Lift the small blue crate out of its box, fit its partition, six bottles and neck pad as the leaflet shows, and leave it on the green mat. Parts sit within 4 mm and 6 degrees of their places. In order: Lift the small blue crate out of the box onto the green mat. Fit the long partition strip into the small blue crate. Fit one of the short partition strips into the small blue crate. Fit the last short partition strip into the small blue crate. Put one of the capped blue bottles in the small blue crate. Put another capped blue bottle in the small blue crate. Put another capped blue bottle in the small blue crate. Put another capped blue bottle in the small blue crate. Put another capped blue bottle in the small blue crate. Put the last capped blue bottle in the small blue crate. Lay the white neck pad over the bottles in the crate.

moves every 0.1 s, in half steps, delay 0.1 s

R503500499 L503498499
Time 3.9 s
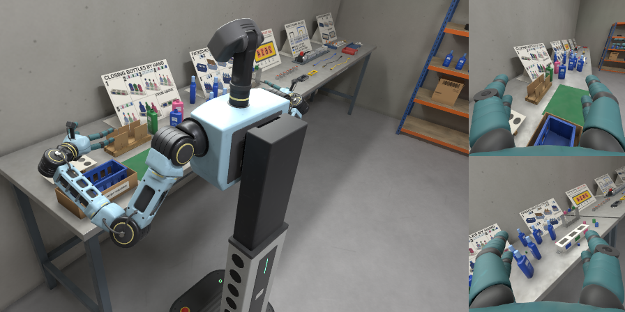C533 R567651634463507593589532533112t519434631i519566631m481566631r481434631e550691534 L390655505518507598598500482112t519566631i519434631m481434631r481566631e443681419

B505503495
B516509483
B529516469
B538521461
B538521462
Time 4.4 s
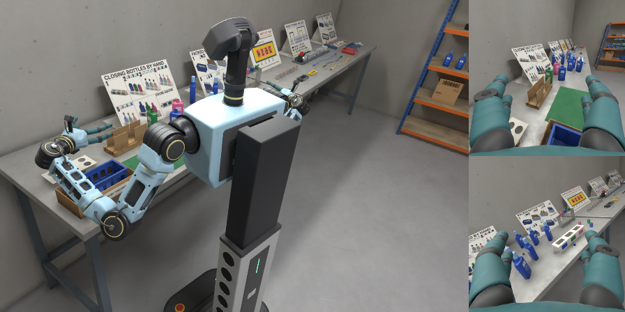C533 R569651633469507595591532528112t519434631i519566631m481566631r481434631e546691534 L384654515524507597597500476112t519566631i519434631m481434631r481566631e434681425

B529516471
B514508486
R520500493
hold
L506496497
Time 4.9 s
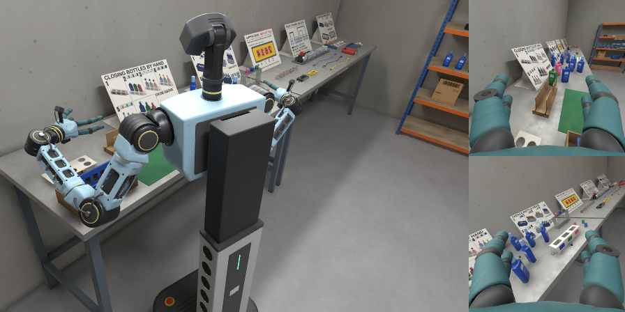C533 R568651633476507597592532521112t519434631i519566631m481566631r481434631e538691535 L375655527530507595595500470112t519566631i519434631m481434631r481566631e417682436

hold
hold
hold
hold
hold
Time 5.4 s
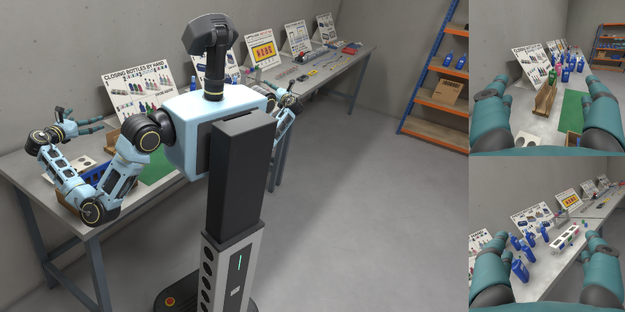C533 R567651633475507597593531521112t519434631i519566631m481566631r481434631e537691536 L374655528530507595595500470112t519566631i519434631m481434631r481566631e416681436

L507504492497502501500
L508512486492504502500
L515528472483508506500
L524538456476512510500
L533548445470516513500
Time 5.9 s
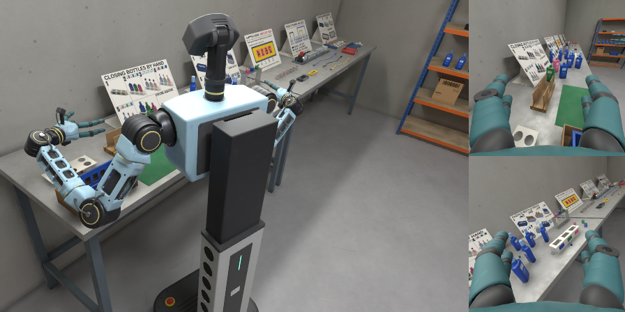C533 R567651633475507597593531521112t519434631i519566631m481566631r481434631e537691536 L376658525532513594595500467112t519566631i519434631m481434631r481566631e416681434

L537556438467520514500
L538560436464522516500
L539562434464522516500
L539562434463520518500
L541562434464520519500
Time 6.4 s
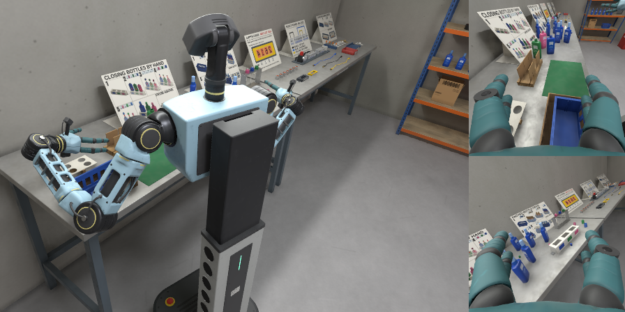C533 R567651633475507597592531521112t519434631i519566631m481566631r481434631e537691536 L383670512541538583590501455112t519566631i519434631m481434631r481566631e417677424

L539560437466520520500
L537556441469520519500
L529544452473516515500
L521532466481512510500
hold
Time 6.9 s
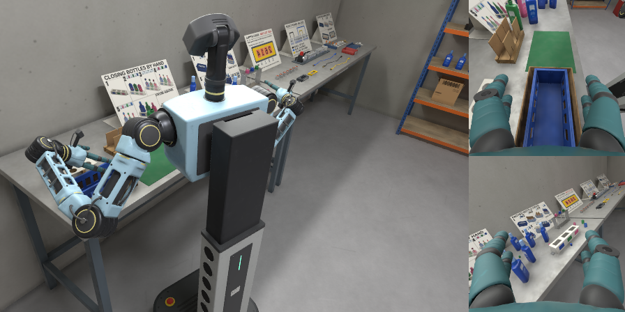C533 R567651633475507597592532521112t519434631i519566631m481566631r481434631e537691536 L391682500544560567583501445112t519566631i519434631m481434631r481566631e421672415

L507508492
hold
hold
hold
L501506498
L501516498499500502500
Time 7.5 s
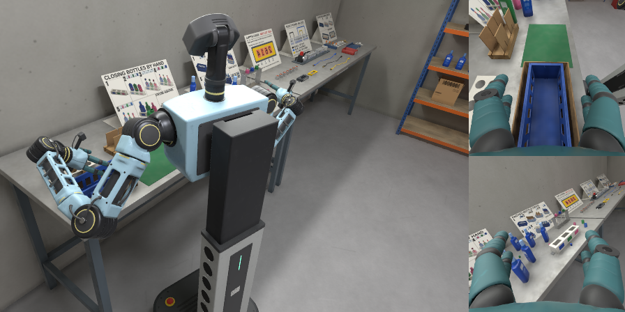C533 R567651633475507597592532521112t519434631i519566631m481566631r481434631e537691536 L392684499545562564582500443112t519566631i519434631m481434631r481566631e421671414

L500534500
L500548500t500499500i500501500m500501500r500499500
L500554500t500495501i500507502m500507502r500493502
L502552501499502502500t500499500i500501500m500501500r500499500
L500540500t500496501i500507502m500507502r500493502
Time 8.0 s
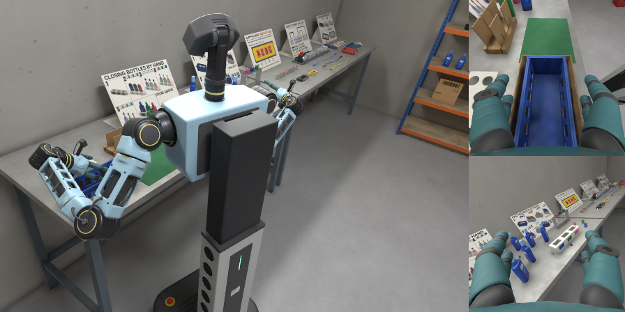C533 R567651633475507597592532521112t519434631i519566631m481566631r481434631e537691536 L391692499544563564582500443111t519563632i519437632m481437632r481563632e423672414

L500526500t500501499i500499499m500499499r500501499
L501514498
Li500497499m500497499r500503499
Lt500501500
Lt500493501i500505500m500505500r500495500
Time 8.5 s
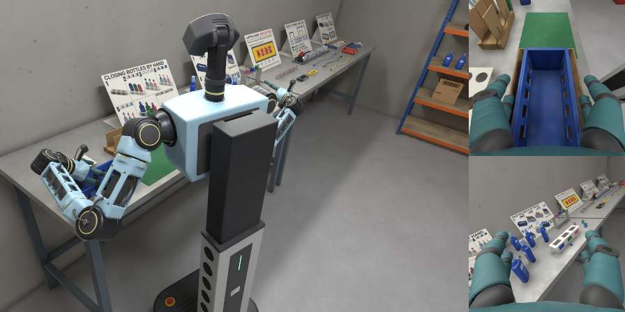C533 R567651633475507597593531521112t519434631i519566631m481566631r481434631e537691536 L391697499545563563581500442111t519564631i519437631m481437631r481563631e424673414

Lt500487500i500512500m500512500r500489500
Lt500488500r500489500
Lt500490499i500510499m500510499r500489499
Lt500490500i500510500m500496500r500489500
Lt500495500i500509500m500494500r500502500
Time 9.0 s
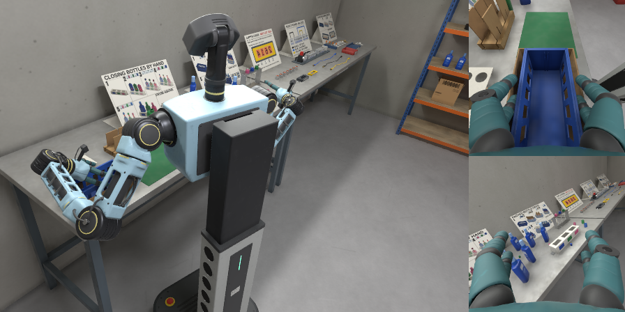C533 R567651633475507597593532521112t519434631i519566631m481566631r481434631e537691536 L391697499545563563581500442084t519549631i519449631m481447631r481552631e424673414

Lt500495500i500505500
Lt500499500i500499500m500501500r500501500
Lt500493500i500509500m500514502r500485501
Lt500483499i500524498m500530502r500469499
Lt500499500i500501500m500501500r500499500
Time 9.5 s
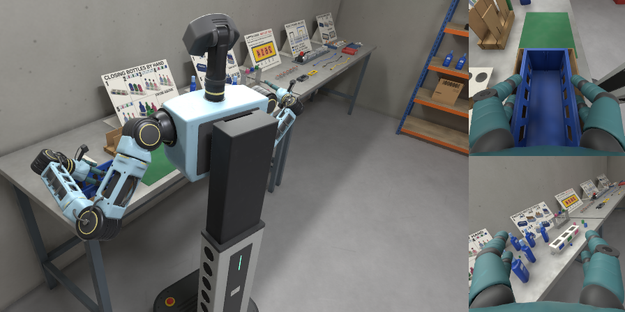C533 R567651633475507597592532521112t519434631i519566631m481566631r481434631e537691536 L391697499545563563581500442068t519541631i519457632m481445632r481549632e424673414

Lt500493499i500511499m500516501r500485500
Lt500510500i500489500m500513499r500494499
Lm500516499r500492499
Lm500516499r500491500
Lt500503500m500516499r500488500
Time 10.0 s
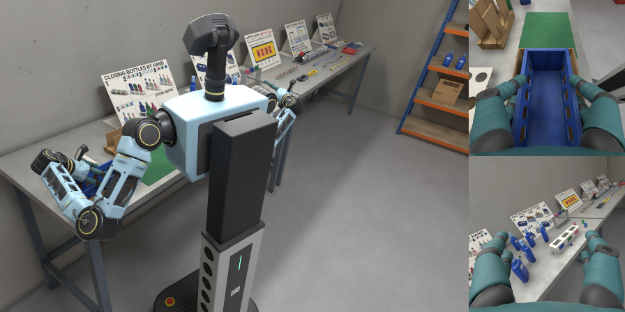C533 R567651633475507597593531521112t519434631i519566631m481566631r481434631e537691536 L391697499545563563581500442065t519542631i519460631m481450631r481551630e424673414

Lm500516499r500486500
Lm500517499r500485500
Li500499500m500517500r500483501
Lm500518500r500481501
Lm500519500r500480501
Lm500520500r500478501
Lm500521500r500477501
Lm500522500r500476500
Lm500523500r500474500
L500490500m500525500r500473500
L500476500m500526500r500472500
L502448501m500527500r500471499
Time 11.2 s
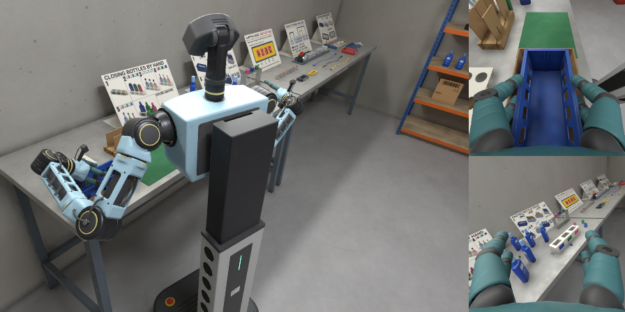C533 R567651633475507597593531521112t519434631i519566631m481566631r481434631e537691536 L391697499545563563581500442070t519543631i519457631m481451630r481549630e424673414

L504414502m500529500r500470499
L509396509m500531500r500469499
L519394524m500532499r500469498e461488513
L534410546501500498500m500533498r500468498
L551432569m500535498r500466498
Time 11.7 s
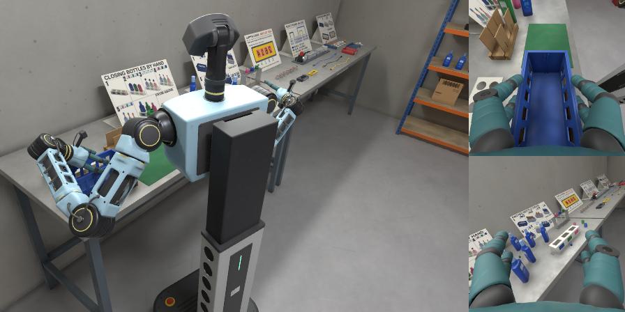C533 R567651633475507597593531521112t519434631i519566631m481566631r481434631e537691536 L392681500544564563582501442070t519543631i519457631m481450631r481549631e419670414

L566454591m500536497r500465497
L576470606m500537497r500464497
L583478614m500538496r500463496
L585484615m500539496r500462496e450504570
L585490615503500499500m500540495r500461495e455510585
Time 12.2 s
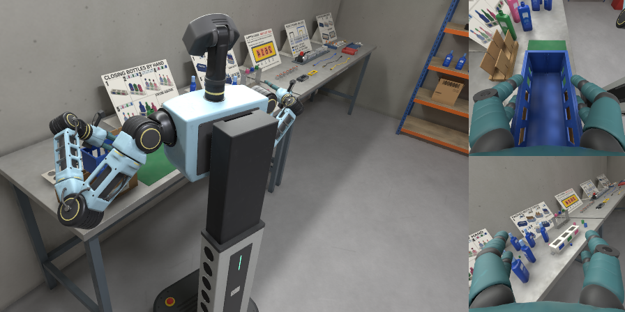C533 R567651633476507597593531521112t519434631i519566631m481566631r481434631e537691535 L405671519545564562582500442070t519543631i519457631m481450631r481549631e408669422

L585498615m500541495r500460495e467520596
L584510613m500542494r500459495e482526602
L581524609503500499500m500543493r500458494e498532602
L579542605m500544493r500457494e515536597
L578558603m500545492r500456493e528536591
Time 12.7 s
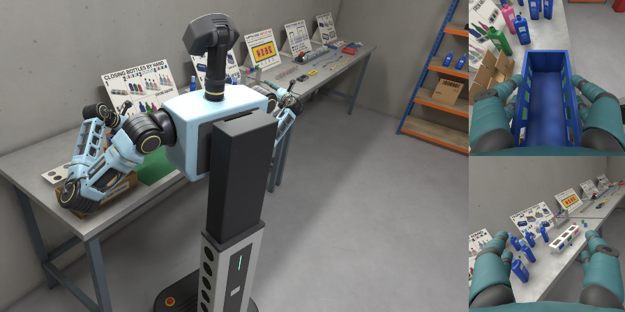C533 R567651633476507597593531521112t519434631i519566631m481566631r481434631e537691535 L421672543545564562581499442070t519543631i519457631m481451631r481549631e402673441

L569574591m500546492r500455493e536536572
L556590572m500547491r500454492e540532547
L538594546r500453491e536526522
L521588523e530520500
L510570508e521514491
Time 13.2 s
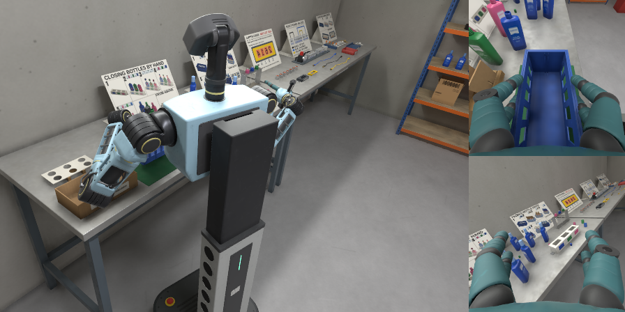C533 R567651633475507597592532521112t519434631i519566631m481566631r481434631e537691535 L434687560546563563581499442070t519543631i519457631m481451631r481549631e408680454

L503548499
L501526498
hold
hold
hold
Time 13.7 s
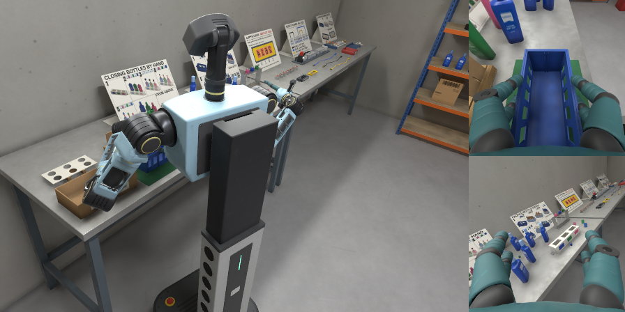C533 R567651633475507597592532521112t519434631i519566631m481566631r481434631e538691536 L435697562545563563581499442070t519543631i519457631m481451631r481549631e411681453

hold
Lt500502500i500498500m500546492r500454492
hold
Lt500506500i500493500m500542495r500458495
Li500494500r500459495
Lm500541495
hold
Lt500506500i500494500m500536499r500464499
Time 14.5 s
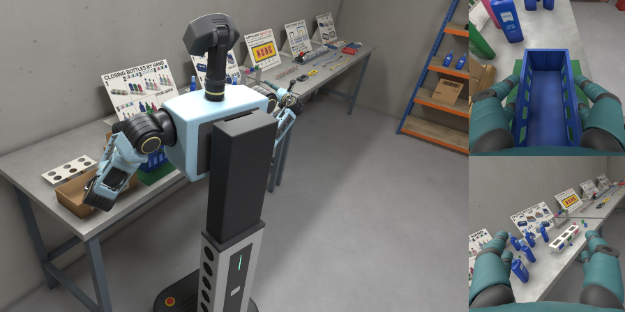C533 R567651633475507597592532521112t519434631i519566631m481566631r481434631e538691536 L435697562545563563581499442082t519549631i519451631m481451631r481549631e411681453

Lm500535500r500465500
Lm500534500r500466500
Lm500534500r500466500
Lm500533500r500467500
Lm500532500r500468500
Lt500506500i500494500m500526503r500475503
Lm500524503r500476503
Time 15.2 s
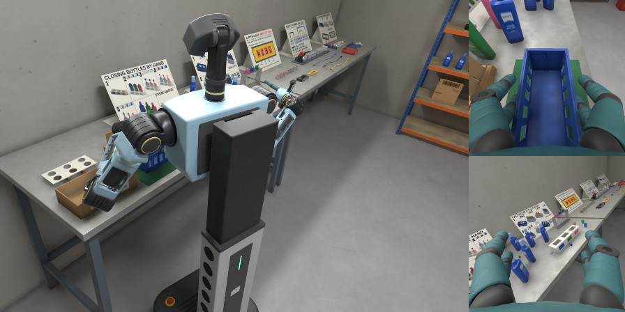C533 R567651633475507597592532521112t519434631i519566631m481566631r481434631e538691536 L435697562545563563581500442093t519555631i519446631m481450633r481550633e411681453

Lm500523503r500478503
Lm500521503r500479503
Lt500505500i500494500m500515504r500485504
L503500499m500512504r500488504
L503488499t500505500i500495500m500509504r500490504
L503468499t500502500m500508503r500491503
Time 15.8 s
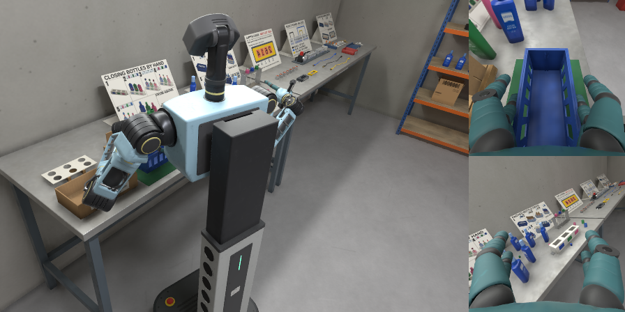C533 R567651633475507597592532521112t519434631i519566631m481566631r481434631e537691536 L435697561545563563582500442112t519564631i519436631m481446635r481555635e411681453

L497444505t500497501i500504501m500499499r500501499
L488424509t500490502i500513503m500505500r500495500
L464428524t500483504i500524505m500516501r500484501
L434450541503500499500t500475504i500538504m500532501r500468501e477480554
L407472561504500497500t500479501i500533500m500529499r500471499e480478562
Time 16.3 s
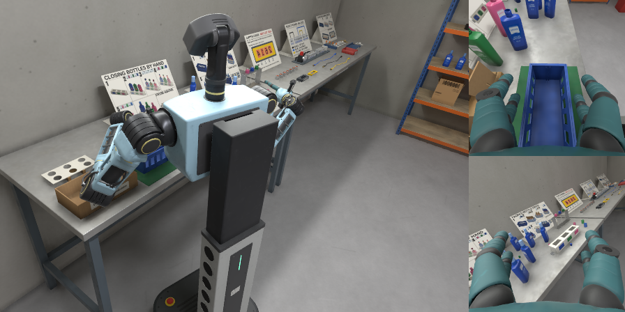C533 R567651633475507597592532521112t519434631i519566631m481566631r481434631e538691536 L433687563545563563581500442097t519557633i519444634m481448635r481552635e407679457

L394486572505500496500t500508496i500488495m500485495r500515495e481474567
L389492576506498497500t500505496i500487495m500486495r500514495e481468572
L388494575t500501497i500496496m500496496r500504496e482462574
L386496574505498498500i500502497m500500497r500500497e483454580
L384496573505498498500t500490499i500507498m500507498r500493498e483446584
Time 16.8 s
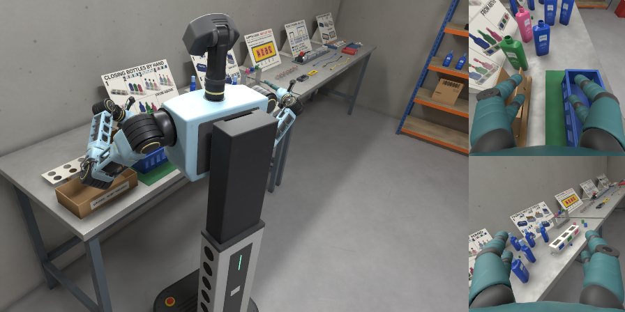C533 R567651633475507597593532521112t519434631i519566631m481566631r481434631e537691535 L412683578547560564581499442075t519547632i519456632m481456633r481544633e403673471

L393496566505496498500t500489499i500511499m500510499r500489499e486442579
L409496553504496500500t500489500i500512500m500511500e488446567
L436496533t500491500i500508500
L464498515t500491499i500513498m500513498r500487498
Lt500496500i500503500m500504500r500496500
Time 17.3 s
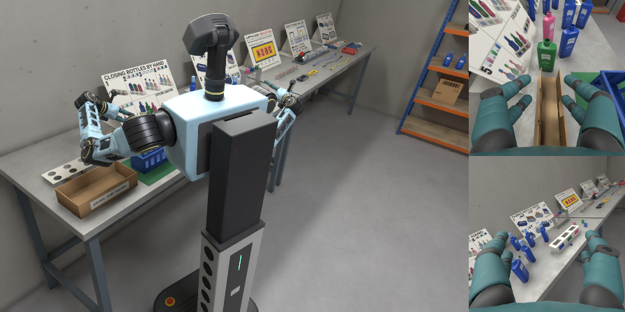C533 R567651633475507597593532521112t519434631i519566631m481566631r481434631e538691535 L392682591548558566582499442046t519532631i519470631m481469631r481531631e400662486

L495500497502498501500t500492498i500512497m500513497r500488497
Lt500500501i500498501m500499501r500502501
L499500497
Lm500495501
hold
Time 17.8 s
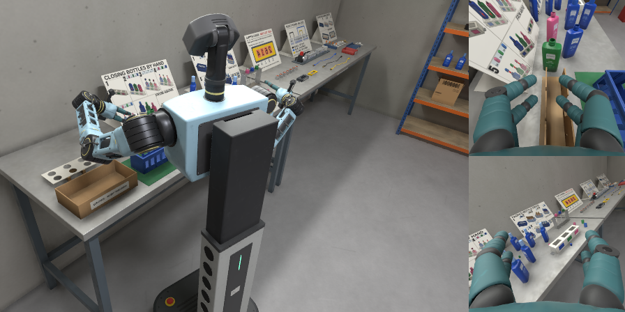C533 R567651633475507597592532521112t519434631i519566631m481566631r481434631e538692536 L390682591547557567582500443034t519526631i519476630m481476631r481524630e400661487

hold
Lm500499500
L502498496
hold
L500498496
L500498496
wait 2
L501504498t500498500i500502500m500502500r500498500
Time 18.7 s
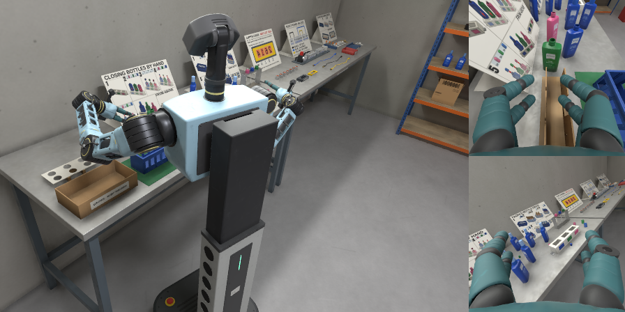C533 R567651633475507597592532521112t519434631i519566631m481566631r481434631e538692536 L390682591547557567582500443038t519527631i519473631m481473631r481527631e400662487

L501514498i500501500m500501500r500499500
L503530499t500493498i500511497m500510497r500489497
L503542499t500495500i500505500m500505500r500495500
L503548499t500495500i500504500m500504500r500496500
L500544500t500495499i500507499m500507499r500493499
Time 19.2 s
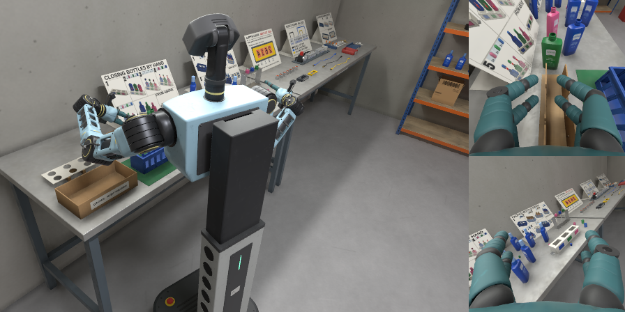C533 R567651633475507597592532521112t519434631i519566631m481566631r481434631e538692536 L390687591547557567582500443026t519522631i519480630m481479630r481520630e400662487

L501534498t500498500i500501501m500502501r500499501
L501524498t500492498i500511497m500511497r500489497
Lt500501501i500499501m500499501r500501501
Li500498501m500498501r500502501
hold
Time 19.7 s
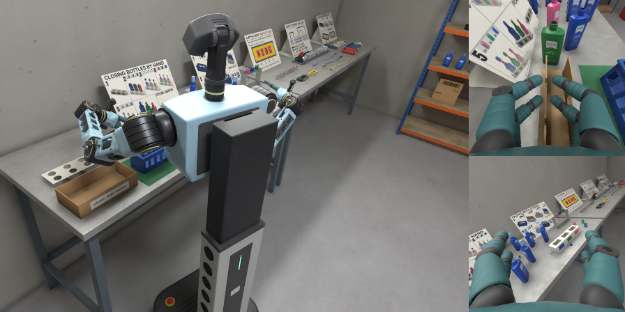C533 R567651633475507597592532521112t519434631i519566631m481566631r481434631e538692536 L390693592547557567582500443015t519516630i519485630m481485630r481515630e402663487

Lt500496501i500503501m500503501r500497501
Lt500495500
Lt500494500i500505500m500505500r500495500
Lt500494500i500506500m500505500r500494500
Lt500494500i500506500m500505500r500494500
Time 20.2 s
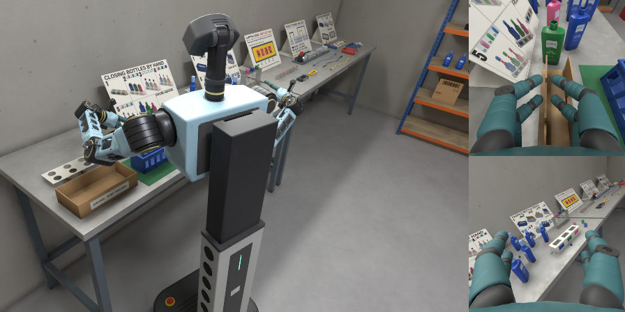C533 R567651633475507597592532521112t519434631i519566631m481566631r481434631e538692536 L390694592547557567582500443011t519513631i519487631m481487631r481513631e402663487

Lt500494500m500505500
Lt500494500i500506500m500505500r500494500
Lt500495500i500505500m500505500r500495500
Lt500497499i500505498m500505498r500495498
Lt500490494i500516491m500516491r500484491
Lt500482488i500528481m500528481r500472481
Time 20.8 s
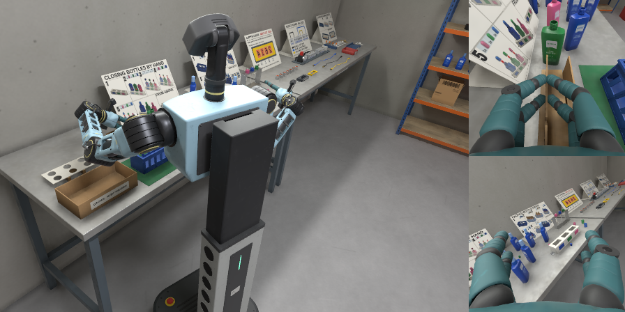C533 R567651633475507597592532521112t519434631i519566631m481566631r481434631e538692536 L390693591547557567582500443000t519506632i519493632m481492632r481507632e402663487

Lt500477484i500534473m500535473r500465473
Li500533474m500534474
Lm500534475
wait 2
L501486498
L501468498
L501436498
L502408496
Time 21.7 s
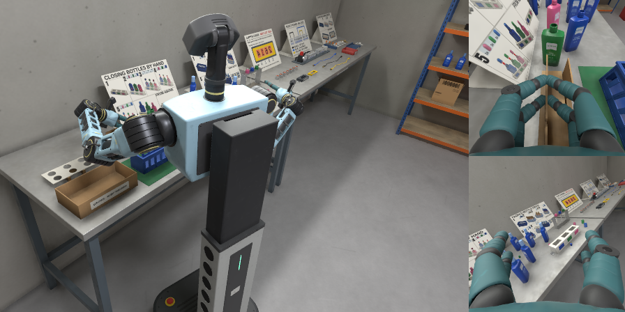C533 R567651633475507597592532521112t519434631i519566631m481566631r481434631e538692536 L390691592547557567582500443000t519504630i519495630m481493630r481506631e401663487

L504390493e484478500
L511386488
L527398476499500502500
L542418461
L562446445
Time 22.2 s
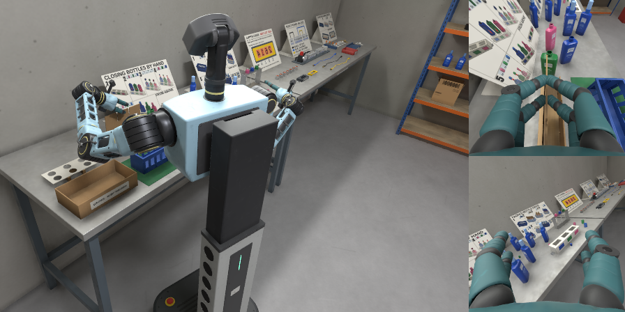C533 R567651633475507597592532521112t519434631i519566631m481566631r481434631e538691535 L392670590546558567583500444000t519504630i519495630m481493630r481506631e398660486

L580468430498502499500
L593486419497502501500e507546433
L600496414e514548430
L604502411497502501500e516544429
L607506413496504500500e515538431
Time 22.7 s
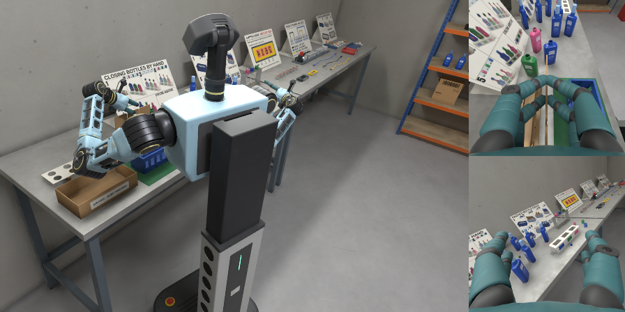C533 R567651633475507597592532521112t519434631i519566631m481566631r481434631e538691535 L409664575544559567583501444000t519504630i519495630m481493630r481506631e398667474

L609514419495504502500e517532441
L605520430493504501500
L590524449495504502500
L568522467495502502500
L542514482
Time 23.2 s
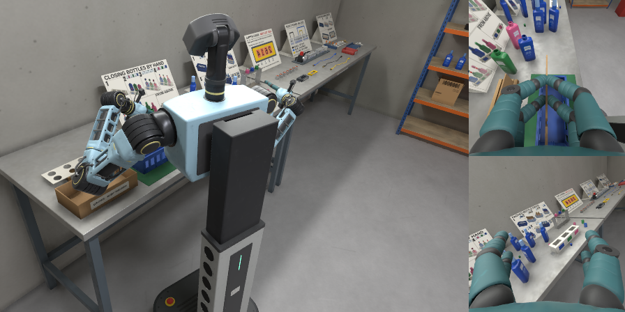C533 R567651633475507597592532521112t519434631i519566631m481566631r481434631e538691536 L429668561544562565582501443000t519504630i519495630m481493630r481506631e401674462

hold
hold
L502500496
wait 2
L501502498500502500500
L501504498
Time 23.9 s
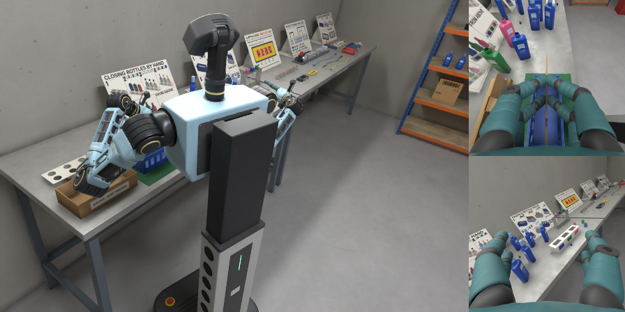C533 R567651633475507597592532521112t519434631i519566631m481566631r481434631e538691536 L433669560544563563582500443000t519504630i519495630m481493630r481506631e402675461

L500508500499502497500
L500510500499504497500
L501514503
L504518502
L504518500504500497500
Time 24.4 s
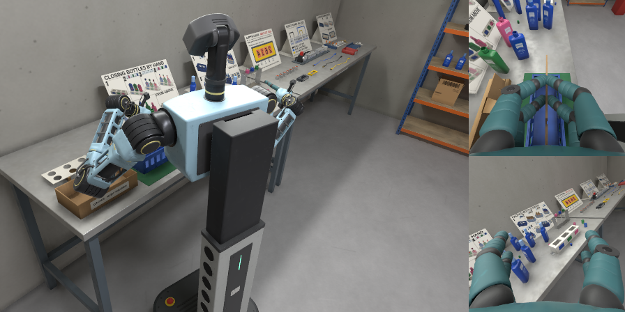C533 R567651633475507597592532521112t519434631i519566631m481566631r481434631e538691535 L433671560546563562581499441000t519504630i519495630m481493630r481506631e402675460

L500518496505500496500
L497516494507500495500
L496518491508500493500
L497528494507500495500
L498540495
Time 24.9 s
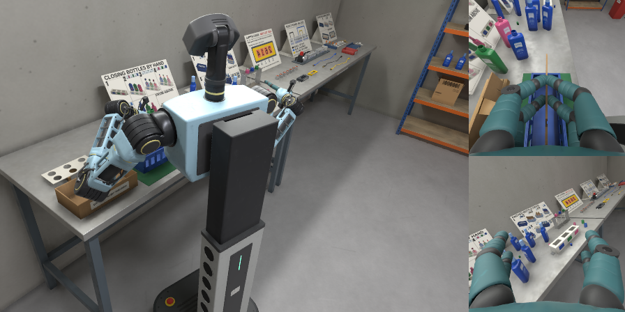C533 R567651633475507597592532521112t519434631i519566631m481566631r481434631e538691535 L433674560548560564581499441000t519504630i519495630m481493630r481506630e404676457

L499558497e522516476
L503574499
L504586502r500467475
L503584504
L503570504t499481488
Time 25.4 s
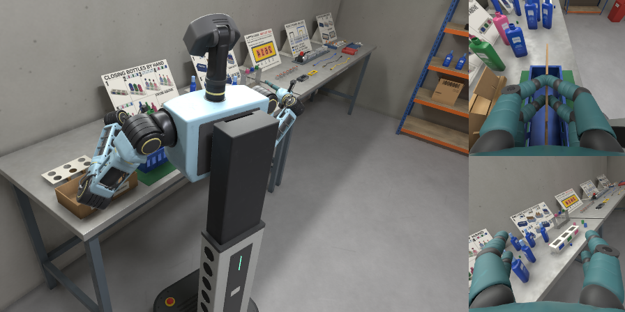C533 R568651632475507597592532521112t519434631i519566631m481566631r481434631e537691535 L432684559549557566581499441000t519502628i519496630m481493631r481506630e407679452

L501564503t498482490
Lt497486492r500466474
Lt498485491m500531477r500464473
Lt499485491i500534474m500530478
Lm500529479
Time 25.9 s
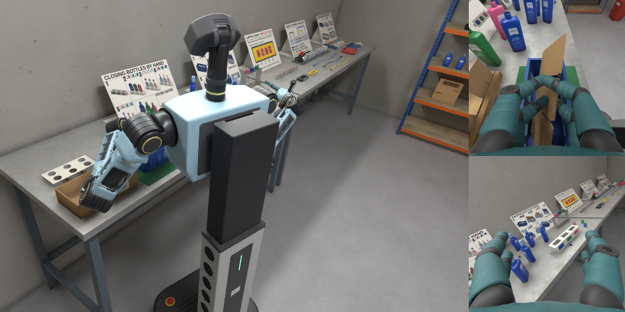C533 R568651633475507597592532521112t519434631i519566631m481566631r481434631e537691535 L433690560549557566581500441000t520499626i519493631m481497628r481509631e409680450

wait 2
L499516497
L499512497i500536472
L499502497
L497490496
L499478497
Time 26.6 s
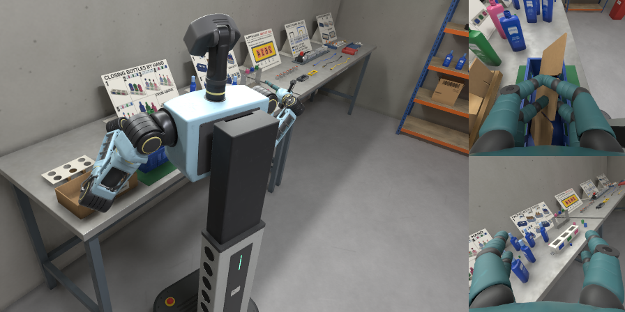C533 R568651633475507597592532521112t519434631i519566631m481566631r481434631e537691536 L433690560549558566581500441000t520499626i519492632m481497628r481509631e409680450

L498464499497500501500
L503452499490500506500
L504448502482500513500e476482551
L506444506473502519500e470474575
L505442507469502524500
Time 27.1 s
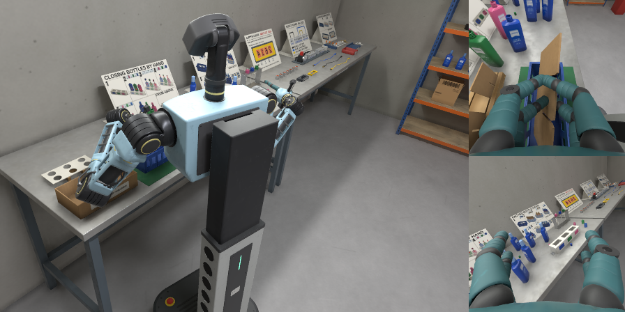C533 R567651633475507597592532521112t519434631i519566631m481566631r481434631e538691536 L433683560546564561581499441000t520499626i519492632m481497628r481509631e406678454

L505442507465500526500
L504444505466500525500
L504456502472500521500
L503468499480500516500
L501480498
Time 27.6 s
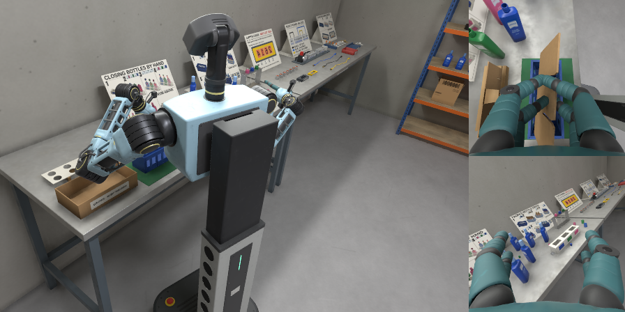C533 R567651633475507597593532521112t519434631i519566631m481566631r481434631e537691536 L433673561534582545581499441000t520499626i519492632m481497628r481509631e400670473

hold
hold
hold
hold
L501500498498500499500
L500502500496500495500
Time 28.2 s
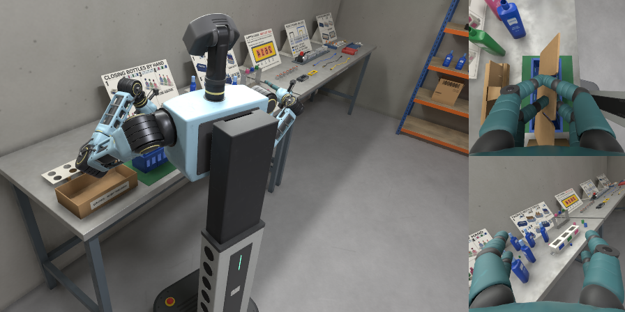C533 R567651633475507597592532521112t519434631i519566631m481566631r481434631e538691535 L433671561532585542581499441000t520499626i519492632m481497628r481509631e399667477

L500504500493498492500
L497504501490498490500
L497506501486498488500
L496506503483498486500
L498506504483496486500
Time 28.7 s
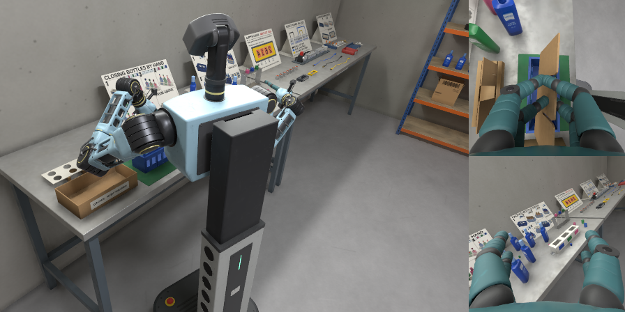C533 R567651633475507597592532521112t519434631i519566631m481566631r481434631e538691535 L433672562537585536581490442000t520499626i519492632m481497628r481509631e399667478

L498506504483496486500
L498506504482496488500e496486516
L496506503481496489500
L498506504481496489500e490476518
L498508504480496491500
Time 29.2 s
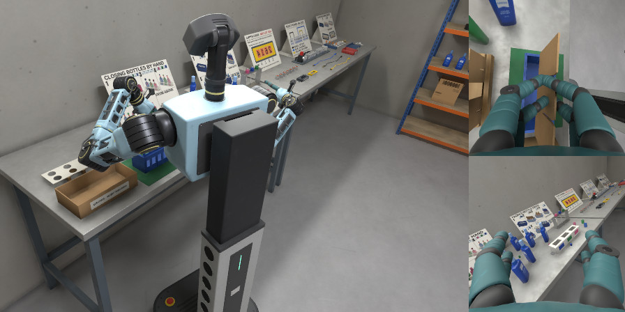C533 R567651633475507597592532521112t519434631i519566631m481566631r481434631e538691535 L433674563544586526581474447000t520499626i519492632m481497628r481509631e399664482

L498508504482496492500e490476518
L499508502481496494500e490476518
L498506499485498494500e489476512
L498502499490498497500
hold
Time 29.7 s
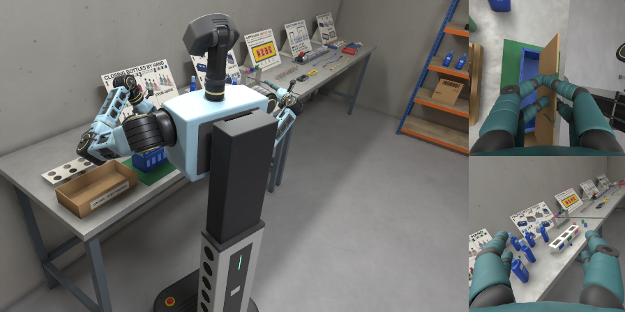C533 R567651633475507597592532521112t519434631i519566631m481566631r481434631e538691535 L433675564549586515580463452000t520499626i519492632m481497628r481509632e398660486

L499500497498500499500
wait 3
L501500498
hold
L501502498
L501504498498500499500
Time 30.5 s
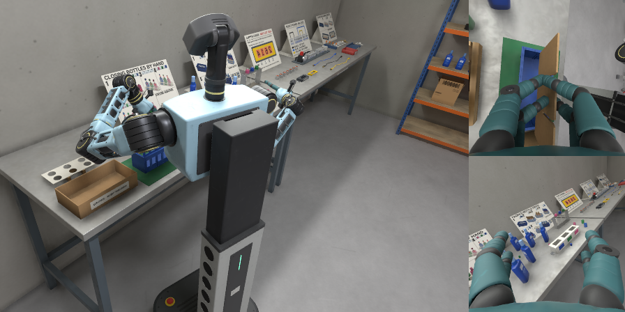C533 R567651633475507597592532521112t519434631i519566631m481566631r481434631e538691535 L432676564549586514580462453000t520499626i519492632m481497628r481509632e397659486

L501506498
L501508498
L501512498
L501514498
L501514498
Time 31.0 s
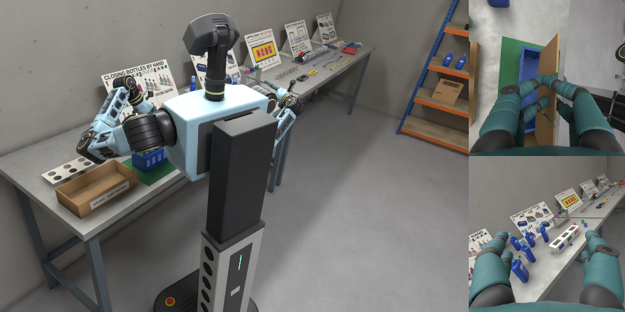C533 R567651633475507597592532521112t519434631i519566631m481566631r481434631e538691535 L433677564549586513580461453000t520499626i519492632m481497628r481509632e398659486

L501514498
L501510498
L501508498
hold
hold
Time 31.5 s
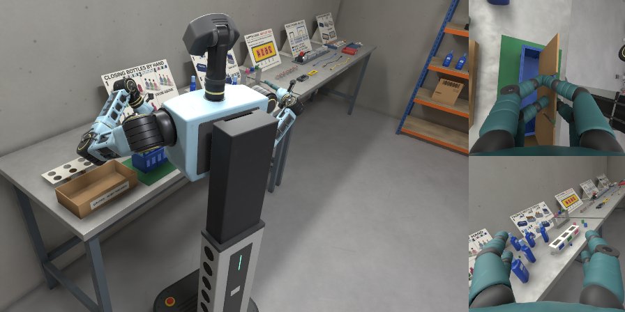C533 R567651633475507597592532521112t519434631i519566631m481566631r481434631e538691535 L433680564549586513580461453000t520499626i519492632m481497628r481509632e398660486

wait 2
L500500496
L500502496503500499500
L498504495504500497500
L497506494506502497500
L497508494506502497500
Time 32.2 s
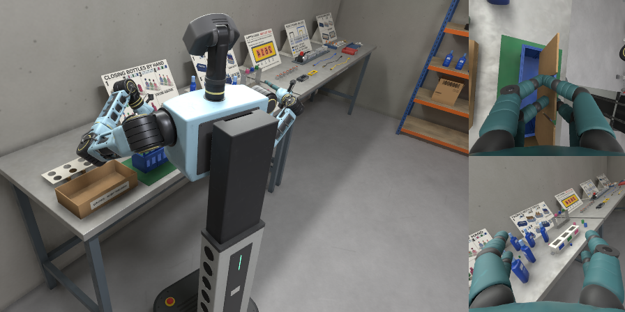C533 R567651633475507597592532521112t519434631i519566631m481566631r481434631e538691535 L433681564550586514580462453000t520499626i519492632m481497628r481509632e398661485

L498508492506500497500
L498508492507500495500
L497510494507500495500
L497514494507500495500
L497518494506500497500
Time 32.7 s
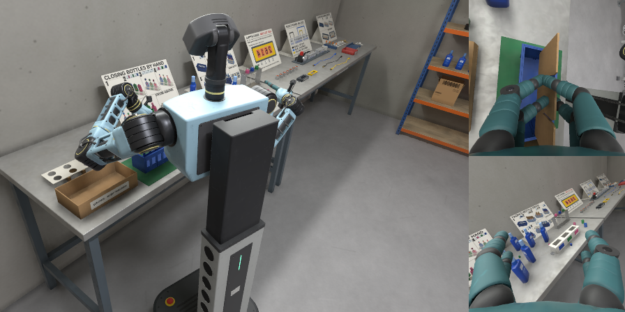C533 R567651633475507597592532521112t519434631i519566631m481566631r481434631e538691535 L432682563552583518578461451000t520499626i519492632m481497628r481509632e397663481

L497528494505500496500
L498536495504500497500
L498546495
L500550496
L500544496
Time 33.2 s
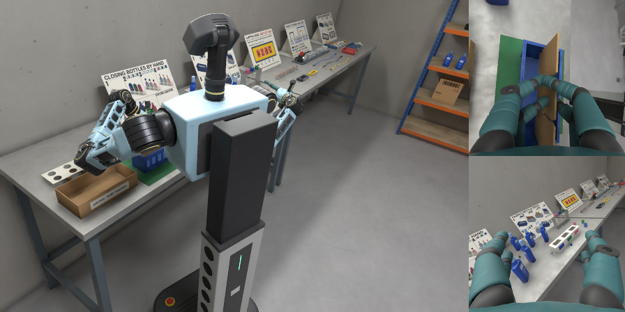C533 R567651633475507597592532521112t519434631i519566631m481566631r481434631e538691535 L432688563554581521577461450000t520499626i519492632m481497628r481509632e398665478

L501530498
L499516497
hold
hold
hold
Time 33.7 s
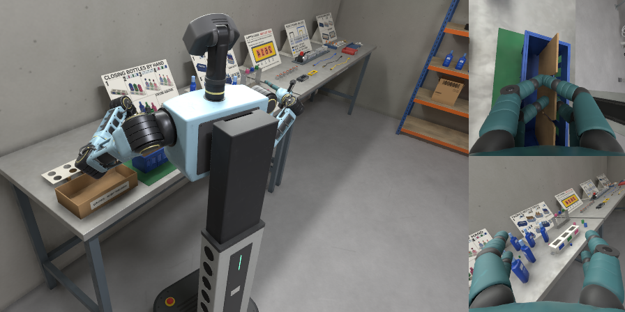C533 R567651633475507597592532521112t519434631i519566631m481566631r481434631e538691535 L432695562554581521577461449000t520499626i519492632m481497628r481509632e399667476

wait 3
Lt499487493i500534476m500526482r500465476
Lt499496498i500521487m500514492r500478487
Lt499507504i500504497m500498501r500495497
Lt499511505i500498499m500492503r500501499
Li500498499m500491503r500501499
L501500498t499510503m500492503
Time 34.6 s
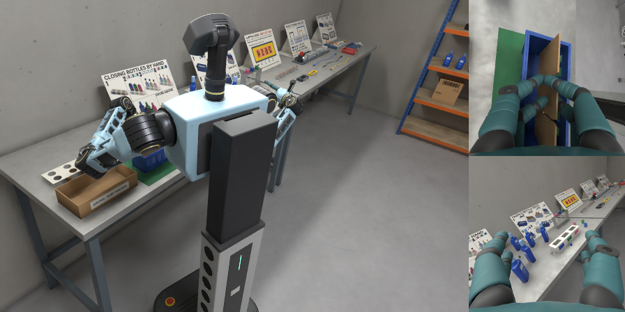C533 R567651633475507597592532521112t519434631i519566631m481566631r481434631e537691535 L432695562554581521577461450000t519503628i519490632m481494629r481513632e399667476

Lt499511503i500498500m500494502r500498498
Lt499510502i500498500m500496501
Lt499510503m500496501r500496497
Lt499510502r500494497
Lt499510502i500499500m500494501
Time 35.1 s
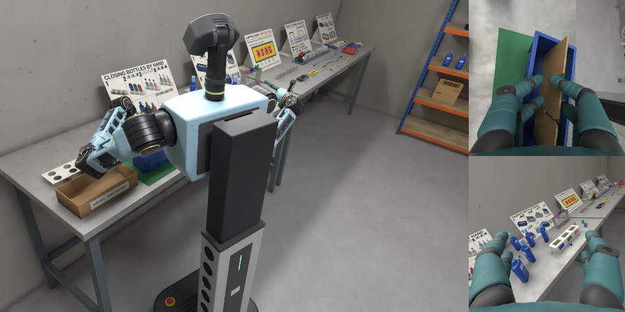C533 R567651633475507597592532521112t519434631i519566631m481566631r481434631e537691535 L432695562554581521577461450007t518511630i519488631m481490630r481518632e399667476

Lt500510502i500499500m500493501r500492497
Lt500510503r500491497
Lm500492502r500490496
Lt500510503m500491502r500489496
Lm500491503r500488496
Lm500490503r500487496
Lt500510503m500490503r500486495
Lm500489503r500486495
Lr500485494
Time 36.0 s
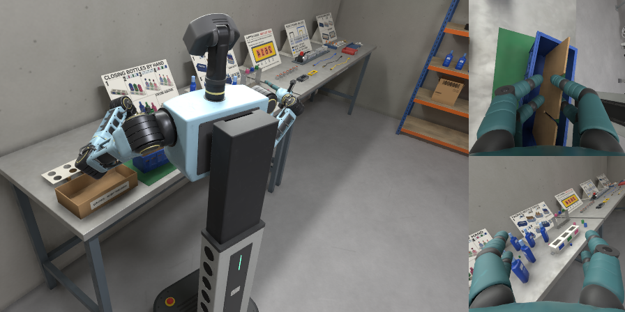C533 R567651633475507597592532521112t519434631i519566631m481566631r481434631e537691535 L432694562554581521578461450010t519513631i519487631m481488630r481517632e399667476

Lm500489503
Lt499511503m500489503r500484494
Lm500488503
Lr500483493
Lr500482493
Lm500488503
hold
Lt500512504r500481492
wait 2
Lm500489502r500481491
L499500497t499513503r500480491
L499496497
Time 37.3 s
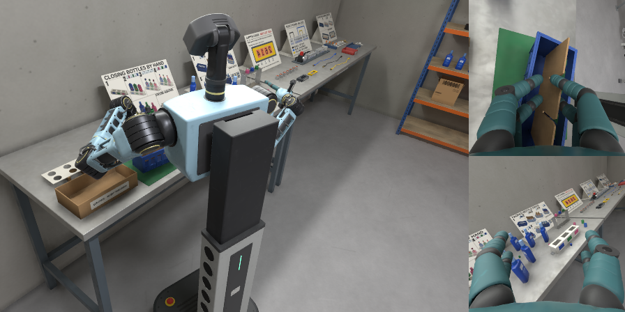C533 R567651633475507597592532521112t519434631i519566631m481566631r481434631e537691535 L432694562554581521578461450009t519512631i519487631m481486631r481516632e399667476

L499488497t499514503
L501474498m500493501r500481491
L499454497i500499500m500505499r500489494
L496430498503502499500t500502500m500509498r500496498
L489424499504500500500t500502499i500497500m500508498r500502500
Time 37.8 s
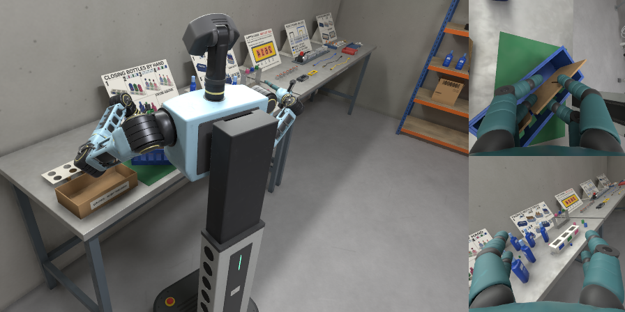C533 R567651633475507597592532521112t519434631i519566631m481566631r481434631e538691535 L432690562554581521577461450021t518524634i519486631m481477633r481501626e398666477

L476434503510500499500t500500498m500508497r500505501
L461456504513500498500t500502498i500495500m500505497r500510502
L451474505515500497500t500500498r500512502
L447486505520500497500t500503498i500494500m500498498r500515502
L446492507522500498500t500502499m500496500r500513502
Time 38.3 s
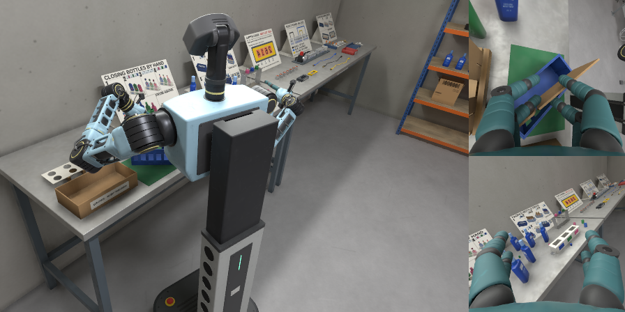C533 R567651633475507597592532521112t519434631i519566631m481566631r481434631e538691535 L425679564555579527577464447027t518525631i519482631m481483630r481513628e395662477

L446494507521500500500t500501500i500494500m500492501r500511502
L445494508521500500500t500499500
L446496507522498501500t500500501i500495500m500494501r500505501
L446498507522498501500i500497500
L447502505521498503500t500501500m500497500
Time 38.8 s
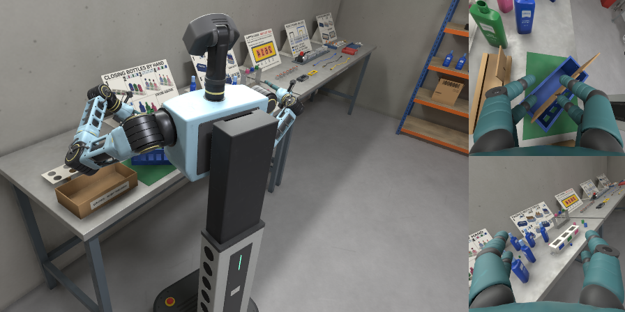C533 R567651633475507597592532521112t519434631i519566631m481566631r481434631e538691535 L414678566556574539577472442035t518526631i519475631m481475631r481525631e393662473

L446504507522496505500i500499500
L446508507522496505500e502510485
L448510508522496505500
L448512508522496505500
L448512508523496508500
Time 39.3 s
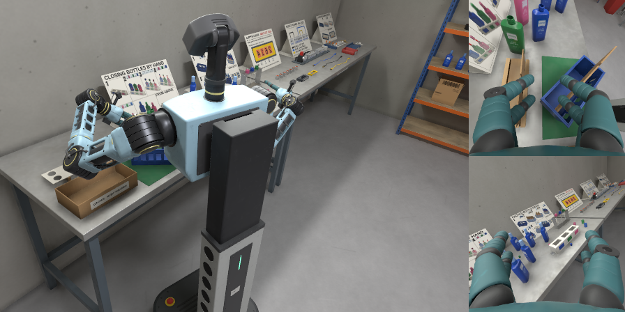C533 R567651633475507597592532521112t519434631i519566631m481566631r481434631e538691536 L403679568553568551579483440037t518527631i519473631m481473631r481526631e393663469

L449512506522496510500
L449512506522494510500
L456510505518494508500
L466508504514496508500
L478506502511498506500
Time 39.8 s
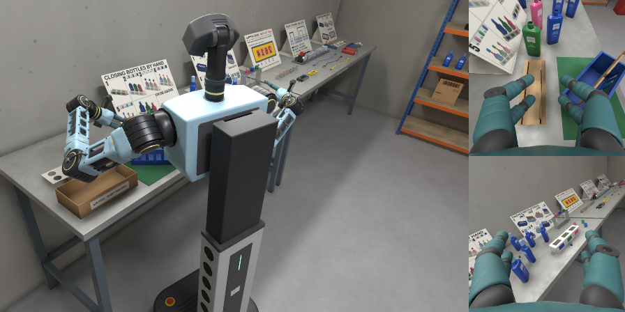C533 R567651633475507597592532521112t519434631i519566631m481566631r481434631e538692536 L392681570547563562581497441038t518527631i519473631m481473631r481526631e393665467

hold
hold
hold
hold
L505486498497502501500
L511470497496508500500
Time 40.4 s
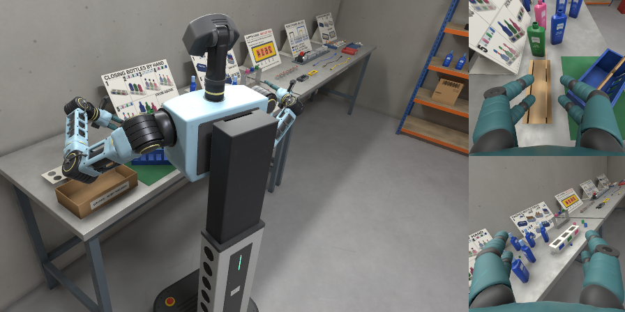C533 R567651633475507597592532521112t519434631i519566631m481566631r481434631e538692536 L390682570546561564581500442038t518527631i519473631m481473631r481526631e393665466

L521446495492516502500
L532430495487524502500
L542430494484530505500
L548442492483534506500
L550462491483536506500
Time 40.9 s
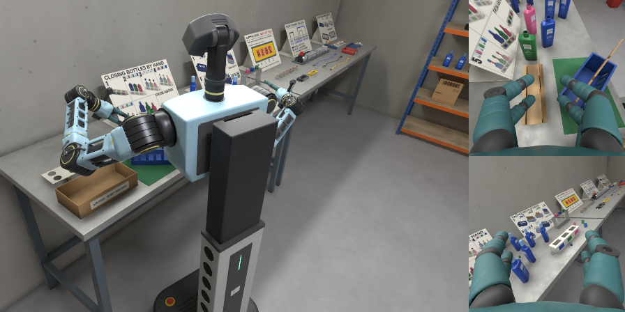C533 R567651633475507597593532521112t519434631i519566631m481566631r481434631e538691536 L395672570552566555574498433038t518527631i519473631m481473631r481527631e391660471

L552478492482538508500
L551490490482538508500
L553496491483538511500
L553500491484538512500
L554500489485538515500
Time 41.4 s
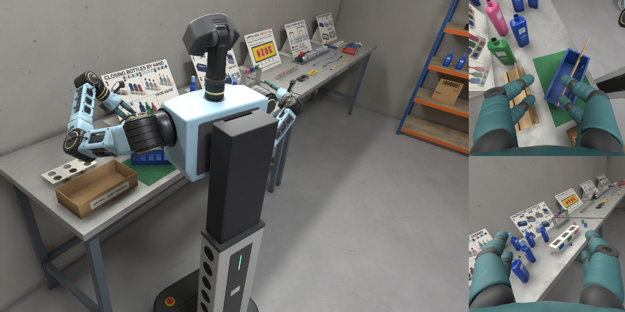C533 R567651633475507597593532521112t519434631i519566631m481566631r481434631e538692536 L405668568559575531555492417038t518527631i519473631m481473631r481527631e391653481

L554502489487536516500e506470538
L554504489487536516500e502464533
L554508489489536517500e501462530
L553512486490536518500e502464529
L552514488493534517500e504468525
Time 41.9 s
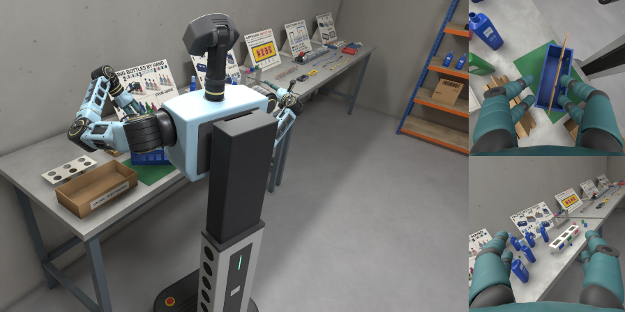C533 R567651633475507597592532521112t519434631i519566631m481566631r481434631e538691535 L416669566555583508532488406038t518527631i519473631m481473631r481527631e392647488

L548516488494532515500e507476524
L538514489496524511500
L528510490497518510500
hold
hold
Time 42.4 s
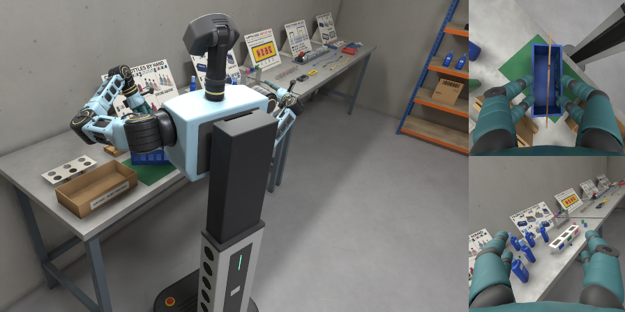C533 R567651633475507597592532521112t519434631i519566631m481566631r481434631e538691535 L425672564547588494514486402038t518527631i519473631m481473631r481527631e393643493

hold
hold
L502506496i500502499m500501500
L503514495500502500500t500495499i500509498m500508499r500493499
L507530492t500496500i500505500m500505500r500496500
L510542490t500496500i500504500m500505500r500496500
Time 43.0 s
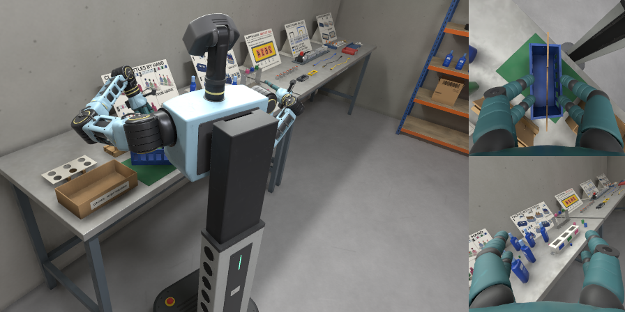C533 R567651633475507597592532521112t519434631i519566631m481566631r481434631e538691535 L426674563545589493512486402035t518526631i519475631m481474631r481526631e393643493

L511548488500502500500t500496501i500503501m500504501r500496501
L510544490t500496500i500504500m500504500
L508534493t500495500m500504500r500496500
L506522494t500496499i500506498m500507498r500494498
Lt500489496i500517494m500517494r500483494
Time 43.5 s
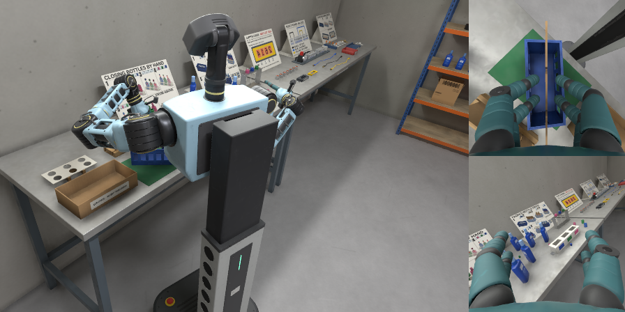C533 R567651633475507597592532521112t519434631i519566631m481566631r481434631e538691535 L428682562545589492511486402022t518520631i519482631m481481631r481520631e394647491

L502504496t500497499i500506498m500506498r500494498
Lt500492498i500512496m500512496r500488496
Lt500501502i500498503m500498503r500506503
Lt500500502
Lt500500502i500492503m500493503
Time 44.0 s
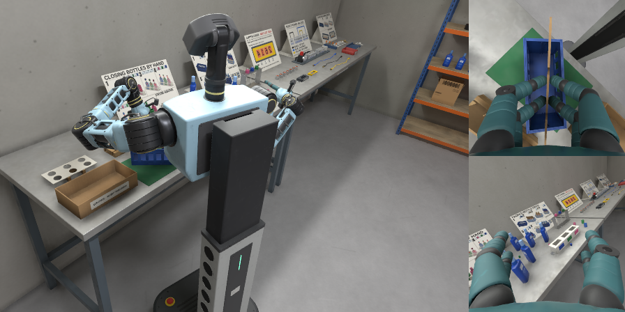C533 R567651633475507597592532521112t519434631i519566631m481566631r481434631e538691535 L429684562545589492511486402002t518511629i519493628m481493628r481509628e394648491

Lt500497501i500494502
Lt500496501
L499500497t500495500
Lt500495500
Lt500495498i500508498m500508498r500493498
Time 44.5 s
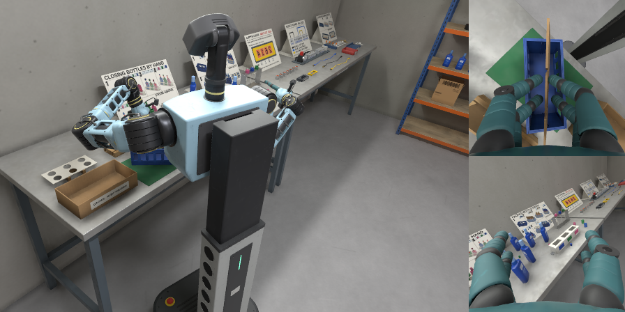C533 R567651633475507597592532521112t519434631i519566631m481566631r481434631e538691535 L429684562545589492511486402007t518509631i519486631m481486631r481515631e394648491

Lt500487492i500523489m500523489r500478490
Lt500499500i500505500m500505500r500496500
Lt500502501i500497501m500496501r500503502
Lt500493497i500512495m500509496r500492497
Lt500482489i500527484m500524485r500477486
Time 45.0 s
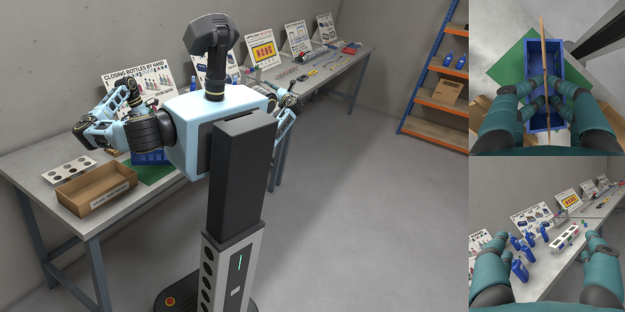C533 R567651633475507597592532521112t519434631i519566631m481566631r481434631e538691535 L429684562545589492511486402001t518506631i519489631m481491630r481509630e394648491

Lt500476484i500535475m500533476r500468477
Lt500478485i500533476m500530478r500471479
Lm500530479r500472480
Lr500472481
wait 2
L502494496503500504500
L505488496505500507500
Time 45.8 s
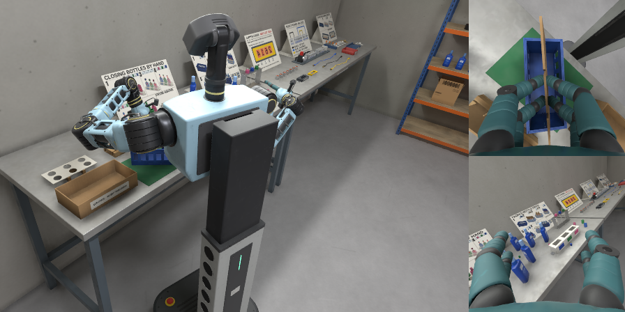C533 R567651633475507597592532521112t519434631i519566631m481566631r481434631e538691535 L429684562545589492511486402000t518504629i519491630m481494629r481507628e394648491

L507478495507502513500
L510470494510502519500
L513466493510502524500
L515466494511502526500
L517470494510504528500
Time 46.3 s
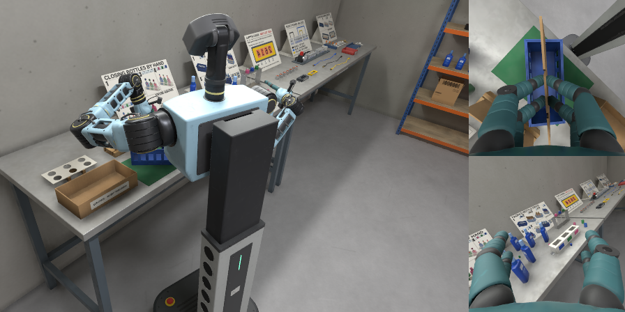C533 R567651633475507597592532521112t519434631i519566631m481566631r481434631e538691535 L430680561536593496511492401000t518504629i519491630m481494629r481507628e393646491

L516474495509504530500e498468515
L515480494506504531500e497460514
L512482495502504529500e499456518
L510488494502502522500e502464517
L509492496500502516500e502472513
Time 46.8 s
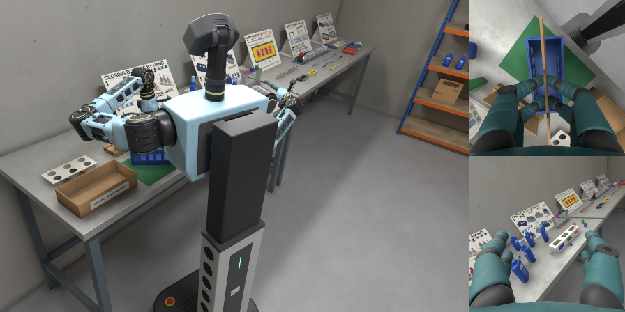C533 R567651633475507597592532521112t519434631i519566631m481566631r481434631e538691535 L433675561516599501509499400000t518504629i519491630m481494629r481507628e392639493

hold
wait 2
L499498497
hold
Li500533475m500529480
hold
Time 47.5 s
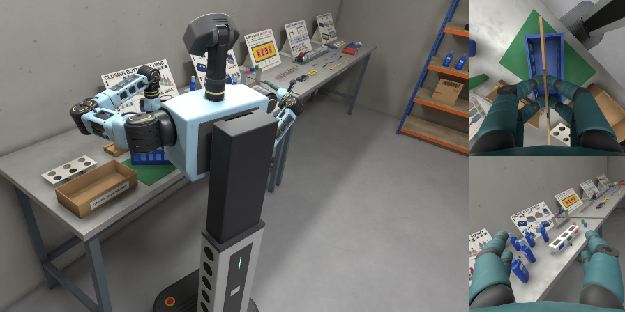C533 R567651633475507597592532521112t519434631i519566631m481566631r481434631e537691535 L433674561509600500508500400000t518504629i519491630m481494629r481507628e392635495

hold
L499498497502500501500
hold
L500500496
L500502496503500499500
L500504496r500473482
L499508497
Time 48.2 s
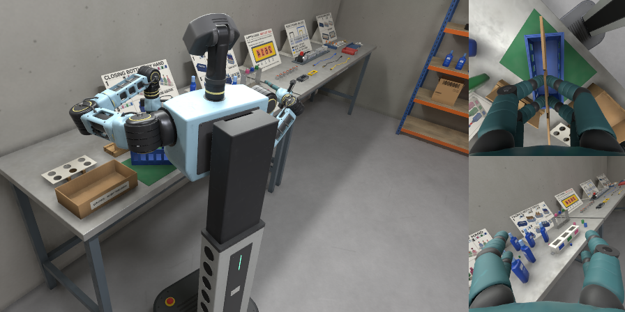C533 R567651633475507597592532521112t519434631i519566631m481566631r481434631e537691535 L433674561509600501509501400000t518504629i519492630m481494629r481507628e392635495

L499512497502500501500
L499514497
L502516496
L502516496
L502512496
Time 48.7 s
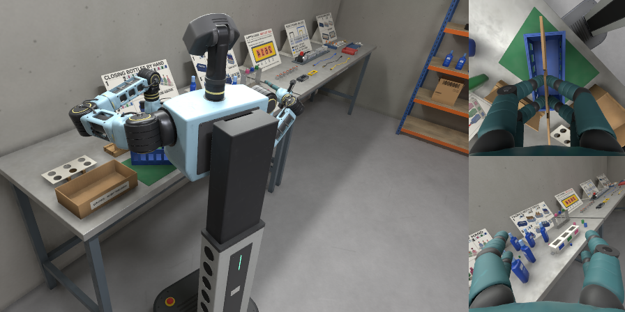C533 R567651633475507597592532521112t519434631i519566631m481566631r481434631e537691535 L433677561508600502508502400000t518504629i519492630m481494629r481507628e392636494

L501508498
L499504497
hold
hold
hold
hold
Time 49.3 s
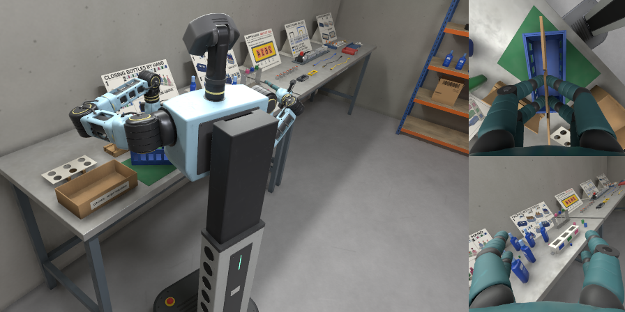C533 R567651633475507597592532521112t519434631i519566631m481566631r481434631e537691535 L433679561508600502508502400000t518504629i519492630m481494629r481507628e392637494

L499502497501500498500
L499504497
L499506497500498496500
L497506496501498494500
L496508495
L496508495501500494500
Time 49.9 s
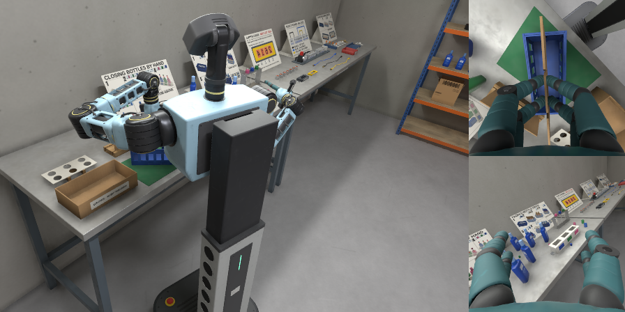C533 R567651633475507597592532521112t519434631i519566631m481566631r481434631e537691535 L433680561511599503509502400000t518504629i519492630m481494629r481507628e392638493

L496510495502500492500
L495512497502500492500
L495514497502500492500i500534474m500528481r500473483
L495522497501500494500
L495532497
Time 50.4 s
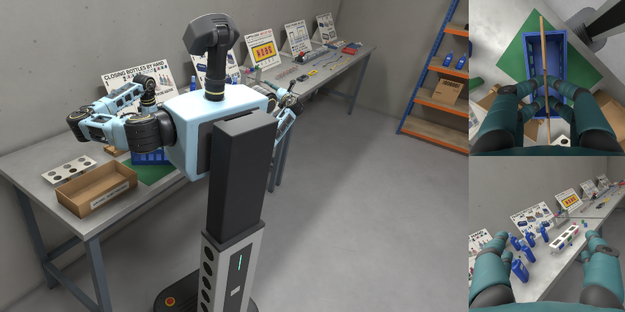C533 R567651633475507597592532521112t519434631i519566631m481566631r481434631e537691535 L432682560516599504509502400000t518504629i519492630m481494629r481507629e391640491

L497548496
L499560497501500498500
L499562497
L499558497
L500542496
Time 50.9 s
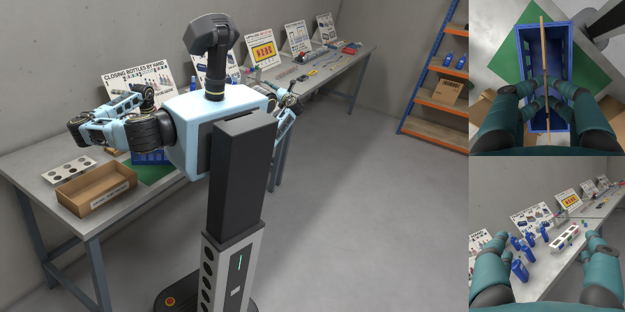C533 R567651633475507597592532521112t519434631i519566631m481566631r481434631e537691535 L432693560518598504509502400000t518504629i519492630m481494629r481507629e391644489

L500528496
hold
hold
hold
L501500498
hold
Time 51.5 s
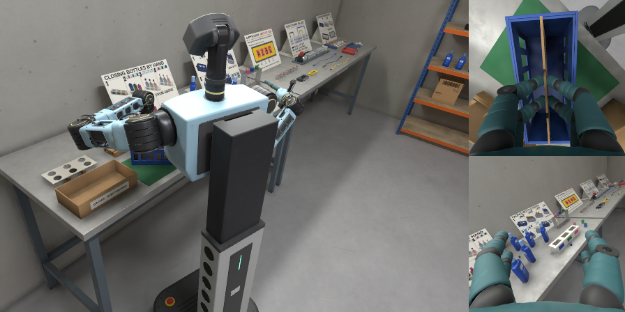C533 R567651633475507597592532521112t519434631i519566631m481566631r481434631e537691535 L432698560517598504510502400000t518504629i519492630m481494629r481507629e391646488

hold
L501500498500498500500
L501500498500494500500
L502500496500488500500
L504500497500482500500
L505498496500472500500r500475484
L505498496499466502500
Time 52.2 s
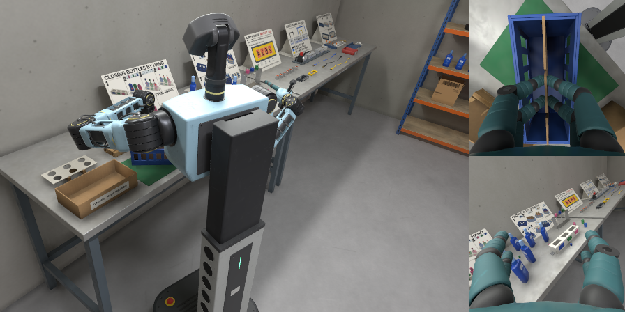C533 R567651633475507597592532521112t519434631i519566631m481566631r481434631e537691535 L432698560517598505515502401000t518504629i519492629m481494629r481506629e391647488

L505498496500458500500
L506498494498454499500
L506500494500452500500
L506500494500452500500
L506500494500452500500
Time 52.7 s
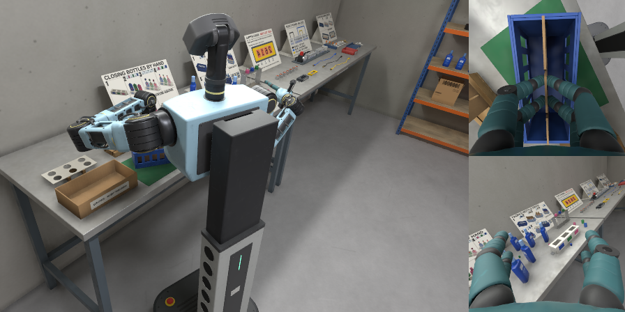C533 R567651633475507597592532521112t519434631i519566631m481566631r481434631e537691535 L433697560515599509542502409000t518504629i519492629m481494629r481506629e391648487

L505498496500452500500
L506498494500454500500
L505500496500458500500
L503500495500464500500
L503500495500472500500
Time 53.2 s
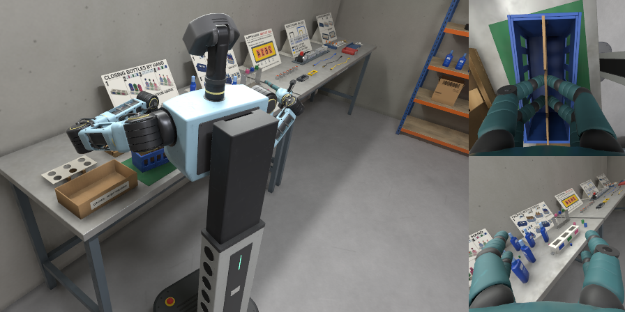C533 R567651633475507597592532521112t519434631i519566631m481566631r481434631e537691535 L434697559511599513569502428000t518504629i519492629m481493629r481506629e391649486

L502500496500480500500
L502500496500486500500
hold
hold
hold
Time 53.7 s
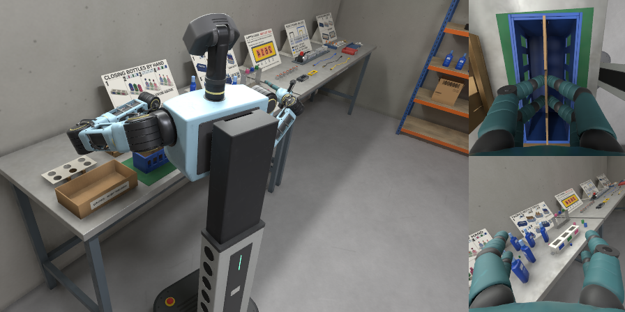C533 R567651633475507597592532521112t519434631i519566631m481566631r481434631e537691535 L434698559509599514579502438000t518505629i519492629m481493629r481506629e391649485

hold
L499500497499500497500t500482489i500527481m500522487r500482490
Lt500488494i500519489m500515493r500489495
L499500497497500496500t500496498i500507497m500505498r500496498
Lt500501500i500499500m500499500r500501500
Lt500502500i500498500m500498500r500502500
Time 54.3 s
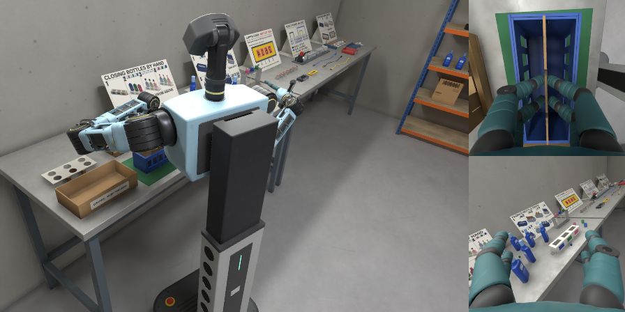C533 R567651633475507597592532521112t519434631i519566631m481566631r481434631e537691535 L434697559510599513579500438000t518506630i519491630m481492630r481507629e391649485

hold
hold
L501500498t500507500i500495500m500495500r500505500
Lt500510501i500493501m500492501r500507501
Lm500493501
Li500497501r500505501
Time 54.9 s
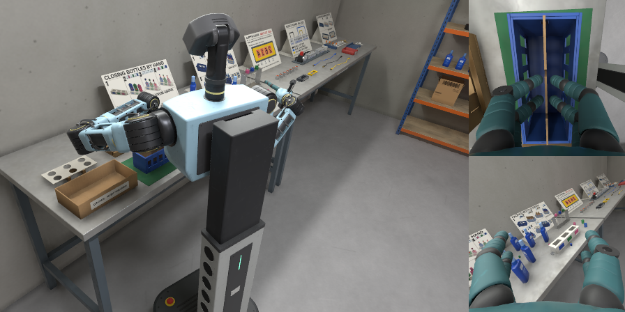C533 R567651633475507597592532521112t519434631i519566631m481566631r481434631e537691535 L434698559511599513579499438013t518514630i519485630m481486630r481513630e391650486

L499496497t500503501i500497501m500496501r500505501
L499484497
L499468497
L496442498503500499500
L491426500504500497500t500503500i500497500m500497500r500503501e491480500
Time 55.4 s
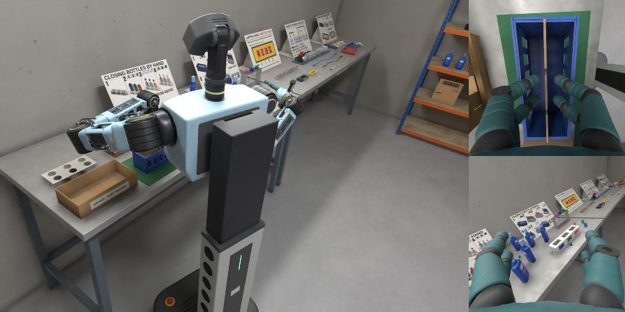C533 R567651633475507597592532521112t519434631i519566631m481566631r481434631e537691535 L434695559511599513579500438020t518518631i519482631m481481631r481518631e391649486

L469430503512498491500
L443448508520498484500t500505500i500495500m500495500r500505500
L419470510530496478500i500496500r500504500
L405484514535496474500t500505500i500495500m500495500r500505500
L398492515539496471500t500503500
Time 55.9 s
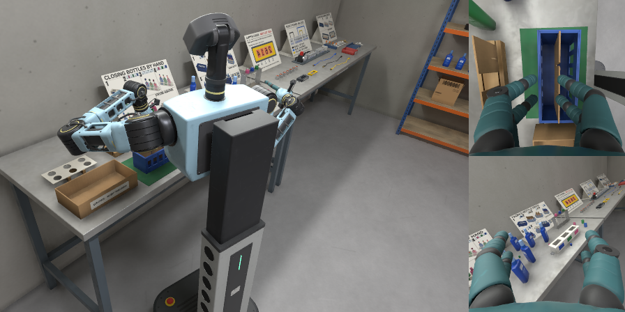C533 R567651633475507597592532521112t519434631i519566631m481566631r481434631e537691535 L425684561520595525580500439030t518523631i519477631m481477631r481523631e387646480

L395494517541496472500t500503500i500497500m500497500r500503500
L392496518541494472500i500498500
L391498520541494472500
L393500521541494472500r500501500
L398502519539494476500
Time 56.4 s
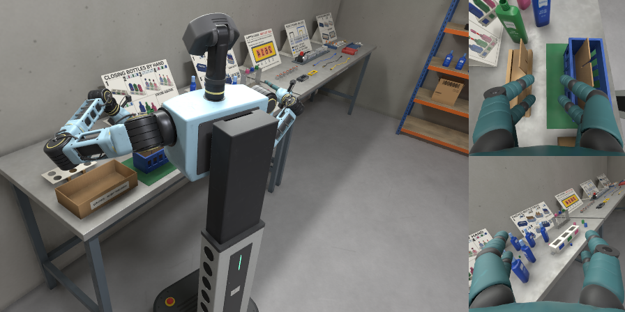C533 R567651633475507597592532521112t519434631i519566631m481566631r481434631e537691535 L404682566537579550581499441037t518527631i519474631m481473631r481526631e384649464

L418502516531494481500
L441502511523496488500
L468500505514496492500
L486500501506498497500
hold
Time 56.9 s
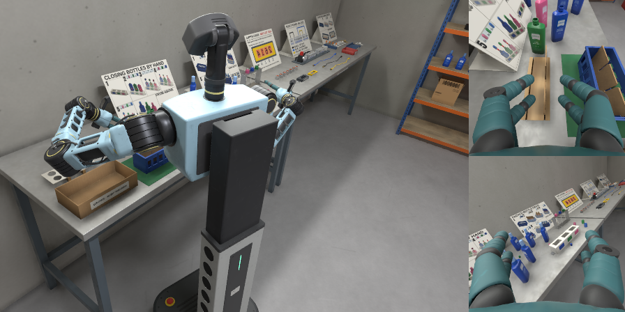C533 R567651633475507597592531521112t519434631i519566631m481566631r481434631e537691535 L390682569544563564583500444037t518527631i519473631m481473631r481527631e385653460

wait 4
L503500499
L504498500
hold
hold
hold
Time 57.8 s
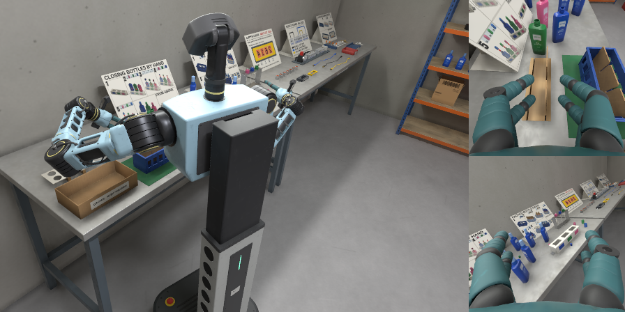C533 R567651633475507597592532521112t519434631i519566631m481566631r481434631e537691535 L390682570543563564583500444037t518527631i519473631m481473631r481527631e386653460

hold
L501506498t500499500i500501500m500501500r500499500
L503516499500502500500
L504530502t500493499i500510498m500510498r500490498
L504544502t500495500i500505500m500505500r500495500
L504548502500502500500t500495500i500505500m500505500r500495500
L502548501t500493499i500509498m500509498r500491498
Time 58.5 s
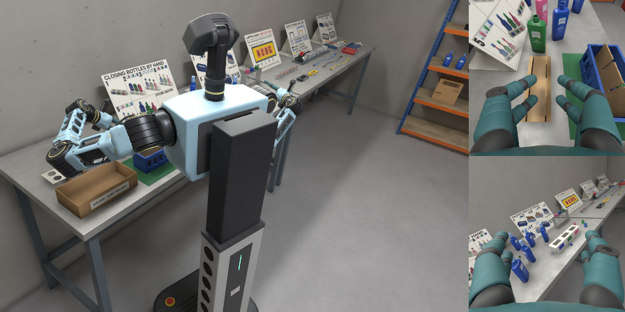C533 R567651633475507597592532521112t519434631i519566631m481566631r481434631e537691535 L390686570544563564582500443027t518522631i519479630m481479631r481521630e386655461

L502536501t500498500i500502500m500502500r500498500
L503526499t500493498i500510497m500511497r500490497
Lt500501500i500497501m500497501r500503501
Li500497501m500497501r500503501
Lt500503501
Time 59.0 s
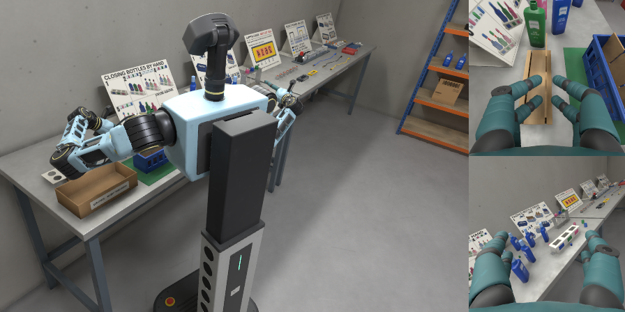C533 R567651633475507597592532521112t519434631i519566631m481566631r481434631e537691535 L391694570545563563582500443014t518516630i519486629m481486629r481514629e388657462

Lt500497501i500503501m500503501r500497501
Li500504500m500504500r500496500
Lt500496500i500504500m500505500
Lt500495500i500505500m500505500r500495500
Lt500495500m500505500
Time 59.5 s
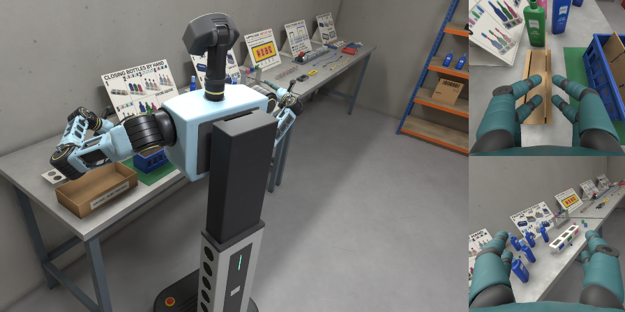C533 R567651633475507597592532521112t519434631i519566631m481566631r481434631e537691535 L391694570545563563582500443013t518515631i519485631m481486631r481515631e388657462

Lt500495500i500504500m500505500r500496500
Lt500495500i500505500m500505500r500495500
Lt500495500m500505500
Lt500495500i500504500m500505500r500496500
Li500505500m500500499r500501500
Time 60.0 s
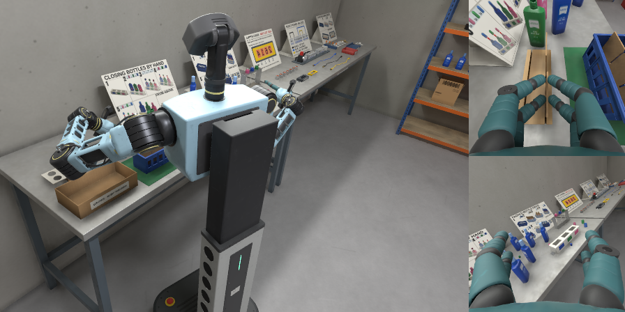C533 R567651633475507597592532521112t519434631i519566631m481566631r481434631e537691535 L391694570545563563582500443000t518507631i519491631m481492631r481509631e388657462

Lt500495497i500508496m500509496r500491496
Lt500487492i500521488m500521488r500478488
Lt500479486i500531478m500532478r500467478
Lt500477485i500533475m500534474r500465475
Lr500466475
hold
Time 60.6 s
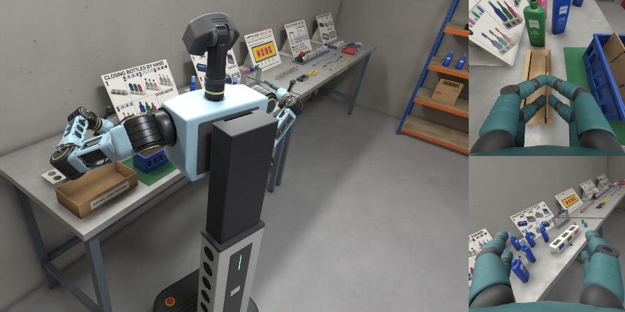C533 R567651633475507597592532521112t519434631i519566631m481566631r481434631e537691535 L391694570545563563582500443000t518504630i519494630m481494630r481507630e388657462

Lt501479486
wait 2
L501484498t500479486
L501466498
L501432498
L502404496
L506390497500496500500
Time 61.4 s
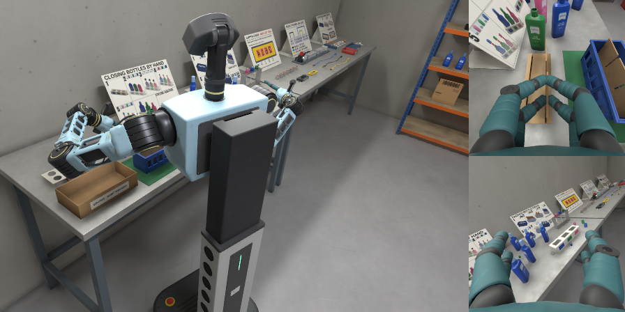C533 R567651633475507597593532521112t519434631i519566631m481566631r481434631e537691535 L391687570544563563582500443000t519504629i519494630m481494630r481507630e387656462

L511390492500490500500
L521404491500480500500
L528424486500470500500
L537444482501462498500
L544456479501456498500
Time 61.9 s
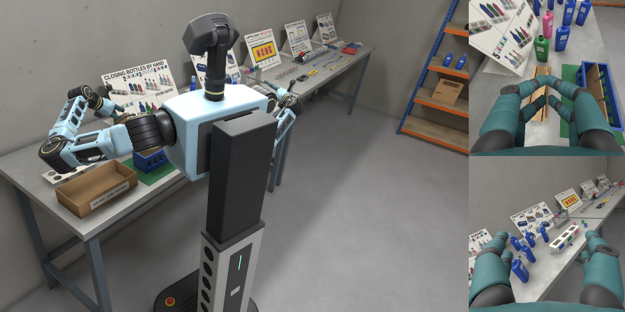C533 R567651633475507597592532521112t519434631i519566631m481566631r481434631e537691535 L394668569536564568589500454000t519504629i519494630m481495630r481507630e383649458

L549462477501454498500
L549466477501452498500
L549468477501452498500
L549468477501452498500
L549466477500452500500
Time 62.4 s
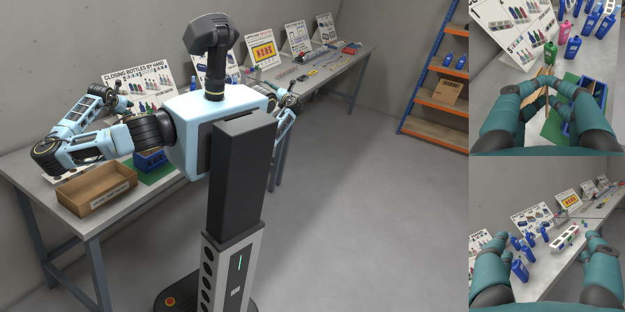C533 R567651633475507597592532521112t519434631i519566631m481566631r481434631e537691535 L402661565511564576599500485000t519504629i519494630m481495630r481507630e382645450

L548466479500450500500
L548468479500450500500
L548470479501450498500
L547474478501450498500
L547480478500450500500
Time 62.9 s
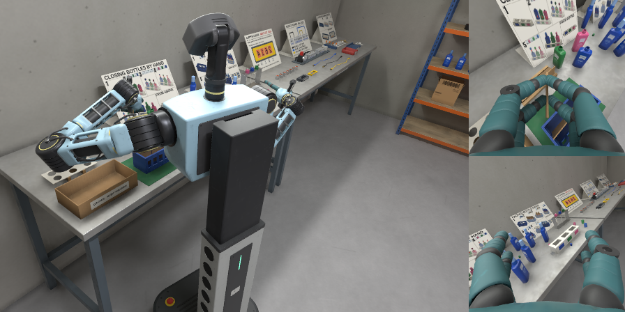C533 R567651633475507597593532521112t519434631i519566631m481566631r481434631e537691535 L411654561485564576598500520000t519504629i519494630m481495630r481507630e382646457

L547492478500450500500
L549502477500450500500e519492597
L549512477500448500500e518476599
L549520477499448502500e521460603
L549526477497450501500e525444603
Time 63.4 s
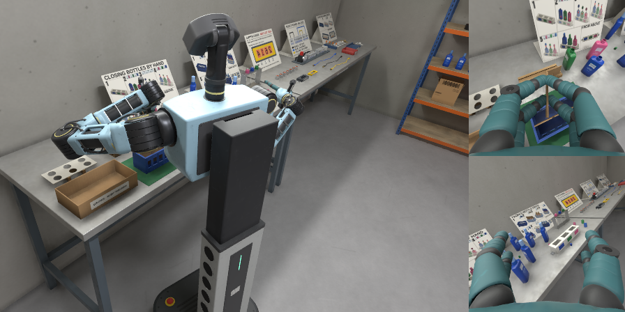C533 R567651633476507597593532521112t519434631i519566631m481566631r481434631e537691535 L421654556460563566585499553000t519504629i519494630m481495630r481507630e385647474

L548532479497452501500e525402600
L544540479497454501500e528380593
L536548481497458501500e534378583
L521554482498470499500e533412557
L509554487498482499500e523450533
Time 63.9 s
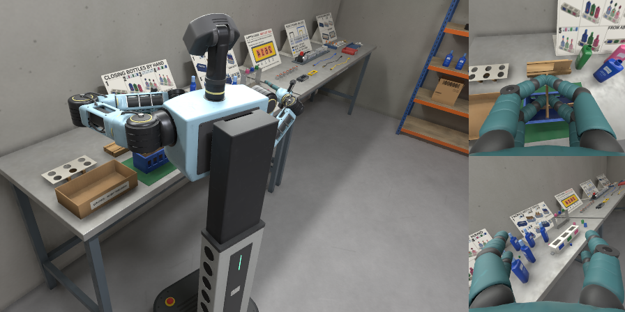C533 R567651633476507597593532521112t519434631i519566631m481566631r481434631e537691535 L429662552440563550564500577000t519504629i519494630m481495630r481507630e391628494

L502538492e510478515
Le504488505
L500508496
hold
hold
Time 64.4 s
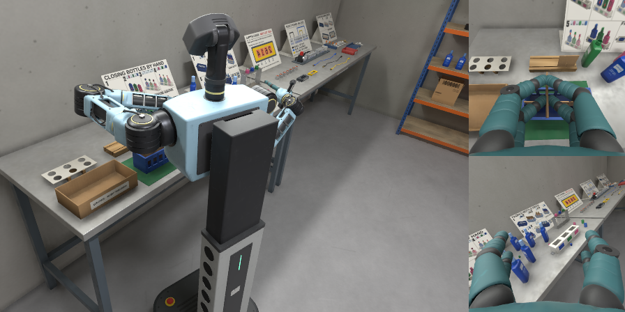C533 R567651633475507597592532521112t519434631i519566631m481566631r481434631e537691535 L430668551438563546560500580000t519504629i519494630m481495630r481507630e394622499

hold
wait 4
L497500496
hold
hold
hold
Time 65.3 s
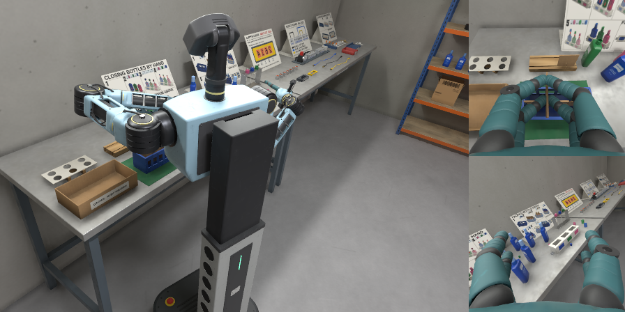C533 R567651633475507597592532521112t519434631i519566631m481566631r481434631e538691535 L430668551438564546560500580000t519504629i519494630m481495630r481507630e394622499

hold
L499500497
L499502497e504490502
L496504498502500501500e502482501
L496506498e504474502
L496506498501502503500e505476503
L497506496e505480503
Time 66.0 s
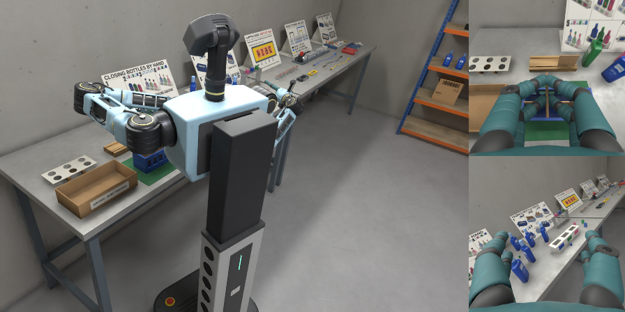C533 R567651633475507597592532521112t519434631i519566631m481566631r481434631e538692536 L429669552438563547560500580000t519504629i519494630m481495630r481507630e394619499

Le502486501
hold
L499500497
hold
hold
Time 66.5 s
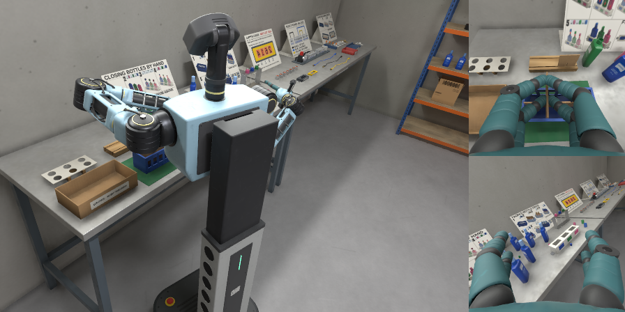C533 R567651633475507597592532521112t519434631i519566631m481566631r481434631e537691535 L429670552438563547561501579000t519504629i519494630m481495630r481507630e394617499

L499502497
L499506497e505488503
L501512498e508484507
L501516498e510484508
L502522496e510488508
L500524496e511490509
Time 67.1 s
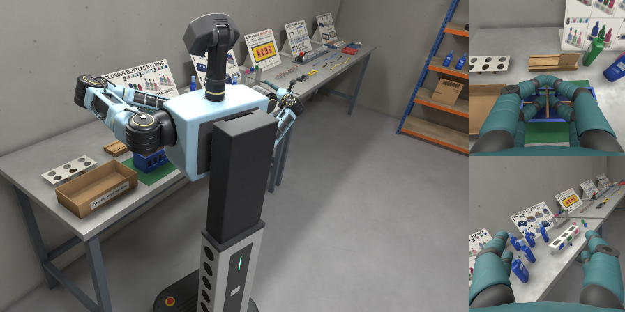C533 R567651633475507597592532521112t519434631i519566631m481566631r481434631e537691535 L429672552438562547561500579000t519504629i519494630m481495630r481507630e395615500

L500522496e511488509
L499514497e508486507
L499508497e505490503
hold
hold
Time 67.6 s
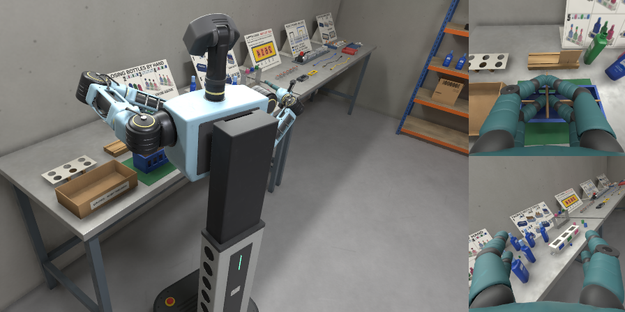C533 R567651633475507597592532521112t519434631i519566631m481566631r481434631e538691536 L429676552438562547561500579000t519504629i519494630m481495630r481507630e397612501

hold
hold
L499504497502500501500e503494504
L500510496503500499500e506490506
L502520496e510486510
L502530496503500499500e514496512
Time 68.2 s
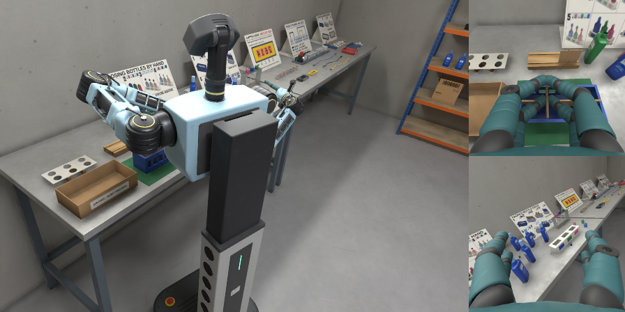C533 R567651633475507597592532521112t519434631i519566631m481566631r481434631e538691535 L429676552438562548561500579000t519504629i519494630m481495630r481507630e398611502

L501536498
L499540497
L499544497
L500550496
L500552496
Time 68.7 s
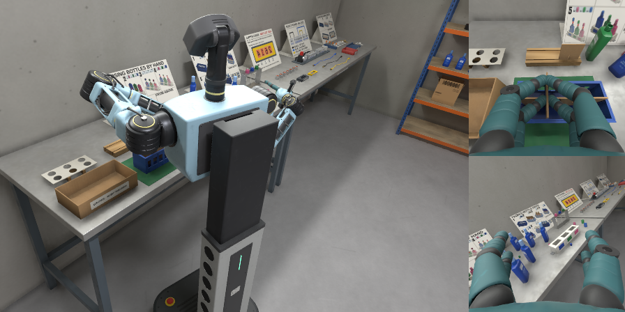C533 R567651633475507597592532521112t519434631i519566631m481566631r481434631e538692536 L429684552438562548561499579000t519504629i519494630m481495630r481507630e400613504

L499548497
L502538496
L499524497
L499512497
hold
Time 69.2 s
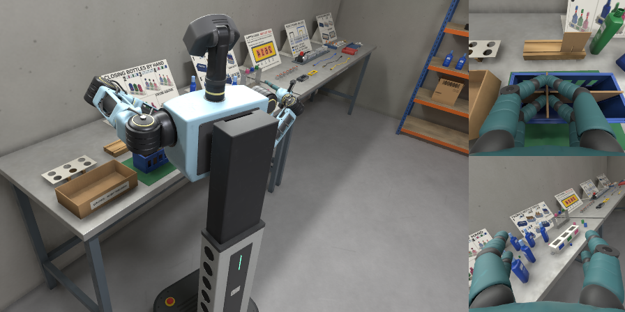C533 R568651633475507597592532521112t519434631i519566631m481566631r481434631e538692536 L429693552438562548561499579000t519504629i519494630m481495630r481507630e402618507

hold
Lm500533475
Lt500485491i500525483m500526483r500473483
Lt500499498i500507495m500507495r500491495
Lt500509501i500493500m500493500r500505500
Lt500509502i500492501m500491501r500507501
Lm500491502r500508501
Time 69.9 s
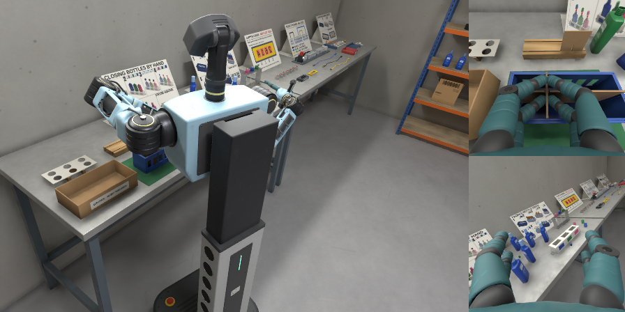C533 R567651633475507597592532521112t519434631i519566631m481566631r481434631e538692536 L429693552438562548561499579000t518508630i519492629m481491630r481509630e402619507

Lt500504501r500507501
Lm500495501r500503500
Lt500506500i500494500m500492500r500505500
L499500497m500492500
Li500495500m500493500
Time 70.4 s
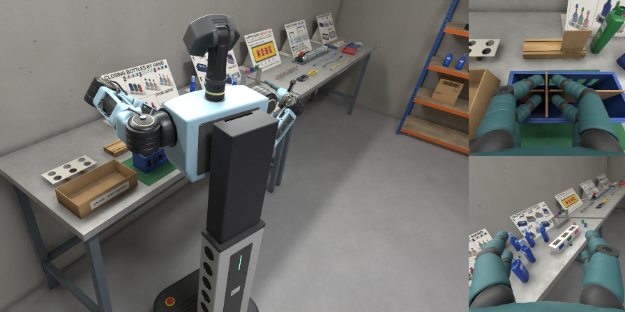C533 R568651633475507597592532521112t519434631i519566631m481566631r481434631e538692536 L429693552438562548561499579015t518516631i519485631m481482631r481517631e402619507

Lm500495500
L499496497t500502500i500497500m500495500r500502500
L499484497r500502500
L499468497m500498500
L498442499m500500499
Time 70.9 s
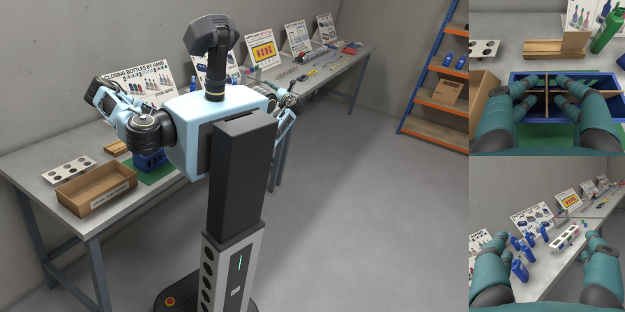C533 R567651633475507597592532521112t519434631i519566631m481566631r481434631e538692536 L429692552438562548561499579025t518520631i519480631m481475631r481520631e402618506

L495422504500504500500t500501500i500498500m500501500r500501500
L481420522500512500500i500499500m500503500r500501500
L465430542500522500500t500502500i500498500m500501500r500502500
L446452569502532501500t500502500m500501500
L434468587502540501500t500503500i500497500m500499500r500503500
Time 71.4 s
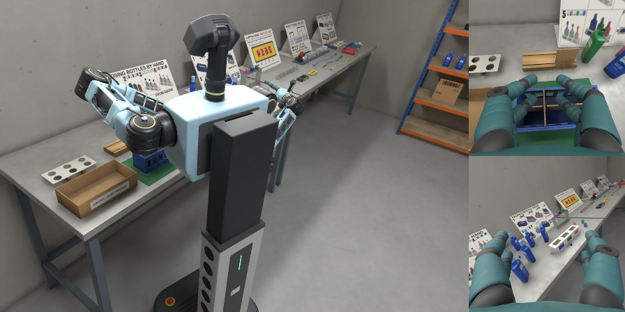C533 R568651633475507597592532521112t519434631i519566631m481566631r481434631e538692536 L426679556442562553567499574028t518522631i519478631m481477631r481522631e397609501

L425480598502546501500e461474438
L423484602502550501500t500503500i500497500m500498500r500503500e464482441
L422486601502552501500m500498500e471490450
L424488595503552499500t500502500i500498500m500497500r500502500e476496457
L432492586503552499500m500498500
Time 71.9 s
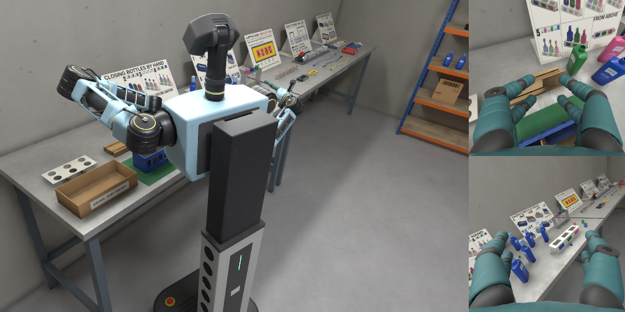C533 R567651633475507597592532521112t519434631i519566631m481566631r481434631e538691535 L412675577461562568587500550035t518526631i519475631m481475631r481525631e390604489

L443496574503550499500i500499500r500501500e485512478
L459500557502550501500i500499500r500501500e480528478
L470504543502550501500e483526481
L485510526500550500500e487522486
L495514513501550498500e495506493
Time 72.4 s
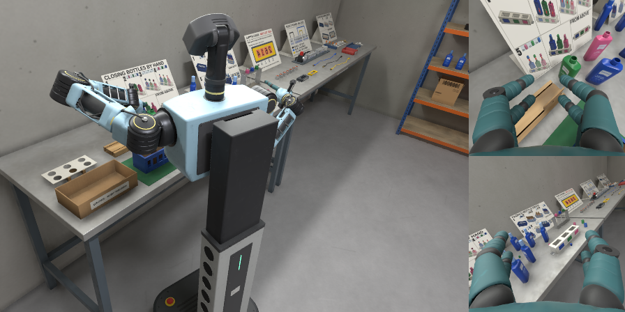C533 R567651633475507597592532521112t519434631i519566631m481566631r481434631e538691535 L403675591487562577599500517037t518527631i519473631m481473631r481527631e387606484

L503518506503552499500e510482510
L507518504503550499500
L507516504503550499500
L505512503502548501500e545456550
L504510502502548501500e529488539
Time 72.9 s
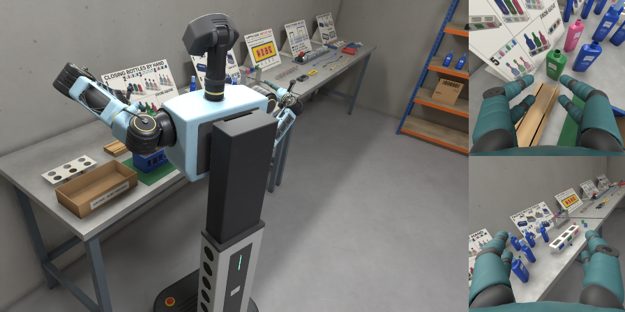C533 R567651633475507597593532521112t519434631i519566631m481566631r481434631e538691535 L404679593516561577598499481038t518527631i519473631m481473631r481527631e390602487

L505516498499548502500e511518529
L506520497497548501500e506532526
L506520497497546501500
L505516496498536499500
L504510497500526500500
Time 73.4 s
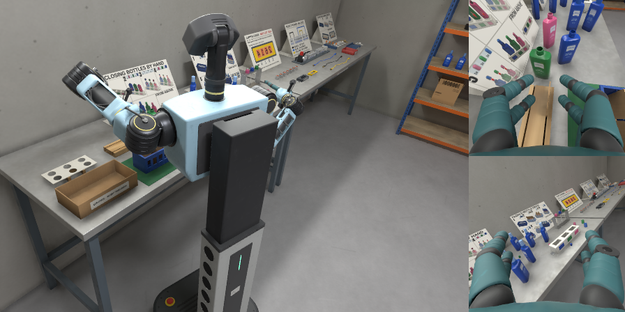C533 R567651633475507597592532521112t519434631i519566631m481566631r481434631e538691535 L406682594540562568586500450038t518527631i519473631m481473631r481527631e394603494

hold
hold
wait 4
L501498498
L503498499
hold
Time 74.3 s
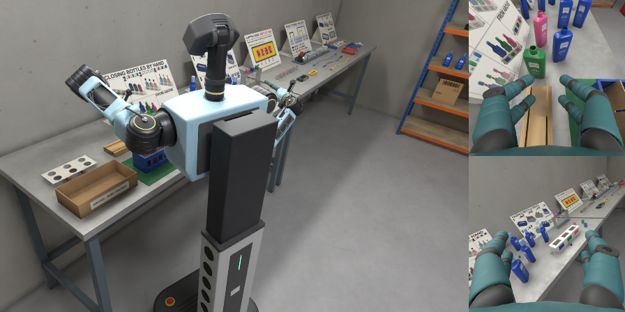C533 R567651633475507597592532521112t519434631i519566631m481566631r481434631e538691535 L406683594545562564582500442037t518527631i519473631m481473631r481527631e394606496

L501498498
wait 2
L501504498t500499500i500501500m500501500r500499500
L502514496t500496500i500504500m500504500r500496500
L502528496t500493498i500510498m500510498r500489497
L502540496t500495500i500504500m500504500r500495500
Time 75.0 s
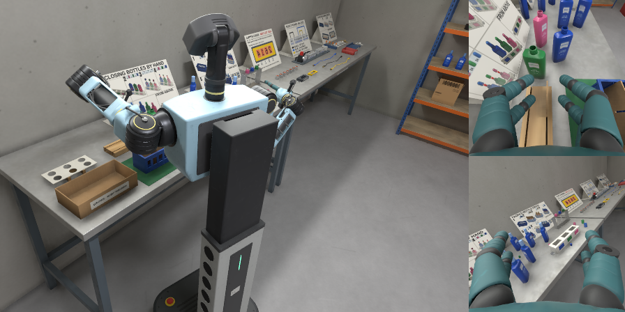C533 R567651633475507597592532521112t519434631i519566631m481566631r481434631e538691535 L406684594545562564582500442036t518526631i519474631m481474631r481526631e394606496

L500546496t500499500i500501500m500501500r500498500
L499542497t500493498i500509497m500509497r500490497
L499534497t500498500i500502500m500502500r500499500
L501522498t500493498i500510497m500510497r500490497
Lt500502501i500498502m500498502r500503502
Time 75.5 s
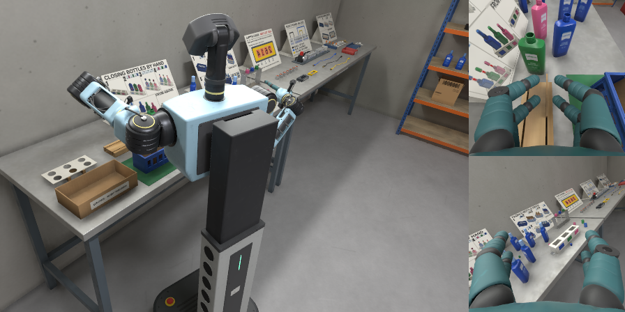C533 R567651633475507597592532521112t519434631i519566631m481566631r481434631e538691535 L407692594546562564582500442018t518517630i519483629m481483629r481516629e394613498

L502504496t500495499i500507499m500507499r500493499
Lt500503501i500496502m500496502r500505502
Lt500498501i500502501m500502501r500498501
Lt500498501i500501501m500501501r500498501
Li500503501m500503501
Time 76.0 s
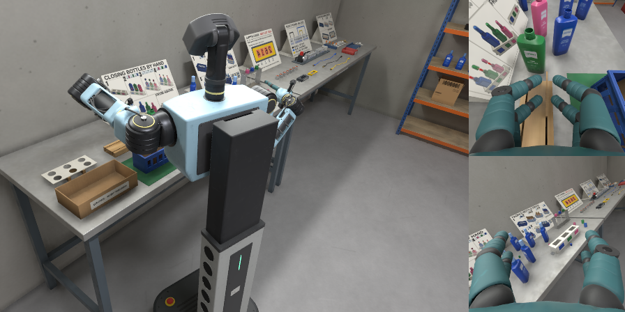C533 R567651633475507597592532521112t519434631i519566631m481566631r481434631e538691535 L407694594545562564582500442016t518517630i519484630m481485630r481515630e394614498

Lt500496500i500504500m500504500r500496500
Lt500496500i500504500m500504500r500496500
Lt500496500i500504500m500504500r500496500
Lt500496500i500504500m500504500r500496500
Lt500496500i500504500m500504500r500496500
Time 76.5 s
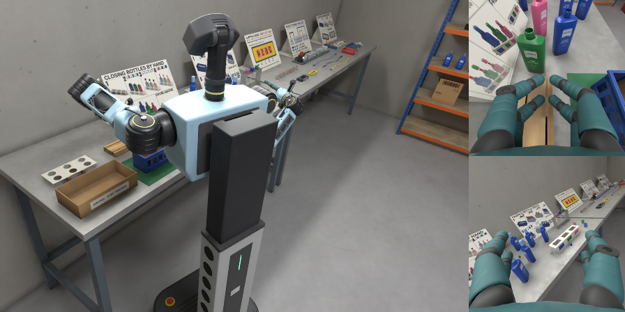C533 R567651633475507597592532521112t519434631i519566631m481566631r481434631e538691535 L407694594545562564582500442005t518511631i519489631m481490631r481510631e394614498

Lt500496500i500504500m500504500r500496500
Lt500496500i500504500m500499500r500501500
Lt500498499i500504498m500505498r500495498
Lt500491495i500515492m500517491r500483491
Lt500483489i500527482m500529482r500471482
Lt500478485i500533475m500535474r500465474
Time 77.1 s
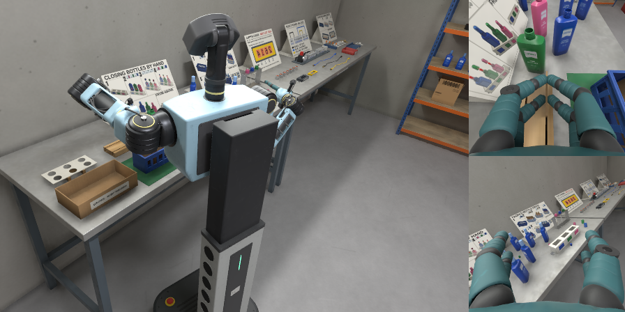C533 R567651633475507597592532521112t519434631i519566631m481566631r481434631e538691535 L407694594545562564582500442000t518506631i519494630m481492631r481507631e394614498

Lt500479486
hold
Lt500480487
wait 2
L499484497
L499464497
L502428496
L502398496
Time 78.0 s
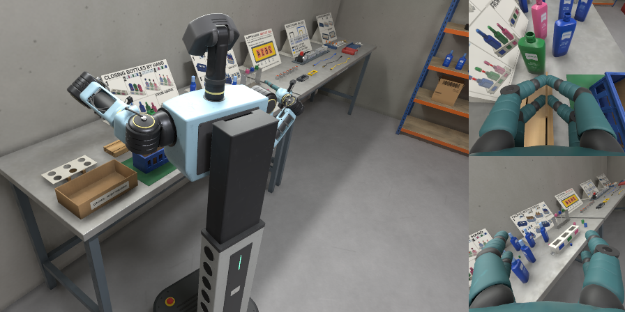C533 R567651633475507597592532521112t519434631i519566631m481566631r481434631e538691535 L407690594545562564582500443000t518504629i519495630m481493630r481506630e394612498

L508388493500494500500
L515394490500486500500e506420464
L525418484500476500500
L532442479500468500500
L540466474500460500500
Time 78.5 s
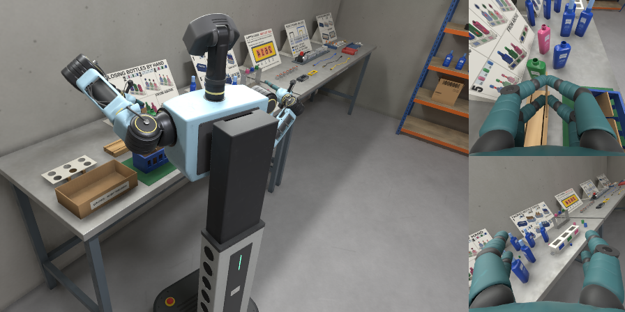C533 R567651633475507597592532521112t519434631i519566631m481566631r481434631e538691535 L409671593539562568587500450000t518504629i519495630m481493630r481506630e395596492

L545480472500454500500
L549488470500450500500
L550492468500450500500e473516467
L548494467500450500500
L546496466498450499500
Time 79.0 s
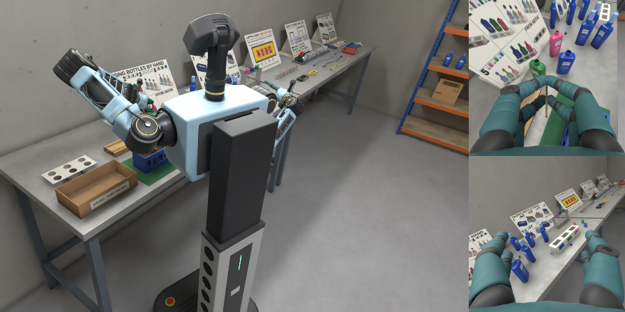C533 R568651633475507597592532521112t519434631i519566631m481566631r481434631e538691535 L418667588514561578598500482000t518504629i519495630m481493630r481506630e394590484

L544494465500450500500
L544492465500448500500
L543490464502448501500e518502537
L541490463502448501500
L539492462502448501500
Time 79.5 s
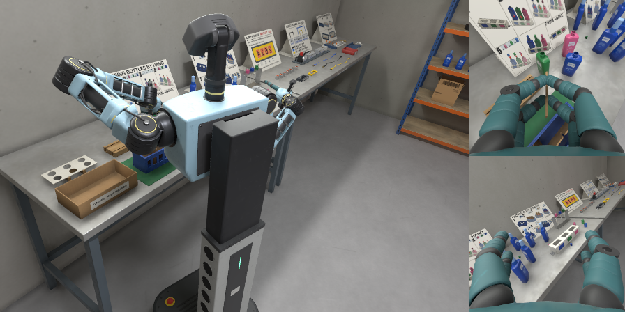C533 R567651633475507597593532521112t519434631i519566631m481566631r481434631e538692536 L426666581486562577598500518000t518504629i519495630m481493630r481506630e391596485

L537494461500448500500
L536494460500448500500
L537494459499448502500
L537492459499448502500e560492561
L537492459499448502500
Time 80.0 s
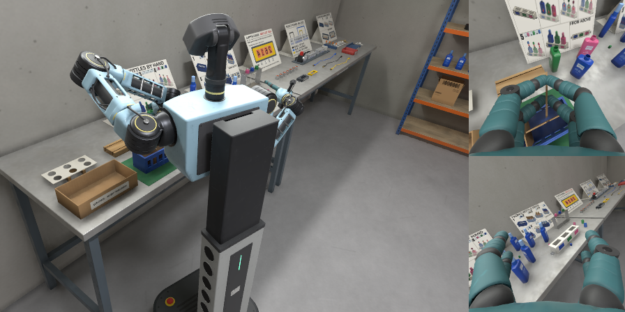C533 R567651633475507597593532521112t519434631i519566631m481566631r481434631e537691535 L433664573460562568586500552000t518504629i519495630m481493630r481506630e399595496

L534492459500448500500
L533498461500450500500
L526514469500460500500
L519532478500472500500
L509530487499484502500
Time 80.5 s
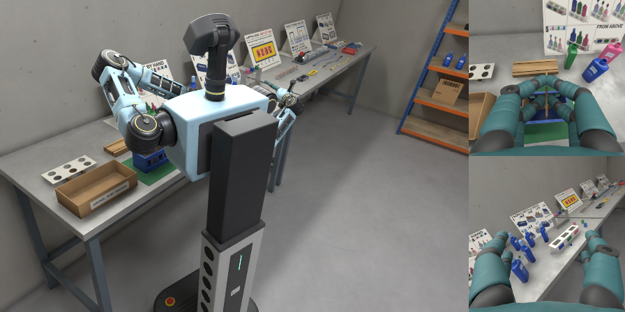C533 R568651633475507597592532521112t519434631i519566631m481566631r481434631e537691535 L439665566440562551564500577000t518504629i519495630m481493630r481506630e410596507

hold
L501506494
L500502496
hold
hold
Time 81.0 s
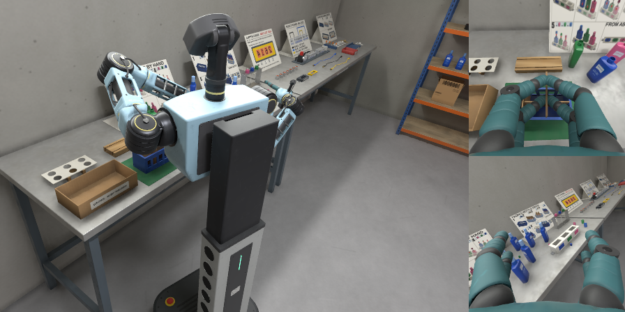C533 R567651633475507597592532521112t519434631i519566631m481566631r481434631e537691535 L440668564437562547560501580000t518504629i519495630m481493630r481506630e413598510

hold
L499500497503500499500
L498500499
L496504498504500497500
L496506498504500497500
L496506498504502497500
hold
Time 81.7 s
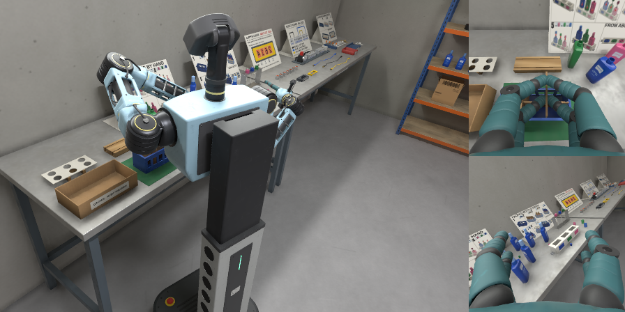C533 R567651633475507597592532521112t519434631i519566631m481566631r481434631e537691535 L440669565438561548560499580000t518504629i519495630m481493630r481506630e413599510

L499502497
hold
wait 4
L498500495
hold
hold
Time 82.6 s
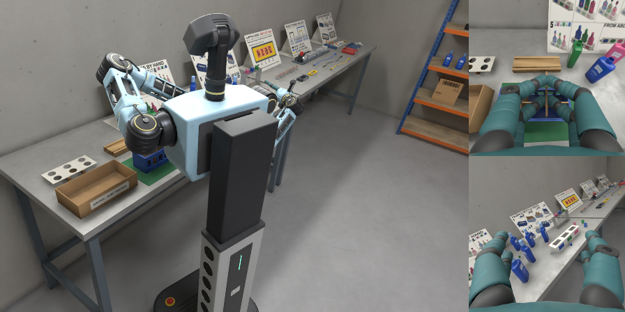C533 R567651633475507597592532521112t519434631i519566631m481566631r481434631e537691535 L440669565438561549561498579000t518504629i519495630m481493630r481506630e413599510

hold
hold
L499504497
L501510498
L502518496
L502524496
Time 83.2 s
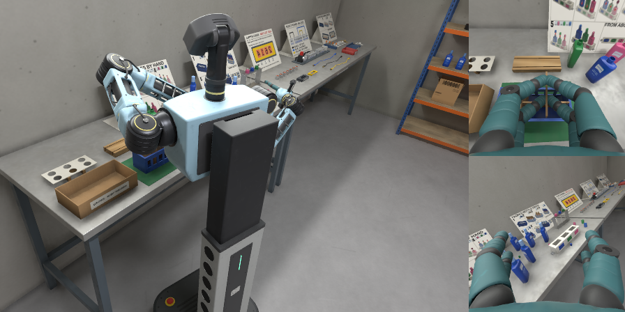C533 R567651633475507597592532521112t519434631i519566631m481566631r481434631e537691535 L440671565438561549561498579000t518504629i519495630m481493630r481506630e413599510

L500534496
L499542497
L499546497
L499550497
L499554497
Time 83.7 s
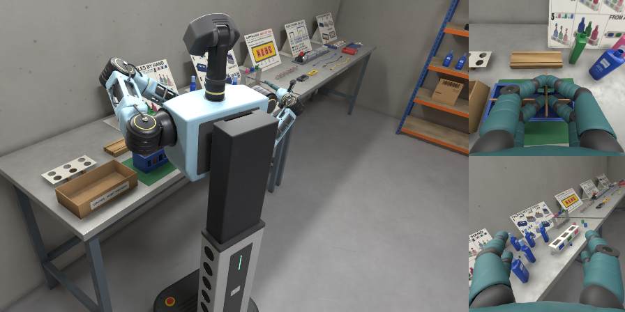C533 R567651633475507597592532521112t519434631i519566631m481566631r481434631e537691535 L440678565438561549561498579000t518504629i519495630m481493630r481506630e414603512

L500560496
L502560496
L502556496
L499542497
L499528497
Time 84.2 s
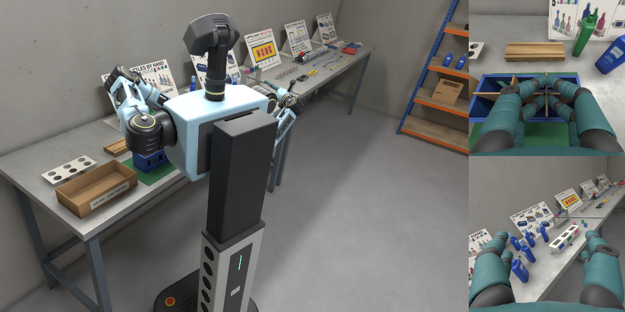C533 R567651633475507597592532521112t519434631i519566631m481566631r481434631e538691535 L440690565438561549561498579000t518504629i519495630m481493630r481506630e416610515

hold
hold
hold
R486500504499500497500t500505500i500495500m500495500r500505500 Li500532476m500533475r500467475
R471502511496498495500t500511500i500489500m500489500r500511500 Lt500487492i500524484m500525483r500475483
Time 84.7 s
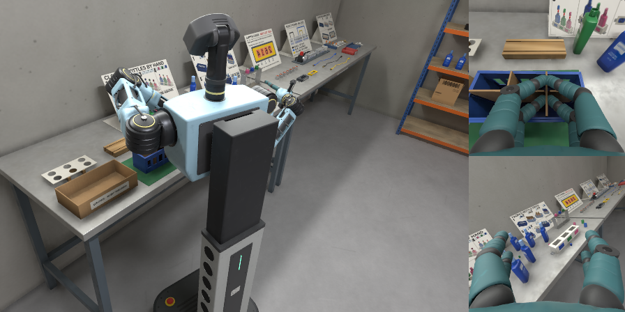C533 R567651633475507597592532521112t519434631i519566631m481566631r481434631e537691535 L440693565438561549561498579000t518504629i519495630m481493630r481506630e417613516

R442508527490496490500t500512500i500488500m500488500r500512500 Lt500499499i500506496m500508495r500493495
R417512539484494484500t500511500i500489500m500489500r500511500e486498517 Lt500509502i500493501m500494500r500507500
R394516547479494479500t500511500i500489500m500489500r500511500e482498524 Lt500514502i500486502m500487501r500514501
R382518549477492476500t500511500i500489500m500489500r500511500e480496532 L499498497t500508501i500490501m500489501r500511501
R373522548474490472500t500511500i500489500m500489500r500511500e483494539 L499486497t500509501i500489501m500488501r500512501
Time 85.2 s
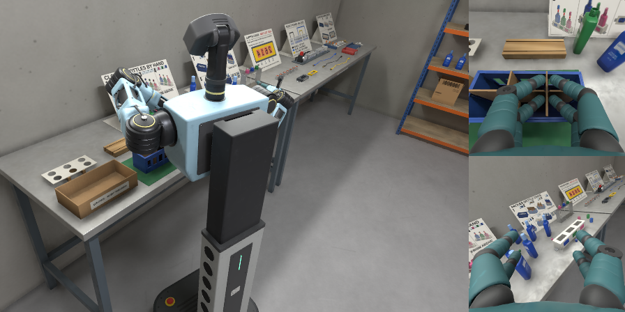C533 R553654641474519595595525521082t519452631i519550632m481550632r481450632e535691537 L440693565438561549561498579011t518515631i519488631m481487630r481514631e417613516

R369524547471488470500t500511500i500489500m500489500r500510500e485492549 L499466497t500505500m500494500r500506500
R366526545469486469500t500509500i500489500m500489500r500511500e487488557 L499438497i500495500m500497500r500503500
R364524544469484469500t500504500i500496500m500496500r500504500e523486565 L497414496
R366524540471482470500t500503500i500496500m500496500r500504500e584478576 L486392497
R377526537473482471500t500503499i500496499m500496499r500504499e612466587 L471382498
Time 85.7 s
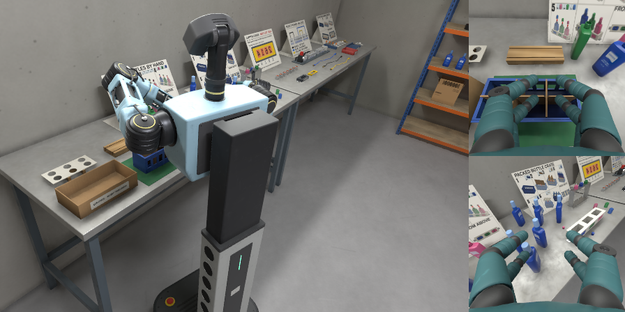C533 R526660651472543586596510526057t519464631i519537632m481537632r481463632e533689547 L439683565439562550561497579025t518521631i519479631m481479631r481521631e415608514

R403526526477486476500t500509498i500487498m500487498r500513498e596464578 L451378498
R433520518485490482500t500504499i500495499m500495499r500505499e557466561 L434382500502502501500
R461510508491494491500t500498500i500501500m500501500r500499500e527478538 L419386498
L411388496501504503500
L408388497501504503500
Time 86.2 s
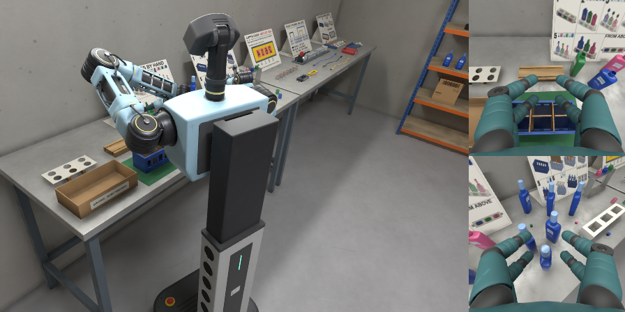C533 R509664656473557578594500533047t519468630i519531631m481531631r481469631e548684561 L428659565439561550562497578026t518521631i519479631m481479631r481521631e405594501

L410390498501504503500
L411394496
L411400492502504501500e464478407
L410412477502504501500
L410428460501504503500
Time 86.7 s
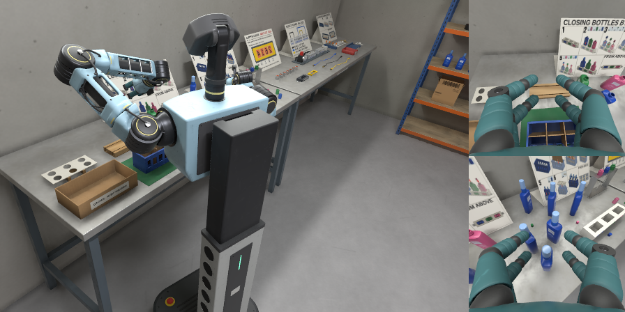C533 R509664656473557577594500533052t519466631i519534631m481534631r481466631e549683562 L409637565440561552565498576026t518521631i519479631m481479631r481521631e395586481

L413448438501506503500
L416468421501506503500
L418488404501506503500
L420500392501506503500e471562354
L422510384501506503500e483578344
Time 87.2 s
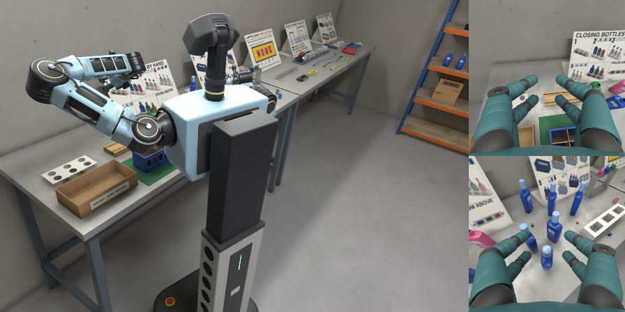C533 R509664656472557577594500533052t519466631i519534631m481534631r481466631e549683561 L392629551442560556568498573026t518521631i519479631m481479631r481521631e386590457

L422512381501506503500e497596343
L423514380501506503500
L424514381501506503500
R501500498 L422514381501506503500
L422514381501508503500
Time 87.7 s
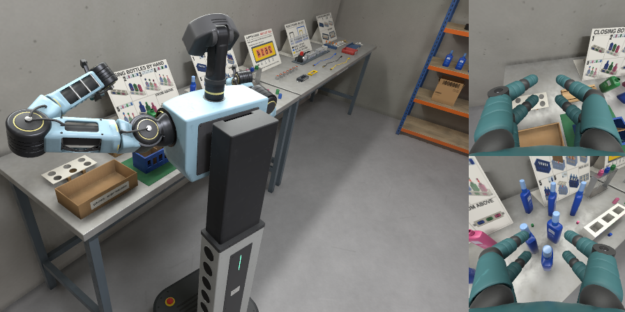C533 R509664656472557577594500534052t519466631i519534631m481534631r481466631e549683562 L375631527444558559572498569026t518521631i519479631m481479631r481521631e386611425

L422514381499506502500
L423514382499506502500e585624426
L425514383499506502500e585608446
L429512392501506503500e576590462
L444510412e559562476
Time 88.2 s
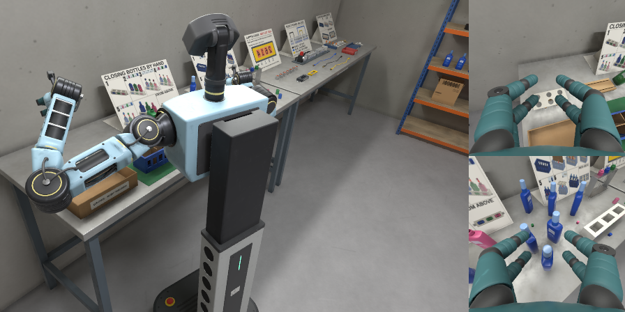C533 R509664656472557577594500533052t519466631i519534631m481534631r481466631e549683562 L359634503447557563576499565026t518521631i519479631m481479631r481521631e402638405

L460508437499502502500e537538486
L477504462
hold
L497498494500500500500
L501498498
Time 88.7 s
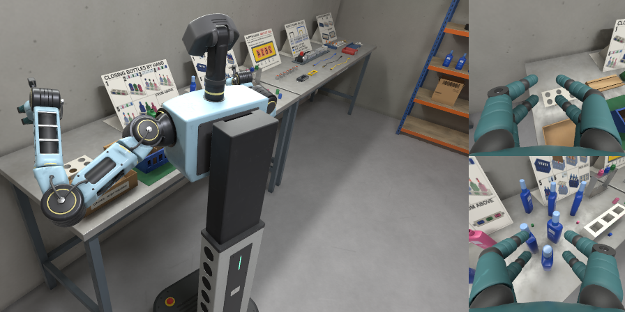C533 R509664656473557577594500533052t519466631i519534631m481534631r481466631e549683562 L352635493448557564577500564026t518521631i519479631m481479631r481521631e410646402

hold
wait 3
R501498498 L504500500
hold
L504498500
hold
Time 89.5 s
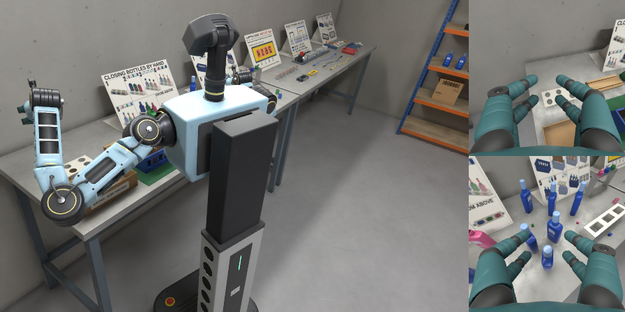C533 R508664656473557577594500533052t519466631i519534631m481534631r481466631e549683562 L353635493448557564577499564026t518521631i519479631m481479631r481521631e410646402

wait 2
R503506504t500501500i500498500m500498500r500502500
R500514509t500504500i500497500m500497500r500504500e517494502
R498530517498498499500i500493499m500493499r500507499e530490503 L503500499
R494544524t500504500i500496500m500496500r500504500e538488505
R494550527t500504500i500495500m500495500r500504500e539486503
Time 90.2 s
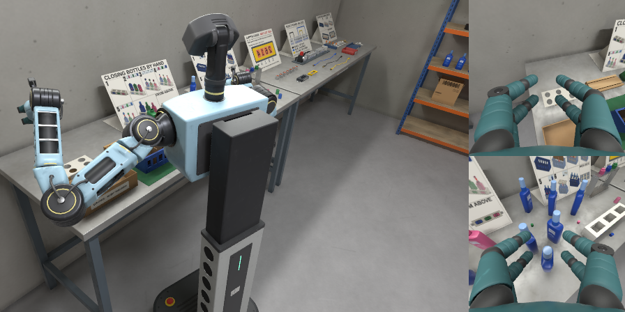C533 R508667658472558577594500534045t519469631i519530631m481530631r481470631e551682562 L353635493448557564577499564026t518521631i519479631m481479631r481521631e410646402

R495550522i500496500m500496500r500504500e539488503
R498538515t500508499i500488498m500488498r500512498e529490502
R500526509t500502500i500497500m500497500r500503500
R501514503t500508498i500488497m500488497r500512497
Rt500499501i500504501m500504501r500497501
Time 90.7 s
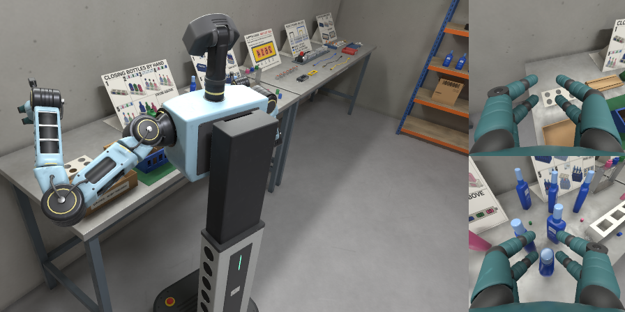C533 R507675662472558577594500534030t519476630i519522630m481522630r481478630e557680563 L353635494448557564577499564026t518521631i519479631m481479631r481521631e410646402

Ri500504501m500504501
Rt500503502i500499502m500499502r500501502
Rt500510500i500497501m500497501r500503501
Rt500505500
Rt500506500i500495500m500495500r500505500
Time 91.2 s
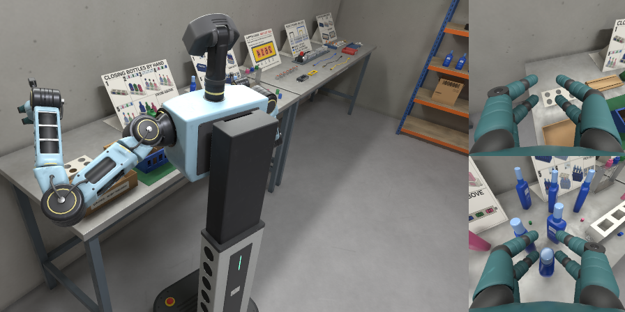C533 R507676662472558577594500534022t519482631i519520631m481520631r481480631e558680562 L353635494448557564577499564026t518521631i519479631m481479631r481521631e410646402

Rt500503500i500495500m500495500r500505500
Rt500502499i500497499m500497499r500503499
Rt500506497i500491496m500490496r500510496
Rt500510495i500485493m500482492r500518492
Rt500512495i500482491m500478490r500522490
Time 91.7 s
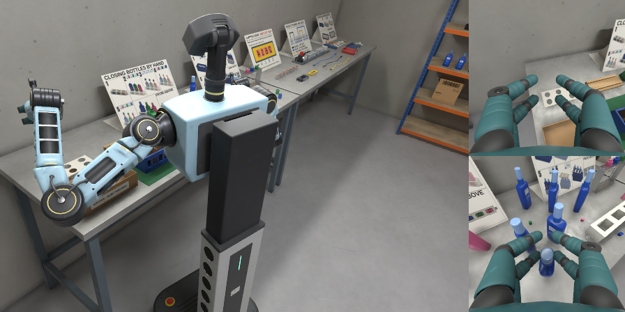C533 R507676662472558577594500534009t519488630i519513629m481517631r481483631e558680562 L353635494448557564577499564026t518521631i519479631m481479631r481521631e410646402

Rt500509496i500485493m500478490r500522490
Ri500491496r500522490
Rt500505498i500492496m500479490r500521490
Rt500504498i500493497m500480491r500520491
Ri500494497m500481492
Rt500503499r500519492
Rm500482492
Ri500495497r500518492
hold
Rt500503499i500495498m500483493
Ri500496498r500517493
hold
R501492498t500502499i500496498m500484493
R501484498r500516493
R499466497i500497499m500485494r500516494
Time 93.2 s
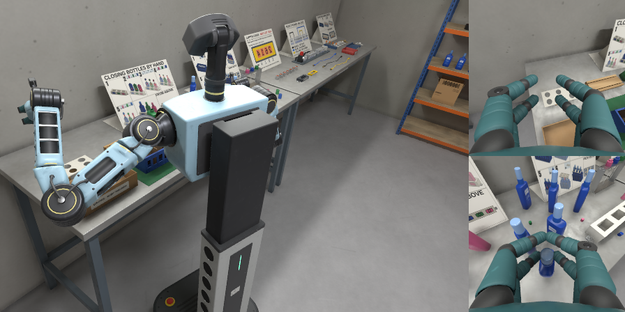C533 R507676662472558577594500534000t519493628i519505626m481516630r481484631e558680562 L353635494448557564577499564026t518521631i519479631m481479631r481521631e410646402

R497446494500496500500
R491436484500490500500e524470531
R482436470500482500500i500496498r500516493e530468528
R471444454500474500500
R460456439500464500500
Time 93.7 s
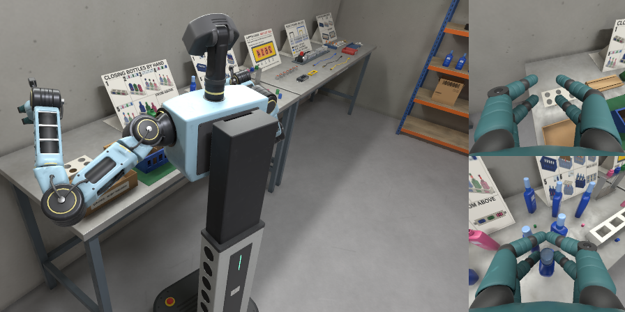C533 R504665659468558575592500540000t519493628i519506627m481516630r481483631e560677567 L353635494448557564577499564026t518521631i519479631m481479631r481521631e410646401

R452468430500456500500r500516494
R447476423500452500500
R445478422500450500500e509498496
R444478419499448502500t500502499e505500498
R444478419499448502500e502498501
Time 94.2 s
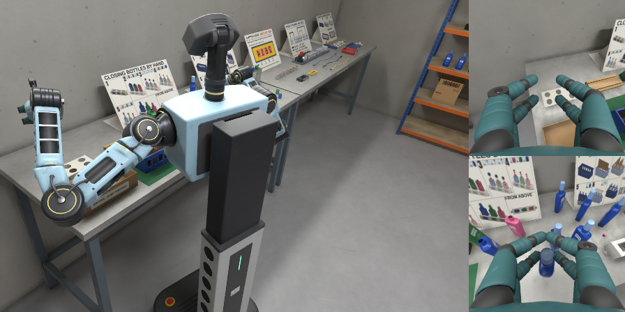C533 R494659645447558562576499565000t519493628i519505627m481516630r481483631e564674567 L353635494448557564577499564026t518521631i519479631m481479631r481521631e410646401

R444480419499448502500e502496505
R444480419500448500500r500516493e497494510
R444480419500448500500m500484493
R444478419500448500500r500517493
R444478419497448501500i500496498
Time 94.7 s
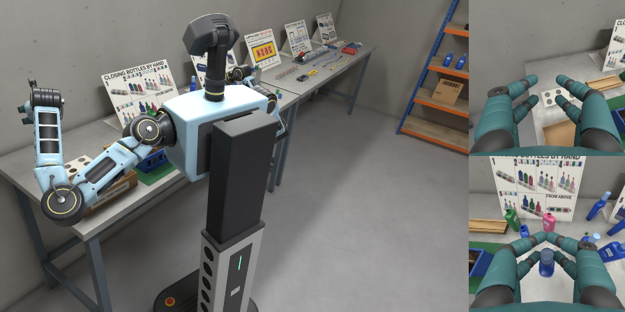C533 R482655628429558540548499588000t519493628i519505627m481516630r481483631e565674568 L353635494448557564577499564026t518521631i519479631m481479631r481521631e410646402

R444478419497448501500e479490525
R444478419499448502500t500503499m500483493e475492525
R444478419499450502500i500495498e469492526
R445478417499450502500e467490530
R444478419499448502500i500496498m500484493e462488532
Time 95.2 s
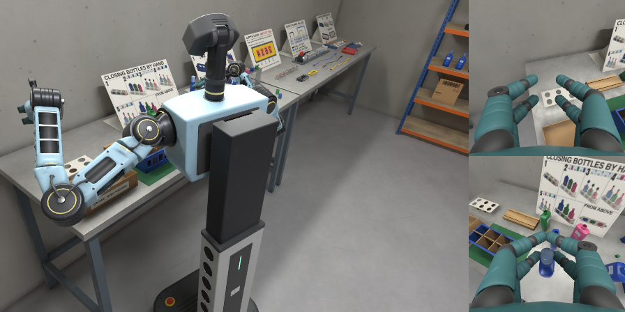C533 R469651611420558513515499599000t519493628i519505627m481516630r481483631e561672573 L353635494448557564577499564026t518521631i519479631m481479631r481521631e410646402

R444478419500448500500t500502499r500516493e455488532
R444478419499448502500i500497499m500485494r500516494e448488533
R444478419499448502500t500501499r500515494e441488532
R444478419499448502500e436488529
R443478421499450502500e428486527
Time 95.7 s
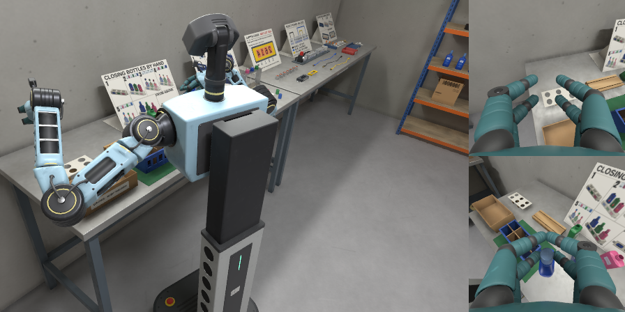C533 R458647594421559484480500598000t519492628i519505627m481516630r481483631e552669579 L353635494448557564577499564026t518521631i519479631m481479631r481521631e410646402

R442480422499450502500t500503499i500495498m500483493r500517493e423486524
R440482423499450502500t500505498i500493496m500481492r500519491e416484520
R438484427499448502500i500493496m500480491r500520491e412482515
R435486427500448500500m500481491e407480511
R435488432500450500500i500494497m500481492r500519492
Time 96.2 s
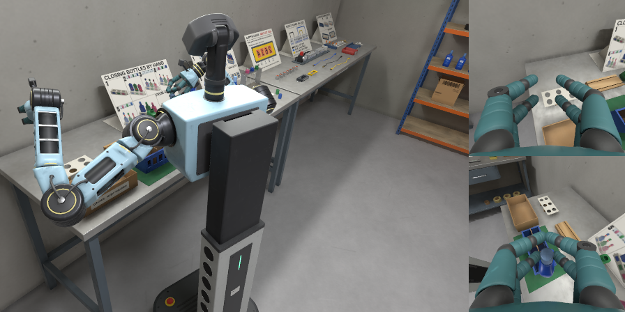C533 R445644578431558457447500585000t519492628i519504626m481516630r481484630e536666584 L353635493448557564577499564026t518521631i519479631m481479631r481521631e410646402

R433490431500450500500t500504498i500495497m500482492
R436494435499452502500
R436498437499454502500r500518492
R448512449501462503500
R466530463501474503500i500494497m500481492r500519492
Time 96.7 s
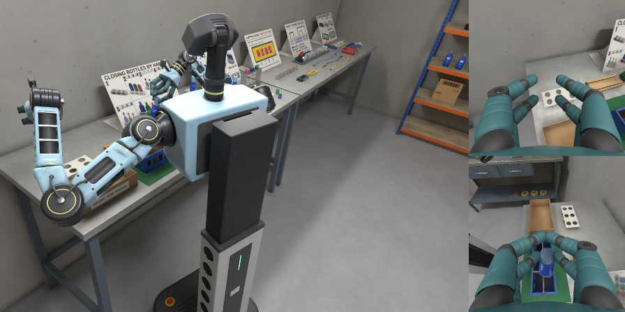C533 R432643564451558436421501561000t519493627i519505626m481516630r481484631e518661585 L352636493448557564577499564026t518521631i519479631m481479631r481521631e411646401

R484536480501486503500
R498526492t500504498r500520491
R503512499
R503504499500500500500
R503500499
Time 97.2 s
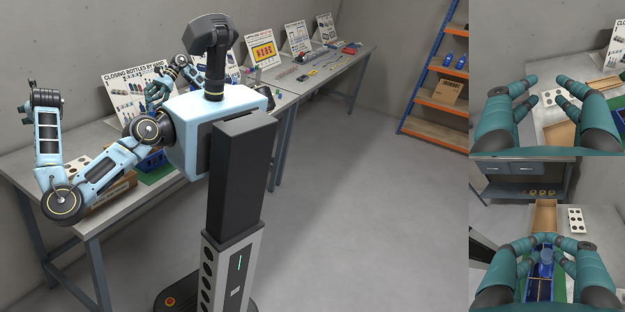C533 R428648561456558432416500554000t519493627i519505626m481516630r481484631e513661583 L353635493448557564577499564026t518521631i519479631m481479631r481521631e411646401

Ri500493496m500480491
L503498499
hold
Rt500505498
R504500500r500521491
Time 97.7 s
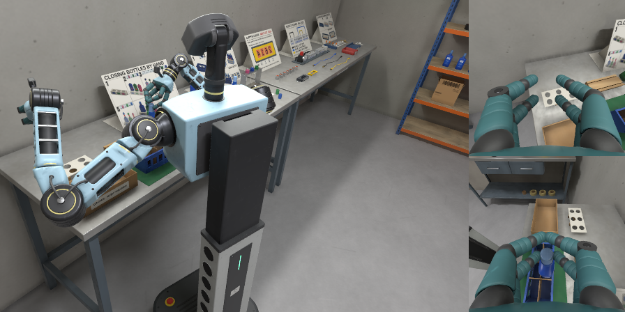C533 R428649561456558432416500554000t519493627i519505626m481516630r481484631e513661583 L352635493448557564577499564026t518521631i519479631m481479631r481521631e411646401

R502502501
R504506502500502500500
R504510502
R506514501499504502500t500504498i500493497r500520491
R507516499
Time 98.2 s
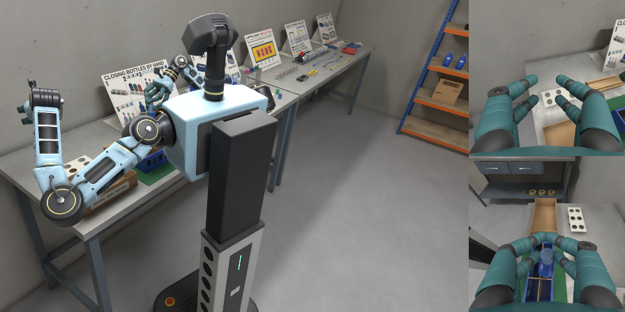C533 R428650561455558432416500555000t519493627i519505626m481516630r481484631e514661582 L352635493448557564577499564026t518521631i519479631m481479631r481521631e411646401

R508516498i500494497m500481491
R506516497500500500500
R506518497m500481492
R505524498
R504534500e507518488
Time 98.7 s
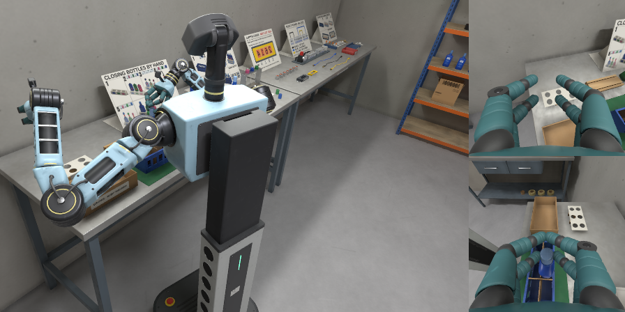C533 R429654561455558432417500555000t519493627i519505626m481516630r481484631e516664582 L352635493448557564577499564026t518521631i519479631m481479631r481521631e411646401

R502548501
R502562501
R502574501
R502576501
R504568500
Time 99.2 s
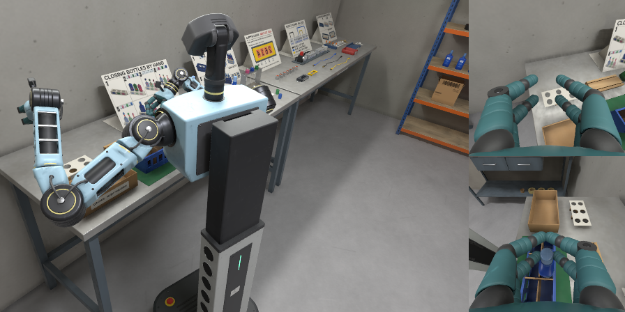C533 R429666561455557432417500555000t519493627i519505626m481516630r481484631e519668579 L352635493448557564577499564026t518521631i519479631m481479631r481521631e411646401

R504550500
R504532500
hold
Rr500519492
hold
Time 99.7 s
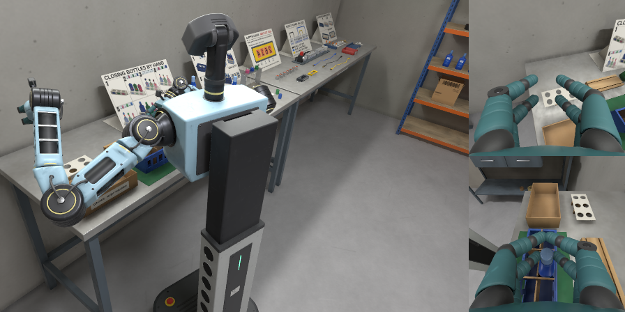C533 R429674561455558432417500555000t519493627i519505626m481516630r481484631e521671577 L352635493448557564577499564026t518521631i519479631m481479631r481521631e411646402

hold
hold
hold
R504500502
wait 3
Ri500494497
Rt500501500i500498499m500485494r500515494
Rt500493503i500508503m500496499r500504499
Rt500488504i500515505m500503501r500497501
Rt500488503m500504501r500496501
Rm500504500
Rm500503500
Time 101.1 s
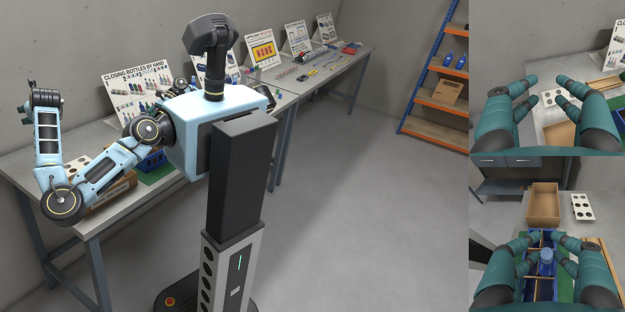C533 R429674561455558432417500555017t519483631i519515630m481518631r481481631e522671577 L352635493448557564577499564026t518521631i519479631m481479631r481521631e410646402

Rm500501500r500499500
Rt500495500i500506500m500505500r500495500
Ri500506500
hold
hold
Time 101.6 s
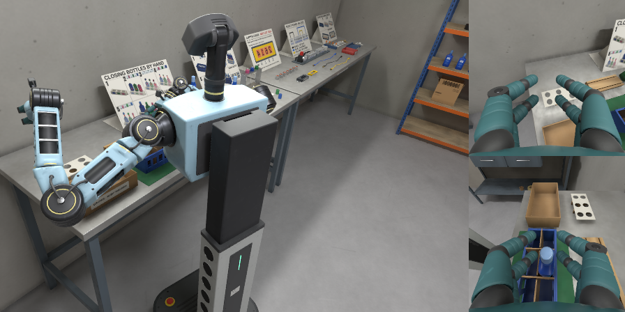C533 R429674561455558432417500555032t519476631i519524631m481524631r481476632e522671577 L352635493448557564577499564026t518521631i519479631m481479631r481521631e411646402

R503496499t500497500i500503500m500503500r500497500
R503486499
R504470500
R506446501
R509428509500504500500t500498500i500502500m500502500r500498500e485480515
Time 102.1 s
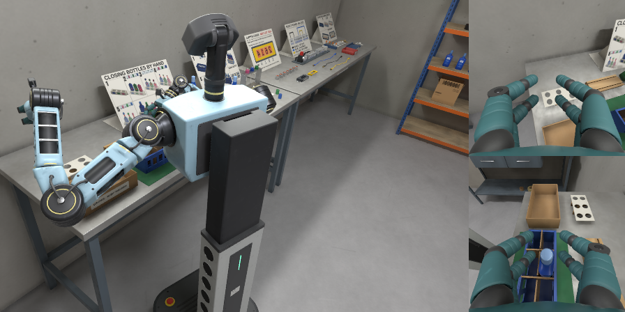C533 R429672561455558432417500555038t519473631i519527631m481527631r481473632e521671577 L352635493448557564577499564026t518521631i519479631m481479631r481521631e411646402

R523430533500514500500e505484516
R538446560499526502500t500497500i500503500m500503500r500497500
R555470587499536502500i500503500
R566486605497542501500t500497500i500504500m500504500r500496500
R570494614497546501500m500503500
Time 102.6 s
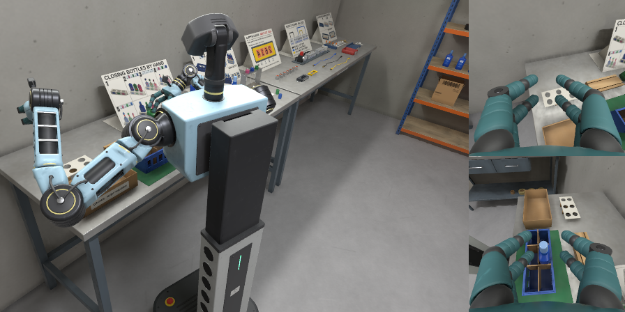C533 R434661572445557440426500567044t519470631i519530631m481530631r481470632e525668581 L352635493448557564577499563026t518521631i519479631m481479631r481521631e411646401

R570496617500548500500t500497500i500503500m500503500r500497500e580504503
R569498616500548500500t500498500
R570500614500548500500t500498500i500502500m500502500r500498500
R570502614500548500500
R572504613500548500500
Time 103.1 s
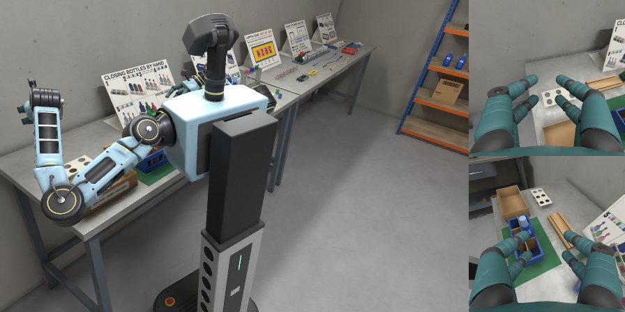C533 R448660596427556461453500588050t519466631i519533631m481533631r481467632e541669582 L352635493448557564577499564026t518521631i519479631m481479631r481521631e411646401

R572504613502550501500e559498489
R572506613502550501500
R572506613502550501500
R572506613500550500500
R572508613500550500500
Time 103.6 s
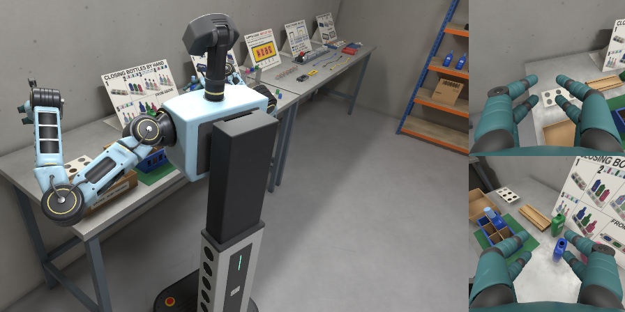C533 R462661620418556488485500599051t519466631i519534631m481534631r481466632e554668580 L353635493448557564577499563026t518521631i519479631m481479631r481521631e410646401

R572508610500548500500e527496492
R573508611502550501500e522496494
R572508610502550501500e516496495
R571508612502550501500e513494501
R572508610502550501500e509492505
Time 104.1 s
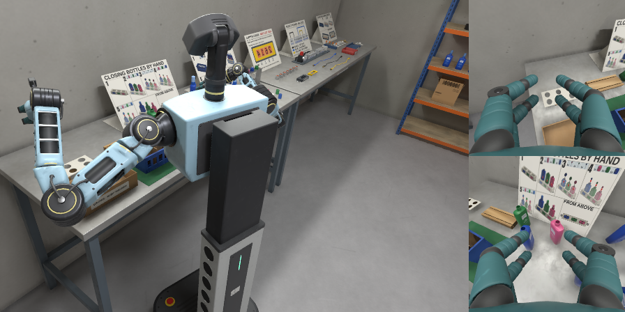C533 R476662644418555516520500598052t519466631i519534631m481534631r481466632e560666579 L353635494448557564577499564026t518521631i519479631m481479631r481521631e410646401

R570508609500548500500e505490507
R566506600500546500500e502488508
R551504581502538501500e498490508
R537504557503528499500e497494505
R521502532
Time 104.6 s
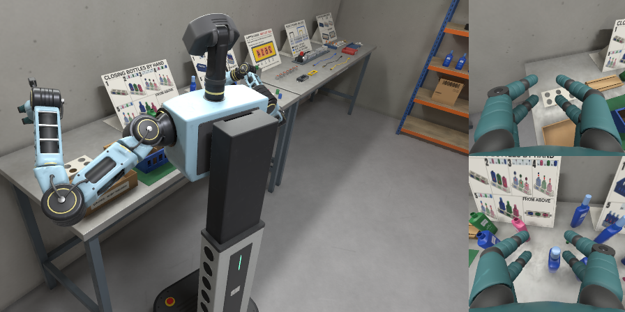C533 R489664665426555540548501588052t519466631i519534631m481534631r481466632e561664580 L353635494448557564577499564026t518521631i519479631m481479631r481521631e410646402

hold
hold
R503500499500502500500
hold
hold
hold
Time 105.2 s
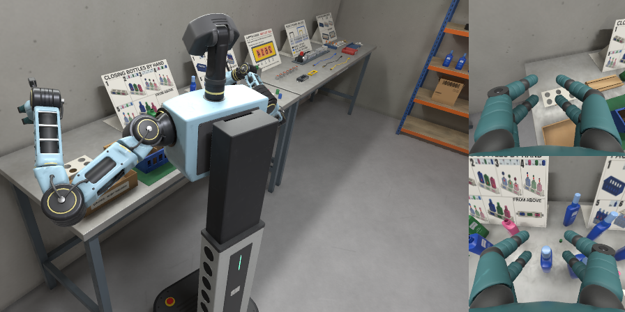C533 R491664668429555544553500585052t519466631i519534631m481534631r481466632e561664581 L353635494448557564577499564026t518521631i519479631m481479631r481521631e411646401

hold
hold
R499498497
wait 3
R496506498t500501500
R492514502i500499500m500499500r500501500
R483530506t500505499i500492499m500493499r500508498
R476544510t500505500i500495500m500495500r500505500
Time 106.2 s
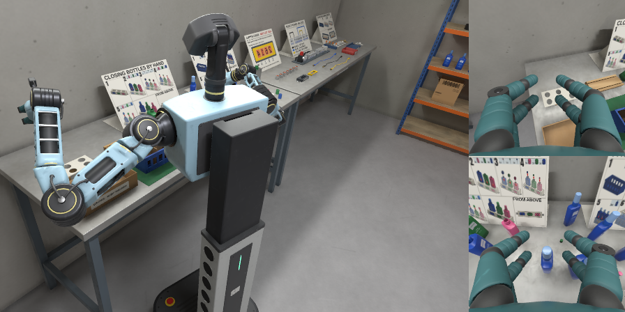C533 R490665668429555544553500585051t519467631i519533631m481533631r481467632e561664580 L353635494448557564577499564026t518521631i519479631m481479631r481521631e410646401

R474550511t500505500i500495500m500495500r500505500
R479548509t500504500i500496500m500496500r500504500
R485538506t500502500
R492526502t500507499i500489498m500489498r500511498
R497514501t500503499i500496499m500496499r500505499
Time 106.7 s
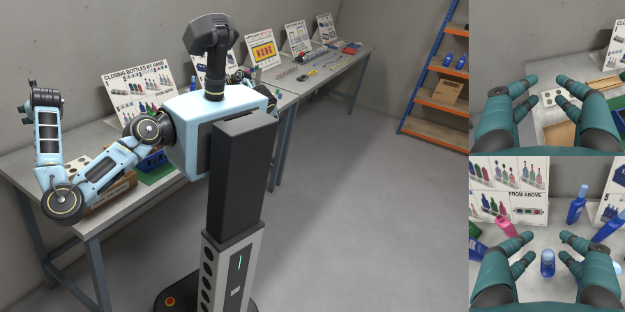C533 R485675671429555544553500585037t519473631i519526631m481526631r481474631e557666580 L353635494448557564577499564026t518521631i519479631m481479631r481521631e410646401

Rt500509498i500487497m500487497r500513497
Rt500498501i500504501m500503501r500496501
Rt500503501i500498501m500497501r500502501
Ri500499502m500504502r500496502
R501498498t500504501i500497501
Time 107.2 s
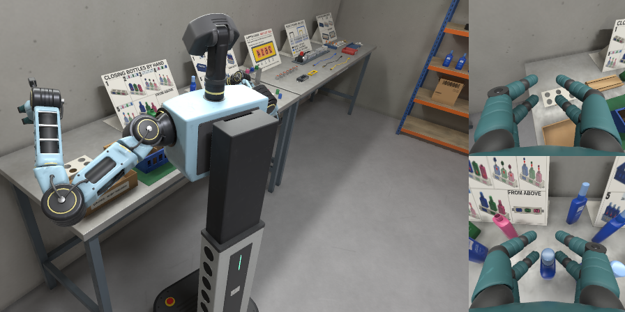C533 R485676671429555544553500585026t519478631i519520630m481520630r481480631e556666580 L353635494448557564577499564026t518521631i519479631m481479631r481521631e411646402

Rt500504500i500496500
Rt500505500i500496500r500499500
Rt500502499i500498499m500497499r500503499
Rt500506498i500491497m500488497r500512497
Rt500502500i500499500m500495500r500505500
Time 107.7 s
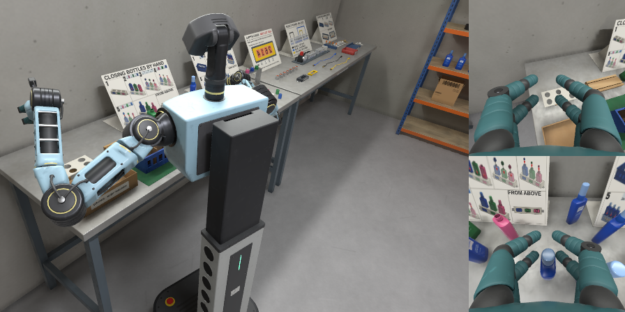C533 R485676671429555544553500585015t519484631i519515631m481521631r481480631e556666580 L353635494448557564577499564026t518521631i519479631m481479631r481521631e411646401

Rm500496501r500504501
Rt500501500i500497500m500495499r500505499
Rt500507497i500487495m500485494r500514494
Rt500512494i500480490m500478490r500521490
Rt500509495i500485492m500481491r500519491
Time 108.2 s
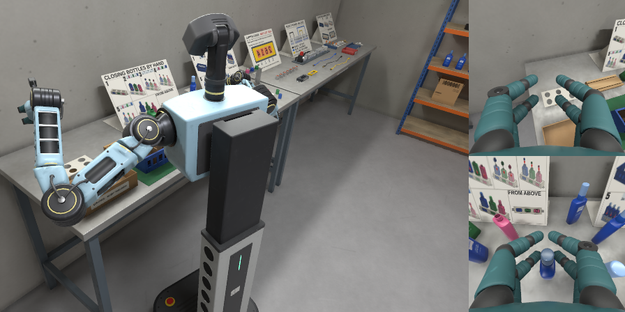C533 R485676671429555544553500585001t519490629i519507628m481517631r481484631e556666580 L353635494448557564577499564026t518521631i519479631m481479631r481521631e411646402

Rt500504498i500493496m500483493r500516493
Rt500503499i500495498m500485494r500515494
Rt500504499i500494497m500483493r500517493
Rt500505498i500493496m500482492r500518492
Ri500493496r500517492
Rt500504498i500494497m500484493r500516493
Rt500503498i500495497r500515493
Rt500503499i500495498m500485494r500515494
R501494498
R501484498t500505498i500492496m500482492r500518492
R500466496500498500500m500481492
R499444490500496500500i500493496m500482492r500517492e498488512
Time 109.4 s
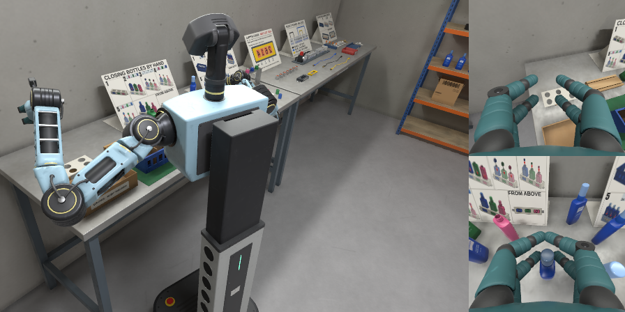C533 R485675671429555544553500585000t519491628i519503627m481517630r481484630e556666580 L353635494448557564577499564026t518521631i519479631m481479631r481521631e411646402

R493430476500490500500m500483493r500517493
R486426460500484500500t500504498i500494497r500516493
R477430439500474500500
R468436418500466500500m500484493
R461444401500458500500m500483493
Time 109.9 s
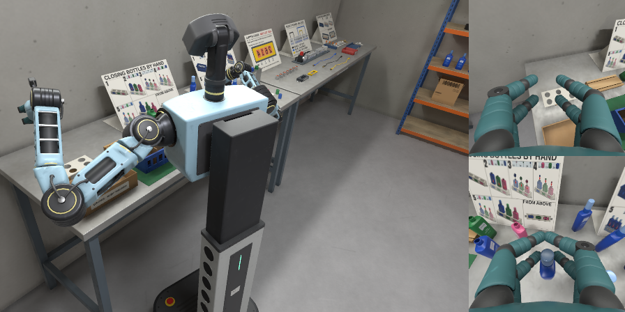C533 R482662664425555537544500590000t519491628i519503627m481517630r481484630e557663583 L353635494448557564577499564026t518521631i519479631m481479631r481521631e410646402

R457448392500452500500i500493496r500517492e496496503
R455450386500450500500t500505498m500482492e490498506
R455450384499448502500r500518492e484496509
R455450384499450502500e480494512
R455450384499448502500
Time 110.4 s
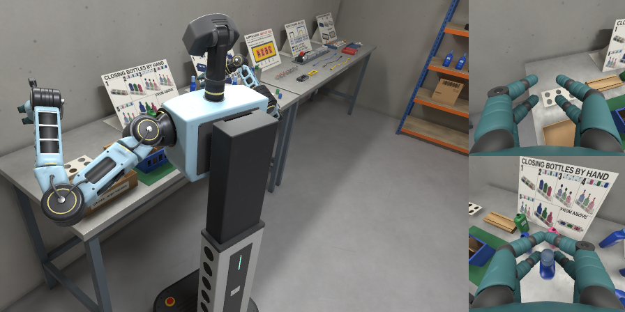C533 R473652642417555512513499599000t519491628i519503627m481517630r481484630e557662583 L353635494448557564577499564026t518521631i519479631m481479631r481521631e410646402

R455450384498448499500
R455450384498448499500
R454450385498450499500
R454452385499450502500
R454452385499450502500e441488520
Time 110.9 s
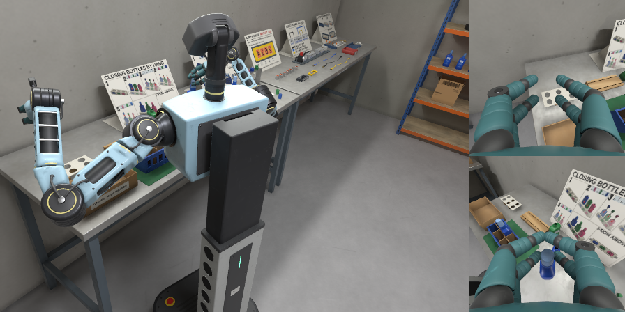C533 R463642618419556483479500598000t519491628i519503627m481517630r481484630e552660587 L353635494448557564577500564026t518521631i519479631m481479631r481521631e410646402

R455452384499448502500e433488518
R454458385500448500500e428488515
R452470389500450500500e425488511
R447488393500450500500
R443508400500450500500
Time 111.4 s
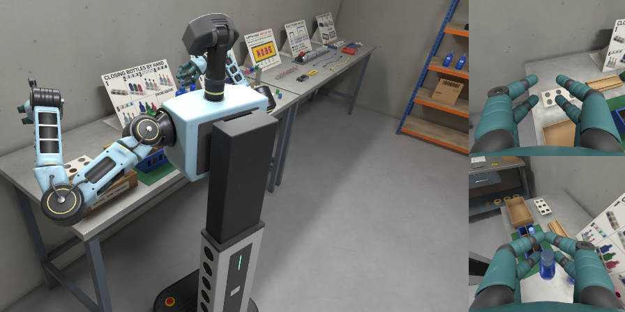C533 R453634595430556456447500585000t519491628i519503627m481517630r481484630e539658590 L353635494448557564577500564026t518521631i519479631m481479631r481521631e410646402

R439528407497450501500
R440544414497452501500
R446548429499460502500
R459540446500470500500e465500492
R475526466500480500500e484494500
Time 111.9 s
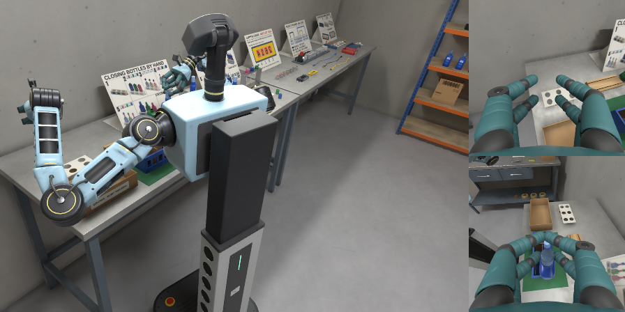C533 R441641577448556435422500563000t519491628i519503627m481517630r481484630e525659588 L352635493448557564577499564026t518521631i519479631m481479631r481521631e410646402

R489512483e495492504
hold
hold
hold
hold
R503506499502502501500
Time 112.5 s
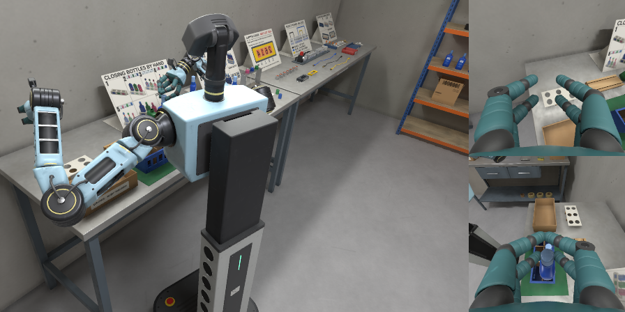C533 R439644573452556432418501558000t519491628i519503627m481517630r481484630e523658588 L352635493448557564577499564026t518521631i519479631m481479631r481521631e410646402

R502514501
R503528504499504502500
R502540505499506502500
R503540504499506502500
R503534499
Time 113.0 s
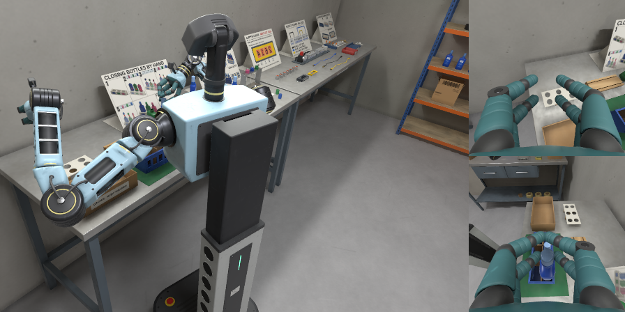C533 R438649574450555433420500560000t519491628i519503627m481517630r481484630e525660588 L352635493448557564577499564026t518521631i519479631m481479631r481521631e410646402

R505524496
R504520493
R504520493
R503522495
R504534497
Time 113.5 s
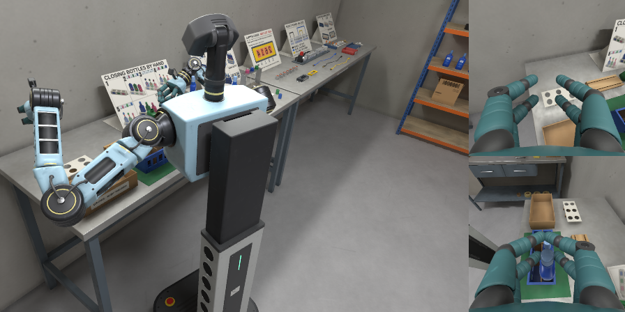C533 R438654573449555434421500561000t519491628i519503627m481517630r481484630e528663586 L352635493448557564577499564026t518521631i519479631m481479631r481521631e410646402

R502546501
R504562502
R503572504
R504576502
R502572501
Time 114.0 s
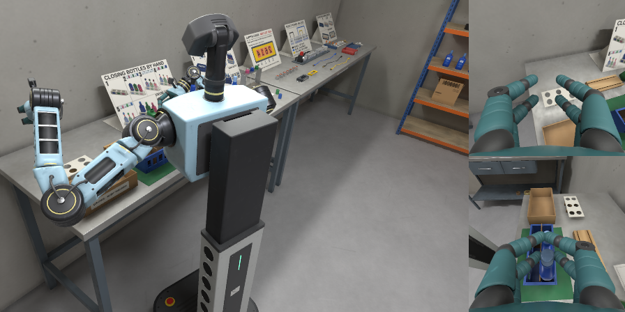C533 R438665573449555434421500561000t519491628i519503627m481517630r481484630e530666584 L352635493448557564577499564026t518521631i519479631m481479631r481521631e410646402

R502552501
R503532499
R503514499
hold
hold
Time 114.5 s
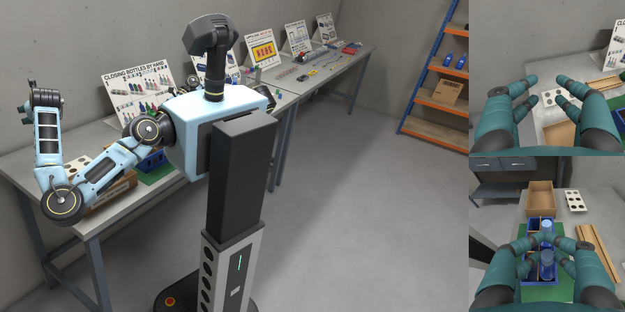C533 R438674574449555434421500561000t519491628i519503627m481517630r481484630e533669581 L353635493448557564577499564026t518521631i519479631m481479631r481521631e410646402

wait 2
Rt500504498i500495497m500483493r500516493
Rt500500501i500501501m500489497r500510497
Rt500491503i500513504m500501500r500499500
Rt500488503i500517504m500504501r500495501
Rr500495501
Rm500503501r500496501
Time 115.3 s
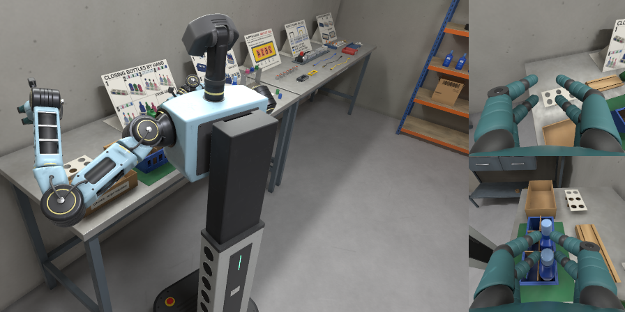C533 R438674574449555434421500561016t519483631i519515630m481519631r481482631e533669581 L352635493448557564577499564026t518521631i519479631m481479631r481521631e410646402

Rm500501500r500498500
hold
Rt500495500i500506500m500505499r500495499
Rm500505500r500495500
Rr500496500
Rm500502500
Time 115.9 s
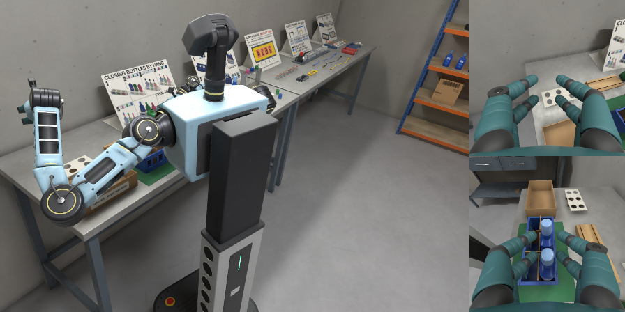C533 R438674574449555434421500561031t519476631i519524631m481523631r481476631e533669581 L353635493448557564577499564026t518521631i519479631m481479631r481521631e410646402

R503492499t500497500i500503500m500503500r500497500
R503476499
R506454501500502500500t500498500
R509430505e489482512
R520426522500510500500t500499500i500501500m500501500r500499500
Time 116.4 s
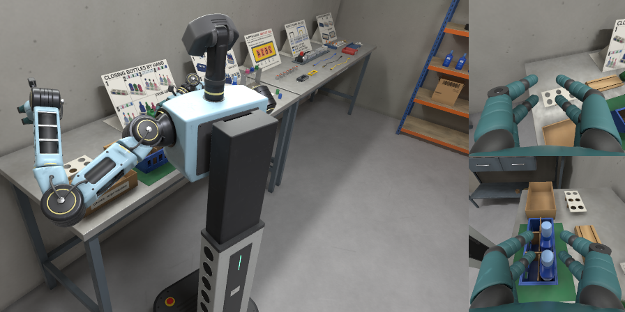C533 R438671574449555434421500561039t519473631i519527631m481527631r481473631e532668582 L352635493448557564577499564026t518521631i519479631m481479631r481521631e410646402

R537442553500522500500m500501500
R557464582500534500500t500498500i500502500m500502500r500498500
R571484603500542500500
R580494612499544502500t500498500i500502500m500503500r500498500
R579498617500546500500m500502500r500498500e581494494
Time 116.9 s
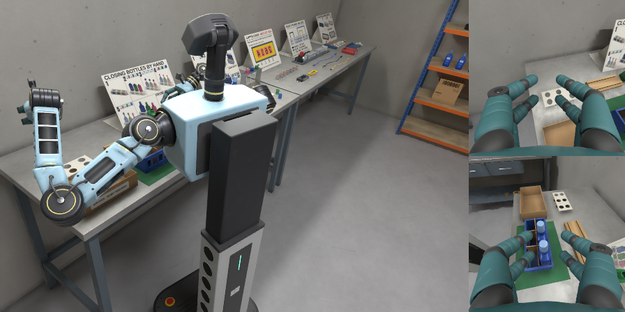C533 R445661585439555443432500573042t519471631i519529631m481529631r481471631e540665585 L352635493448557564577499563026t518521631i519479631m481479631r481521631e411646401

R579500617502546501500t500498500i500502500m500502500r500498500e576492491
R579500617501548498500m500502500r500498500e569490490
R581500618501548498500t500498500i500503500m500502500r500497500e565488490
R581500618500548500500m500502500r500498500
R581502618500548500500t500498500m500502500r500498500
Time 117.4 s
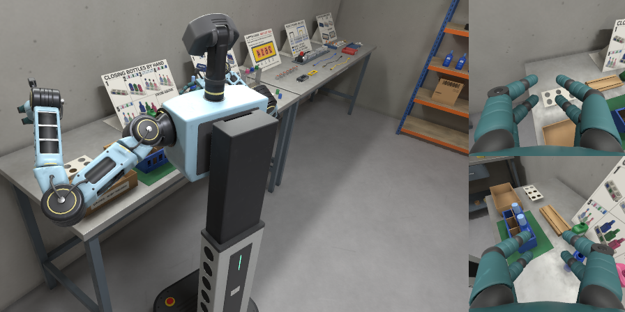C533 R461661610424555466459500591046t519469631i519531631m481531631r481469631e555663583 L353635493448557564577499564026t518521631i519479631m481479631r481521631e410646402

R580502620500548500500
R578504619501548498500t500498500i500502500m500502500r500498500
R578504619503550499500
R579504617501550498500
R579504617501550498500e516488500
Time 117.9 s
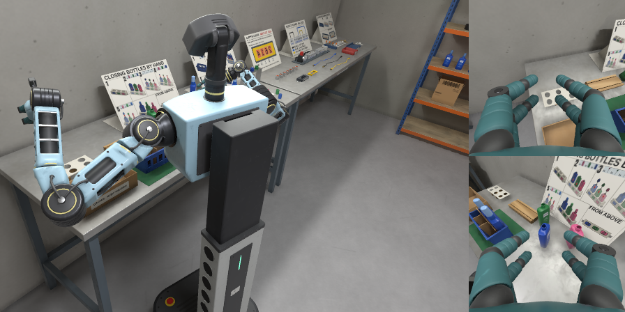C533 R477661635417555493492500600051t519466631i519533631m481533631r481467631e564660582 L353635494448557564577499564026t518521631i519479631m481479631r481521631e410646402

R581506618501550498500
R580506620501550498500
R578508619501550498500
R578508619501550498500
R578508616503548499500
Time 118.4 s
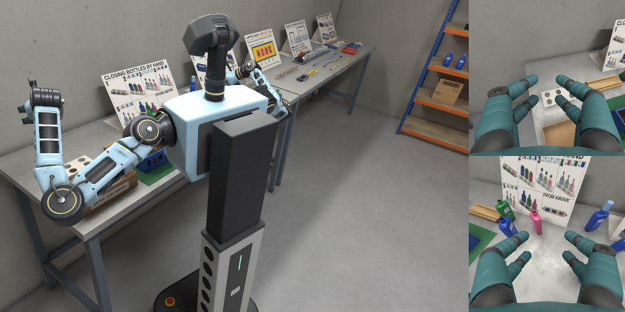C533 R493662660420556521526500597052t519466631i519534631m481534631r481466631e567657583 L353635494448557564577499564026t518521631i519479631m481479631r481521631e410646402

R577506613503548499500
R565506598500542500500
R551504574500534500500
R533504548501522498500
hold
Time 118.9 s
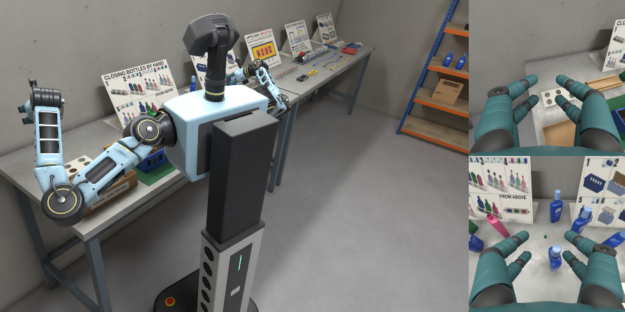C533 R507663683429556544553501585052t519466631i519534631m481534631r481466631e565652587 L353635494448557564577500564026t518521631i519479631m481479631r481521631e410646402

hold
hold
hold
hold
R497506501t500501500i500499500m500499500r500501500
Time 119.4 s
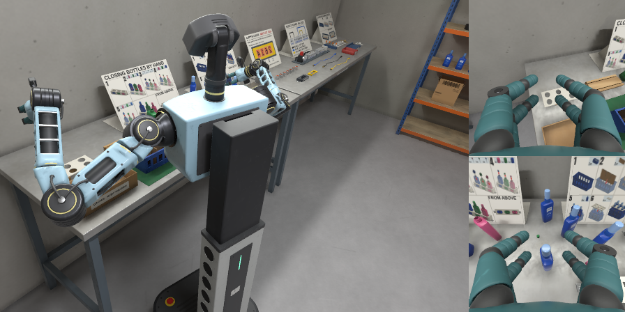C533 R509664686432556548557500582052t519466631i519534631m481534631r481466631e564651587 L353635494448557564577499564026t518521631i519479631m481479631r481521631e410646402

R491516504500502500500e482508504
R480532512t500505499i500493499m500493499r500507499
R472544517t500504500i500496500m500495500r500504500
R471552519t500505500i500495500m500495500r500505500
R477550517t500504501i500496501m500496501r500504501
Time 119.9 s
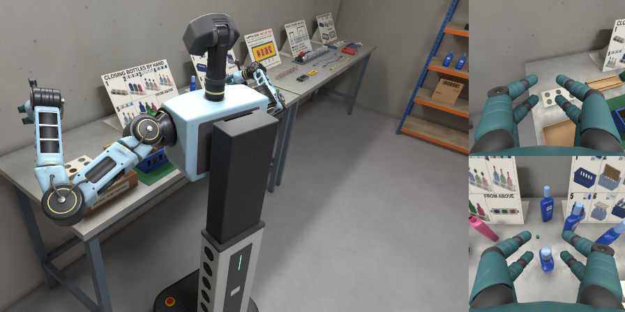C533 R506669688432556548558500582044t519470631i519530630m481529631r481470630e560653588 L353635494448557564577500564026t518521631i519479631m481479631r481521631e411646401

R485538510t500504500m500496500r500504500
R491526504t500502500i500496500m500496500r500504500
R497512501t500508498i500488497m500487497r500512497
Rt500503499i500495499m500495499r500505499
Rt500508498i500489497m500489497r500511497
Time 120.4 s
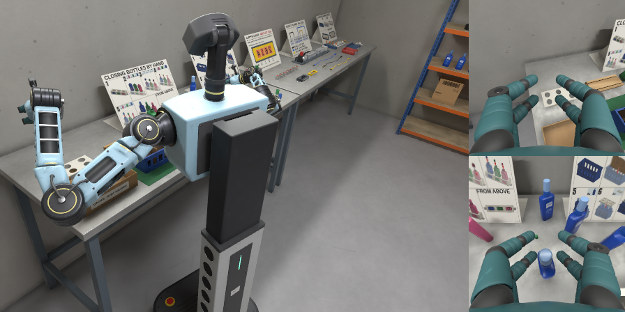C533 R503676690433556548558500581029t519477630i519522630m481521630r481478630e556654589 L353635494448557564577500564026t518521631i519479631m481479631r481521631e411646401

R501500498t500503501i500498501m500498501r500502501
Rt500508502i500499502r500501502
Rt500501502i500500502m500504502r500496502
Rt500504501i500498501
Rt500502500i500496500
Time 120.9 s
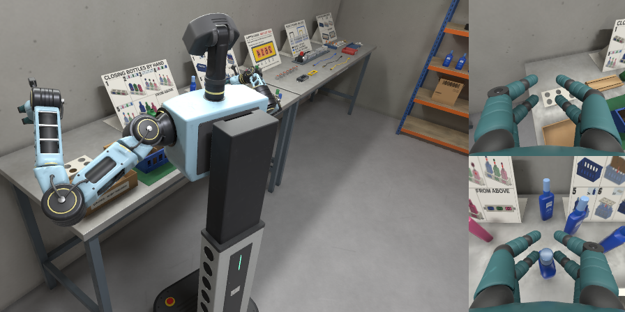C533 R503676690433556548558500581019t519483631i519518631m481519631r481480631e555654589 L353635494448557564577499564026t518521631i519479631m481479631r481521631e411646401

Rt500505498i500495498m500493498r500508498
Rt500510496i500487495m500483495r500517495
Rt500515493i500480490m500475489r500525490
Rt500513494i500481491m500477490r500524490
Rt500507496i500489494m500479490r500522490
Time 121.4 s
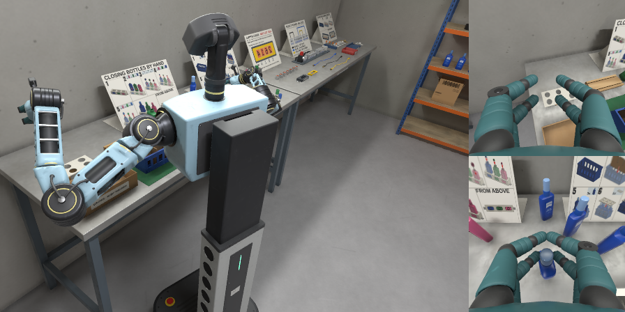C533 R503676691433556548558500581000t519494628i519506627m481516630r481483630e555654589 L353635494448557564577500564026t518521631i519479631m481479631r481521631e411646401

Rt500504498i500493497m500481492r500519492
Rt500503499i500494498m500483493r500517493
Rt500503499i500495498m500484493
Rt500503499i500495498m500484494r500516494
Rt500503499i500496498m500485494r500515494
Rt500502499i500497498m500486494
Ri500498499m500487495r500514495
Rt500501499i500498499r500513495
Rt500501500
R501492498
R501482498t500503499i500496498m500486494r500515494
R498464495t500503499r500514495
R495444488500498500500t500493503i500508504m500498501r500503501
R488430473500494500500r500504501
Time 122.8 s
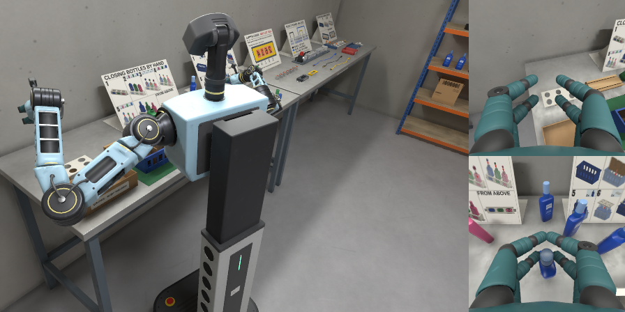C533 R503673691433556548558500581000t519493628i519506627m481516630r481483631e556653589 L353635494448557564577500564026t518521631i519479631m481479631r481521631e411646401

R475426454500488500500m500497501
R462430433500482500500m500495500r500506500e520502493
R448438412500476500500m500496499r500505499
R439446395500472500500m500499499r500501499
R432452387500468500500r500499499
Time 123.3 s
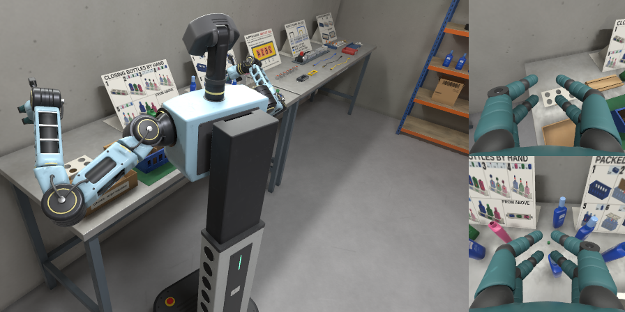C533 R496659679429556542550499587012t519486631i519514631m481513631r481488632e560652588 L353635494448557564577499564026t518521631i519479631m481479631r481521631e411646401

R431454382500468500500m500501500
R429454381499466502500e507508492
R429454381497466501500e497508496
R429454381497466501500e490506501
R429452381500466500500e486504504
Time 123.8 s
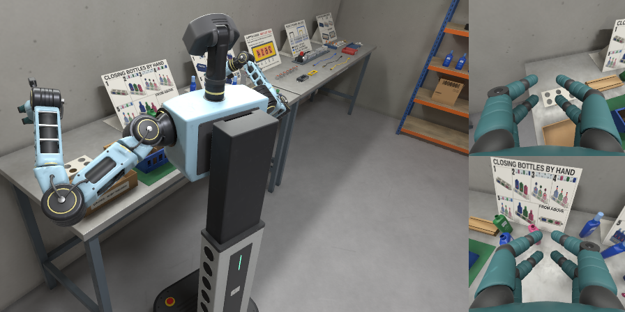C533 R481650655421556526530499595012t519486631i519514631m481514631r481486631e564654586 L353635494448557564577500564026t518521631i519479631m481479631r481521631e410646402

R429452381500466500500
R430452379499466502500
R431454382497466501500
R431454382497466501500
R431454382499466502500
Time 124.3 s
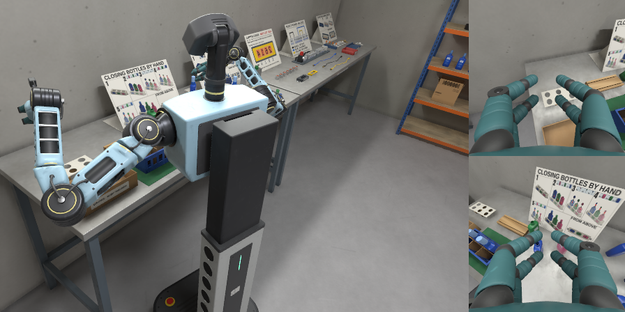C533 R467641631418557507508499600012t519486631i519514631m481514631r481486631e561654587 L353635494448557564577500564026t518521631i519479631m481479631r481521631e410646401

R429452381499466502500e443498521
R430452379499466502500e434496521
R429452381499466502500e425494520
R431452382500466500500e420488520
R431452382500466500500
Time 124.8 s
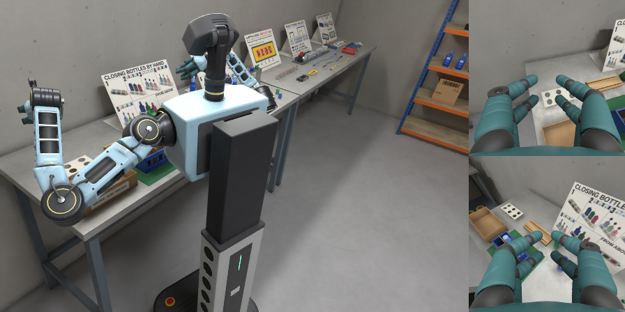C533 R452631607418557488485499599012t519486631i519514631m481514631r481486631e550653591 L353635494448557564577500564026t518521631i519479631m481479631r481521631e410646402

R431452382499466502500
R431458382499466502500
R430464379499466502500
R430476379499466502500
R430490379499468502500
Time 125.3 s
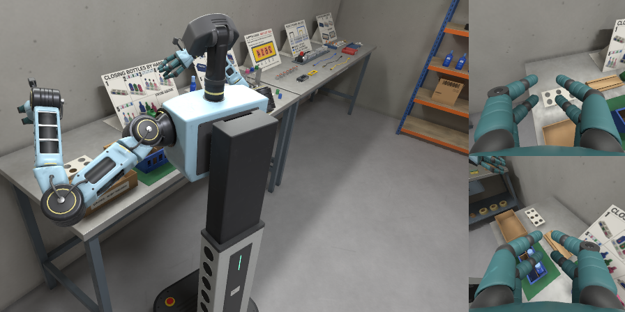C533 R437623582423557470463499593012t519486631i519514631m481514631r481486631e533649594 L353635493448557564577500564026t518521631i519479631m481479631r481521631e410646402

R432504380499468502500e413502479
R432518380499466502500
R435532386499468502500
R441548396499472502500
R454566418499478502500
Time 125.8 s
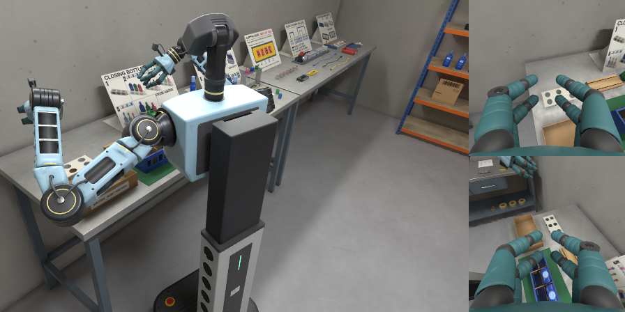C533 R423626558432557453443500582012t519486631i519514631m481514631r481486631e515649591 L352635493448557564577499564026t518521631i519479631m481479631r481521631e411646401

R468584441499484502500
R484588464499490502500
R493576480500494500500
R499552493
hold
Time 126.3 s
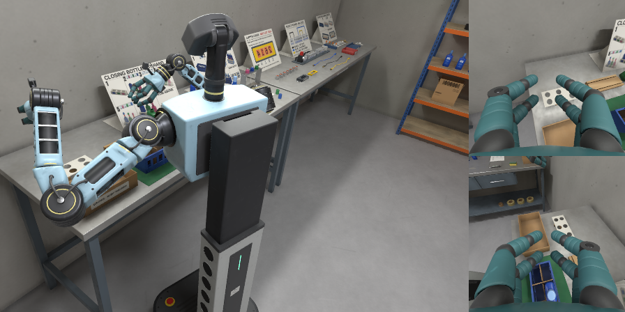C533 R417642548437556447436500577012t519486631i519514631m481514631r481486631e513656586 L353635493448557564577499564026t518521631i519479631m481479631r481521631e411646401

R503510499
hold
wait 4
R506498501
hold
hold
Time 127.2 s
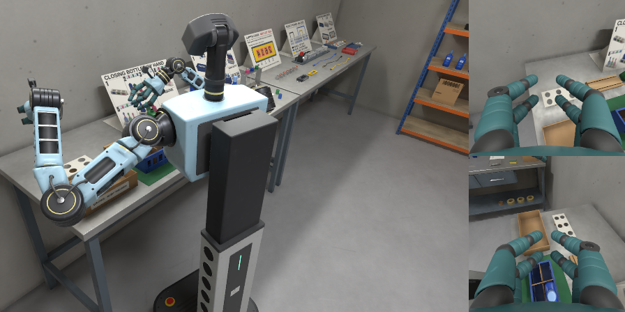C533 R417644548437557447435500576012t519486631i519514631m481514631r481486631e514658585 L352635493448557564577499564026t518521631i519479631m481479631r481521631e411646401

hold
hold
R511502513499504502500t500499500i500501500m500501500r500499500
R523504529499510502500t500497500i500503500m500504500r500496500e526512503
R541508559499520502500t500497500e552516508
R559512583500528500500t500495500i500505500m500505500r500495500e576518512
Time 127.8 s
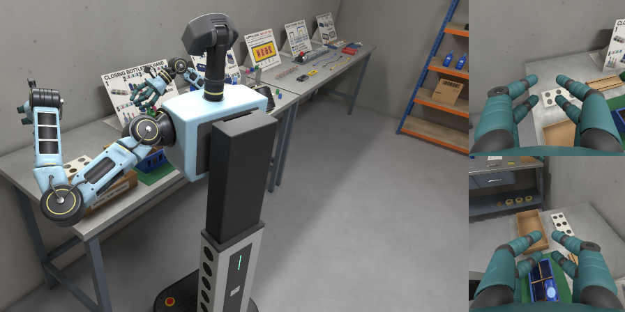C533 R419644551435556449438500578015t519484631i519515631m481515631r481484631e516658586 L352636493448557564577499564026t518521631i519479631m481479631r481521631e411646401

R573514604500534500500
R579516614500538500500t500495500i500506500m500505500r500495500
R581516618500540500500i500504500
R583518619500540500500t500495500i500506500m500506500r500495500
R583518619500540500500i500504500m500504500r500496500
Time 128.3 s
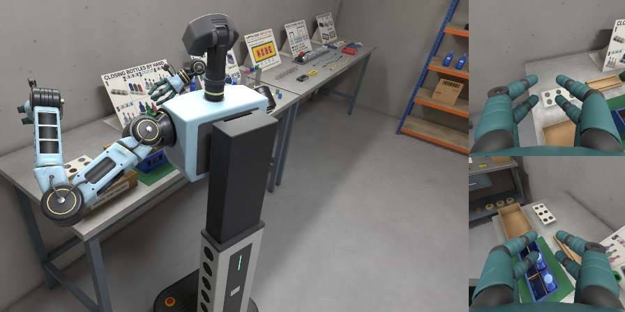C533 R433647573424555466459500591027t519478631i519522631m481521631r481478631e535661588 L353635493448557564577499563026t518521631i519479631m481479631r481521631e410646402

R582518621500540500500t500495500i500505500m500505500r500495500e602496485
R582518621500540500500m500504500r500496500e595494482
R584518622500542500500t500495500i500505500m500505500r500495500e590490479
R584518622502542501500m500504500r500496500e583488477
R582518621502542501500t500495500i500505500m500505500r500495500
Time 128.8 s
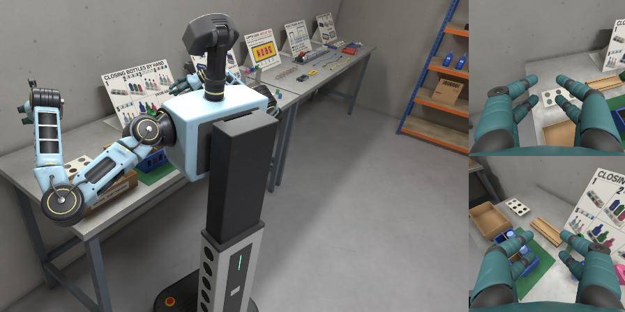C533 R449651598417555489487500599040t519472631i519528631m481528631r481472631e556660585 L353635493448557564577499563026t518521631i519479631m481479631r481521631e411646402

R582518621502542501500i500504500r500496500
R581516622500542500500t500496500i500504500m500504500r500496500
R582518621500542500500
R584518622500542500500i500502500r500498500e536492481
R584518622502542501500
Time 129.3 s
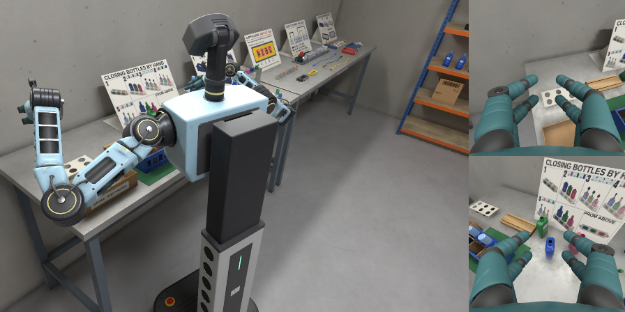C533 R465655624417554513515500599050t519467631i519533631m481533631r481467631e570657581 L353635494448557564577499563026t518521631i519479631m481479631r481521631e410646402

R583518623502542501500i500501500m500501500r500499500
R582518621502542501500
R582518621500544500500
R582518621500544500500
R582518621500544500500e496496507
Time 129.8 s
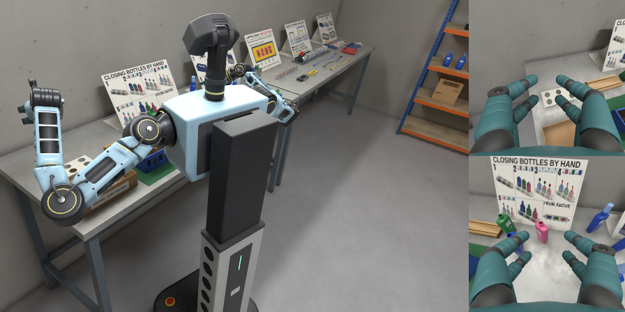C533 R482659649423553536543500590051t519466631i519534631m481534631r481467631e574656578 L353635494448557564577499564026t518521631i519479631m481479631r481521631e410646402

R584518622502542501500e490498510
R582516621502542501500e483498514
R581518618503542499500e479494518
R576516611503540499500e475494520
R561514588502534501500
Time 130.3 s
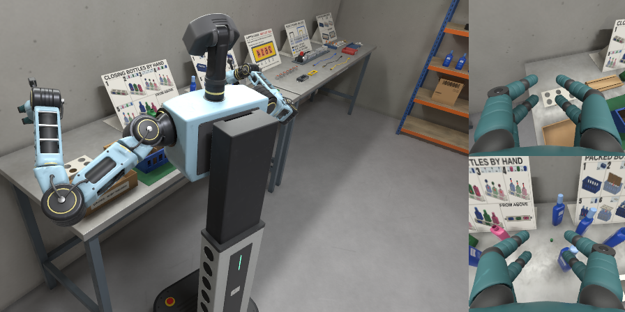C533 R498662674436553556566500575051t519466631i519534631m481534631r481466631e572655581 L353635494448557564577499564026t518521631i519479631m481479631r481521631e410646402

R545510564502526501500
R526504535
R512502516
hold
hold
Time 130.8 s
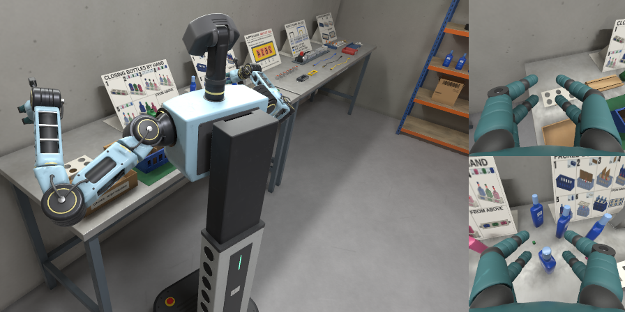C533 R506664685444553564576500565051t519466631i519534631m481534631r481466631e569654583 L353635494448557564577500564026t518521631i519479631m481479631r481521631e410646402

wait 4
R500500496
hold
hold
hold
R497504501t500501500
R493514505i500499500m500499500
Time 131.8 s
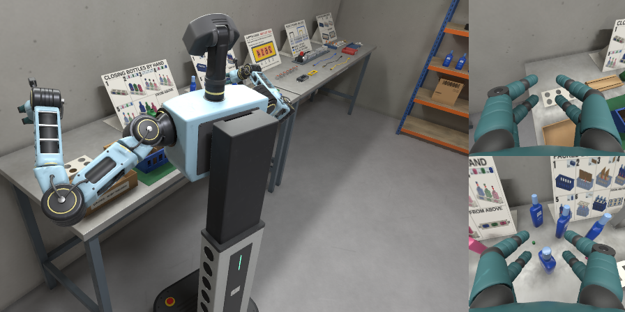C533 R505664685445552565576500565051t519466631i519534631m481534631r481466631e569654583 L353635494448557564577499564026t518521631i519479631m481479631r481521631e410646402

R487530511498500499500t500505499i500493499m500492499r500507499
R482544515499500497500t500505500i500495500m500495500r500505500
R481550517t500505500i500495500m500495500
R483550514t500505500i500496500m500496500r500504500
R490538510t500502500
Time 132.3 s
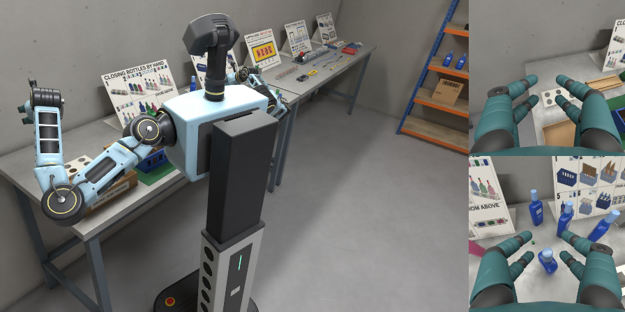C533 R503671688445553564576500565042t519471631i519529631m481529631r481471631e565656584 L353635494448557564577500564026t518521631i519479631m481479631r481521631e410646402

R494526506t500507499i500489498m500488498r500512498
Rt500502500i500497500m500496500r500503500
Rt500509498i500488497m500488497r500511497
Rt500498500i500503501m500504501r500497501
R501500498t500504501i500497501m500497501r500503501
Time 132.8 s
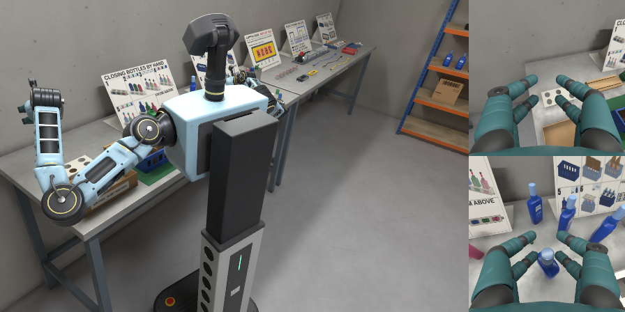C533 R501676690445553564576500565028t519477630i519521630m481520630r481479630e562657585 L353635494448557564577500564026t518521631i519479631m481479631r481521631e410646401

Rt500502501i500499502m500498501
Rm500496501
Rt500505500i500496500m500495500r500504500
Rt500505500i500495500m500500501r500504500
Rt500501500i500499500m500498500r500501500
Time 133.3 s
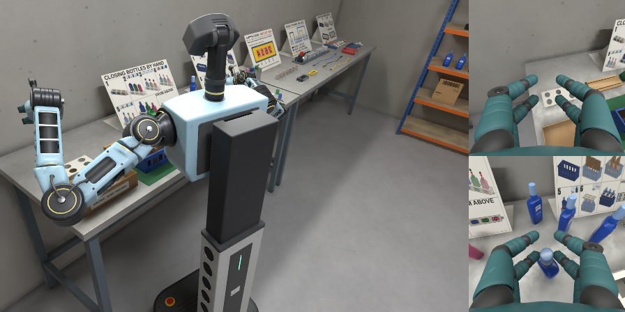C533 R501676690445553564576499565020t519482631i519518631m481518631r481481631e562657585 L353635494448557564577499564026t518521631i519479631m481479631r481521631e410646402

Rt500502499i500494498m500492497r500506498
Rt500507496i500487494m500483493r500514494
Rt500513494i500479490m500476489r500522490
Ri500482491m500476489r500523490
Ri500489494
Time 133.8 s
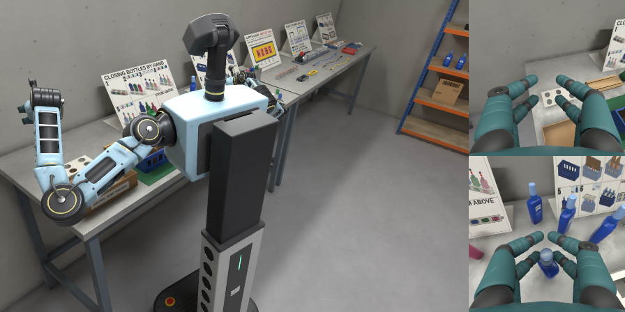C533 R501676690445553564576499565000t519491628i519505627m481516631r481483630e562657585 L353635494448557564577499564026t518521631i519479631m481479631r481521631e410646402

Rm500477489r500522490
Rt500505498i500492496
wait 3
R501492498m500478489
R501484498
R501468498r500521491
R502454496
R502444496
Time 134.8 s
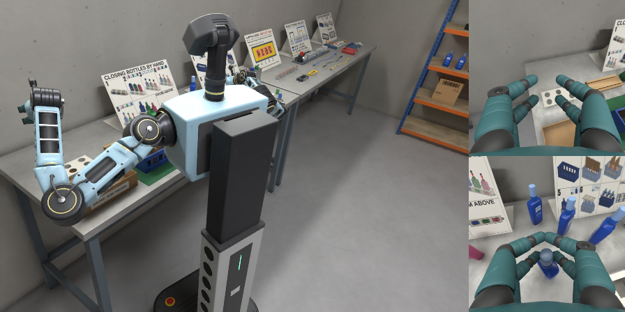C533 R501674690445553564576499565000t519492627i519503626m481515631r481483630e562657585 L353635494448557564577500564026t518521631i519479631m481479631r481521631e410646402

R502442496
R502452496
R500466496
R501478498
R501488498
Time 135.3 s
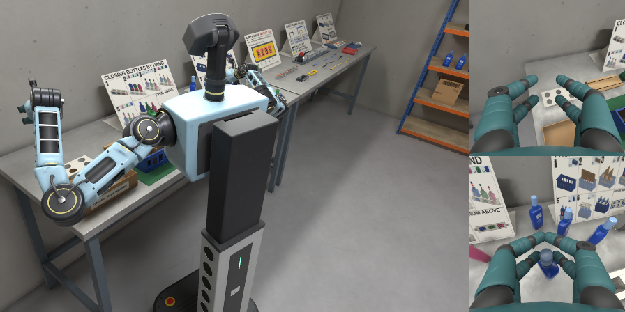C533 R501665690445553564576500565000t519492627i519503626m481515631r481483630e563653587 L353635494448557564577500564026t518521631i519479631m481479631r481521631e410646401

hold
hold
hold
hold
hold
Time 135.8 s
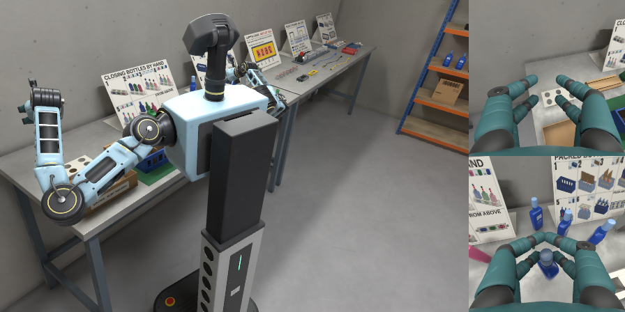C533 R501664690445553564576500565000t519492627i519503626m481515631r481483630e563653587 L353635494448557564577500564026t518521631i519479631m481479631r481521631e410646401

hold
R494494485500498500500e499506497
R485488469500494500500e507508492
R469476440500488500500e518508487
R453466415500482500500
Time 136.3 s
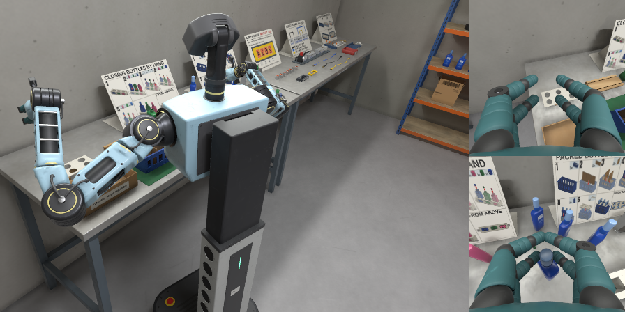C533 R500663688444553564575500566000t519492627i519503626m481515631r481483630e563654586 L353635494448557564577500564026t518521631i519479631m481479631r481521631e410646401

R442458395500476500500
R434456384497474501500
R433454378497472501500
R431456377497472501500e514500492
R431454377500472500500e508502493
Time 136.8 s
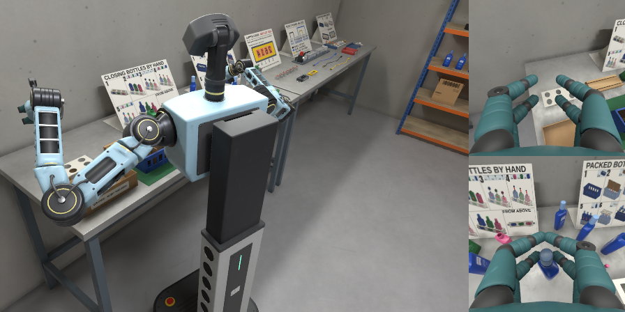C533 R489656668436553555565500576000t519492627i519503626m481515631r481483630e570654583 L353635494448557564577500564026t518521631i519479631m481479631r481521631e410646402

R431454377500472500500
R431454377498472499500
R431454377497472501500
R431454377497472501500
R432454375499470502500e472500517
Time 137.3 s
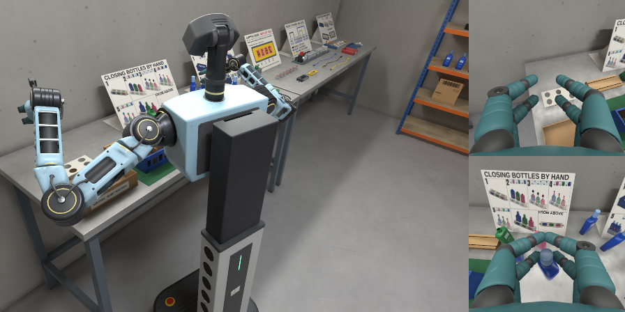C533 R474647643427554542550500587000t519492627i519503626m481515631r481483630e570653583 L353635494448557564577500564026t518521631i519479631m481479631r481521631e410646402

R432454375499470502500e462502520
R431454377499472502500e452502524
R433452378500472500500e443498528
R433452378500472500500e433498529
R433452378500472500500
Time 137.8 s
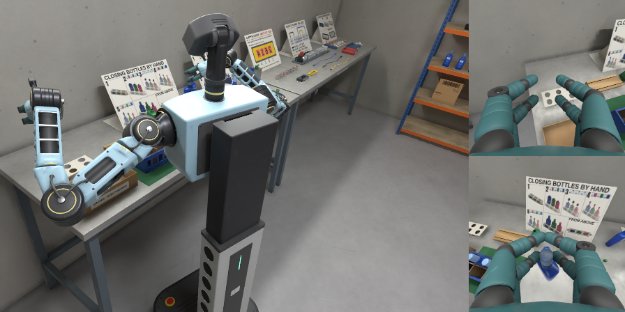C533 R459638619420554528533500594000t519492627i519503626m481515631r481483630e563653587 L353635494448557564577500564026t518521631i519479631m481479631r481521631e410646402

R431452377499472502500
R431454377499472502500
R431454377497472501500
R433454376500472500500
R433456376500470500500
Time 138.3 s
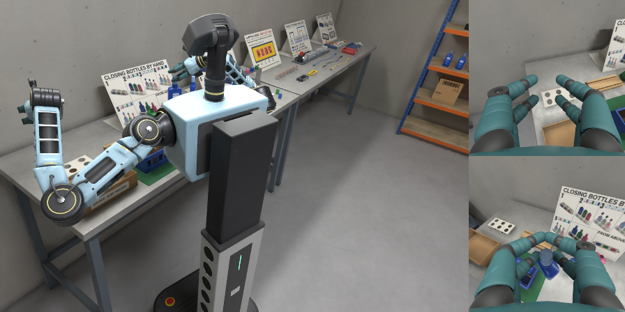C533 R445629594417554512515501599000t519492627i519503626m481515631r481483630e546651593 L353635494448557564577500564026t518521631i519479631m481479631r481521631e410646402

R433464378500470500500e391482504
R433476378499468502500e395488495
R432492380500466500500e404496488
R432510383500464500500e415504480
R435532391500462500500
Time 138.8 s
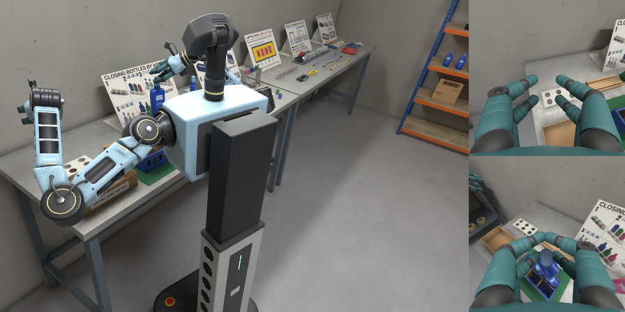C533 R430623569416554495494501600000t519492627i519503626m481515631r481483630e525648594 L352635493448557564577499564026t518521631i519479631m481479631r481521631e410646401

R442552402497464501500
R456574423497470501500
R470588447499478502500
R485582469
R495566484
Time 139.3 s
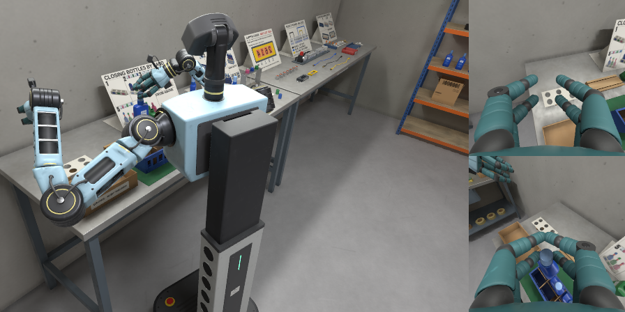C533 R419634550420555476472501596000t519492627i519503626m481515631r481483630e516653588 L352636493448557564577499564026t518521631i519479631m481479631r481521631e411646401

R501540494
hold
hold
hold
hold
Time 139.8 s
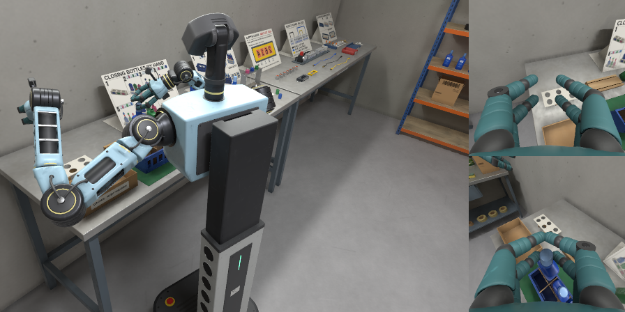C533 R418643548420554474470501595000t519492627i519503626m481515631r481483630e519658587 L352635493448557564577499564026t518521631i519479631m481479631r481521631e411646401

hold
R504504500
R503514499
R502530501
R502542501
R502542501
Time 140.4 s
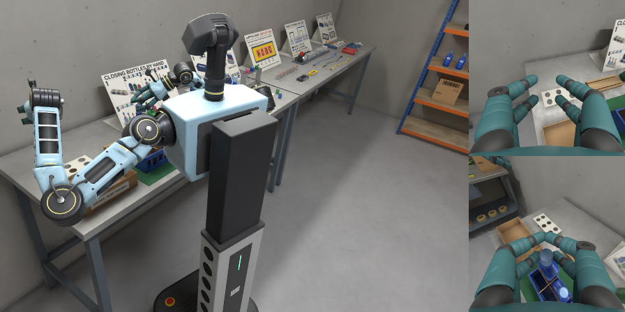C533 R418645548420554474470501595000t519492627i519503626m481515631r481483630e520659586 L352635493448557564577499564026t518521631i519479631m481479631r481521631e411646401

R506536501e515522490
R509526500
R510522499
R509518500
R507522499
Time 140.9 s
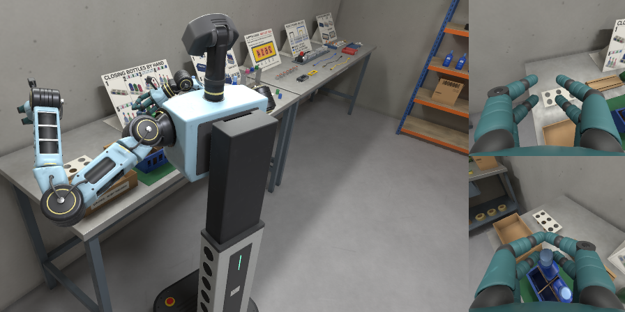C533 R418653548420554474470501595000t519492627i519503626m481515631r481483630e523663585 L352635493448557564577499564026t518521631i519479631m481479631r481521631e410646402

R504532500
R504546500
R502562501
R502574501
R502576501
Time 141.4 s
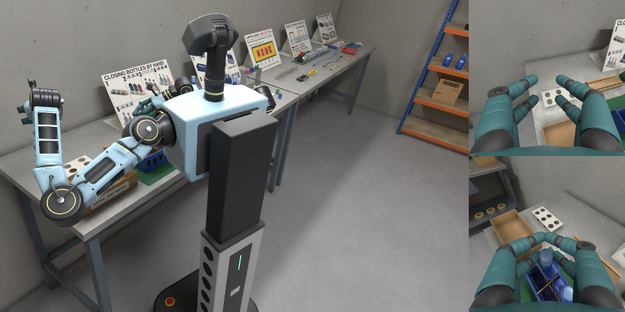C533 R418660549420554474470501595000t519492627i519503626m481515631r481483630e527666583 L352635493448557564577499564026t518521631i519479631m481479631r481521631e410646402

R503570499
R504552500
R503534499
hold
R503504499498500499500
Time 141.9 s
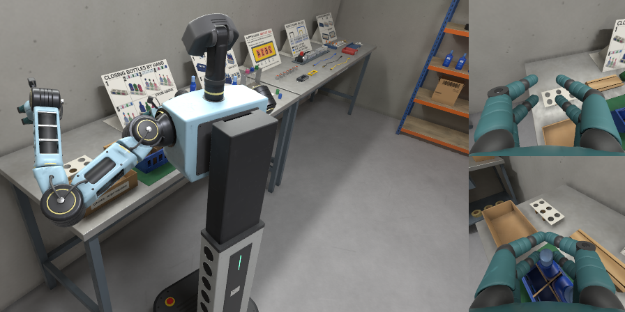C533 R418674549420554474470501595000t519492627i519503626m481515631r481483630e532670581 L352635493448557564577499564026t518521631i519479631m481479631r481521631e410646402

hold
Rr500522490
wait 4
R504500500
R506500501
hold
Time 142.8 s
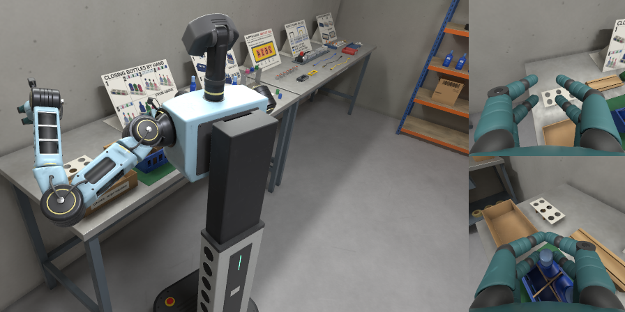C533 R418674549420554474470502595000t519492627i519503626m481515630r481483630e532670581 L352635493448557564577499564026t518521631i519479631m481479631r481521631e410646402

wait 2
Rm500478490
Rt500502499i500497498m500483493r500517493
Rt500494502i500508503m500496498r500505498
Rt500489504i500516505m500504501r500498501
Rt500489504i500516505m500506501r500497501
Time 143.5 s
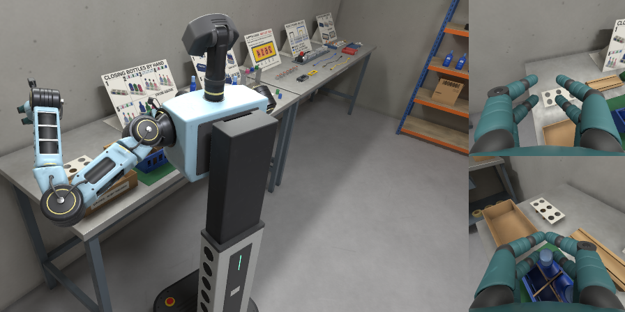C533 R418674549420554474470502595001t519489628i519506627m481516631r481482631e532670581 L352635493448557564577499564026t518521631i519479631m481479631r481521631e410646402

Rt500493502r500497500
Rm500504500r500497500
Rt500499500m500501500r500499500
Rt500494500i500506500m500505500r500495500
hold
hold
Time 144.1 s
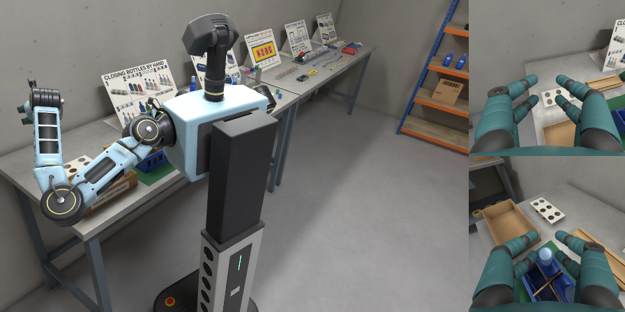C533 R418674549420554474470502595026t519479631i519521631m481522631r481478631e532670581 L352635493448557564577499564026t518521631i519479631m481479631r481521631e410646402

hold
R503496499t500498500i500503500m500503500r500497500
R503484499t500498500r500498500
R503466499
R506438501
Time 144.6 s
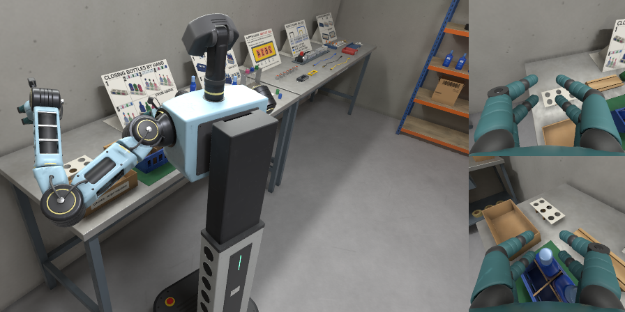C533 R418673549420554474470502595038t519473631i519527631m481527632r481473631e532670581 L352635493448557564577499564026t518521631i519479631m481479631r481521631e410646402

R511414506500502500500
R529398518500504500500e489468524
R550394534502508501500e507464529
R570396548503510499500e527460533
R579398555501510498500
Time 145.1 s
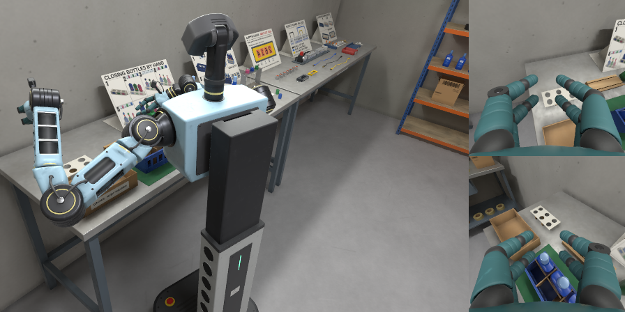C533 R423655552420554476473502596039t519473631i519527631m481528632r481473631e530664585 L352636493448557564577499564026t518521631i519479631m481479631r481521631e410646402

R584400558501512498500
R586404559501512498500
R589412563501512498500
R594424566501512498500
R600438571501514498500
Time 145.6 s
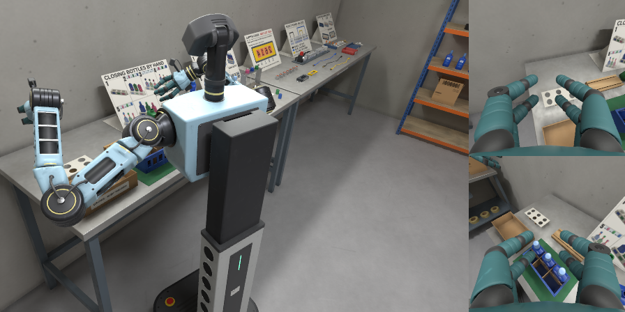C533 R440636565418555483481501598039t519472631i519527631m481528632r481473631e540655592 L352635493448557564577499564026t518521631i519479631m481479631r481521631e410646402

R605454574501516498500e597470494
R610468579501516498500e609478480
R613482581502516496500e614484467
R617488583502516496500e609492455
R617492583502516496500e587508450
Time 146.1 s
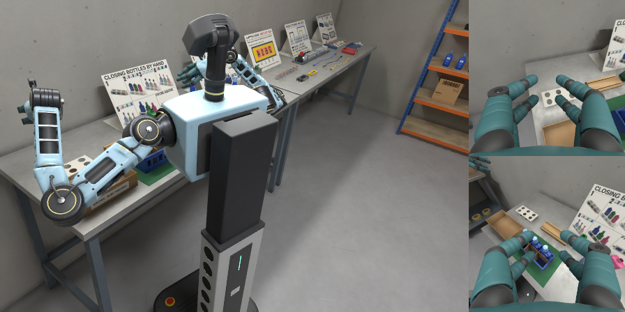C533 R461628581417556493492501600039t519472631i519527631m481528632r481473631e560649590 L353635493448557564577499563026t518521631i519479631m481479631r481521631e410646402

R617492583500516496500
R616494584500518496500
R617494585501518494500
R617494585501518494500
R615494582501516494500
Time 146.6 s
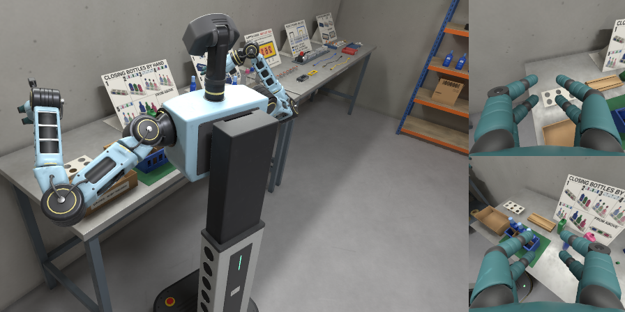C533 R485626599418557502503500600039t519472631i519527631m481528632r481473631e573654580 L353635494448557564577499563026t518521631i519479631m481479631r481521631e410646402

R607494575500516496500
R588496560502514496500
R563498544502510496500
R537500525
hold
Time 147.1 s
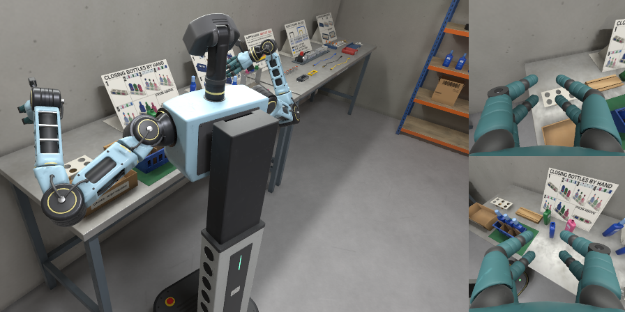C533 R503625612420559510512500599039t519472631i519527631m481528632r481473631e575657577 L353635494448557564577499564026t518521631i519479631m481479631r481521631e410646402

hold
hold
R503498499500502500500
hold
hold
hold
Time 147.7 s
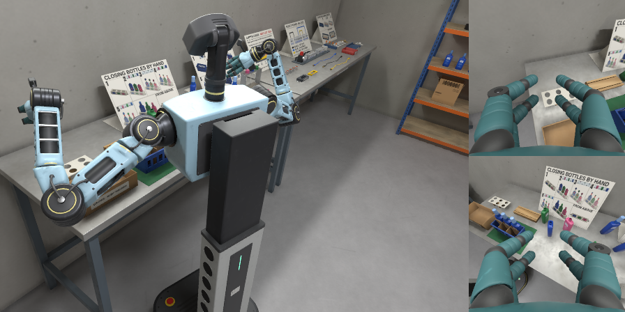C533 R504625613420559511513499599039t519472631i519527631m481528632r481473631e575657577 L353635494448557564577499564026t518521631i519479631m481479631r481521631e410646402

hold
hold
R500500496
hold
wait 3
B500499500
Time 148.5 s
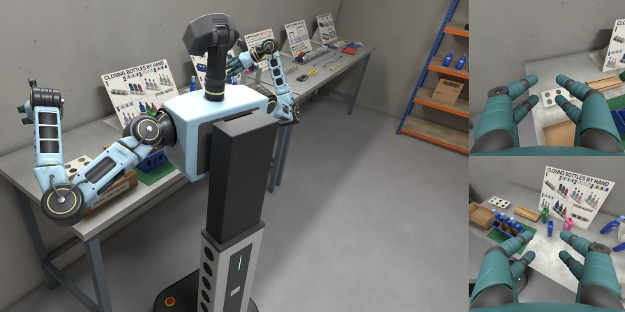C533 R504625613420559511514499599039t519472631i519527631m481528632r481473631e575657577 L353635494448557564577499564026t518521631i519479631m481479631r481521631e410646402

B501495500
B503489500
B505483500
B506478500
B507472500
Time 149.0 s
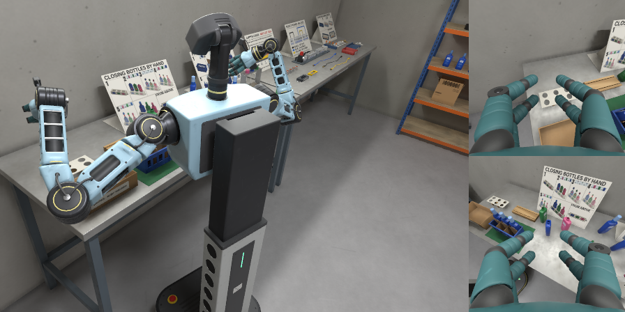C533 R507625617420559511514499599039t519472631i519527631m481528632r481473631e578657580 L356635498448557564577499564026t518521631i519479631m481479631r481521631e413646405

B509467500
B510462500
B511457499
B513453499
B514449500
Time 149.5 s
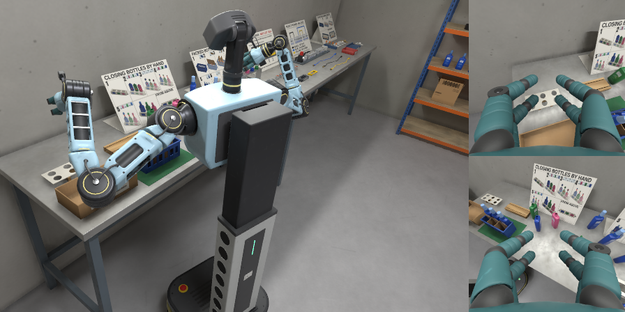C533 R519625634420559511514499599039t519472631i519527631m481528632r481473631e589657596 L367635515448557564577499563026t518521631i519479631m481479631r481521631e424646421

B515445500
B516441500
B517438499
B517436499
B517434500
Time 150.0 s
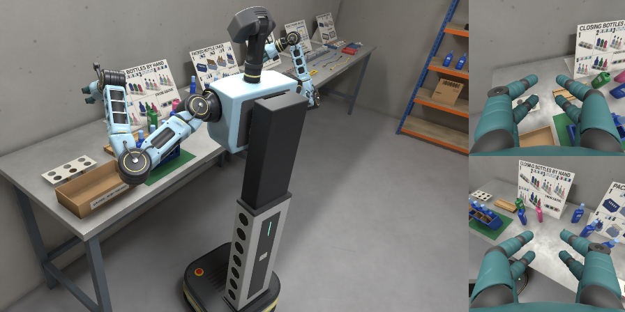C533 R538625660420559511514499599039t519472631i519527631m481528632r481473631e607657621 L386635542448557564577499563026t518521631i519479631m481479631r481521631e442646447

B518432500
B519430500
B519429499
B519429499
B518430499
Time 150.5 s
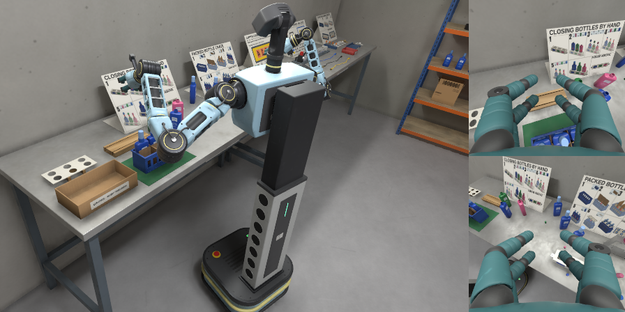C533 R560625692420559512514499599039t519472631i519527631m481528632r481473631e629657652 L409635574448557564578499563026t518521631i519479631m481479631r481521631e464646478

B518431500
B518432500
B518433500
B518435500
B517437500
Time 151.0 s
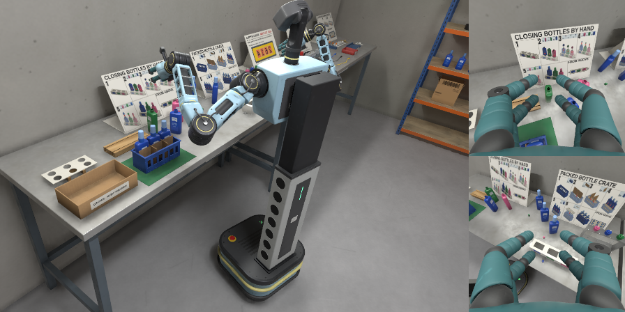C533 R583625723420559512514500599039t519472631i519527631m481528632r481473631e652657684 L431635605448557564578499563026t518521631i519479631m481479631r481521631e486646509

B516440499
B515444499
B514448500
B513452500
B511456500
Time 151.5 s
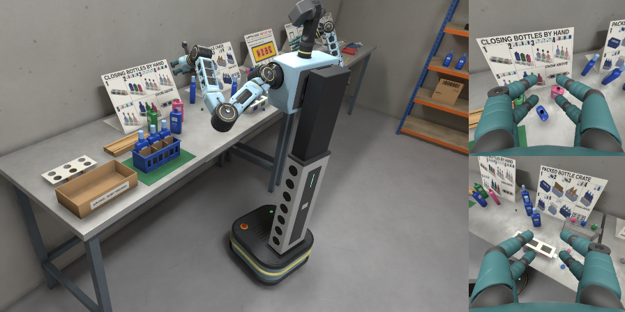C533 R601625749420559512514500599039t519472631i519527631m481528632r481473631e671657710 L450635631448557564578500563026t518521631i519479631m481479631r481521631e505646536

B510461499
B509466500
B508471500
B506476500
B505482500
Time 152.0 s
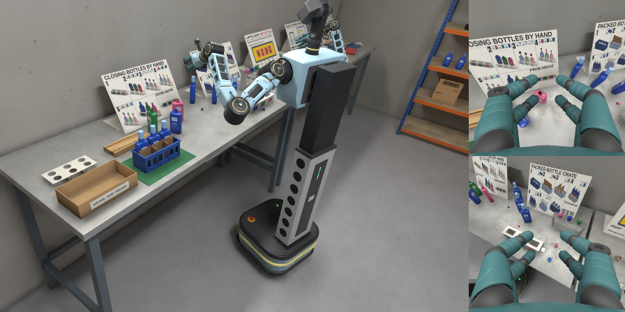C533 R613625765420559512514500599039t519472631i519527631m481528632r481473631e683657727 L461635647448557564578500563026t518521631i519479631m481479631r481521631e517646553

B503488500
B502494500
hold
hold
hold
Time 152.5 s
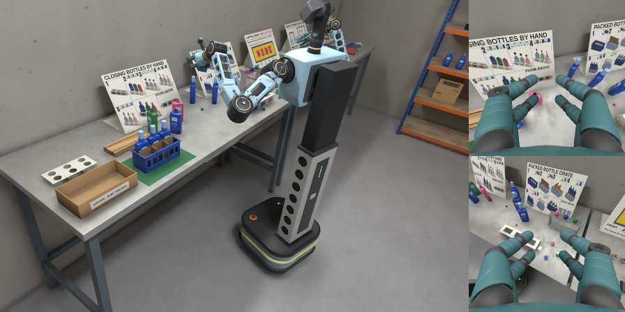C533 R615625769420559512514500599039t519472631i519527631m481528632r481473631e686657732 L463635651448557564578500563026t518521631i519479631m481479631r481521631e520646558

hold
hold
hold
hold
hold
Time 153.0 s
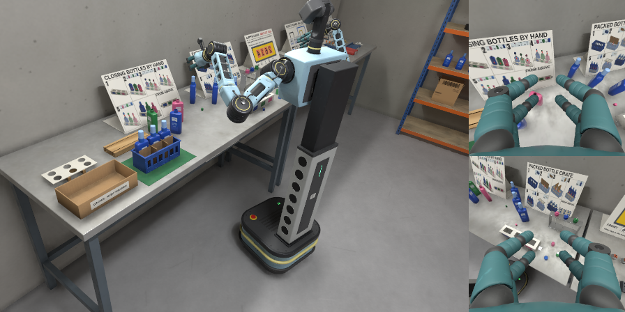C533 R615625769420559512514500599039t519472631i519527631m481528632r481473631e686657732 L463635651448557564578500563026t518521631i519479631m481479631r481521631e520646558

L500504512500496500500t500501500i500499500m500499500
L500512532500490500500t500503500i500498500m500498500r500502500
L500526566498482499500
L500536596498474499500t500504500i500496500m500496500r500504500
L499546618496468498500
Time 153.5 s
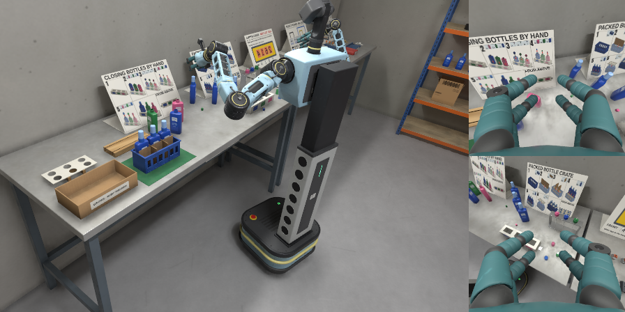C533 R615625768420559512514499599039t519472631i519527631m481528632r481473631e686657732 L463638657445557560573500568030t518524631i519477631m481477631r481523631e517642559

L497550629498464499500t500503500i500496500m500496500r500504500
L499552634499464497500t500502500i500497500m500497500r500503500
L500552637499464497500t500504500i500496500m500496500r500504500
L500552637499464497500t500503500
L500552637498462499500t500504500i500496500m500496500r500504500
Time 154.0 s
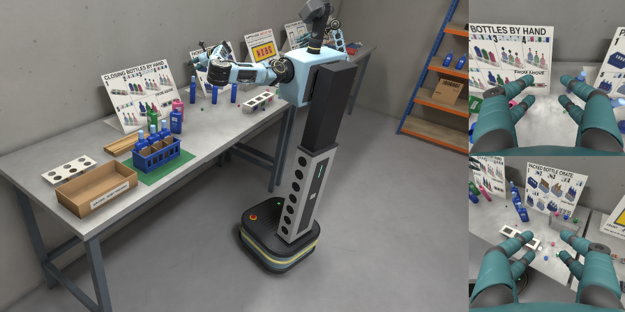C533 R615625769420559512514499599039t519472631i519527631m481528632r481473631e686657732 L461649683433560543554500584040t518528631i519472631m481472631r481528631e496617579

L501552640501462498500
L501552638501462498500t500504500i500496500m500496500r500504500
L501552635501464498500
L503548627501466498500t500503500i500497500m500497500r500503500
L504540600501474498500
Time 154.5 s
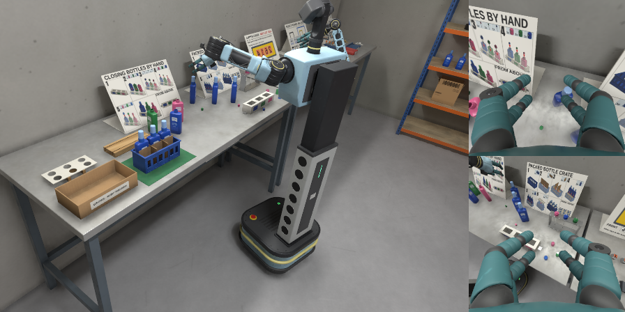C533 R615625769420559512514499599039t519472631i519527631m481528632r481473631e686657732 L459660711425562523529501596049t518533631i519468631m481468631r481532631e491605621

L506528572501482498500
L504514539501490498500i500499500r500501500
L502506517
hold
hold
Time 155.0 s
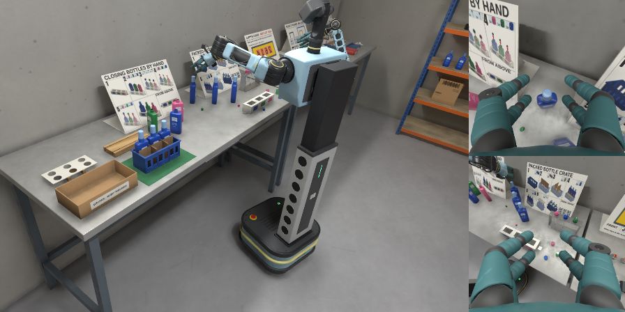C533 R615625769420559512514500599039t519472631i519527631m481528632r481473631e686657732 L460664723424563514519501598051t518534631i519467631m481467631r481533631e497609641

hold
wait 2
L500498496
L497498494
hold
hold
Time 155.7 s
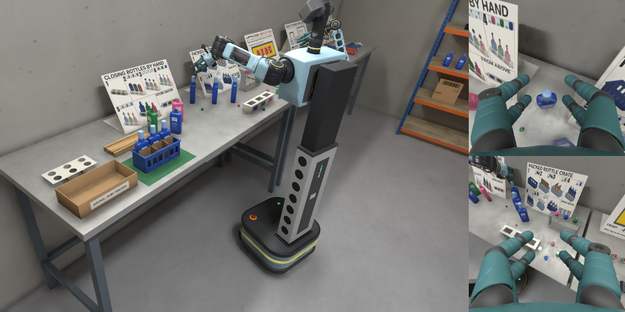C533 R615625769420559512514500599039t519472631i519527631m481528632r481473631e686657732 L460664723424563515519500598051t518534631i519467631m481467631r481534631e497609641

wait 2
L496506498t500499500
L492514498t500496500i500503500m500503500r500497500
L482530499i500507499m500507499r500493499
L477544501t500496500i500504500m500504500r500495500
L474550502t500495500i500505500m500505500r500495500
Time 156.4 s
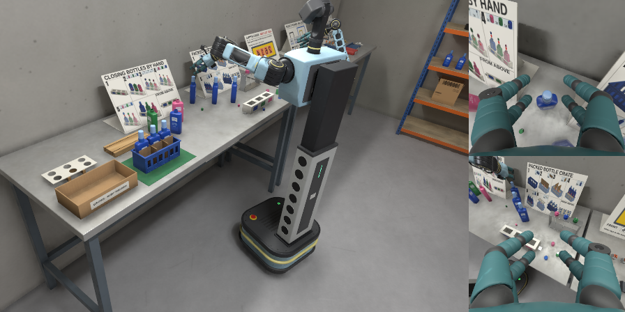C533 R615625769420559512514500599039t519472631i519527631m481528632r481473631e686657732 L458666723424563514519500598047t518531631i519469631m481469631r481532631e497610642

L478548502503500499500t500497500i500504500m500504500r500496500
L485538498t500491499i500512498m500512498r500488498
L492526498t500497500i500503500m500503500r500496500
Lt500491498i500512497m500512497r500488497
Lt500502500i500497501m500497501r500504501
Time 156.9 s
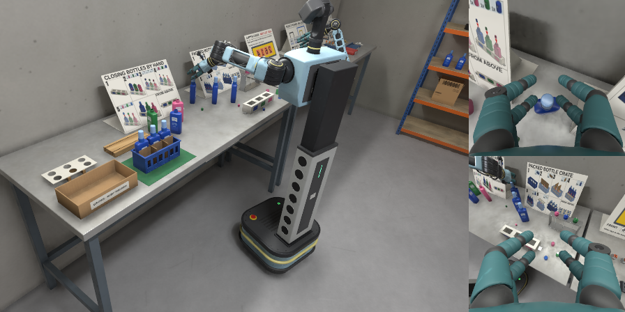C533 R615625769420559512514500599039t519472631i519527631m481528632r481473631e686657732 L454675724424563515519500598029t518523631i519478630m481478630r481521630e497615643

Lm500496501
Lt500498501i500501502m500501502r500498502
Lt500491501i500503501m500503501r500497501
hold
Lt500495500i500505500m500505500r500494500
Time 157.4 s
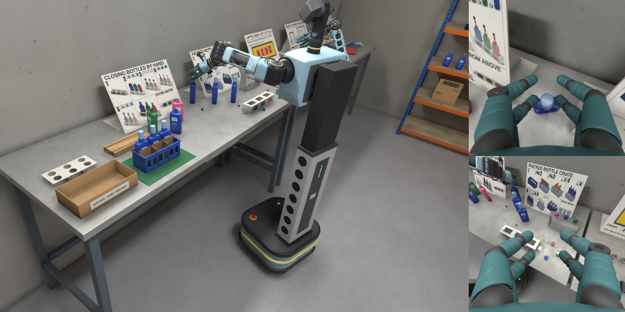C533 R615625769420559512514500599039t519472631i519527631m481528632r481473631e686657732 L454676724424563515519500598024t518520631i519480631m481480631r481520631e497615644

Lt500498500i500505500m500505500
Lt500497499i500504499m500504499r500495499
Lt500492497i500510496m500511496r500488495
L499500497t500488495i500516493m500518492r500481492
Lt500491496i500514494m500517493r500482492
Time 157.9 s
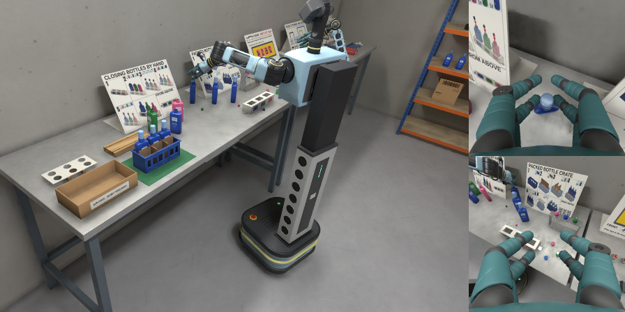C533 R615625769420559512514500599039t519472631i519527631m481528632r481473631e686657732 L454676724424563515519500598010t518512630i519486630m481483631r481517632e497615644

Lt500506502i500495503m500503500r500497500
Lt500508503
hold
Lm500505499r500495499
Lr500494499
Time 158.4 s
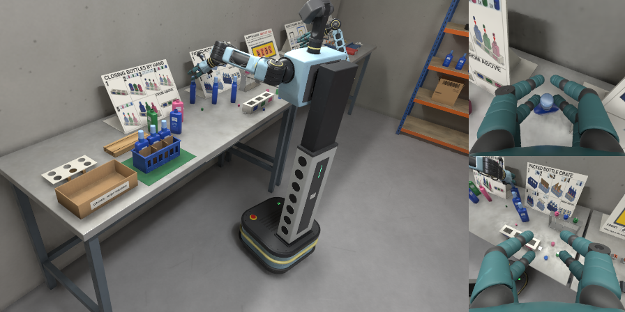C533 R615625769420559512514500599039t519472631i519527631m481528632r481473631e686657732 L454676724424563515519500598009t518513630i519488631m481483632r481517632e497615644

Lm500506499
L499496497m500507499r500493498
L500490496r500493498
L500478496m500508498r500492497
L499462497r500491497e503478499
L499450497m500509497
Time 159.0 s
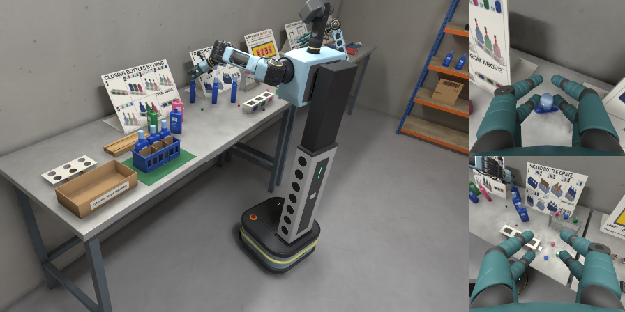C533 R615625769420559512514500599039t519472631i519527631m481528632r481473631e686657732 L454675724424563515519500598012t518514631i519486631m481483632r481517632e497615643

L502442496r500491497
L502448496m500510497r500490497
L500458496m500510496r500490496
L499474497m500511496r500489496
L499486497
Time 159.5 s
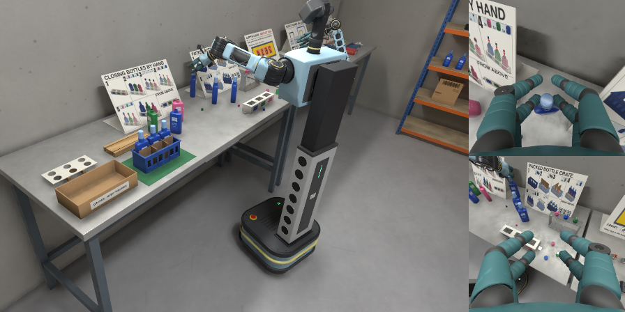C533 R615625769420559512514500599039t519472631i519527631m481528632r481473631e686657732 L454665724424563515519500598012t518514631i519486631m481483632r481517632e497610642

Lm500511495r500488495
Lm500512495
Lr500487495
Lm500513495
Lr500487495
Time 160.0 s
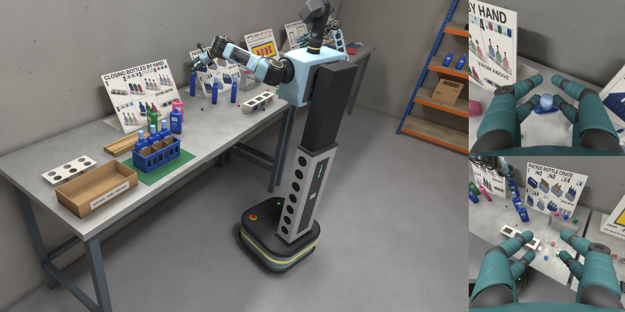C533 R615625769420559512514500599039t519472631i519527631m481528632r481473631e686657732 L454664724424563515519500598012t518514631i519486631m481483632r481516632e497609642

Lm500514495
Lr500486495
L500486484m500514494
L498468462500504500500m500515494r500485494
L497450432500506500500
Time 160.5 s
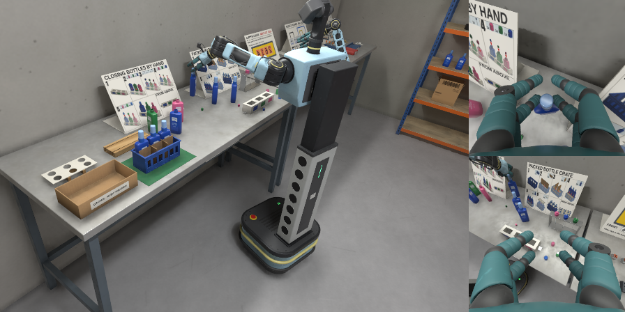C533 R615625769420559512514500599039t519472631i519527631m481528632r481473631e686657732 L454663723424563515519500598012t518514631i519486631m481484632r481516632e497609641

L493442400500510500500m500516494
L492438382500510500500r500484494
L491438372498512499500
L490438369498512499500m500517493
L490438369498512499500r500483493
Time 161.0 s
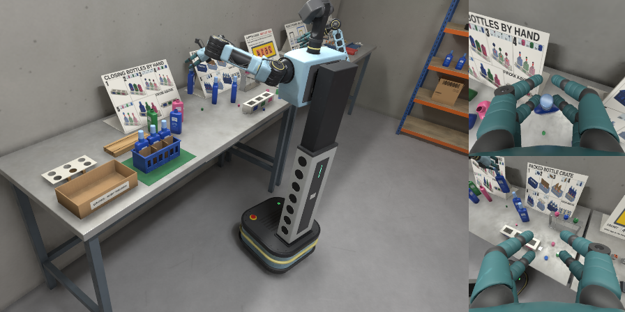C533 R615625769420559512514500599039t519472631i519527631m481528632r481473631e686657732 L452651703425562521526499596012t518514631i519486631m481484632r481516632e491604619

L492438370499512497500
L492438370499512497500m500518493r500482493
L493438368498512499500
L493438368498512499500
L490440369498512499500m500519492r500481492
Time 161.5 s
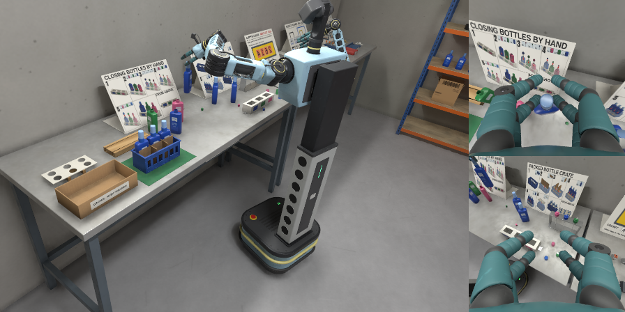C533 R615625769420559512514500599039t519472631i519527631m481528632r481473631e686657732 L451639677427563528535499594012t518514631i519486631m481484632r481516632e493610588

L490446369498512499500
L489454366500512500500
L489462363500512500500m500520492r500480492e558594432
L487470362498512499500
L485480362498512499500m500520491
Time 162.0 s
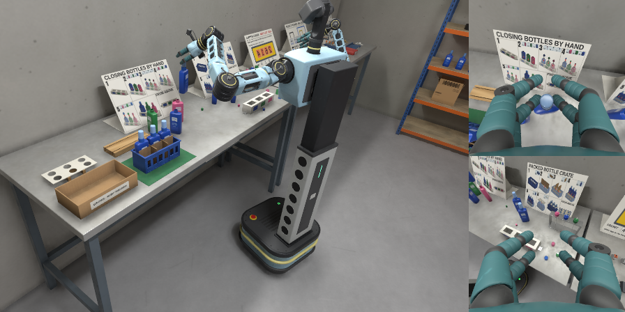C533 R615625769420559512514500599039t519472631i519527631m481528632r481473631e686657732 L448629650431563534544499590012t518514631i519486631m481484632r481516632e504627567

L484488359498512499500m500521491
L483492358498512499500r500479491e555576475
L484494356498512499500
L484496356498514499500
L484496356500514500500m500522491r500478491
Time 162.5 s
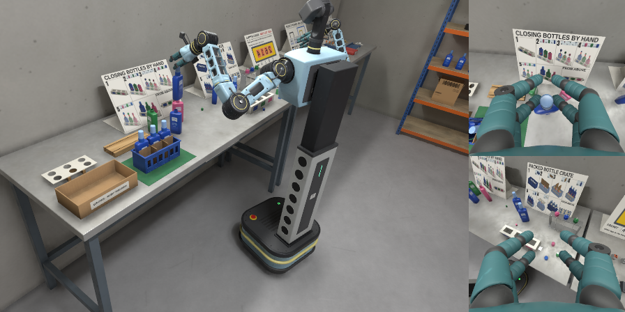C533 R615625769420559512514500599039t519472631i519527631m481528632r481473631e686657732 L445626622434564540552499586012t518514631i519486631m481484632r481516632e516644560

L484496356500514500500m500522490e525528496
L484494356500512500500r500478490e517520498
L485494357498512499500m500523490
L485496357498512499500e510484485
L485494357497514501500m500523489r500477489
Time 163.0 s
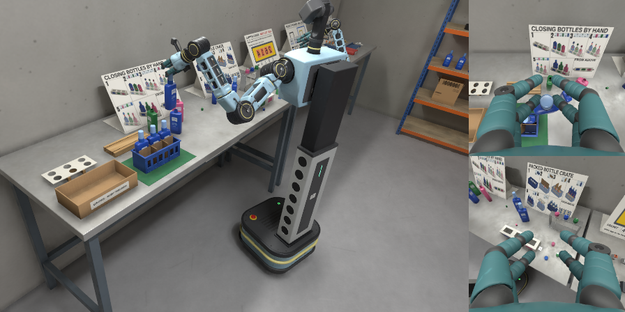C533 R615625769420559512514500599039t519472631i519527631m481528632r481473631e686657732 L441626593439564547560499580012t518514631i519486631m481484632r481516632e522650559

L484496359497514501500
L484500363499512502500m500524489
L487516379498510499500e498464487
L490534398498508499500r500476489e504474489
L492556423497506501500
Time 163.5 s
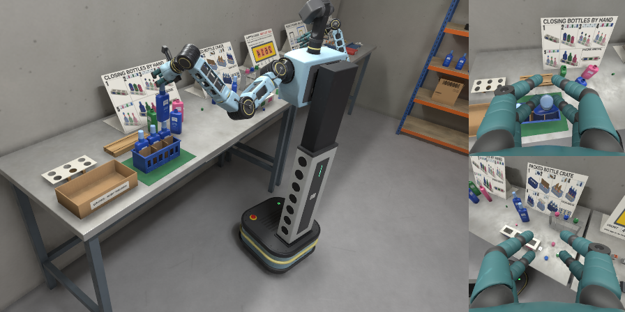C533 R615625768420559512514499599039t519472631i519527631m481528632r481473631e686657732 L437627566444564552567499574012t518514631i519486631m481485632r481515632e522644556

L495576447m500524488
L499580470499502502500m500525488r500476488
L502570485
L503546495r500475488
hold
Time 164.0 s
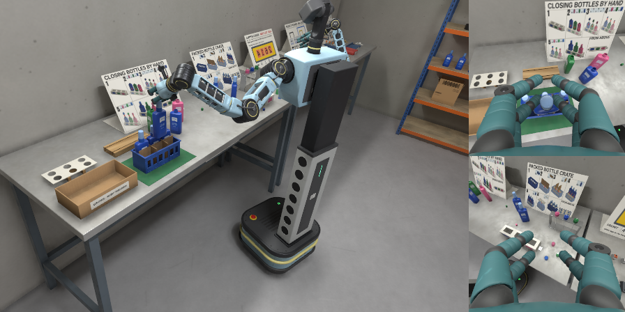C533 R615625768420559512514499599039t519472631i519527631m481528632r481473631e686657732 L436641557445564554569500572012t518514631i519486631m481485631r481515632e526645555

Lm500526488
Lm500526487r500475487
hold
L503498499
Lr500474487
Lm500527487
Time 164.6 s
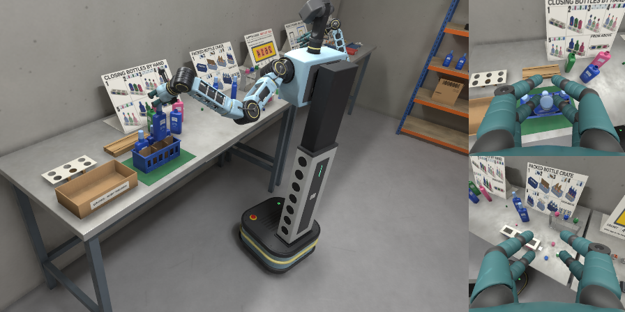C533 R615625768420559512514499599039t519472631i519527631m481528632r481473631e686657732 L436643557445564553569500572012t518514631i519486631m481485631r481515631e527647555

hold
Lm500527486
L502504501498502499500
L502514501499504497500r500474486e495504504
L501528503499508497500m500528486r500473486e494508506
L501538503499510497500
L501538503499510497500
L500532504m500528485
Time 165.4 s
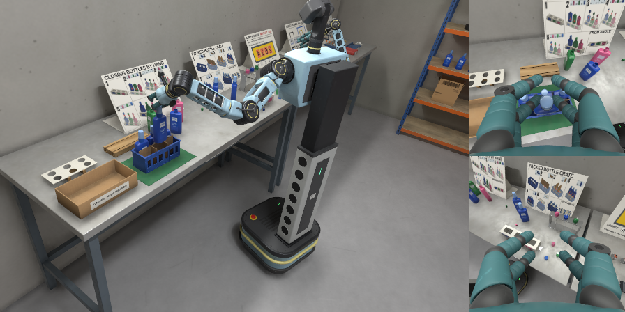C533 R615625768420559512514499599039t519472631i519527631m481528632r481473631e686657732 L436647558448565555572499570012t518514631i519486631m481485631r481515631e526648555

L500524504
L498520504m500529485
L499520502
L500526500r500472486
L500542500r500473486
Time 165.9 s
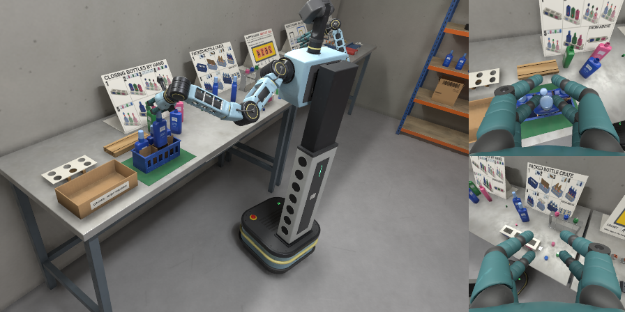C533 R615625768420559512514499599039t519472631i519527631m481528632r481473631e686657732 L436652558450565556574499567012t518514631i519486631m481485631r481515631e526649555

L500556500m500516491r500487494
L502568496m500498501r500503501e514530508
L506576497m500493503r500507503e515534510
L505576498m500492503r500507503e514532512
L504568500r500506502e513526509
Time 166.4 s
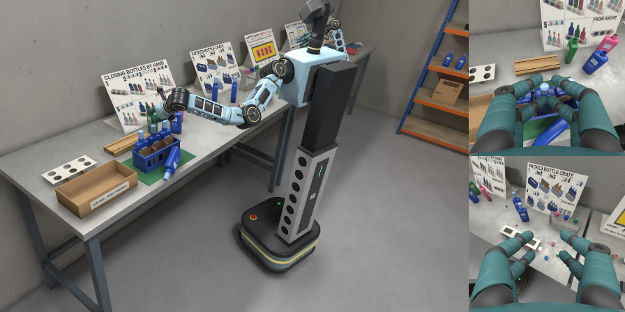C533 R615625768420559512514499599039t519472631i519527631m481528632r481473631e686657732 L435664558450566556574499567012t518514631i519486631m481493629r481508629e529653556

L503548499m500496501
L503530499
hold
hold
hold
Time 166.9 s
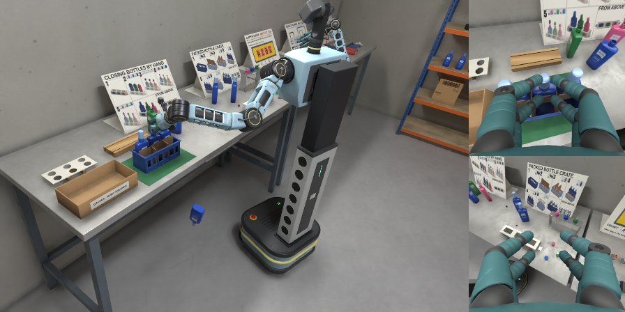C533 R615625768420559512514499599039t519472631i519527631m481528632r481473631e686657732 L436674558450566556574499567012t518514631i519486631m481486631r481514631e531657558

hold
hold
hold
L504500502
hold
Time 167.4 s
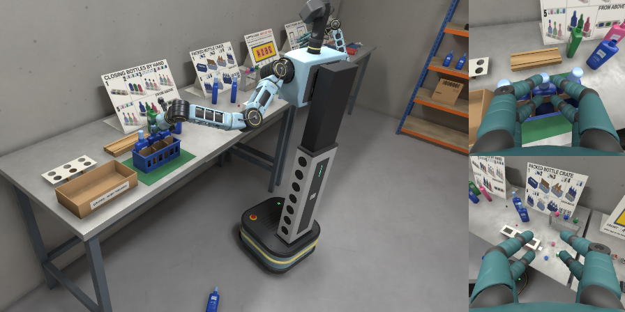C533 R615625768420559512514499599039t519472631i519527631m481528632r481473631e686657732 L436674558450566556574499568012t518514631i519486631m481486631r481514631e531657558

hold
hold
L506490497
L511478492t500501500i500499500m500499500r500501500
L521456482
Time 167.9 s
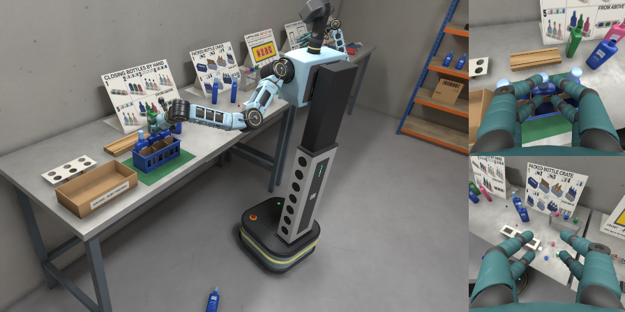C533 R615625768420559512514499599039t519472631i519527631m481528632r481473631e686657732 L436674558450566556574499568012t518514631i519486631m481486631r481514631e531657558

L531440474498496499500t500504500i500495500m500495500r500505500
L537430466496490498500t500504500e515486485
L540428460495484497500t500506500i500494500m500494500r500506500
L541434459496474495500t500508500i500491500m500491500r500509500
L542440457495466493500t500506500i500494500m500494500r500506500
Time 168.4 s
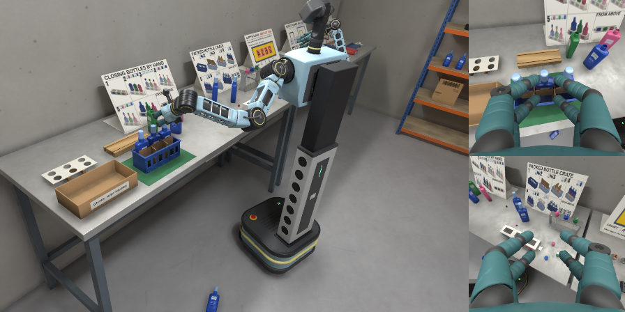C533 R615625768420559512514499599039t519472631i519527631m481528632r481473631e686657732 L443661552447567552569499572023t518520631i519481631m481481631r481519631e534655555

L543446455493462492500t500512500i500488500m500488500r500512500
L544448453491460491500t500505500i500494500m500494500r500506500e531492485
L542450453492458489500t500514500i500485500m500485500r500515500e527492488
L542452453494456490500t500504500i500494500m500494500r500505500
L540450453494456490500t500515500i500485500m500485500r500515500
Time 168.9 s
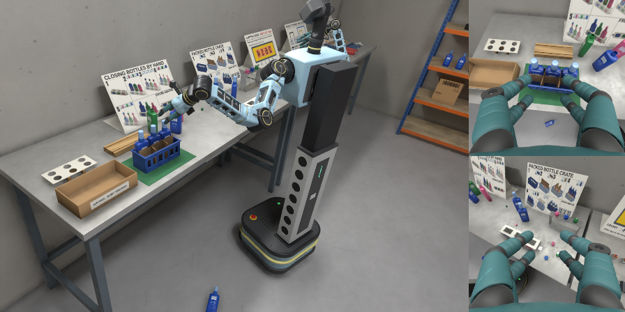C533 R615625768420559512514499599039t519472631i519527631m481528632r481473631e686657732 L451651542440573532547500588050t518534631i519467631m481467631r481533631e541653552

L540450453495456488500t500504500i500495500m500495500r500505500
L540450452495458488500t500515500i500485500m500485500r500516500
L540452452497458489500t500504500i500495500m500495500r500506500e509474487
L540454453497458489500t500515500i500484500m500484500r500516500e507472488
L537456459497460489500t500505500i500494500m500494500r500506500e501472489
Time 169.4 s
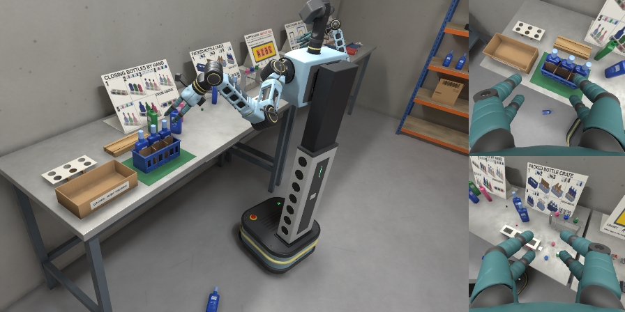C533 R615625768420559512514499599039t519472631i519527631m481528632r481473631e686657732 L459641532439578511518500598077t518547631i519454632m481454631r481547631e545648549

L530466466499468490500t500515499i500484499m500484499r500515499
L520476477499478493500m500489499
L512486486
Lt500503500
Lr500502500
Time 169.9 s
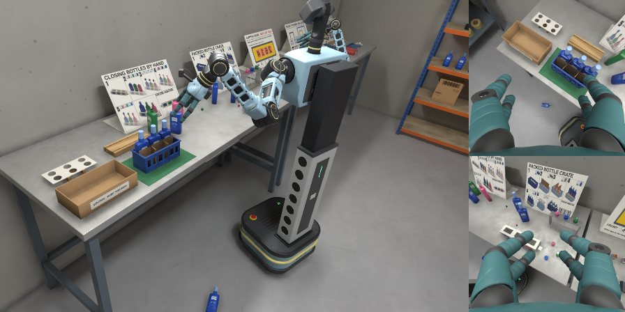C533 R615625768420559512514499599039t519472631i519527631m481528632r481473631e686657732 L464635526442582500500500600108t518562631i519438631m481438631r481562631e546644547

Lm500499500
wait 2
B498501501
B491503503
B480506507
B470509511
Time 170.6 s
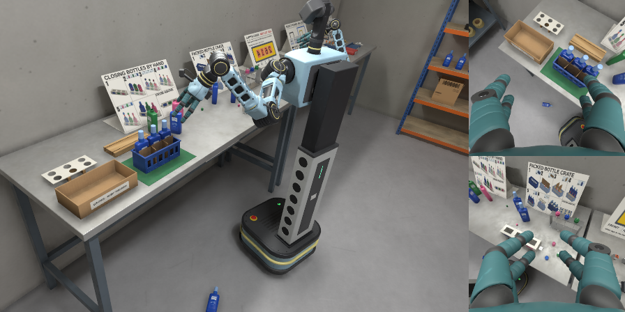C533 R615626767420559511514500599039t519472631i519527631m481528632r481473631e686657731 L465635524443582499499501600110t518563631i519437631m481437631r481563631e546644545

B461512514
B452515516
B445517519
B441518521
B438519522
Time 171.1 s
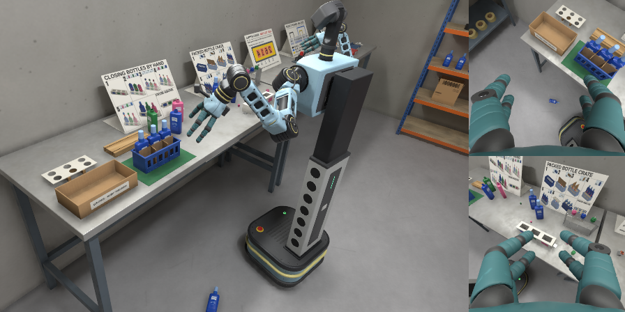C533 R618625742420559506508499600039t519472631i519527631m481528632r481473631e690657713 L483635490443582496493500600110t518563631i519437631m481437631r481563631e561644520

B436519522
B436519522
B437519522
B441518521
B447516519
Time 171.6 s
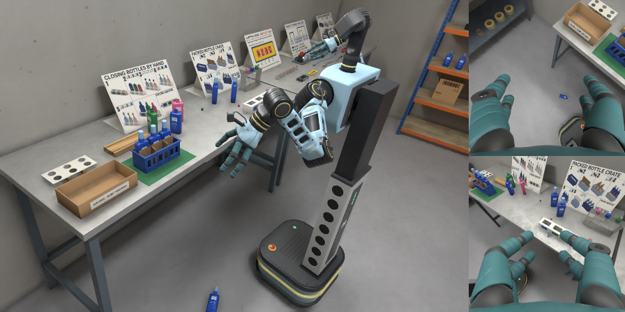C533 R623625710419559500499499600039t519472631i519527631m481528632r481473631e698657687 L510635447443582491485500599110t518563631i519437631m481437631r481563631e585644484

B454514516
B462511513
B472509510
B482506506
B492503503
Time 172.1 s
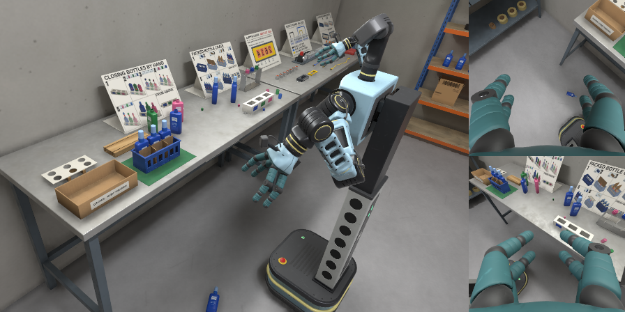C533 R629625690419559496494499600039t519472631i519527631m481528632r481473631e705657669 L529635422443582489480500598110t518563631i519437631m481437631r481563631e603644460

hold
hold
hold
hold
hold
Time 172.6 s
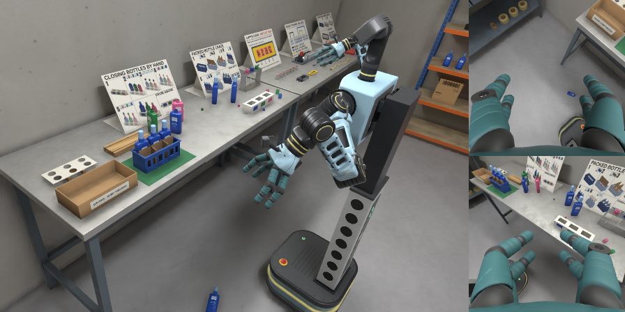C533 R628625690420559495494500600039t519472631i519527631m481528632r481473631e705657668 L529635422444582488479500598110t518563631i519437631m481437631r481563631e605644458

hold
hold
hold
hold
hold
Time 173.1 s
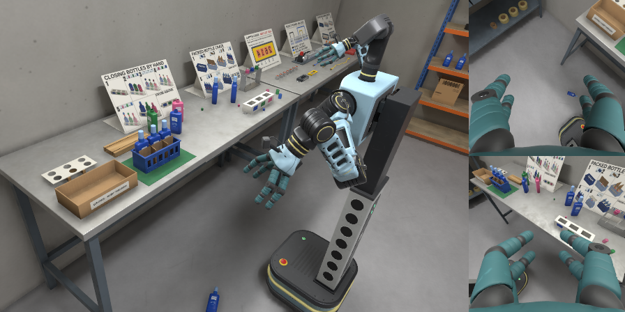C533 R628625689420559495494499600039t519472631i519527631m481528632r481473631e705657668 L529635421444582488479500598110t518563631i519437631m481437631r481563631e605644458

hold
L493502508501504498500
L484504521500510496500
L465510542501522489500
L450514562502532485500
L440520576501540482500e470470492
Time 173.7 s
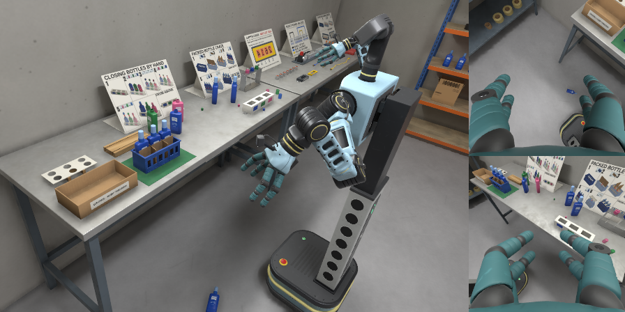C533 R628625689420559496494499600039t519472631i519527631m481528632r481473631e705657668 L526636425446584492487500599110t518563631i519437631m481437631r481563631e603643458

L433520584502544480500e471458491
L431522588500546479500e476442489
L433522589500546479500e466438491
L432524590497546480500
L432524590497546480500
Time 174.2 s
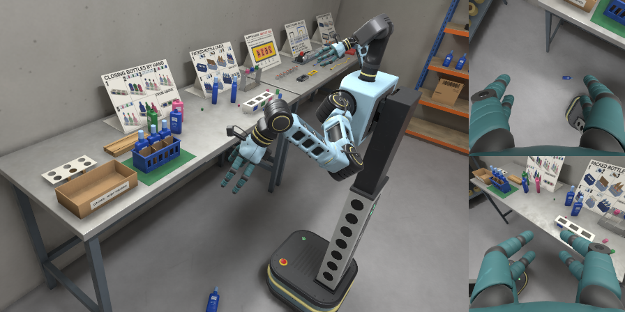C533 R628625689420559496494499600039t519472631i519527631m481528632r481473631e705657668 L512641443459591507517500598110t518563631i519437631m481437631r481563631e597634456

L431524592495546481500
L431522592494546483500
L434522591492546482500
L435524592491546484500
L441528591488546484500
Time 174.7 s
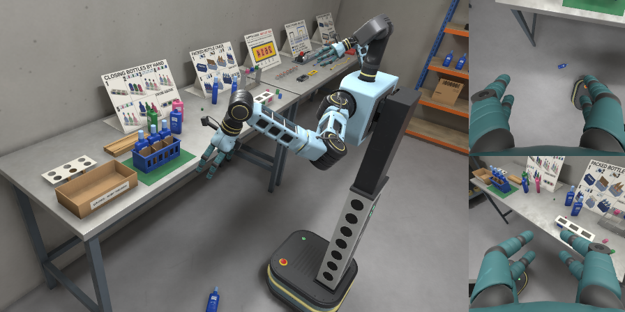C533 R628625689420559496494499600039t519472631i519527631m481528632r481473631e705657668 L498646461476596514548500587110t518563631i519437631m481437631r481563631e582626458

L445532591488544484500i500501500m500501500r500499500
L460544590487544486500
L475558587487544486500t500498501i500502501m500502501r500498501
L493574583486544488500t500499500i500501500m500501500r500499500
L510590581485542490500t500499500i500501500m500501500r500499500
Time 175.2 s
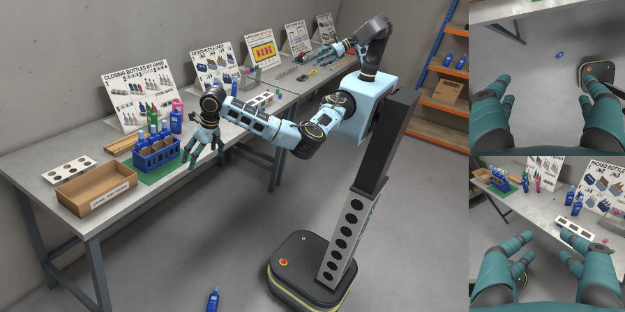C533 R628625689420559496494499600039t519472631i519527631m481528632r481473631e705657668 L489655480491599510574500568108t518562631i519438631m481438631r481562631e568622465

Re500498500 L525604578487542491500t500496501i500507502m500507502r500493502e495510504
L537614578487542491500t500499500i500501500m500501500r500499500
L543620576486542492500t500495501i500508502m500508502r500492502
L545622575486542492500t500501499i500498499m500498499r500502499
L545622575485542494500t500495501i500507501m500507501r500493501
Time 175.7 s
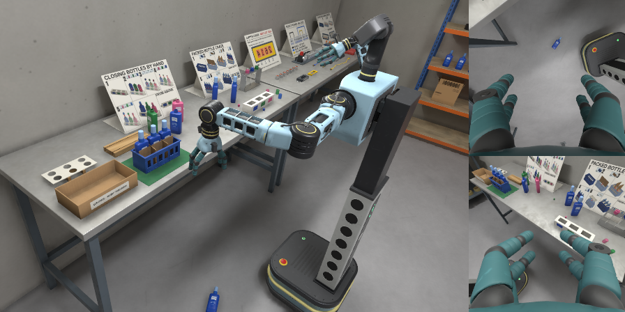C533 R628625689420559496494499600039t519472631i519527631m481528632r481473631e705657668 L494677496500600500590500543099t518558632i519443632m481443632r481557632e565623466

L547622576485542494500t500501500i500497499m500497499r500503499
L548622574486540497500t500495501i500506501m500507501r500493501
L548622574486540497500t500502499i500497499m500497499r500503499
L546622574485542498500t500496500i500506501m500506501r500494501
L546622574485542498500t500501499i500498499m500498499r500502499
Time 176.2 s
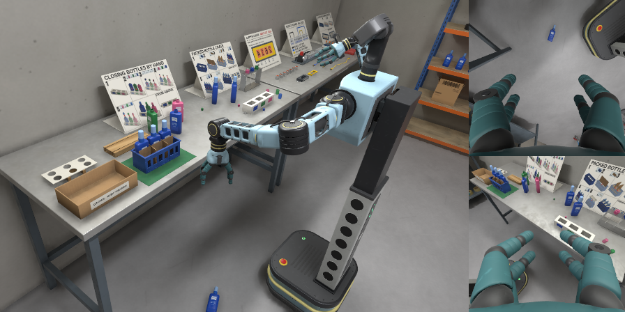C533 R628625689420559496494499600039t519472631i519527631m481528632r481473631e705657668 L503703511502599488599500515095t518556632i519445632m481445632r481555632e559624471

L545620571485540498500t500496501i500506501m500506501r500494501
L543612567486538501500t500502500i500496499m500496499r500504499
L537590553490532501500t500497500i500503500m500503500r500496500
L527564538492524502500t500493501i500510501m500509501r500490501e469516544
L516534520t500487501i500519501m500519501r500481501e484510525
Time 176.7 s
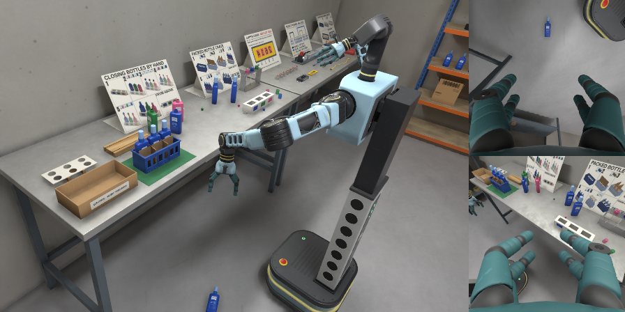C533 R628625690420559495494500600039t519472631i519527631m481528632r481473631e705657668 L511726524498597477599500488091t518554632i519447632m481447632r481553632e548630482

L507514508t500503499i500496499m500496499r500505499e490500515
Li500490498m500490498r500511498e498500504
hold
Lt500504499
hold
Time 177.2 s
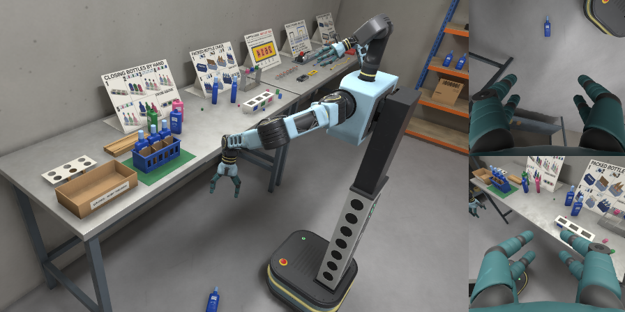C533 R628625689420559495494499600039t519472631i519527631m481528632r481473631e705657668 L512729526496597476599500484093t518555631i519446632m481446632r481554632e546631486

hold
R503500499 L503500499
R503504499e499506502 L503506499e500506500
R501512498e499514502 L503512499e500514500
R501522498e499522502 L500520500e500522500
R501530498e502530501 L500528500e500530500
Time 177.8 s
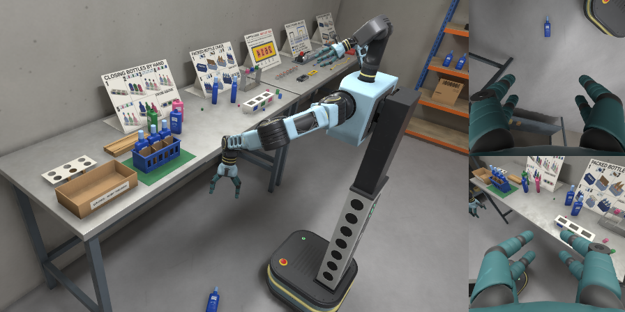C533 R628627690420559495494500600039t519472631i519527631m481528632r481473631e705658668 L512730526496597476599500484095t518556631i519445631m481444631r481556631e546632486

R503538499e502538501 L501538498e500538500
R504544497e500546500 L501546498e500548500
R504552497e498552499 L503554499e499552502
R501560498e500560496 L501560498e498556504
R501566498e498564495 L503566499e497558505
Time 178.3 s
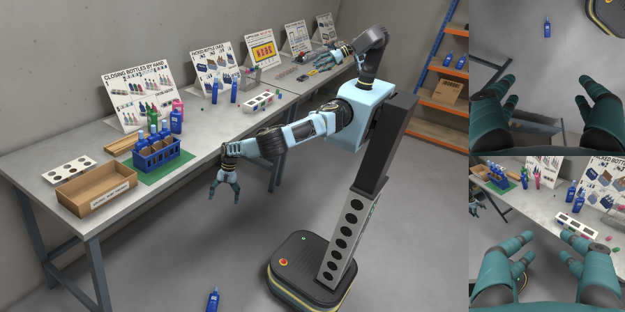C533 R628635689420559495494499600039t519472631i519527631m481528632r481473631e705666668 L512739526496597476599500484095t518556631i519445631m481444631r481556631e546640486

R501564498e500562496 L501562498e498558504
R503558499e500558500 L503558499e499556502
R503556499e500556500 L500556500e500556500
R503554499e500554500 L502556501e500556500
R503552499e500552500 L501552498e500554500
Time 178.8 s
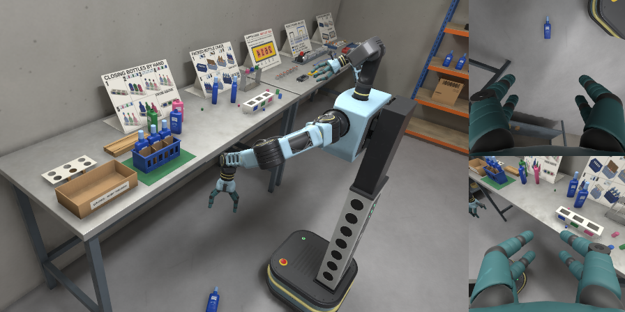C533 R628648689420559495494500600039t519472631i519527631m481528632r481473631e705679667 L512752526496597476599500484095t518556631i519445631m481444631r481556631e546652487

R501550498e501550503 L501548498e500550500
R501554498e500554500 L501554498e500554500
R501554498e500554500 L500554500e500554500
R503552499e500554500 L503554499e500554500
R503550499e501552503 L500550500e500552500
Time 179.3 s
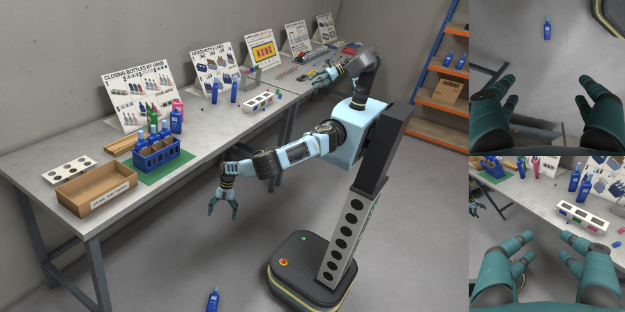C533 R628659689420559495494500600039t519472631i519527631m481528632r481473631e705690667 L512763526496597476599500484095t518556631i519445631m481444631r481556631e546663487

R503554499e500554500 L500552500e500556500
R503554499e500554500 L501554498e500554500
R501554498e500554500 L503554499e500554500
R501552498e500552500 L503552499e500554500
R501552498e500552500 L502552501e500552500
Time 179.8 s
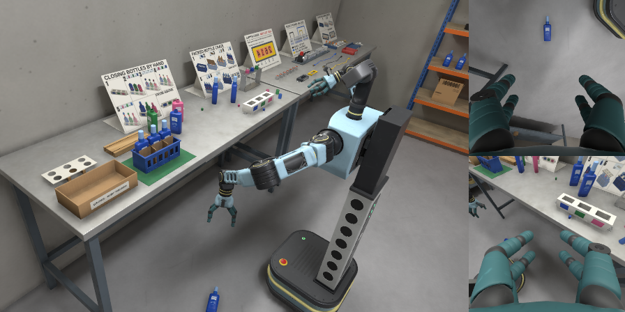C533 R628670690420559495494500600039t519472631i519527631m481528632r481473631e705701667 L512774526496597476599500484095t518556631i519445631m481444631r481556631e546674487

R503552499e500552500 L501552498e500552500
R503552499e500552500 L500552500e500552500
R503552499e500552500 L501550498e500552500
R501550498e500552500 L501550498e500552500
R501548498e501548503 L501548498e500550500
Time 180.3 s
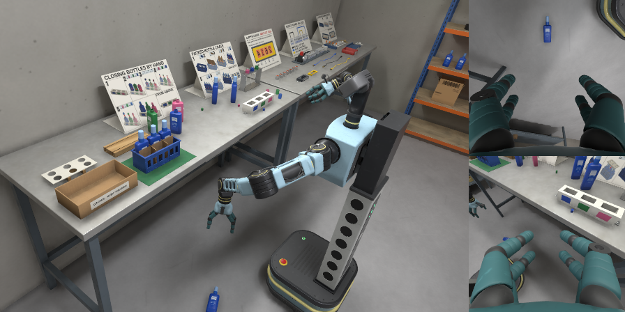C533 R628681690420559495494500600039t519472631i519527631m481528632r481473631e705712667 L512785526496597476599500484095t518556631i519445631m481444631r481556631e546685487

R501550498e501550503 L500550500e500552500
R503554499e500554500 L500554500e499554502
R503554499e500554500 L503554499e499554502
R503552499e500552500 L503552499e500554500
R501552498e500552500 L500552500e500552500
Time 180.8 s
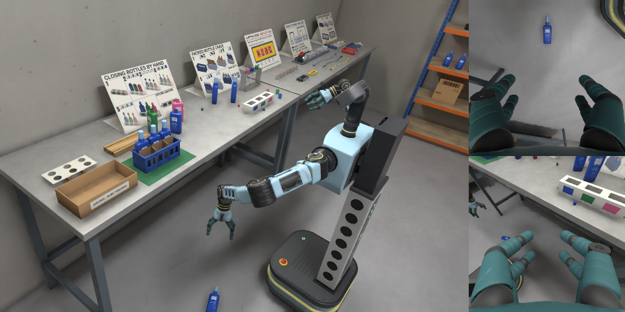C533 R628692690420559495494500600039t519472631i519527631m481528632r481473631e705723667 L512796526496597476599500484095t518556631i519445631m481444631r481556631e546695487

R501550498e499550502 L501550498e500552500
R501552498e499552502 L500552500e500552500
R501554498e500554500 L500554500e500554500
R503554499e500554500 L503554499e500554500
R503552499e500552500 L503552499e500554500
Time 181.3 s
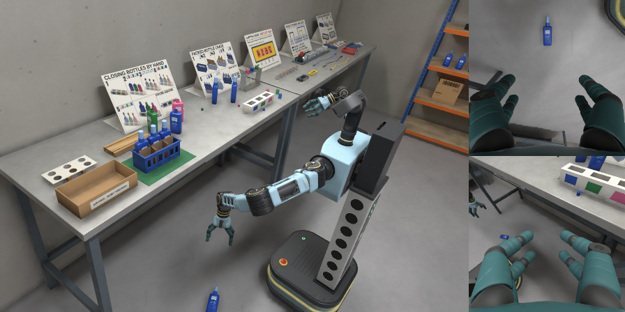C533 R628703689420559495494500600039t519472631i519527631m481528632r481473631e705734667 L512807526496597476599500484095t518556631i519445631m481444631r481556631e546706487

R503550499e500552500 L501550498e500552500
R501550498e500550500 L500550500e500552500
R501548498e499550502 L500550500e500550500
R501550498e500552500 L500550500e500552500
R501550498e500550500 L500550500e500550500
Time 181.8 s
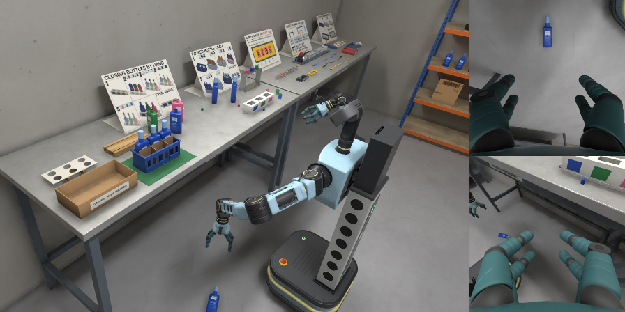C533 R628713689420559495494499600039t519472631i519527631m481528632r481473631e705744667 L512817526496597476599500484095t518556631i519445631m481444631r481556631e546717487

R501548498e502548501 L501548498e500550500
R503544499e503546504 L501544498e501548498
R503538499e502542508 L501538498e503548495
R503532499e501534507 L502530501e503540495
R501522498e500524504 L503522499e502528496
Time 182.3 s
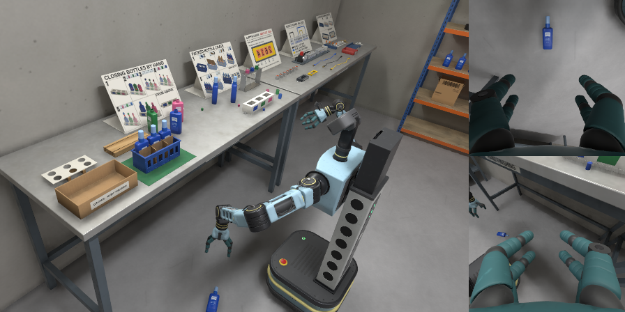C533 R628723689420559496494499600039t519472631i519527631m481528632r481473631e705754667 L512826526496597476599500484095t518556631i519445631m481444631r481556631e546727486

R501514498 L500514500
hold
hold
hold
hold
hold
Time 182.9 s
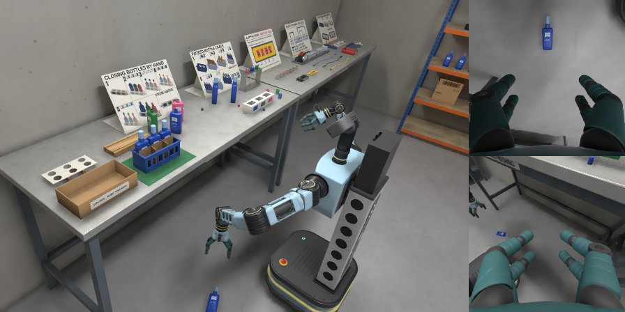C533 R628725689420559495494499600039t519472631i519527631m481528632r481473631e705757668 L512829526496597476599500484095t518556631i519445631m481444631r481556631e546731486

R501504498 L503504499
R501512498e500512500 L503512499e500514500
R500522500e499522502 L501522498e501524498
R500532500e501532503 L500532500e501536498
R502542501e501542503 L500542500e500544500
R503552499e500552500 L500552500e500552500
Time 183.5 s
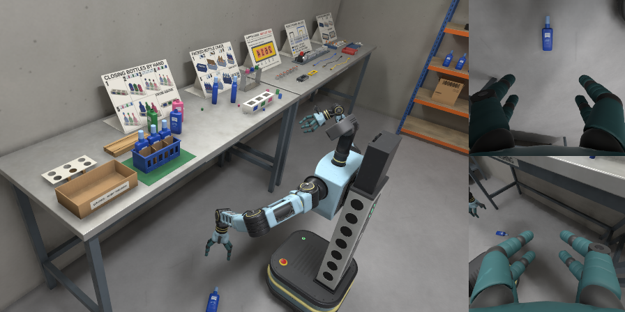C533 R628729689420559495494500600039t519472631i519527631m481528632r481473631e705760668 L512833526496597476599500484095t518556631i519445631m481444631r481556631e546734486

R503562499e499562497 L500562500e498558504
R501570498e499568493 L501570498e497562505
R501566498e498564495 L501566498e498560504
R501560498e499560497 L503560499e499556502
R503554499e500554500 L502554501e500556500
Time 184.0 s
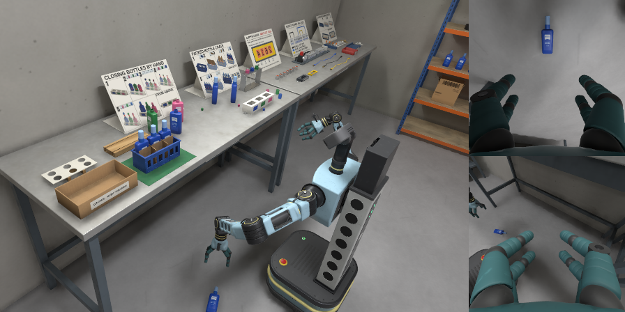C533 R628742689419559495494500600039t519472631i519527631m481528632r481473631e705773667 L512846526496597476599500484095t518556631i519445631m481444631r481556631e546745486

R503554499e500554500 L500554500e500554500
R503552499e500552500 L500552500e500554500
R501550498e500552500 L500550500e500552500
R500550500e499550502 L500550500e500550500
R500552500e500552500 L500552500e500552500
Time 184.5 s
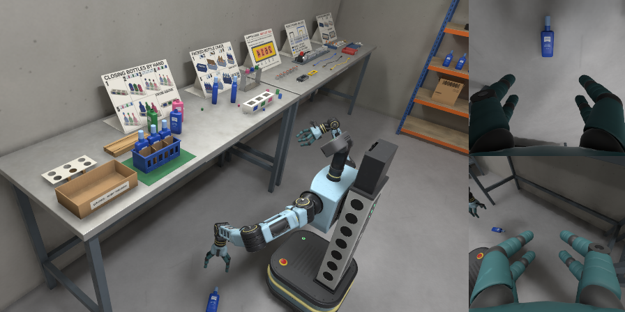C533 R628753689420559495494500600039t519472631i519527631m481528632r481473631e705784667 L512857526496597476599500484095t518556631i519445631m481444631r481556631e546757487

R500552500e500552500 L500552500e500552500
R501552498e500552500 L501552498e500552500
R501552498e500552500 L500552500e500552500
R503550499e500552500 L500550500e500552500
R503550499e500550500 L500550500e500552500
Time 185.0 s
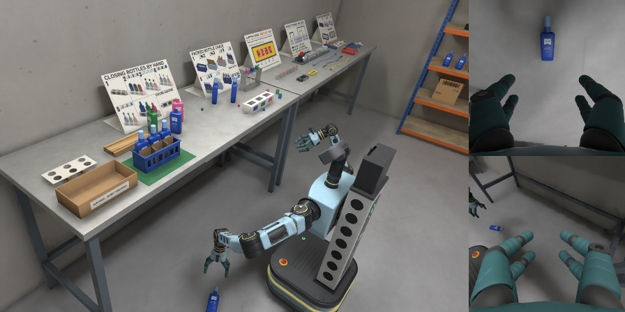C533 R628764689420559495494499600039t519472631i519527631m481528632r481473631e705795667 L512868526496597476599500484095t518556631i519445631m481444631r481556631e546767487

R503550499e500550500 L500548500e500550500
R501550498e502550501 L501548498e500550500
R500552500e501552503 L501552498e500552500
R500552500e501554503 L500554500e501556498
R500556500e500558500 L502558501e500558500
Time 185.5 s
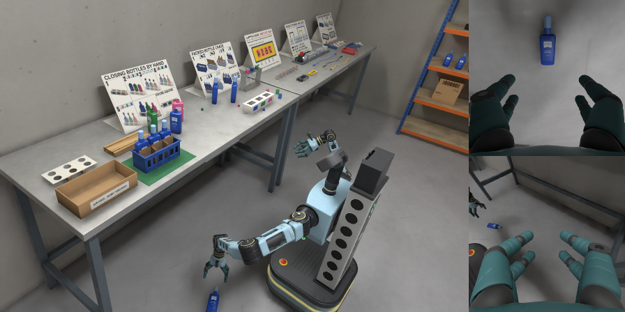C533 R628775689420559495494499600039t519472631i519527631m481528632r481473631e705805667 L512878526496597476599500484095t518556631i519445631m481444631r481556631e546778487

R501556498e500556500 L502556501e500556500
R501556498e500556500 L500556500e500556500
R503554499e500556500 L500554500e500556500
R503554499e500556500 L501556498e500556500
R500554500e500554500 L501554498e501554498
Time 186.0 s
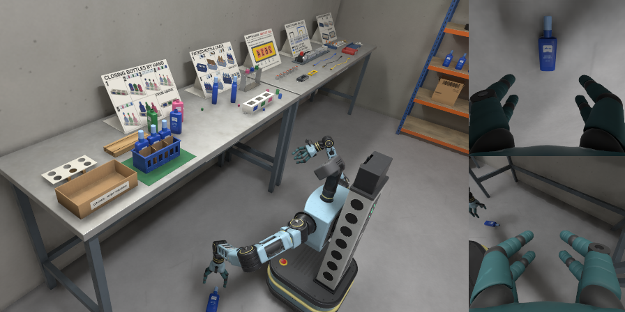C533 R628786689420559495494499600039t519472631i519527631m481528632r481473631e705817667 L512890526496597476599500484095t518556631i519445631m481444631r481556631e545790487

R500552500e500552500 L500552500e500554500
R500550500e500550500 L500548500e501550498
R501544498e501546503 L500544500e501548498
R501536498e501540507 L500536500e503544495
R501526498e501528507 L500526500e503534495
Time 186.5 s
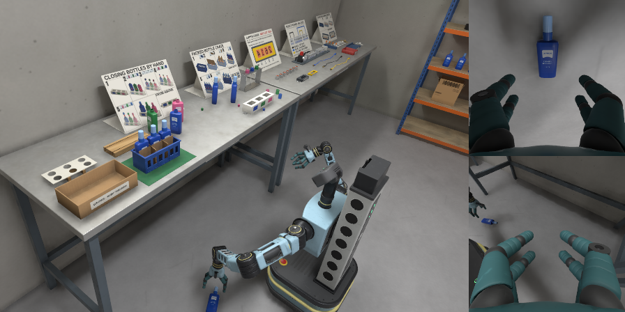C533 R628796689420559495494499600039t519472631i519527631m481528632r481473631e705827667 L512900526496597476599500484095t518556631i519445631m481444631r481556631e546800486

hold
hold
hold
hold
L500512500r500499500
L502526501t500499500r500500499
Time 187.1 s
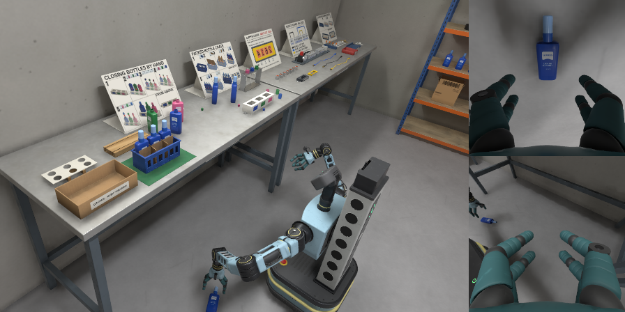C533 R628799689420559495494500600039t519472631i519527631m481528632r481473631e705831668 L512902526496597476599500484095t518556631i519445631m481444631r481556631e546805486

L502552501t500494501i500508501m500508501r500492501
L502576501501500498500t500496500i500504500m500504500r500496500
L502596501503500499500t500492501i500511501m500511501r500488501
L503604504t500498499i500502499m500502499r500498499
L503602504t500495500i500506500m500507500r500493500
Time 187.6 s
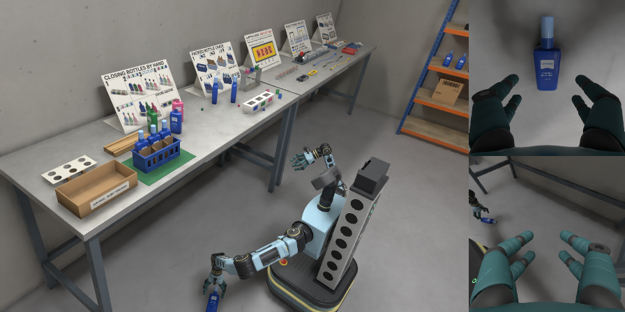C533 R628799689420559495494500600039t519472631i519527631m481528632r481473631e705831668 L512916526497597476599499485082t518549632i519451632m481451632r481548632e543809491

L503596504t500489500i500517500m500517500r500483500
L502578501t500496500i500504500m500504500r500495500
L502558501t500493500i500509500m500509500r500491500
L502538501t500504499i500493499m500493499r500508499
L502524501
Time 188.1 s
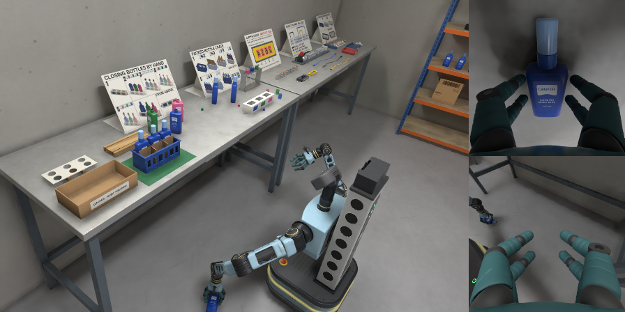C533 R628799689420559495494500600039t519472631i519527631m481528632r481473631e705831668 L513933527497597476599499485064t518541631i519461632m481461632r481538632e542819501

hold
hold
Li500498500m500498500
L500500500500498500500t500493500i500506500m500506500r500493500
Lt500487500i500512500m500512500r500487500
Lt500487500
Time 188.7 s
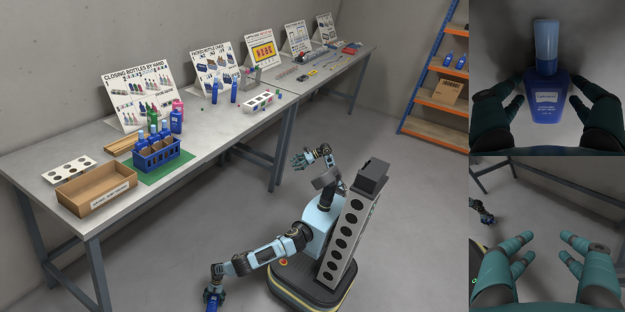C533 R628799689420559495494500600039t519472631i519527631m481528632r481473631e705831668 L513935527497597477599500485073t518544631i519455631m481455631r481545631e542821502

Lt500495500i500511500m500510500r500494500
Lt500501500i500500499m500500499r500499500
Lt500491499i500514498m500514498r500486498
Lt500481496i500527494m500528493r500472493
Lt500474493i500538489m500538488r500462487
Lm500538488
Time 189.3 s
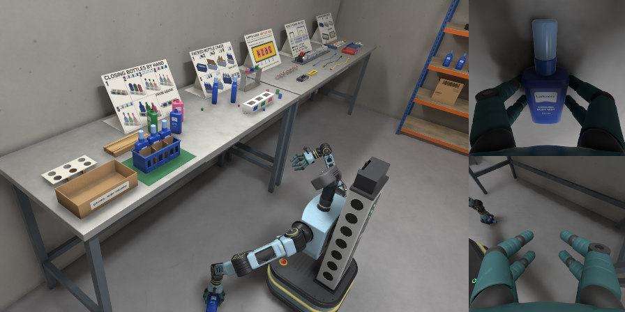C533 R628799689420559495494500600039t519472631i519527631m481528632r481473631e705831668 L513935527497597477599500485054t518533630i519463631m481464631r481534631e542821503

Lt500477494r500465488
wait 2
L500490500
L500478500
L500454500
L500432500
L500414500
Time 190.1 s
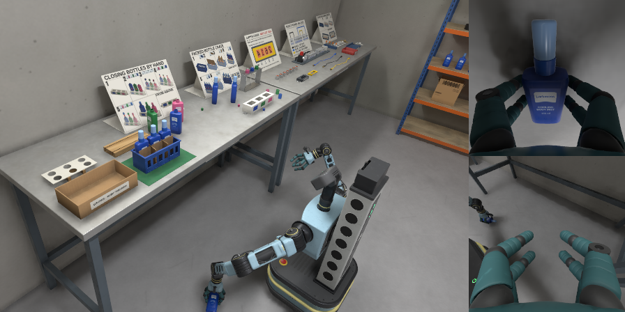C533 R628799689420559495494500600039t519472631i519527631m481528632r481473631e705831668 L513931527497597477599500485053t518533630i519463631m481464631r481533631e542819501

L498404499
L500404500500500500500
L500410500
L500428500
L500450500
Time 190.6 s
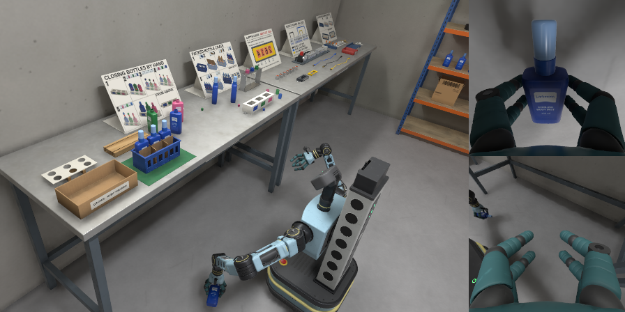C533 R628799689420559495494500600039t519472631i519527631m481528632r481473631e705831668 L513912527496597477599500485053t518533630i519463631m481464631r481533631e544809491

L500472500
L500486500
hold
hold
hold
hold
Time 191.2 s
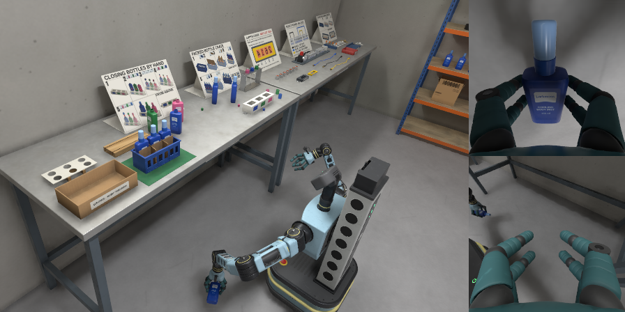C533 R628799689420559495494499600039t519472631i519527631m481528632r481473631e705831668 L513908527497597477599500485053t518533630i519463631m481464631r481533631e545807488

hold
hold
L498498499
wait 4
R502496501 L500494500e494490506
R502490501e500490500 L500488500e495486504
R502482501e500482500 L500480500e498480504
R501474498e500474500 L502472501e499474502
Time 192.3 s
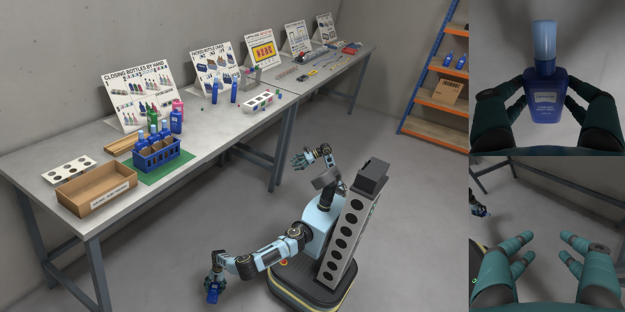C533 R628798689420559495494500600039t519472631i519527631m481528632r481473631e705830668 L512907527497597477599500485053t518533630i519463631m481464631r481533631e545806488

R501466498e500466500 L500464500e499466502
R501458498e500458500 L502456501e499458502
R501448498e500450500 L500448500e500452500
R501440498e501442503 L500440500e501446498
R500434500e502436505 L500434500e502442496
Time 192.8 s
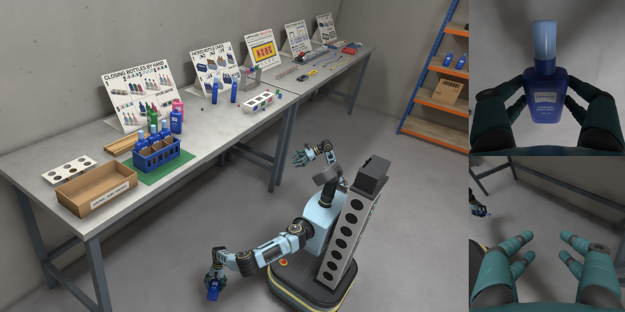C533 R628791689420559495494500600039t519472631i519527631m481528632r481473631e705823668 L513900527497597477599500485053t518533630i519463631m481464631r481533631e545799488

R502436501e500438504 L500434500e502442496
R502438501e501440503 L500438500e501444498
R503444499e500444500 L500442500e500444500
R501444498e500446500 L501444498e499446502
R501446498e500446500 L500444500e500446500
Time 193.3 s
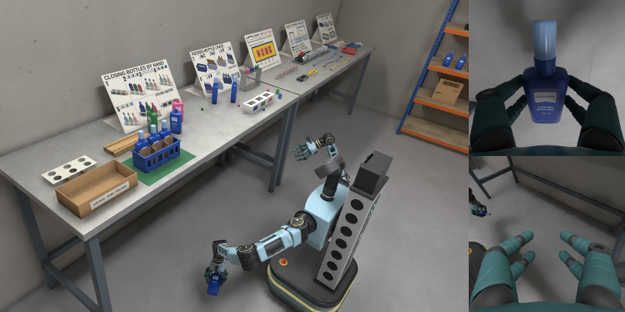C533 R628778689420559495494500600039t519472631i519527631m481528632r481473631e705811669 L512887527497597477599500485053t518533630i519463631m481464631r481533631e545787487

R500448500e500448500 L500446500e499448502
R502450501e498450499 L500448500e499448502
R502448501e500448500 L502446501e499448502
R503446499e500448500 L502446501e500448500
R501446498e500448500 L500446500e500448500
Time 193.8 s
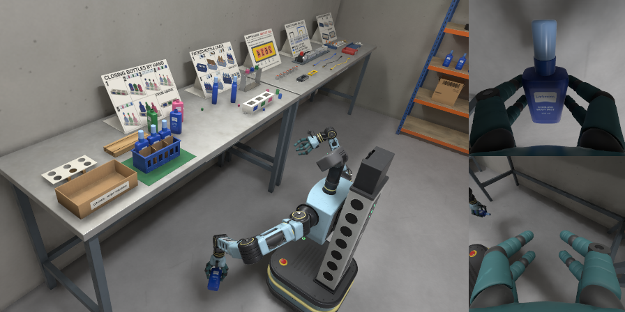C533 R628768690420559495494500600039t519472631i519527631m481528632r481473631e705800669 L512876527497597477599500485053t518533630i519463631m481464631r481533631e545776488

R501448498e500448500 L501448498e499448502
R501448498e500448500 L501446498e500448500
R501448498e500448500 L500446500e500448500
R503448499e500448500 L500446500e500448500
R502448501e500448500 L500446500e499448502
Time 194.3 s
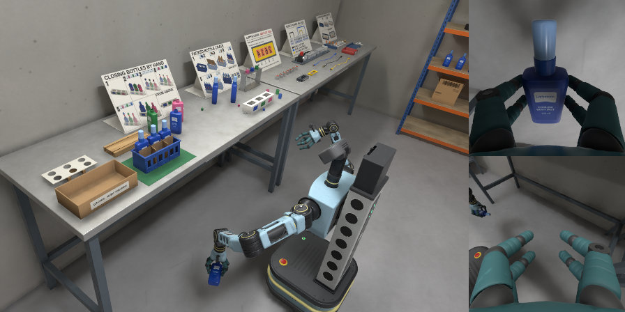C533 R628757689420559495494500600039t519472631i519527631m481528632r481473631e705789669 L513866527497597477599500485053t518533630i519463631m481464631r481533631e545765487

R502448501e500448500 L500446500e500448500
R501446498e500448500 L500446500e500448500
R501446498e500448500 L501446498e500448500
R501446498e500448500 L503446499e500448500
R503446499e500448500 L502446501e500448500
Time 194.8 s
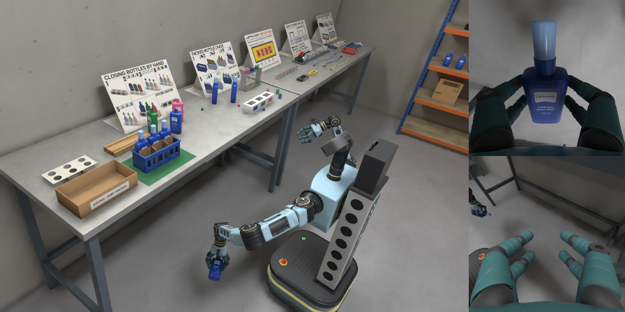C533 R628746689420559495494500600039t519472631i519527631m481528632r481473631e705779669 L512855527497597477599500485053t518533630i519463631m481464631r481533631e545755487

R503448499e500448500 L502446501e499448502
R503448499e500448500 L500446500e499448502
R500448500e500448500 L500446500e499448502
R500446500e500446500 L500444500e500446500
R501446498e500446500 L501444498e499446502
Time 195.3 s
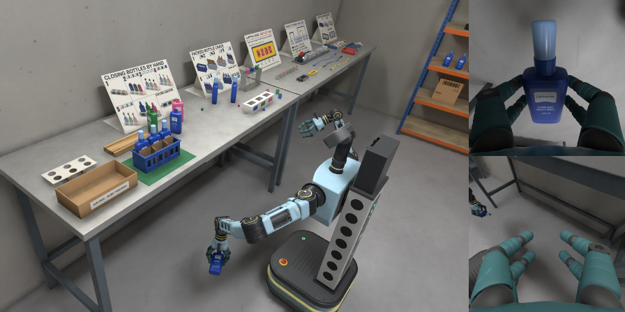C533 R628736689420559495494500600039t519472631i519527631m481528632r481473631e705768669 L512844527497597477599500485053t518533630i519463631m481464631r481533631e545744487

R503444499e500446500 L501444498e500446500
R503444499e500446500 L501444498e500446500
R503444499e500446500 L500444500e500446500
R501446498e500446500 L500444500e499446502
R501448498e500448500 L502444501e499446502
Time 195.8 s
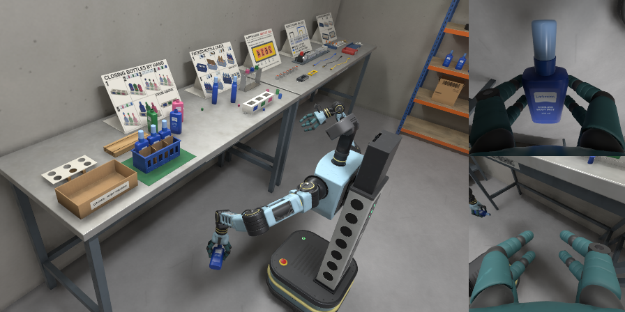C533 R628724689420559495494500600039t519472631i519527631m481528632r481473631e705757669 L512833527497597477599500485053t518533630i519463631m481464631r481533631e545733487

R501448498e500448500 L502446501e499448502
R503448499e500448500 L502446501e499448502
R503448499e500448500 L501448498e499450502
R502450501e498450499 L501448498e499450502
R500448500e498448499 L501446498e499448502
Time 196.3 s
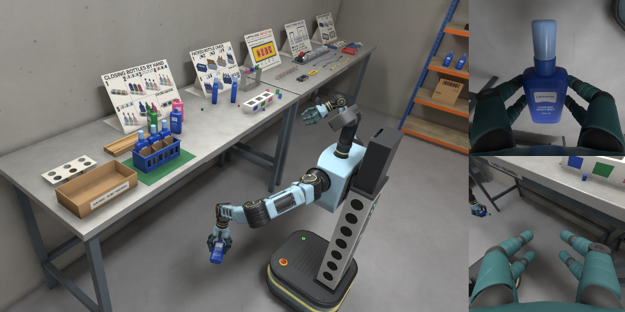C533 R628714689420559495494499600039t519472631i519527631m481528632r481473631e705746669 L512823527497597477599500485053t518533630i519463631m481464631r481533631e545722487

R501446498e498446499 L500444500e499446502
R501446498e499448497 L500446500e498446504
R503452499e500452496 L500452500e497448505
R503460499e500458496 L503460499e497454505
R503470499e500468496 L503468499e498464504
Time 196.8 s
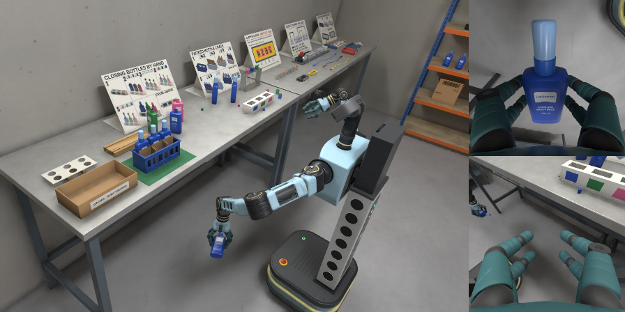C533 R628703689420559495494499600039t519472631i519527631m481528632r481473631e705736668 L512812527497597477599500485053t518533630i519463631m481464631r481533631e545711488

R501478498e501478498 L500476500e499476502
R501486498 L500484500
hold
hold
hold
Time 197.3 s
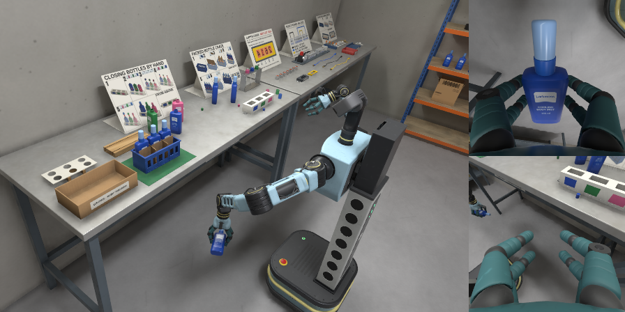C533 R628699689420559495494499600039t519472631i519527631m481528632r481473631e705731668 L512808527497597477599500485053t518533630i519463631m481464631r481533631e545706488

hold
R503494499 L500494500
R503488499e500490500 L500488500e499490502
R503480499e500480500 L502478501e499480502
R503470499e498470499 L503468499e499468502
R503460499e500460500 L503458499e499460502
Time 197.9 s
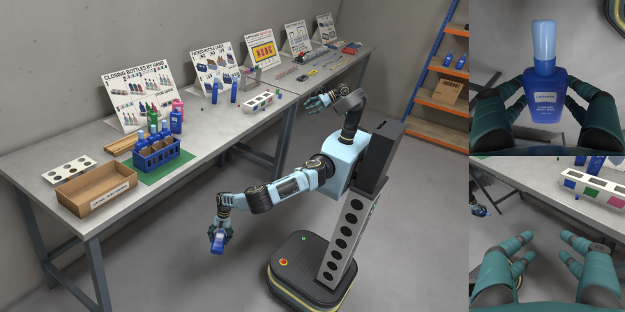C533 R628697689420559495494500600039t519472631i519527631m481528632r481473631e705730668 L512806527497597477599500485053t518533630i519463631m481464631r481533631e545705488

R501450498e499450502 L501448498e500452500
R501440498e500440504 L500438500e502446496
R501434498e502436505 L500432500e503442495
R503436499e501438503 L500436500e501444498
R503440499e501440503 L501438498e500442500
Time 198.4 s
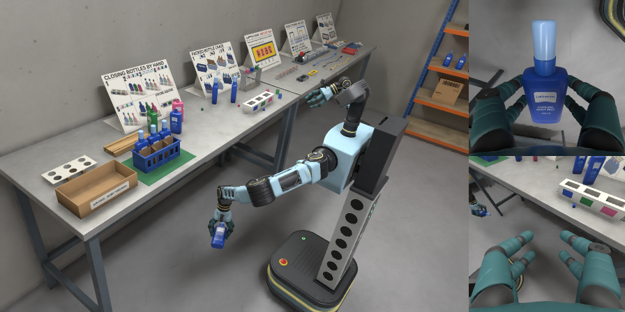C533 R628686689420559495494500600039t519472631i519527631m481528632r481473631e705720668 L512795527497597477599500485053t518533630i519463631m481464631r481533631e545695488

R503442499e499444502 L503442499e500444500
R503442499e499444502 L503442499e500446500
R503446499e500446500 L503444499e499446502
R503446499e500446500 L501444498e500446500
R501446498e500446500 L500444500e499448502
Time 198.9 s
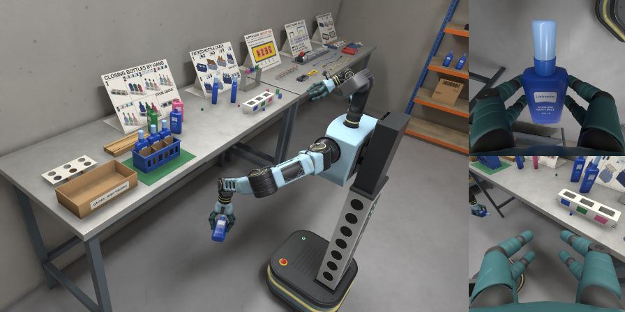C533 R628674689420559495494500600039t519472631i519527631m481528632r481473631e705708669 L513783527497597477599500485053t518533630i519463631m481464631r481533631e545684487

R501446498e500446500 L500446500e499448502
R501444498e500444500 L500444500e499446502
R503446499e500446500 L503444499e499444502
R503446499e500446500 L503444499e499446502
R503446499e500446500 L503442499e500446500
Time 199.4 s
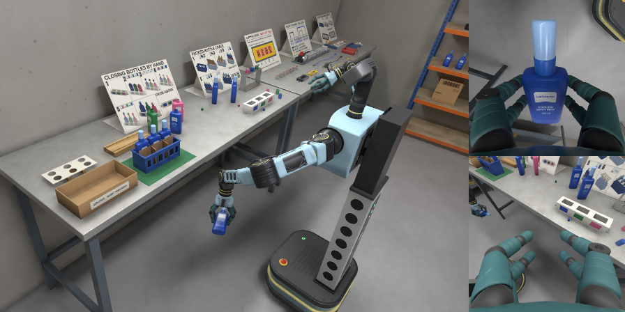C533 R628663689420559495494499600039t519472631i519527631m481528632r481473631e705697669 L512772527497597477599500485053t518533630i519463631m481464631r481533631e545673487

R503446499e500446500 L500444500e499446502
R503446499e500446500 L500446500e499448502
R503444499e500446500 L501444498e499446502
R501444498e500444500 L503442499e500446500
R501442498e500442500 L503440499e500444500
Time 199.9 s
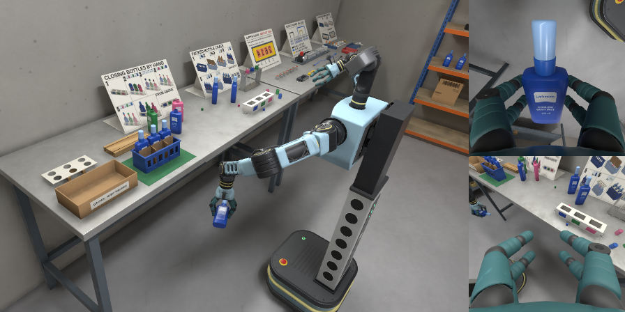C533 R628652690420559495494500600039t519472631i519527631m481528632r481473631e705686669 L512761527497597477599500485053t518533630i519463631m481464631r481533631e545662487

R503444499e500444500 L503442499e499444502
R503444499e500444500 L501444498e499444502
R503444499e500444500 L500442500e499444502
R503444499e500444500 L500442500e499444502
R503444499e500446500 L502444501e499444502
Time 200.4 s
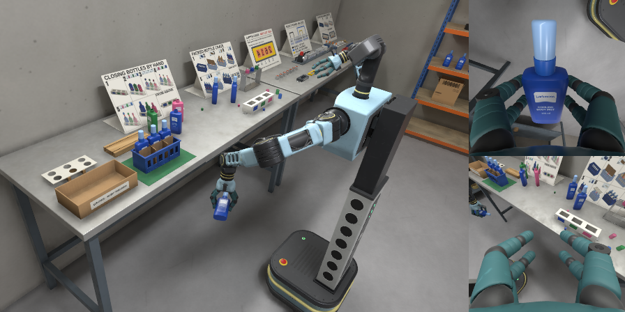C533 R628641690420559495494500600039t519472631i519527631m481528632r481473631e705674669 L512750527497597477599500485053t518533630i519463631m481464631r481533631e545650487

R503446499e500446500 L503444499e499446502
R501446498e500446500 L503444499e499446502
R501448498e500448500 L501446498e499446502
R501452498e499452497 L501450498e498450504
R503460499e498458495 L501458498e496454507
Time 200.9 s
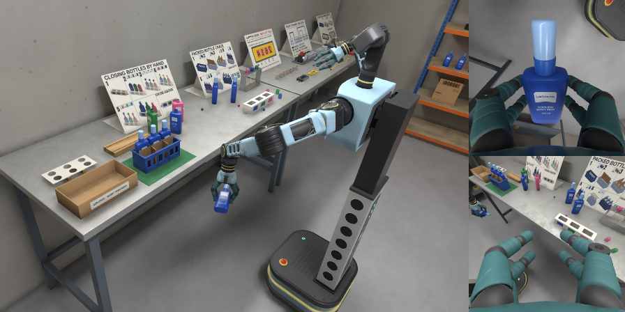C533 R628630690420559495494500600039t519472631i519527631m481528632r481473631e705663669 L512739527497597477599500485053t518533630i519463631m481464631r481533631e545639487

R503468499e498468495 L503468499e497464505
R504480497 L502480501
hold
hold
hold
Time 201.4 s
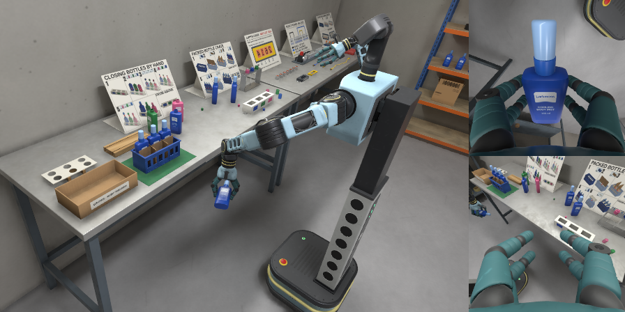C533 R628625689420559495494499600039t519472631i519527631m481528632r481473631e705657668 L512734527497597477599500485053t518533630i519463631m481464631r481533631e545633488

L501496498
hold
R503498499
L502494501
L501486510502500501500
L503474524506498501500
L502454549513494498500
L503434573518490496500
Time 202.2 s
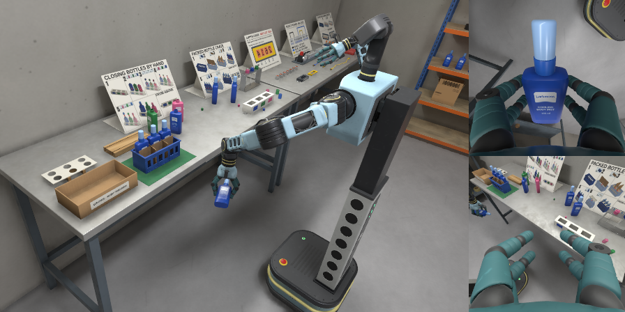C533 R628625689420559495494499600039t519472631i519527631m481528632r481473631e705657668 L512732529496597478599500485053t518533630i519463631m481464631r481533631e545632488

L503416591523488496500
L504408600526488498500
L505404603528488499500
L504404605528488499500
L504404605529488498500
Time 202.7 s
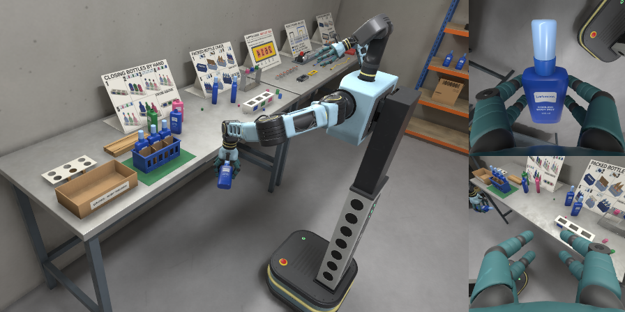C533 R628625690420559495494500600039t519472631i519527631m481528632r481473631e705657668 L513717547499600493600501493053t518533630i519463631m481464631r481533631e544629488

L504404605529488498500
L504402605528488499500
L504404605528488499500e482482533
L502406604529488502500e484478530
L501412601530488500500
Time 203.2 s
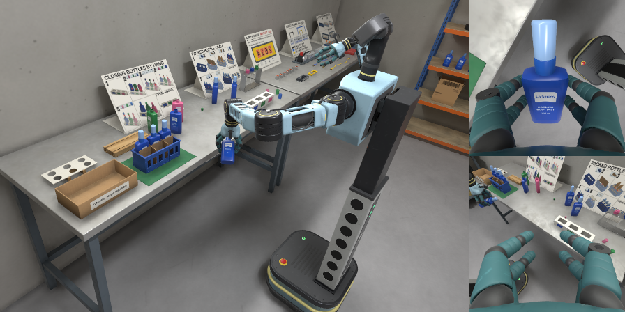C533 R628625690420559495494499600039t519472631i519527631m481528632r481473631e705657668 L513697569499599513600500502053t518533630i519463631m481464631r481533631e542626492

L496424594531488501500
L490436588535488503500
L481452581538488505500
L473468574543488505500
L465482567544488506500
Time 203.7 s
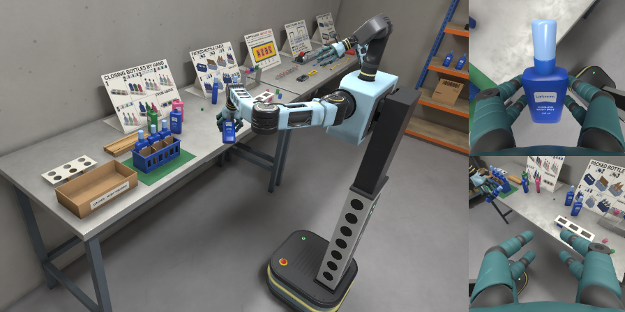C533 R628625690420559495494500600039t519472631i519527631m481528632r481473631e705657668 L511683589496594534599500511053t518533630i519463631m481464631r481533631e539624498

L461494563546488507500
L458500559547486510500
L457502556549486511500
L457504556548486513500
L457504556548486513500
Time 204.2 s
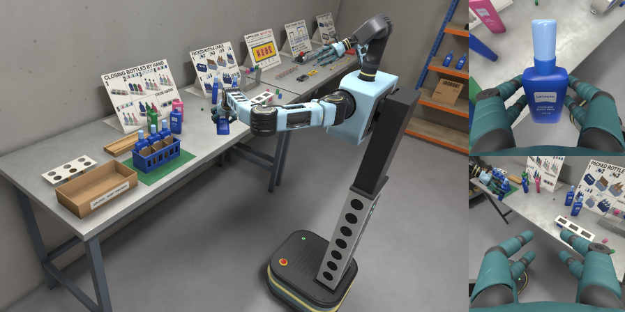C533 R628625690420559495494500600039t519472631i519527631m481528632r481473631e705657668 L503681604487578561598500520053t518533630i519463631m481464631r481533631e538627500

L459506557547486514500
L459506557547486514500
L459508557546486516500
L460510556546486516500
L464516553541488516500
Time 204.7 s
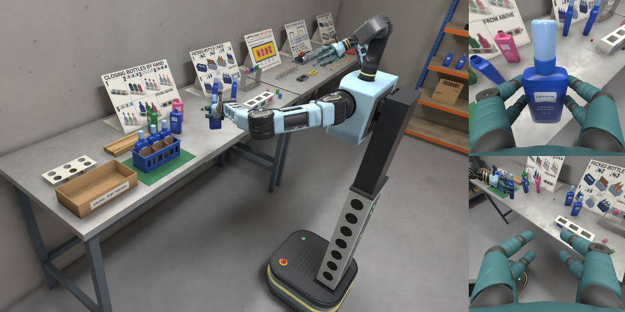C533 R628625690420559495494500600039t519472631i519527631m481528632r481473631e705657668 L494681617475553581596501530053t518533630i519463631m481464631r481533631e538633504

L469524547538490514500
L475538537532492513500
L479554525524492511500
L486568513516494509500
L493576505
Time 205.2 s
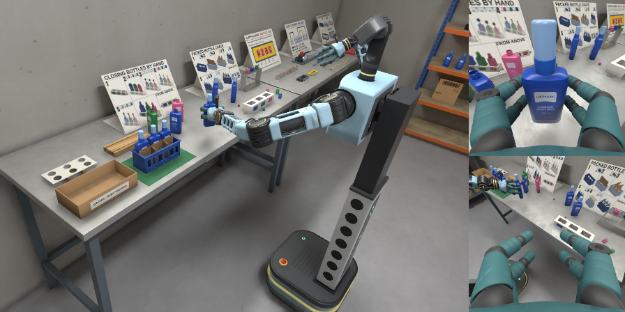C533 R628625690420559495494500600039t519472631i519527631m481528632r481473631e705657668 L487686627465529589593501536053t518533630i519463631m481464631r481533631e539647513

L497570501505496503500
L501556498
L502538496
L502520496
hold
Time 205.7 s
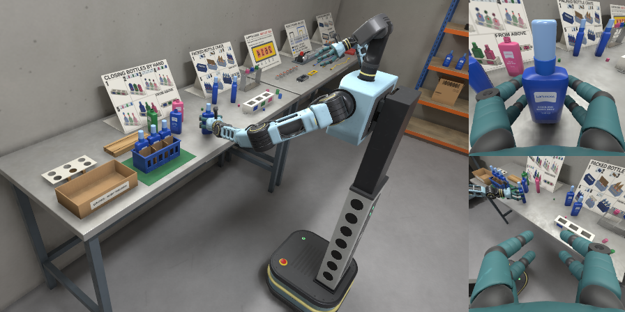C533 R628625690420559495494500600039t519472631i519527631m481528632r481473631e705657668 L486699629463524590592501538053t518533630i519463631m481464631r481533631e542654518

hold
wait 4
L504498497
hold
hold
hold
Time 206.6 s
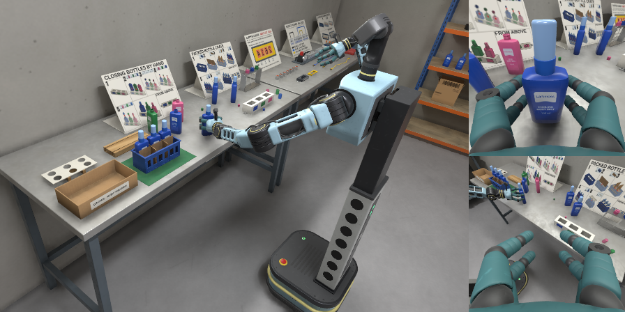C533 R628625690420559495494500600039t519472631i519527631m481528632r481473631e705657668 L486700628462524589592502539053t518533630i519463631m481464631r481533631e542655519

L502498496t500479495i500535490m500535489r500467489
Lt500482497i500530493m500531492r500471492
Lt500488498i500522496m500522495r500479495
Lt500496499i500508499m500508499r500493499
Lt500501500i500499500m500499500r500501500
Lt500503500i500497500m500497500r500503500
Lt500504500i500496500m500496500r500504500
hold
Lt500503500r500503500
Li500501500m500501500
Lt500506500i500497500m500496500r500506500
Lt500509500i500494500m500493500r500509500
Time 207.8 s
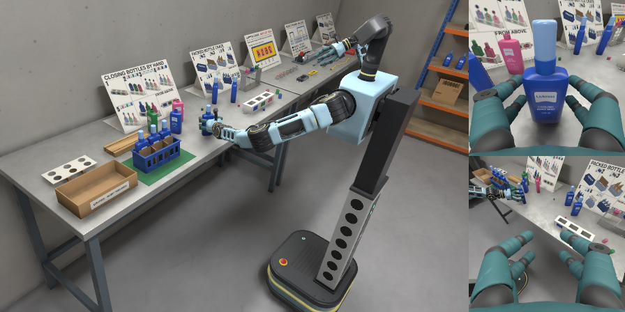C533 R628625690420559495494500600039t519472631i519527631m481528632r481473631e705657668 L486700628462524589592502539064t518539630i519459631m481459631r481539631e542655519

L504494497t500505501i500496500m500496500r500505500
L503474495495500497500t500507501i500493500m500493500r500508500
L505448491488500493500i500496500m500496500r500504500
L504420489481500489500t500503500
L508402486476500489500t500496500i500504500m500504500r500496500e473424467
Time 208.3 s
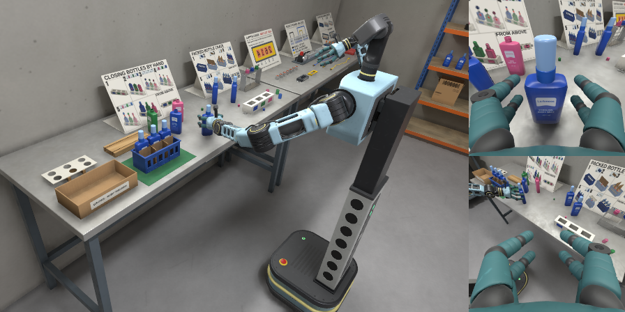C533 R628625690420559495494500600039t519472631i519527631m481528632r481473631e705657668 L486695628463529588592501539081t518549631i519452631m481452631r481548631e542653517

L506390485473502487500t500493500i500511500m500511500r500489500e470404472
L506386485473502487500t500496500i500505500m500505500r500495500e471400482
L505388487473502487500t500495500i500505500m500505500r500495500
L506396489475502488500t500490500i500505500m500505500r500495500
L505414491478502490500t500494500
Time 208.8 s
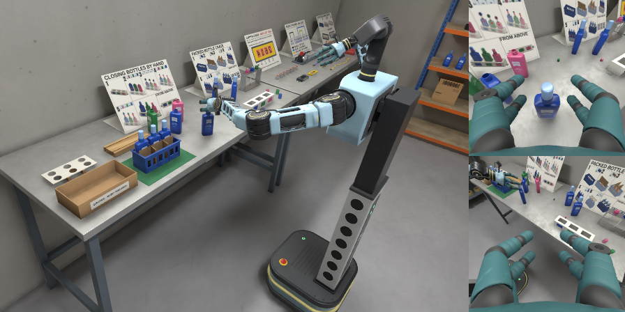C533 R628625690420559495494500600039t519472631i519527631m481528632r481473631e705657668 L487674625466547581592500538068t518543631i519459631m481459631r481541631e537637511

L504438493483504493500t500495500i500505500m500505500r500495500
L503462495i500502500m500502500r500498500
Lt500492499i500511499m500511499r500489499
Lt500498500i500503500m500503500r500497500
Lt500492498i500513498m500513498r500487498
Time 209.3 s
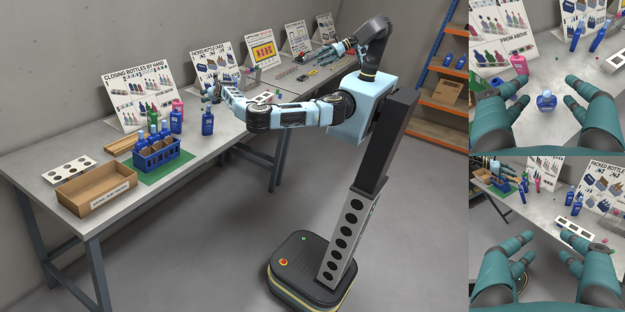C533 R628625690420559495494500600039t519472631i519527631m481528632r481473631e705657668 L487664624469555577593500537050t518533631i519467631m481467631r481533631e535630511

Lt500502500i500498500m500498500r500502500
hold
L501500498i500494501m500494501r500506501
hold
L500504500500498500500t500499500i500499500m500499500r500501500
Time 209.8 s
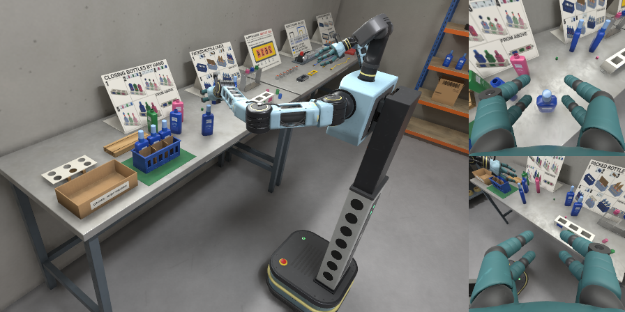C533 R628625690420559495494500600039t519472631i519527631m481528632r481473631e705657668 L487664624469556577593500537050t518534631i519467631m481467631r481533631e535630511

L500510504t500499500
L496522511502496501500t500498500i500503500m500504500r500497500
L493536521504494502500t500493499i500512498m500512498r500488498
L491546525504492502500t500495500i500505500m500505500r500495500
L492550523504494502500t500496500i500504500m500504500r500496500
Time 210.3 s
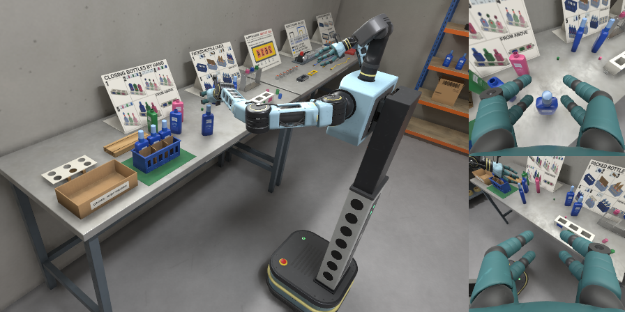C533 R628625690420559495494500600039t519472631i519527631m481528632r481473631e705657668 L486668627467555577592500539042t518530630i519472630m481472630r481528630e535632514

L495544518t500501501
L496532511502498501500t500496499i500507499m500507499r500493499
L498520504t500497500i500502500m500502500r500498500
Lt500494499i500508499m500508499r500492499
Lt500499501i500499501m500498501r500501501
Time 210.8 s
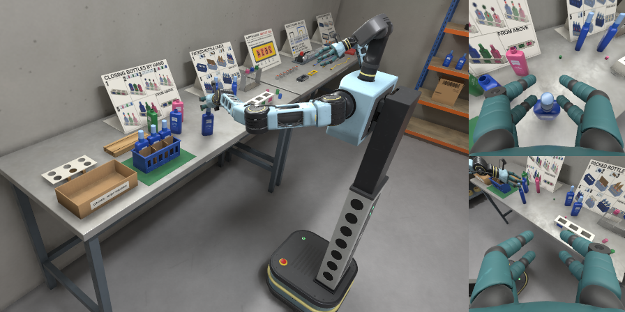C533 R628625690420559495494500600039t519472631i519527631m481528632r481473631e705657668 L485676630465554577591500541033t518525630i519476630m481477630r481524630e535635518

Li500498501m500498501
Lt500497501i500503501m500503501r500497501
Lt500495500
Lt500495500
Lt500495500i500505500m500505500r500495500
Lt500495500i500505500m500505500r500495500
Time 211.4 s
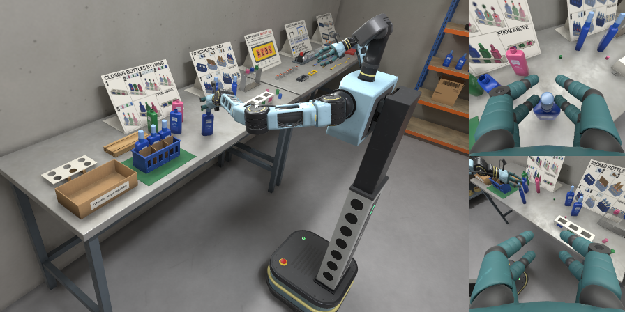C533 R628625690420559495494500600039t519472631i519527631m481528632r481473631e705657668 L485676630465554577591500541023t518520631i519481631m481481631r481519631e535635518

Lt500495500i500505500m500505500r500495500
Lt500495500i500505500m500501500r500500499
L501500498t500495500i500505500m500500499r500500499
Lt500499499i500502499m500505498r500495498
Lt500495497i500508496m500513495r500487496
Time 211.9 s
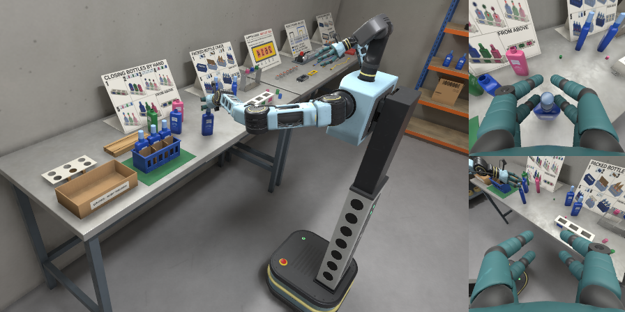C533 R628625690420559495494500600039t519472631i519527631m481528632r481473631e705657668 L485676630465554577591500541008t518512631i519488631m481482631r481519631e535635518

Lt500491495i500516492m500521492r500479492
Lt500487494i500520489m500526488r500474488
Li500515492
Lt500492496
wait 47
L501490498
L502478496
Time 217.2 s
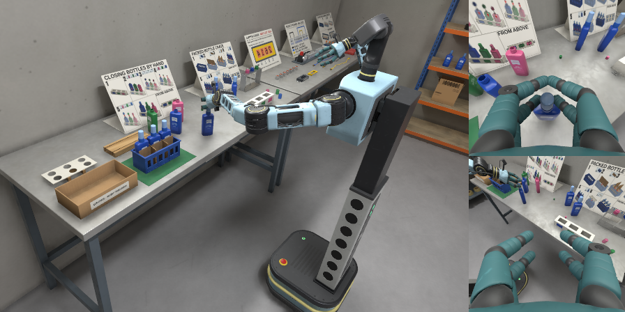C533 R628625690420559495494500600039t519472631i519527631m481528632r481473631e705657668 L485676630465554577591500541000t518507628i519496627m481485631r481517631e535636519

L499456493502498501500
L496436486502496501500
L486426472500492500500
L475426454500488500500
L462430433500484500500
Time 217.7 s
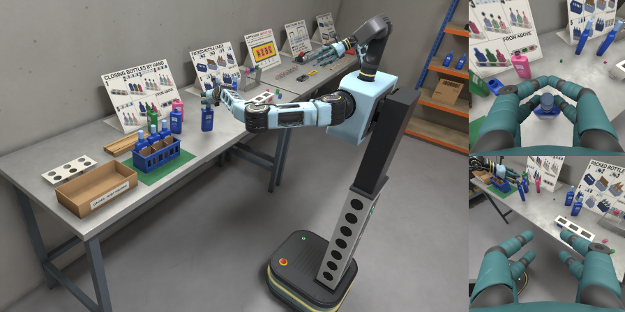C533 R628625690420559495494500600039t519472631i519527631m481528632r481473631e705657668 L483668628463553576590500543000t518507628i519496627m481485631r481517631e535633516

L450436417500480500500
L443440405500476500500
L438444397500474500500
L437444394500472500500e512472449
L436446392500472500500
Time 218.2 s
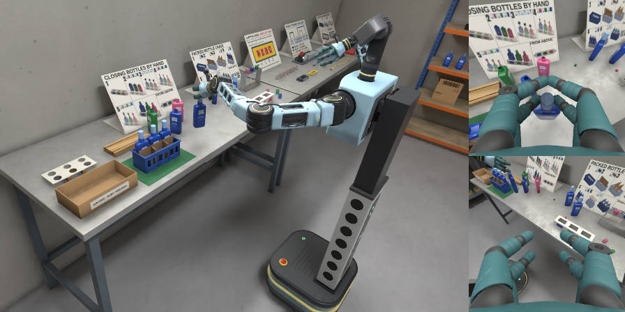C533 R628625690420559495494500600039t519472631i519527631m481528632r481473631e705657668 L473655612453553570583500555000t518507628i519496627m481485631r481517631e536628506

L436446392500472500500
L435448391500472500500
L434454393500470500500
L434464393500470500500
L437480394500472500500
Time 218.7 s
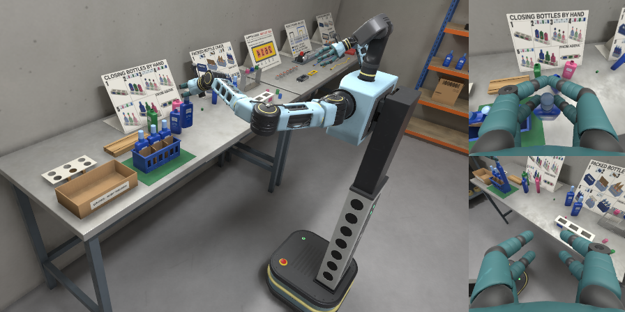C533 R628625690420559495494500600039t519472631i519527631m481528632r481473631e705657668 L459645590440553560571500571000t518507628i519496627m481485631r481517631e539624497

L441492401500474500500
L453502419500478500500
L467504443500484500500
L483504468
hold
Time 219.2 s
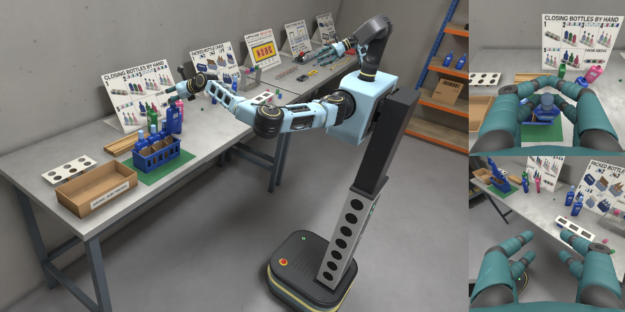C533 R628625689420559495494499600039t519472631i519527631m481528632r481473631e705657668 L447643572431554549558499582000t518507628i519496627m481485631r481517631e541623493

L501500494
L502498496
hold
hold
hold
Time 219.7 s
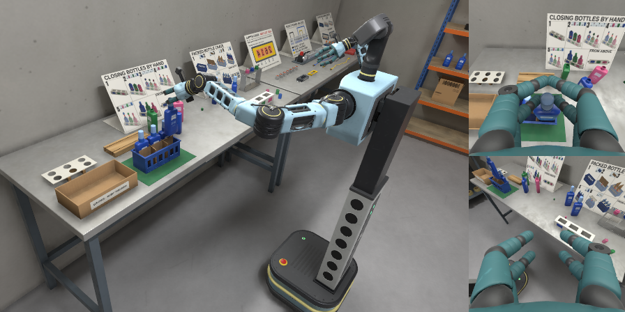C533 R628625689420559495494499600039t519472631i519527631m481528632r481473631e705657668 L446644570430554548556499583000t518507628i519496627m481485631r481517631e541623492

hold
hold
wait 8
L504504500
L504512500
L506528501499502502500
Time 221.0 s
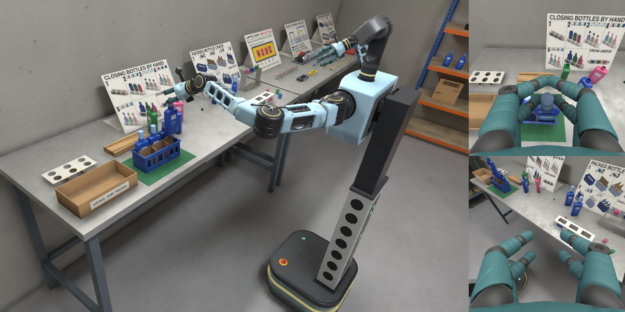C533 R628625689420559495494499600039t519472631i519527631m481528632r481473631e705657668 L446644570430554548556499583000t518507628i519496627m481485631r481517631e541623492

L506540501
L504540502
L500532500
L498524499
L498518499
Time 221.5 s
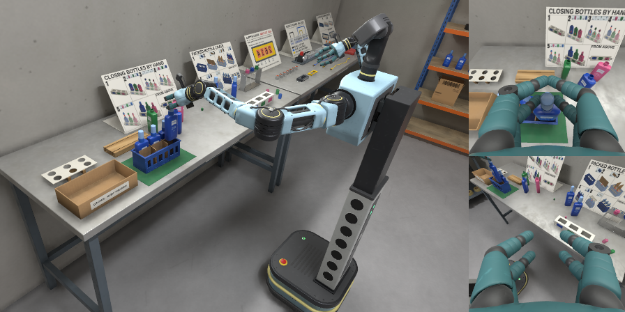C533 R628625689420559495494499600039t519472631i519527631m481528632r481473631e705657668 L446651570430553548557500582000t518507628i519496627m481485631r481517631e542625492

L498518499
L498522499
L501532498
L504546497
L506562497
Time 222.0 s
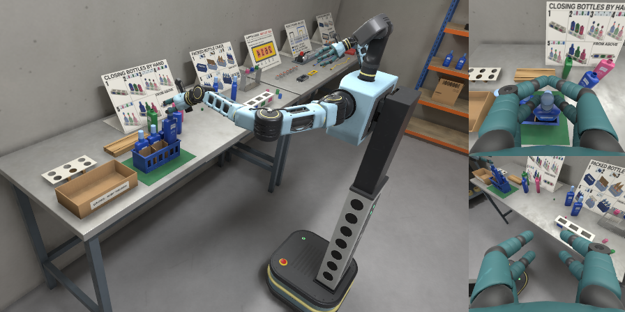C533 R628625690420559495494499600039t519472631i519527631m481528632r481473631e705657668 L445656570430553548557500582000t518507628i519496627m481485631r481517631e541626493

L506572497
L505576498
L504568497
L503550499
L503530499
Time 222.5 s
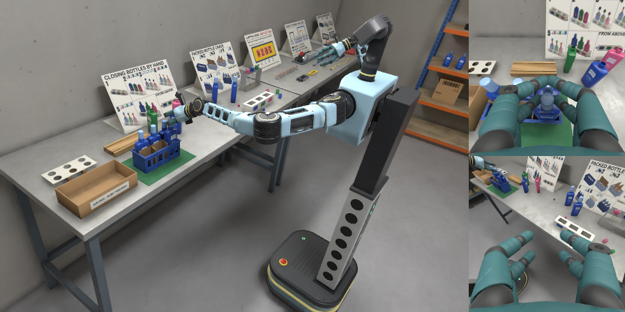C533 R628625689420559495494499600039t519472631i519527631m481528632r481473631e705657668 L446670570430553548557500582000t518507628i519496627m481485631r481517631e541630493

L504514500
hold
hold
hold
hold
hold
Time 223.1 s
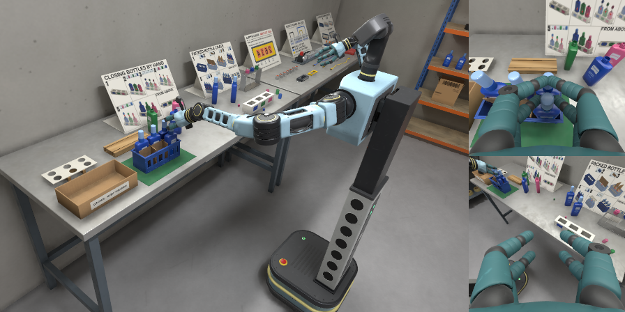C533 R628625690420559495494500600039t519472631i519527631m481528632r481473631e705657668 L446674570430553548557500582000t518507628i519496627m481485631r481517631e541631494

hold
hold
hold
hold
hold
hold
hold
Lt500495498i500508496m500520491r500479491
Lt500493497i500511494m500523489r500476489
Li500512494m500524489r500475489
Lt500492496i500512493m500525488
hold
Lr500475488
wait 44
Lt500493497i500511494m500524489r500476489
Lt500498499i500504498m500516493r500483493
Lt500506502i500493502m500505498r500494498
Lt500510503i500487504m500498500r500501500
Lt500510503i500487504m500498500
Lr500501500
Lt500509501i500489501m500493500r500507500
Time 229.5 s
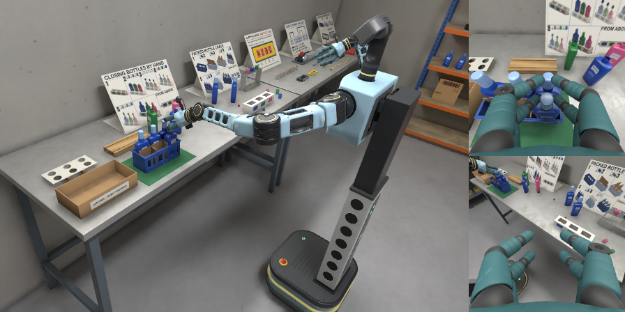C533 R628625690420559495494500600039t519472631i519527631m481528632r481473631e705657668 L446674570430553548557500582013t518515631i519487630m481482631r481518631e541631494

Lt500507500m500492500r500509500
Lm500494500r500507500
Lm500498500r500502500
L501494498t500504500i500496500m500497500r500503500
L501484498r500502500
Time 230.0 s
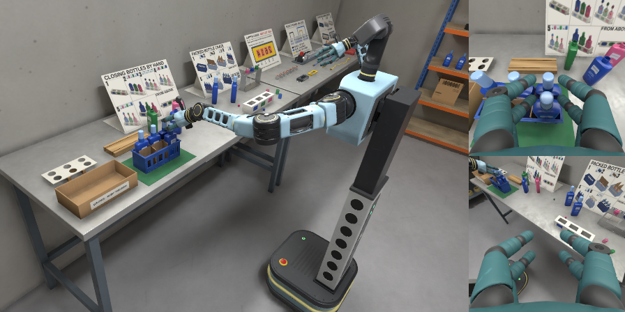C533 R628625690420559495494499600039t519472631i519527631m481528632r481473631e705657668 L446674570430553548557500582032t518524631i519476631m481475631r481525631e541631494

L503468499i500497500e498484499
L504444500
L513430509500498500500t500501500i500498500m500499500r500501500
L533432527499490497500
L556446552497480496500t500502500i500498500m500498500r500502500
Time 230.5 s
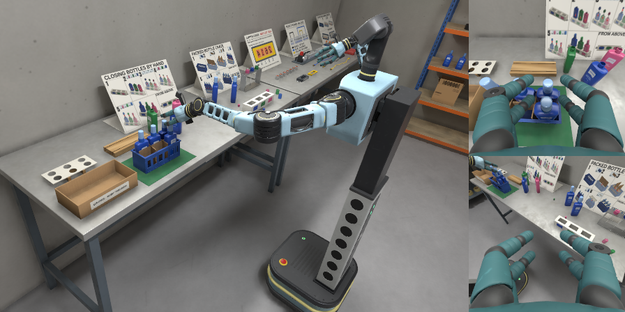C533 R628625689420559495494499600039t519472631i519527631m481528632r481473631e705657668 L446667570430553548557500582039t518528631i519473631m481473631r481527631e542628493

L577464572497472496500
L590478586497466496500t500502500i500498500m500498500r500502500
L597486593499462497500
L601488595499460497500t500502500i500498500m500498500r500502500
L603490596499460497500
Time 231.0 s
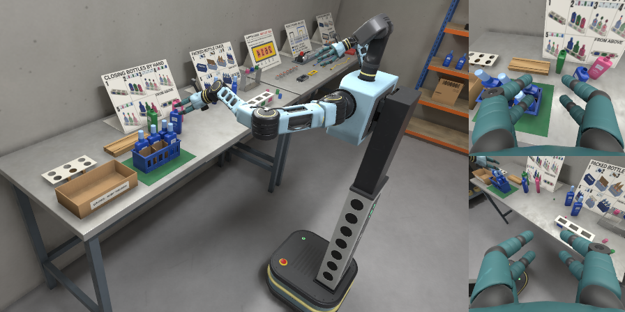C533 R628625690420559496494499600039t519472631i519527631m481528632r481473631e705657668 L461660584425557534541500591043t518530631i519470631m481471631r481529631e539628498

L603490596499462497500t500502500i500498500m500498500r500502500e474504618
L604492596497462496500r500502500
L604492594498462495500t500502500i500498500m500498500r500502500
L605492595498462495500r500502500e500494649
L604494594498462495500t500502500i500498500m500498500r500502500e512476648
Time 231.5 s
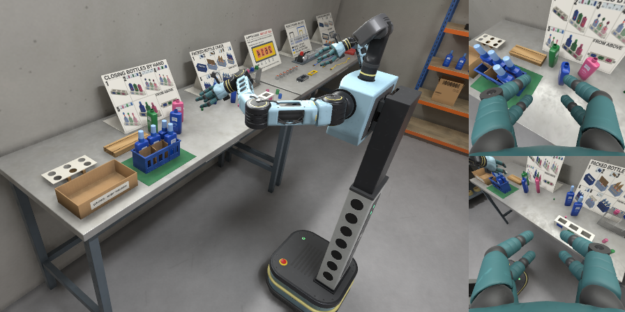C533 R628625690420559496494499600039t519472631i519527631m481528632r481473631e705657668 L481658603420559512515500599048t518532631i519468631m481469631r481531631e534629520

L601494590498462495500t500501500e523456648
Re500498500 L590492582500466496500t500501500m500498500r500502500e534448637
L571492562499474497500i500499500e536450609
L548494540501482498500r500501500e529464575
L526496519e518480542
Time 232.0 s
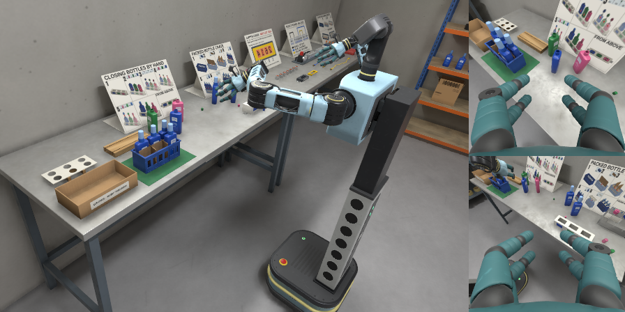C533 R628625690420559495494500600039t519472631i519527631m481528632r481473631e705657668 L500658621421561492490500600051t518534631i519467631m481466631r481534631e539622548

Le508492518
hold
hold
hold
hold
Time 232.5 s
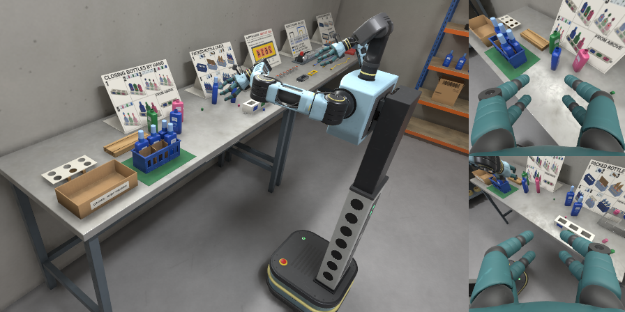C533 R628625690420559495494499600039t519472631i519527631m481528632r481473631e705657668 L503657624422562489486500599051t518534631i519466631m481466631r481534631e541619553

B503498499
B509495496
B518490493
B527485489
B535481486
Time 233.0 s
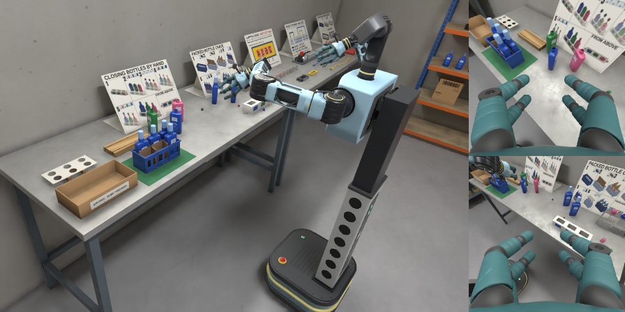C533 R628624693419559497495499600039t519472631i519527631m481528632r481473631e705657671 L503657628422562490487500599051t518534631i519466631m481466631r481534631e539619559

B541477483
B546474482
B550472480
B553470479
B554469478
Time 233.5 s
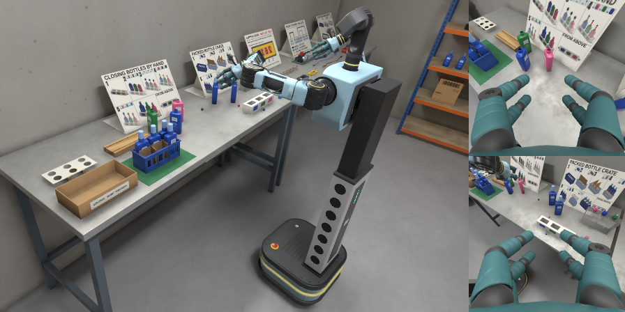C533 R627625720419559501501500600039t519472631i519527631m481528632r481473631e702657692 L498657663422562495494500600051t518534631i519466631m481466631r481534631e530619590

B554470478
L502498496 B552471479
B548472480
B544475482
B538479484
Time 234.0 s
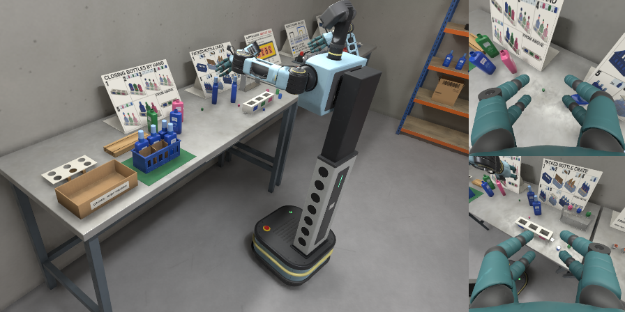C533 R629625752420559508509500600039t519472631i519527631m481528632r481473631e701657718 L495657706421562501502500600051t518534631i519466631m481466631r481534631e521619630

B532482487
B524486490
B515492494
B507497497
hold
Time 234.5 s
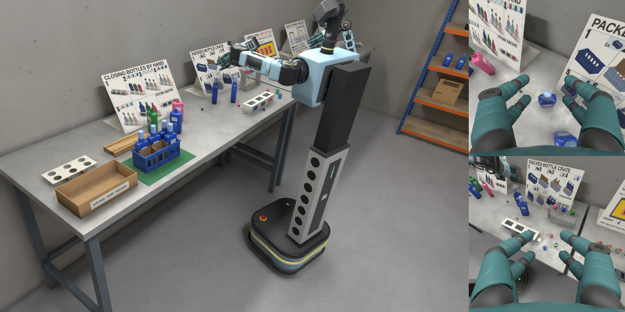C533 R631625770420559511514500599039t519472631i519527631m481528632r481473631e702657732 L495657729421562504506500600051t518534631i519466631m481466631r481534631e518619652

hold
hold
hold
hold
hold
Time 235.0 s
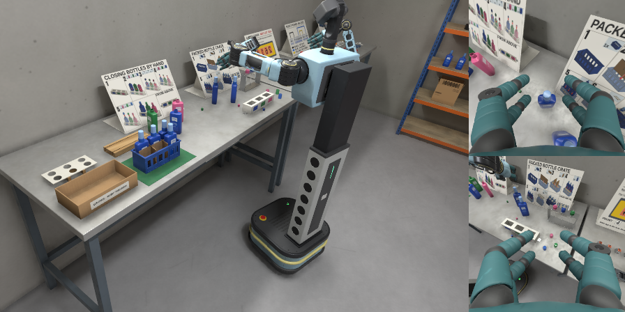C533 R631625769420559511514500599039t519472631i519527631m481528632r481473631e702657732 L495657729421562505506500600051t518534631i519466631m481466631r481534631e518619653

hold
hold
hold
hold
hold
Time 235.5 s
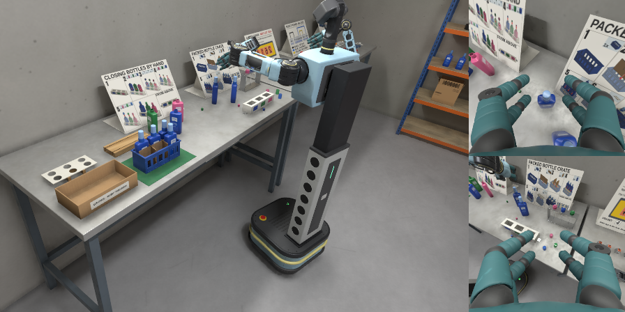C533 R631625769420559512514499599039t519472631i519527631m481528632r481473631e702657732 L495657729421562505506500600051t518534631i519466631m481466631r481534631e518619652

L496514498e502496501
L493526496e503496504
L489538494500498500500e502502501
L489538496
L493530496
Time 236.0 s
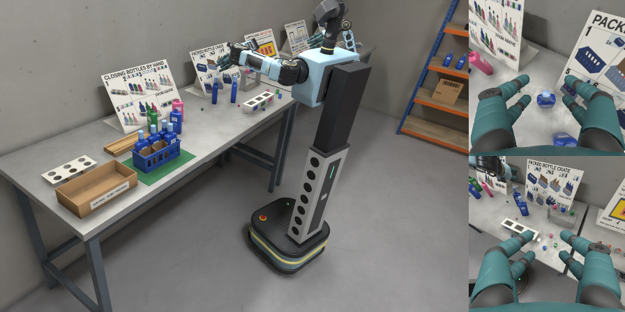C533 R631625769420559511514500599039t519472631i519527631m481528632r481473631e702657732 L494661729421562505506500600051t518534631i519466631m481466631r481534631e518619653

hold
hold
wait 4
L497500496
hold
hold
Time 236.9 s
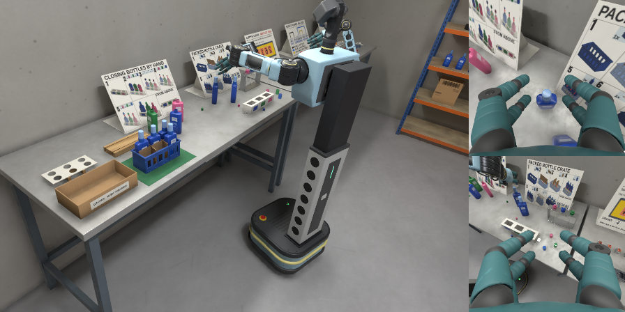C533 R631625769420559511514500599039t519472631i519527631m481528632r481473631e702657732 L493665729421562504505500600051t518534631i519466631m481466631r481534631e518620653

hold
L495506497t500499500i500502500m500502500r500498500
L490514497i500501500m500501500r500499500
L481530497t500495499i500507499m500507499r500493499
L474542497t500495500i500505500m500505500r500495500
L474548497t500495500i500505500m500505500r500495500
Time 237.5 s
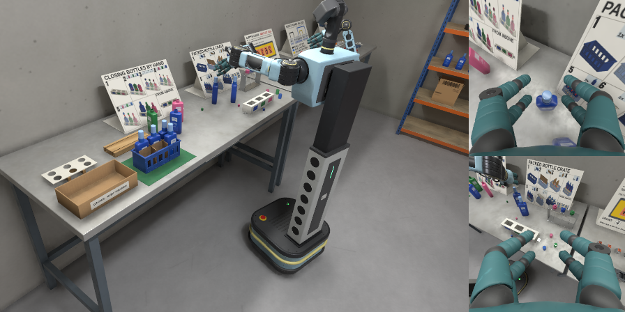C533 R631625769420559511514500599039t519472631i519527631m481528632r481473631e702657732 L491668729421562504505500600046t518531631i519469631m481469631r481531631e518621653

L477546496t500496500i500504500m500505500r500495500
L484536496503500499500t500498500r500497500
L490524497t500493499i500511498m500511498r500489498
Lt500497499i500504499m500504499r500496499
L499506497t500491498i500513497m500513497r500487497
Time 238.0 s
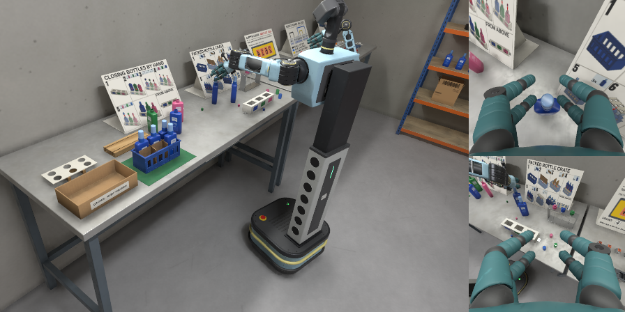C533 R631625769420559511514500599039t519472631i519527631m481528632r481473631e702657732 L488676729422562504505500600031t518524631i519477630m481478630r481523630e518625653

L499502497500500500500t500502501i500496501m500496501r500504501
Lt500498501i500502501m500502501r500498501
Lt500498502i500501502m500496502r500504502
L500498496i500503501
Lt500495500i500504500
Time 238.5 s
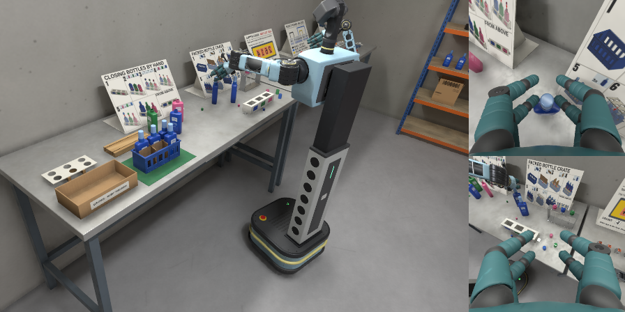C533 R631625769420559511514500599039t519472631i519527631m481528632r481473631e702657732 L487676729422562504505500600023t518520631i519481631m481480631r481521631e518626653

Lt500494500i500504500r500501500
Lt500494500i500504500
Lt500494500i500504500
Lt500495500i500504500
Lt500498499i500502499m500503499r500497499
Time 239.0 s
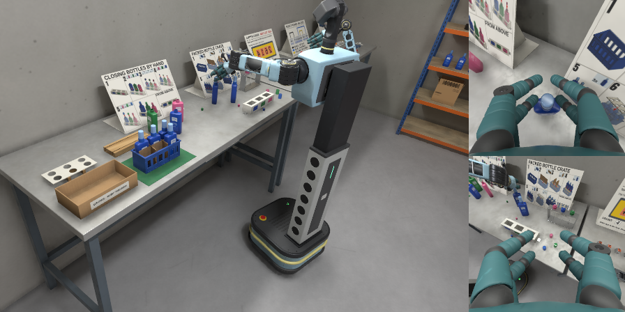C533 R631625769420559511514500599039t519472631i519527631m481528632r481473631e702657732 L487676729422562504505500600009t518512631i519486631m481478631r481522631e518625653

Lt500494497i500509497m500512497r500488497
Lt500499500i500502500m500505500r500495500
Lt500500501i500501501m500504501r500497501
Lt500499500i500502500m500505499r500495499
Lt500492496i500512494m500514494r500485494
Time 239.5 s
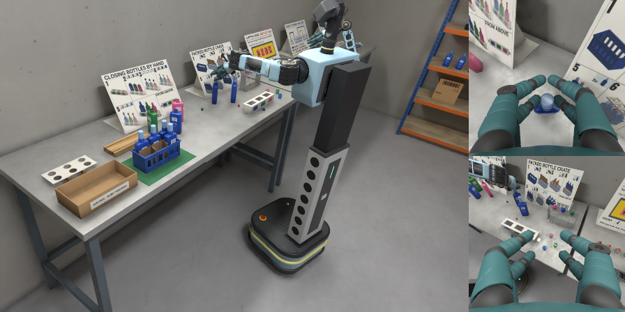C533 R631625769420559511514500599039t519472631i519527631m481528632r481473631e702657732 L488676729422562504505500600002t518509631i519491630m481483631r481518631e518625653

Lt500486493i500520489m500522489r500477489
hold
Li500516491
Lt500490495
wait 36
L499488497
L500476496
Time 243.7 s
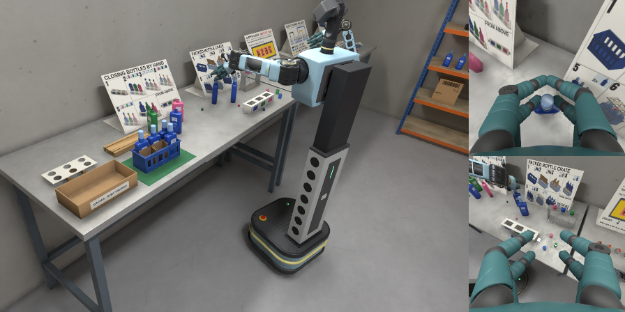C533 R631625769420559511514500599039t519472631i519527631m481528632r481473631e702657732 L487676729422562504505500600000t518505629i519495629m481485630r481517630e518625653

L499454490
L495438479500502500500
L489430462500504500500
L481432439500506500500
L472440414500508500500
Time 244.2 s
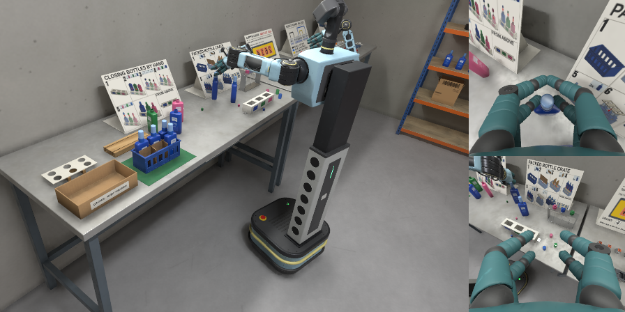C533 R631625769420559511514500599039t519472631i519527631m481528632r481473631e702657732 L487666726422562505507500600000t518505629i519495629m481485630r481517630e516621649

L466448392500510500500
L463454377500510500500
L461458369499512497500
L460462366499512497500
L460462366499512497500
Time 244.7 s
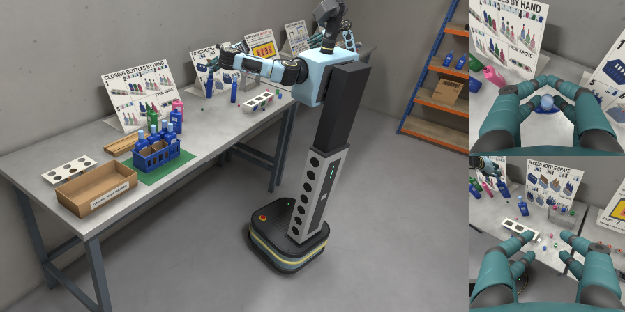C533 R631625769420559511514500599039t519472631i519527631m481528632r481473631e702657732 L479656704422562512515499599000t518505629i519495629m481485630r481517630e506616626

L460462366498512499500
L460462366498512499500
L460460366498512499500
L460460366500512500500
L460460366500512500500
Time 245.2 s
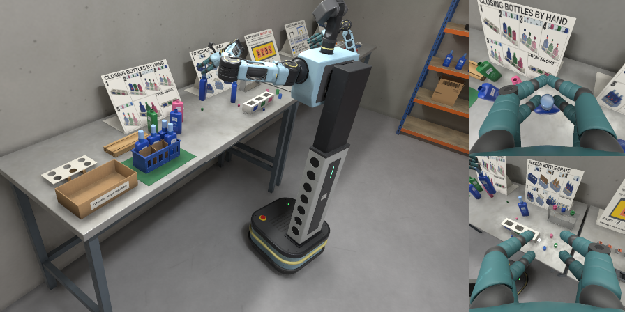C533 R631625769420559511514500599039t519472631i519527631m481528632r481473631e702657732 L471648677425563519524499597000t518505629i519495629m481485630r481517630e507617593

L460460366500512500500
L462462367498512499500
L462460367498512499500e583538395
L463460368500512500500e583544411
L462460367500512500500e582544426
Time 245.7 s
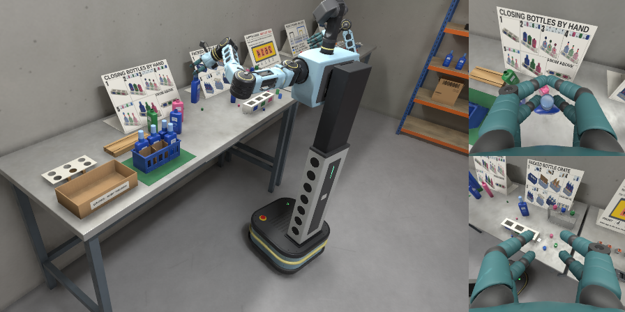C533 R631625769420559511514500599039t519472631i519527631m481528632r481473631e702657732 L463641650427563526533499594000t518505629i519495629m481485630r481517630e521622566

L461462369500512500500e577540440
L461462369500512500500e569534454
L462466367500512500500e561530463
L462466367500512500500e548530476
L462468367500514500500
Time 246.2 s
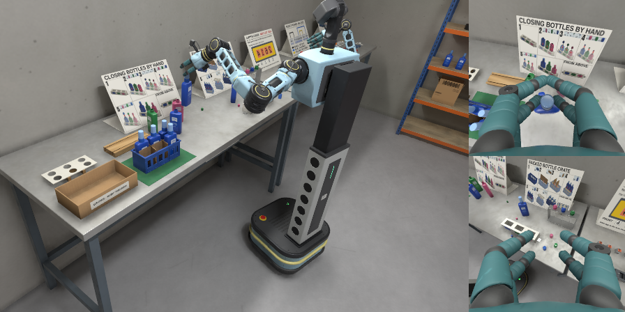C533 R631625769420559511514500599039t519472631i519527631m481528632r481473631e702657732 L454633624430563533541499591000t518505629i519495629m481485630r481516630e537631554

L462470367500514500500
L463472365500514500500
L463474365500512500500e505506498
L463474365497512501500e494500503
L462476367497512501500e482494508
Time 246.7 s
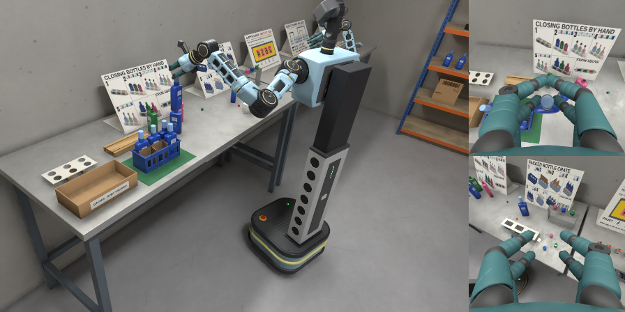C533 R631625769420559511514499599039t519472631i519527631m481528632r481473631e702657732 L446628596434564540550498586000t518505629i519495629m481485630r481516630e543634551

L462478367497512501500e470484513
L462478370500512500500
L465488378500512500500
L470504390498510499500
L474528410497508501500
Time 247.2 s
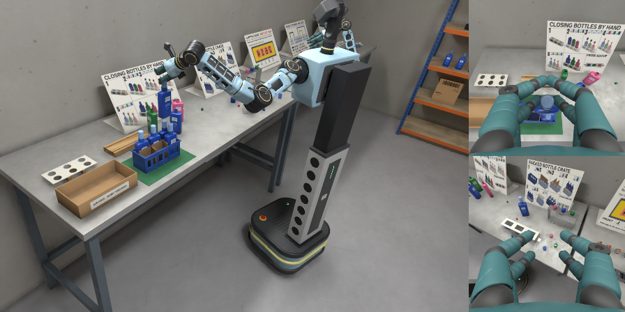C533 R631625769420559512514499599039t519472631i519527631m481528632r481473631e702657732 L438624570438564546558498581000t518505629i519495629m481485630r481516630e537631554

L481552430497506501500
L488576455
L495590472e512530495
L499582486e516530493
L501564494e515526494
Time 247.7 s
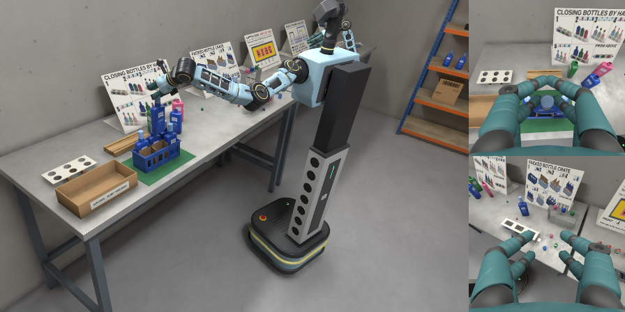C533 R631625769420559512514499599039t519472631i519527631m481528632r481473631e702657732 L434637558440564548561498579000t518505629i519495629m481485630r481516630e534630555

L503536499e509514496
L504516500
hold
hold
hold
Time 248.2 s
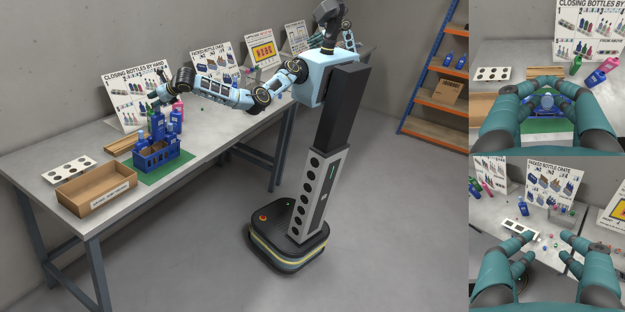C533 R631625769420559512514499599039t519472631i519527631m481528632r481473631e702657732 L434644557440564548561499579000t518505629i519495629m481485630r481516630e536633555

hold
hold
hold
hold
hold
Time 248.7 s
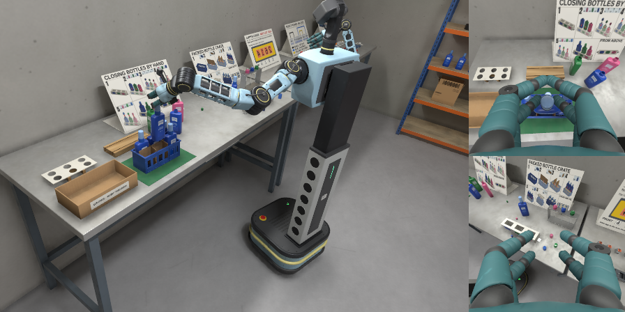C533 R631625769420559512514499599039t519472631i519527631m481528632r481473631e702657732 L434644557440564548561499579000t518505629i519495629m481485630r481516630e536633555

hold
L504502500
L505508498
L508518498497500501500
L509526496
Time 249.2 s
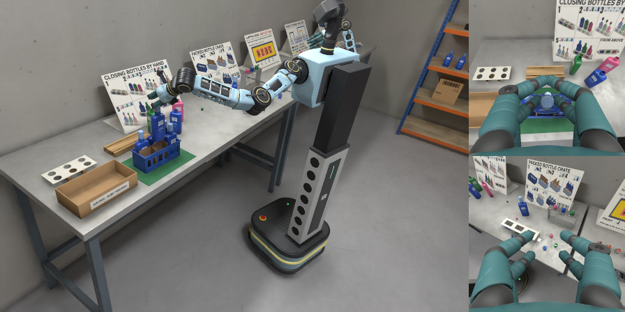C533 R631625769420559512514499599039t519472631i519527631m481528632r481473631e702657732 L434645557440564547561499579000t518505629i519495629m481485630r481516630e536633555

L508530498497500501500
L507528499497500501500
L504524500
L504522502
L501518503
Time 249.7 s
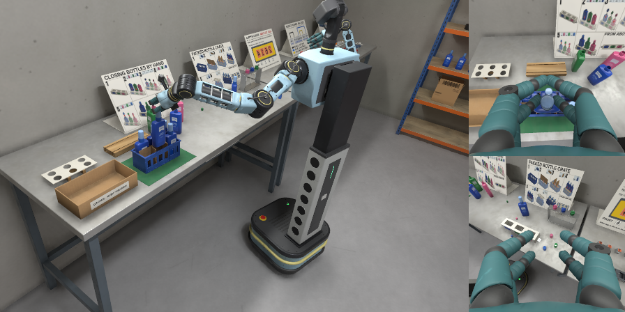C533 R631625769420559512514499599039t519472631i519527631m481528632r481473631e702657732 L435651557439565546561501579000t518505629i519495629m481485630r481516630e539636553

L501520503
L501530503
L504540502
L506554501e508524502
L508564502e510530503
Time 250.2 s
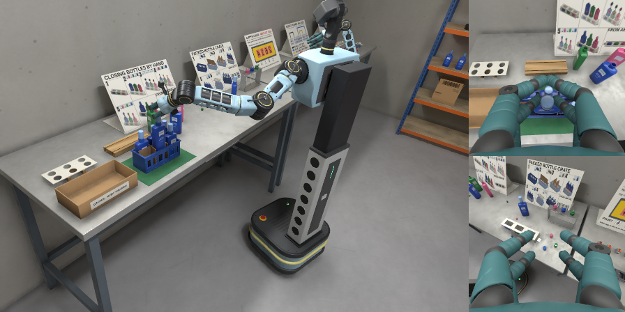C533 R631625769420559512514499599039t519472631i519527631m481528632r481473631e702657732 L435658558439565546561501579000t518505629i519495629m481485630r481516630e540637553

L508566502
L510564503
L508552502
L506542501
L503526499
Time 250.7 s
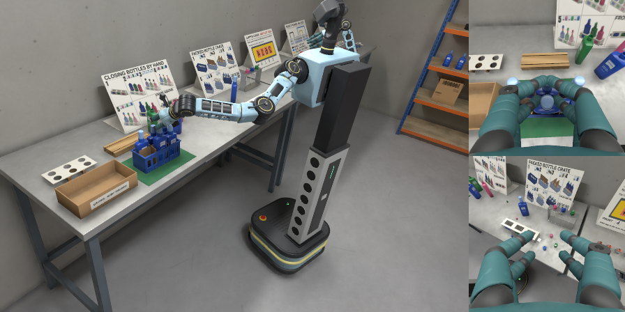C533 R631625769420559512514499599039t519472631i519527631m481528632r481473631e702657732 L436671558439565546561501579000t518505629i519495629m481485630r481516630e542643554

L503516499
hold
hold
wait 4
L504496502
L505496503
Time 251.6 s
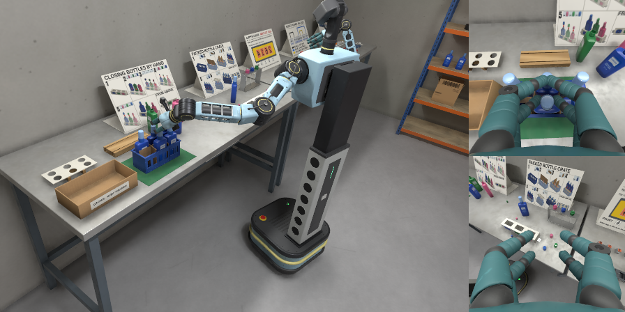C533 R631625769420559512514499599039t519472631i519527631m481528632r481473631e702657732 L436674558439565546561501579000t518505629i519495629m481485630r481516630e542644554

hold
hold
hold
R490504497500498500500i500501500r500499500
R474510493500494500500t500498500i500502500m500502500r500498500 Lt500495497i500510494m500516493r500483493
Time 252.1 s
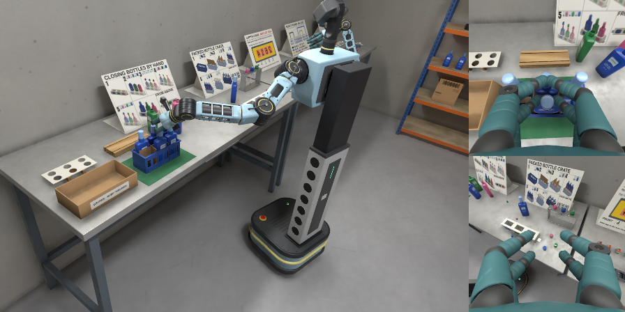C533 R631625769420559512514499599039t519472631i519527631m481528632r481473631e702657732 L436674558439565546561501579000t518505629i519495629m481485630r481516630e543644554

R445520488500488500500 Lt500504500i500498500m500506498r500493498
R418530482499482502500t500497500i500503500m500503500r500497500 Lt500512502i500488502m500498500r500501500
R398538478501476503500 Lt500519502i500480503m500490501r500509501
R386544474501474503500t500497500i500503500m500503500r500497500 L502496501t500511502i500488503m500495501r500504501
R381546471501472503500 L503484499t500512500i500486501m500489500r500511500
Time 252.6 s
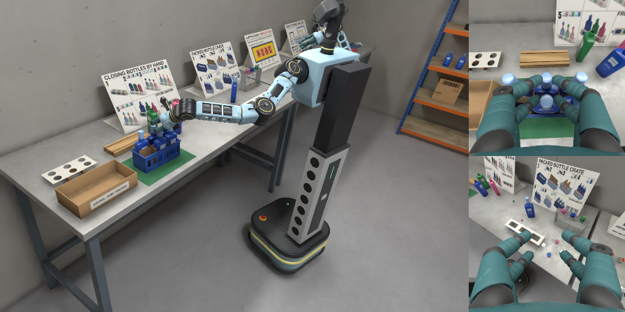C533 R616630765420559503503499600044t519470631i519530631m481530632r481470631e701656734 L436674558439565546561501579020t518519631i519483631m481480631r481520631e543644554

R379546470501472503500t500497500i500503500m500503500r500497500e454496534 L502466501t500506500m500493500r500507500
R377546471500472504500e437504536 L504438502500502500500m500495500r500505500
R377546471500474504500i500502500r500498500e417514534 L508416511500504500500
R377546471498474504500 L521410537500512500500
R377544471501474503500i500501500r500499500 L537414566500522500500
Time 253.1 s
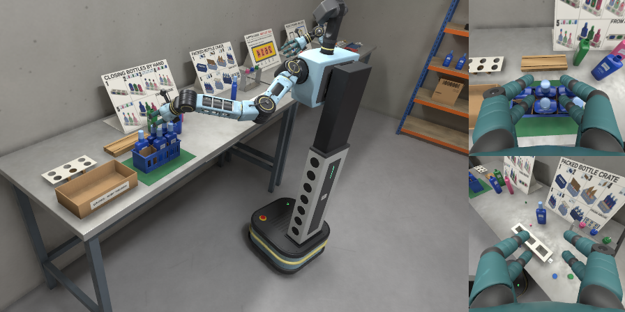C533 R590640759420559487484500599050t519467631i519533631m481533631r481467631e691655741 L437664559440565547562501578038t518527631i519473631m481472631r481528631e543642553

R375544470501472503500 L551422590502530501500e513500493
R375544470501472503500 L559428604502536501500e509504496
R375544470501472503500 L563432610504538502500e505504498
R375544470501474503500 L563436613504540500500
R376546468501474503500 L566442616504542500500
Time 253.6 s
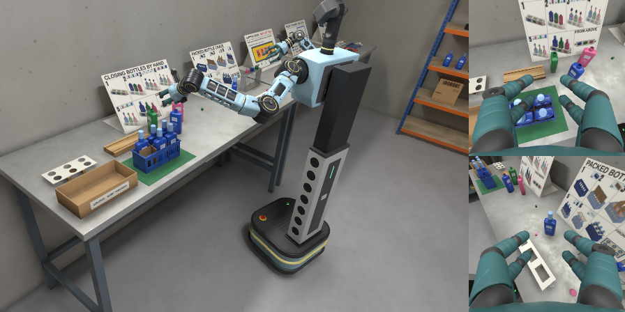C533 R564649753424558470464500593051t519466631i519533631m481533631r481467631e669658745 L446649578450565558577502564039t518527631i519472631m481472631r481528631e545640552

R376546468501474503500 L568448617503542499500e488498505
R378546469501474503500 L568452620503544499500e484500507
R377544471501474503500 L568456620503544499500e479498509
R381544471501474503500 L569460623504546500500e474492511
R387540472501476503500 L569464623504546500500e470490513
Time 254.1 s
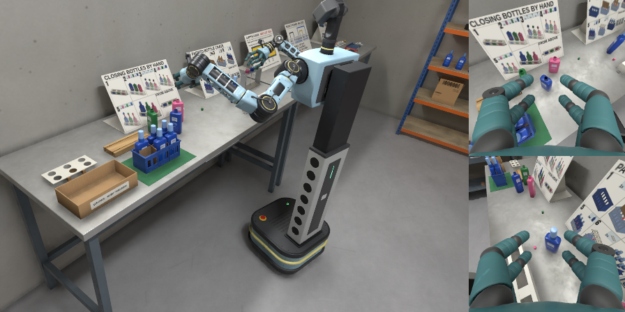C533 R539659747431557456447501585051t519466631i519533631m481533631r481467631e645656743 L460639603469564570592501540039t518527631i519472631m481472631r481528631e544640552

R412532477502482501500 L568466620504544500500e467486514
R439522482502488501500 L563468613503540499500e464484516
R467512489 L553472591504532497500
L541478566503524499500
L527486538503516499500
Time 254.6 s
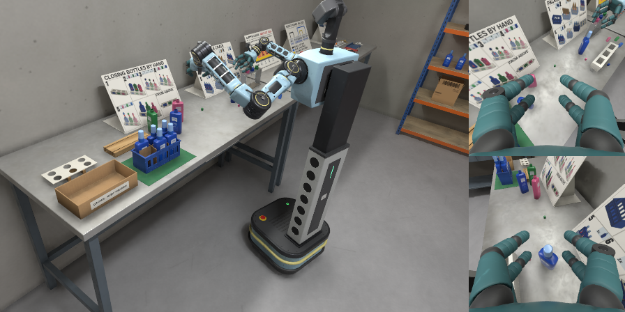C533 R523664743436556448437500578051t519466631i519533631m481533631r481467631e627649738 L472633625489563577599500514039t518527631i519472631m481472631r481528631e538638555

hold
hold
L504498502
hold
hold
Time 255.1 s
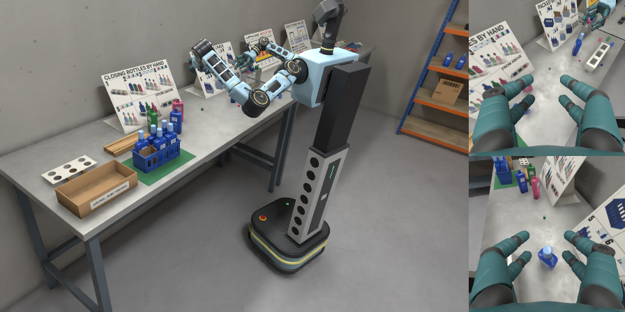C533 R523664743436556449438500578051t519466631i519533631m481533631r481467631e626649738 L474632629494562578600500508039t518527631i519472631m481472631r481528631e536636555

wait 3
R504498500
hold
R505498503
hold
hold
R503498499
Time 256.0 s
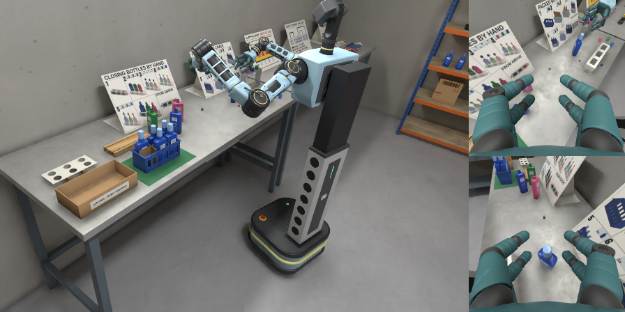C533 R523664743435556449438500578051t519466631i519533631m481533631r481467631e626649738 L474632629494562578600500508039t518527631i519472631m481472631r481528631e536636555

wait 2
R500506496
R495514493i500499500m500499500r500501500
R489530487t500505499i500493499m500492499r500507499
R482542483t500505500i500495500m500495500r500505500
R480548482t500505500i500495500m500495500r500505500
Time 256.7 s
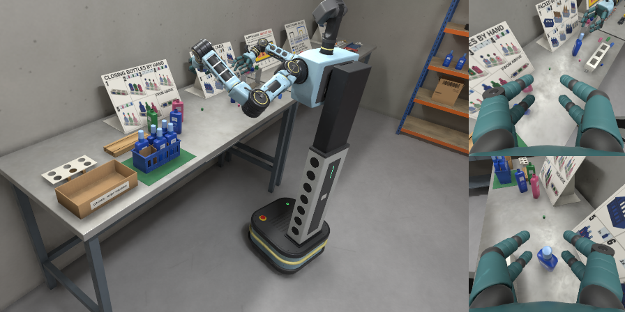C533 R522667742436556448438500578046t519469631i519531631m481530631r481469631e625649737 L474631629494562578600500508039t518527631i519472631m481472631r481528631e536636555

R482548483t500505500i500495500m500496500r500504500
R489538487t500502500i500497500m500496500
R495524493t500507499i500489498m500488497r500511498
R500512496t500503500i500496500m500495499r500504500
Rt500509498i500488497m500488497r500512497
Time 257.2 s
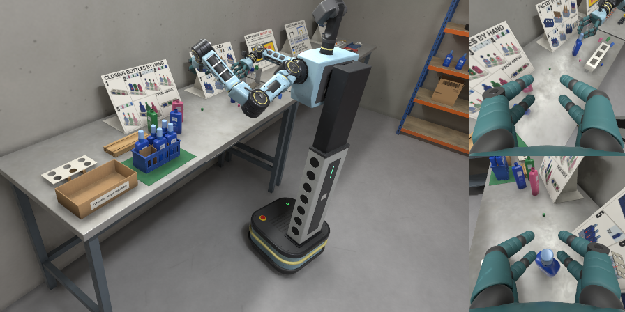C533 R518675739436556448437500578031t519476631i519523630m481522630r481477630e623651734 L474632629494562578600500508039t518527631i519472631m481472631r481528631e536636555

Rt500498500i500504501m500505501r500496501
Rt500503501i500497501m500498501r500503501
Rt500502501m500503501r500497501
Rm500502501r500498501
Rt500505500i500495500
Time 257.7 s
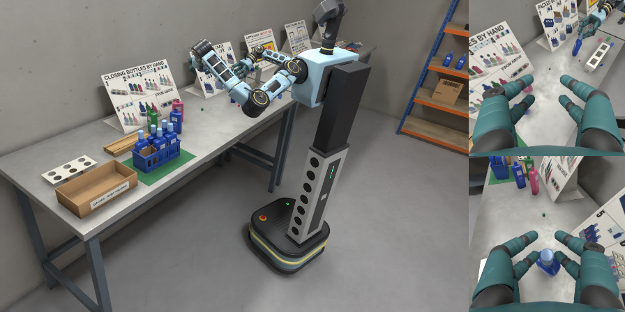C533 R518676739436556449438500578022t519480631i519519631m481520631r481480631e622651734 L474632629494562578600500508039t518527631i519472631m481472631r481528631e536636555

Rt500505500i500495500
Ri500495500
Rt500505500i500495500
Rt500505500i500496500
Rt500502499i500496499m500495499r500505499
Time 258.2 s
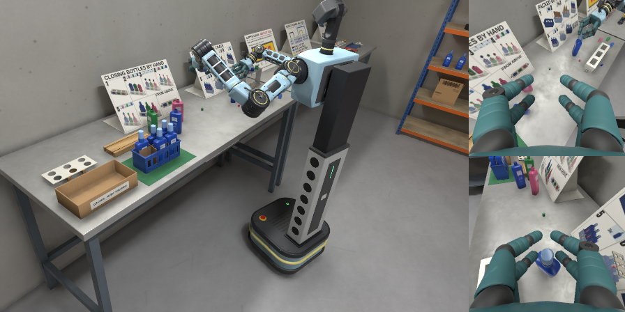C533 R518676739435556449438500578009t519487631i519512631m481522631r481478631e622651734 L474632629494562578600500508039t518527631i519472631m481472631r481528631e536636555

Rt500507497i500489495m500486496r500514496
Rt500501500i500499500m500495500r500505500
Rm500500501r500500501
Rt500501500i500496499m500493498r500507498
Rt500508496i500486493m500483493r500516493
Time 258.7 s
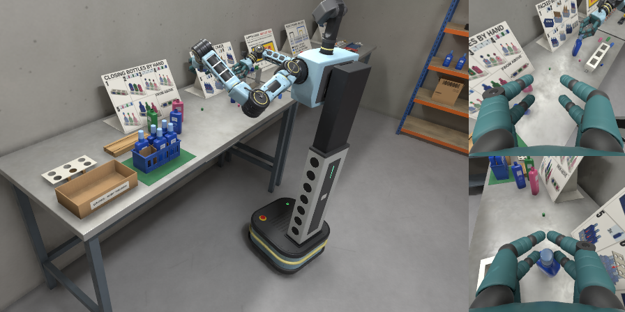C533 R518676739435556449438500578002t519490631i519508630m481518631r481482631e622651734 L474632629494562578600500508039t518527631i519472631m481472631r481528631e536636555

Rt500513493i500479488m500477489r500523489
Rt500511494i500483490r500522490
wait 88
R504496500
R504488500
R503474499
R507450492500502500500
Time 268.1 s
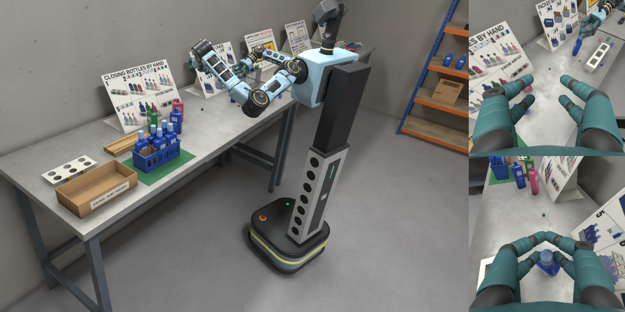C533 R518675739435556449438500578000t519493629i519504628m481516630r481484630e623651734 L474632629494562578600500508039t518527631i519472631m481472631r481528631e536636555

R510428482500504500500
R515414465500510500500
R519406444500516500500e531518510
R527408421500524500500e536528509
R534408402499530502500e536530506
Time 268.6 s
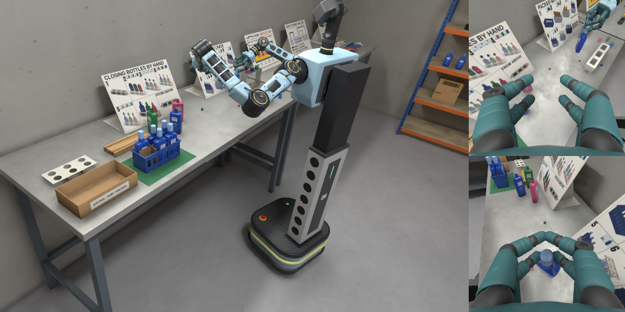C533 R520660733432557453443500582000t519493629i519504628m481516630r481484630e626651736 L474631629494562578600500508039t518527631i519472631m481472631r481528631e536636555

R538410391499532502500e529522505
R541410385499534502500e512510502
R540410383499534502500e496496500
R540412383497536501500e476486494
R539410384497536501500e459474487
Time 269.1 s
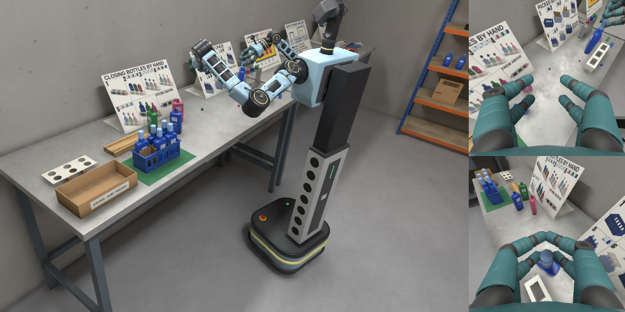C533 R526642712423557471464499593000t519493629i519504628m481516630r481484630e631655738 L474632629494562578600500508039t518527631i519472631m481472631r481528631e536636555

R538410386499536502500e443462480
R539412389499534502500e430450473
R537418392499532502500e425442466
R531434414499526502500e436448467
R523452437500520500500
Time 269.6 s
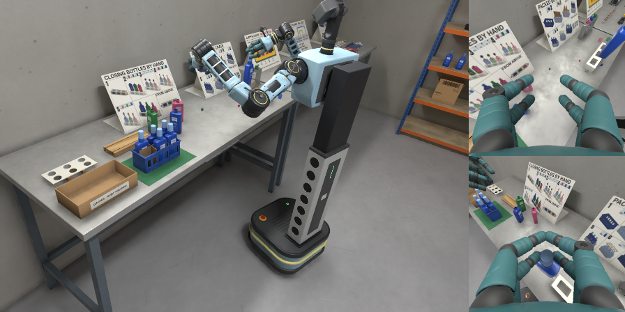C533 R533625689418556491488499599000t519493629i519504628m481516630r481484630e620648734 L474632629494562578600500508039t518527631i519472631m481472631r481528631e536636555

R515472465
hold
hold
hold
R504498500
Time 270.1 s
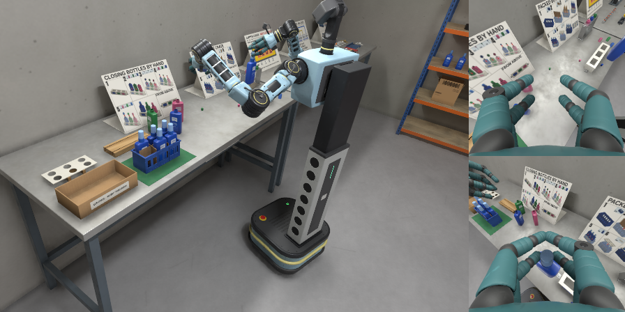C533 R535620683418556496495499600000t519493629i519504628m481516630r481484630e614642730 L474632629494562578600500508039t518527631i519472631m481472631r481528631e536636555

hold
hold
hold
hold
hold
hold
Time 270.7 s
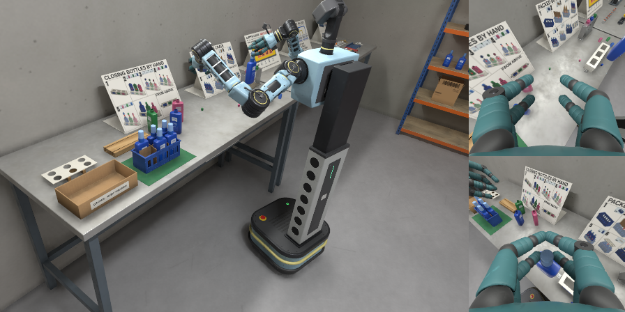C533 R535620683418556496495499600000t519493629i519504628m481516630r481484630e614642730 L474632629494562578600500508039t518527631i519472631m481472631r481528631e536636555

hold
hold
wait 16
B500501500
B500502500
B499504500
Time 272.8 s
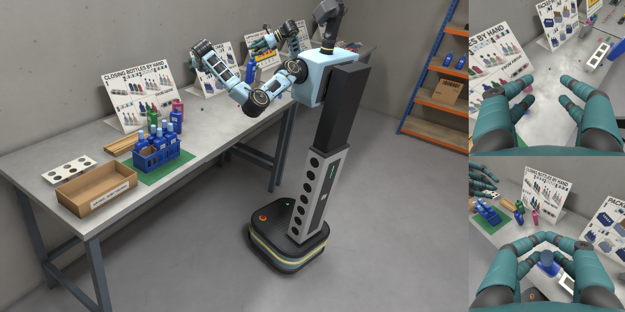C533 R535620683418556496495499600000t519493629i519504628m481516630r481484630e614642730 L474631629494562578600500508039t518527631i519472631m481472631r481528631e536636555

B499505500
B499507500
B498508500
B498509500
B498509500
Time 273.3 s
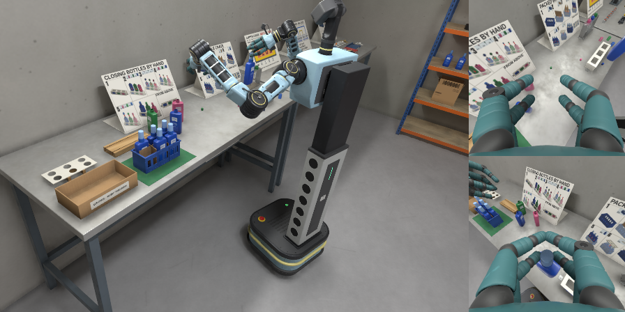C533 R533620680418556496495499600000t519493629i519504628m481516630r481484630e612642727 L471632626494562578600500508039t518527631i519472631m481472631r481528631e534636553

B498510500
B498510500
B498510500
B498510500
B498509500
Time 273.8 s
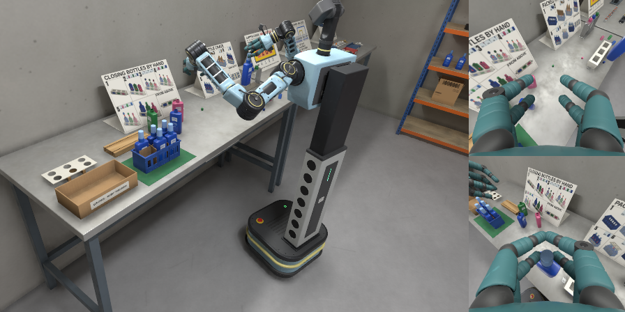C533 R529620676418556496495499600000t519493629i519504628m481516630r481484630e609642723 L468632622494562578600500508039t518527631i519472631m481472631r481528631e531636549

B498508500
B499508500
B499507500
B499505500
B499503500
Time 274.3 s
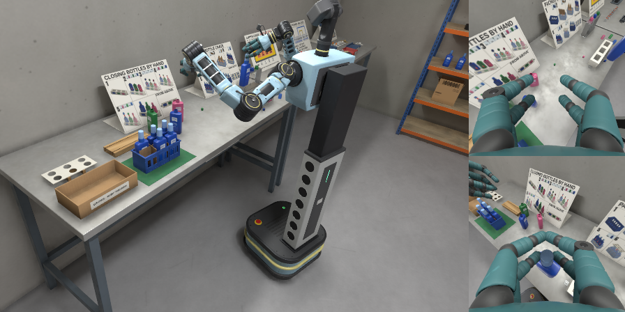C533 R527620673418556496495499600000t519493629i519504628m481516630r481484630e606642720 L465632618494562578600500508039t518527631i519472631m481472631r481528631e528636545

hold
hold
B500501500
B500503500
B499505500
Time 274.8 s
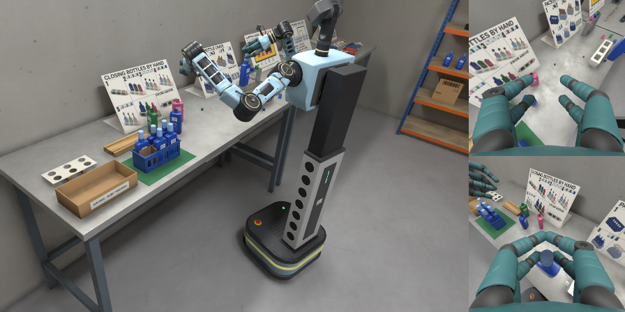C533 R527620673417556496495499600000t519493629i519504628m481516630r481484630e605642719 L465631618493562578600500508039t518527631i519472631m481472631r481528631e527636545

B499506500
B498507500
B498509500
B498510500
B498510500
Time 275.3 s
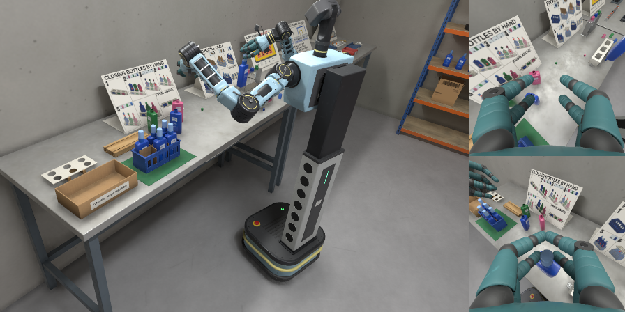C533 R524620669418556496495499600000t519493629i519504628m481516630r481484630e603642716 L462631615494562578600500508039t518527631i519472631m481472631r481528631e525636542

B498510500
B498510500
B498510500
B498509500
B499509500
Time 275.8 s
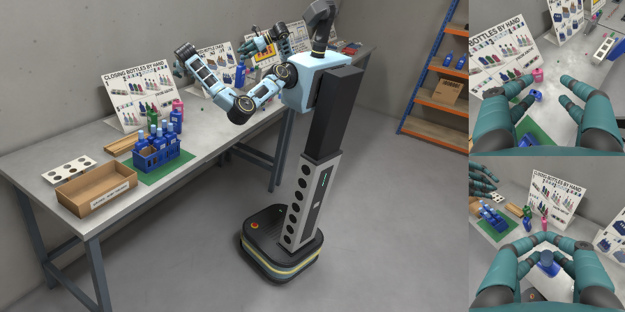C533 R520620665418556496495499600000t519493629i519504628m481516630r481484630e600642712 L459632610494562578600500508039t518527631i519472631m481472631r481528631e521636537

B499508500
B499507500
B499505500
B499504500
B499503500
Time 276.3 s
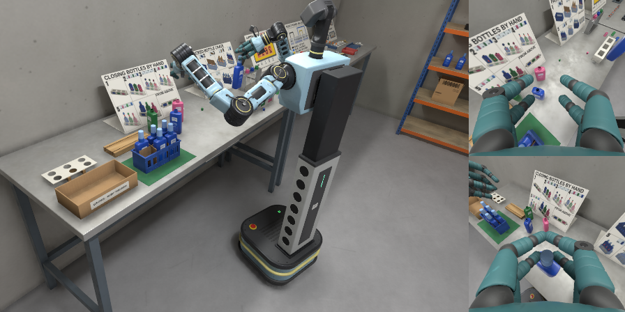C533 R518620662418556496495499600000t519493629i519504628m481516630r481484630e597642709 L456632608494562578600500508039t518527631i519472631m481472631r481528631e519636534

hold
hold
B500502500
B499504500
B499505500
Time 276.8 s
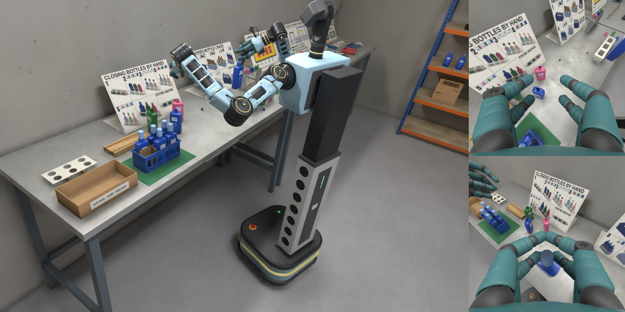C533 R517620662417556496495499600000t519493629i519504628m481516630r481484630e596642708 L456631607494562578600500508039t518527631i519472631m481472631r481528631e518636534

B499506500
B498508500
B498509500
B498509500
B498510500
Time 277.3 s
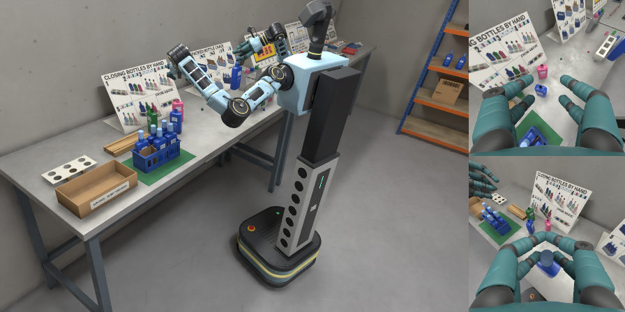C533 R515620658418556496495499600000t519493629i519504628m481516630r481484630e594642705 L453632604494562578600500508039t518527631i519472631m481472631r481528631e516636531

B498510500
B498510500
B498510500
B498510500
B499509500
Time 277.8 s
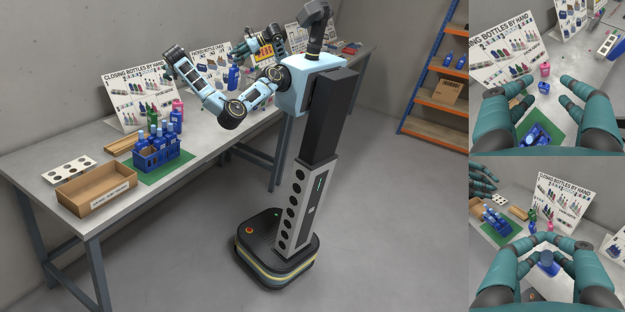C533 R511620654418556496495499600000t519493629i519504628m481516630r481484630e590642701 L450632599494562578600500508039t518527631i519472631m481472631r481528631e512636526

B499508500
B499507500
B498505500
B499504500
hold
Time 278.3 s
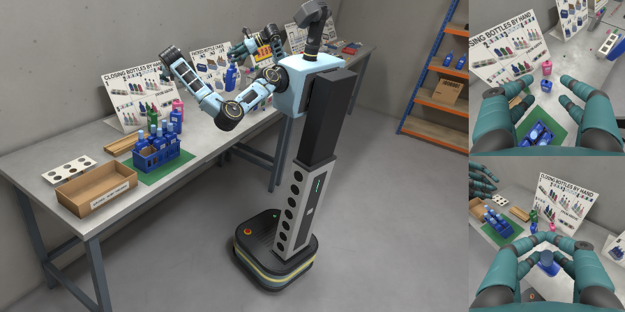C533 R509620651418557496495499600000t519493629i519504628m481516630r481484630e588642698 L447632596494562578600500508039t518527631i519472631m481472631r481528631e510636523

hold
B500501500
B499502500
B499504500
B499505500
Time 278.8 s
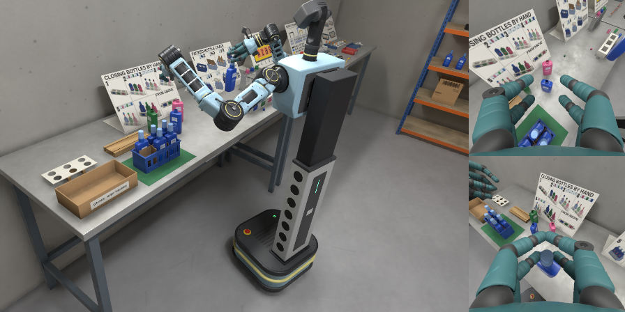C533 R508620651418556496495499600000t519493629i519504628m481516630r481484630e587642697 L447632596494562578600500508039t518527631i519472631m481472631r481528631e509636522

B499507500
B498508500
B498508500
B498509500
B498510500
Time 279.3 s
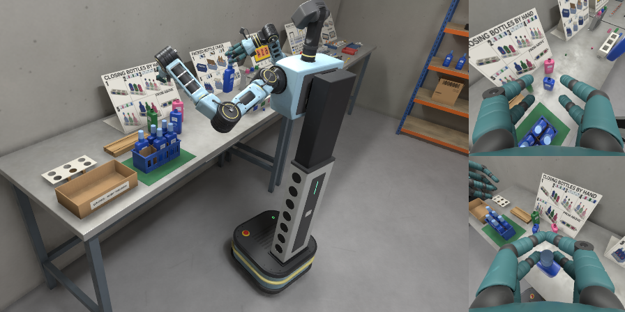C533 R506620647418556496495499600000t519493629i519504628m481516630r481484630e585642694 L444632593494562578600500508039t518527631i519472631m481472631r481528631e507636520

B498510500
B498510500
B498510500
B498510500
B499509500
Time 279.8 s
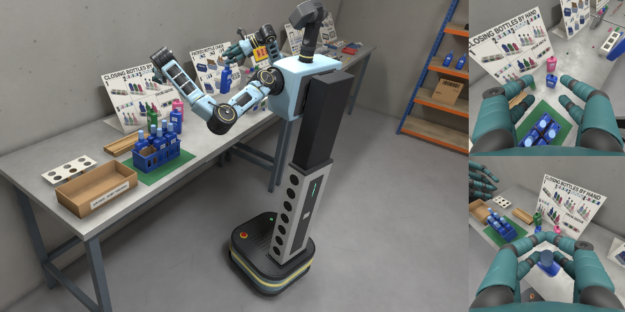C533 R502620643418556496495499600000t519493629i519504628m481516630r481484630e581642690 L441632588494562578600500508039t518527631i519472631m481472631r481528631e503636515

B499508500
B499507500
B499506500
B499504500
B499502500
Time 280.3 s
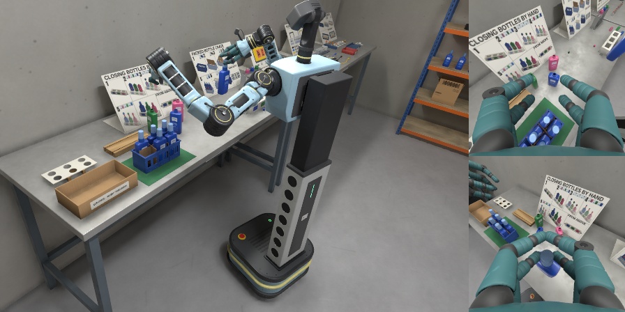C533 R500620640418556496495499600000t519493629i519504628m481516630r481484630e579642687 L438632585494562578600500508039t518527631i519472631m481472631r481528631e500636512

hold
B500501500
B500502500
B499504500
B499505500
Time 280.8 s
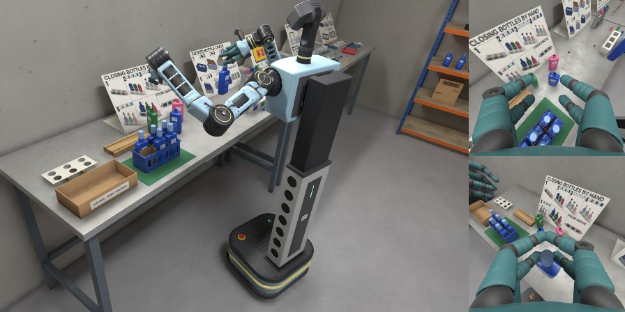C533 R499620639418556496495499600000t519493629i519504628m481516630r481484630e578642686 L438631585494562578600500508039t518527631i519472631m481472631r481528631e500636511

B499506500
B498507500
B498509500
B498510500
B498510500
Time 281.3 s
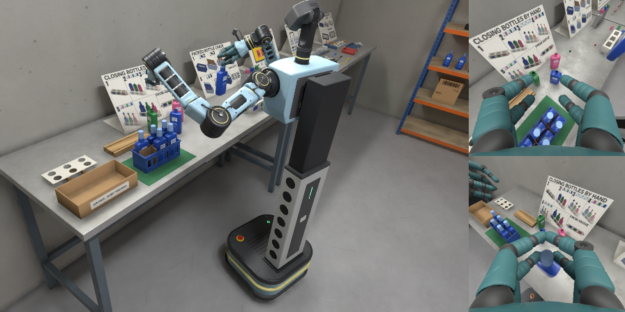C533 R497620636417556496495499600000t519493629i519504628m481516630r481484630e576642683 L435631581494562578600500508039t518527631i519472631m481472631r481528631e498636508

B498510500
B498510500
B498510500
B498509500
B498509500
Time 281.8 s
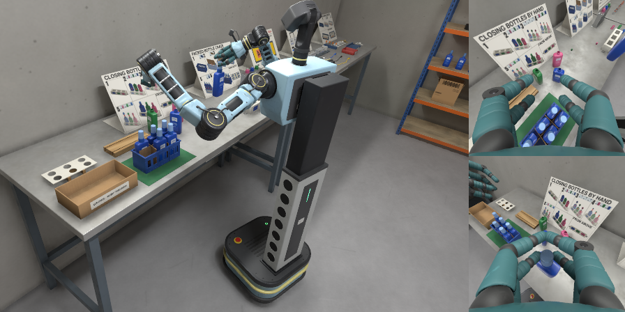C533 R493620632418556496495499600000t519493629i519504628m481516630r481484630e572642679 L432632577494562578600500508039t518527631i519472631m481472631r481528631e494636504

B499508500
B499507500
B499506500
B499505500
hold
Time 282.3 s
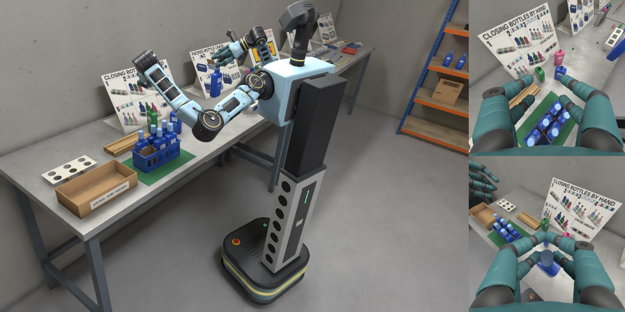C533 R491620629418556496495499600000t519493629i519504628m481516630r481484630e570642675 L429632574494562578600500508039t518527631i519472631m481472631r481528631e492636501

hold
B500501500
B499502500
B499503500
B499505500
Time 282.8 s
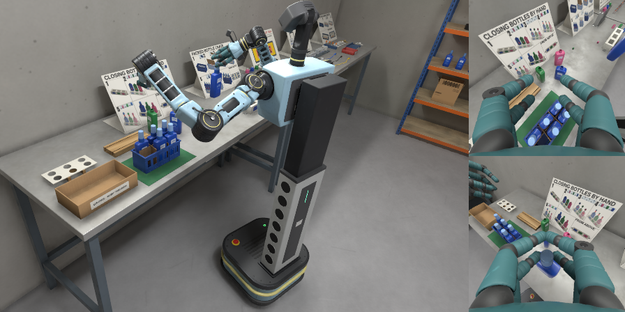C533 R490620628418556496495499600000t519493629i519504628m481516630r481484630e569642675 L429631574494562578600500508039t518527631i519472631m481472631r481528631e491636500

B499507500
B499508500
B498508500
B498509500
B498510500
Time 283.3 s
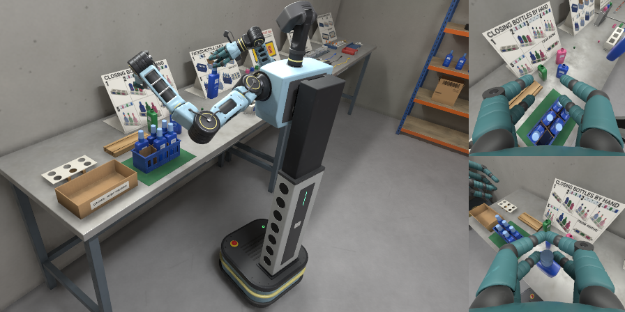C533 R487620625418557496495499600000t519493629i519504628m481516630r481484630e567642672 L426632570494562578600500508039t518527631i519472631m481472631r481528631e489636497

B498510500
B498510500
B498510500
B498510500
B498509500
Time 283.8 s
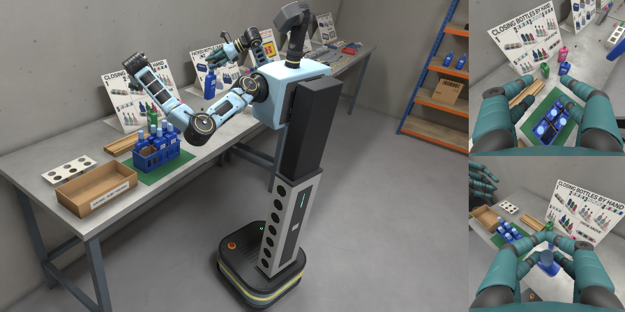C533 R484620620418556496495499600000t519493629i519504628m481516630r481484630e563642668 L423632566494562578600500508039t518527631i519472631m481472631r481528631e485636493

B499508500
B499507500
B499506500
B499504500
B499503500
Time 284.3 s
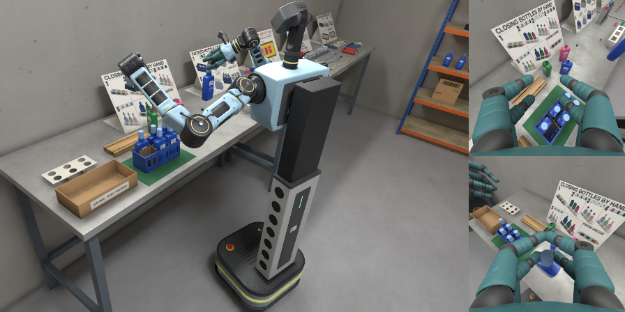C533 R482620618418556496495499600000t519493629i519504628m481516630r481484630e561642664 L420632563494562578600500508039t518527631i519472631m481472631r481528631e482636490

hold
hold
B500501500
B500503500
B499505500
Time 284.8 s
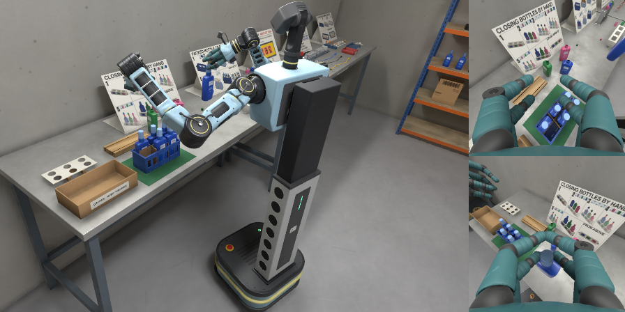C533 R481620617418556496495499600000t519493629i519504628m481516630r481484630e560642664 L420631562494562578600500508039t518527631i519472631m481472631r481528631e482636489

B499506500
B499508500
B498509500
B498509500
B498509500
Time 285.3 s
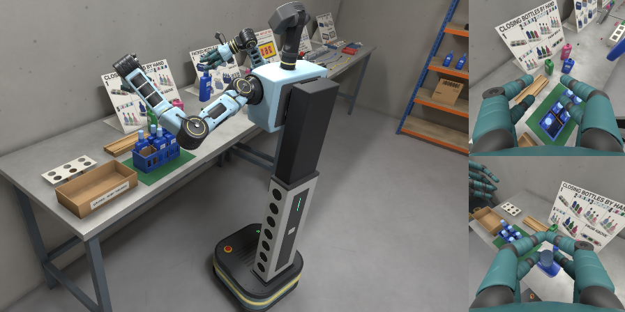C533 R478620614418556496495499600000t519493629i519504628m481516630r481484630e558642661 L417632559494562578600500508039t518527631i519472631m481472631r481528631e480636486

B498510500
B498510500
B498510500
B498510500
B498509500
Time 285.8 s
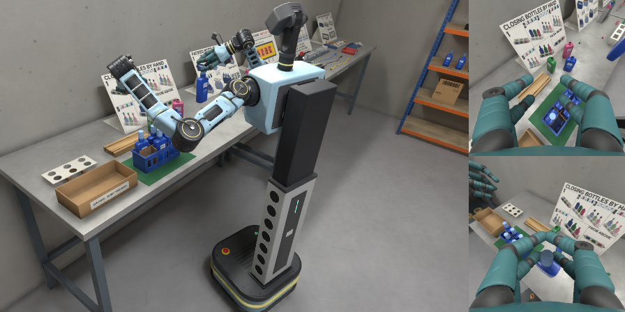C533 R475620609418556496495499600000t519493629i519504628m481516630r481484630e554642657 L414632555494562578600500508039t518527631i519472631m481472631r481528631e476636482

B498508500
B499507500
B499506500
B499505500
hold
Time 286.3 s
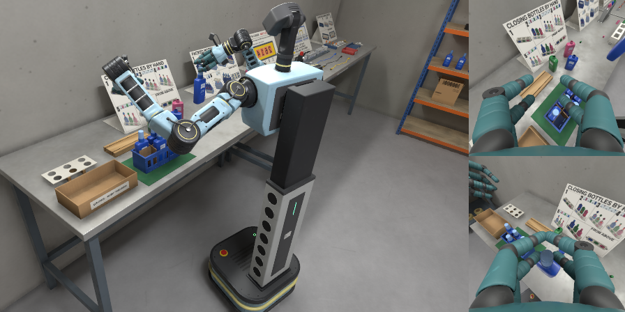C533 R473620606418556496495499600000t519493629i519504628m481516630r481484630e552642653 L411632552494562578600500508039t518527631i519472631m481472631r481528631e474636479

B500501500
B500501500
B500502500
B499503500
B499505500
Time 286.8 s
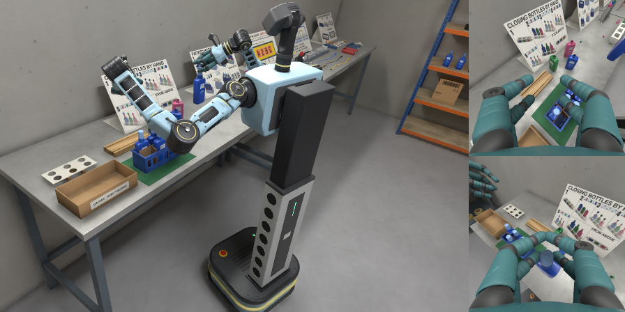C533 R472620606418556496495499600000t519493629i519504628m481516630r481484630e551642652 L411631551494562578600500508039t518527631i519472631m481472631r481528631e473636478

B499506500
B499507500
R504498500 B498508500
B498509500
B498510500
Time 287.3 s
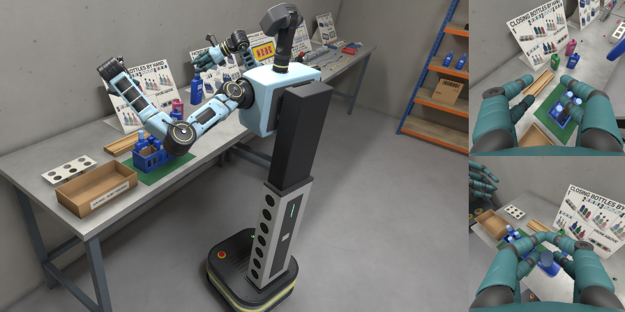C533 R470620603418556496495499600000t519493629i519504628m481516630r481484630e549642650 L408632548494562578600500508039t518527631i519472631m481472631r481528631e471636475

B498511500
B498510500
B498510500
B498510500
B498509499
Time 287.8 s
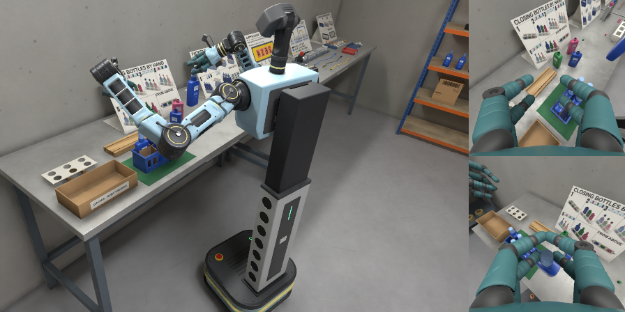C533 R466620598418556496495499600000t519493629i519504628m481516630r481484630e545642645 L405632544494562578600500508039t518527631i519472631m481472631r481528631e467636471

B498508500
B499507500
B499506500
B499505500
hold
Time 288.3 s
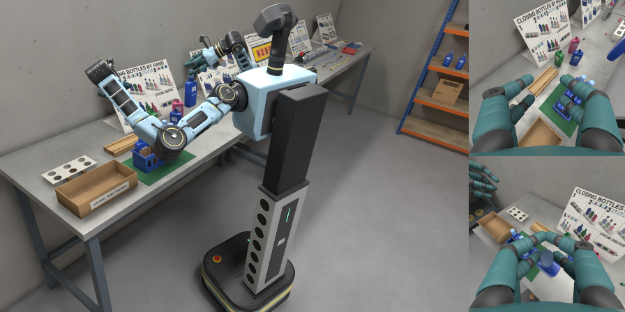C533 R464620595418556496495499600000t519493629i519504628m481516630r481484630e543642642 L402632541494562578600500508039t518527631i519472631m481472631r481528631e464636468

B500501500
B500501500
hold
B499502500
B499504500
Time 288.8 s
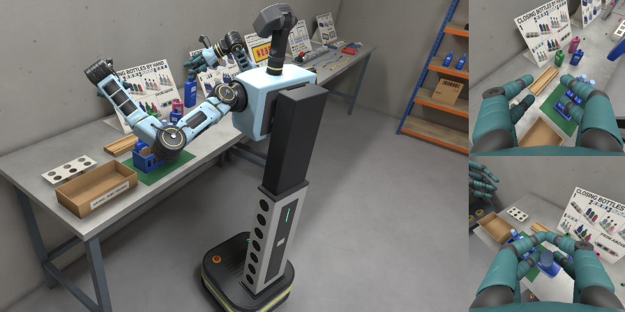C533 R463620595418556496495499600000t519493629i519504628m481516630r481484630e542642641 L402631540494562578600500508039t518527631i519472631m481472631r481528631e464636467

B499505500
B499505500
B499506500
B499508500
B498509500
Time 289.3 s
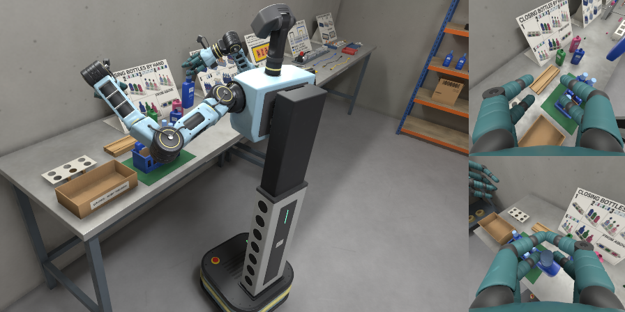C533 R461620592418556496495499600000t519493629i519504628m481516630r481484630e540642639 L400631538494562578600500508039t518527631i519472631m481472631r481528631e462636465

B498509500
B498510500
B498511500
B498512500
B497513500
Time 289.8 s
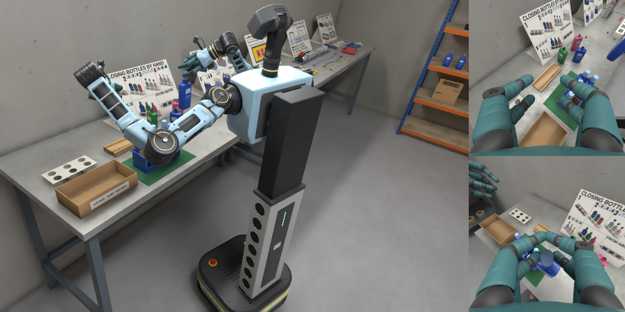C533 R458620588418556496495499600000t519493629i519504628m481516630r481484630e537642635 L396632534494562578600500508039t518527631i519472631m481472631r481528631e459636461

B497514500
B497514500
B497515500
B497515500
B497516500
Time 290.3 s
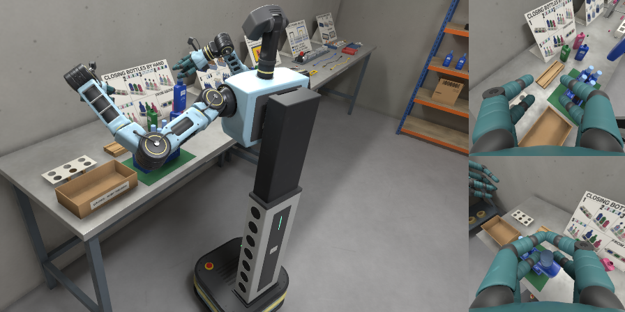C533 R453620582418556496495499600000t519493629i519504628m481516630r481484630e532642629 L391631528494562578600500508039t518527631i519472631m481472631r481528631e454636455

B497516500
B497517500
B497517500
B497517500
B496517500
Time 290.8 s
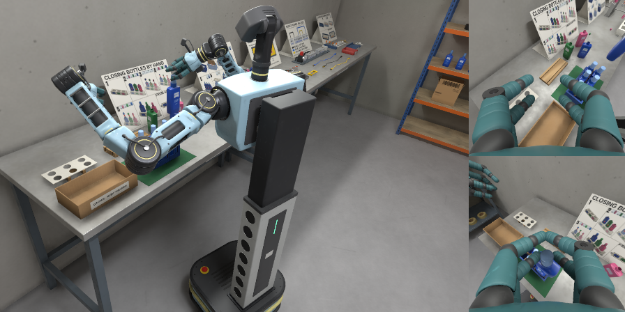C533 R447620575418556496495499600000t519493629i519504628m481516630r481484630e526642622 L385632521494562578600500508039t518527631i519472631m481472631r481528631e448636448

B496517500
B496518500
B497518500
B497517500
B497517500
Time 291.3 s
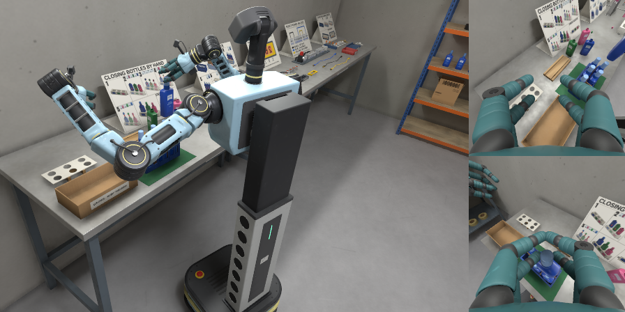C533 R441620567418556496495499600000t519493629i519504628m481516630r481484630e520642615 L380631513494562578600500508039t518527631i519472631m481472631r481528631e442636440

B497517500
B497516500
B496516500
B496516500
B497515500
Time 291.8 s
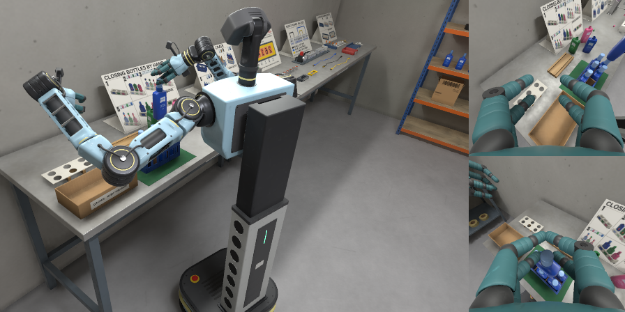C533 R435620561418556496495499600000t519493629i519504628m481516630r481484630e515642608 L374631506494562578600500508039t518527631i519472631m481472631r481528631e437636433

B498514500
B498514500
B497513500
B497512500
B498512500
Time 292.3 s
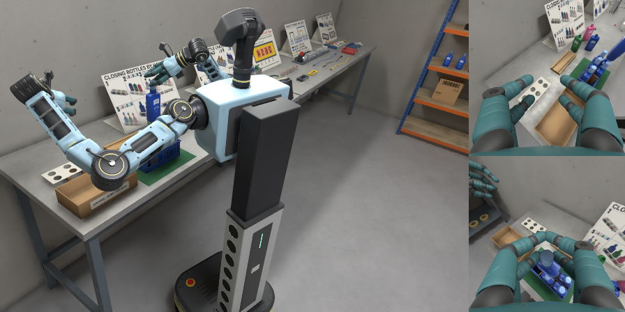C533 R430620555418557496495499600000t519493629i519504628m481516630r481484630e510642602 L369632500494562578600500508039t518527631i519472631m481472631r481528631e431636427

B498511500
B498510500
B498509500
B498508500
B499507500
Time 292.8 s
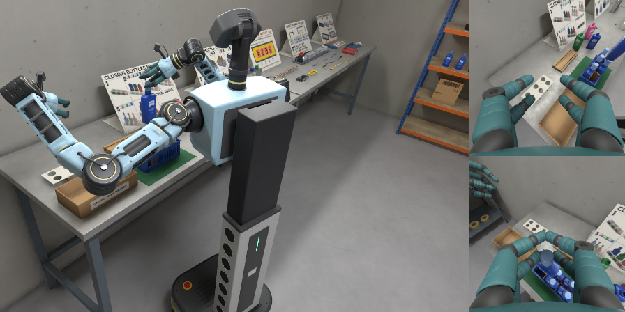C533 R427620550418556496495499600000t519493629i519504628m481516630r481484630e506642597 L365632496494562578600500508039t518527631i519472631m481472631r481528631e428636423

B499506500
B499505500
B499504500
hold
B500502500
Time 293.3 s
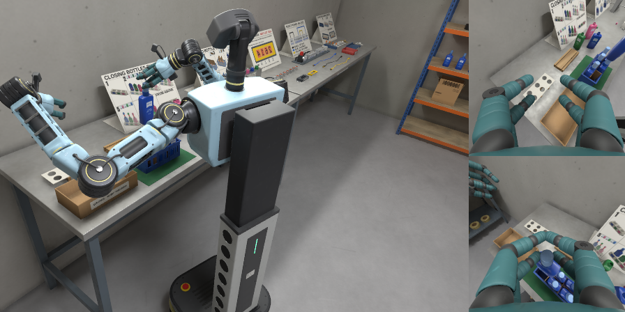C533 R425620548418556496495499600000t519493629i519504628m481516630r481484630e504642595 L364632494494562578600500508039t518527631i519472631m481472631r481528631e426636420

hold
hold
hold
hold
hold
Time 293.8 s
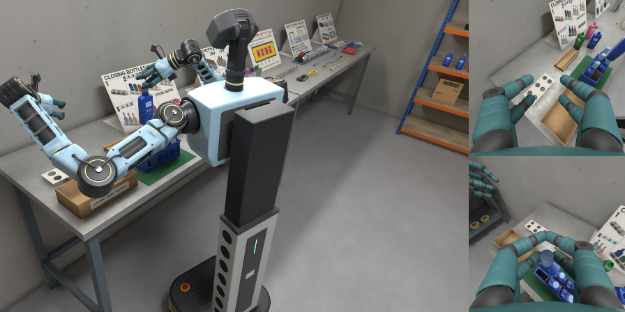C533 R425620548418556496495499600000t519493629i519504628m481516630r481484630e504642594 L363632493494562578600500508039t518527631i519472631m481472631r481528631e425636420

hold
hold
hold
hold
R507510483499504502500e499492502
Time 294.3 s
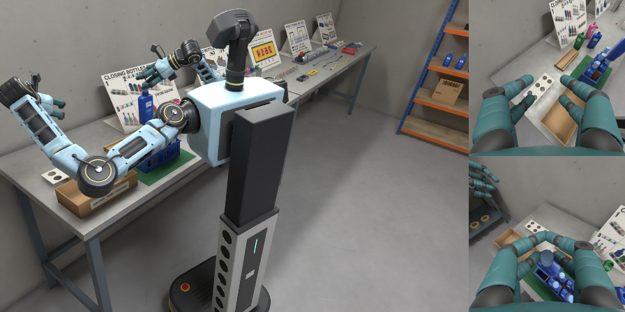C533 R425620548418556496495499600000t519493629i519504628m481516630r481484630e504642594 L363632493494562578600500508039t518527631i519472631m481472631r481528631e425636420

R508524470499508502500e498488504
R508554470499508502500e508506507
R507580479
R506596489498502499500
R506594497
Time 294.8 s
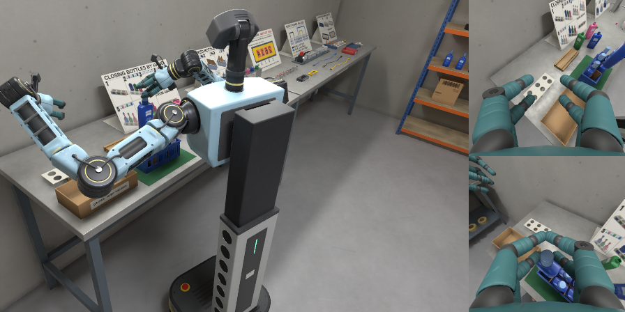C533 R425630544417556499499500600000t519493629i519504628m481516630r481484630e505643596 L363632493494562578600500508039t518527631i519472631m481472631r481528631e425636420

R505576498
R505552498
R504530497
hold
hold
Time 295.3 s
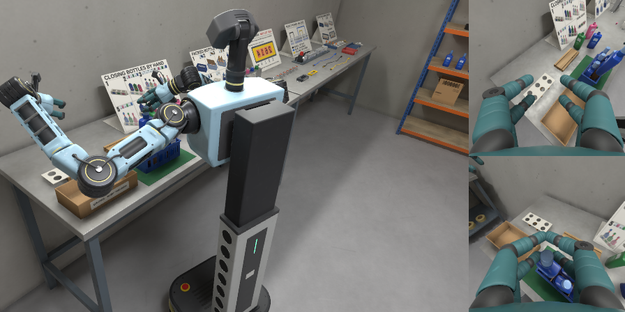C533 R426643543417556499499500600000t519493629i519504628m481516630r481484630e510650597 L363631493494562578600500508039t518527631i519472631m481472631r481528631e425636420

hold
hold
hold
hold
hold
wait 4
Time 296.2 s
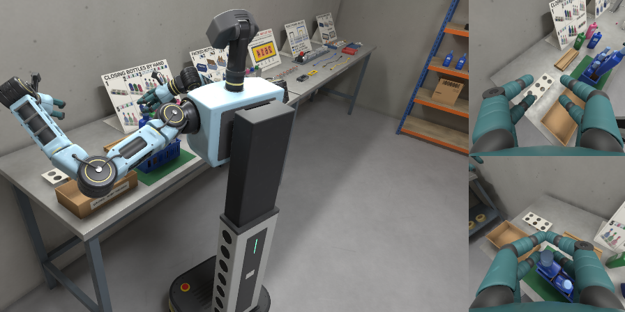C533 R425643543417556499499500600000t519493629i519504628m481516630r481484630e511650597 L363632493494562578600500508039t518527631i519472631m481472631r481528631e425636420

hold
R504498500
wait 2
R504504497
R504510497500502500500
R503524495500504500500
R502534492501506498500
R502536492e502520488
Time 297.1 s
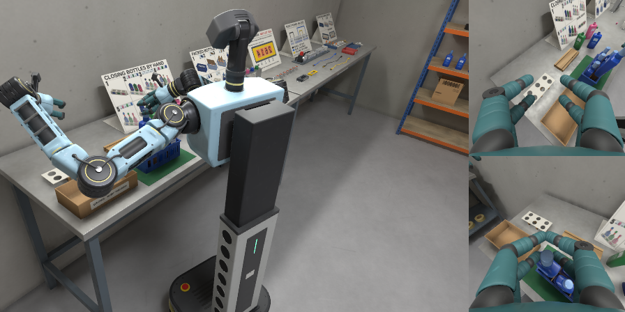C533 R425646543417556500500500600000t519493629i519504628m481516630r481484630e511651597 L363632493494562578600500508039t518527631i519472631m481472631r481528631e425636420

R503534495
R503526499498502499500
R504522505
R505518507
R505518507
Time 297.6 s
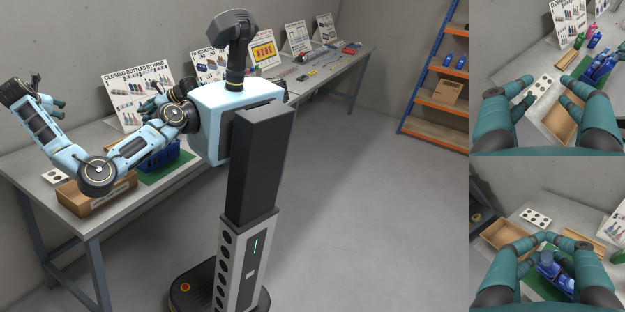C533 R425652542418557502502501600000t519493629i519504628m481516630r481484630e512654596 L363632493494562578600500508039t518527631i519472631m481472631r481528631e425636420

R506528506
R505540503
R506556501
R506566501
R507570499
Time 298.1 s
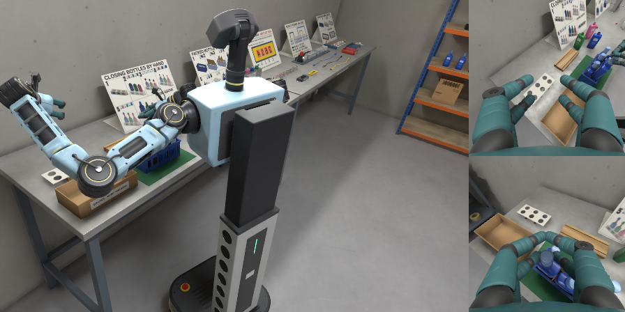C533 R426660543418557502503501600000t519493629i519504628m481516630r481484630e516657597 L363632493494562578600500508039t518527631i519472631m481472631r481528631e425636420

R507566499
R505554498e514504508
R503540499e504486514
R503524499e497478514
R503514499e496482511
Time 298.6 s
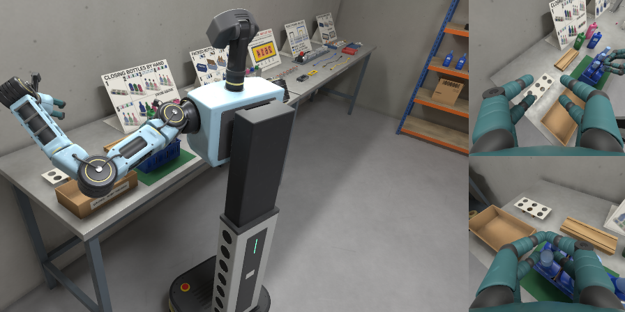C533 R426672543418557502503501600000t519493629i519504628m481516630r481484630e520660598 L363631493494562578600500508039t518527631i519472631m481472631r481528631e425636420

hold
hold
hold
hold
hold
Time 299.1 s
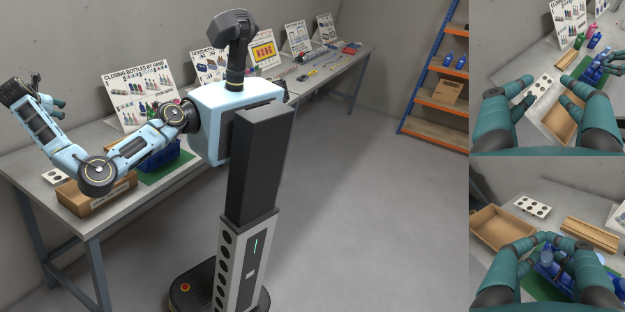C533 R426674543418557502503501600000t519493629i519504628m481516630r481484630e520658599 L363632493494562578600500508039t518527631i519472631m481472631r481528631e425636420

hold
hold
hold
hold
hold
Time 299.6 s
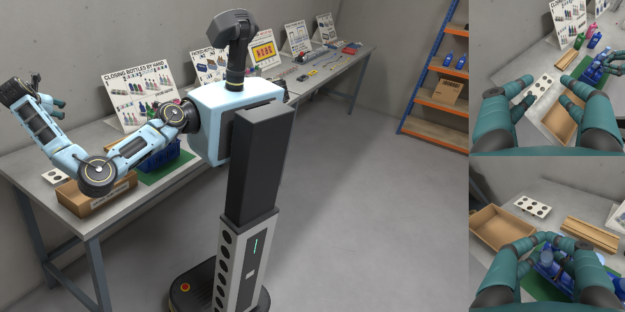C533 R426674543418557502503501600000t519493629i519504628m481516630r481484630e520658599 L363632493494562578600500508039t518527631i519472631m481472631r481528631e425636420

hold
hold
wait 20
L503506504497502501500t500505500i500496500m500496500r500505500
Rt500507497i500488494m500483493r500517493 L500518509493506501500t500506500i500494500m500494500r500506500
Rt500503498i500494496m500487495r500513495 L496536520485512498500t500517500i500483500m500483500r500517500
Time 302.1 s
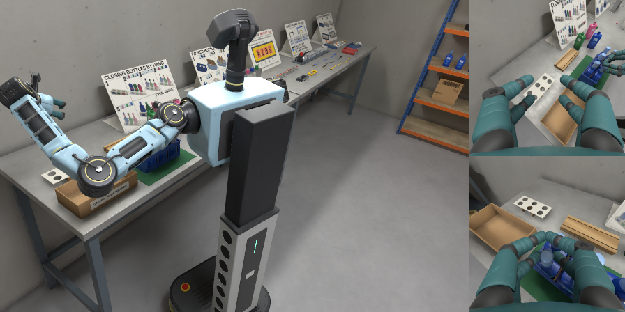C533 R426674543418557502503501600000t519493629i519504628m481516630r481484630e520658599 L363632494494562578600500508040t518528631i519472631m481472631r481528631e425636420

R503498499t500494501i500506501m500497499r500504499 L490554531478516499500t500505500i500495500m500495500r500505500
Rt500485502i500518503m500506501r500494501 L488570539472522501500t500513500i500486500m500486500r500514500
R503496499t500488502i500516503m500504501r500496501 L485582544469524503500t500505500i500495500m500494500r500505500
R503480499t500488501i500516502m500509500r500492500 L486588547466526504500t500516500i500483500m500483500r500517500
R504460500m500506500r500494500 L485592549463526505500t500520500i500477499m500477499r500523499
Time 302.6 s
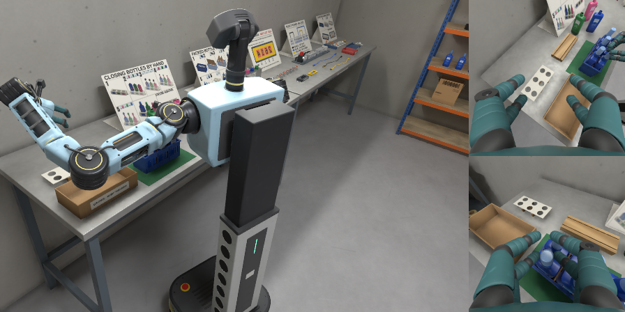C533 R426673543418557502503501600018t519482631i519515630m481519631r481480631e520658599 L361643500503573568600500496070t518543631i519457631m481457632r481543632e419631423

R504430500m500504500r500496500 L485596549462528506500t500518500
R508404507 L484600550461528508500t500512499i500486499
R517388519 L485600551463530509500
R529386539502502501500 L485602551462530511500r500502500
R546392562502504501500 L485600551463530514500t500501500m500499500
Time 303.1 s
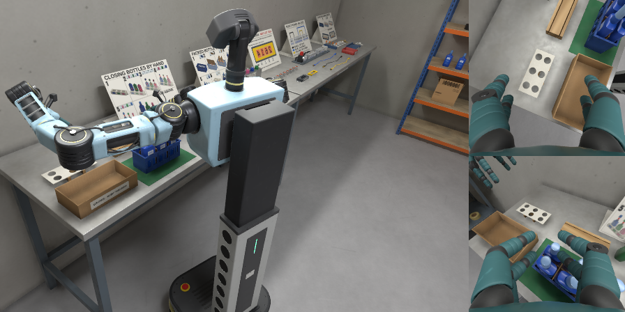C533 R427659544418557502503501600033t519476631i519524631m481525631r481475631e516652601 L357664509512589545597499476112t518565631i519435631m481435631r481565631e408623434

R559400579500506500500 L486602550464530516500
R566406591500508500500e554466546 L488602551464530519500e458482593
R569410595500508500500e562468546 L489602549464528519500e459486599
R569412598502508501500e565468540 L488598546466528520500
R569412598502508501500e567466537 L487592543469526519500
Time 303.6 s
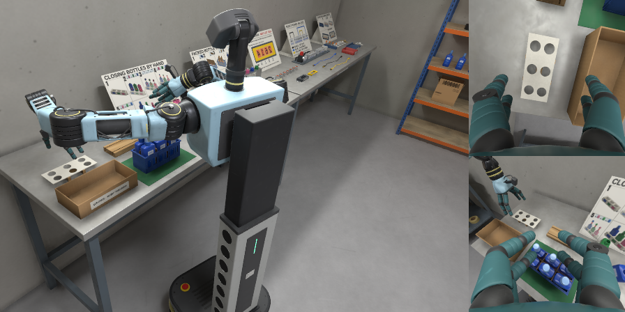C533 R437639560418557504506501600033t519476631i519524631m481525631r481475631e524644610 L354686519510598518590499456112t518566631i519434631m481434631r481566631e398619452

R569412598500508500500 L491574534477522517500
R569410598500510500500 L494554524483516514500
R572410597 L499530513
R572410597502508501500 L502512505
R571412599502508501500
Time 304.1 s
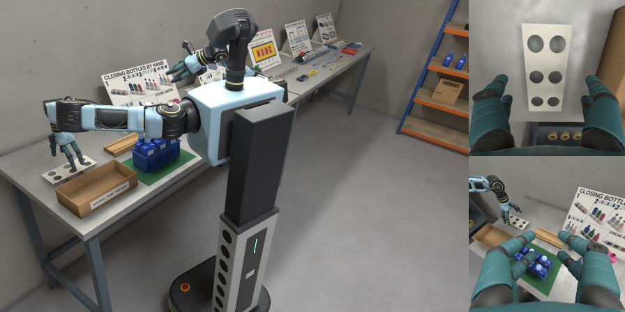C533 R451621580418557509511501599033t519476631i519524631m481525631r481475631e539637617 L351701525501600500582499443112t518566631i519434631m481434631r481566631e394620467

R571412599500510500500
R571414599500510500500e548470508
R572416597500510500500
R577432593500510500500
R583450589500510500500
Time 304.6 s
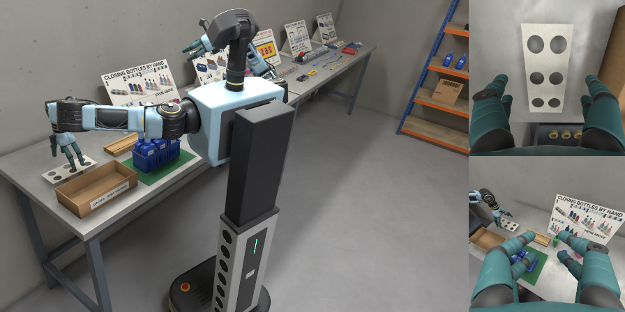C533 R465603600419557514517501599033t519476631i519524631m481525631r481475631e551630620 L351701526500600500582500443112t518566631i519434631m481434631r481566631e394620468

R592478581502512501500
R601504574502512501500
R609532567500514500500e611538472
R614554563501516498500e624552457 L503498499
R615566557501516498500e621564443
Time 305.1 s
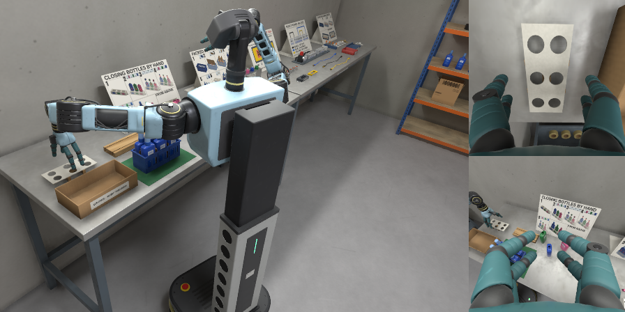C533 R483599616419556519524501597033t519476631i519524631m481525631r481475631e568632618 L351701526500600500582500443112t518566631i519434631m481434631r481566631e394620468

R617572553501516498500e595580436
R616574550502516496500e555598437
R617574553502516496500e528606438
R614574554500516496500e526594432
R609572551499516497500e533576427
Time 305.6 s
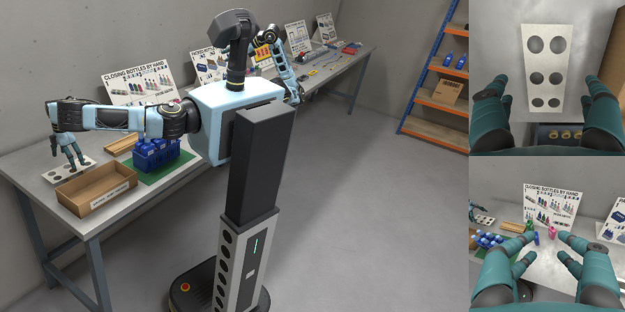C533 R506613628421555528533500594033t519476631i519524631m481525631r481475631e584650606 L351701526500600500582500443112t518566631i519434631m481434631r481566631e394620468

R592560540499514497500e538548436
R569544529500512496500e531530453
R541526516
hold
hold
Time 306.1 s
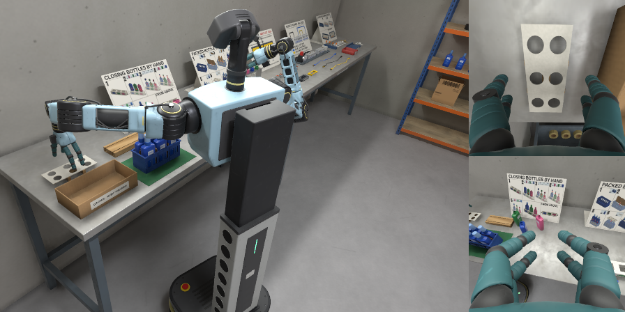C533 R523624636424555534541500591033t519476631i519524631m481525631r481475631e590662594 L351701526500600500582500443112t518566631i519434631m481434631r481566631e394620468

hold
hold
hold
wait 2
R499498497 L499500497
hold
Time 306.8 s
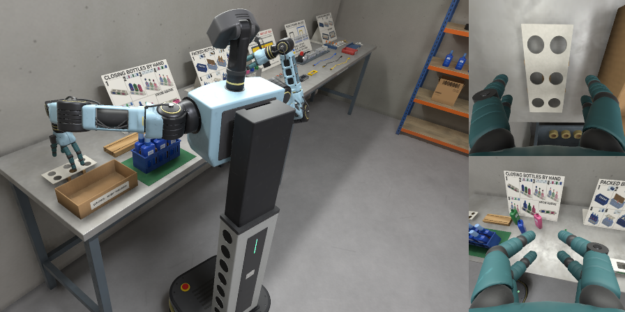C533 R524624636425556535542499591033t519476631i519524631m481525631r481475631e590662594 L351701526500600500582500443112t518566631i519434631m481434631r481566631e394620468

hold
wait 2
L501506498t500499500i500501500m500501500
L501514498t500498500i500502500m500502500r500498500
L502530496500502500500t500494502i500509503m500509503r500492503
L502544496t500496500i500505500m500504500r500495500
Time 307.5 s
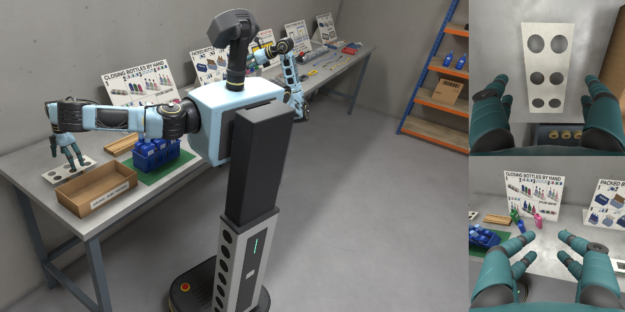C533 R524624636425556535542499591033t519476631i519524631m481525631r481475631e590662594 L351702526500600500582500443112t518565631i519435631m481435631r481565631e394620468

L501550498t500495501i500508502m500508502r500492502
L501548498t500499499i500501499m500500499r500499499
L499538497t500496501i500506501m500506501r500495501
L501526498t500501499i500498499m500497499r500503499
L501514498t500495501i500508501m500508501r500493501
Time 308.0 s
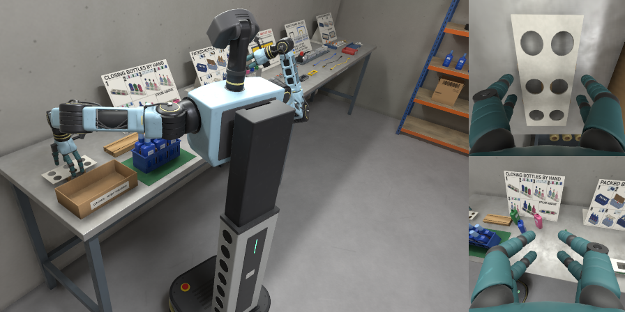C533 R523624636425556535542499591033t519476631i519524631m481525631r481475631e590662594 L351711525501600500582499442101t518559632i519442632m481442632r481558632e394624471

Lt500502499i500497499m500497499r500503499
Li500497499
Lt500497499i500502498m500501498r500499498
Lt500489500i500510499m500509499r500491499
hold
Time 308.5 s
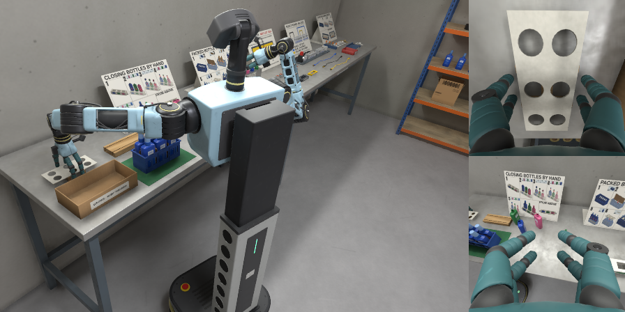C533 R524624636425556535542499591033t519476631i519524631m481525631r481475631e590662594 L351713525500600500582500442100t518559631i519442631m481442632r481558632e394625472

Lt500490500i500510500m500511500r500489500
Lt500501500i500501500m500505500r500496500
Lt500498500i500505500r500496500
Lt500491501i500517501m500515501r500486501
Lt500482500i500527499m500526499r500474499
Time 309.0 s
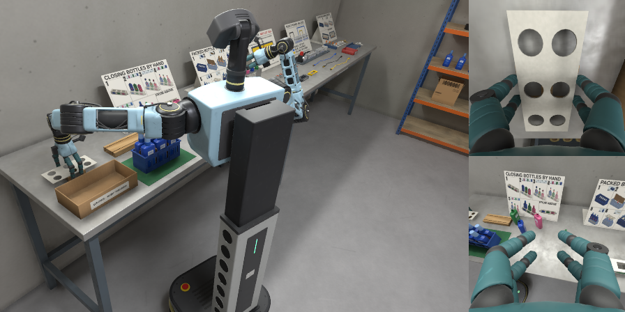C533 R524624636425556535542499591033t519476631i519524631m481525631r481475631e590662594 L351713525500600500582500442084t518550631i519450631m481451631r481550631e394625472

Lt500480499i500531498m500529498r500470498
hold
hold
hold
L503488499
L503476499
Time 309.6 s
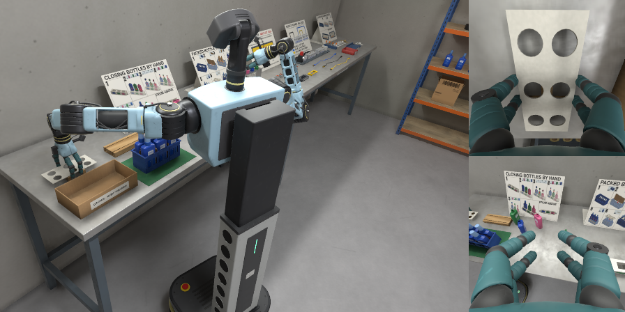C533 R524624636425556535542499591033t519476631i519524631m481525631r481475631e590662594 L351713525500600500582500442079t518548631i519452631m481452631r481548631e394625472

L507454499
L514436503
L531424510
L549420518
L571422528500502500500e506468473
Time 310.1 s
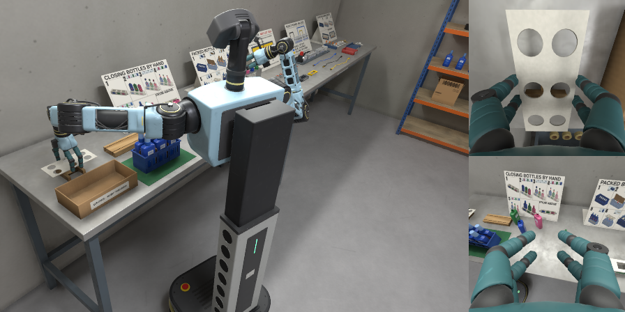C533 R523624636425556535541499591033t519476631i519524631m481525631r481475631e590662594 L353704526500600500582500442079t518548631i519452631m481452631r481548631e394621468

L590426536e505470478
L605430542e505468487
L613432544
L615432543
L615432543
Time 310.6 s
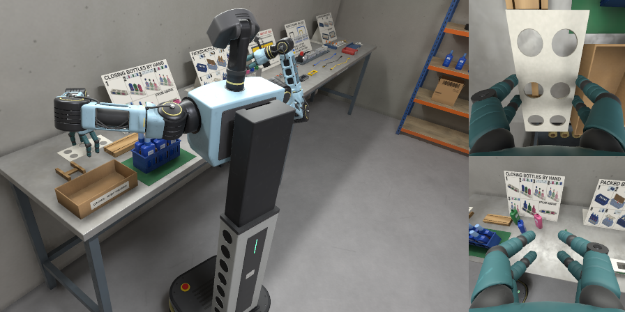C533 R524624636425556535542499591033t519476631i519524631m481525631r481475631e590662594 L370689534499600501581501442079t518548631i519452631m481452631r481548631e395615463

L615432543499502497500
L617432544
L616432546
L616434546501502498500e502462542
L617440544e504462555
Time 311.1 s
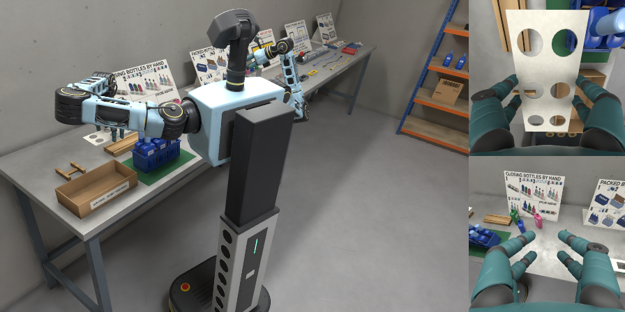C533 R524624636425556535542499591033t519476631i519524631m481525631r481475631e590662594 L393675543499600500581501441079t518548631i519452631m481452631r481548631e396610467

L618452542e507458561
L618468542e508466568
L618486542
L615506541499502497500
L609522538
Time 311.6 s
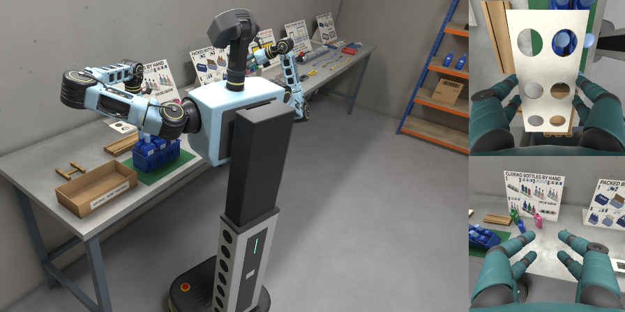C533 R524624636425556535542499591033t519476631i519524631m481525631r481475631e590662594 L417666552499600501580501441079t518548631i519452631m481452631r481548631e397602479

L587526528
L566524518
L539514508
L520508502
hold
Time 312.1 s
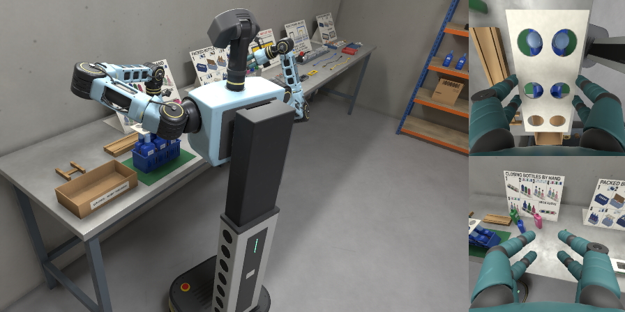C533 R524624636425556535542499591033t519476631i519524631m481525631r481475631e590662594 L433671558499600500580500440079t518548631i519452631m481452631r481548631e399601491

hold
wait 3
L499500497
L497500496
hold
hold
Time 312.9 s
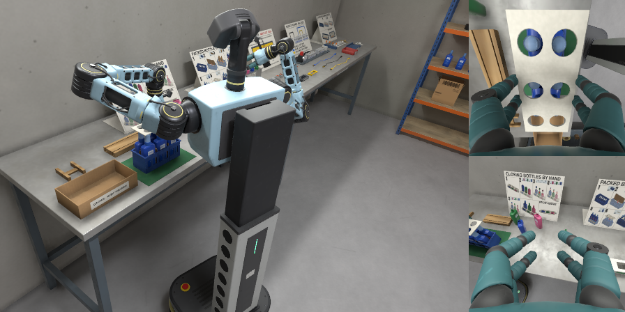C533 R524624636425556535542499591033t519476631i519524631m481525631r481475631e590662594 L434671559500600500580500440079t518548631i519452631m481452631r481548631e399602492

hold
L499502497
L499504497
L498508499502498501500
L496514498
L496524498
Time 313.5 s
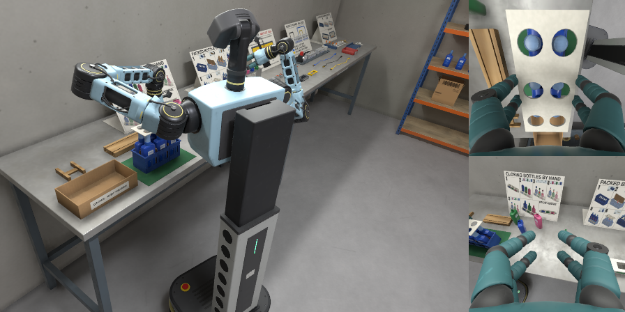C533 R524624636425556535542499591033t519476631i519524631m481525631r481475631e590662594 L434672559500600501580500440079t518548631i519452631m481452631r481548631e399602492

L499532497501498498500e498508504
L499540497e500510509
L499546497
L499546497
L499542497
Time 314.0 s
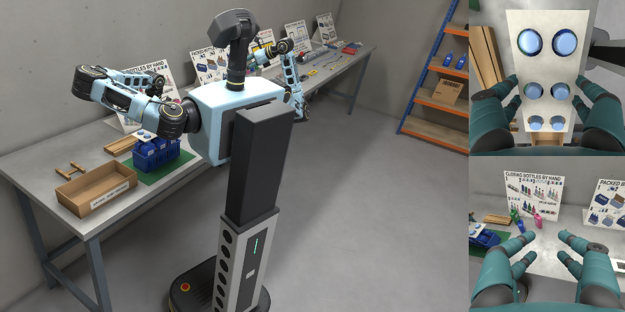C533 R524624636425556535542499591033t519476631i519524631m481525631r481475631e590662594 L433680559501600501581500441079t518548631i519452631m481452631r481548631e398604493

L502536496
L502532496
L502524496
L499518497
hold
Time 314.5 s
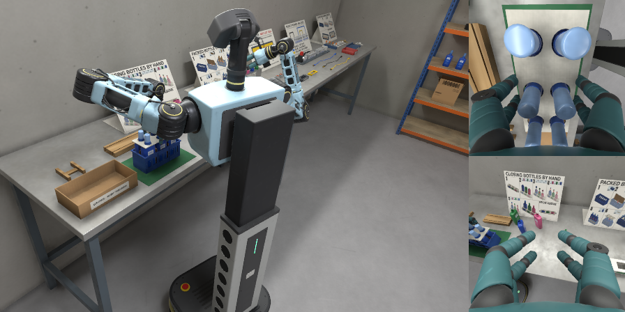C533 R524624636425556535542499591033t519476631i519524631m481525631r481475631e590662594 L433687559501600501581500441079t518548631i519452631m481452631r481548631e398607495

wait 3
Lt500483500i500527498m500526498r500474499
Lt500488501i500520500m500519500r500481500
Lt500496500i500507500m500506500r500494500
Lt500501500i500499500m500499500r500501500
Lt500503500i500497500m500497500r500503500
Li500497500m500497500r500503500
hold
Lt500506500i500494500m500494500r500506500
Lt500507500i500493500m500493500r500507500
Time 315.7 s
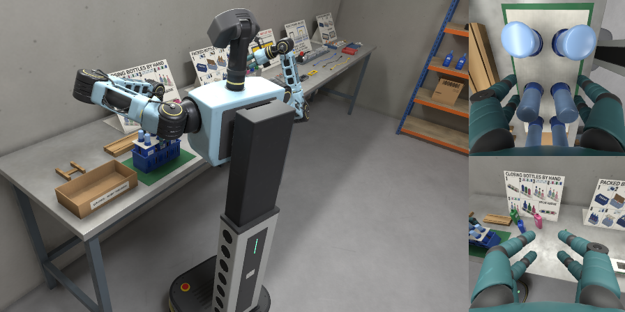C533 R524624636425556535542499591033t519476631i519524631m481525631r481475631e590662594 L433688559501600501581500441086t518551631i519449631m481449631r481551631e398608495

hold
hold
L501498498t500504500i500496500m500496500r500504500
L501486498
L501472498i500497500m500497500
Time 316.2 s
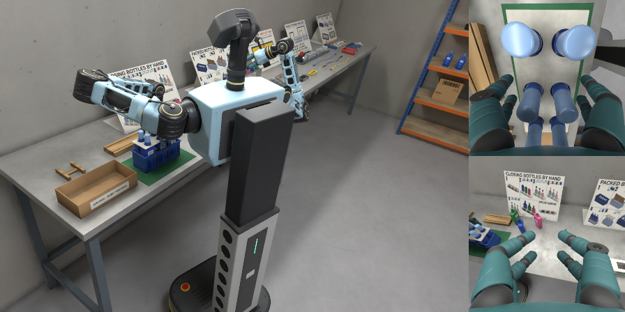C533 R524624636425556535542499591033t519476631i519524631m481525631r481475631e590662594 L433687559501600501581500441103t518560631i519441631m481441631r481559631e398608495

L500446496
L498424495
L491408491504496497500
L484402484507490495500e499468449
L469414474514484492500
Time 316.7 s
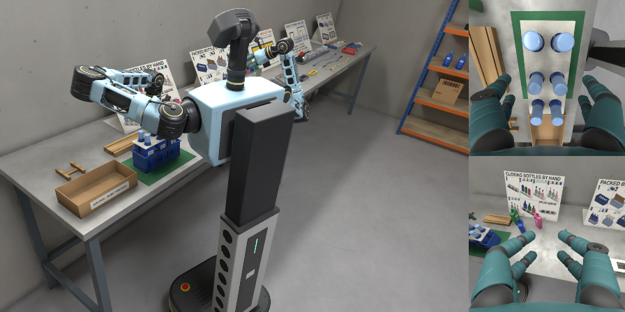C533 R524624636425556535541500591033t519476631i519524631m481525631r481475631e590662594 L433674559501600503581501442106t518561631i519439631m481439631r481561631e398604491

L456430464518478487500
L445446456524472486500
L438454450528468483500
L436460446529466484500
L437462445530466487500
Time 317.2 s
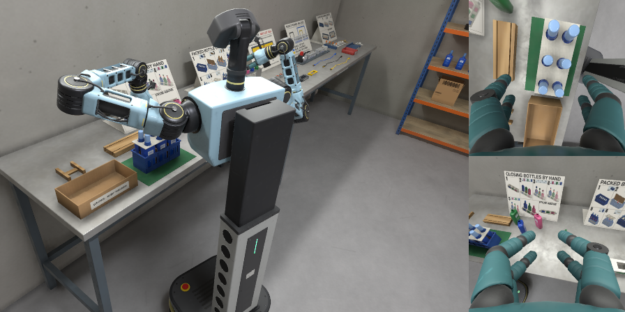C533 R524624636425556534541500591033t519476631i519524631m481525631r481475631e590662594 L423661551508598519590500457106t518561631i519439631m481439631r481561631e396604470

L440462447531466490500
L445466451528470490500
L457474462522476494500
R501500498 L470482472515482497500
L484488484
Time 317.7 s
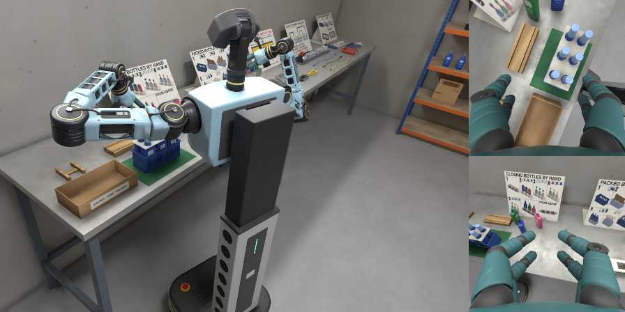C533 R524624636425556535541499591033t519476631i519524631m481525631r481475631e590662594 L412654542509591540597500477106t518561631i519439631m481439631r481561631e401615446

L493494492
hold
hold
hold
hold
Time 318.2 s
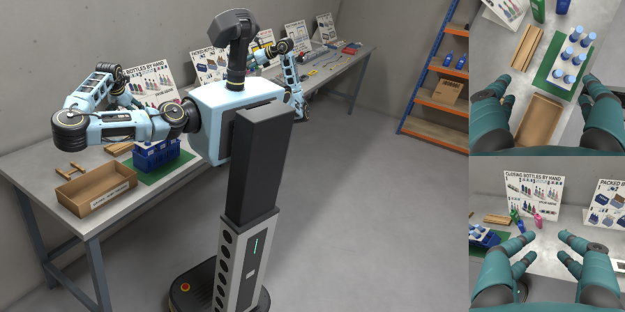C533 R524624636425556535542499591033t519476631i519524631m481525631r481475631e590662594 L410653541508590542598500481106t518561631i519439631m481439631r481561631e403617442

hold
hold
hold
hold
hold
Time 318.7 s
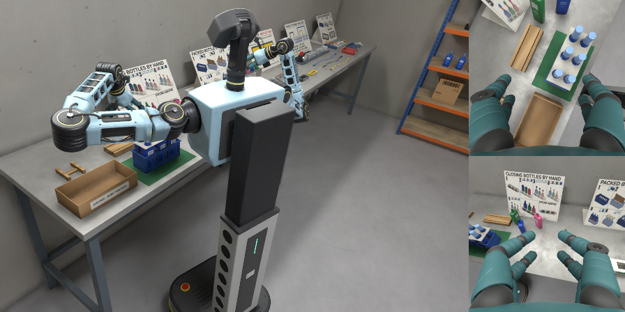C533 R524624636425556535542499591033t519476631i519524631m481525631r481475631e590662594 L410653541508590542598501481106t518561631i519439631m481439631r481561631e403617442

done
